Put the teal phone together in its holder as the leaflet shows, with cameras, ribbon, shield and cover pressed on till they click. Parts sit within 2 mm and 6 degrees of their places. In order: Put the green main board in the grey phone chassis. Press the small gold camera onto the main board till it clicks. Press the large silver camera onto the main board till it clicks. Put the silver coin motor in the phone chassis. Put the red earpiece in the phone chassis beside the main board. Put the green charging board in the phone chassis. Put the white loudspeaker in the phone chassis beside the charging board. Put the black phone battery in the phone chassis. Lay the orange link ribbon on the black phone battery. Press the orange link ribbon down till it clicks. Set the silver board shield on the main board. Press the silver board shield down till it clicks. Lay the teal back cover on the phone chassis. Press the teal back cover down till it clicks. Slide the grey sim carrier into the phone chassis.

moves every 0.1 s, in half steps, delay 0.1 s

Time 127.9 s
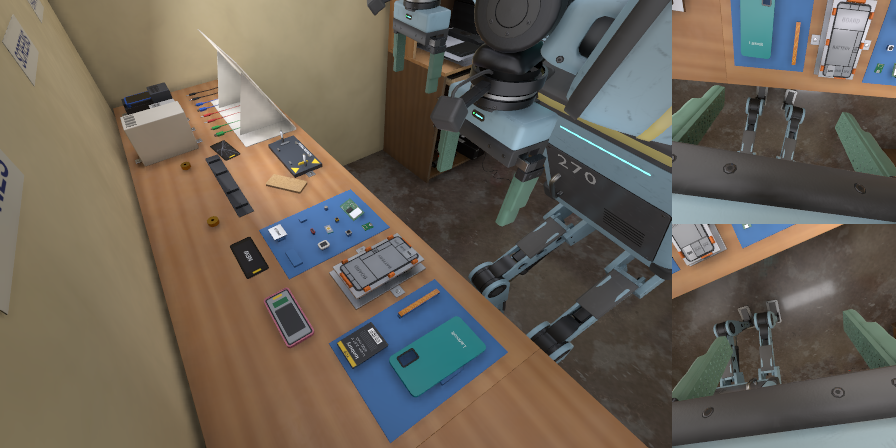C546 R535575418500600500460500592110e569528487 L541576333500600500460500592110e600540286

hold
B501498501
B502494502
B503488505
B505482507
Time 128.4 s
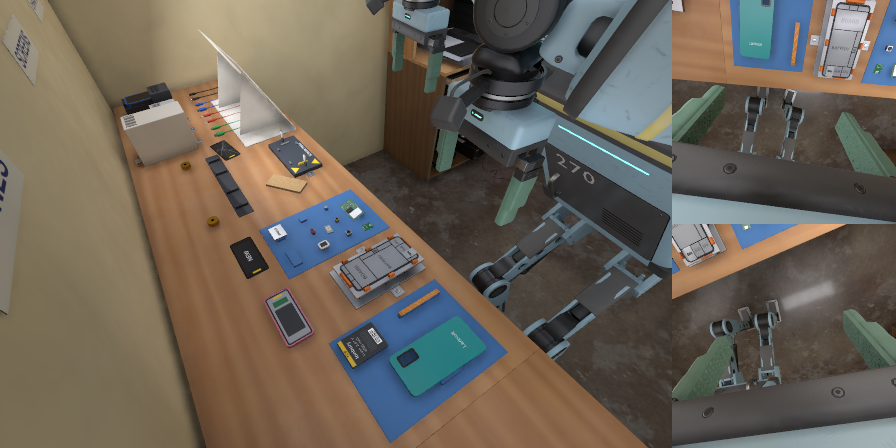C546 R533575419500600500460500592110e568528488 L540576333500600500460500592110e599540287

B508477509
B509473511
B510469513
B511466514
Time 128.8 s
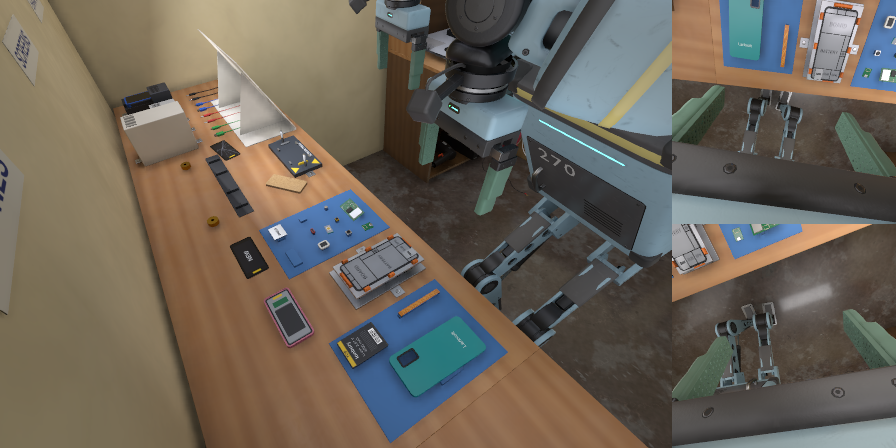C546 R525575424500600500457500590110e559528493 L535576338500600500457500590110e596540293

B512465514
B512464515
B512464515
B511466514
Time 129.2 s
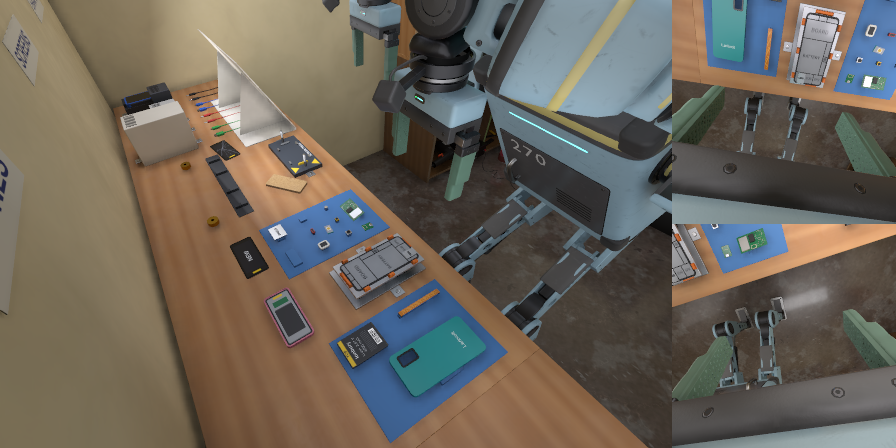C546 R513575430500600500453500588110e544528501 L526576345500600500453500588110e589540302

B510469513
B509472512
B508475510
B507480508
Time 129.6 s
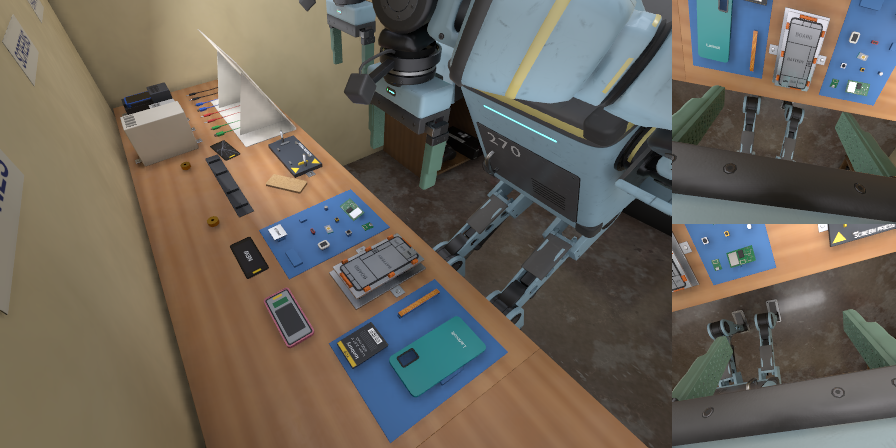C546 R503575435500600500450500587110e530528507 L520576351500600500450500587110e583540311

B505486506
B503492503
hold
hold
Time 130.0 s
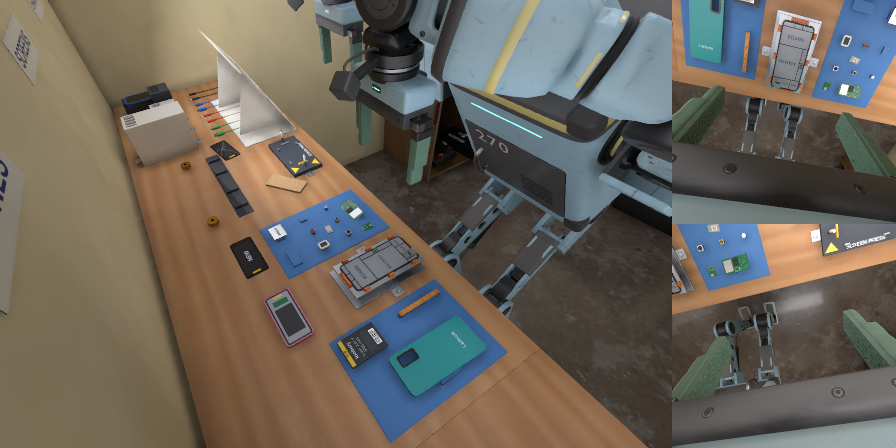C546 R498575437500600500449500586110e523528510 L515576353500600500449500586110e580540315

hold
hold
hold
hold
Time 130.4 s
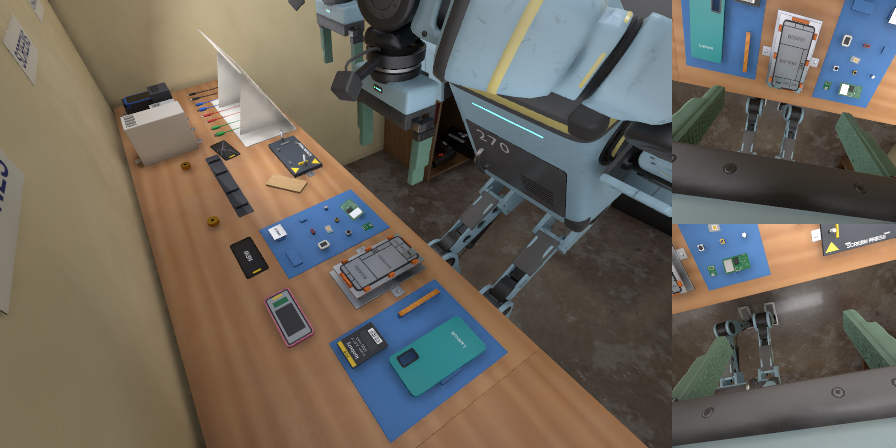C546 R498575437500600500449500586110e524528510 L516576353500600500449500586110e580540315

R499500502
R497500507500504500500
R493500514497506501500
R490502522496508500500
R487504529496512500500e511512528
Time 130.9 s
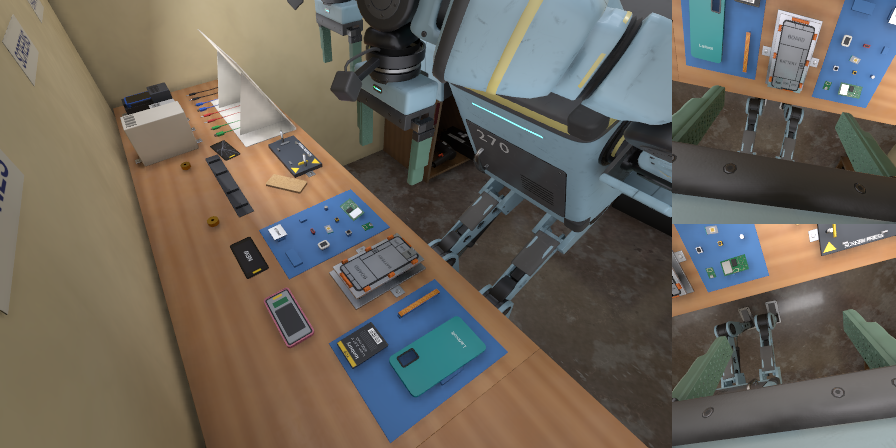C546 R497575438499600499451501587110e524529511 L516576353500600500449500586110e580540315

R483504534496514500500e515514529
R481506540494516500500e515522535
R481510544492518499500e514528542
R482514549492520499500e514534544
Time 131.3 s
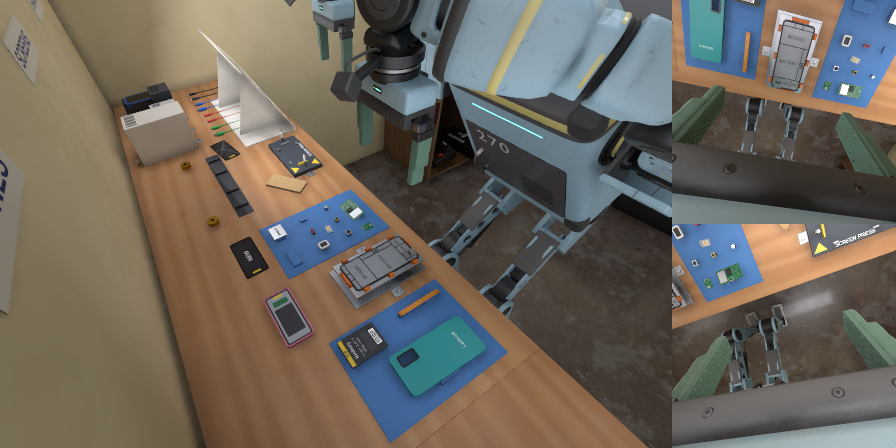C546 R494576446499600495460504591110e526533518 L516576353500600500449500586110e580540315

R482520549493520497500e513540545
R484526549491520496500e511548545
R485530546489520496500e510554547
R486536542488520493500e505560543
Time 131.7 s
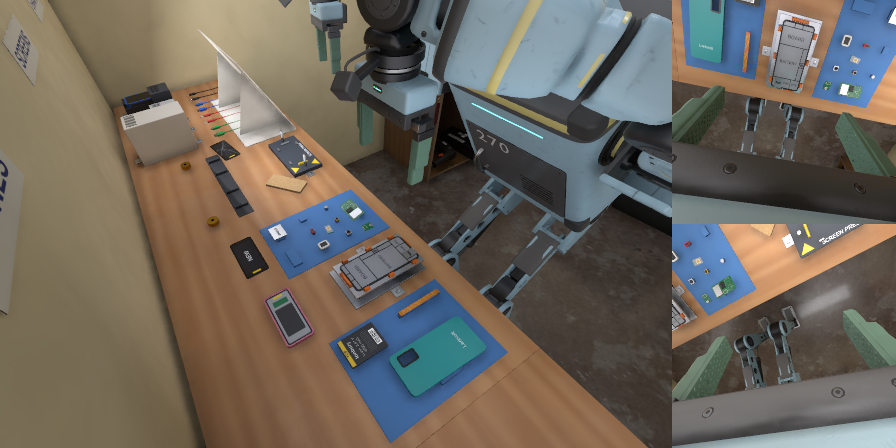C546 R490580456500599488474511596110e529542528 L516576353500600500449500586110e580540315

R489544536488518491500e500566539
R491550529489514489500e496570533
R494554517489512489500e492572527
R496556505487510489500e487574518
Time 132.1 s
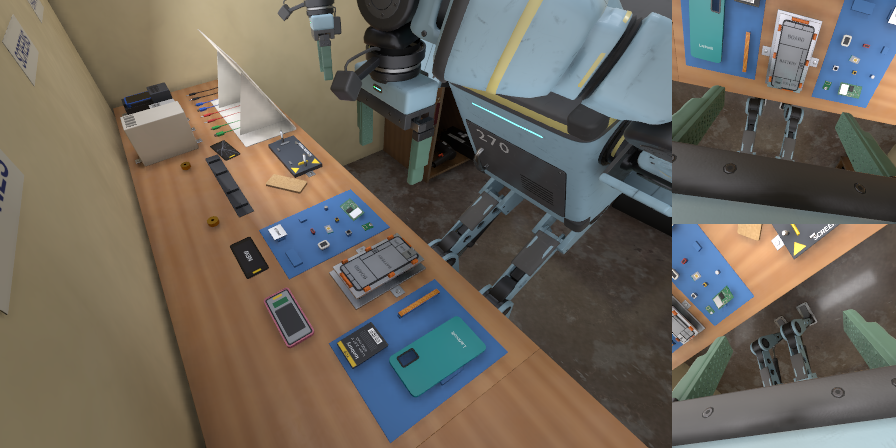C546 R487589464504598478488522597110e529556536 L516576353500600500449500586110e580540315

R498558493487506489500e479576509
R499560480490502488500e471580502
R504558467493500489500e463574490
R508554456493496491500e459568485
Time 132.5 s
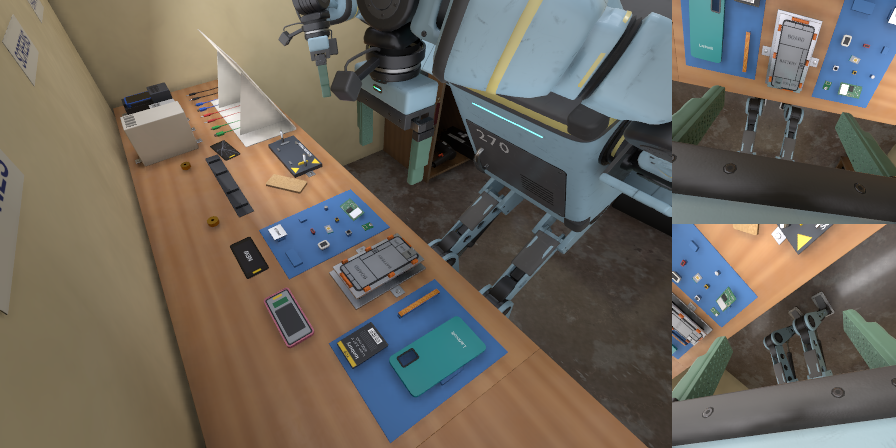C546 R487600464510595470494531595110e525573539 L516576353500600500449500586110e580540315

R510550446495492492500e456566475
R512544438496488492500e449558464 Le503496499
R516540434500486496500e448546457
R520534430501484498500e448538451
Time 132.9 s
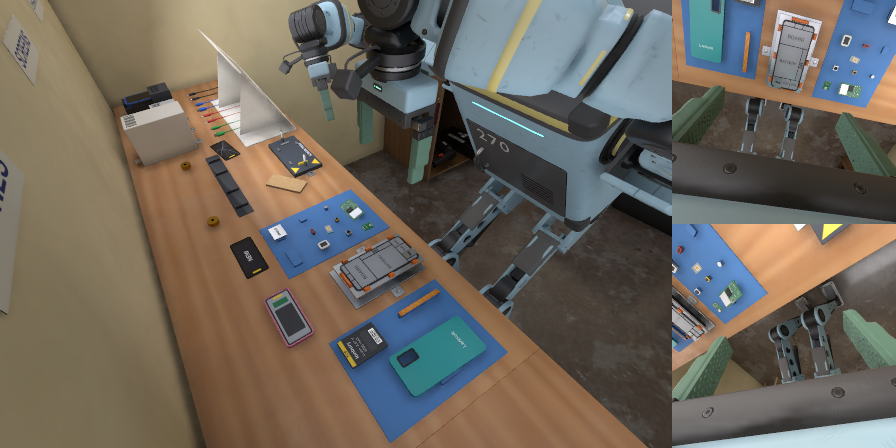C546 R489613452519592466492536593110e515587533 L516576353500600500449500586110e580540315

R522530429504484500500e448528446
R524524430506484502500e448516440
R525520433507482505500e449508436
R525516439508480507500e454500440
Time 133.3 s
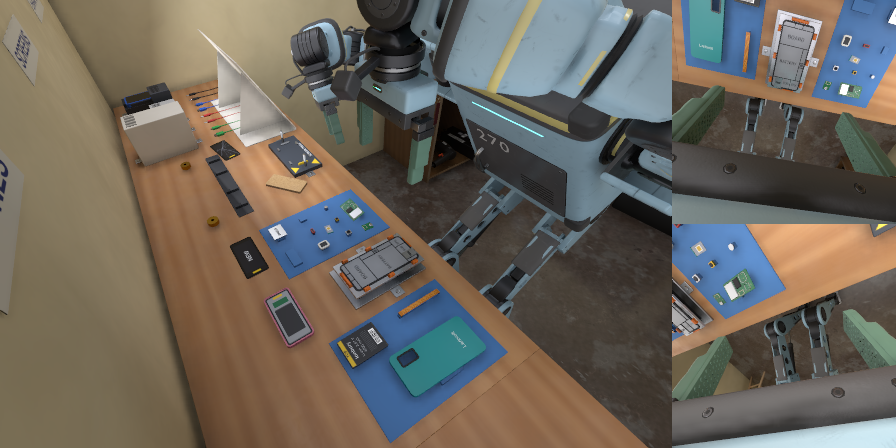C546 R493619437523593472481533593110e504593522 L516576353500600500449500586110e580540315

R526512443509482510500e457490437
R523510449510484512500e462484437
R523508455510484512500e468478443
R520508463510484512500e473474447
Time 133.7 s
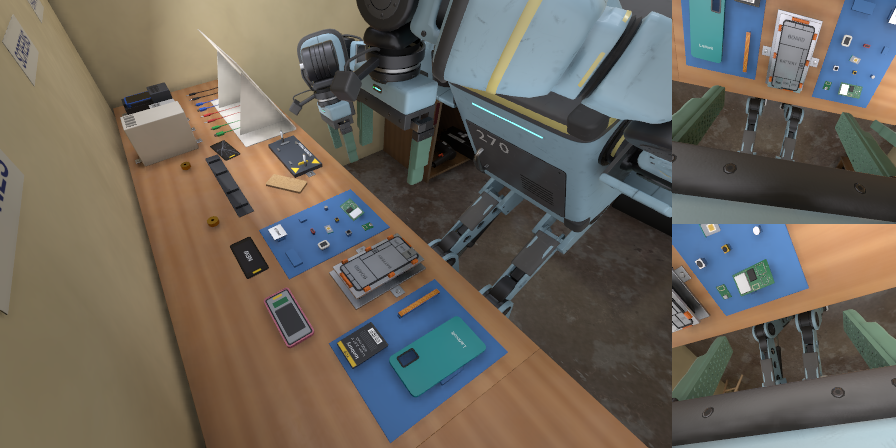C546 R499622425520596482467524591110e494592508 L516576353500600500449500586110e580540315

R516506468510486514500e478470451
R514504473510488514500e482472452
R510504478510490514500e485472460
R508504484510492512500e487476465
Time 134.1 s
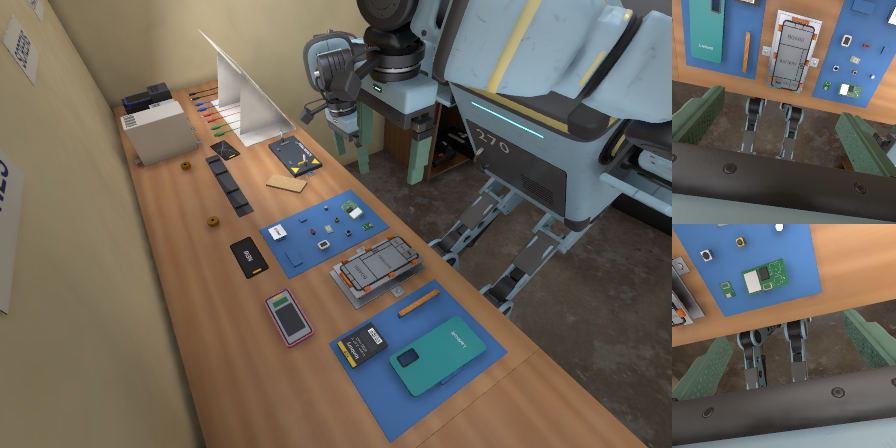C546 R502624417512599491455513588110e489586497 L516576353500600500449500586110e580540315

R507502486508492512500e490476469
R506502489507494511500e493478472
R503502493505496508500e496478482
R501500496504496506500
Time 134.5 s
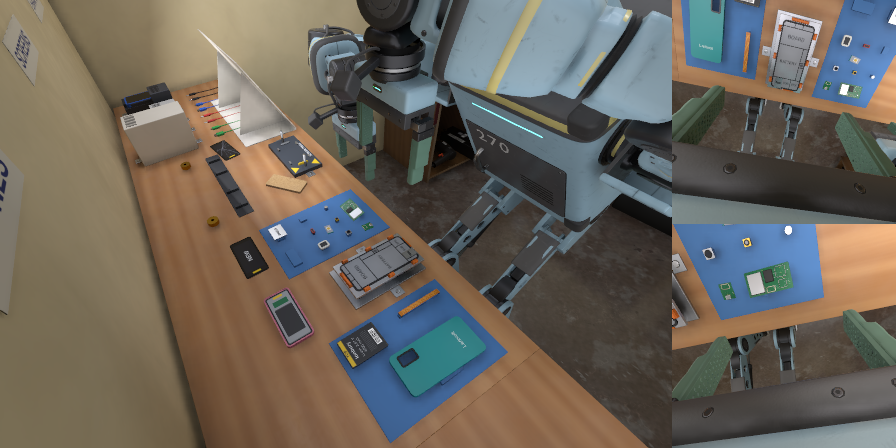C546 R504624414504600497450504586110e487580490 L516576353500600500449500586110e580540315

R500498496
R501502498
hold
hold
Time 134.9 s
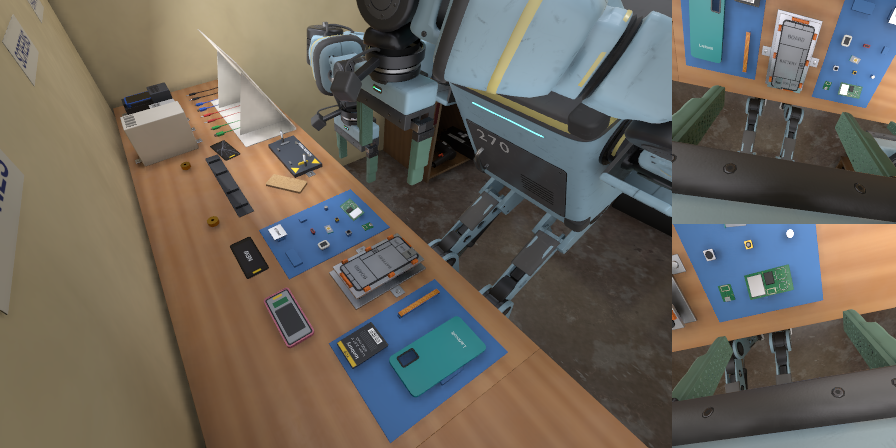C546 R504625413500600500448500585110e487579488 L515576353500600500449500586110e580540315

R501502498500494500460 L501504492500500500460
R500504496501484498460 L503512482500500500460
R498506493504468495460 L503524465500500500461
R498510489505454493460 L504534448
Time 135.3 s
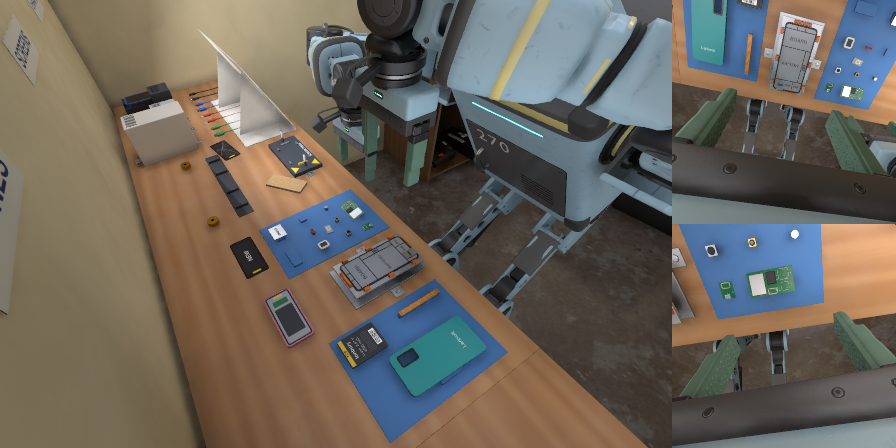C546 R504625413501600500441500581086e487579487 L516578351500600500449500586081e581541313

R497514484504442491460 L504546431
R496518482502432490468e495508479 L506556421
R496522482500426487500 L507562419
R496524482500424487500 L507564419
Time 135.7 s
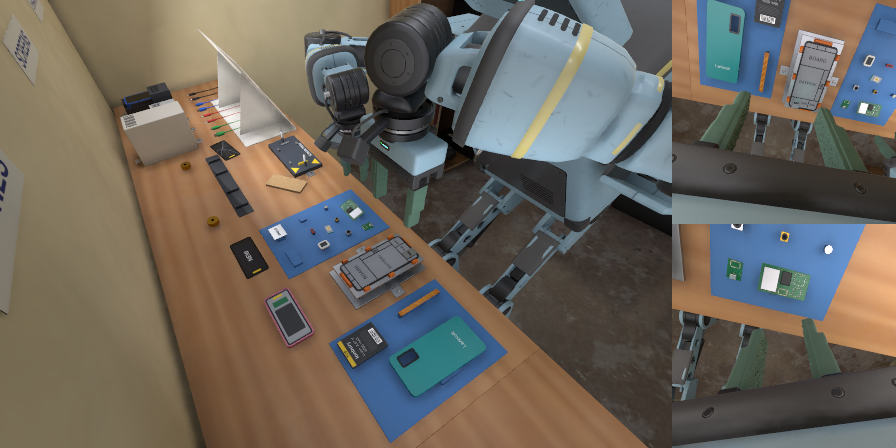C546 R504628409507600504412504547032e486581483 L517588336500600500449500586064e585547304

R496528482499424485500 L506566421
R497532480497424484500 L506568421e529534464
R497538480496424483500 L507570424
R496544482495426485500 L507572426
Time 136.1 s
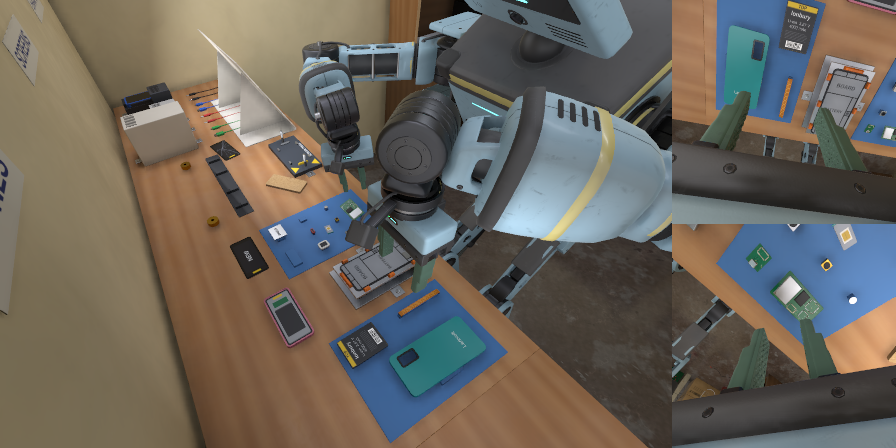C546 R503635405515598509402516492032e485586477 L518603318500600500449500586064e591555295

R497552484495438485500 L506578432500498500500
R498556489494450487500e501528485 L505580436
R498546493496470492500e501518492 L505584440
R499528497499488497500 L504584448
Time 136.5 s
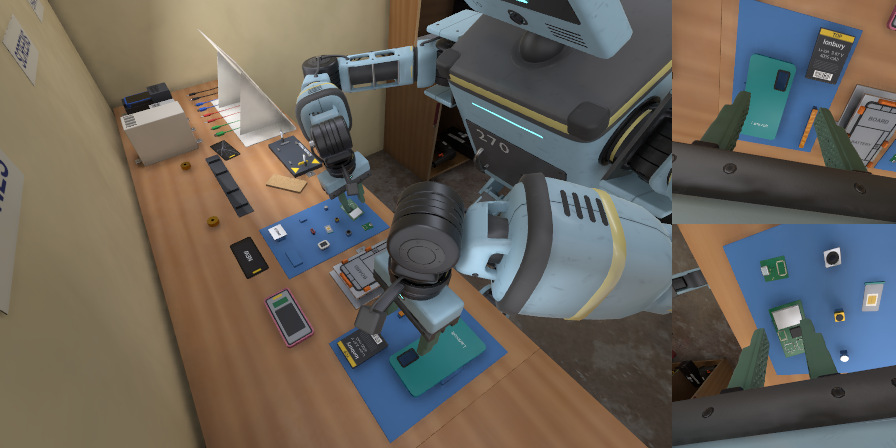C546 R502646402520597513416524452032e485593472 L519620304500600500448500585064e595565289

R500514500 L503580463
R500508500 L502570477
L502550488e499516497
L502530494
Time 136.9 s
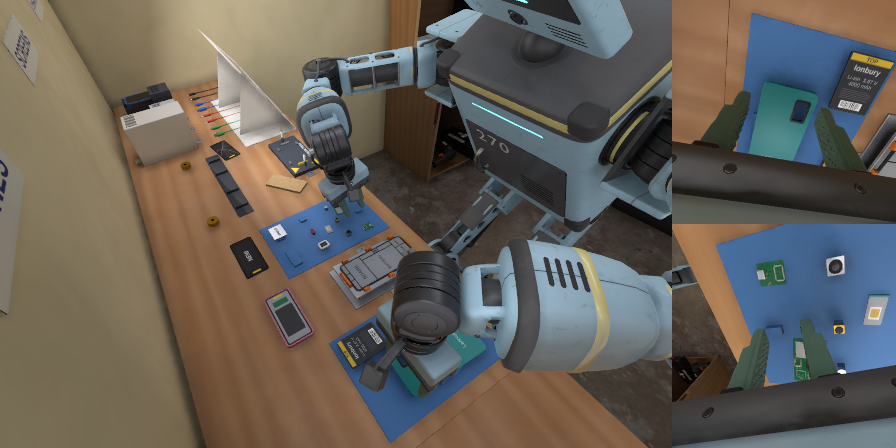C546 R502649402520597513417524450032e485595471 L520636297500600500448500585064e596573286

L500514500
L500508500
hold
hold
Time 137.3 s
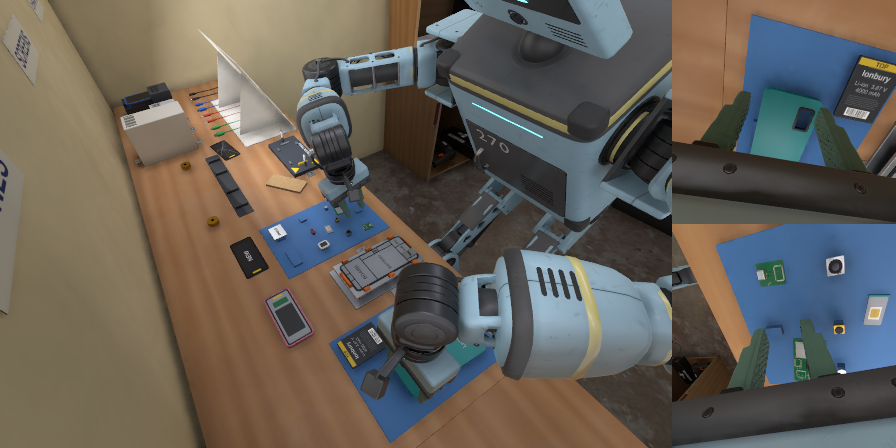C546 R502649402520597513417524450032e485595471 L520639296500600500448500585064e596574286

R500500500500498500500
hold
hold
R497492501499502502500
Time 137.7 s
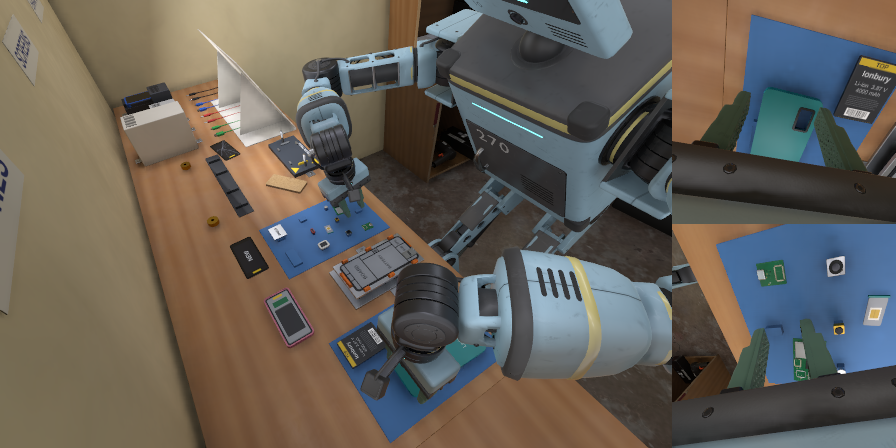C546 R502649402520597513417524449032e485595471 L520639296500600500448500585064e596574286

R494486504496504505500
R485482511493510512500
R474486518490516520500
R468494522486520525500
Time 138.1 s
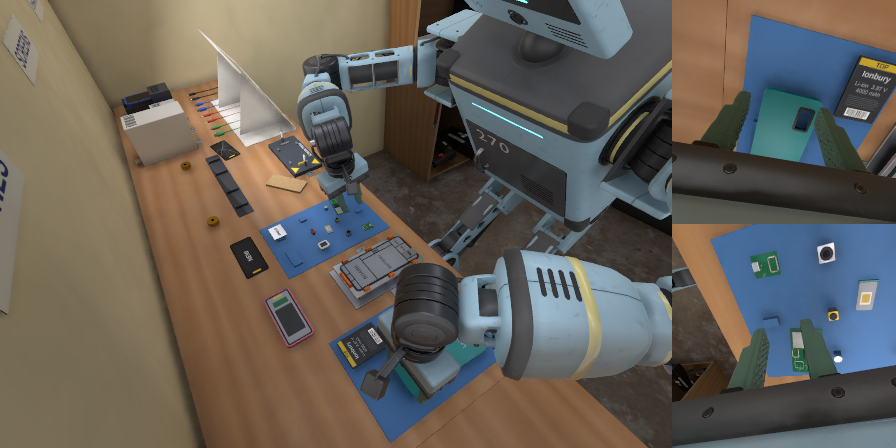C546 R500646404514599509413517453032e485593474 L520639296500600500448500585064e596574286

R468506522485520524500
R480512514490514515500
R491512507495508507500
R495510502
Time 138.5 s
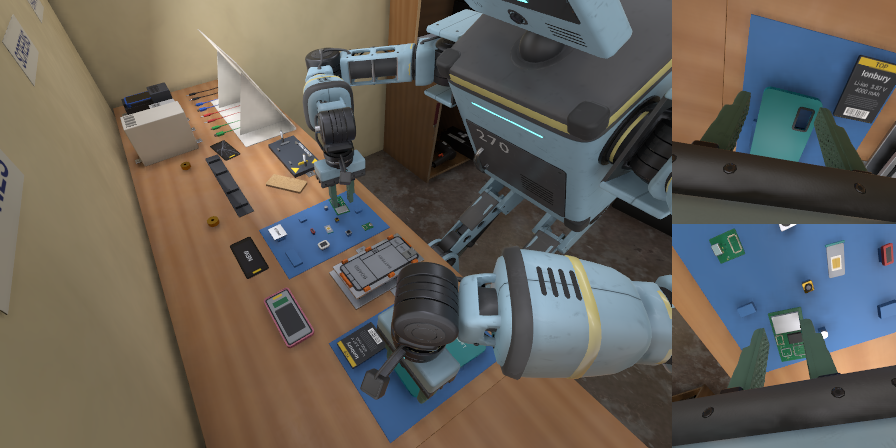C546 R494647407501600500407501463032e486593484 L520639296500600500448500585064e596574286

R497506501
R500502500500500500500
hold
hold
R500516500
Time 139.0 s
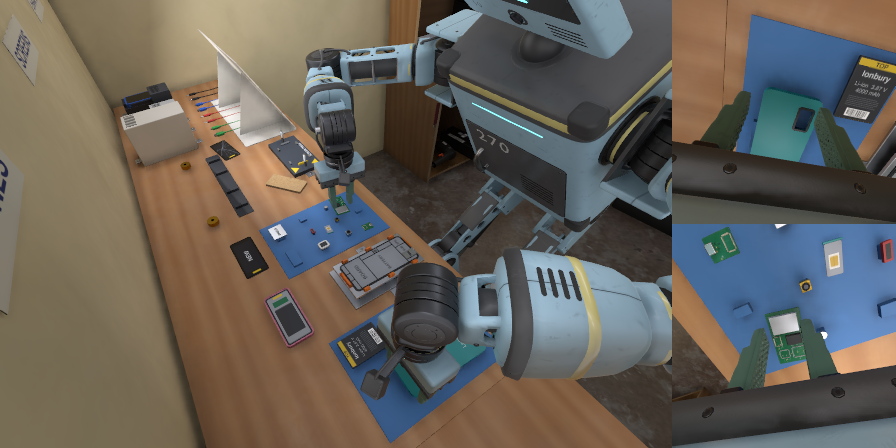C546 R494648408500600499407500464032e486593485 L520639296500600500448500585064e596574286

R500530500
R499528502
R500516500
hold
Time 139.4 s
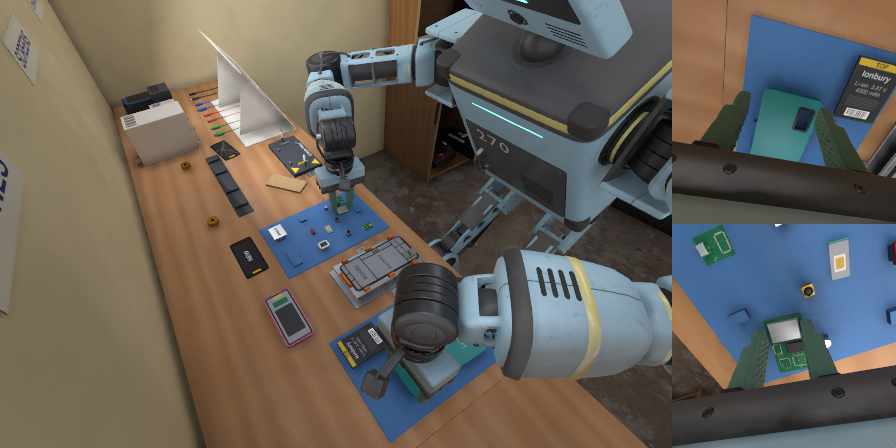C546 R494652408500600499407500464032e486595485 L520639296500600500448500585064e596574286

R500502500
R498502499500500500496
hold
R500502500500500500496
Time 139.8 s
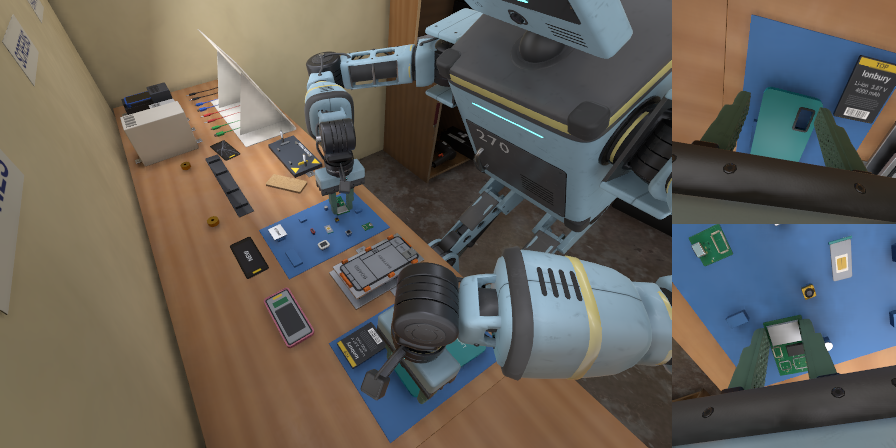C546 R494654408500600500407500464030e486596485 L520639296500600500448500585064e596574286

R500502500500500500496
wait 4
R500494500
R501484498
R503470480e494480481
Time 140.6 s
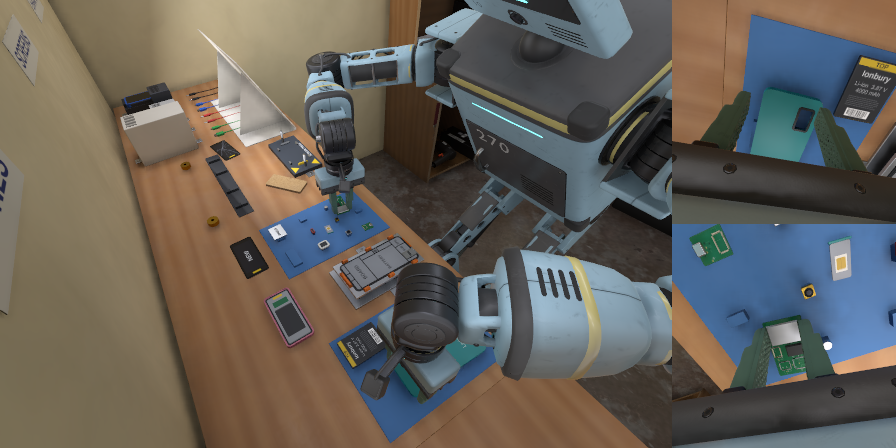C546 R494653408500600500407500464030e486596484 L520639296500600500448500585064e596574286

R510464457500496500500
R516466429500494500500
R519472409500492500500
R521478399500492500500
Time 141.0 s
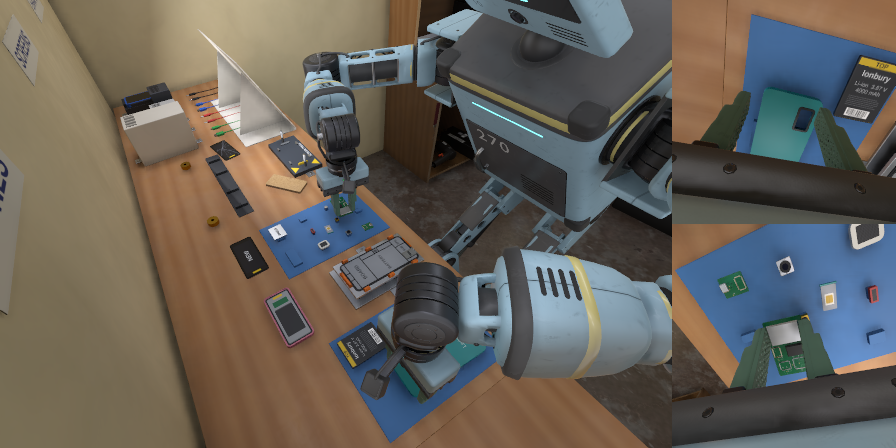C546 R496646396500600500408500461030e485592475 L520639296500600500448500585064e596574286

R522484395500492500500e505490395
R522490395497492501500e513492398
R522494395497492501500e520496401
R522498395498492499500e528496397
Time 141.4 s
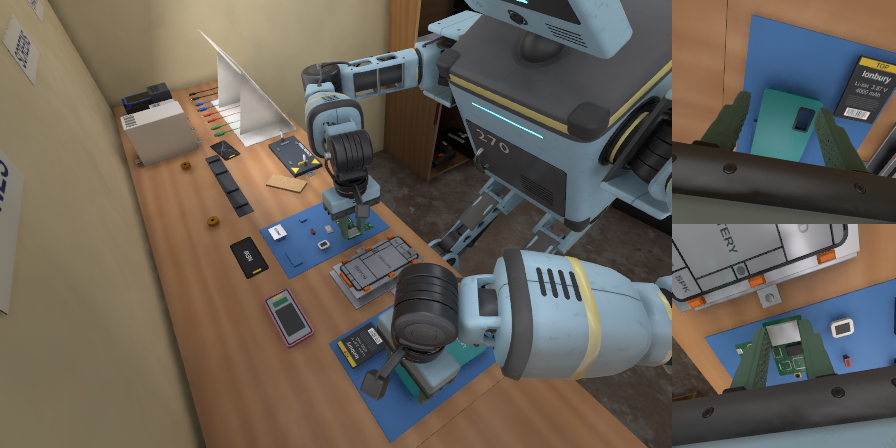C546 R501643374500600499410500456030e486591453 L520639296500600500448500585064e596574286

R522500397500492500500e535498402
R519504409500492500500e537498413
R517508425497494501500
R509512452497496501500
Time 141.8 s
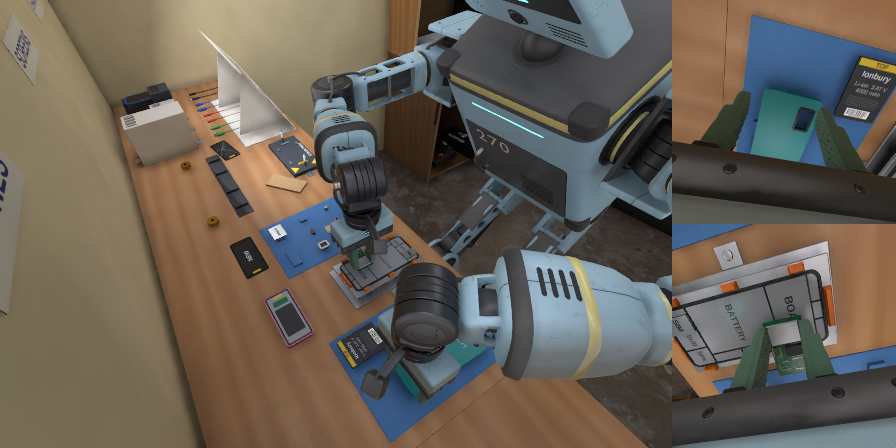C546 R505643353501600500413501450030e493590431 L520639296500600500448500585064e596574286

R504512474
R500510489
R502506494
hold
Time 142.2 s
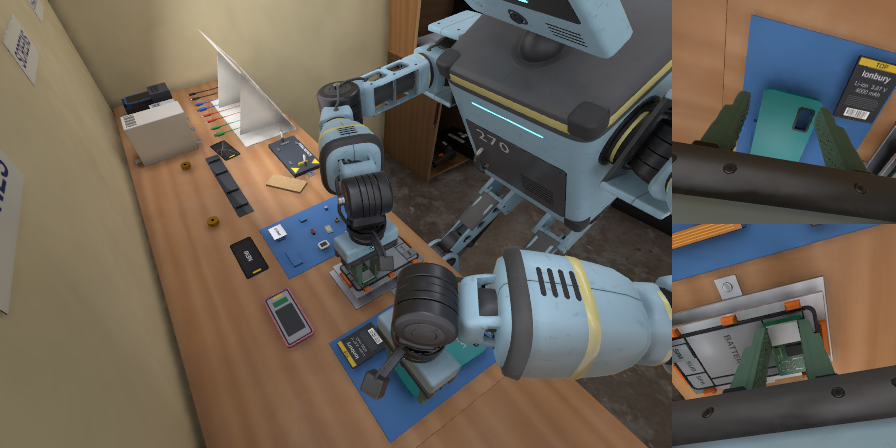C546 R506645348501600499414500449030e497591425 L520639296500600500448500585064e596574286

hold
hold
R497500501
hold
R498502499501500498500
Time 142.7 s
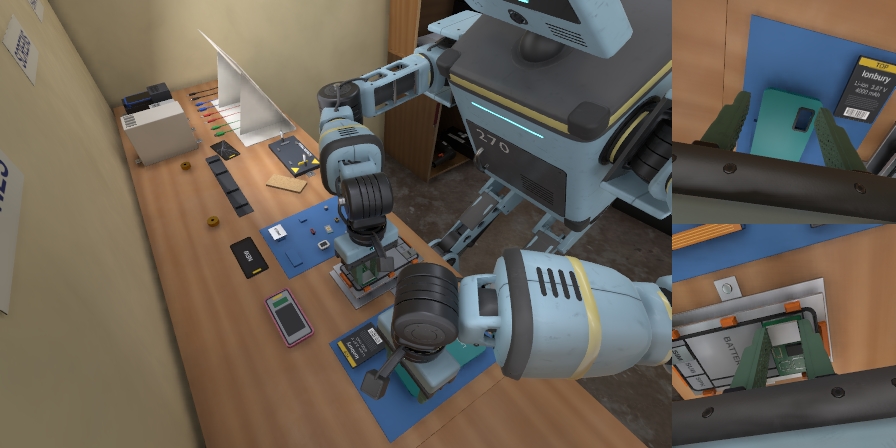C546 R506645348500600499414500449030e497591425 L520639296500600500448500585064e596574286

R498504499
hold
hold
hold
R500500500500500500510
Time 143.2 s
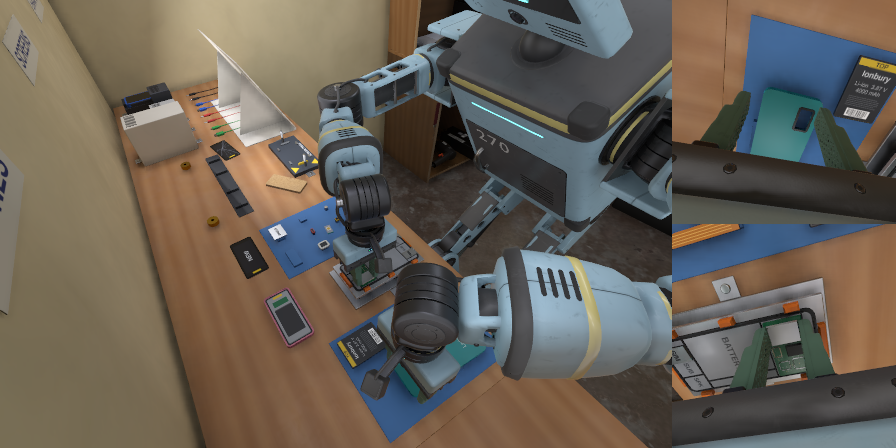C546 R506646348501600499414501449030e497592425 L520639296500600500448500585064e596574286

R500500500500500500503
R500496500
R500488500
R498482512500510500500
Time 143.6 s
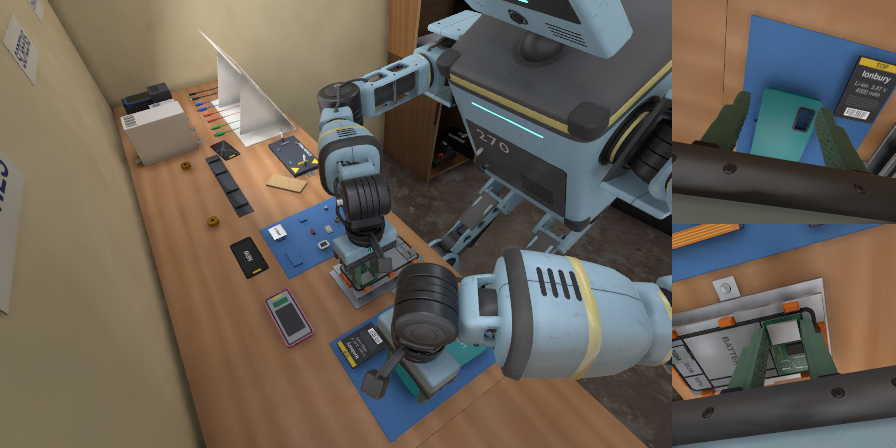C546 R506645348501600499414501449033e497592425 L520639296500600500448500585064e596574286

R490486533500530500500
R482492555500550500486
R478498571500564500500e467498566
R475500578502572501500
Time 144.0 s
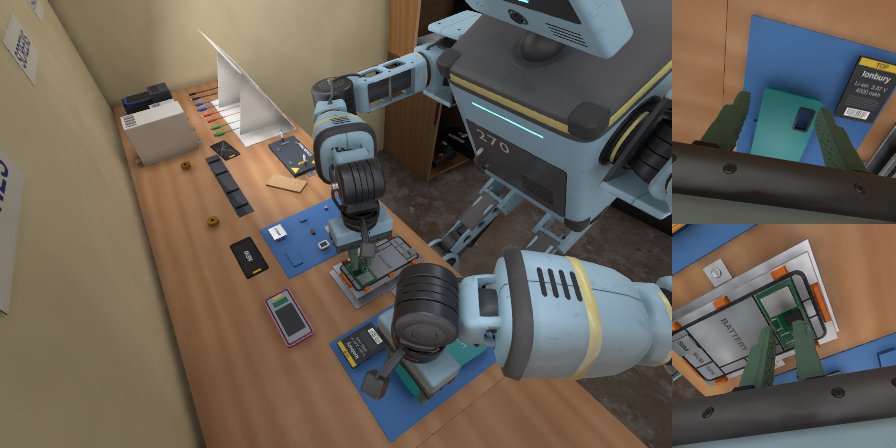C546 R504643354501600499405500468019e493591431 L520639296500600500448500585064e596574286

R474502582503576499500 L500500500
R475506585501576498500
R473508584500576500500
R474510582500578500500e485506586
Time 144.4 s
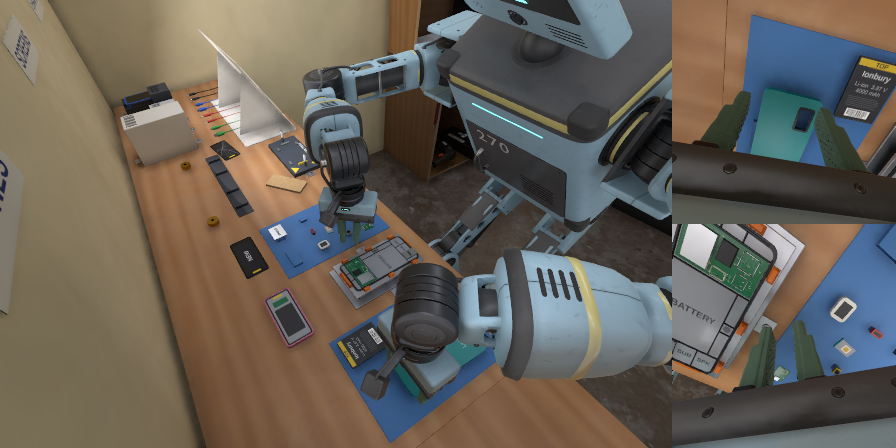C546 R498643374500600499404501529019e487592448 L520639296500600500448500585064e596574286

R474512582501578498500e489500586
R476512576501570498500e495504577
R480512565500560500500
R484512548502546501500
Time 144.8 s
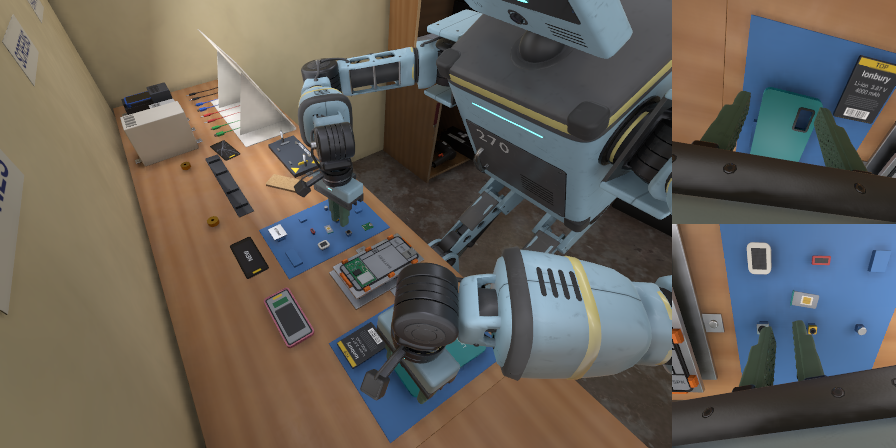C546 R493646389500600499429501570019e485593466 L520639296500600500448500585064e596574286

R491512529503528499500
R496510516501514498500
R497506507500506500500
hold
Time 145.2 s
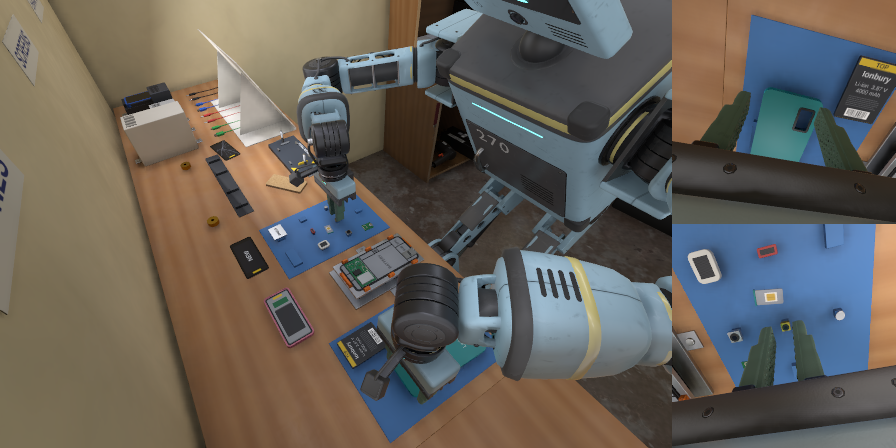C546 R491648397500600499448501586019e485595473 L520639296500600500448500585064e596574286

R500500500500500500500
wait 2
R500510500500502500500
R500518500
R500516500
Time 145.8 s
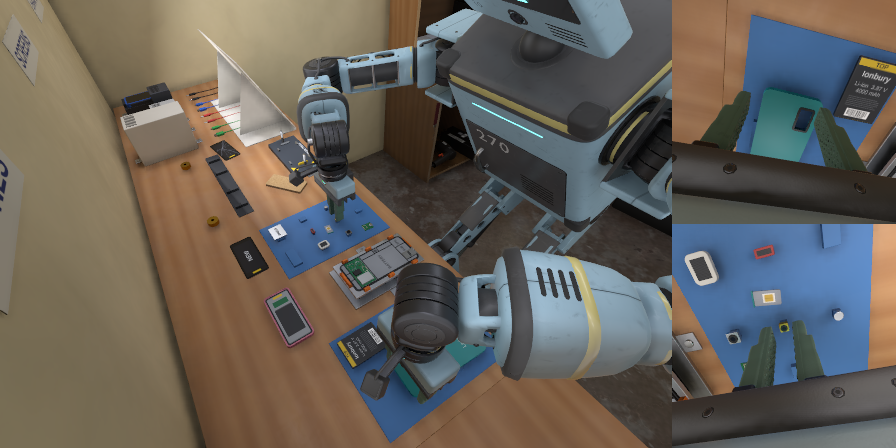C546 R491649397500600499449501586019e485595474 L520639296500600500448500585064e596574286

R500510500
R500506500
R500504500
hold
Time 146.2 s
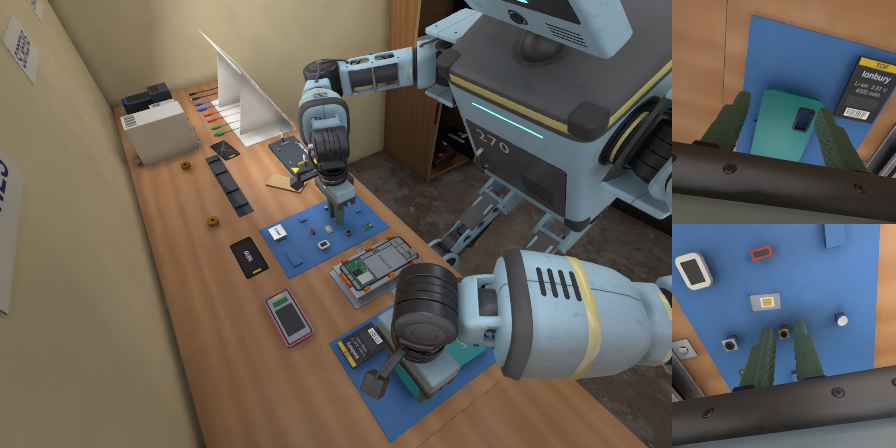C546 R491651397500600500449501586019e485596474 L520639296500600500448500585064e596574286

R500500500500500500482
hold
hold
hold
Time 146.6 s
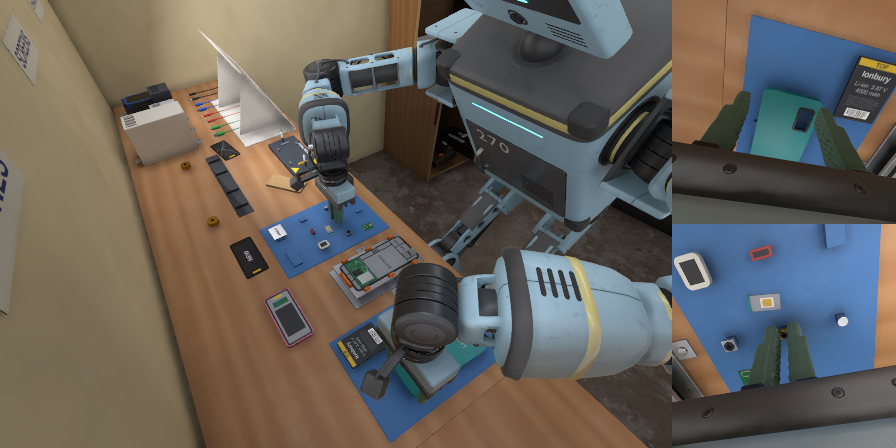C546 R491652397500600500449501586009e485597474 L520639296500600500448500585064e596574286

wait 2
R500492500
R501482498
R504472482
R511468466
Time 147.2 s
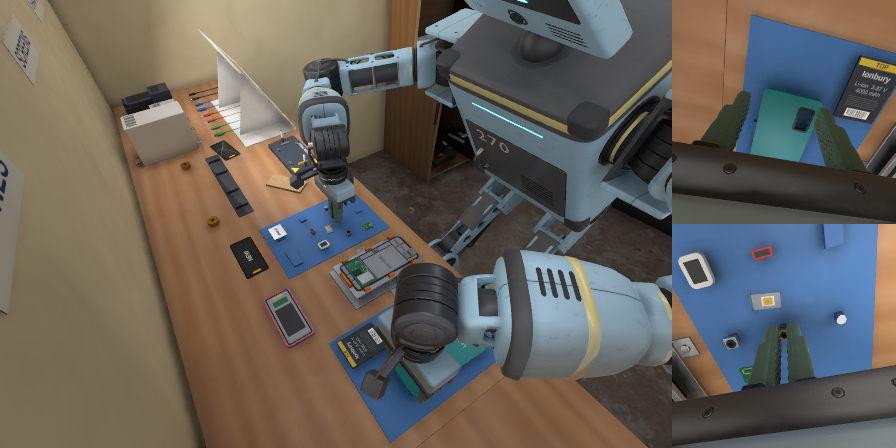C546 R491650397500600499449501586008e485596474 L520639296500600500448500585064e596574286

R517470442e498480437
R524474424
R528482414
R527488412
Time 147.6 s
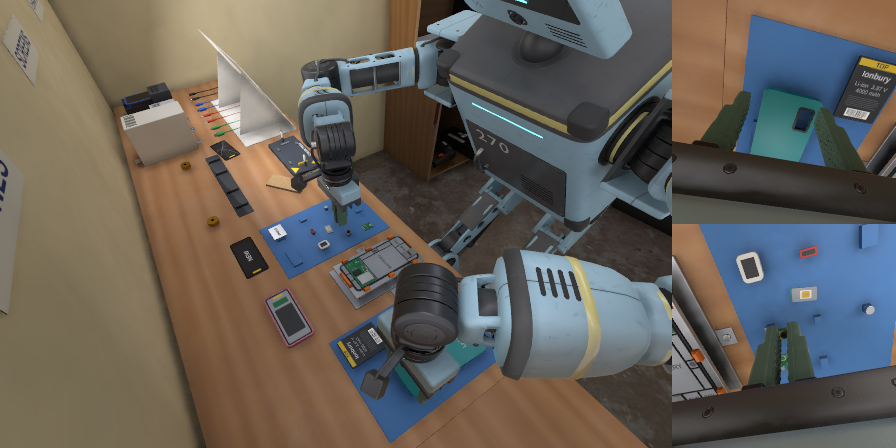C546 R494644385500600500449500586008e485592462 L520639296500600500448500585064e596574286

R527494412
R525498415
R521504427499498502500
R517508442e521496444
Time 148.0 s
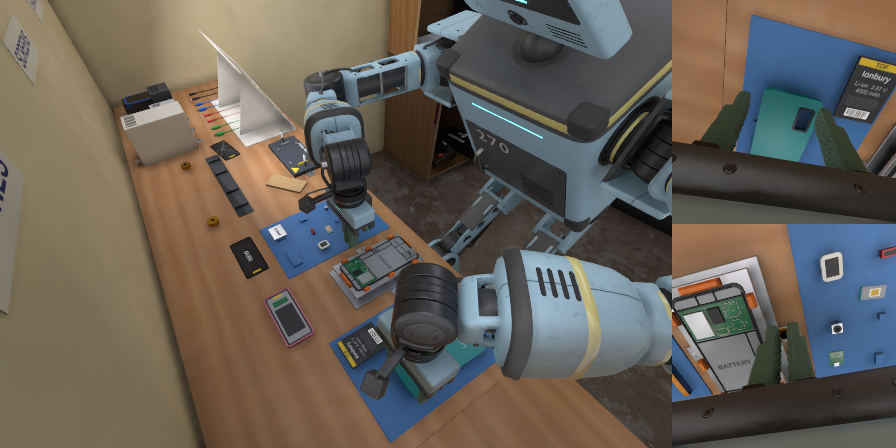C546 R499642369501600500449500586008e489592442 L520639296500600500448500585064e596574286

R511510464
R504510482
R502508494
R501504498
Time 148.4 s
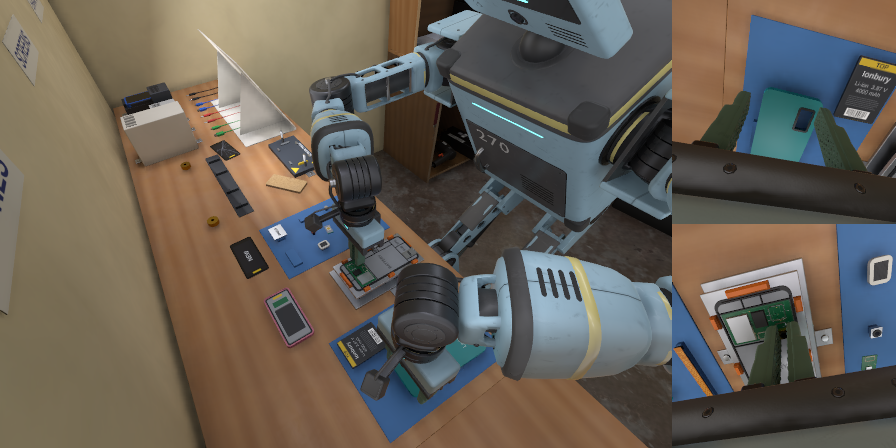C546 R502643358500600500449500586008e492592434 L520639296500600500448500585064e596574286

R501502498
hold
hold
hold
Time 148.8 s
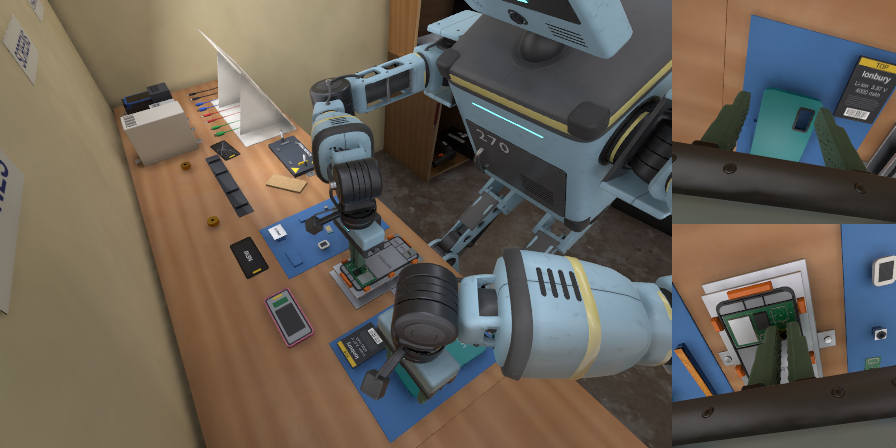C546 R503644357500600500449500586008e492592434 L520639296500600500448500585064e596574286

R500502500
R500504500
R500508500
R500510500
R500512500
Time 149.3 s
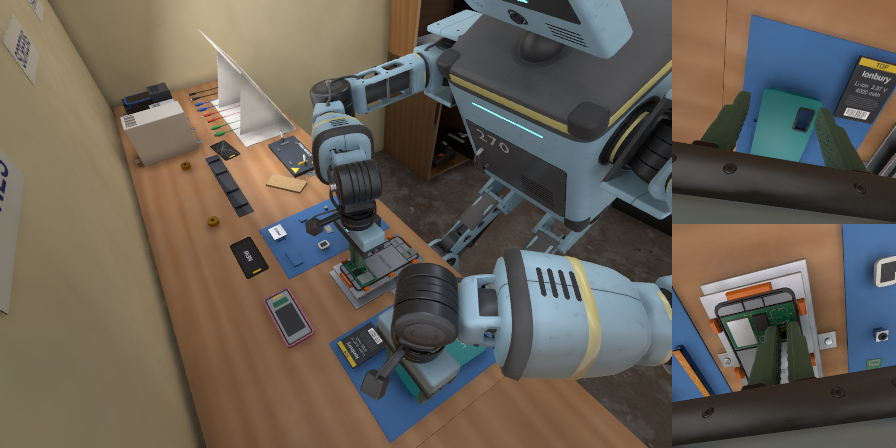C546 R503646357500600500449500586008e492593434 L520639296500600500448500585064e596574286

R500518500
hold
R500518500
R500516500503500499500
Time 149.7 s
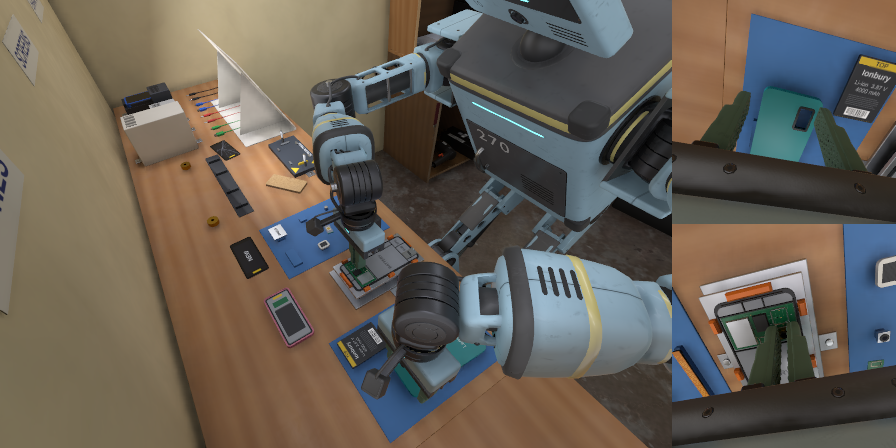C546 R503646357500600499449501586008e492594434 L520639296500600500448500585064e596574286

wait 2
R500512500
R500506500
R500504500
R500502500502500501510
R500502500502500501505
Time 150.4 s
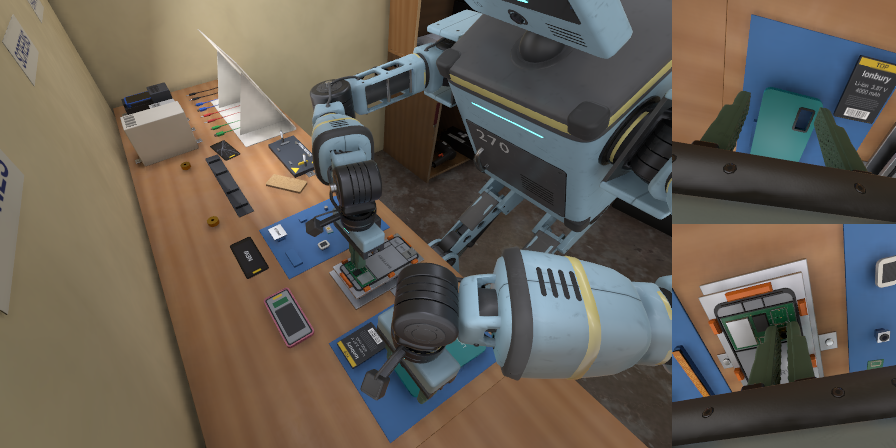C546 R503646357500600499449500586008e492594434 L520639296500600500448500585064e596574286

R500502500
hold
hold
R499494502
R498486506
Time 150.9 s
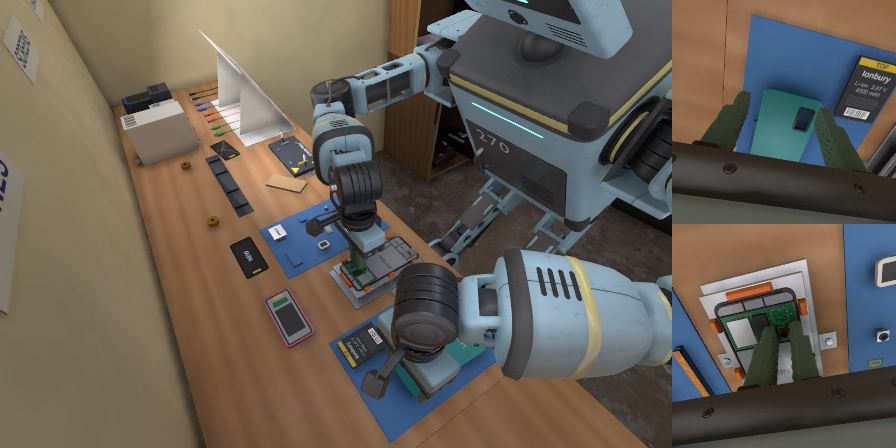C546 R503646357500600500449500586013e492593433 L520639296500600500448500585064e596574286

R494484528
R490490554500500500509
R487500581e472500581
R484510594500498500500e473500590
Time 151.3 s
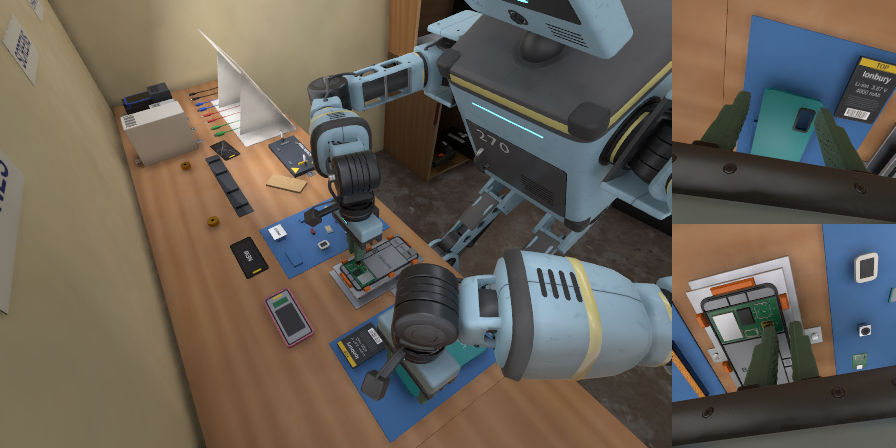C546 R502643363499600500449500586019e490593439 L520639296500600500448500585064e596574286

R483516590
R487520574501498498500
R493518548
R497514525
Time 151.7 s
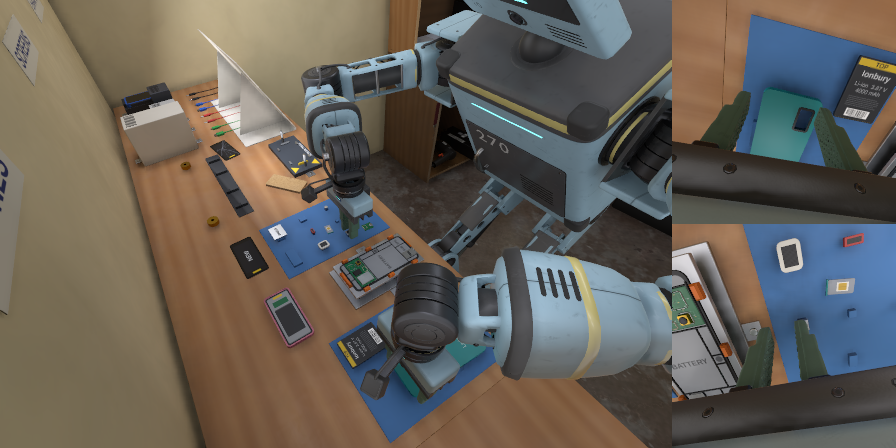C546 R498646382500600500448500585022e485594457 L520639296500600500448500585064e596574286

R498510510
R499506504
hold
hold
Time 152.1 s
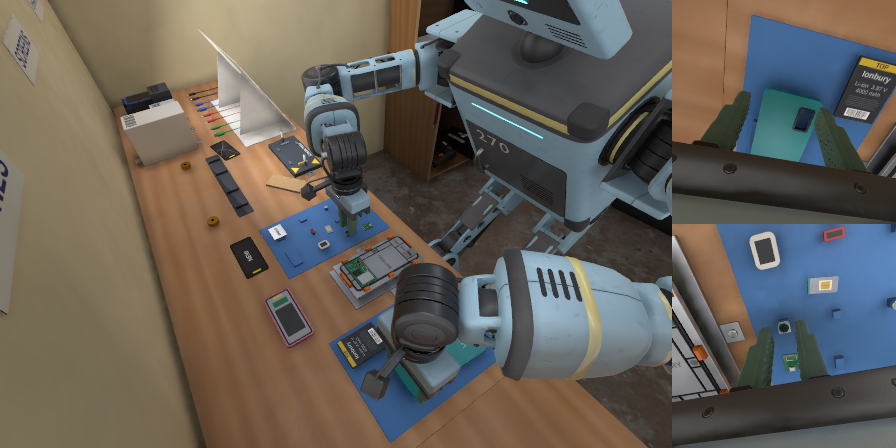C546 R498648385500600500447500585022e485595461 L520639296500600500448500585064e596574286

R500508500500502500500
R500516500500506500500
R500516500
R500512500
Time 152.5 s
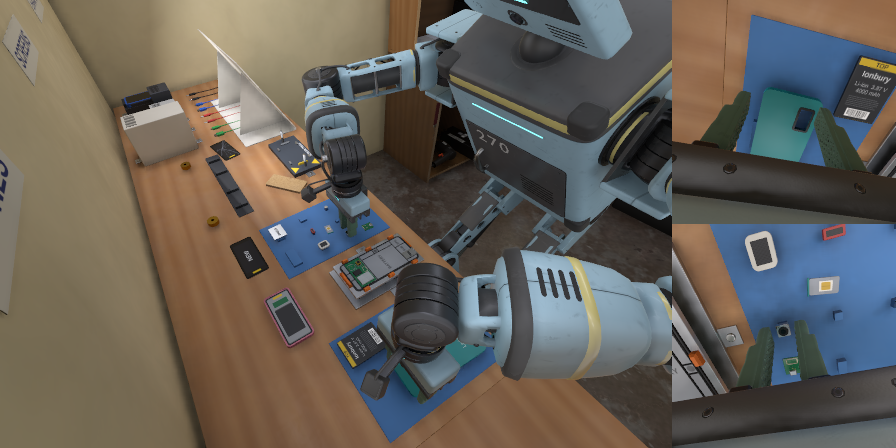C546 R498650385500600500449500586022e485596461 L520639296500600500448500585064e596574286

hold
hold
R498500499500500500478
hold
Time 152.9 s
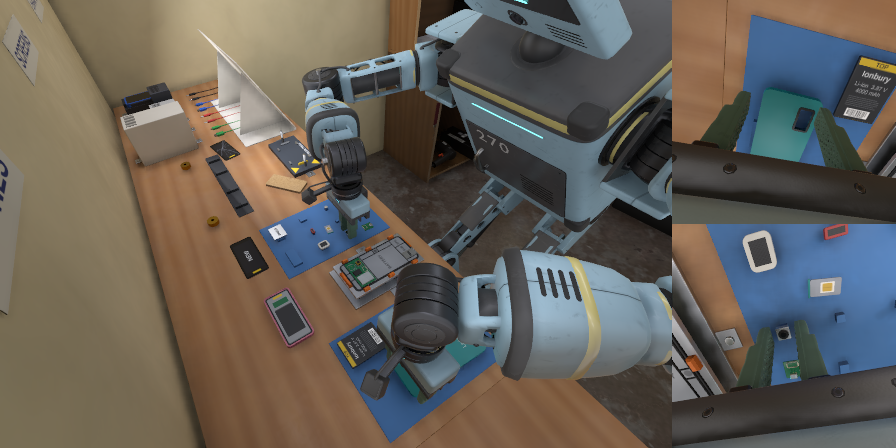C546 R498652385500600500450500586022e485597461 L520639296500600500448500585064e596574286

hold
hold
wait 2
R502492501
R501482498
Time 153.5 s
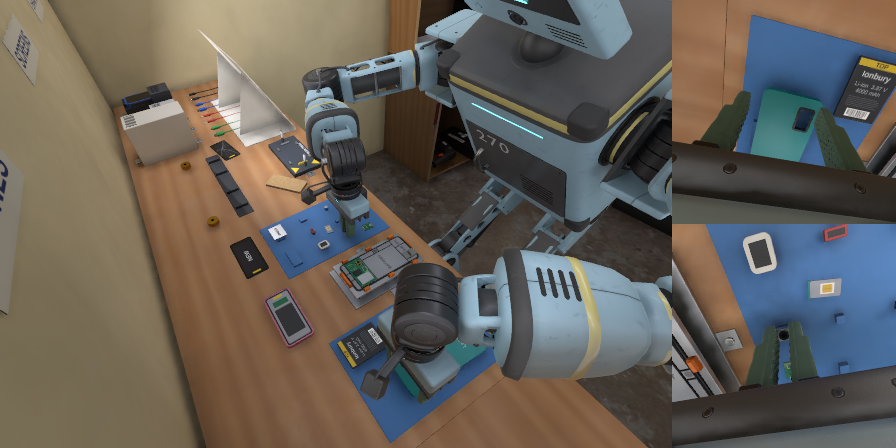C546 R498652385500600500450500586012e485597461 L520639296500600500448500585064e596574286

R499470485
R502464467
R503466441
R503474422e513482426
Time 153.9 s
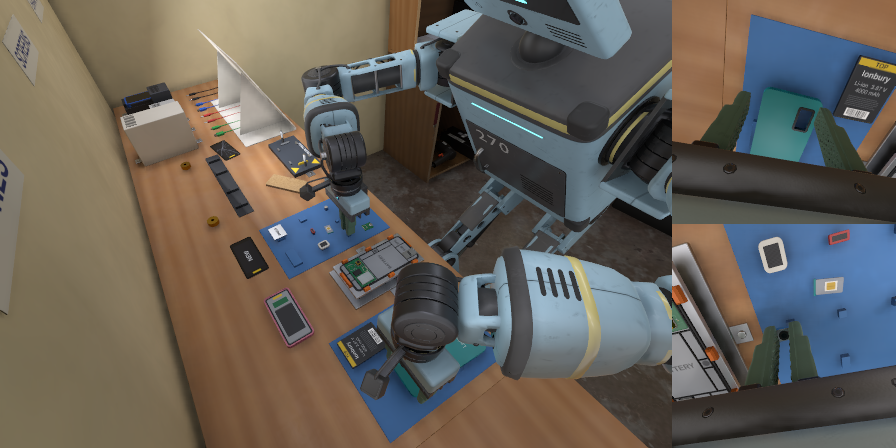C546 R498646382500600500450500586012e485594458 L520639296500600500448500585064e596574286

R503482413500498500500e519482415
R503490413e525488417
R503500424e525496433
R501506441
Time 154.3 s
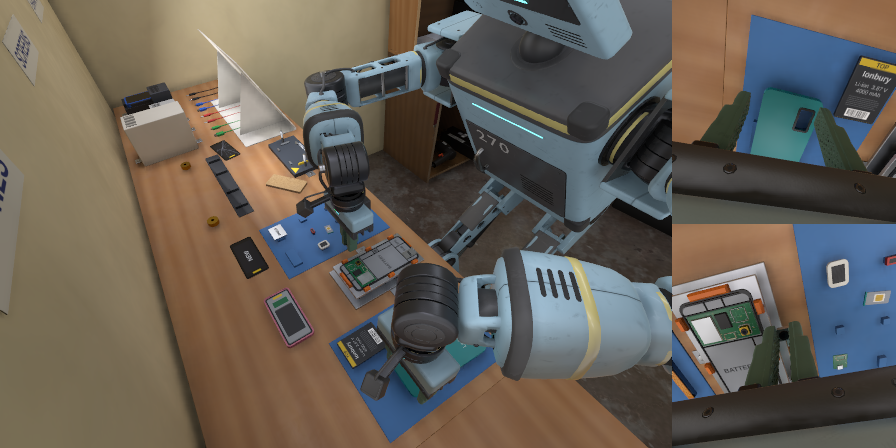C546 R498642367501600501449500586012e489591440 L520639296500600500448500585064e596574286

R501512464
R501512481
R500510494
R501506498
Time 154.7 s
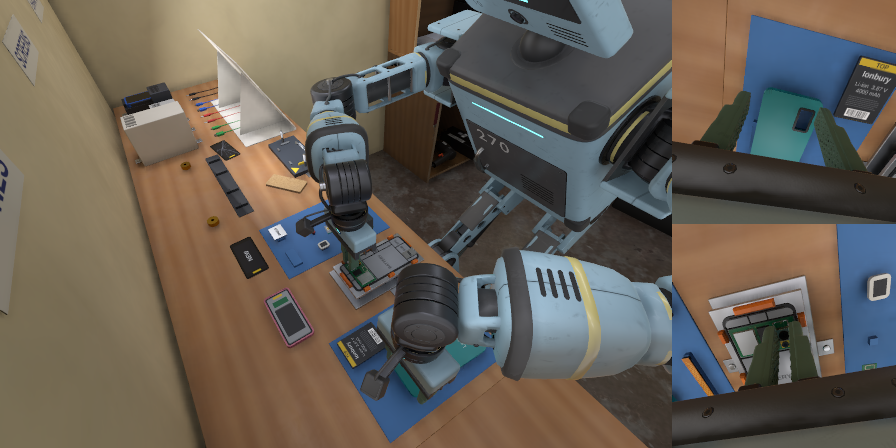C546 R499644355500600500449500586012e493592432 L520639296500600500448500585064e596574286

hold
hold
hold
R500502500
R500504500501498498500
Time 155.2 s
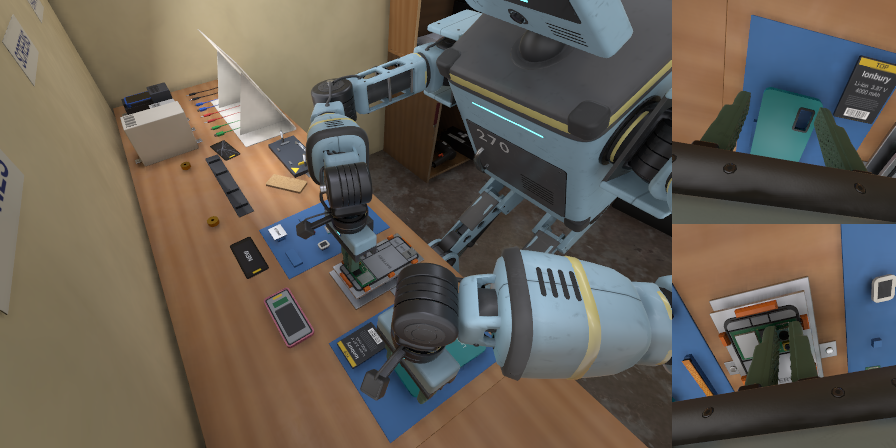C546 R499644355500600500449500586012e493592432 L520639296500600500448500585064e596574286

R500508500
R500510500500500500500
R500514500
R500520500
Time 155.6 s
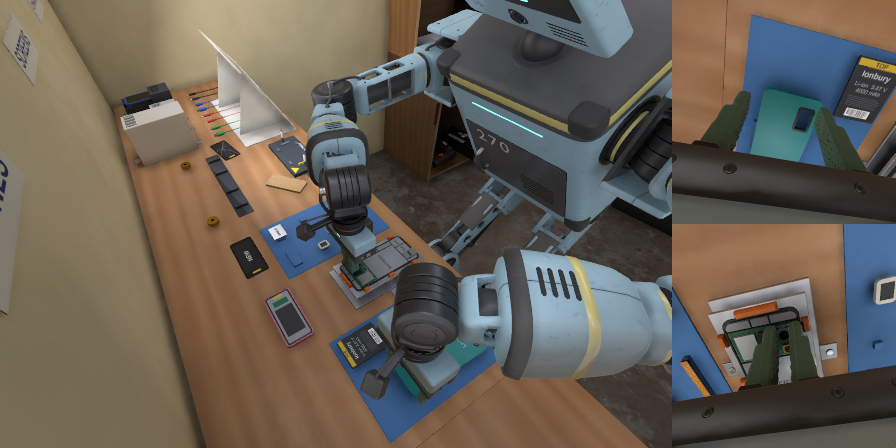C546 R499646355501600500449500586012e493593432 L520639296500600500448500585064e596574286

R500522500
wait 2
R500514500
R500508500
R500504500
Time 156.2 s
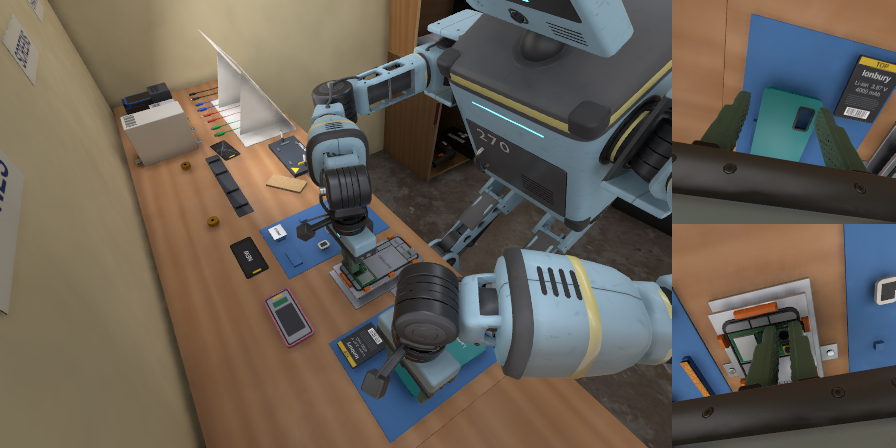C546 R499646355501600500449500586012e493593432 L520639296500600500448500585064e596574286

R500502500500500500510
R500502500500500500504
hold
R499494504
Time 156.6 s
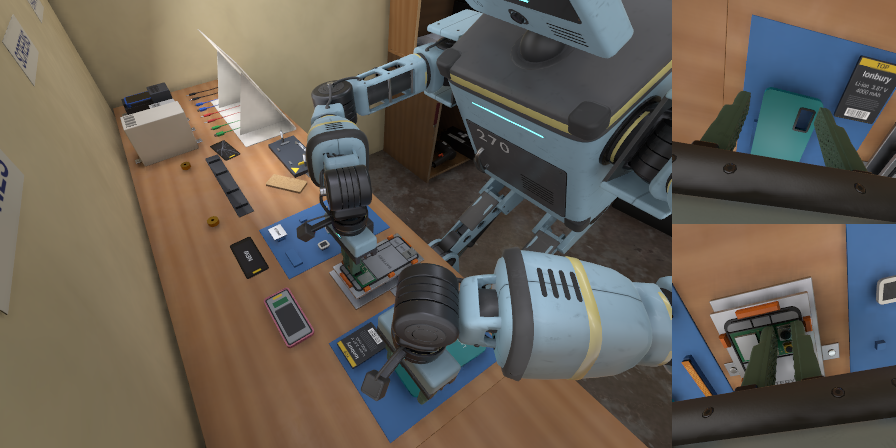C546 R499646355501600500448501586016e493593432 L520639296500600500448500585064e596574286

R498486506502496501500
R492480522500480500500
R487484546500462500503
R481490568500444500500e472490569
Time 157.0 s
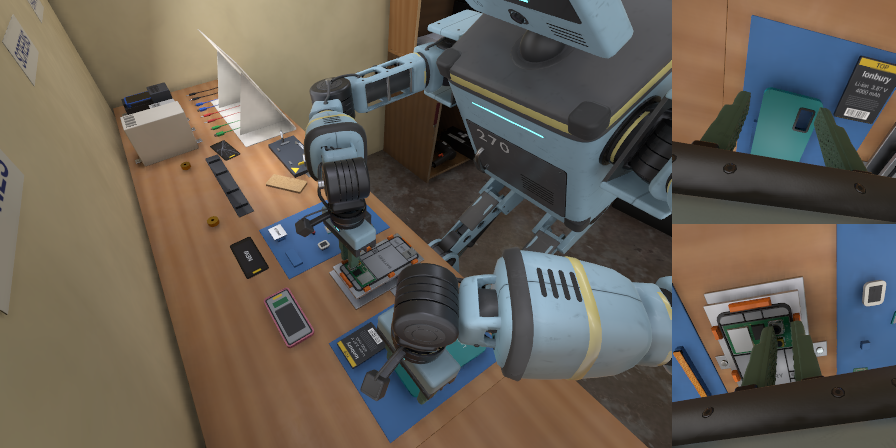C546 R498643357501600500443500582016e492592433 L520639296500600500448500585064e596574286

R478496581500430500500e472492581
R473500588500424500500e474498591
R473504590500424500500e480502593
R474508591500424500500e486500589
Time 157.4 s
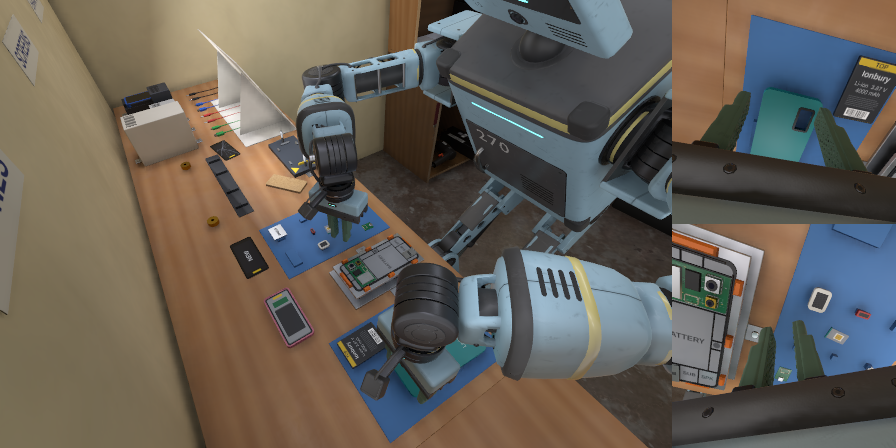C546 R493642376500600500409500540019e487591450 L520639296500600500448500585064e596574286

R475510589500422500500
R475512589500422500500
R474512586502426501500
R478514577502434501500
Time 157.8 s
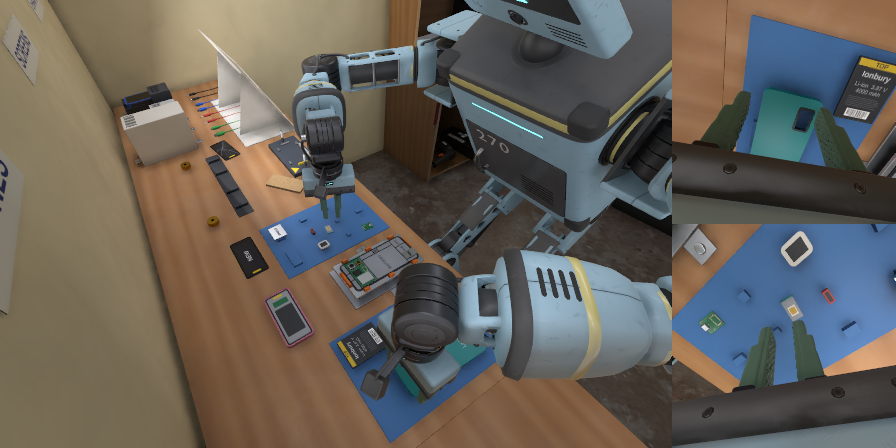C546 R487644395500600499401500485019e485592470 L520639296500600500448500585064e596574286

R483516562500444500500
R488516543500462500500
R493514523502480501500
R496510509502490501500
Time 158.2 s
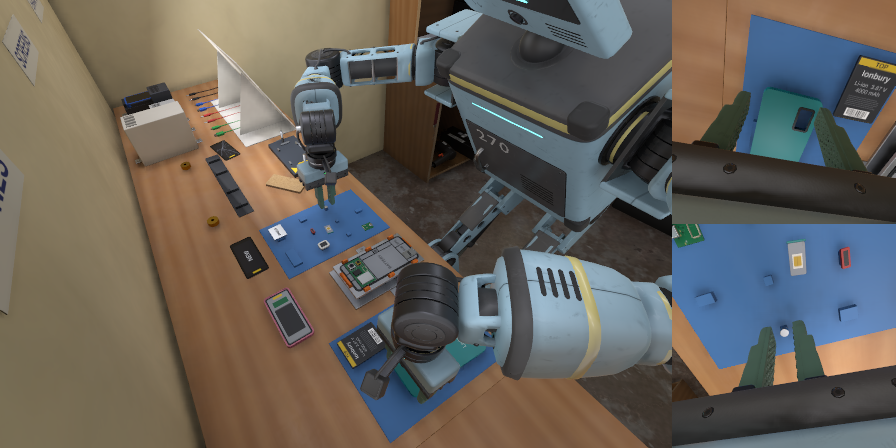C546 R484647407500600499413500451019e486593484 L520639296500600500448500585064e596574286

R499504504
hold
hold
hold
R500508500
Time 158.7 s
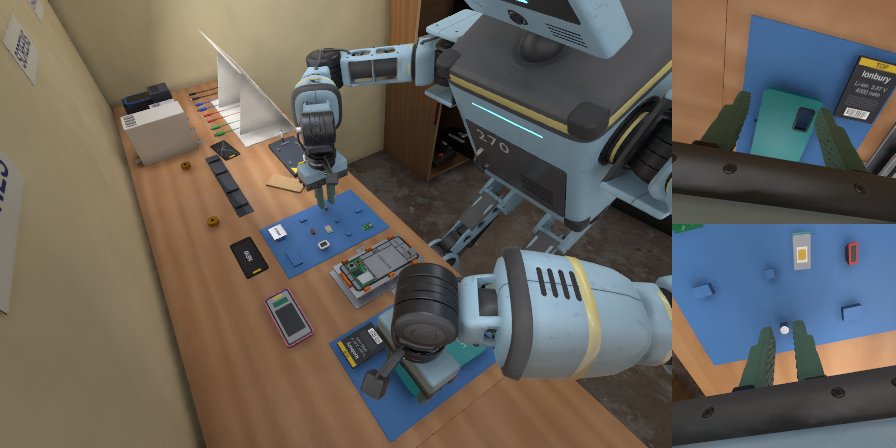C546 R484648408500600500414500449019e486593485 L520639296500600500448500585064e596574286

R500516500e500500500
R500516500
R500510500
R500508500
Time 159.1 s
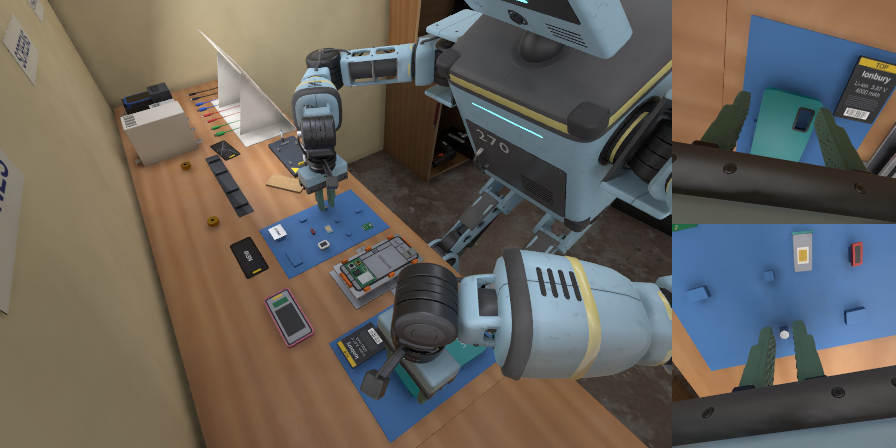C546 R484651408500600500414500449019e486593485 L520639296500600500448500585064e596574286

hold
hold
R500500500500500500494
hold
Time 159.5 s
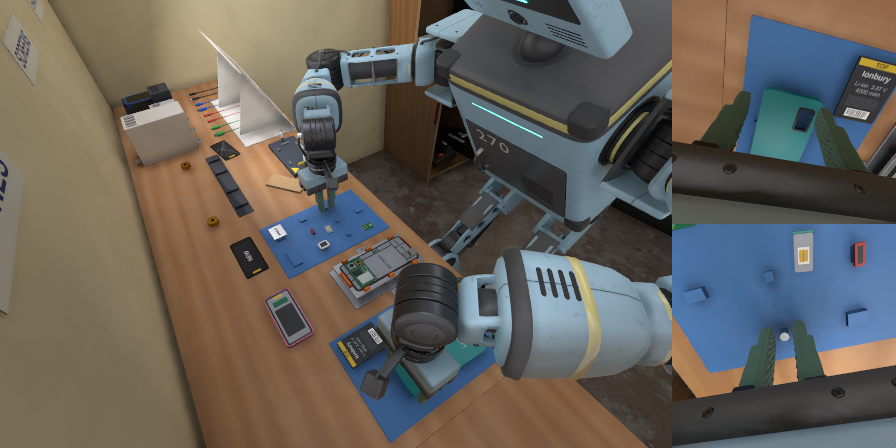C546 R484652408500600500414500449019e486594485 L520639296500600500448500585064e596574286

R500500500500500500495
R500500500500500500496
R500500500500500500497
hold
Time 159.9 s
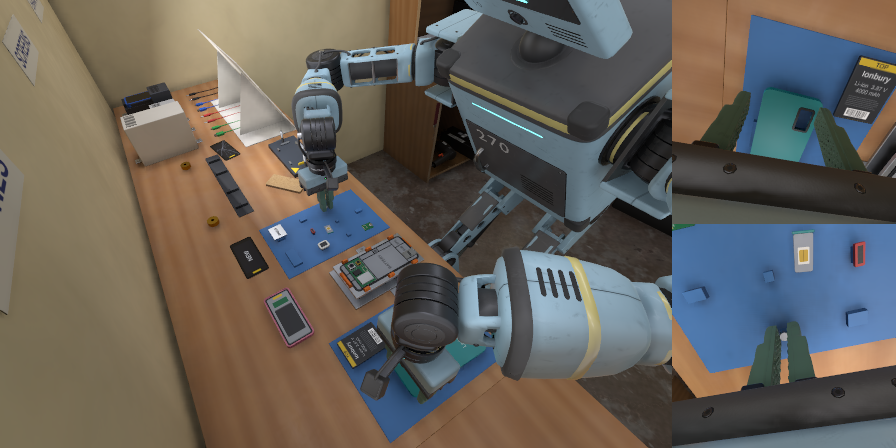C546 R484652408500600500414500449008e486594485 L520639296500600500448500585064e596574286

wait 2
R500490500
R501480496
R513470482
R527464463
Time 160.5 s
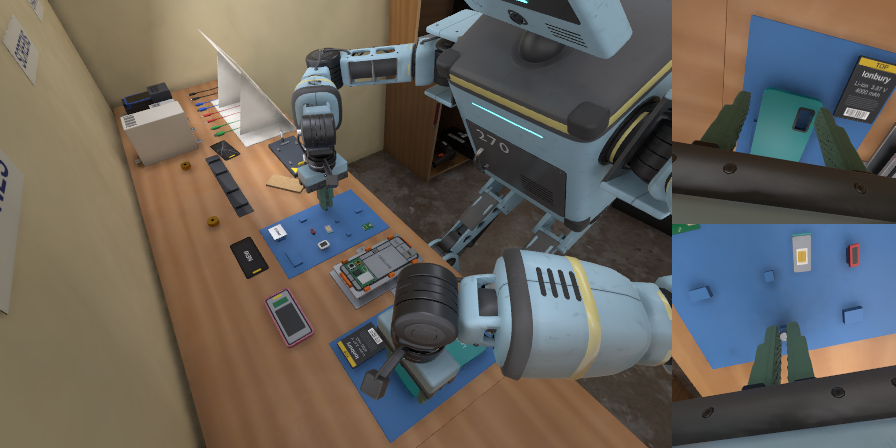C546 R484649407500600500414500449008e486593485 L520639296500600500448500585064e596574286

R542466439
R554474420e492488414
R562484410e496490402
R562490410e502494403
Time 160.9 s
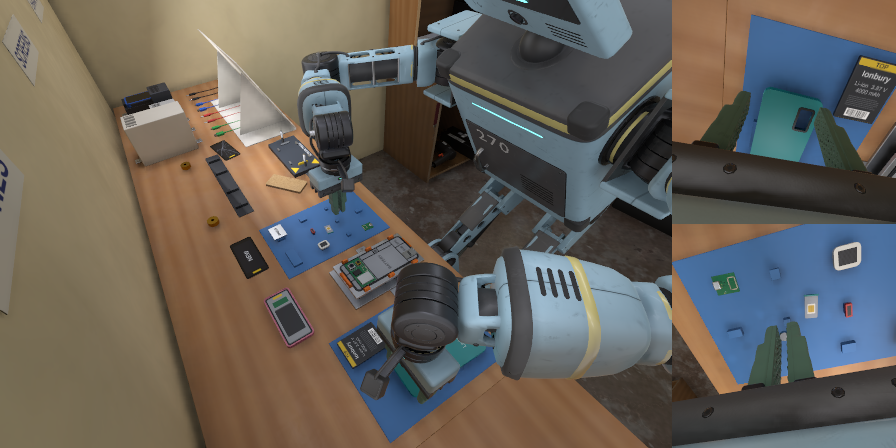C546 R494642393500600500414500449008e485591472 L520639296500600500448500585064e596574286

R562496410e510498399
R562500410
R555506420
R546512434
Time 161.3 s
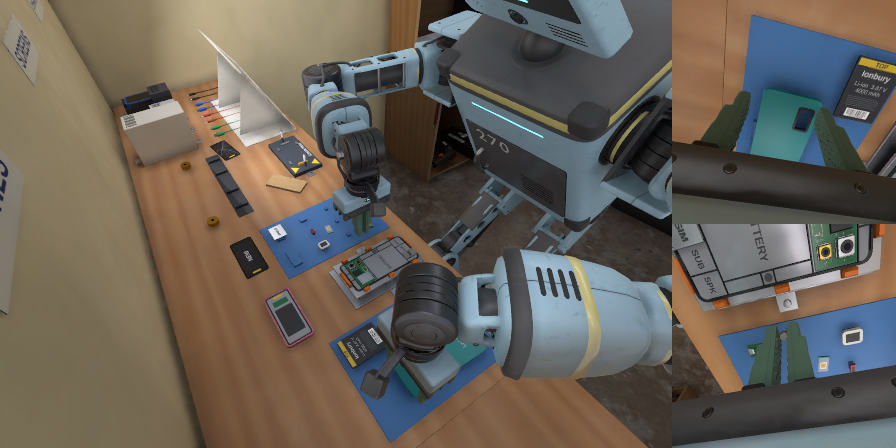C546 R506642376500600500414500449008e486590450 L520639296500600500448500585064e596574286

R529514457
R515514478
R505510491
R501506496
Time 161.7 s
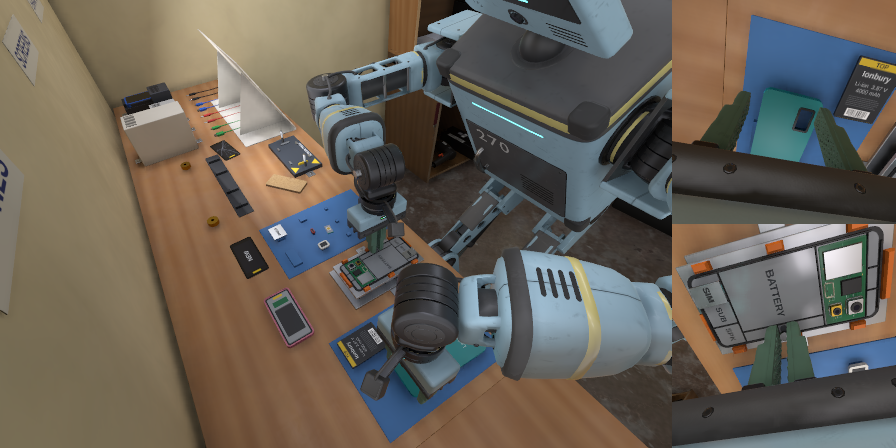C546 R513645366500600500414500449008e490592439 L520639296500600500448500585064e596574286

R501502498
hold
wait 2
R500502500
R500504500
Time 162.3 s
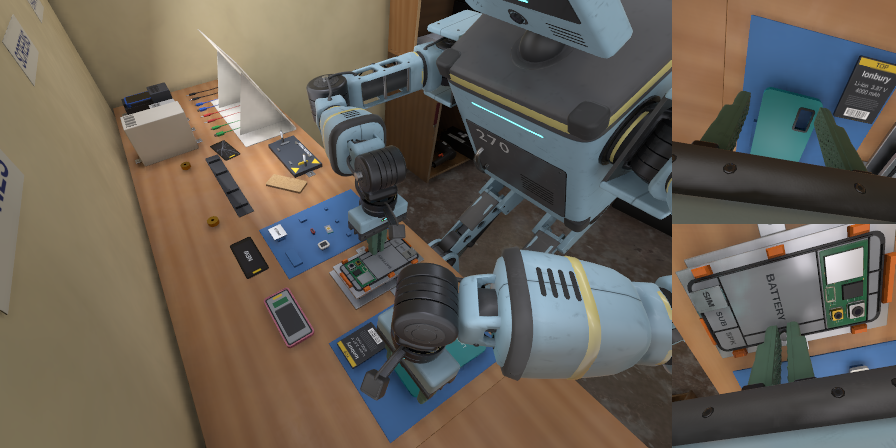C546 R513645365500600500414500449008e490592439 L520639296500600500448500585064e596574286

R500506500
R500508500
R500510500
R500514500
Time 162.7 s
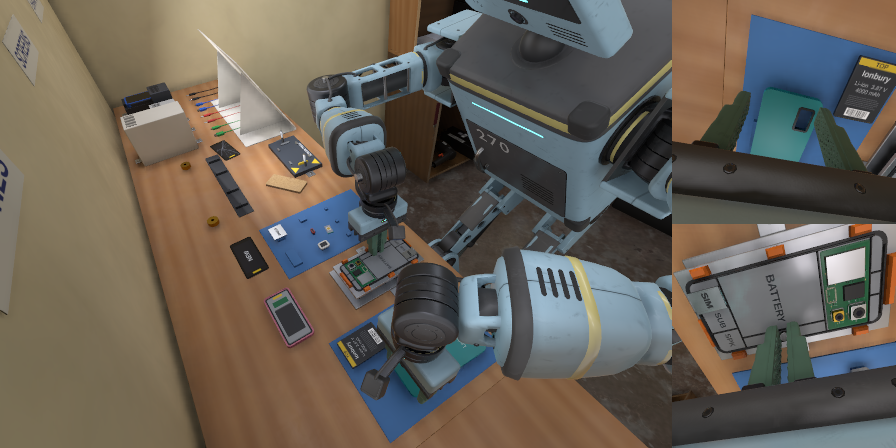C546 R513646365500600500414500449008e490593439 L520639296500600500448500585064e596574286

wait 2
R500510500
R500506500
R500504500
R500502500500500500505
hold
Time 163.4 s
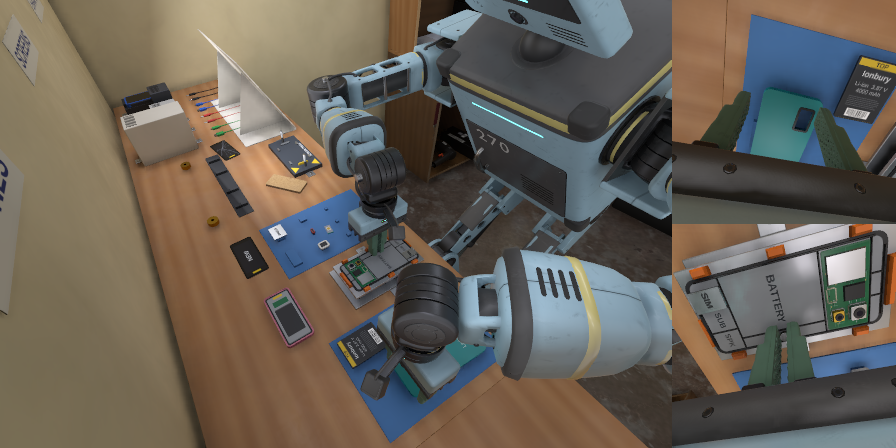C546 R513646365500600500414500449008e490593439 L520639296500600500448500585064e596574286

hold
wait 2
R500494500
R497486503500502500500
R481482510499518504500e493482512
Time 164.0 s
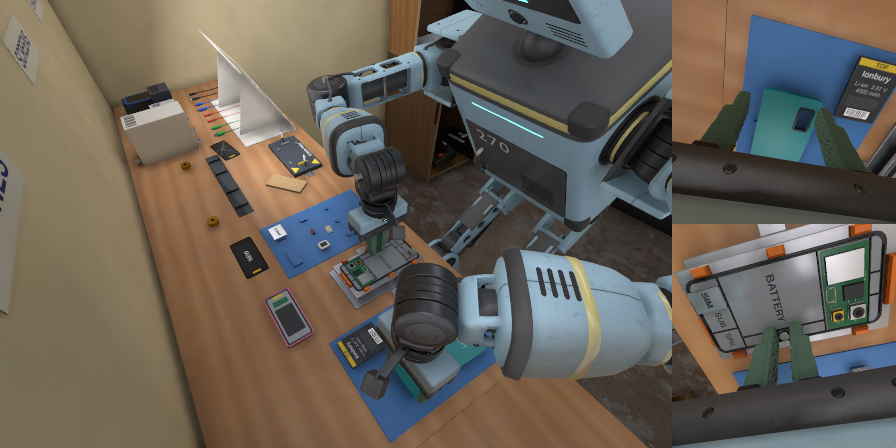C546 R513645365500600500414500449013e490593439 L520639296500600500448500585064e596574286

R465486519496540505512
R451492529493558506500
R441498533491568507500
R437502536488574508500
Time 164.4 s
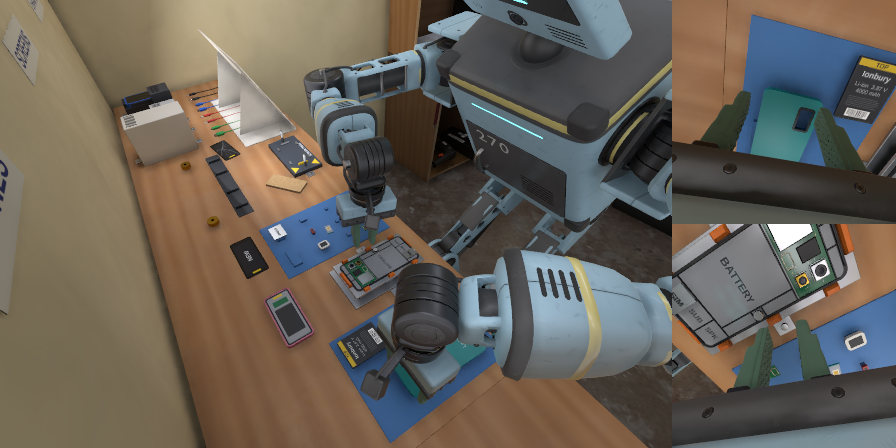C546 R505643370496600497402495479025e488591444 L520639296500600500448500585064e596574286

R435504536486576508500
R435504536485576505500e490504560
R435506536483574504500e493504559
R435510537483574504500e495510558
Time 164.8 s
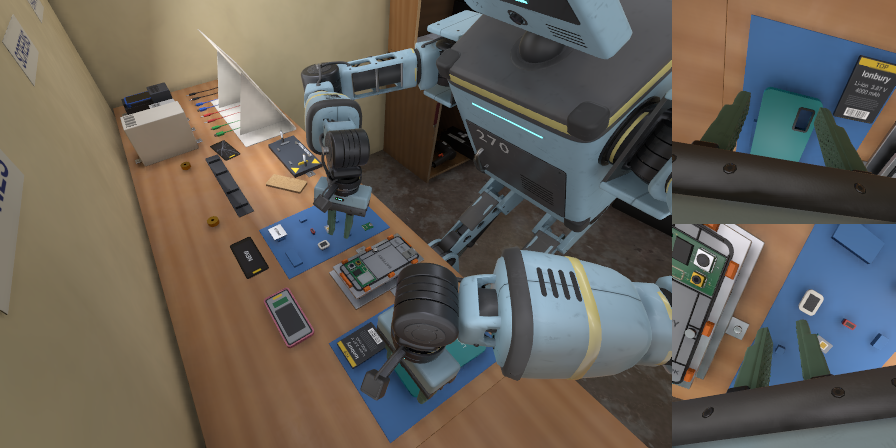C546 R491643378487599492407491535025e485592457 L520639296500600500448500585064e596574286

R437512536482572504500e497512552
R444510530482564502500
R454512526485552501500
R470512518489536500500
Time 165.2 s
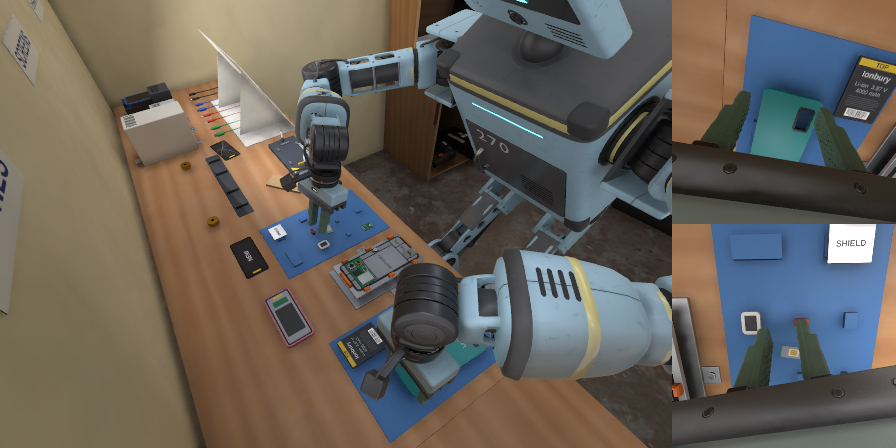C546 R478646385480597487436497577025e485594468 L520639296500600500448500585064e596574286

R484510509493520502500
R492506504497510501500
hold
R497502501
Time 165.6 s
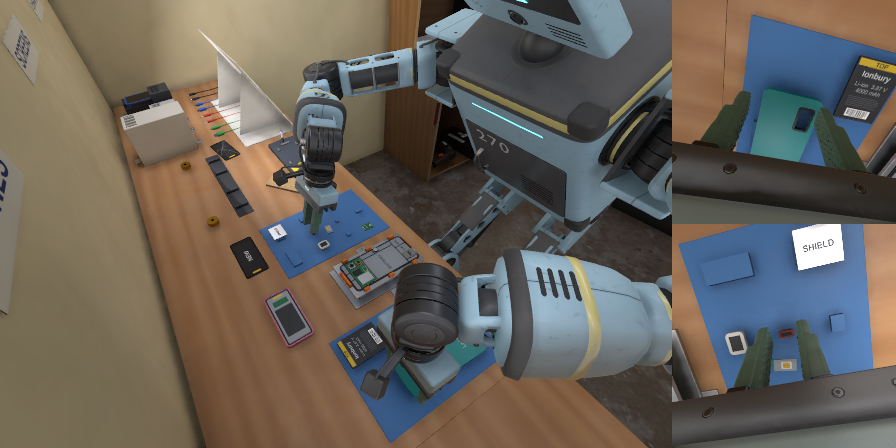C546 R474648387478597486448500585025e485596472 L520639296500600500448500585064e596574286

R500502500500500500500
hold
hold
R500508500500502500500
R500516500
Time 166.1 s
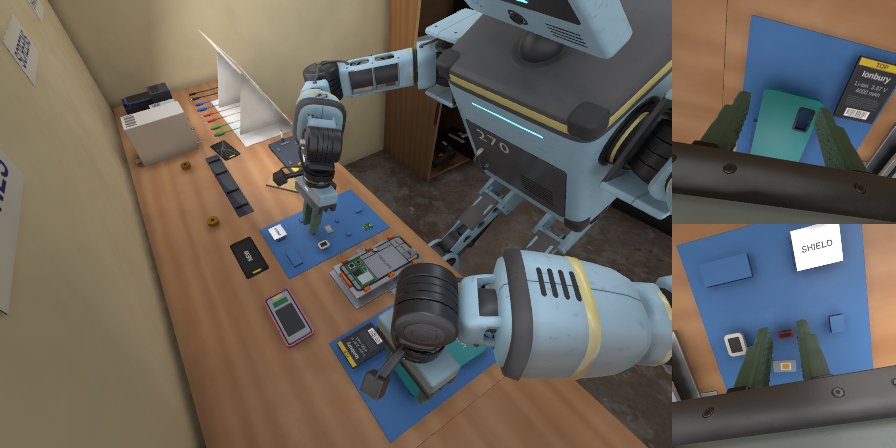C546 R474648387478597486448500585025e485597472 L520639296500600500448500585064e596574286

R500518500500502500500
R500512500
R500506500
hold
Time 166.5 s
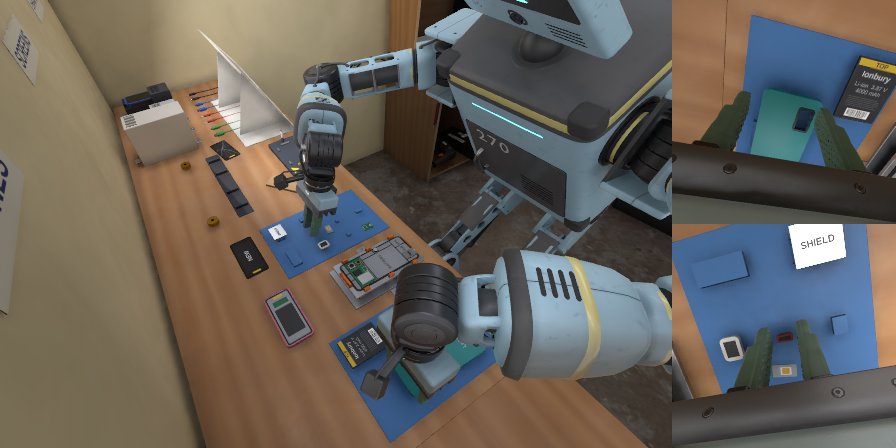C546 R474651387477597487449500586025e485598471 L520639296500600500448500585064e596574286

R500502500500500500494
hold
R500500500500500500494
hold
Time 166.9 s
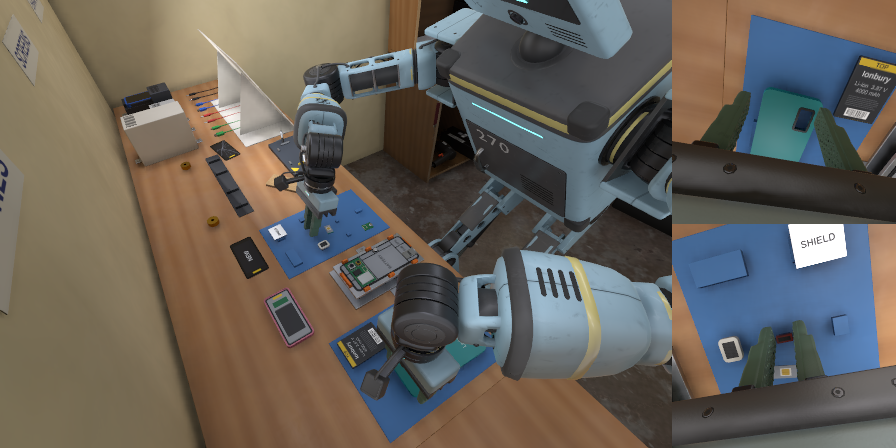C546 R474651387477597487449500586019e485598471 L520639296500600500448500585064e596574286

R500500500500500500495
hold
R500500500500500500495
R500500500500500500504
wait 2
R500490500
R503482497
R511472483
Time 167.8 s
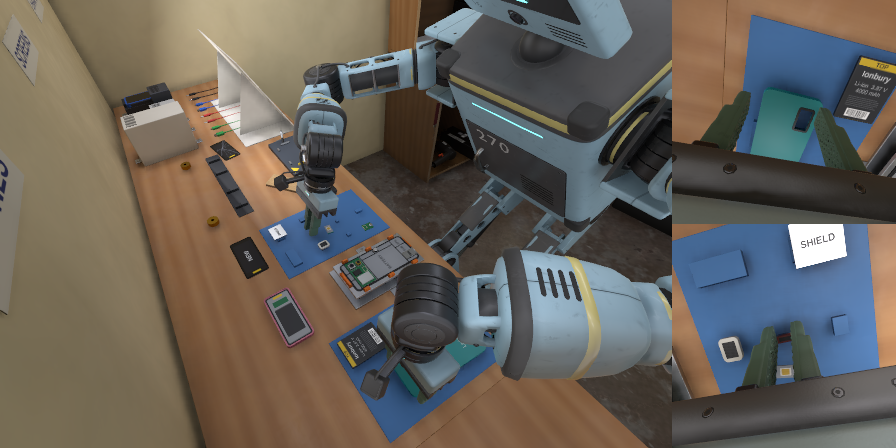C546 R474651387477597487449500586015e485598471 L520639296500600500448500585064e596574286

R520468463e497482463
R533470442e499482440
R543478426e504486420
R548484418
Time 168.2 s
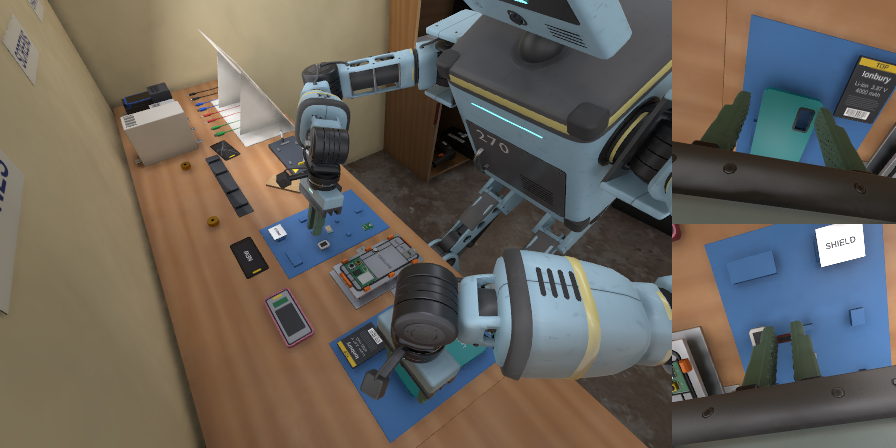C546 R479645380478597487449500586015e485595464 L520639296500600500448500585064e596574286

R551490415
R551494415
R548498418
R542504428e526498431
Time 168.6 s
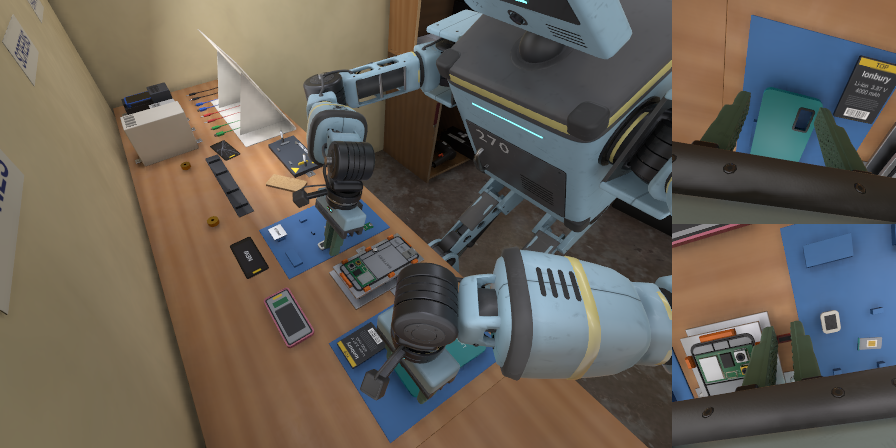C546 R489642362478597487449500586015e488594444 L520639296500600500448500585064e596574286

R533508442e524496441
R520510463
R511510481
R505508493
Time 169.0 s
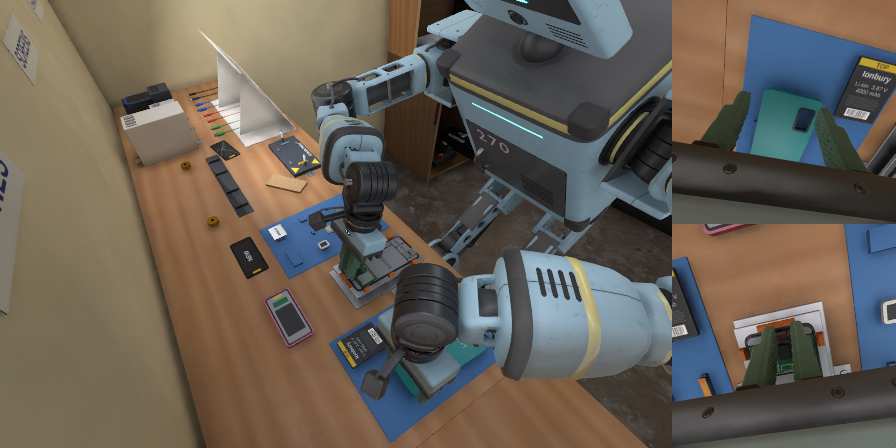C546 R496643349477597487449500586015e493594432 L520639296500600500448500585064e596574286

R501506496
hold
hold
hold
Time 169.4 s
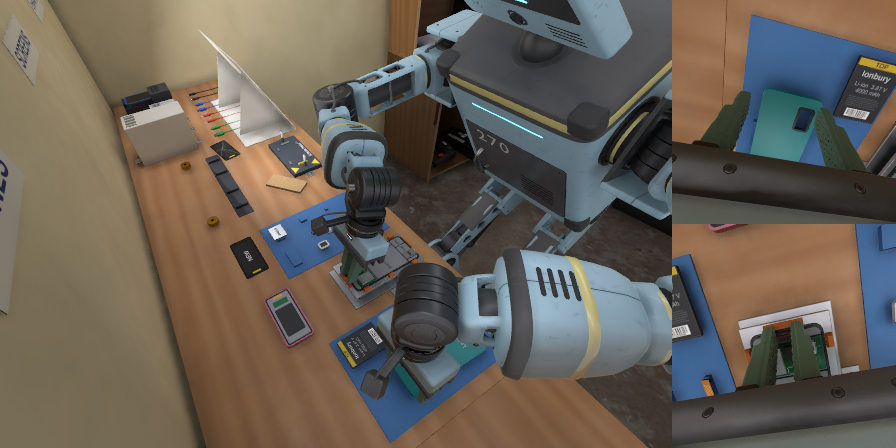C546 R497645348477597487449500586015e494595431 L520639296500600500448500585064e596574286

R502500501
hold
R502504501
hold
R500504500
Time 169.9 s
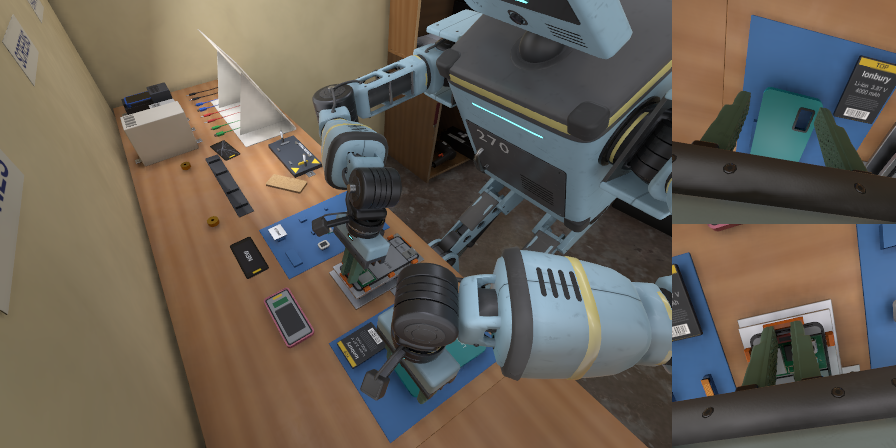C546 R497645348477597487449500586015e494595431 L520639296500600500448500585064e596574286

hold
hold
R500500500500500500510
R500500500500500500505
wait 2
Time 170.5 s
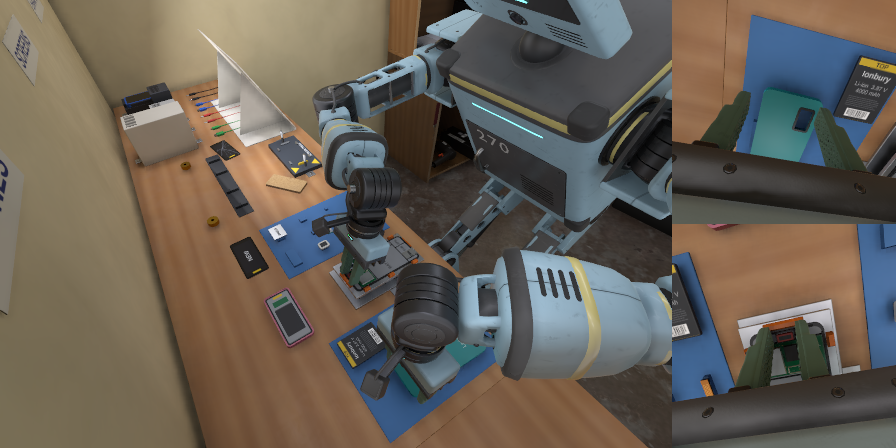C546 R497645348477597487449500586020e494595431 L520639296500600500448500585064e596574286

hold
R500492500
R500484504
R506480524501500496500
R515484546503500493496
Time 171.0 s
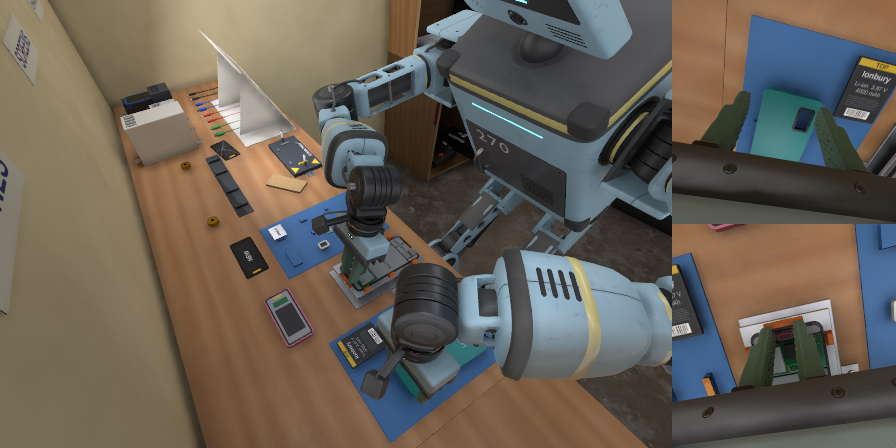C546 R497644348477597487449500586020e494595431 L520639296500600500448500585064e596574286

R522490572506502489500
R527500587507502486500
R529506594509504486500e478510569
R530510597509504486500e480506570
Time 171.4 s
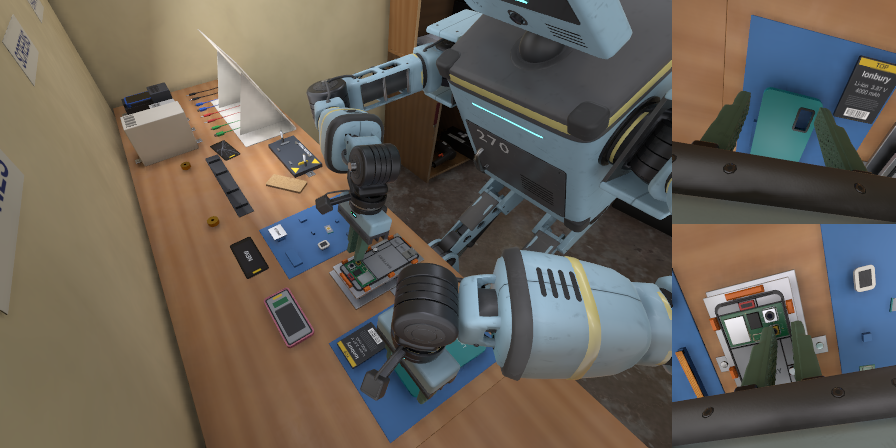C546 R501641360483598490449500586016e489595441 L520639296500600500448500585064e596574286

R533514596509502486500
R531518593510502485500
R526518580507502486500
R520520565506502489500
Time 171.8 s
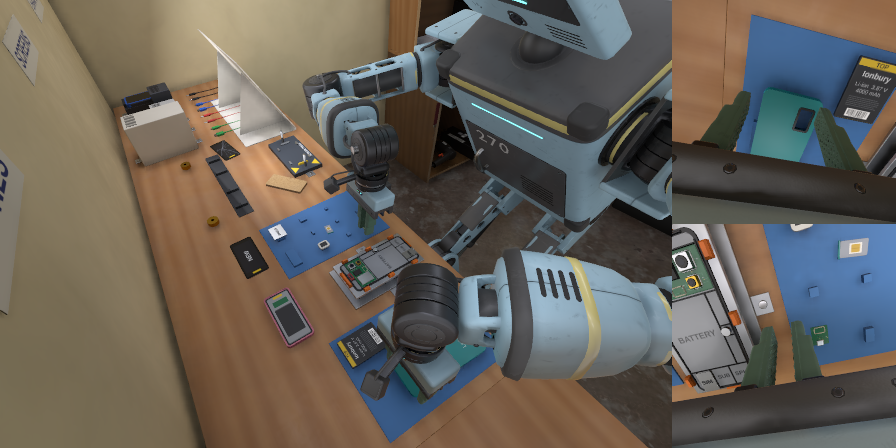C546 R509644382494600496451500587016e486598456 L520639296500600500448500585064e596574286

R514516542505502493500
R509514521
R504510508
R500506504
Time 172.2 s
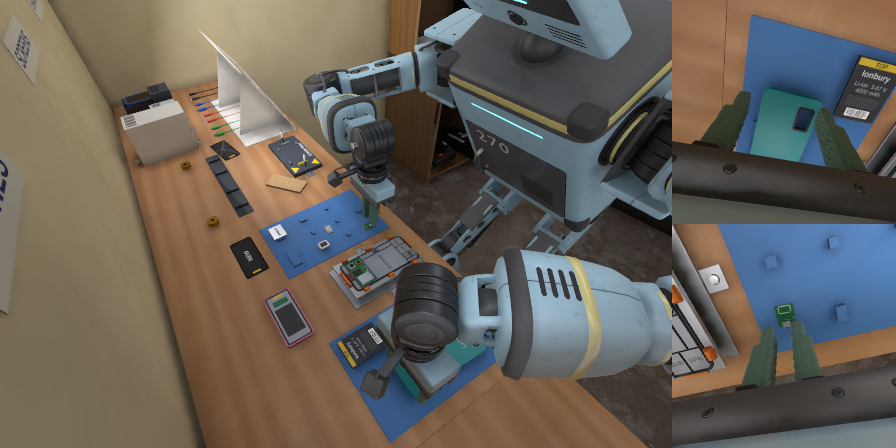C546 R512647392499600499452500588016e486601464 L520639296500600500448500585064e596574286

hold
hold
hold
R500514500501502498500
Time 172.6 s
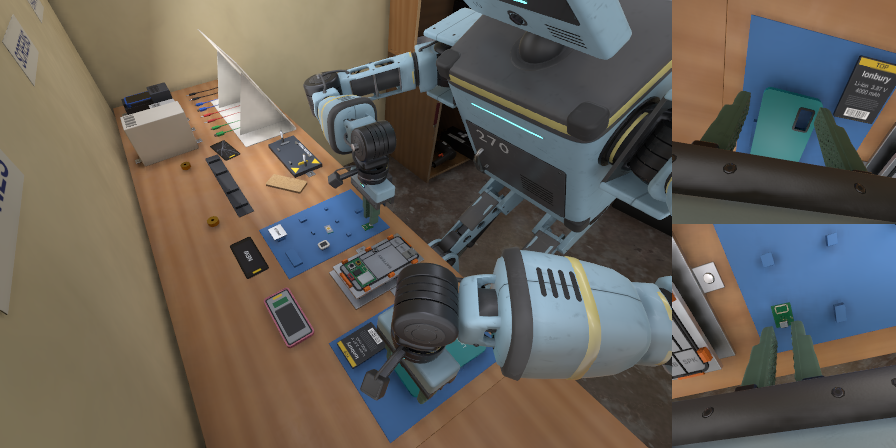C546 R512648393499600499452500588016e486601465 L520639296500600500448500585064e596574286

R500528500
R500526500
R500514500
R500506500
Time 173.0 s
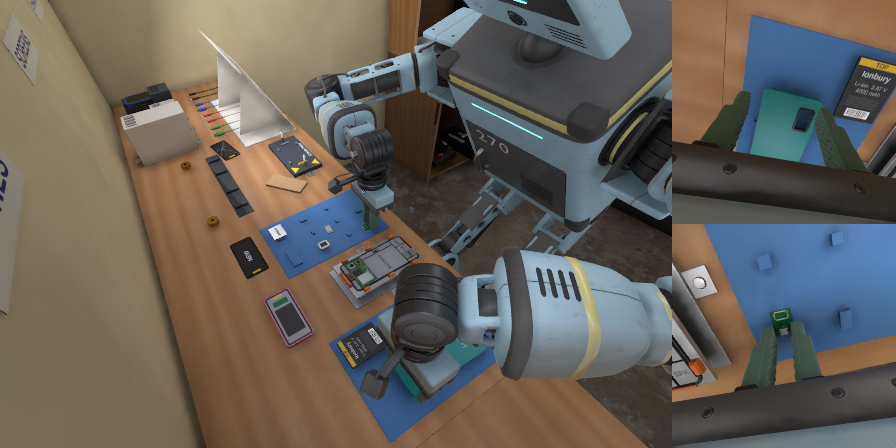C546 R512653393500600500453500588016e486603465 L520639296500600500448500585064e596574286

hold
R500502500
R500500500500500500496
R500500500
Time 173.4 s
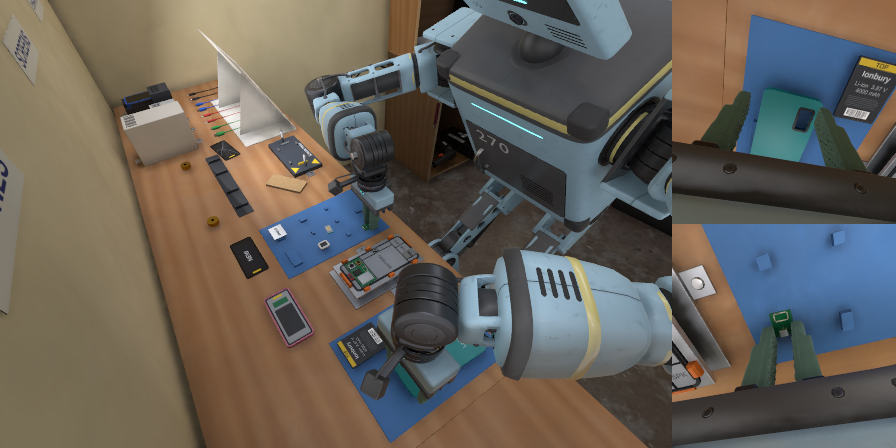C546 R512653393500600500453500588016e486604465 L520639296500600500448500585064e596574286

R500500500500500500497
R500500500
R500500500500500500497
hold
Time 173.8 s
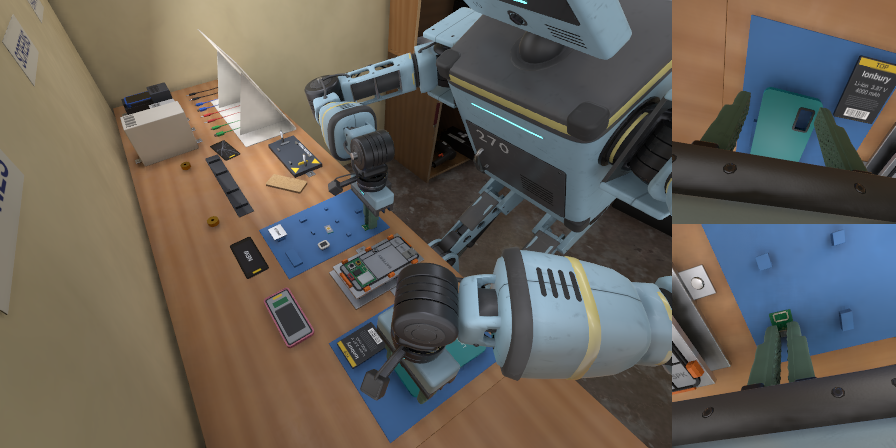C546 R512653393500600500453500588008e486604465 L520639296500600500448500585064e596574286

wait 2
R500492500
R501480498
R509468488e498480482
R520460475500498500500e499474463
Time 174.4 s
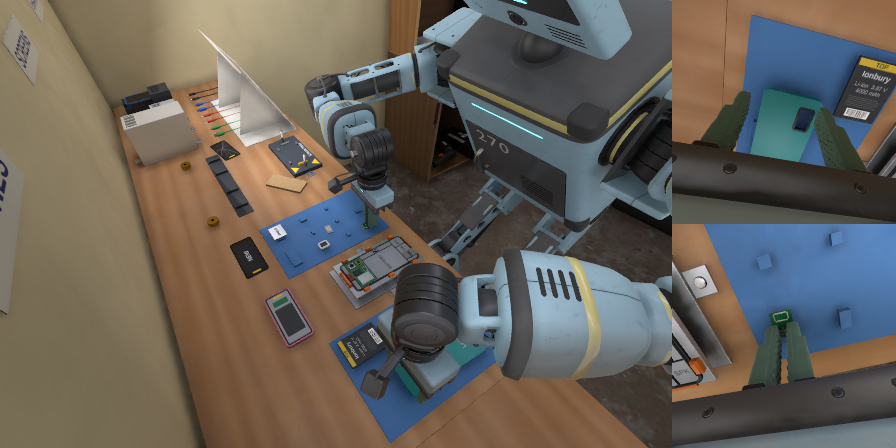C546 R512651393500600500453500588008e486603465 L520639296500600500448500585064e596574286

R534462455
R547470438502496501500
R553478428500496500500
R553486428500496500500
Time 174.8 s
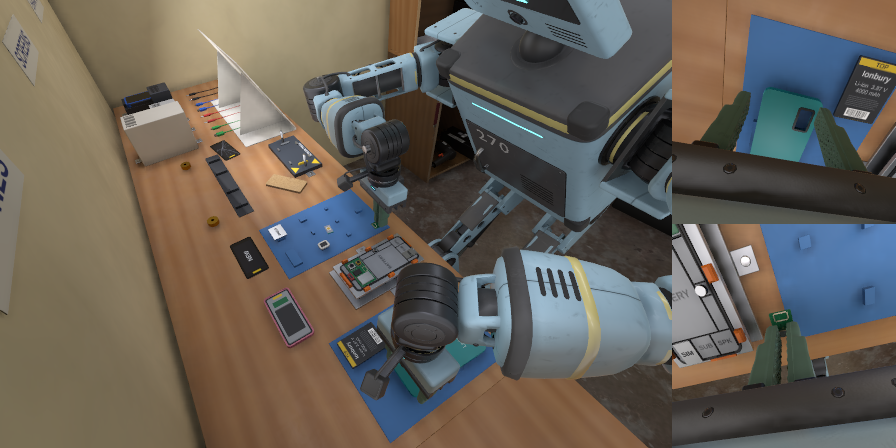C546 R519644384500600500452500588008e487599453 L520639296500600500448500585064e596574286

R547498437500496500500
R538506450500496500500
R523510468
R510512485
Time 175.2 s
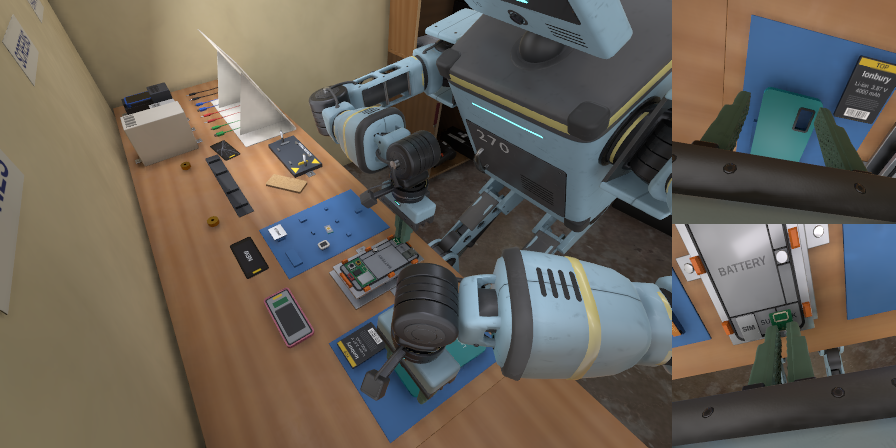C546 R529643370500600501449499586008e492599436 L520639296500600500448500585064e596574286

R504510495
R503506499
R501502498
hold
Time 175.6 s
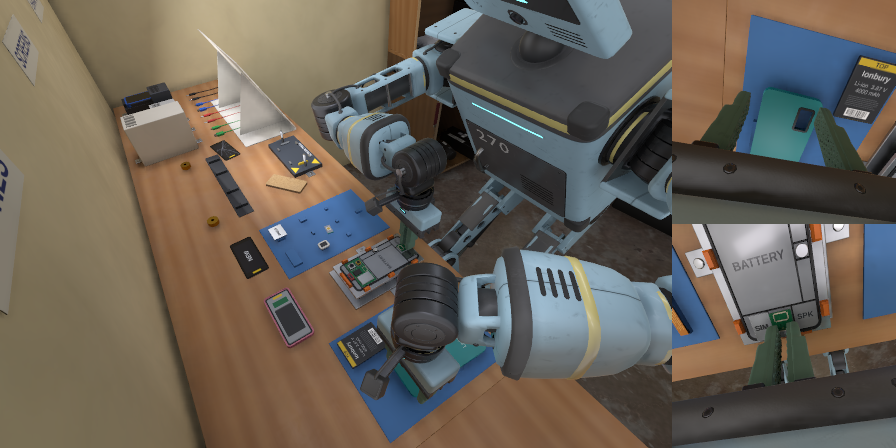C546 R530645368500600500449500586008e493600434 L520639296500600500448500585064e596574286

R500500500
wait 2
R500502500
R500504500
R500504500
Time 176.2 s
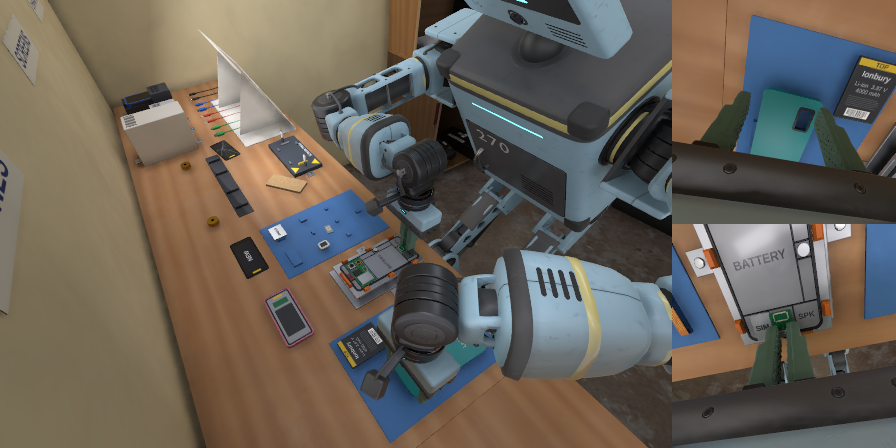C546 R530645368500600500449500586008e493600434 L520639296500600500448500585064e596574286

R500504500
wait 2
R499500502
R499498502e497490501
R500496500
hold
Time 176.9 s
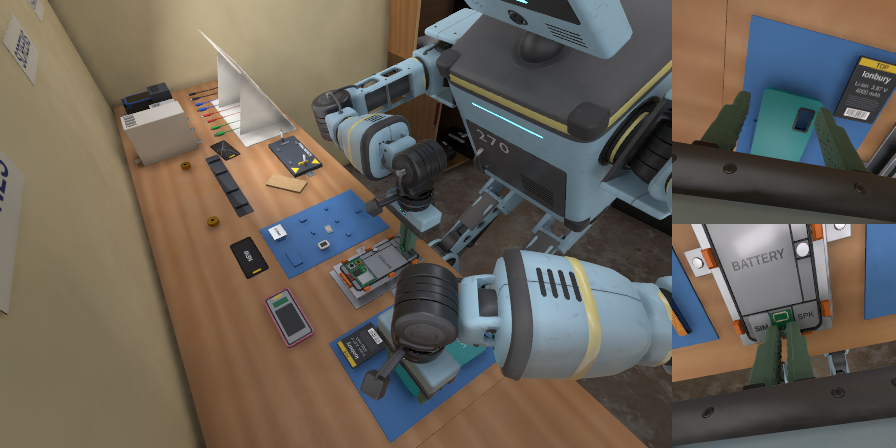C546 R530645368500600500449500586008e493600434 L520639296500600500448500585064e596574286

hold
hold
R500502500
R500504500499498502500
R500506500
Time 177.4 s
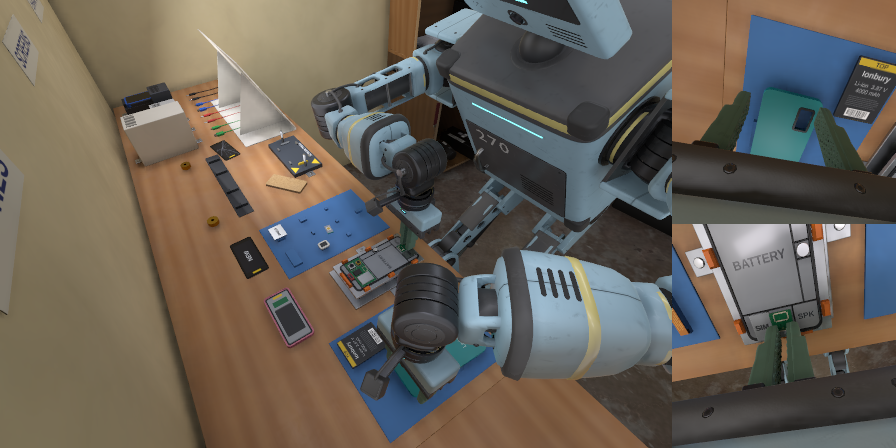C546 R530645368500600500449500586008e493599434 L520639296500600500448500585064e596574286

R500504500500500500500
R500504500
hold
hold
R498502499500500500505
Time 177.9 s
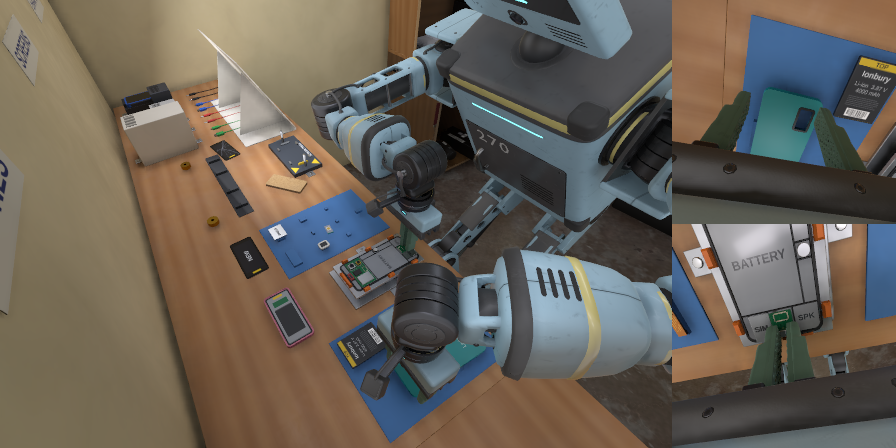C546 R530646368500600500448500586008e493599434 L520639296500600500448500585064e596574286

hold
R500502500
hold
R500496500
R500488500
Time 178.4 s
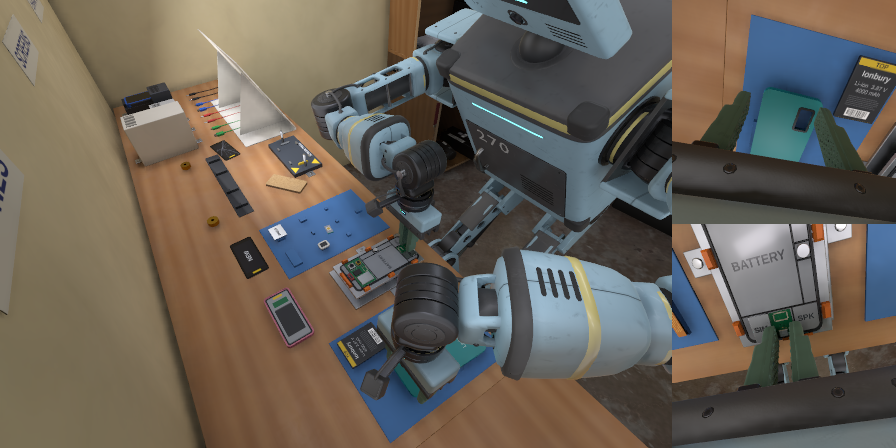C546 R530646368500600500448500586013e493599434 L520639296500600500448500585064e596574286

R489482502500490500500
R470482506500470500500
R448486508500452500521
R432494511500436500500
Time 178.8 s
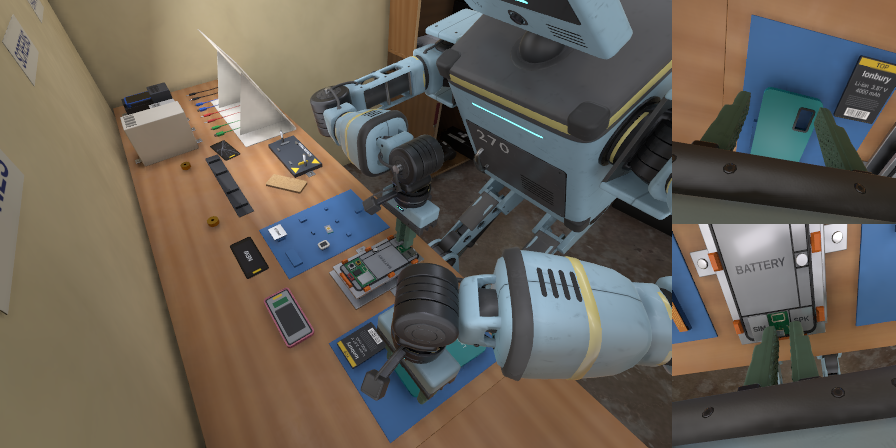C546 R527643368500600500440500580013e492597436 L520639296500600500448500585064e596574286

R423500512500428500500
R420504513500424500500
R420506513500422500500e487490540
R420508513500422500500e489488534
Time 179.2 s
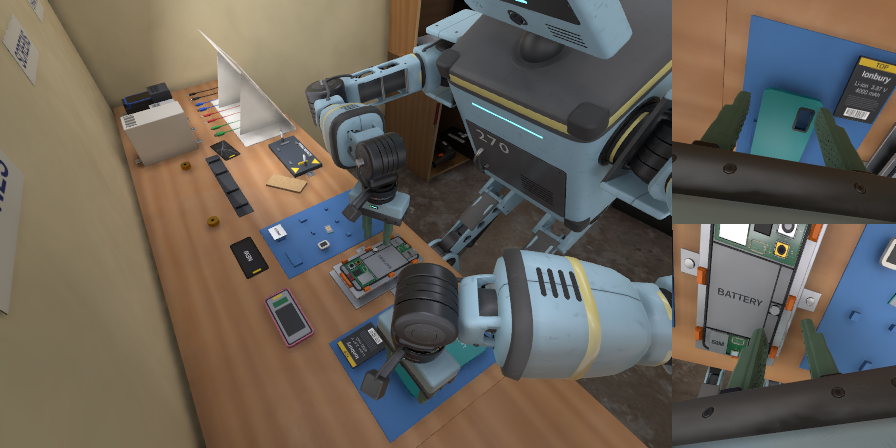C546 R512642371500600500409500541034e489596444 L520639296500600500448500585064e596574286

R420510513499422502500
R420512513499422502500
R425514512502428501500
R436516510502438501500
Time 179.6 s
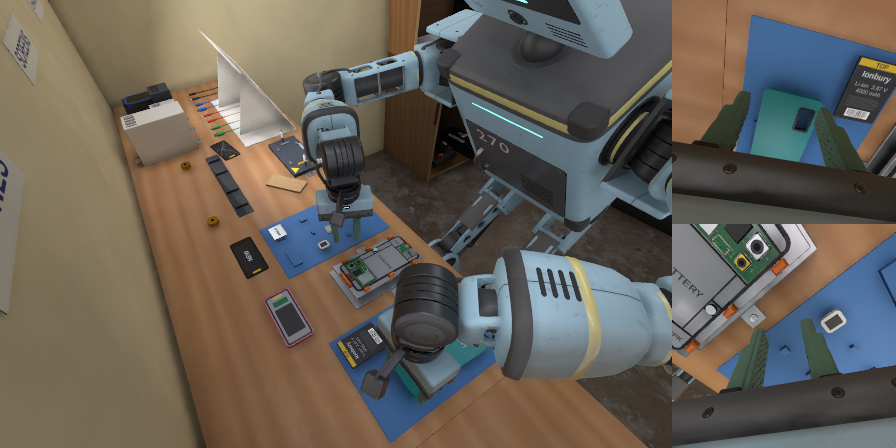C546 R497644374500600499400500492034e487595451 L520639296500600500448500585064e596574286

R452516508500454500500
R470514506499472502500
R486512503499486502500
R496506500500492500500
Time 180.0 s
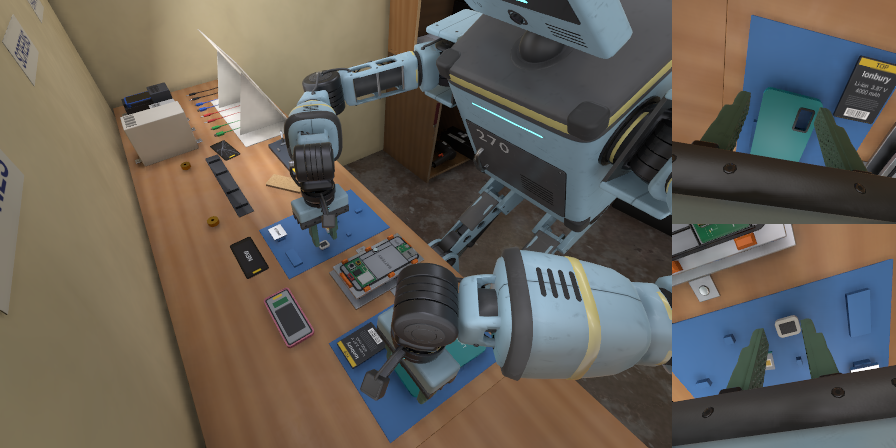C546 R484647376500600500412500452034e486595453 L520639296500600500448500585064e596574286

R498502499
hold
hold
R500508500
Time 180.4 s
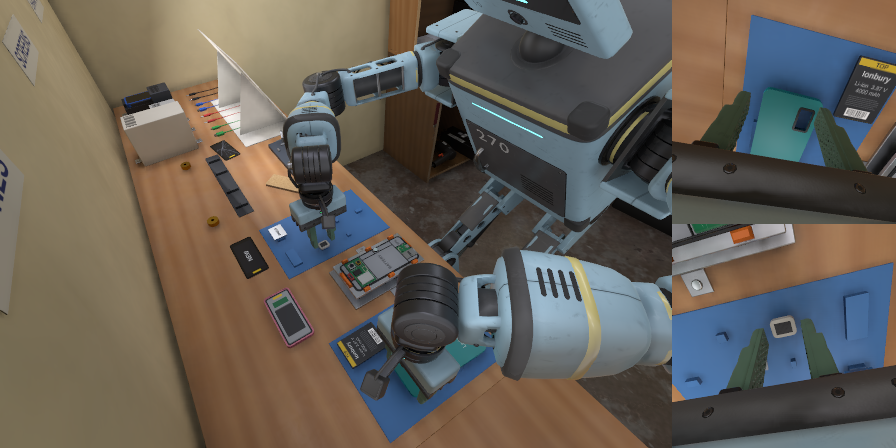C546 R483648376500600500414500449034e486596453 L520639296500600500448500585064e596574286

R500516500
R500516500500498500500
R500512500
hold
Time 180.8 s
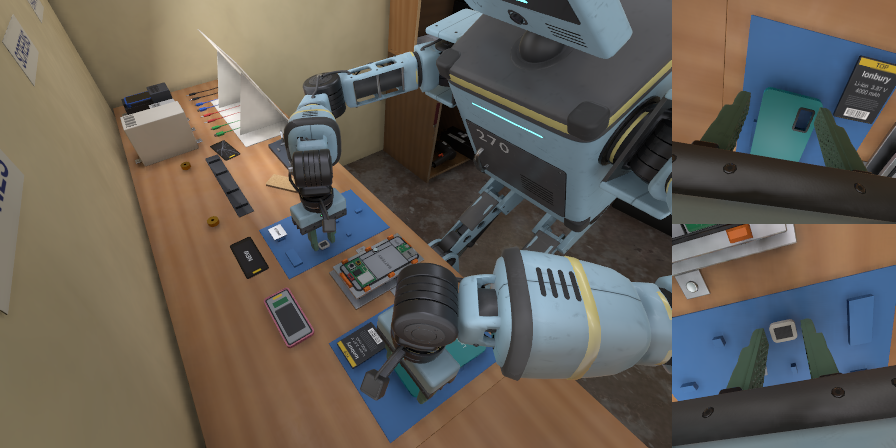C546 R483651376500600500414500448034e487597453 L520639296500600500448500585064e596574286

hold
R500500500500500500494
hold
R500500500500500500494
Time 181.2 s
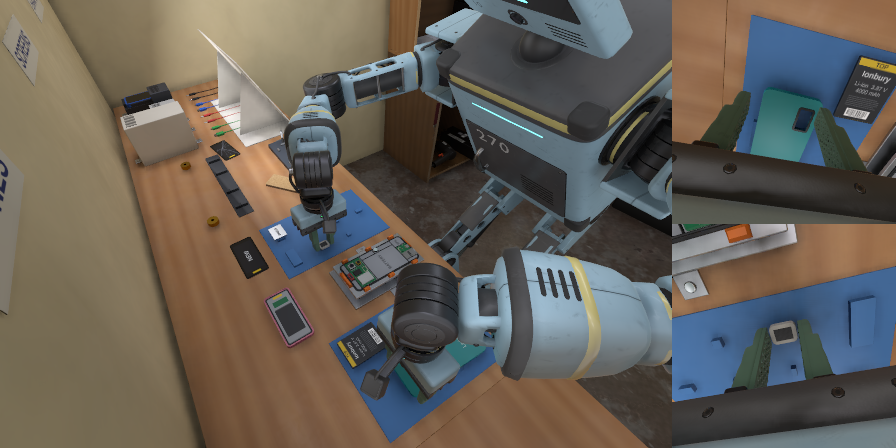C546 R483652376500600500414500448028e487597453 L520639296500600500448500585064e596574286

hold
R500500500500500500494
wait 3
R500492500
R504482500e497484501
R518472498
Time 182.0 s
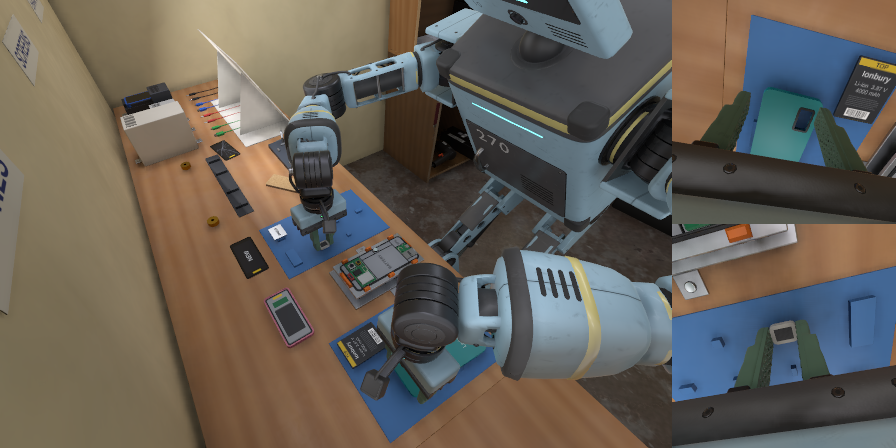C546 R483651376500600500414500448024e487597453 L520639296500600500448500585064e596574286

R537468497
R562470493
R582476492
R591482491
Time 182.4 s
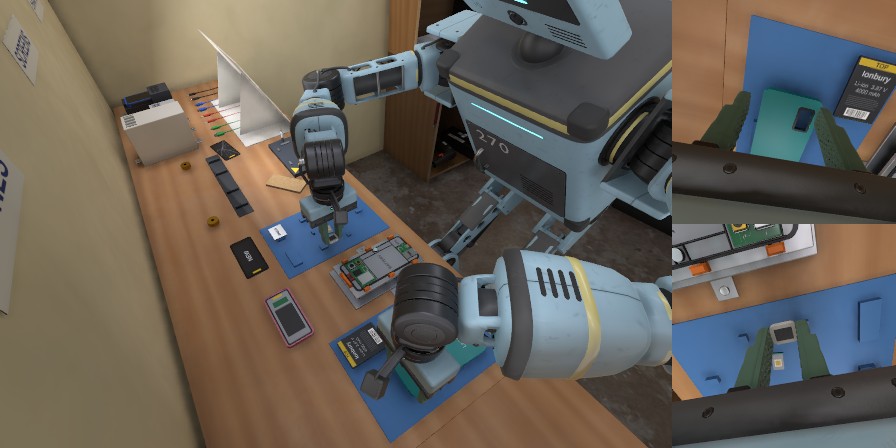C546 R491645375500600500414500448024e486594452 L520639296500600500448500585064e596574286

R593488492
R595494493e507496469
R590500493
R577504493
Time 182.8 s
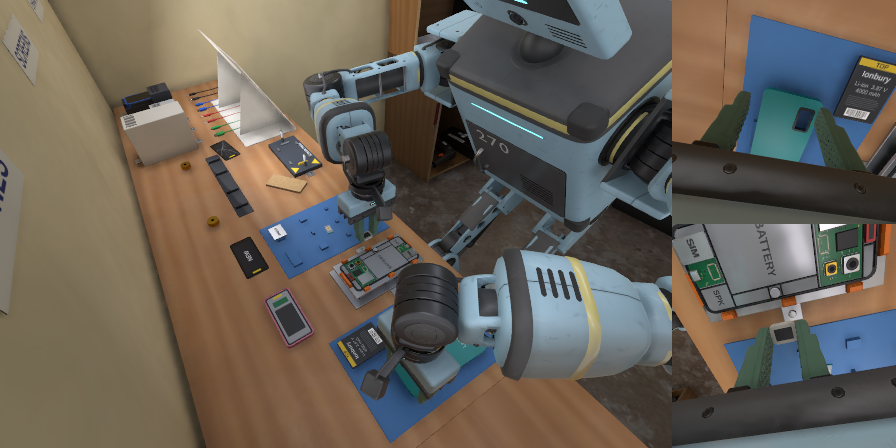C546 R510642373500600500414500448024e488594447 L520639296500600500448500585064e596574286

R562510493
R540512496
R520510499498500499500
R508508501
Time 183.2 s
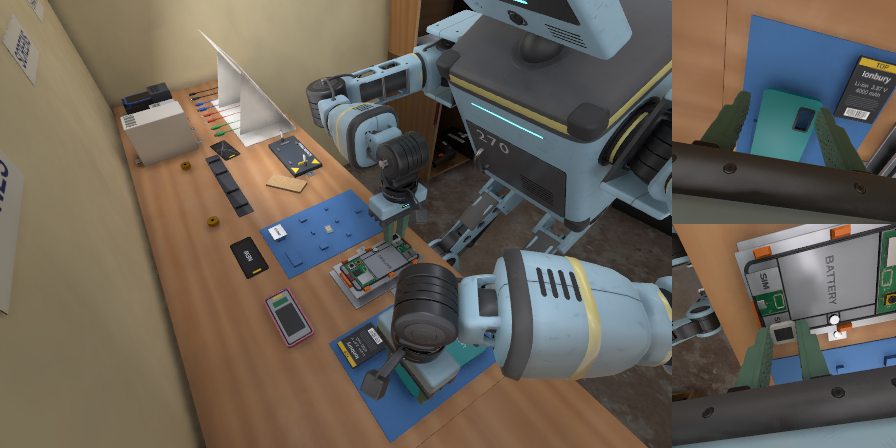C546 R524644372500600500414500448024e490595441 L520639296500600500448500585064e596574286

hold
R501502498
hold
hold
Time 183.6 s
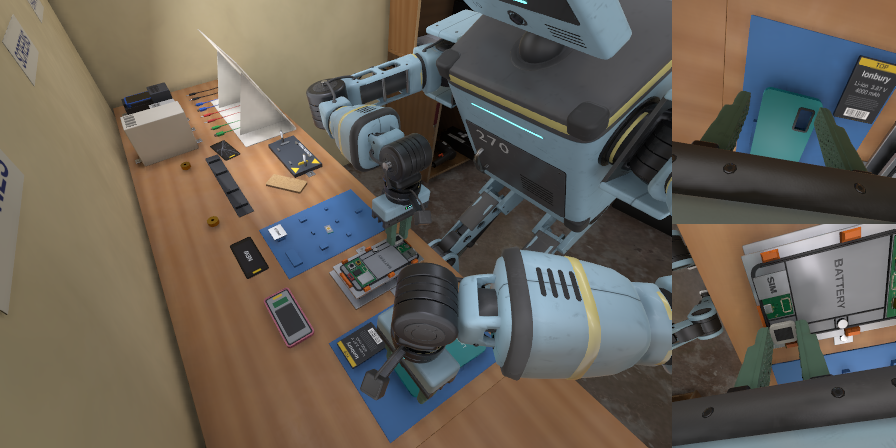C546 R525645372500600499414500448024e490596441 L520639296500600500448500585064e596574286

hold
R500502500
R500504500
R500506500
R500506500
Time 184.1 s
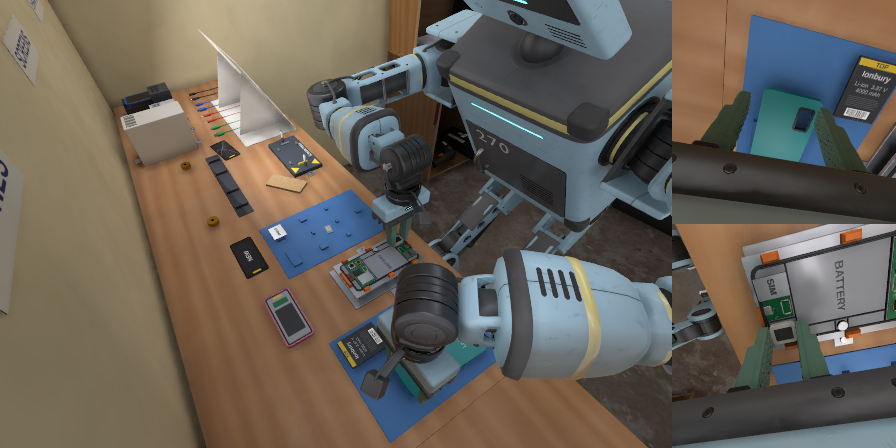C546 R525645372500600499414500448024e490596440 L520639296500600500448500585064e596574286

hold
hold
hold
R500500500500500500510
R500500500500500500505
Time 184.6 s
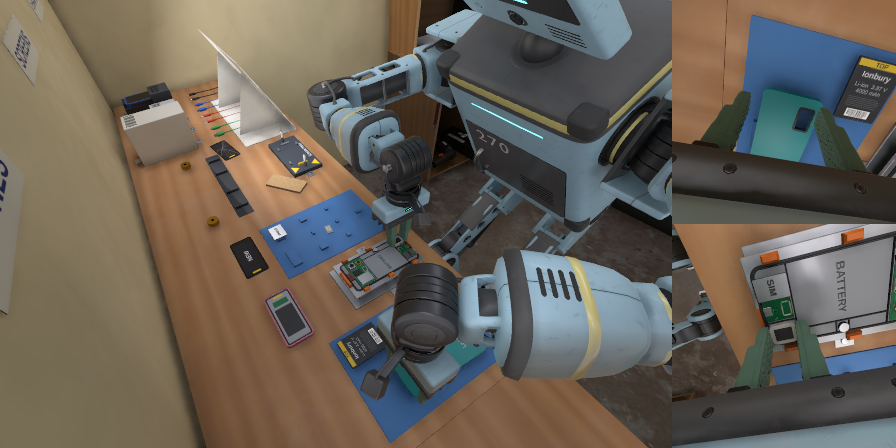C546 R525646372500600499414500448024e490597440 L520639296500600500448500585064e596574286

hold
hold
R500496500 L497498503
R500488500 L494496511
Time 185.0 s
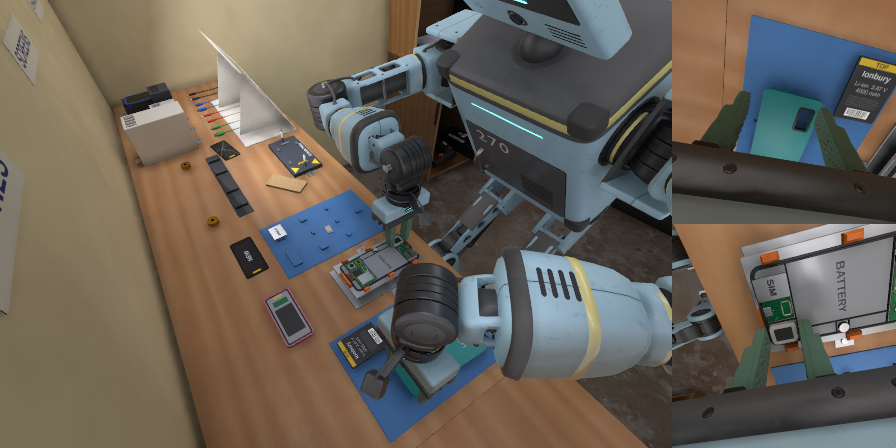C546 R525646372500600499414500448029e490597440 L520639296500600500448500585064e596574286

R486484503 L485498522
R460486509 L475504538
R432492515500500500513 L465514553
R412496518 L458524566
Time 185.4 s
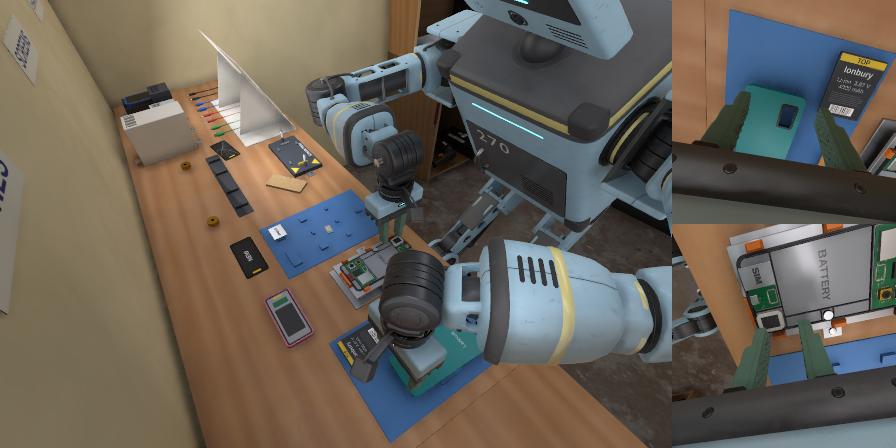C546 R520643373500600499414500448029e489595443 L516639302500600500448500585064e593574288

R403500519 L458528566
R399502520 L466528558
R398504522e492490540 L474526540
R398504522 L485520522499500502500
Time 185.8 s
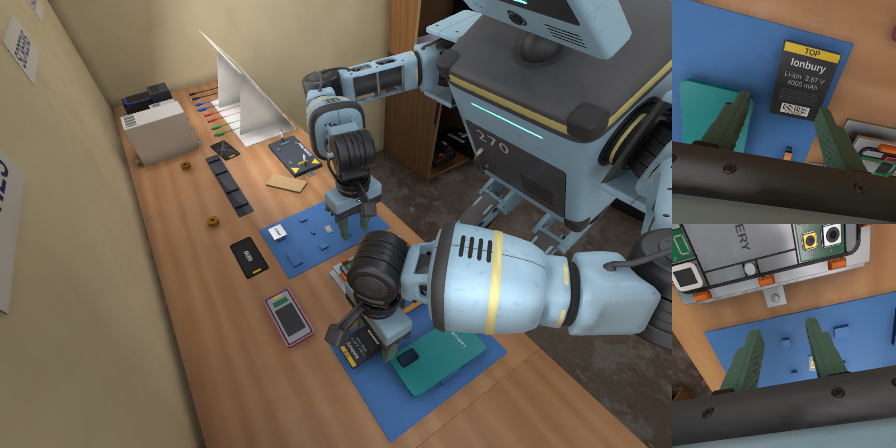C546 R499643377501600499415500448042e486594452 L508645315500600500448500585064e583577294

R399506520 L495514509
R399508520500502500500 L499506504
R399508520 L499502502
R399510520
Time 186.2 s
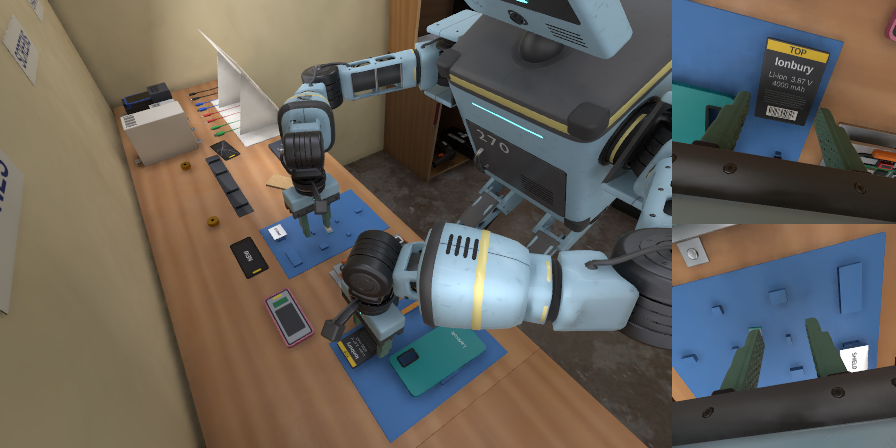C546 R477644382501600499414500449042e485594458 L507648317499600500448500585064e580579296

R408512519
R421512517
R442512512
R464510506
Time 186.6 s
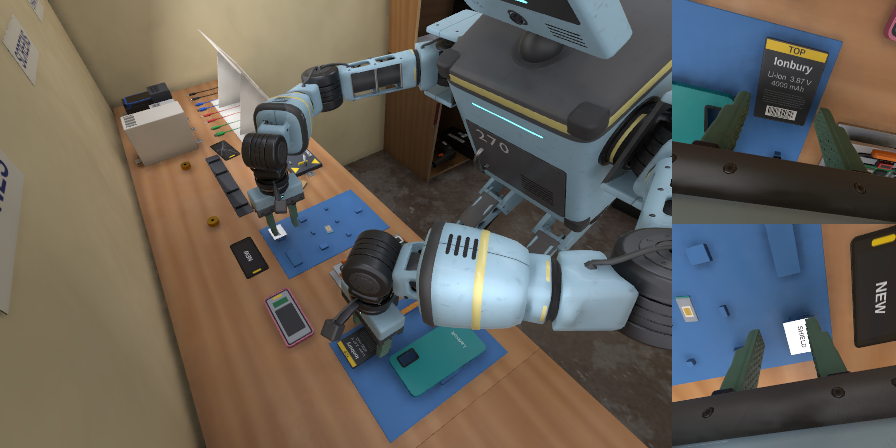C546 R458647386501600499414500449042e485594459 L507648318499600500448500585064e580579296

R482508502
R494504500
R498502499
Re499492497
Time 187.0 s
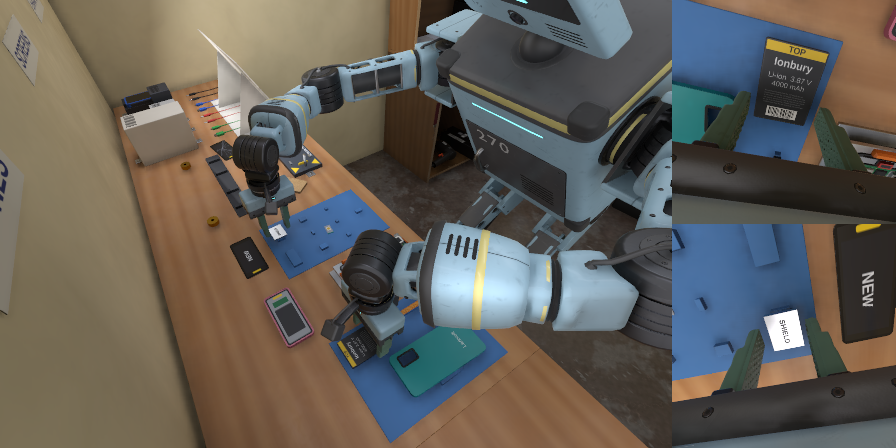C546 R454648387501600499414500449042e485594458 L507648318499600500448500585064e580579296

hold
hold
hold
L500508500
L500516500
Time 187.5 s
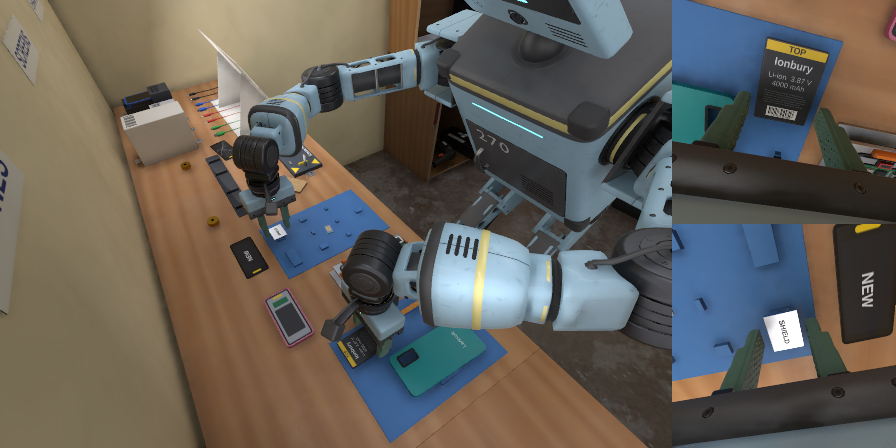C546 R454648387501600499414500449042e485594457 L507648317499600500448500585064e580579296

L500516500
L500512500
hold
L500504500
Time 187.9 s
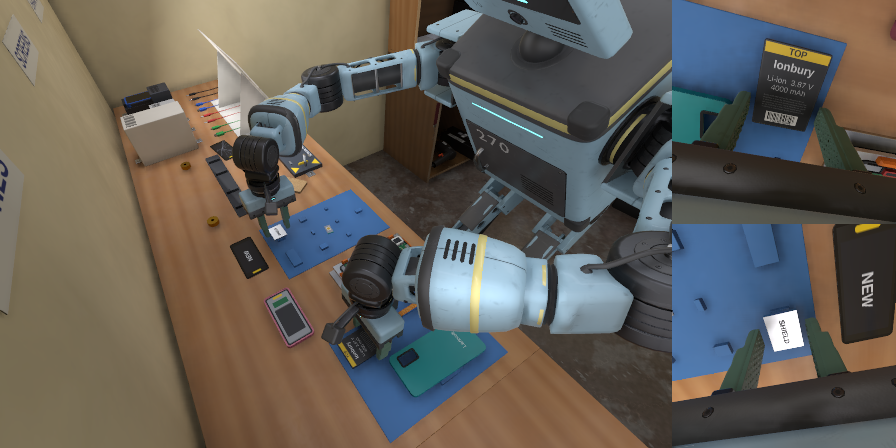C546 R454648387500600499414500449042e485594458 L507650317499600500448500585064e580580296

L500500500501500498496
hold
L500500500500500500500
hold
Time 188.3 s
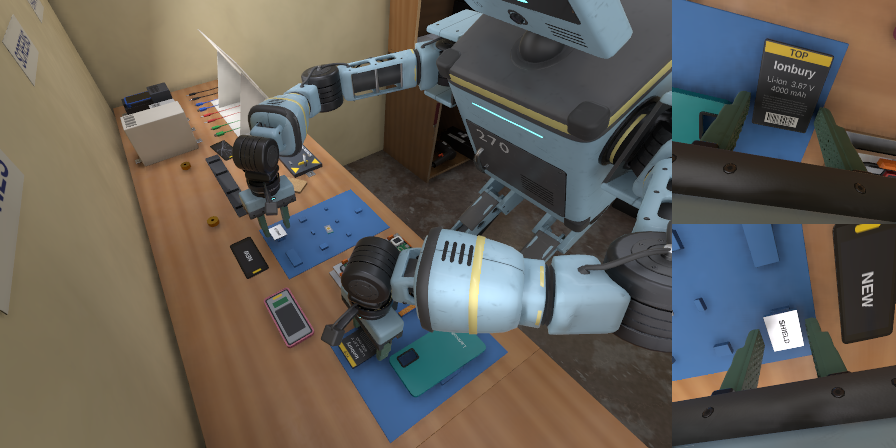C546 R454648387500600499414500449042e485594458 L507651317500600500448500585064e580581296

hold
L500500500500500500496
hold
L500500500500500500496
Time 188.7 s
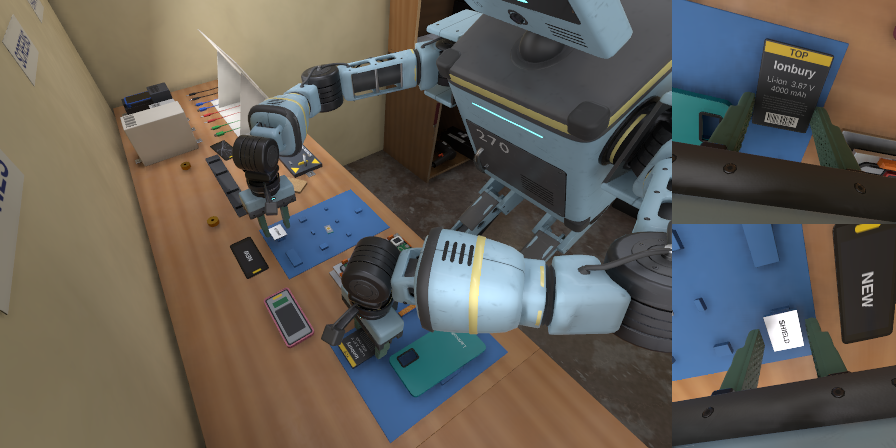C546 R454648387500600499414500449042e485594458 L507651317500600500448500585056e580581296

hold
L500500500500500500496
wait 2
L500490500
L501480503e502480501
L506472519e502478501
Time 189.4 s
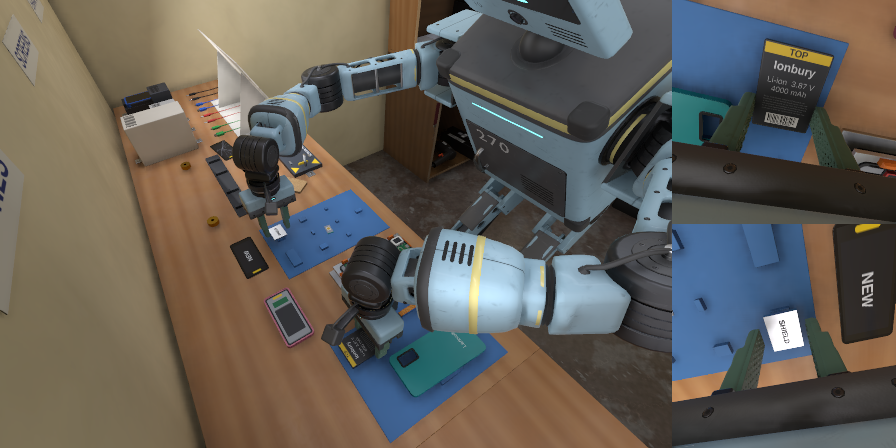C546 R454648387500600499414500449042e485594458 L507650317500600500448500585055e580581296

L514470542e502480501
L522472566e499478504
L527476583
L530482592
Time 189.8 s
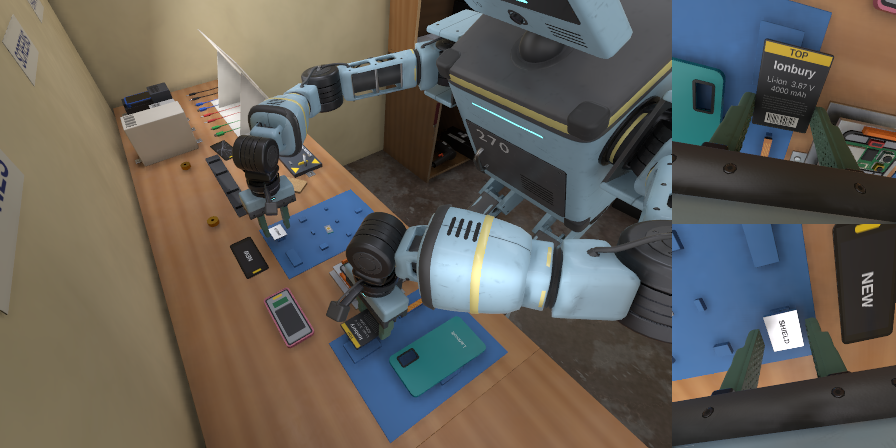C546 R454648387500600499414500449042e485594458 L510644326500600500448500585055e580576297

L533488596
L533494596
L531498593
L527504583e475490527
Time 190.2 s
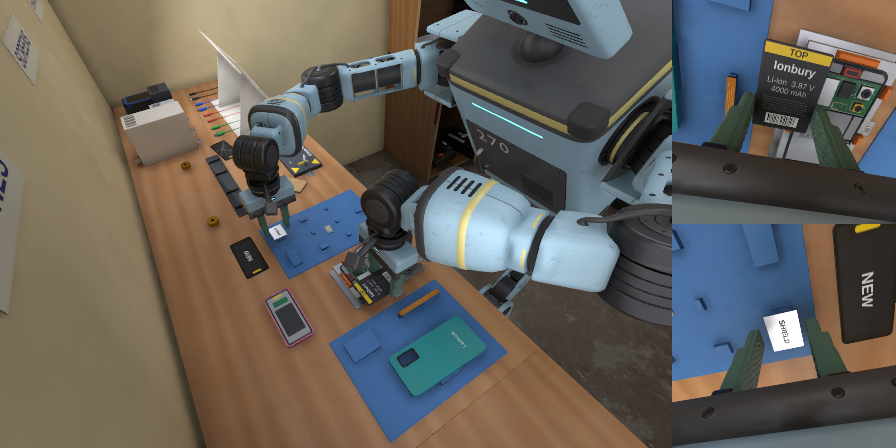C546 R454648387500600499414500449042e485594458 L516642346500600500448500585055e577573300

L520508565
L514510542
L507510522
L504508508
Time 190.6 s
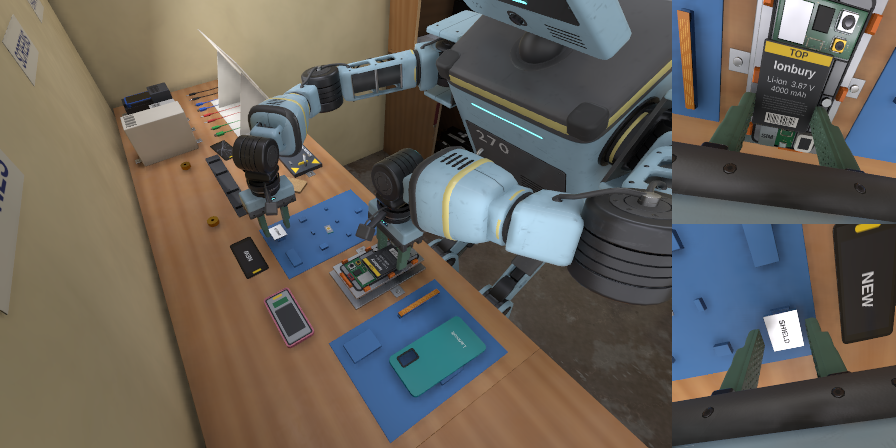C546 R454648387500600499414500449042e485594458 L521643360500600500448500585055e573571305

L501504503
L501502503
hold
L500500500
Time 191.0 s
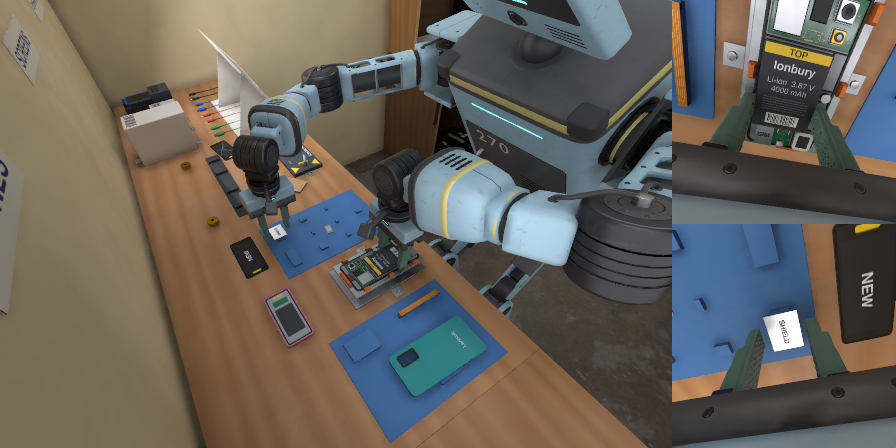C546 R454648387500600499414500449042e485594458 L522644361500600500448500585055e572572305

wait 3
L500502500
L499504497
L501506498
L500504500
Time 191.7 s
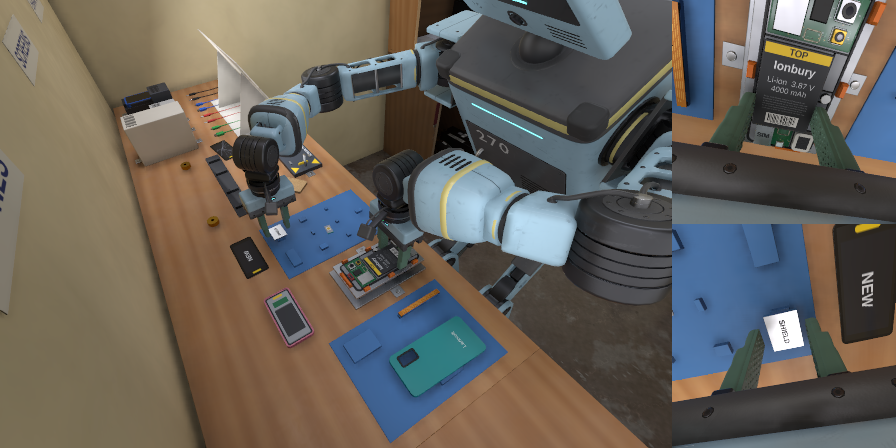C546 R454648387500600499414500449042e485594458 L522645361500600500448500585055e572572305

hold
hold
L500502500500502500510
L500502500500502500504
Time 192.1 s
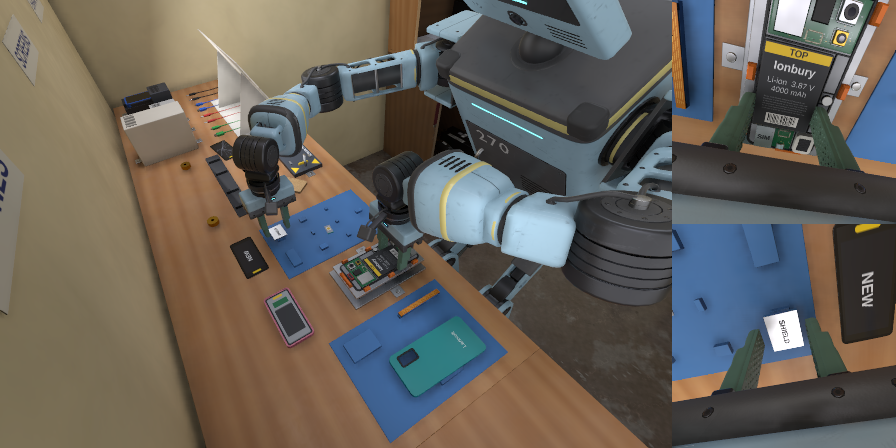C546 R454648387500600499414500449042e485594458 L522645361500600500448500585057e572573305

L500500500
L500492500
L502484494
L512480474
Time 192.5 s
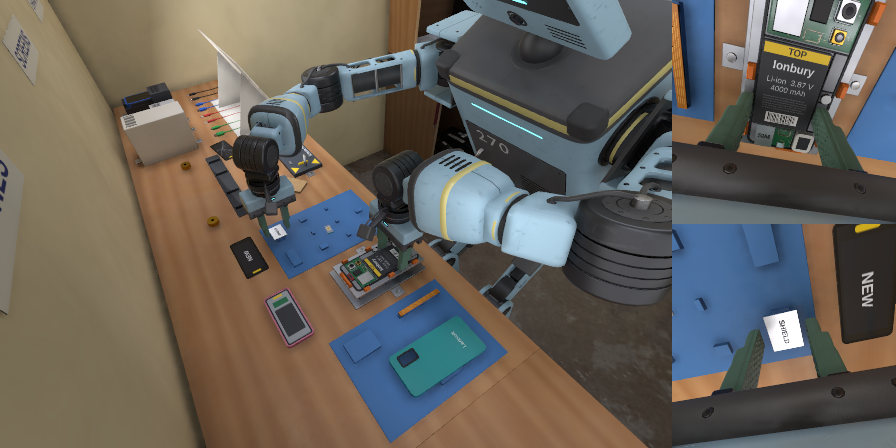C546 R454648387500600499414500449042e485594458 L522644361500600500449500586059e572572305

R500500500 L523484449500498500460
L533496425
L539510412e565502445
L537520418e562502453
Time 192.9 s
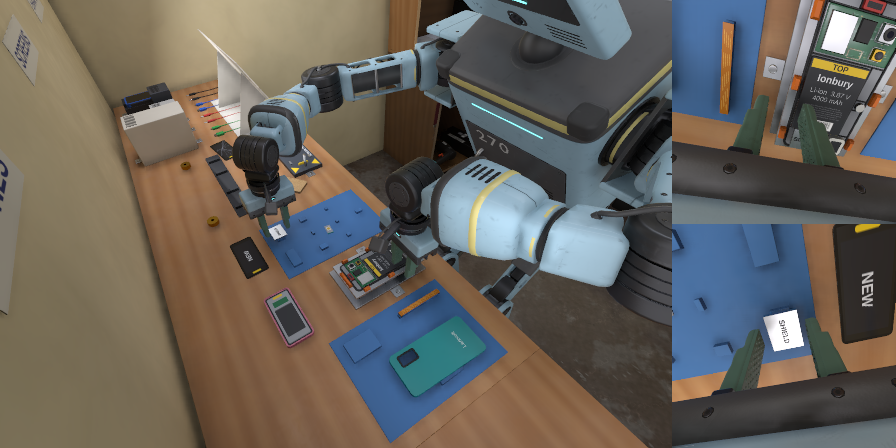C546 R454648387500600499414500449042e485594458 L527642349500600500448500585023e580571298

L528522436e550512463
L519522460e529516479
L510516480e514506490
L504510491
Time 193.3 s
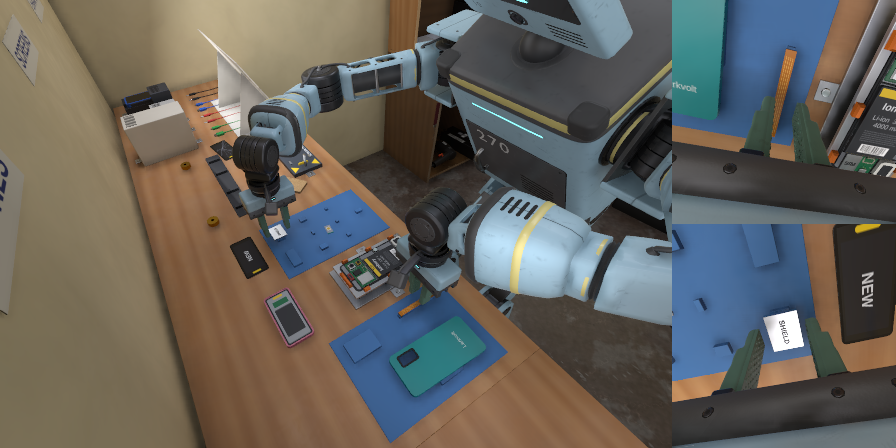C546 R454648387500600499414500449042e485594458 L532646337500600500448500585019e591573290

L501504496
hold
hold
L500502500
L500508500
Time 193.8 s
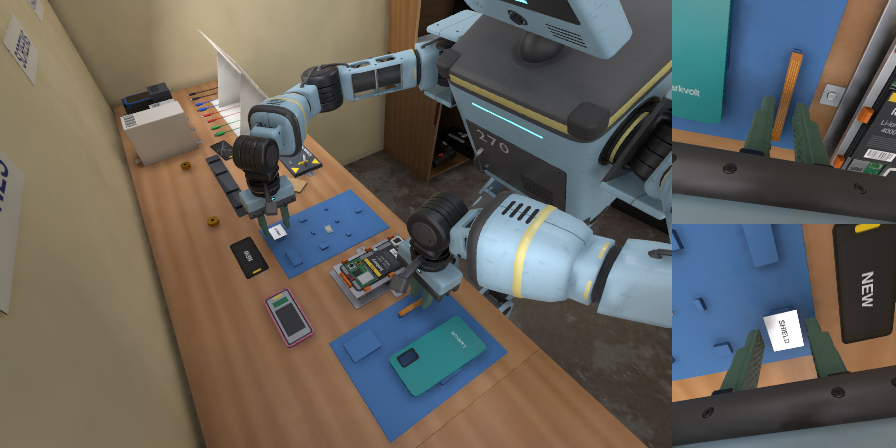C546 R454648387500600499414500449042e485594458 L533648336500600500448500585019e591574289

L499516502
L497516501
L500512500
L500506500
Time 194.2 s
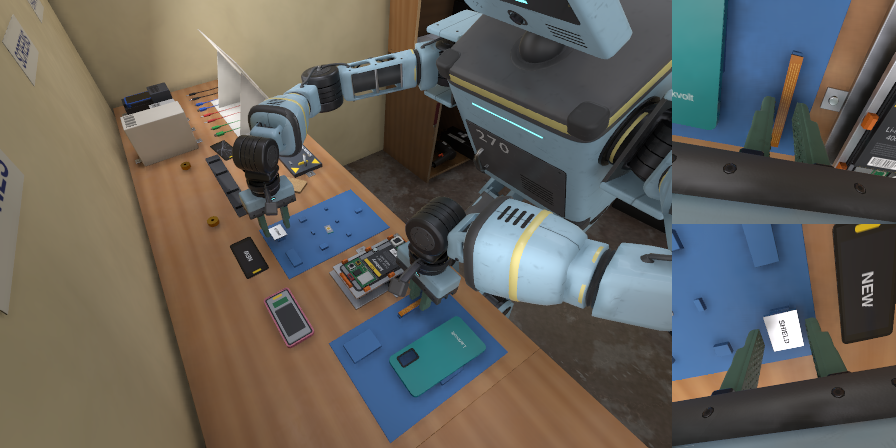C546 R454648387500600499414500449042e485594458 L533650336500600500448500585019e591575289

hold
hold
L500500500500500500497
hold
L500500500500500500497
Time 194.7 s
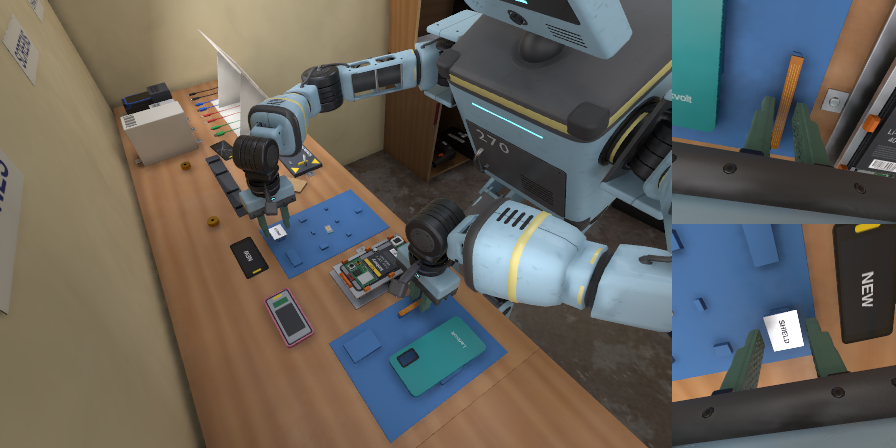C546 R454648387500600499414500449042e485594458 L533651336500600500448500585016e591575289

hold
L500500500500500500497
hold
L500500500500500500497
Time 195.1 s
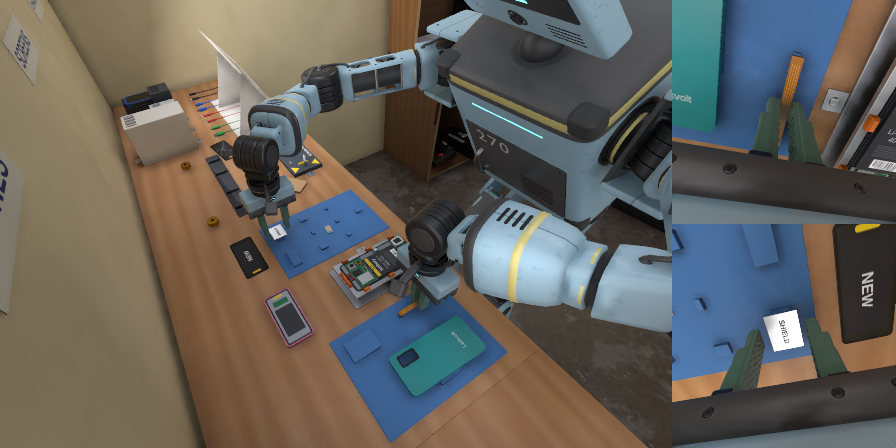C546 R454648387500600499414500449042e485594458 L533651336500600500448500585010e591575289

hold
hold
hold
L500490500
L499482502
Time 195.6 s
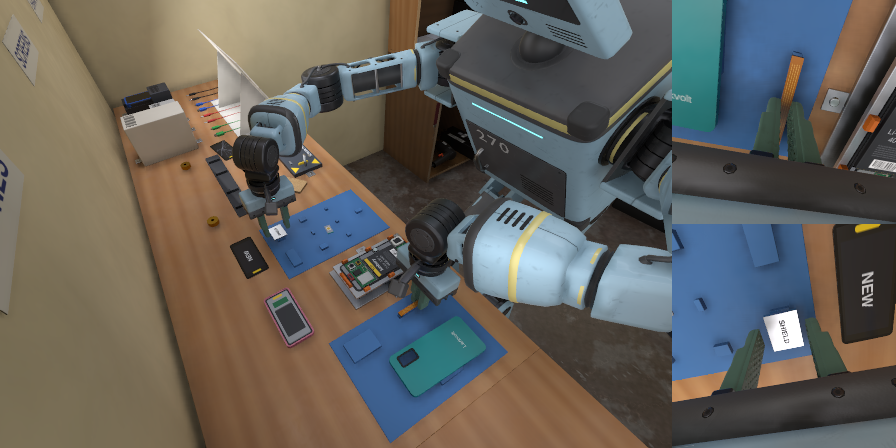C546 R454648387500600499414500449042e485594458 L533651336500600500448500585009e591575289

L491472514
L481466527
L470468546
L460474562
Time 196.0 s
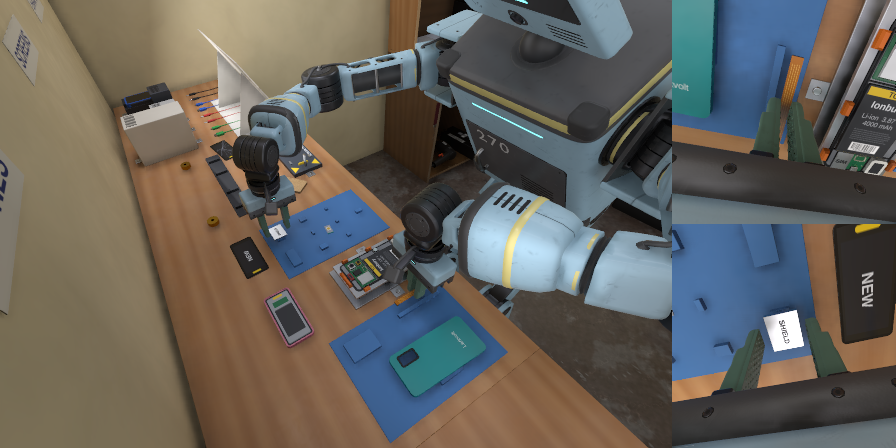C546 R454648387500600499414500449042e485594458 L530645340500600500448500585009e589573291

L452482570500502500500e439490550
L453490568e439492554
L460500560
L470508546
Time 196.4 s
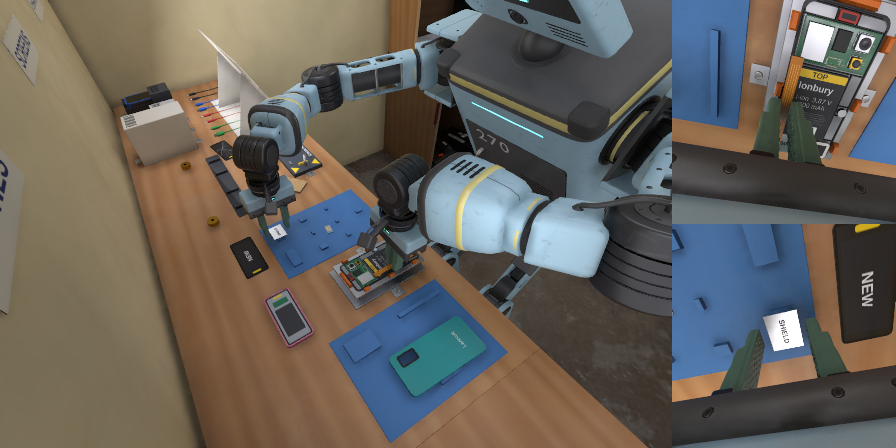C546 R454648387500600499414500449042e485593458 L520641355500600500449500586009e576571301

L481512529
L491510514
L496508505
hold
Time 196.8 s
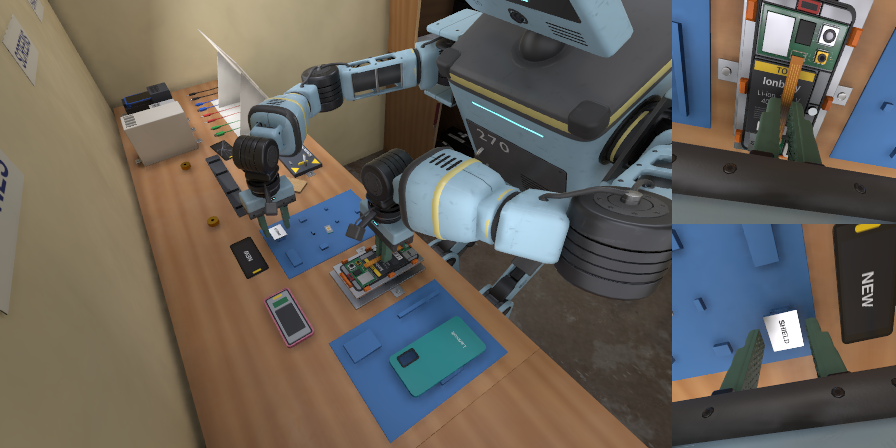C546 R454648387500600499414500449042e485593457 L517643360500600500448500586009e571572307

L500502500
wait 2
L500502500
hold
L500504500
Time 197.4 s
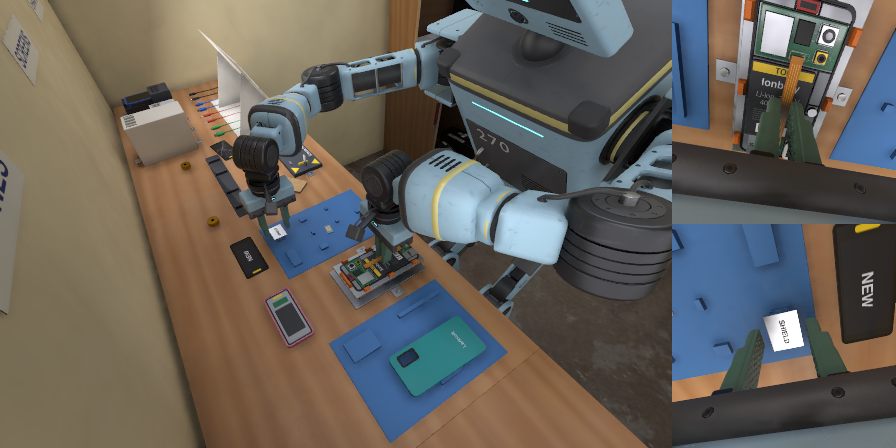C546 R454648387500600499414500449042e485593458 L517644360500600500449500586009e570573307

L500504500
L500504500
hold
hold
L500502500500500500505
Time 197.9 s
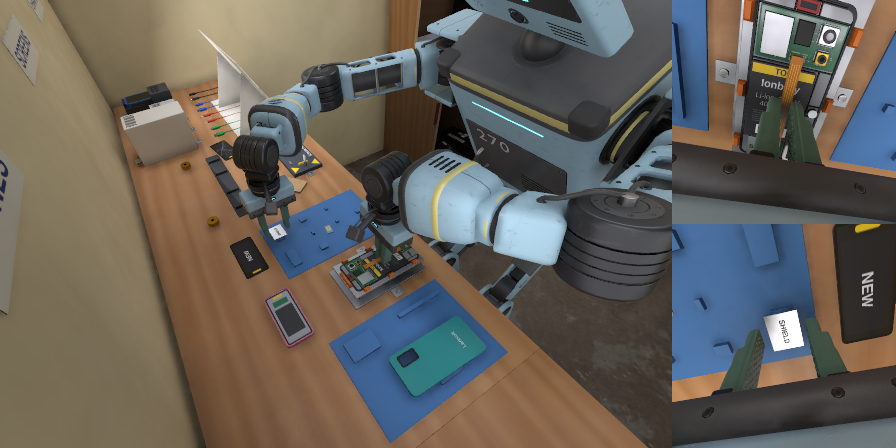C546 R454648387500600499414500449042e485593458 L517644360500600500449500586009e570573307

hold
hold
hold
L500500500
L500494500
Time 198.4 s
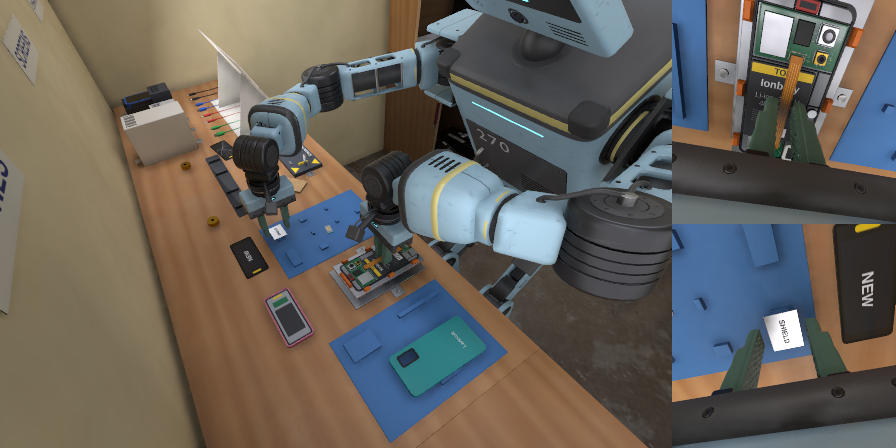C546 R454648387500600499414500449042e485593458 L517644360500600500449500586014e570573307

L500490500
hold
hold
L500500500500498500486
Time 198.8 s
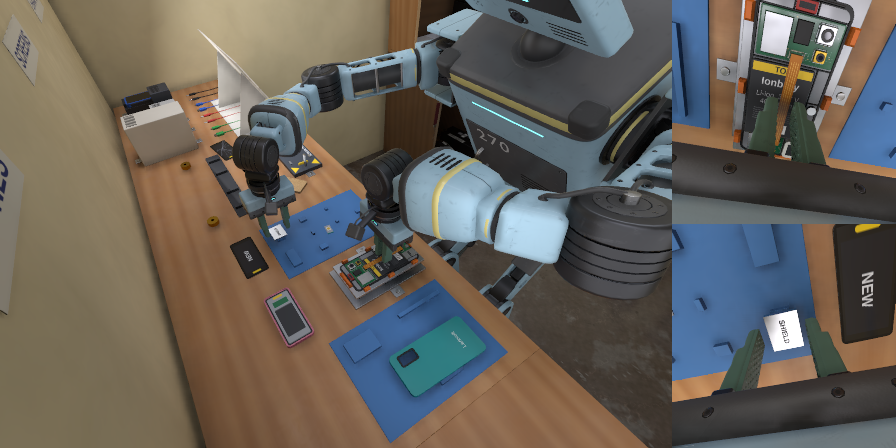C546 R454648387500600499414500449042e485593457 L517643360500600500449500586014e570573307

hold
hold
hold
hold
L500504500
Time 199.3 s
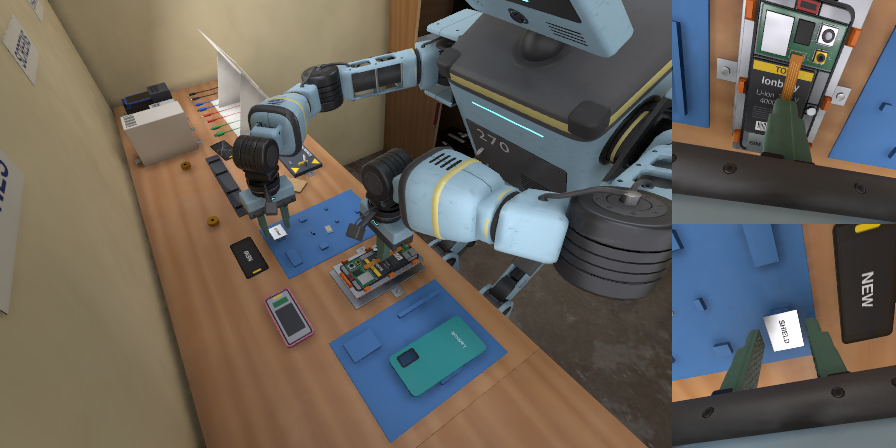C546 R454648387500600499414500449042e485593458 L517643360500600500448500585000e570573307

L500510500
L500512500
L500512500
L500514500
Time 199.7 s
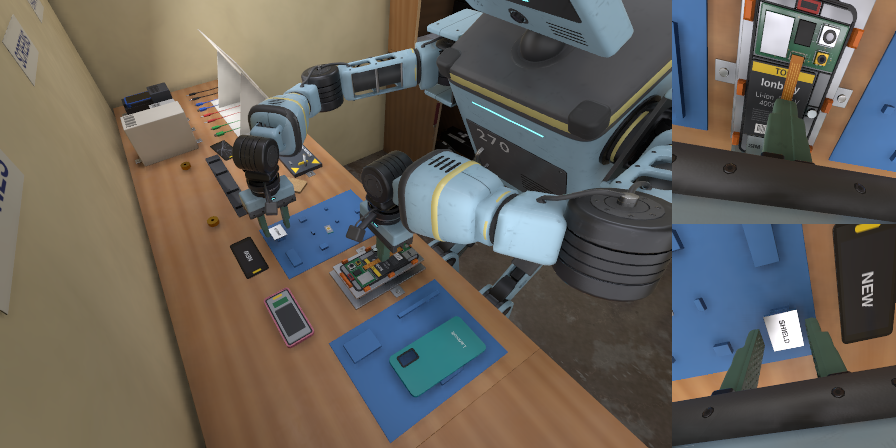C546 R454648387500600499414500449042e485593458 L517644360500600500448500585000e570573307

L500516500
L500518500
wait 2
L500506500
R498502499 L500496500
R500508500 L500488500
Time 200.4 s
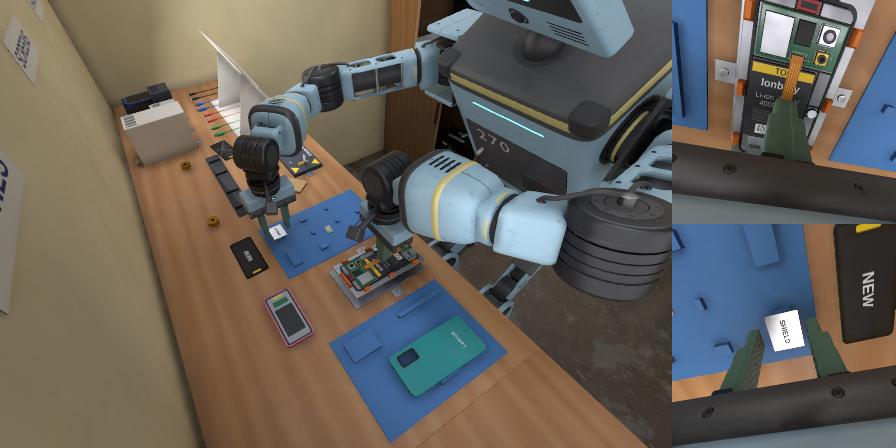C546 R455648387500600499414500449042e485593458 L517644360500600500448500585000e570573307

R503514499 L501480496
R503516499 L511482472500502500500
R500512500 L521488444500502500540e537486465
L531496418500502500540
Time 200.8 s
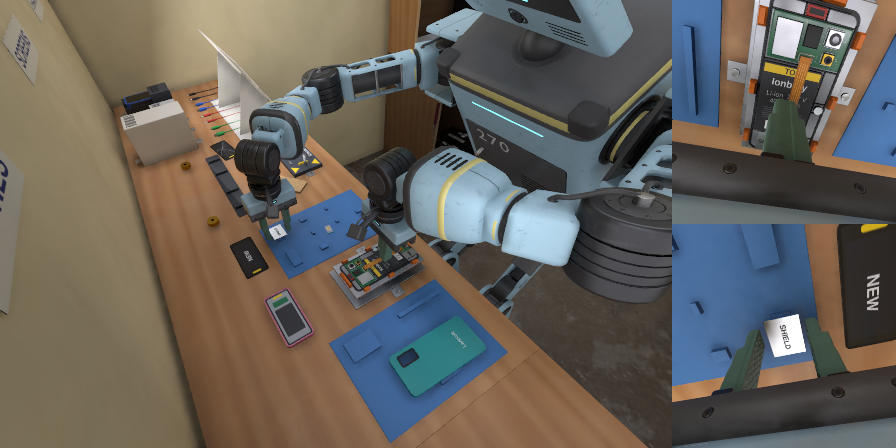C546 R455651387500600499414500449042e486595457 L518641356500600500449500586000e572572305

R500502500500500500497 L538502405500502500540
L540506398500502500540
R500500500502500501497 L540510398500502500540
R500500500 L540512398500502500540e575508453
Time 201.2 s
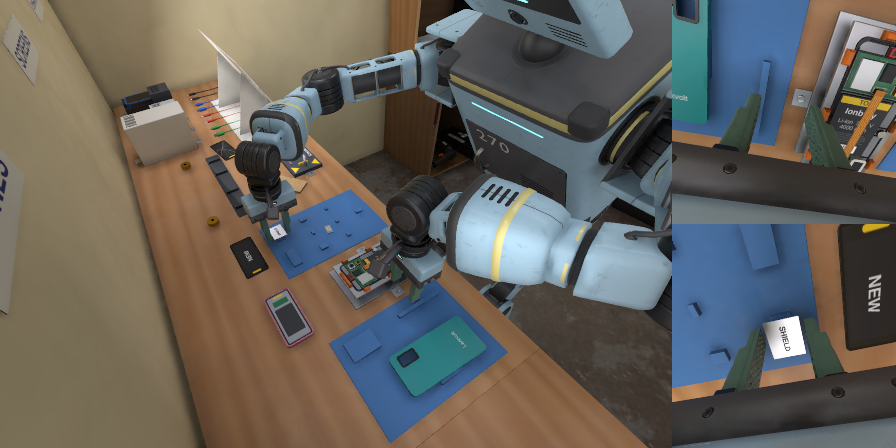C546 R455652387500600499414500449036e486595457 L526642336499600500450500586052e586572293

R500500500500500500497 L540514400e572506461
L536514409e565508469
R500500500500500500497 L530516426e551512477
R500500500 L519516449e533510487
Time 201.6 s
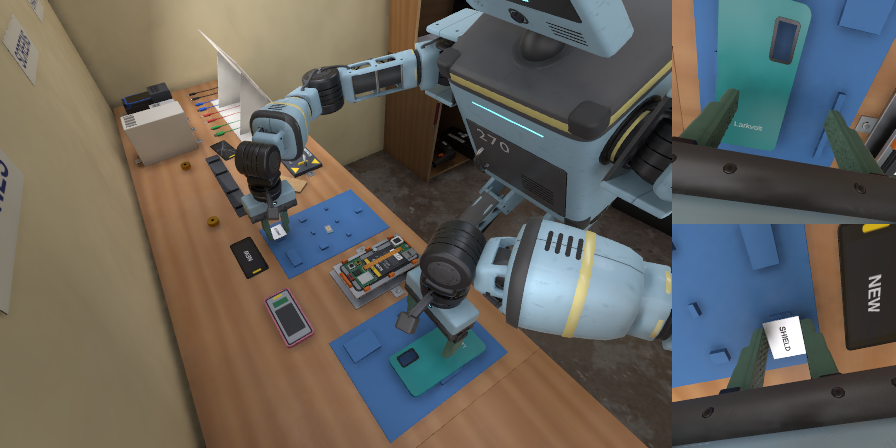C546 R455652387500600499414500449033e486595457 L534645316499600500450500587085e602574284

L511512472
R500502500500500500497 L505508487
L502504494
R500500500
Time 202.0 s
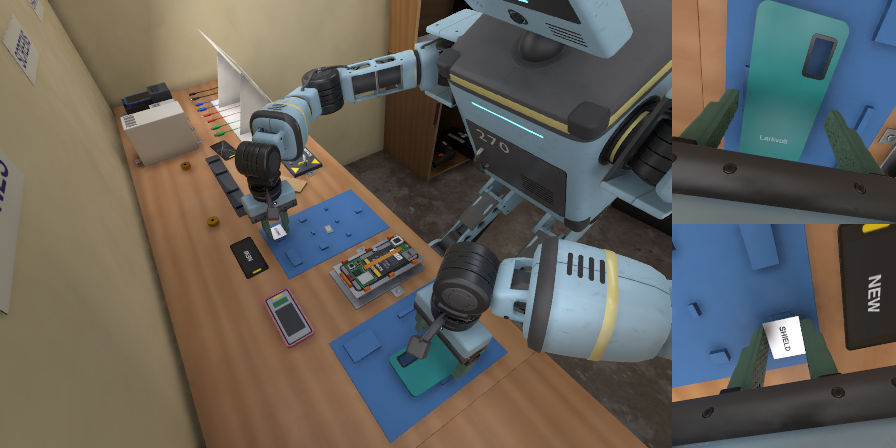C546 R455652387500600500414500449033e486595457 L536647310499600500450500587085e607575282

hold
hold
R500492500 L499500502500502500500
R503482499
R518470485 L500500500
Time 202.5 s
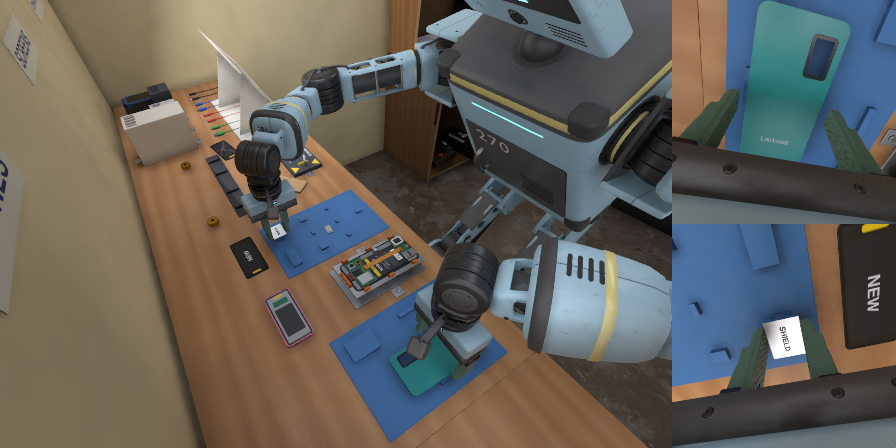C546 R455651387500600500414500449033e486595457 L536647310499600500451500587085e607576282

R538466472
R562468455
R577474443
R586480436e509490454
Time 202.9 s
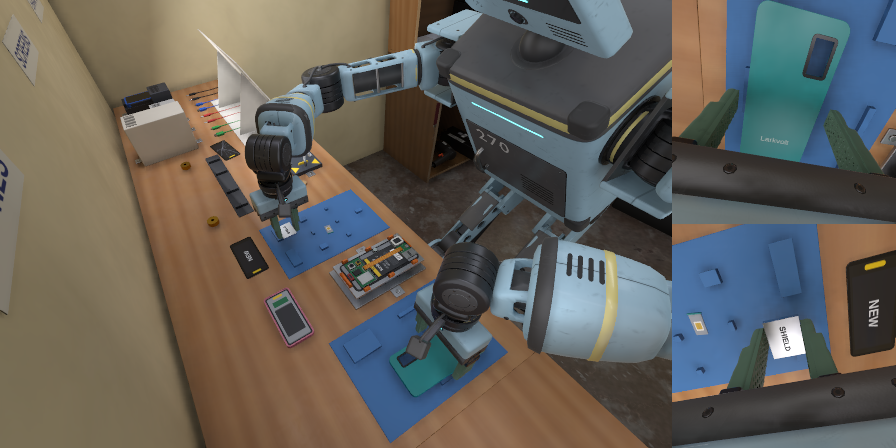C546 R464644379500600499414500449033e486593454 L536647310499600500451500587085e607576282

R588486435e511492447
R589492433e516498446
R589496433e519498443
R588498435
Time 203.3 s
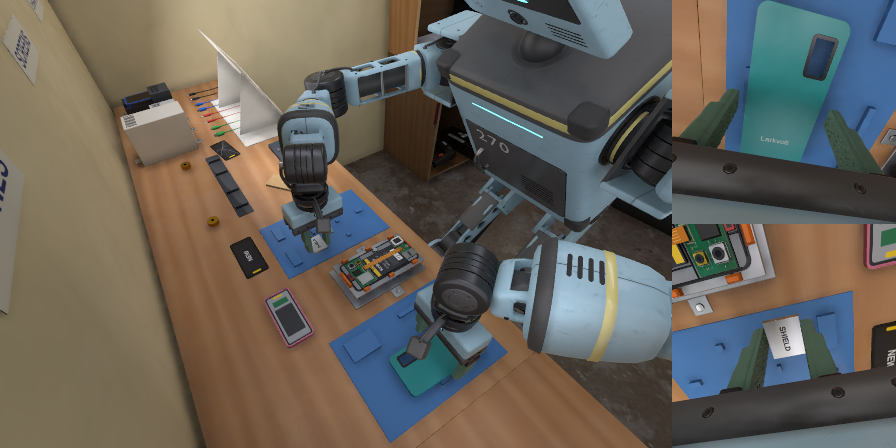C546 R481641367500600500414500449033e488591443 L536647310500600500451500587085e607576282

R588502437
R579506442
R564510454498498499500
R542514469
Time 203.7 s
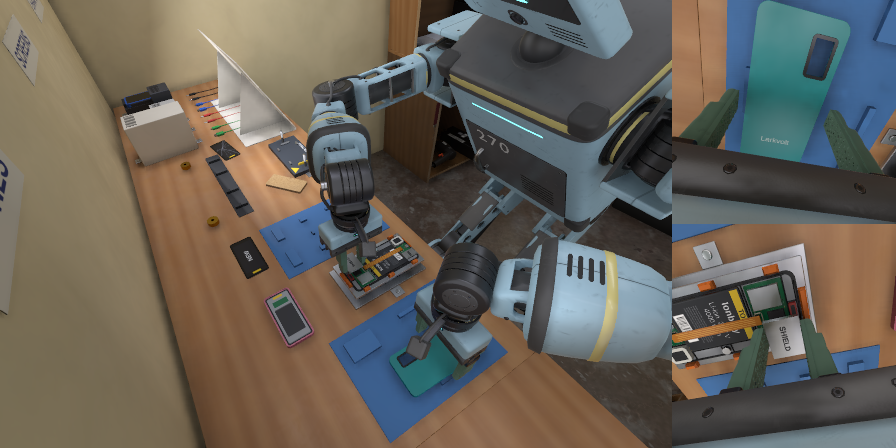C546 R501642352500600500414500449033e494592430 L536647310499600500451500587085e607576282

R522514482
R509510493
hold
R501502498
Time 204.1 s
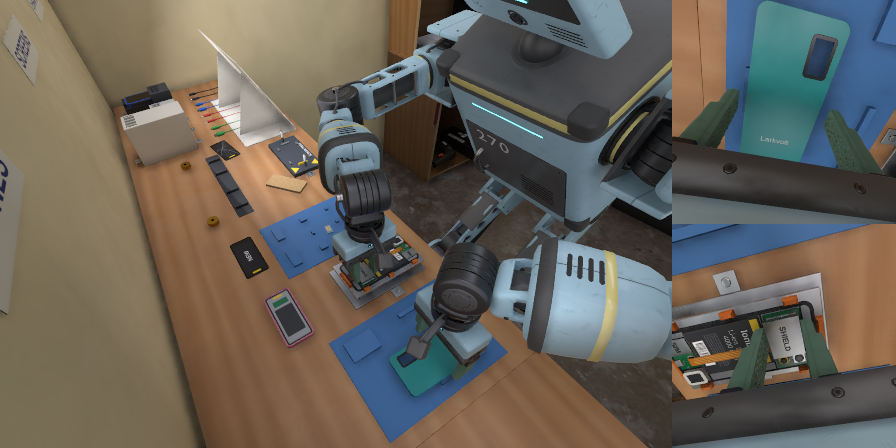C546 R506644349500600499415500448033e497594425 L536647310499600500451500587085e607576282

hold
R500500500
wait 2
R500502500
R500504500
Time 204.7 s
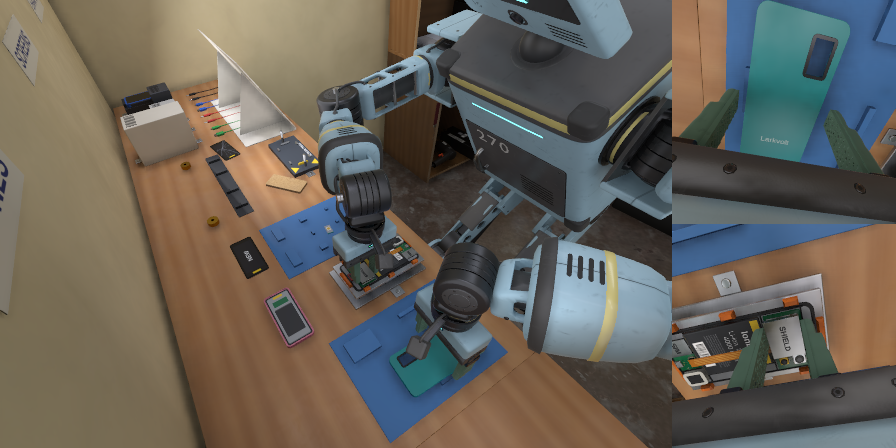C546 R506644348500600499415500448033e497594425 L536647310499600500451500587085e607576282

R500506500502502501500
R498504499
R500502500500500500500
hold
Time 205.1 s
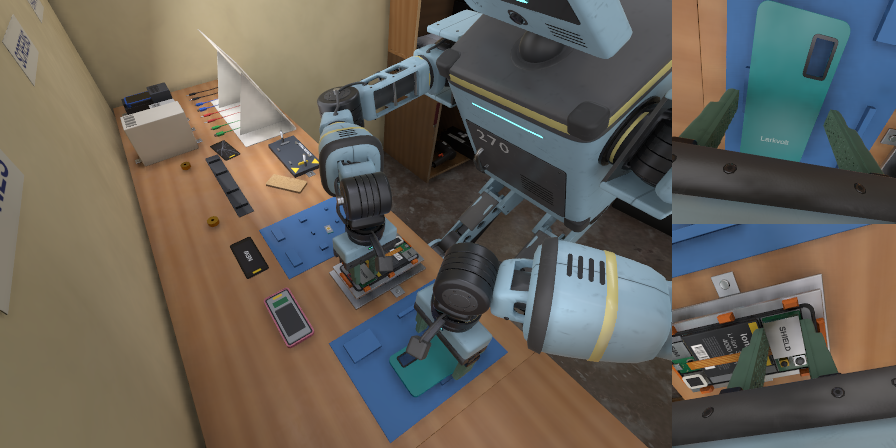C546 R506645348500600500414500449033e497594425 L536647310499600500451500587085e607576282

hold
hold
R500502500500500500504
hold
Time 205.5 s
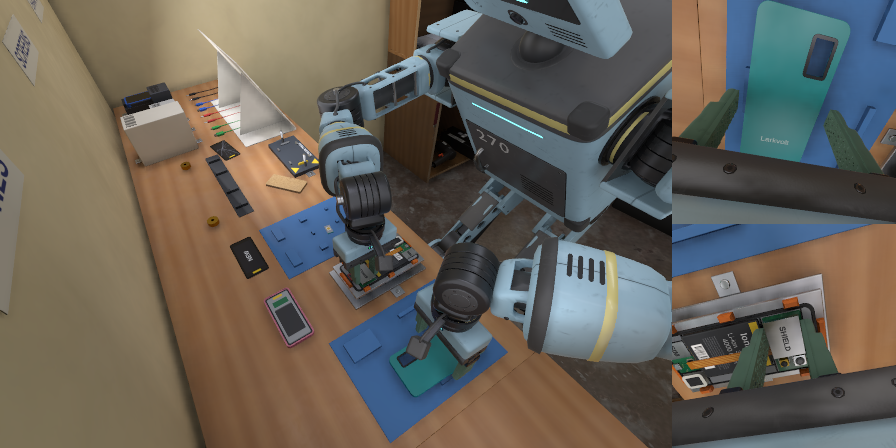C546 R506645348500600499414500448034e497594425 L536647310499600500451500587085e607576282

R500498500
R500492500
R497488501
R495494507e495490509
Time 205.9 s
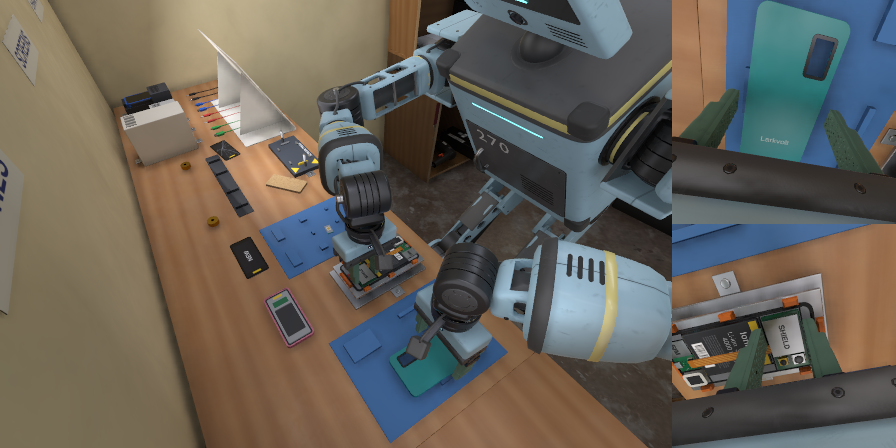C546 R506644348500600499414500448037e497594425 L536647310499600500451500587085e607576282

R495498509
hold
hold
R500500500500500500471
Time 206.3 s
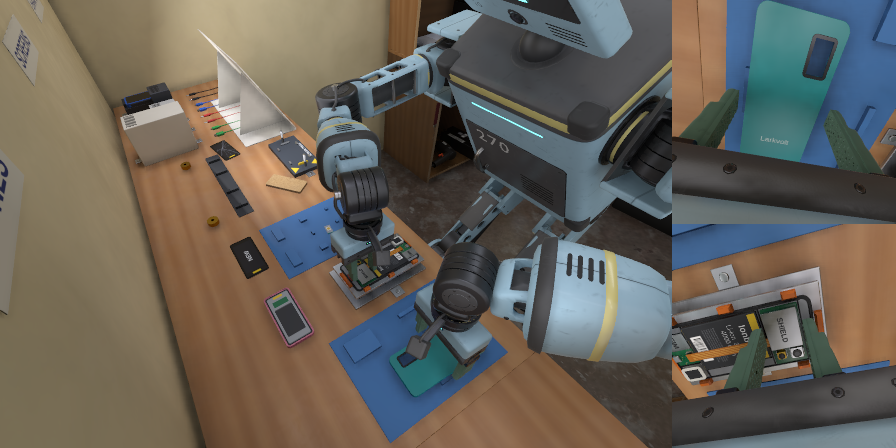C546 R505644350500600499414500449037e496592426 L536647310499600500451500587085e607576282

hold
hold
hold
R500502500
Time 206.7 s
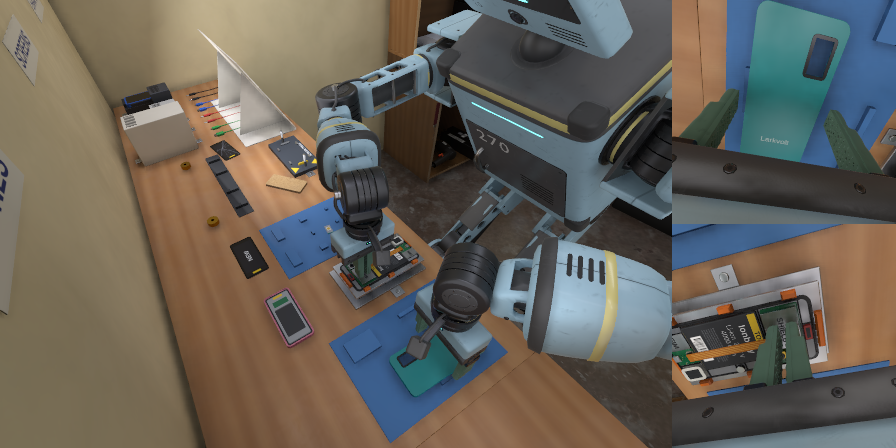C546 R505644350500600499414500448006e496592426 L536647310499600500451500587085e607576282

R500506500
R500510500
R500514500
R500518500
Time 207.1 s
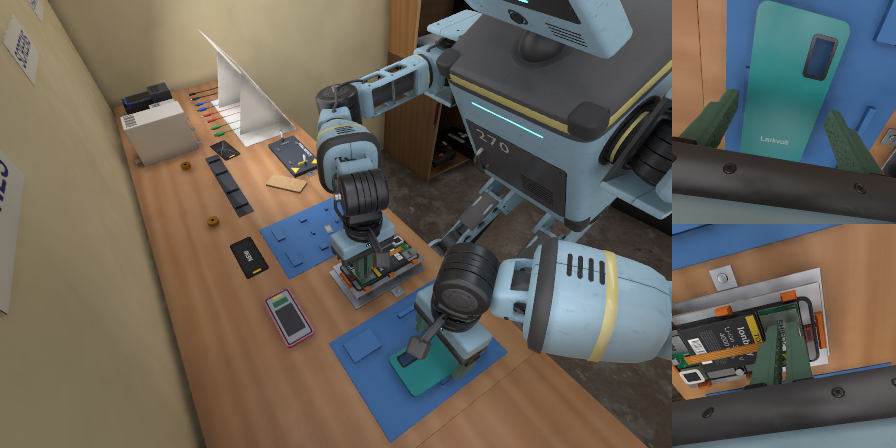C546 R505645350500600499414500449006e496593426 L536647310499600500451500587085e607576282

R500524500
R500530500
R500530500
hold
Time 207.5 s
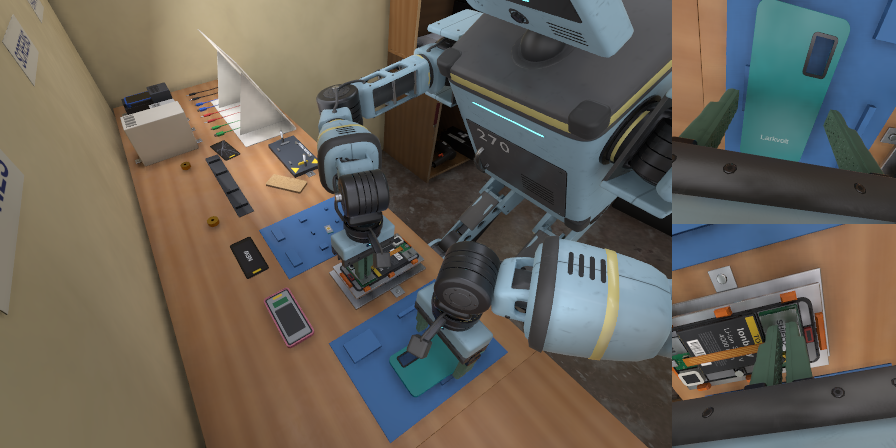C546 R505645350500600499414499449006e496594426 L536647310499600500451500587085e607576282

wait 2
R500512500
R500496500
R500486500 L498508499
R499478504 L500514500
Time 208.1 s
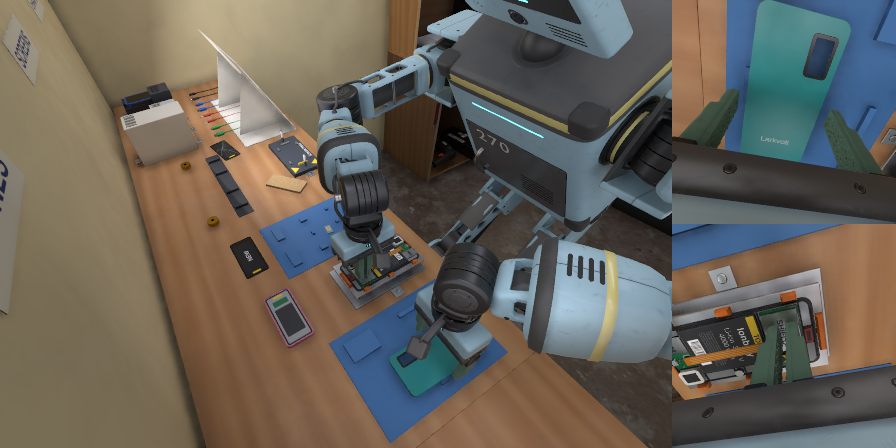C546 R505645350500600500414500449006e496594426 L536647310500600500451500587085e607576282

R492478522500502500500 L500516500
R479480544500506500520 L500512500
R467484565500508500500e468490563 L499506502
R460488577500508500500e466492579 L499502502500500500496
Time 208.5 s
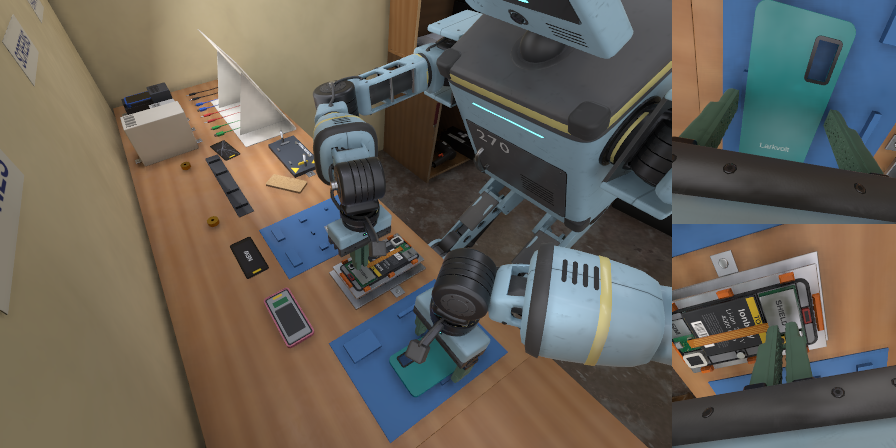C546 R503640354500600499413500450011e494592431 L536650310499600500451500587085e606577282

R458490585500508500500e468496584 L500500500
R457492586501510498500e473498588 L501500498500500500496
R457496586501510498500 L500500500500500500496
R458498583500508500500
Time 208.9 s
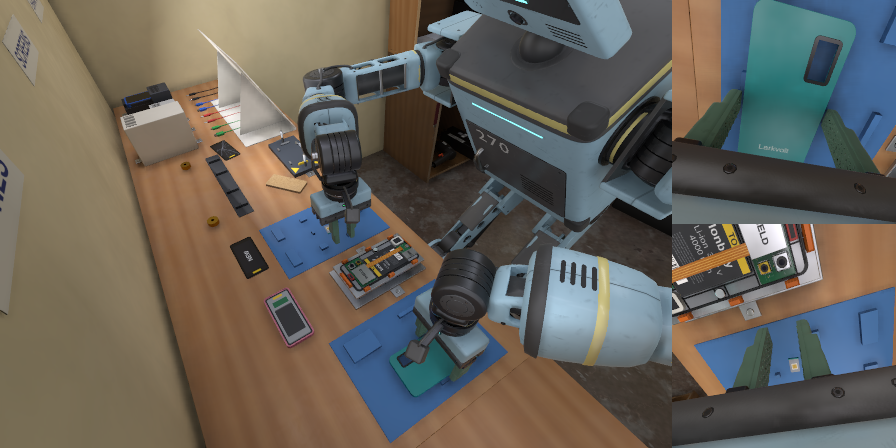C546 R494638372500600499410500456026e487591448 L536650310499600500451500587080e606577282

R464502572502508501500 L500502500500500500496
R472504558502506501500
R482508538501504498500
R490508520
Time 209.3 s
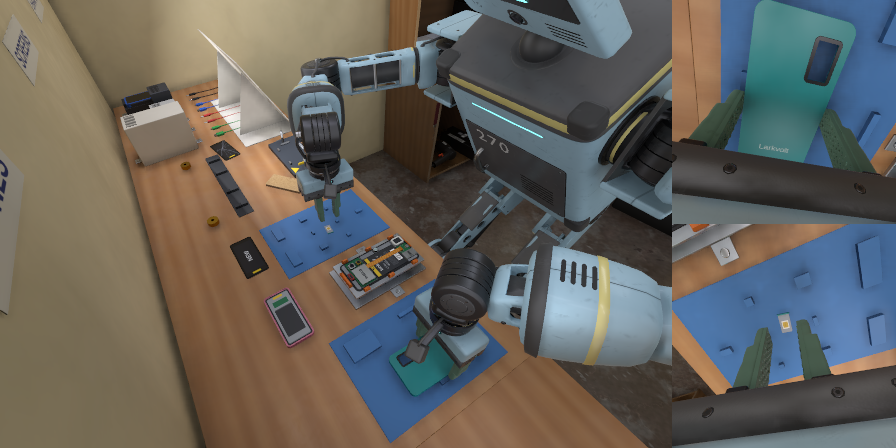C546 R486638387500600499408499461026e485591464 L536650310499600500451500587075e606577282

R495506507 L500502500500500500496
R497504503
hold
hold
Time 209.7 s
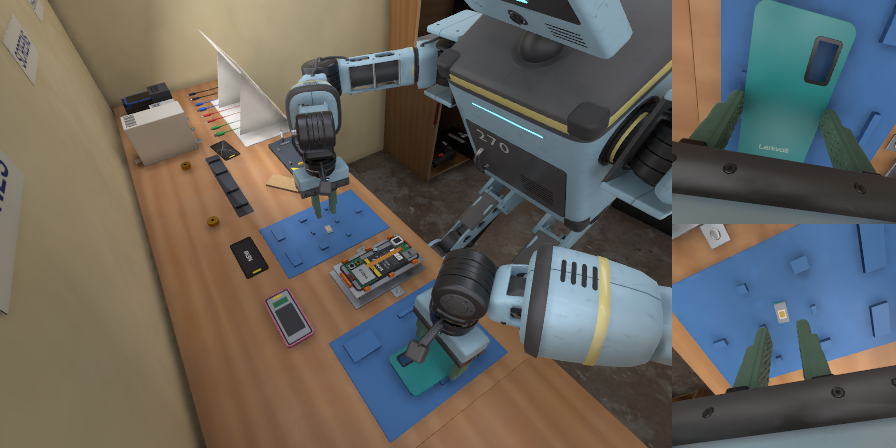C546 R485639390501600499408500462026e485592467 L536650310499600500451500587075e606577282

hold
L500492500
L499484502
L491474518
L483472539500498500500
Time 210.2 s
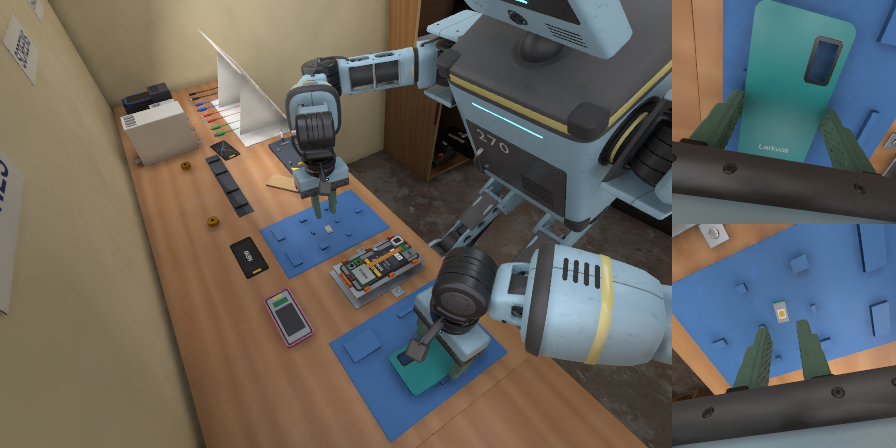C546 R485640390501600499408500462026e485592467 L536649310499600500451500587075e607577282

L473474560e454482521
L466478575e443480528
L460482583500498500500e434482535
L461486586
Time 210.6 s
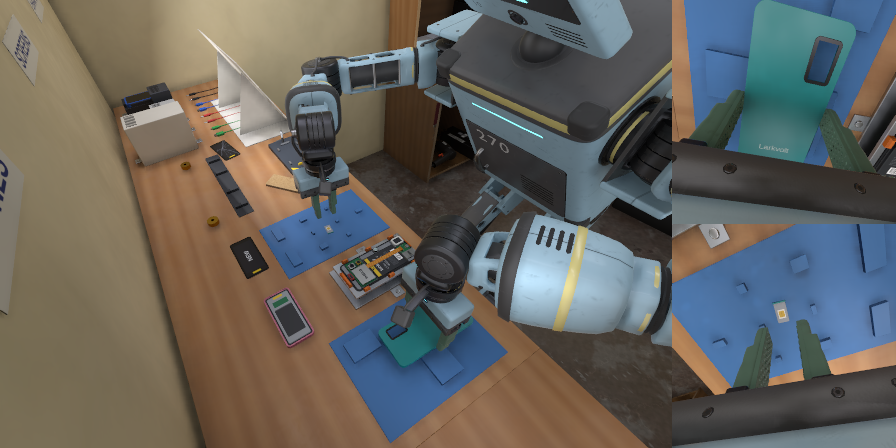C546 R485640390501600499408500462026e485592467 L531643322499600500450500587075e598573286

L461490588500498500500
L461492588
L461496586
L463498582502498501500e440498552
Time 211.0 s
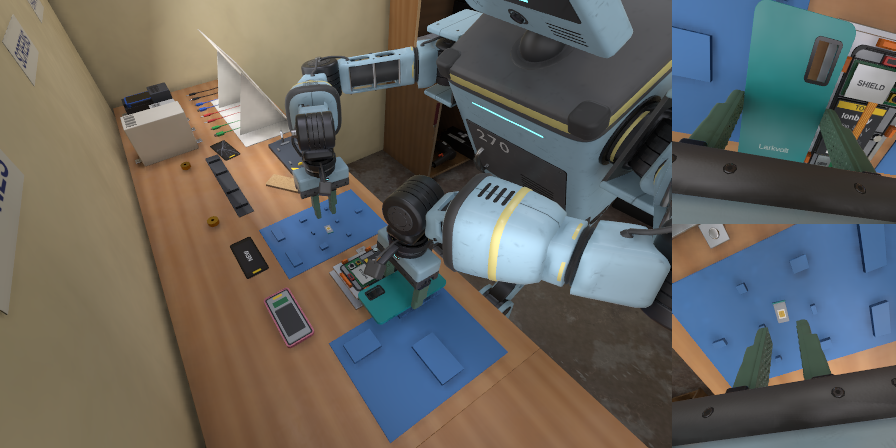C546 R485640390501600499408500462026e485592467 L522641340500600499449500586075e583571295

L469504572e450496548
L474506557
L483508534
L491510518
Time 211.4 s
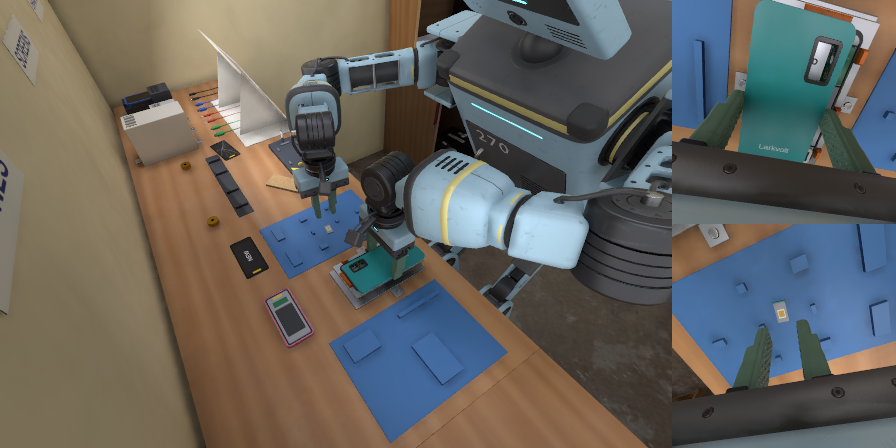C546 R485639390501600499408500462026e484592467 L516641356500600500448500586075e572571305

L497508507
L499504504
L499502502
hold
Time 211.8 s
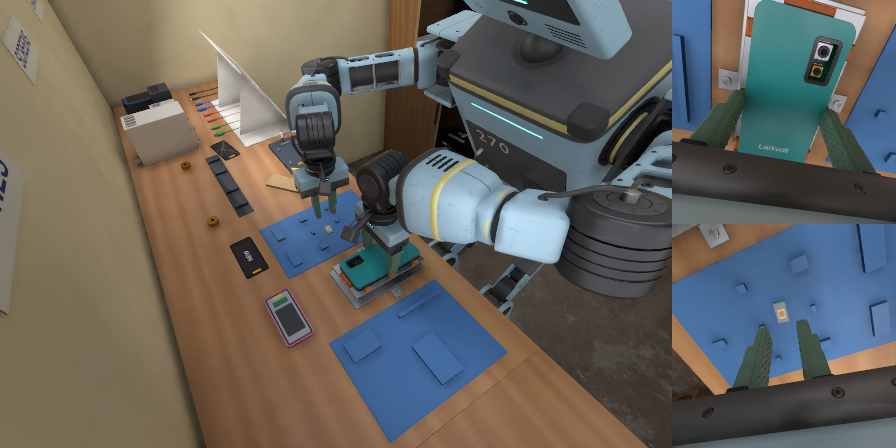C546 R485640390501600499408500462026e485592467 L514643358500600500448500585075e570572307

hold
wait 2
L502504501498500499500
L502508501
L500510500
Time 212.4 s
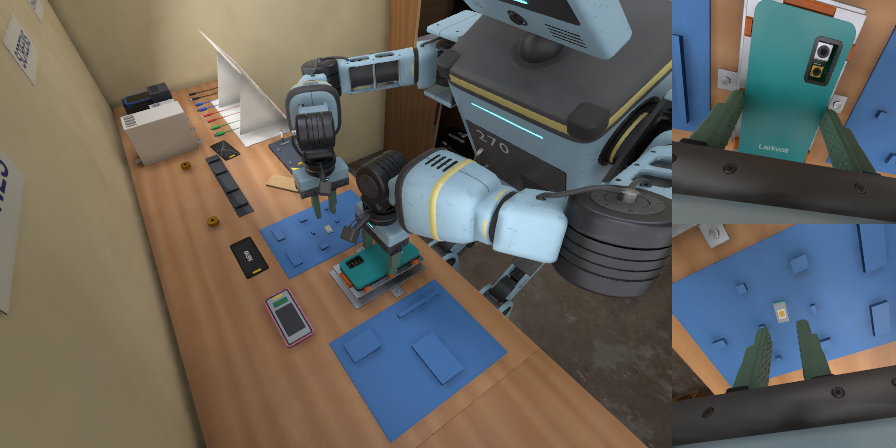C546 R485640390501600499408500462026e485592467 L515643359500600500448500586075e570572307

hold
hold
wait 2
L500502500500500500510
L500502500500500500504
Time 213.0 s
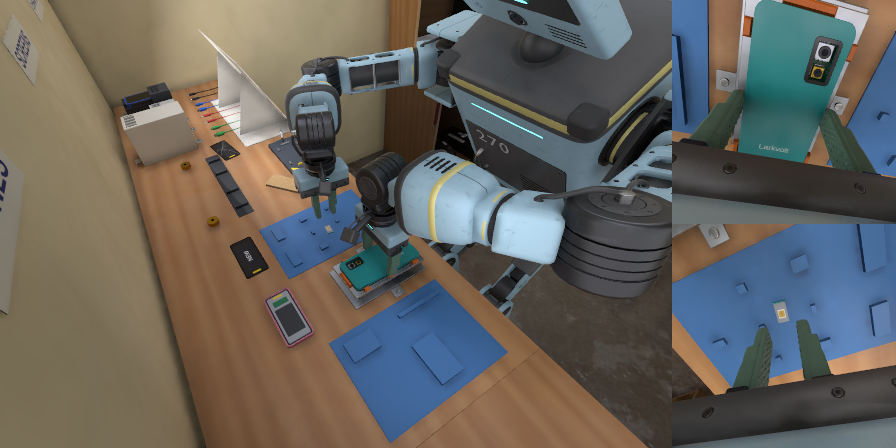C546 R485640390501600499408500462026e485592467 L514644359500600500448500586075e570573307

hold
hold
L500496500
L500490500
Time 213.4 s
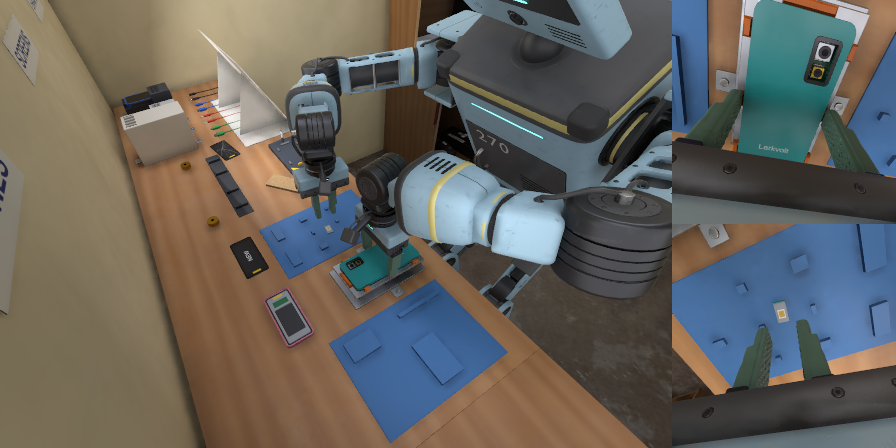C546 R485640390501600499408500462026e485592467 L514644359500600500448500586079e570573307

L500488500
hold
hold
L500502500500498500461
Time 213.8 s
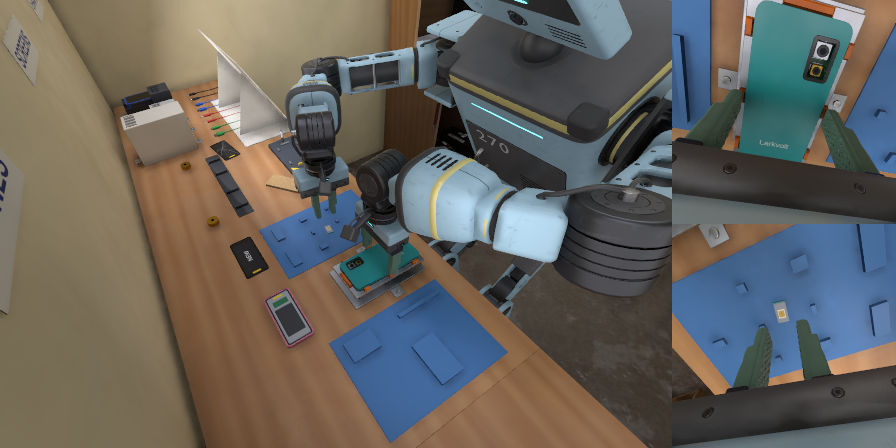C546 R485640390501600499408500462026e485592467 L514643359500600500448500586079e570572307

hold
hold
hold
hold
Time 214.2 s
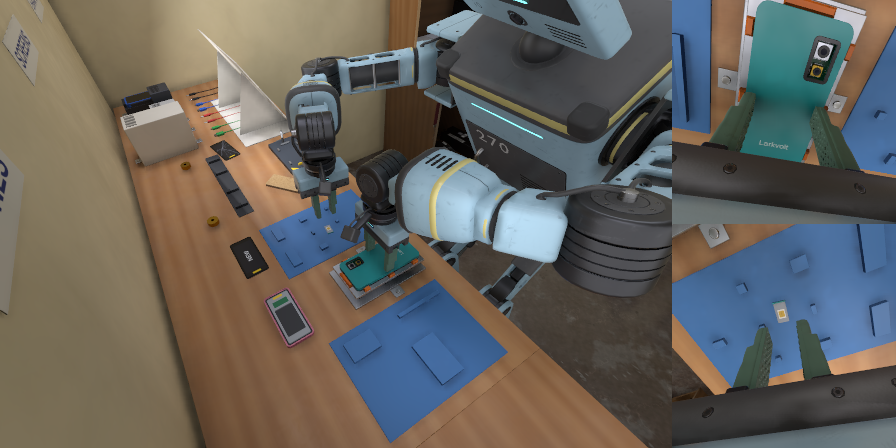C546 R485640390501600499408500462026e485592467 L514643359500600500447500585048e570572307

hold
hold
L500504500
L500508500
L500514500
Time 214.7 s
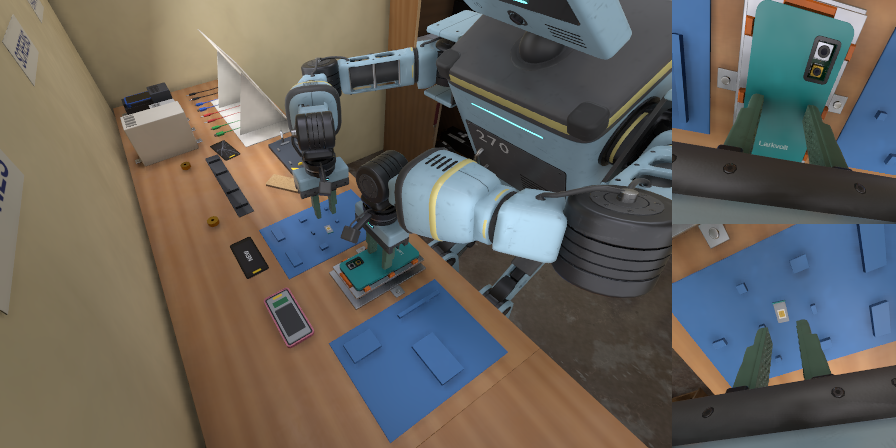C546 R485640390501600499408500462026e485592467 L514643359500600500448500585040e570572307

L500520500
L501526498
L501532498
L501532498
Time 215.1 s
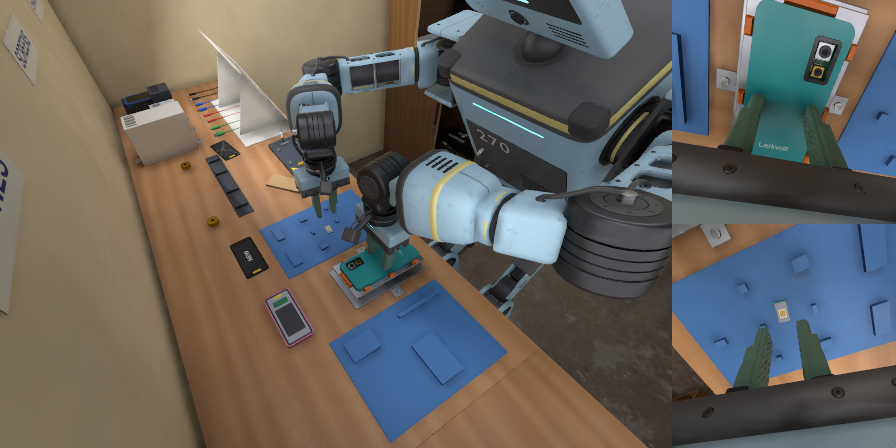C546 R485639390501600499408500462026e485592467 L515644359499600500447500585040e570573307

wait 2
L500514500
L500498500
R502504494 L500488500
R508508490 L503478497
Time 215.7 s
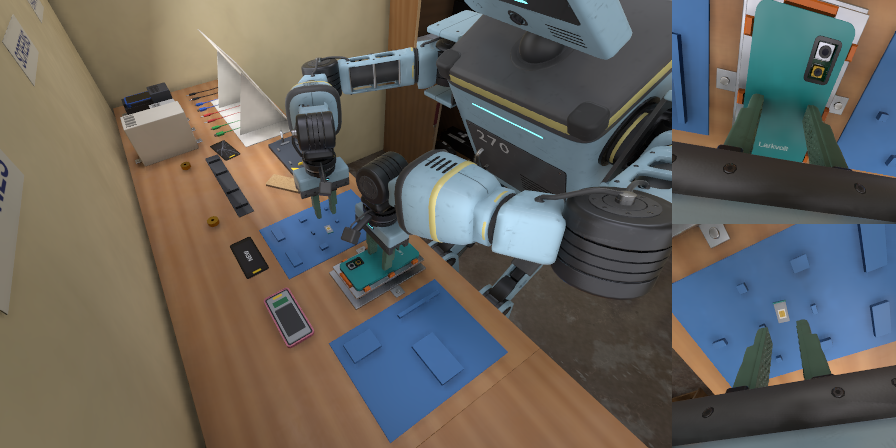C546 R485640390501600499408500462026e484593467 L515644359500600500447500585040e570573307

R513524483 L513474482
R512540479 L527476461500500500510
R508538484e503512486 L541476441e553480456
R505526493 L552476430e565482445
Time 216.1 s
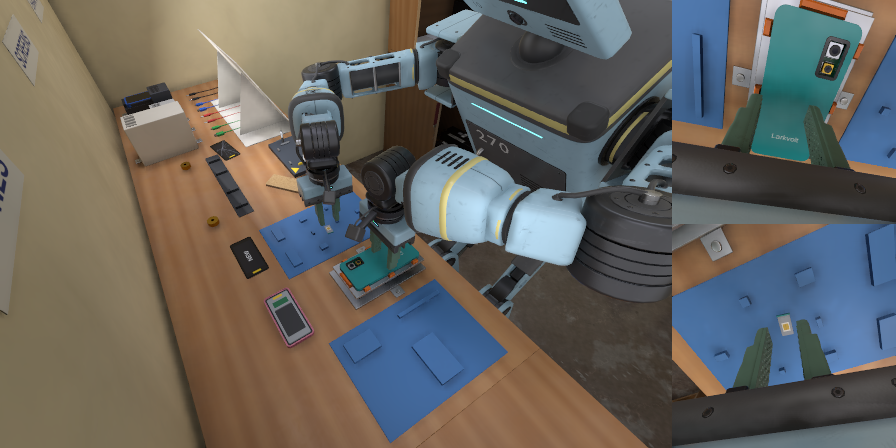C546 R487645387501600499408500462026e485595464 L517639355500600499447500585050e574571303

R501512496499500502500 L556476425e575488443
R503508499 L559478424e581492445
L557480421e585492449
L557482421e585496455
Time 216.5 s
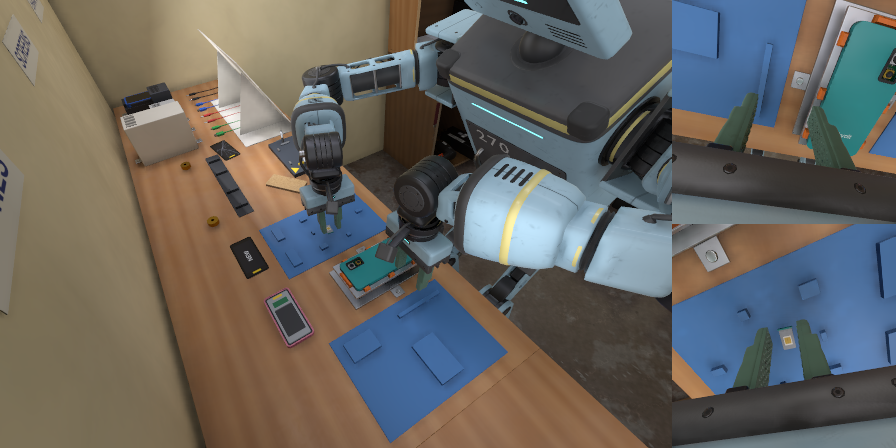C546 R487648386500600499408500462026e485596463 L529634339499600500447500585050e589568292

L559486422e585500461
L556488425e585504466
L548492435e576506473
L539494446e560506482
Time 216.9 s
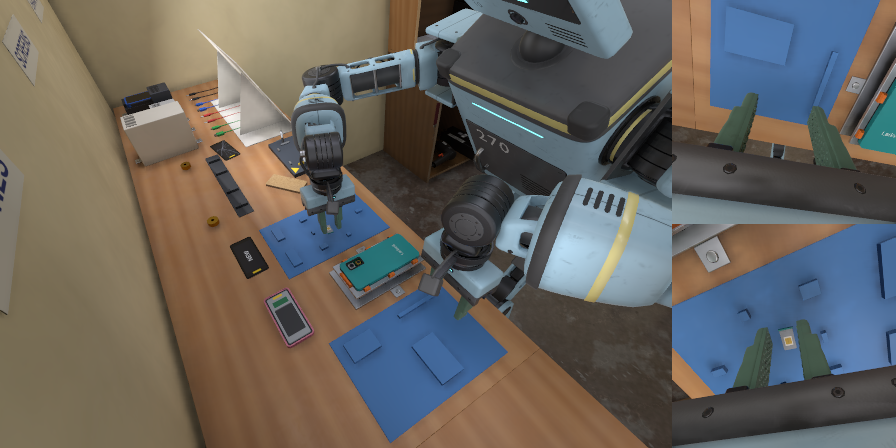C546 R487648386500600499408500462026e485596463 L540631324499600500448500585050e608568283

L526500465e538508489
L513504482500502500500e521502495
L505506491e507504498
L504504495e504500500
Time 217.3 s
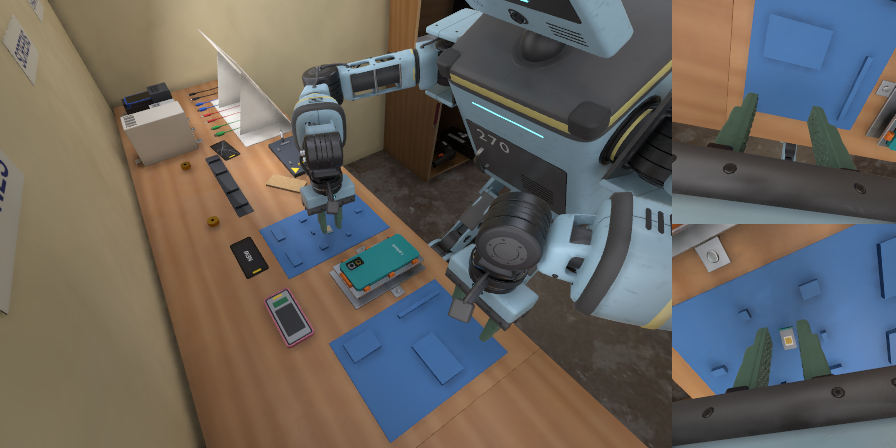C546 R487648386500600499408500462026e485596463 L548630314499600500448500585050e617569280

hold
hold
hold
R500518500
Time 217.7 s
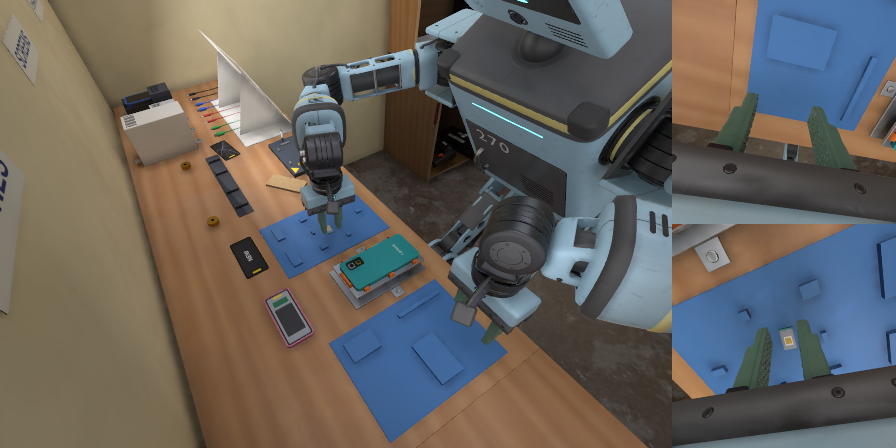C546 R487648386500600499408500462026e485596463 L548631313499600500448500586050e618569280

R500532500
R500530500
R498514499
R500506500
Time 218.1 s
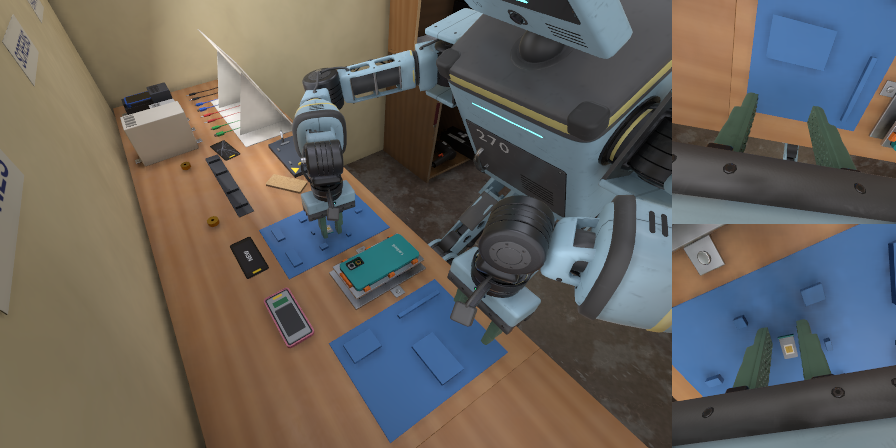C546 R487653386500600499407500462026e485598463 L548631313499600500448500586050e618569280

R500504500
hold
R500502500
R500502500500500500496
hold
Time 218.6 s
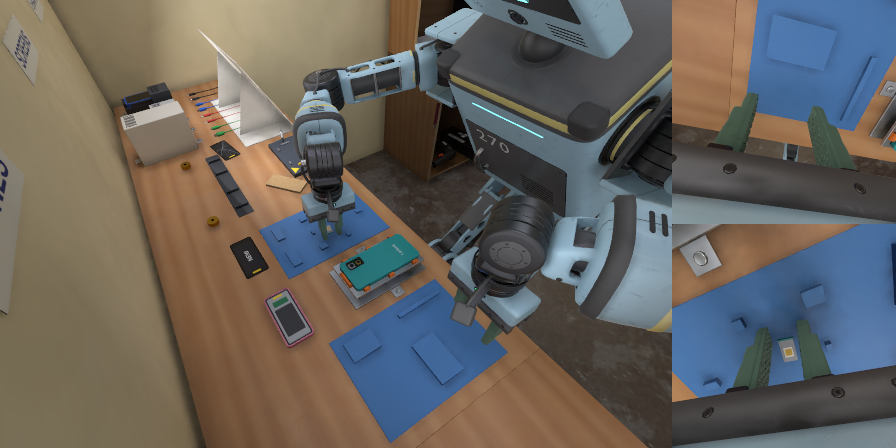C546 R487654386500600499408500462026e486599463 L548631313499600500448500586050e618569280

R500502500500500500496
R500502500500500500496
hold
R498502499500500500496
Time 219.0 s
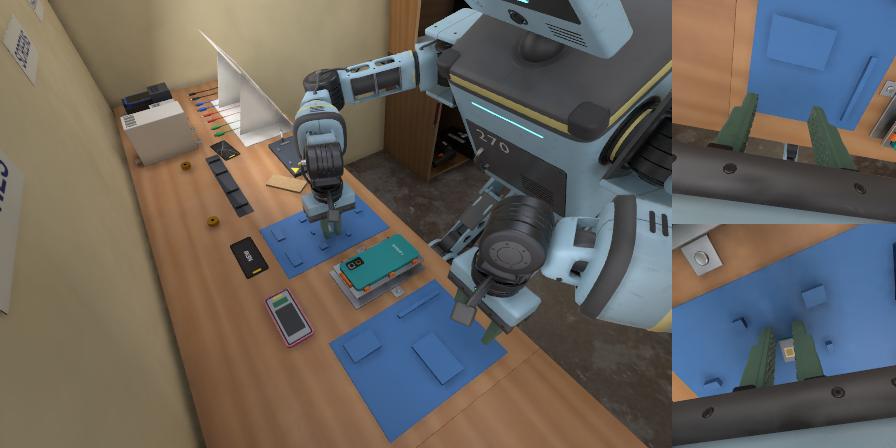C546 R488654386500600500408500462018e486599463 L548631313499600500448500586050e618569280

hold
R500502500500500500496
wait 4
R500492500
R502482501500498500500
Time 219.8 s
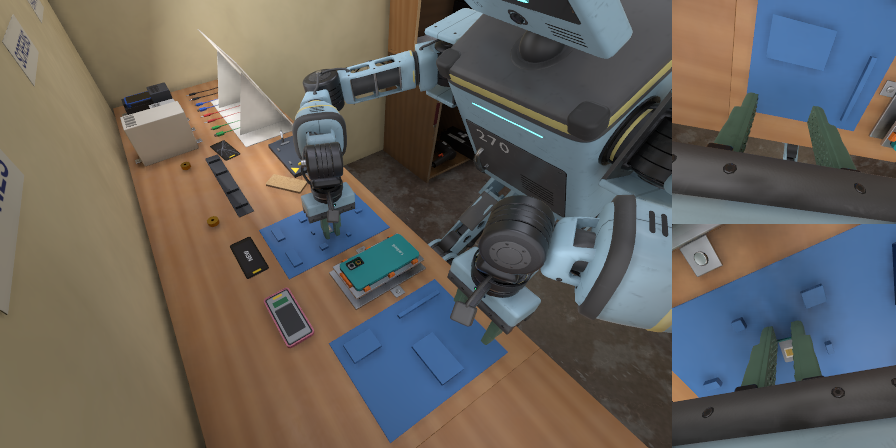C546 R487654386500600500408500462016e486599463 L548631313499600500448500586050e618569280

R510464497500490500500
R524452492500478500500
R549450484500456500500
R572458480500438500500e500474472
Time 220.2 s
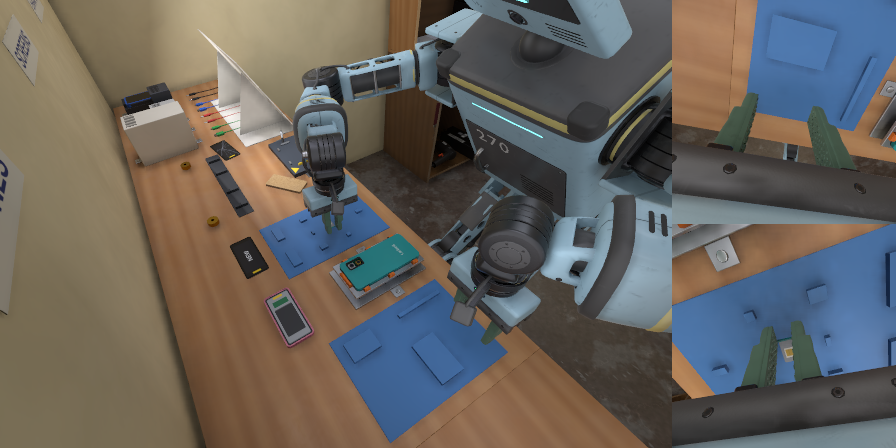C546 R490647385500600499411500455016e485596462 L548631313499600500448500586050e618569280

R581468477500430500500
R586480477502426501500
R586490477502426501500
R586494475500426500500
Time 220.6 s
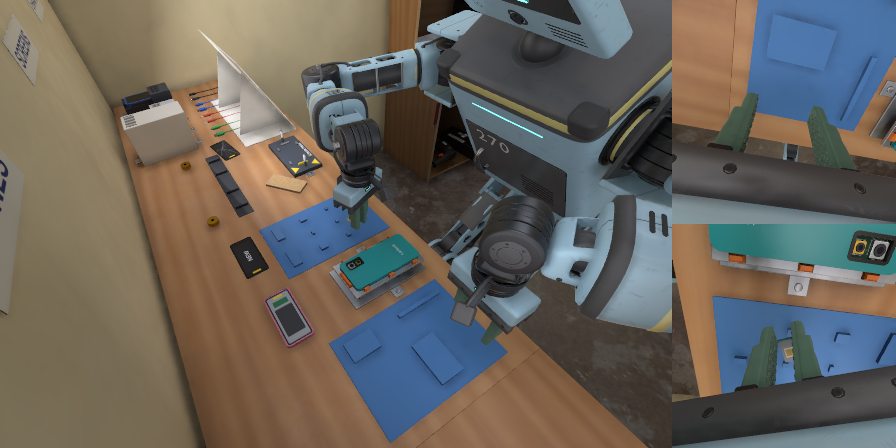C546 R506640380500600500444500417016e486592454 L548631313499600500448500586050e618569280

R584500476500426500500
R584504476500426500500e517498442
R584510476500426500500e519498443
R582512475500428500500 L500500500
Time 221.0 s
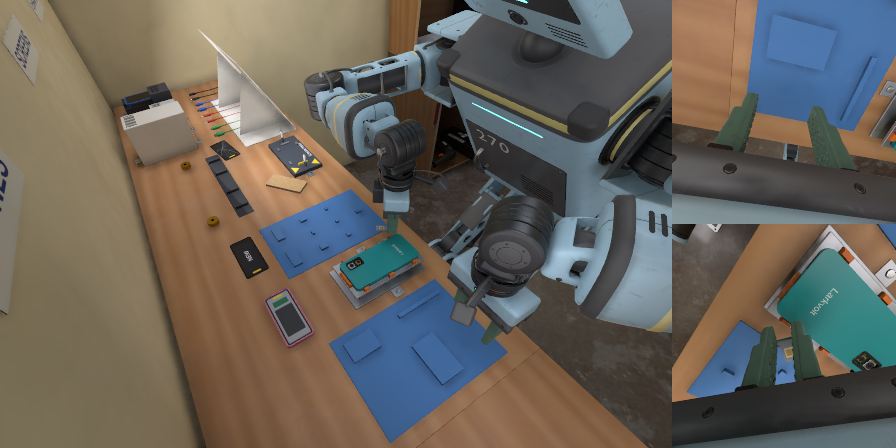C546 R522639376500600500489500401016e489592443 L548631313499600500448500586050e618569280

R572518478501436498500
R558524483501450498500
R536522490500468500500
R517518496500484500500
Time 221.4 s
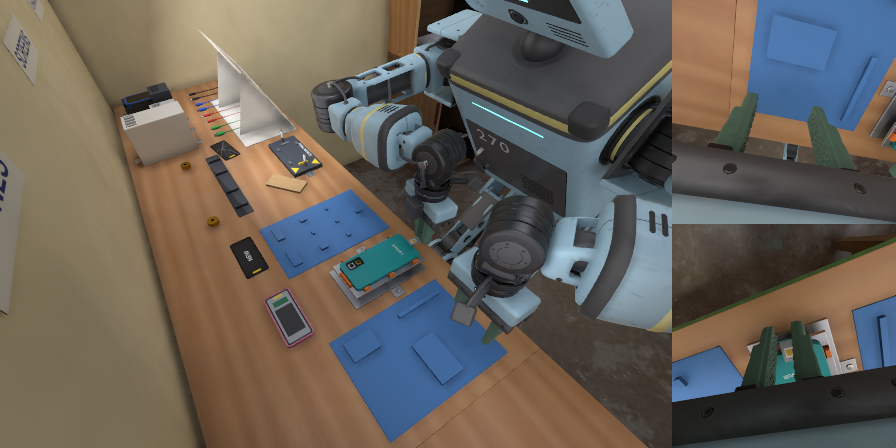C546 R540643370500600500542500409016e494594431 L548631313499600500448500586050e618569280

R507512498500494500500
R503506499
hold
hold
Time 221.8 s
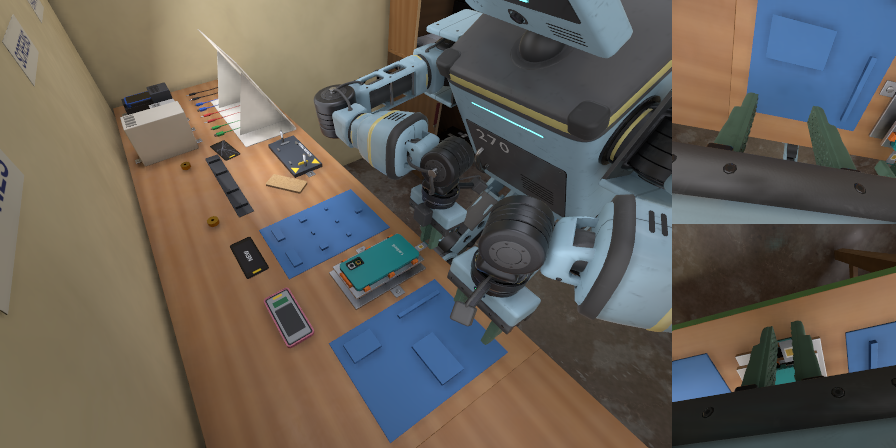C546 R543646370500600500549500413016e495595429 L548631313499600500448500586050e618569280

R498500499
R496500499
R491500495
R485500490
R476500485
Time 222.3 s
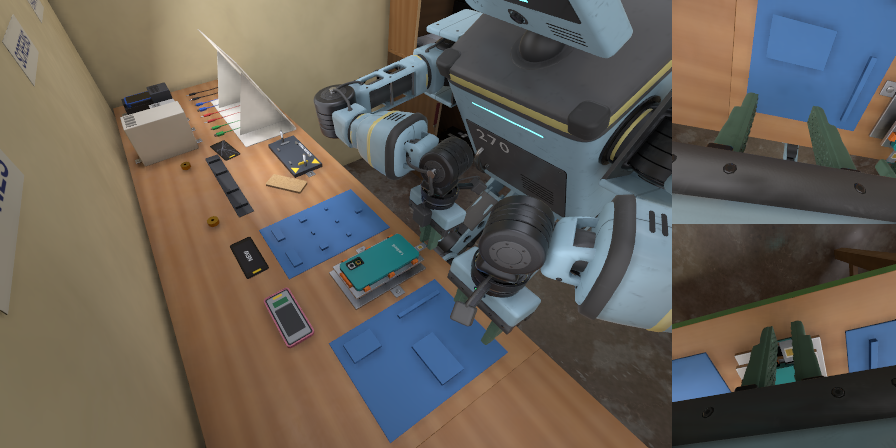C546 R542646369500600500548500412016e495595430 L548631313499600500448500586050e618569280

R470500482
R479500488
hold
hold
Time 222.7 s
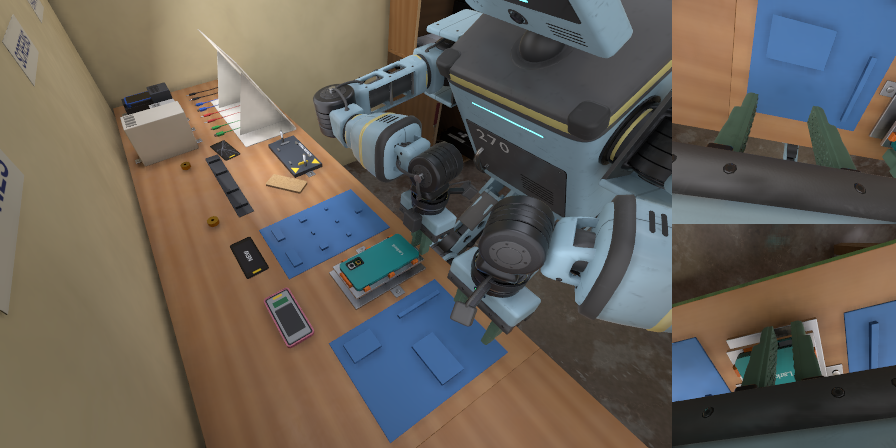C546 R537646366500600500548500412016e494595430 L548631313499600500448500586050e618569280

hold
R500500500500500500510
R500500500500500500505
hold
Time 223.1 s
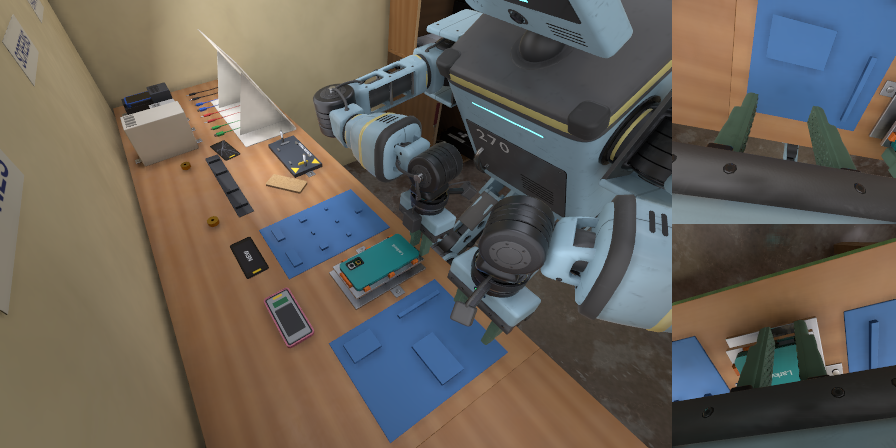C546 R537646366500600500548500412026e494595430 L548631313499600500448500586050e618569280

hold
R504500501
R509500505
R511502506
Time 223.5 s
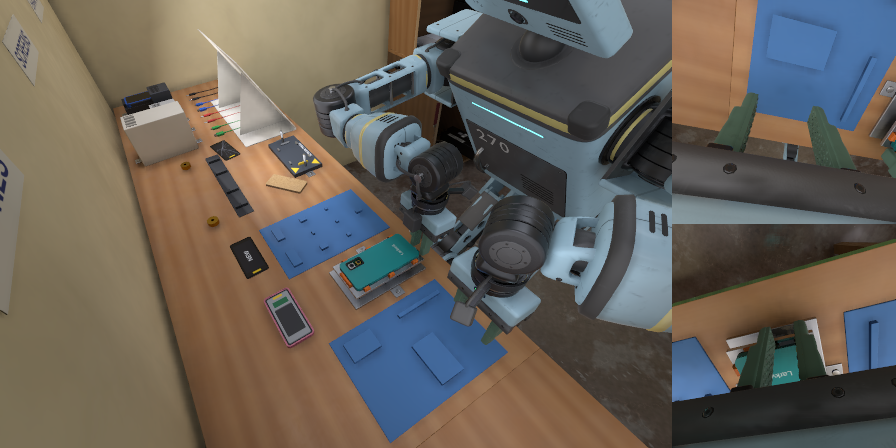C546 R537646366500600500548500412021e494595430 L548631313499600500448500586050e618569280

hold
R502500501
R500500500500500500486
hold
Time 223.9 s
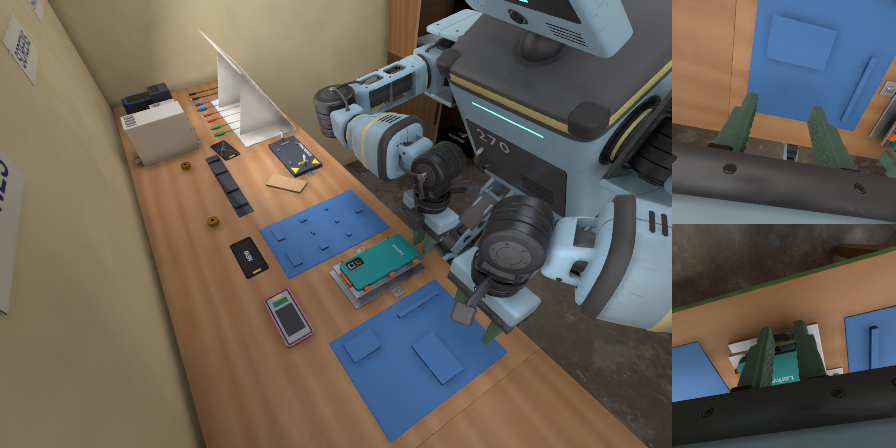C546 R538646367500600500548500412021e494595430 L548631313499600500448500586050e618569280

hold
hold
hold
R497500497
R493500495
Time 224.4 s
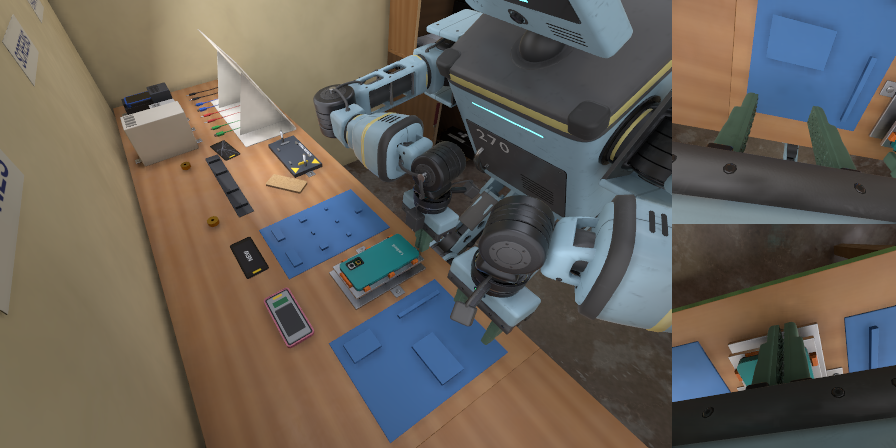C546 R538646367500600500548500412004e494595430 L548631313499600500448500586050e618569280

R489498494
R488498493
hold
hold
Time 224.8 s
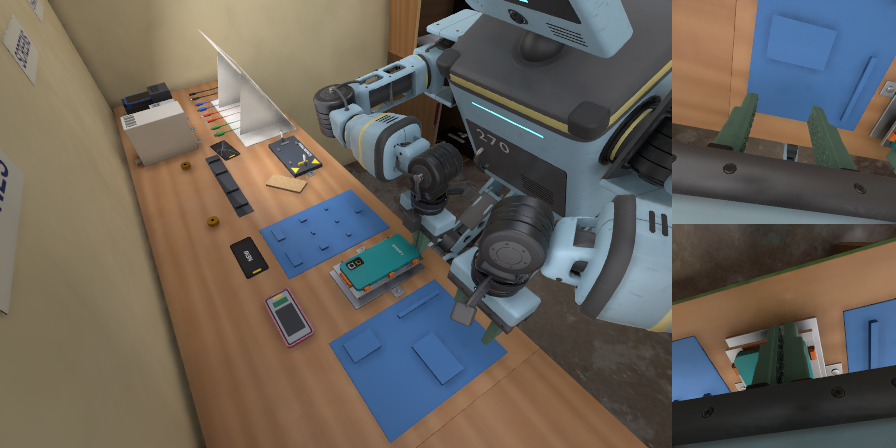C546 R537646366500600500548500413004e494595430 L548631313499600500448500586050e618569280

R505500504
R512498509
R511490506
R506476502500498500540
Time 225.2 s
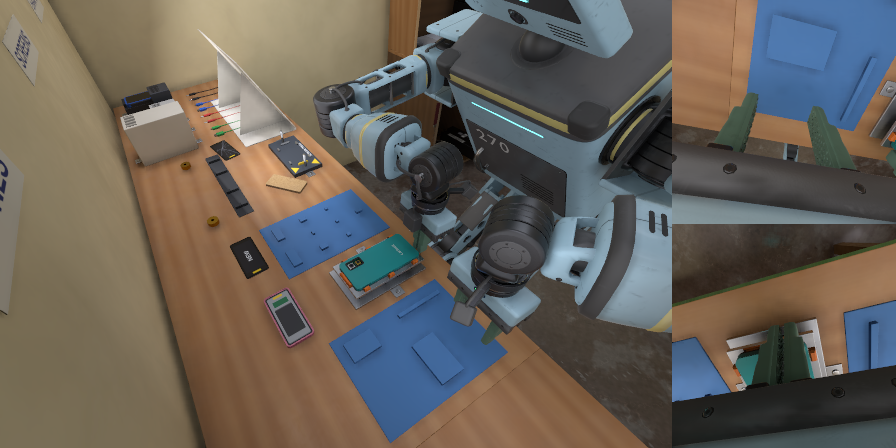C546 R537646367500600500548500412004e494595430 L548631313499600500448500586050e618569280

R499460504500500500540
R495448507500500500540e494464504
R495434509500500500540
R496424511500500500540
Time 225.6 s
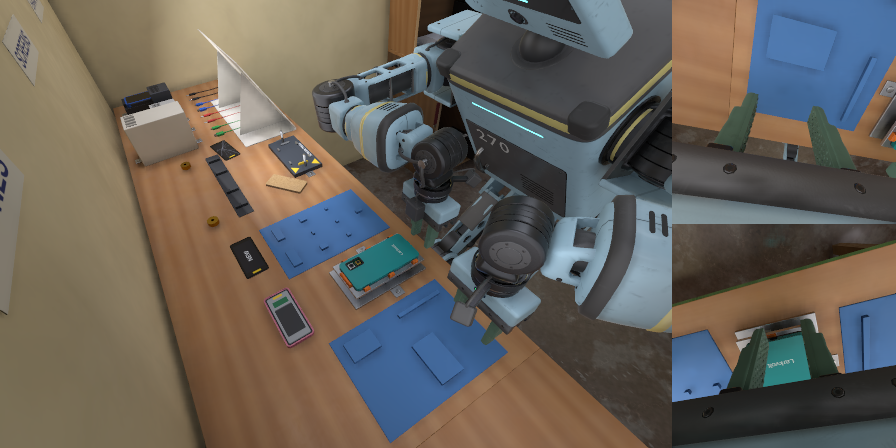C546 R538638368500600500549500413041e494590430 L548631313499600500448500586050e618569280

R494426511
R495440509e496452511
R495460507501502498500e498452510
R499476504e498462510
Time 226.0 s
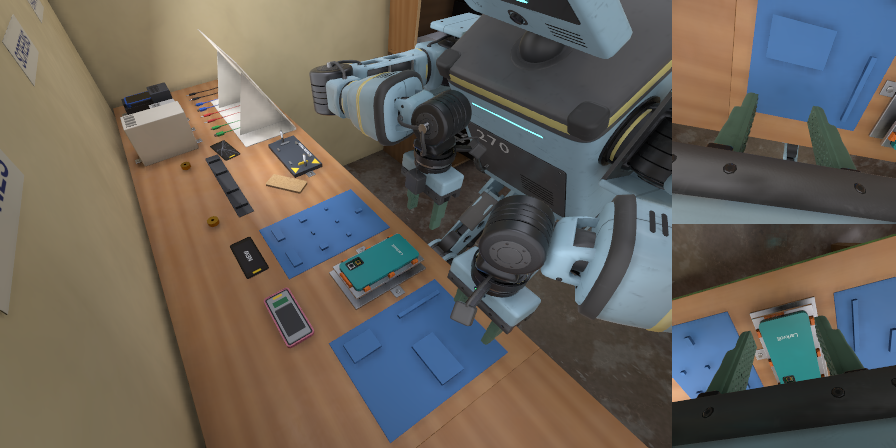C546 R537623370500600500549500413066e493581432 L548631313499600500448500586050e618569280

R499490502e502484501
hold
hold
hold
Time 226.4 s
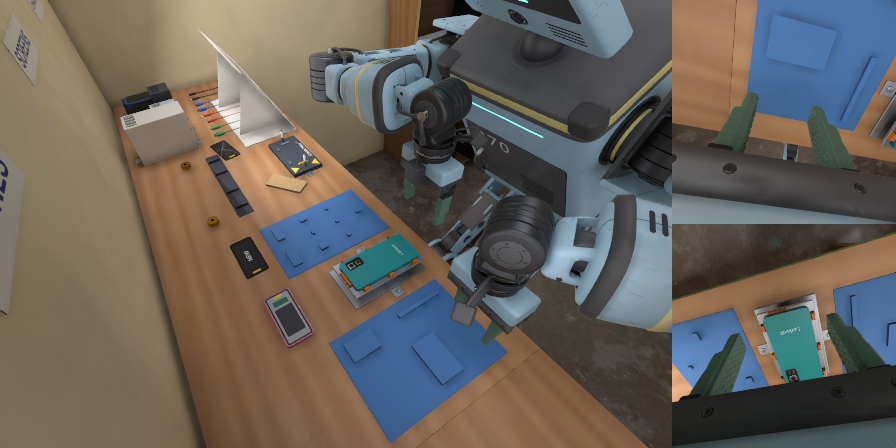C546 R536620370500600500548500412081e493576433 L548631313499600500448500586050e618569280

R500500500
hold
hold
hold
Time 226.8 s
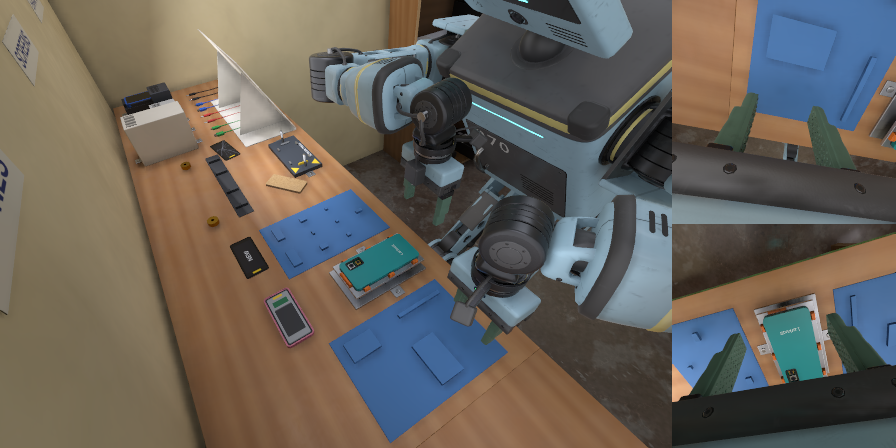C546 R536620370501600500548500412081e493576433 L548631313499600500448500586050e618569280

hold
hold
hold
hold
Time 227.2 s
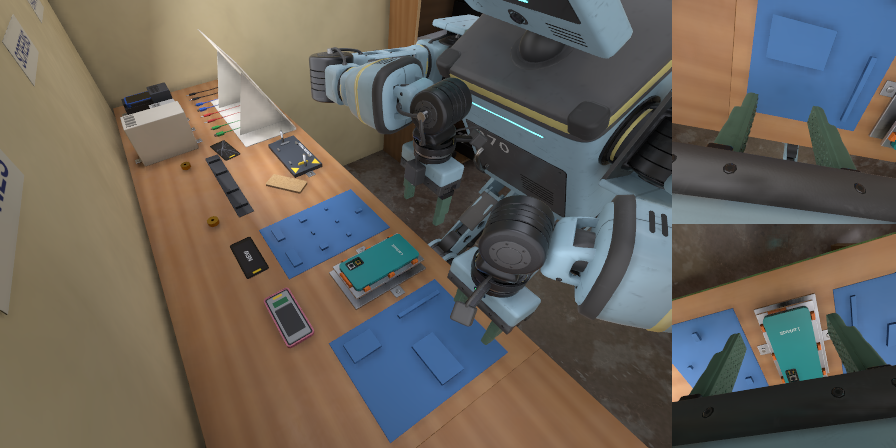C546 R536620370501600500548500412081e493576433 L548631313499600500448500586050e618569280

done
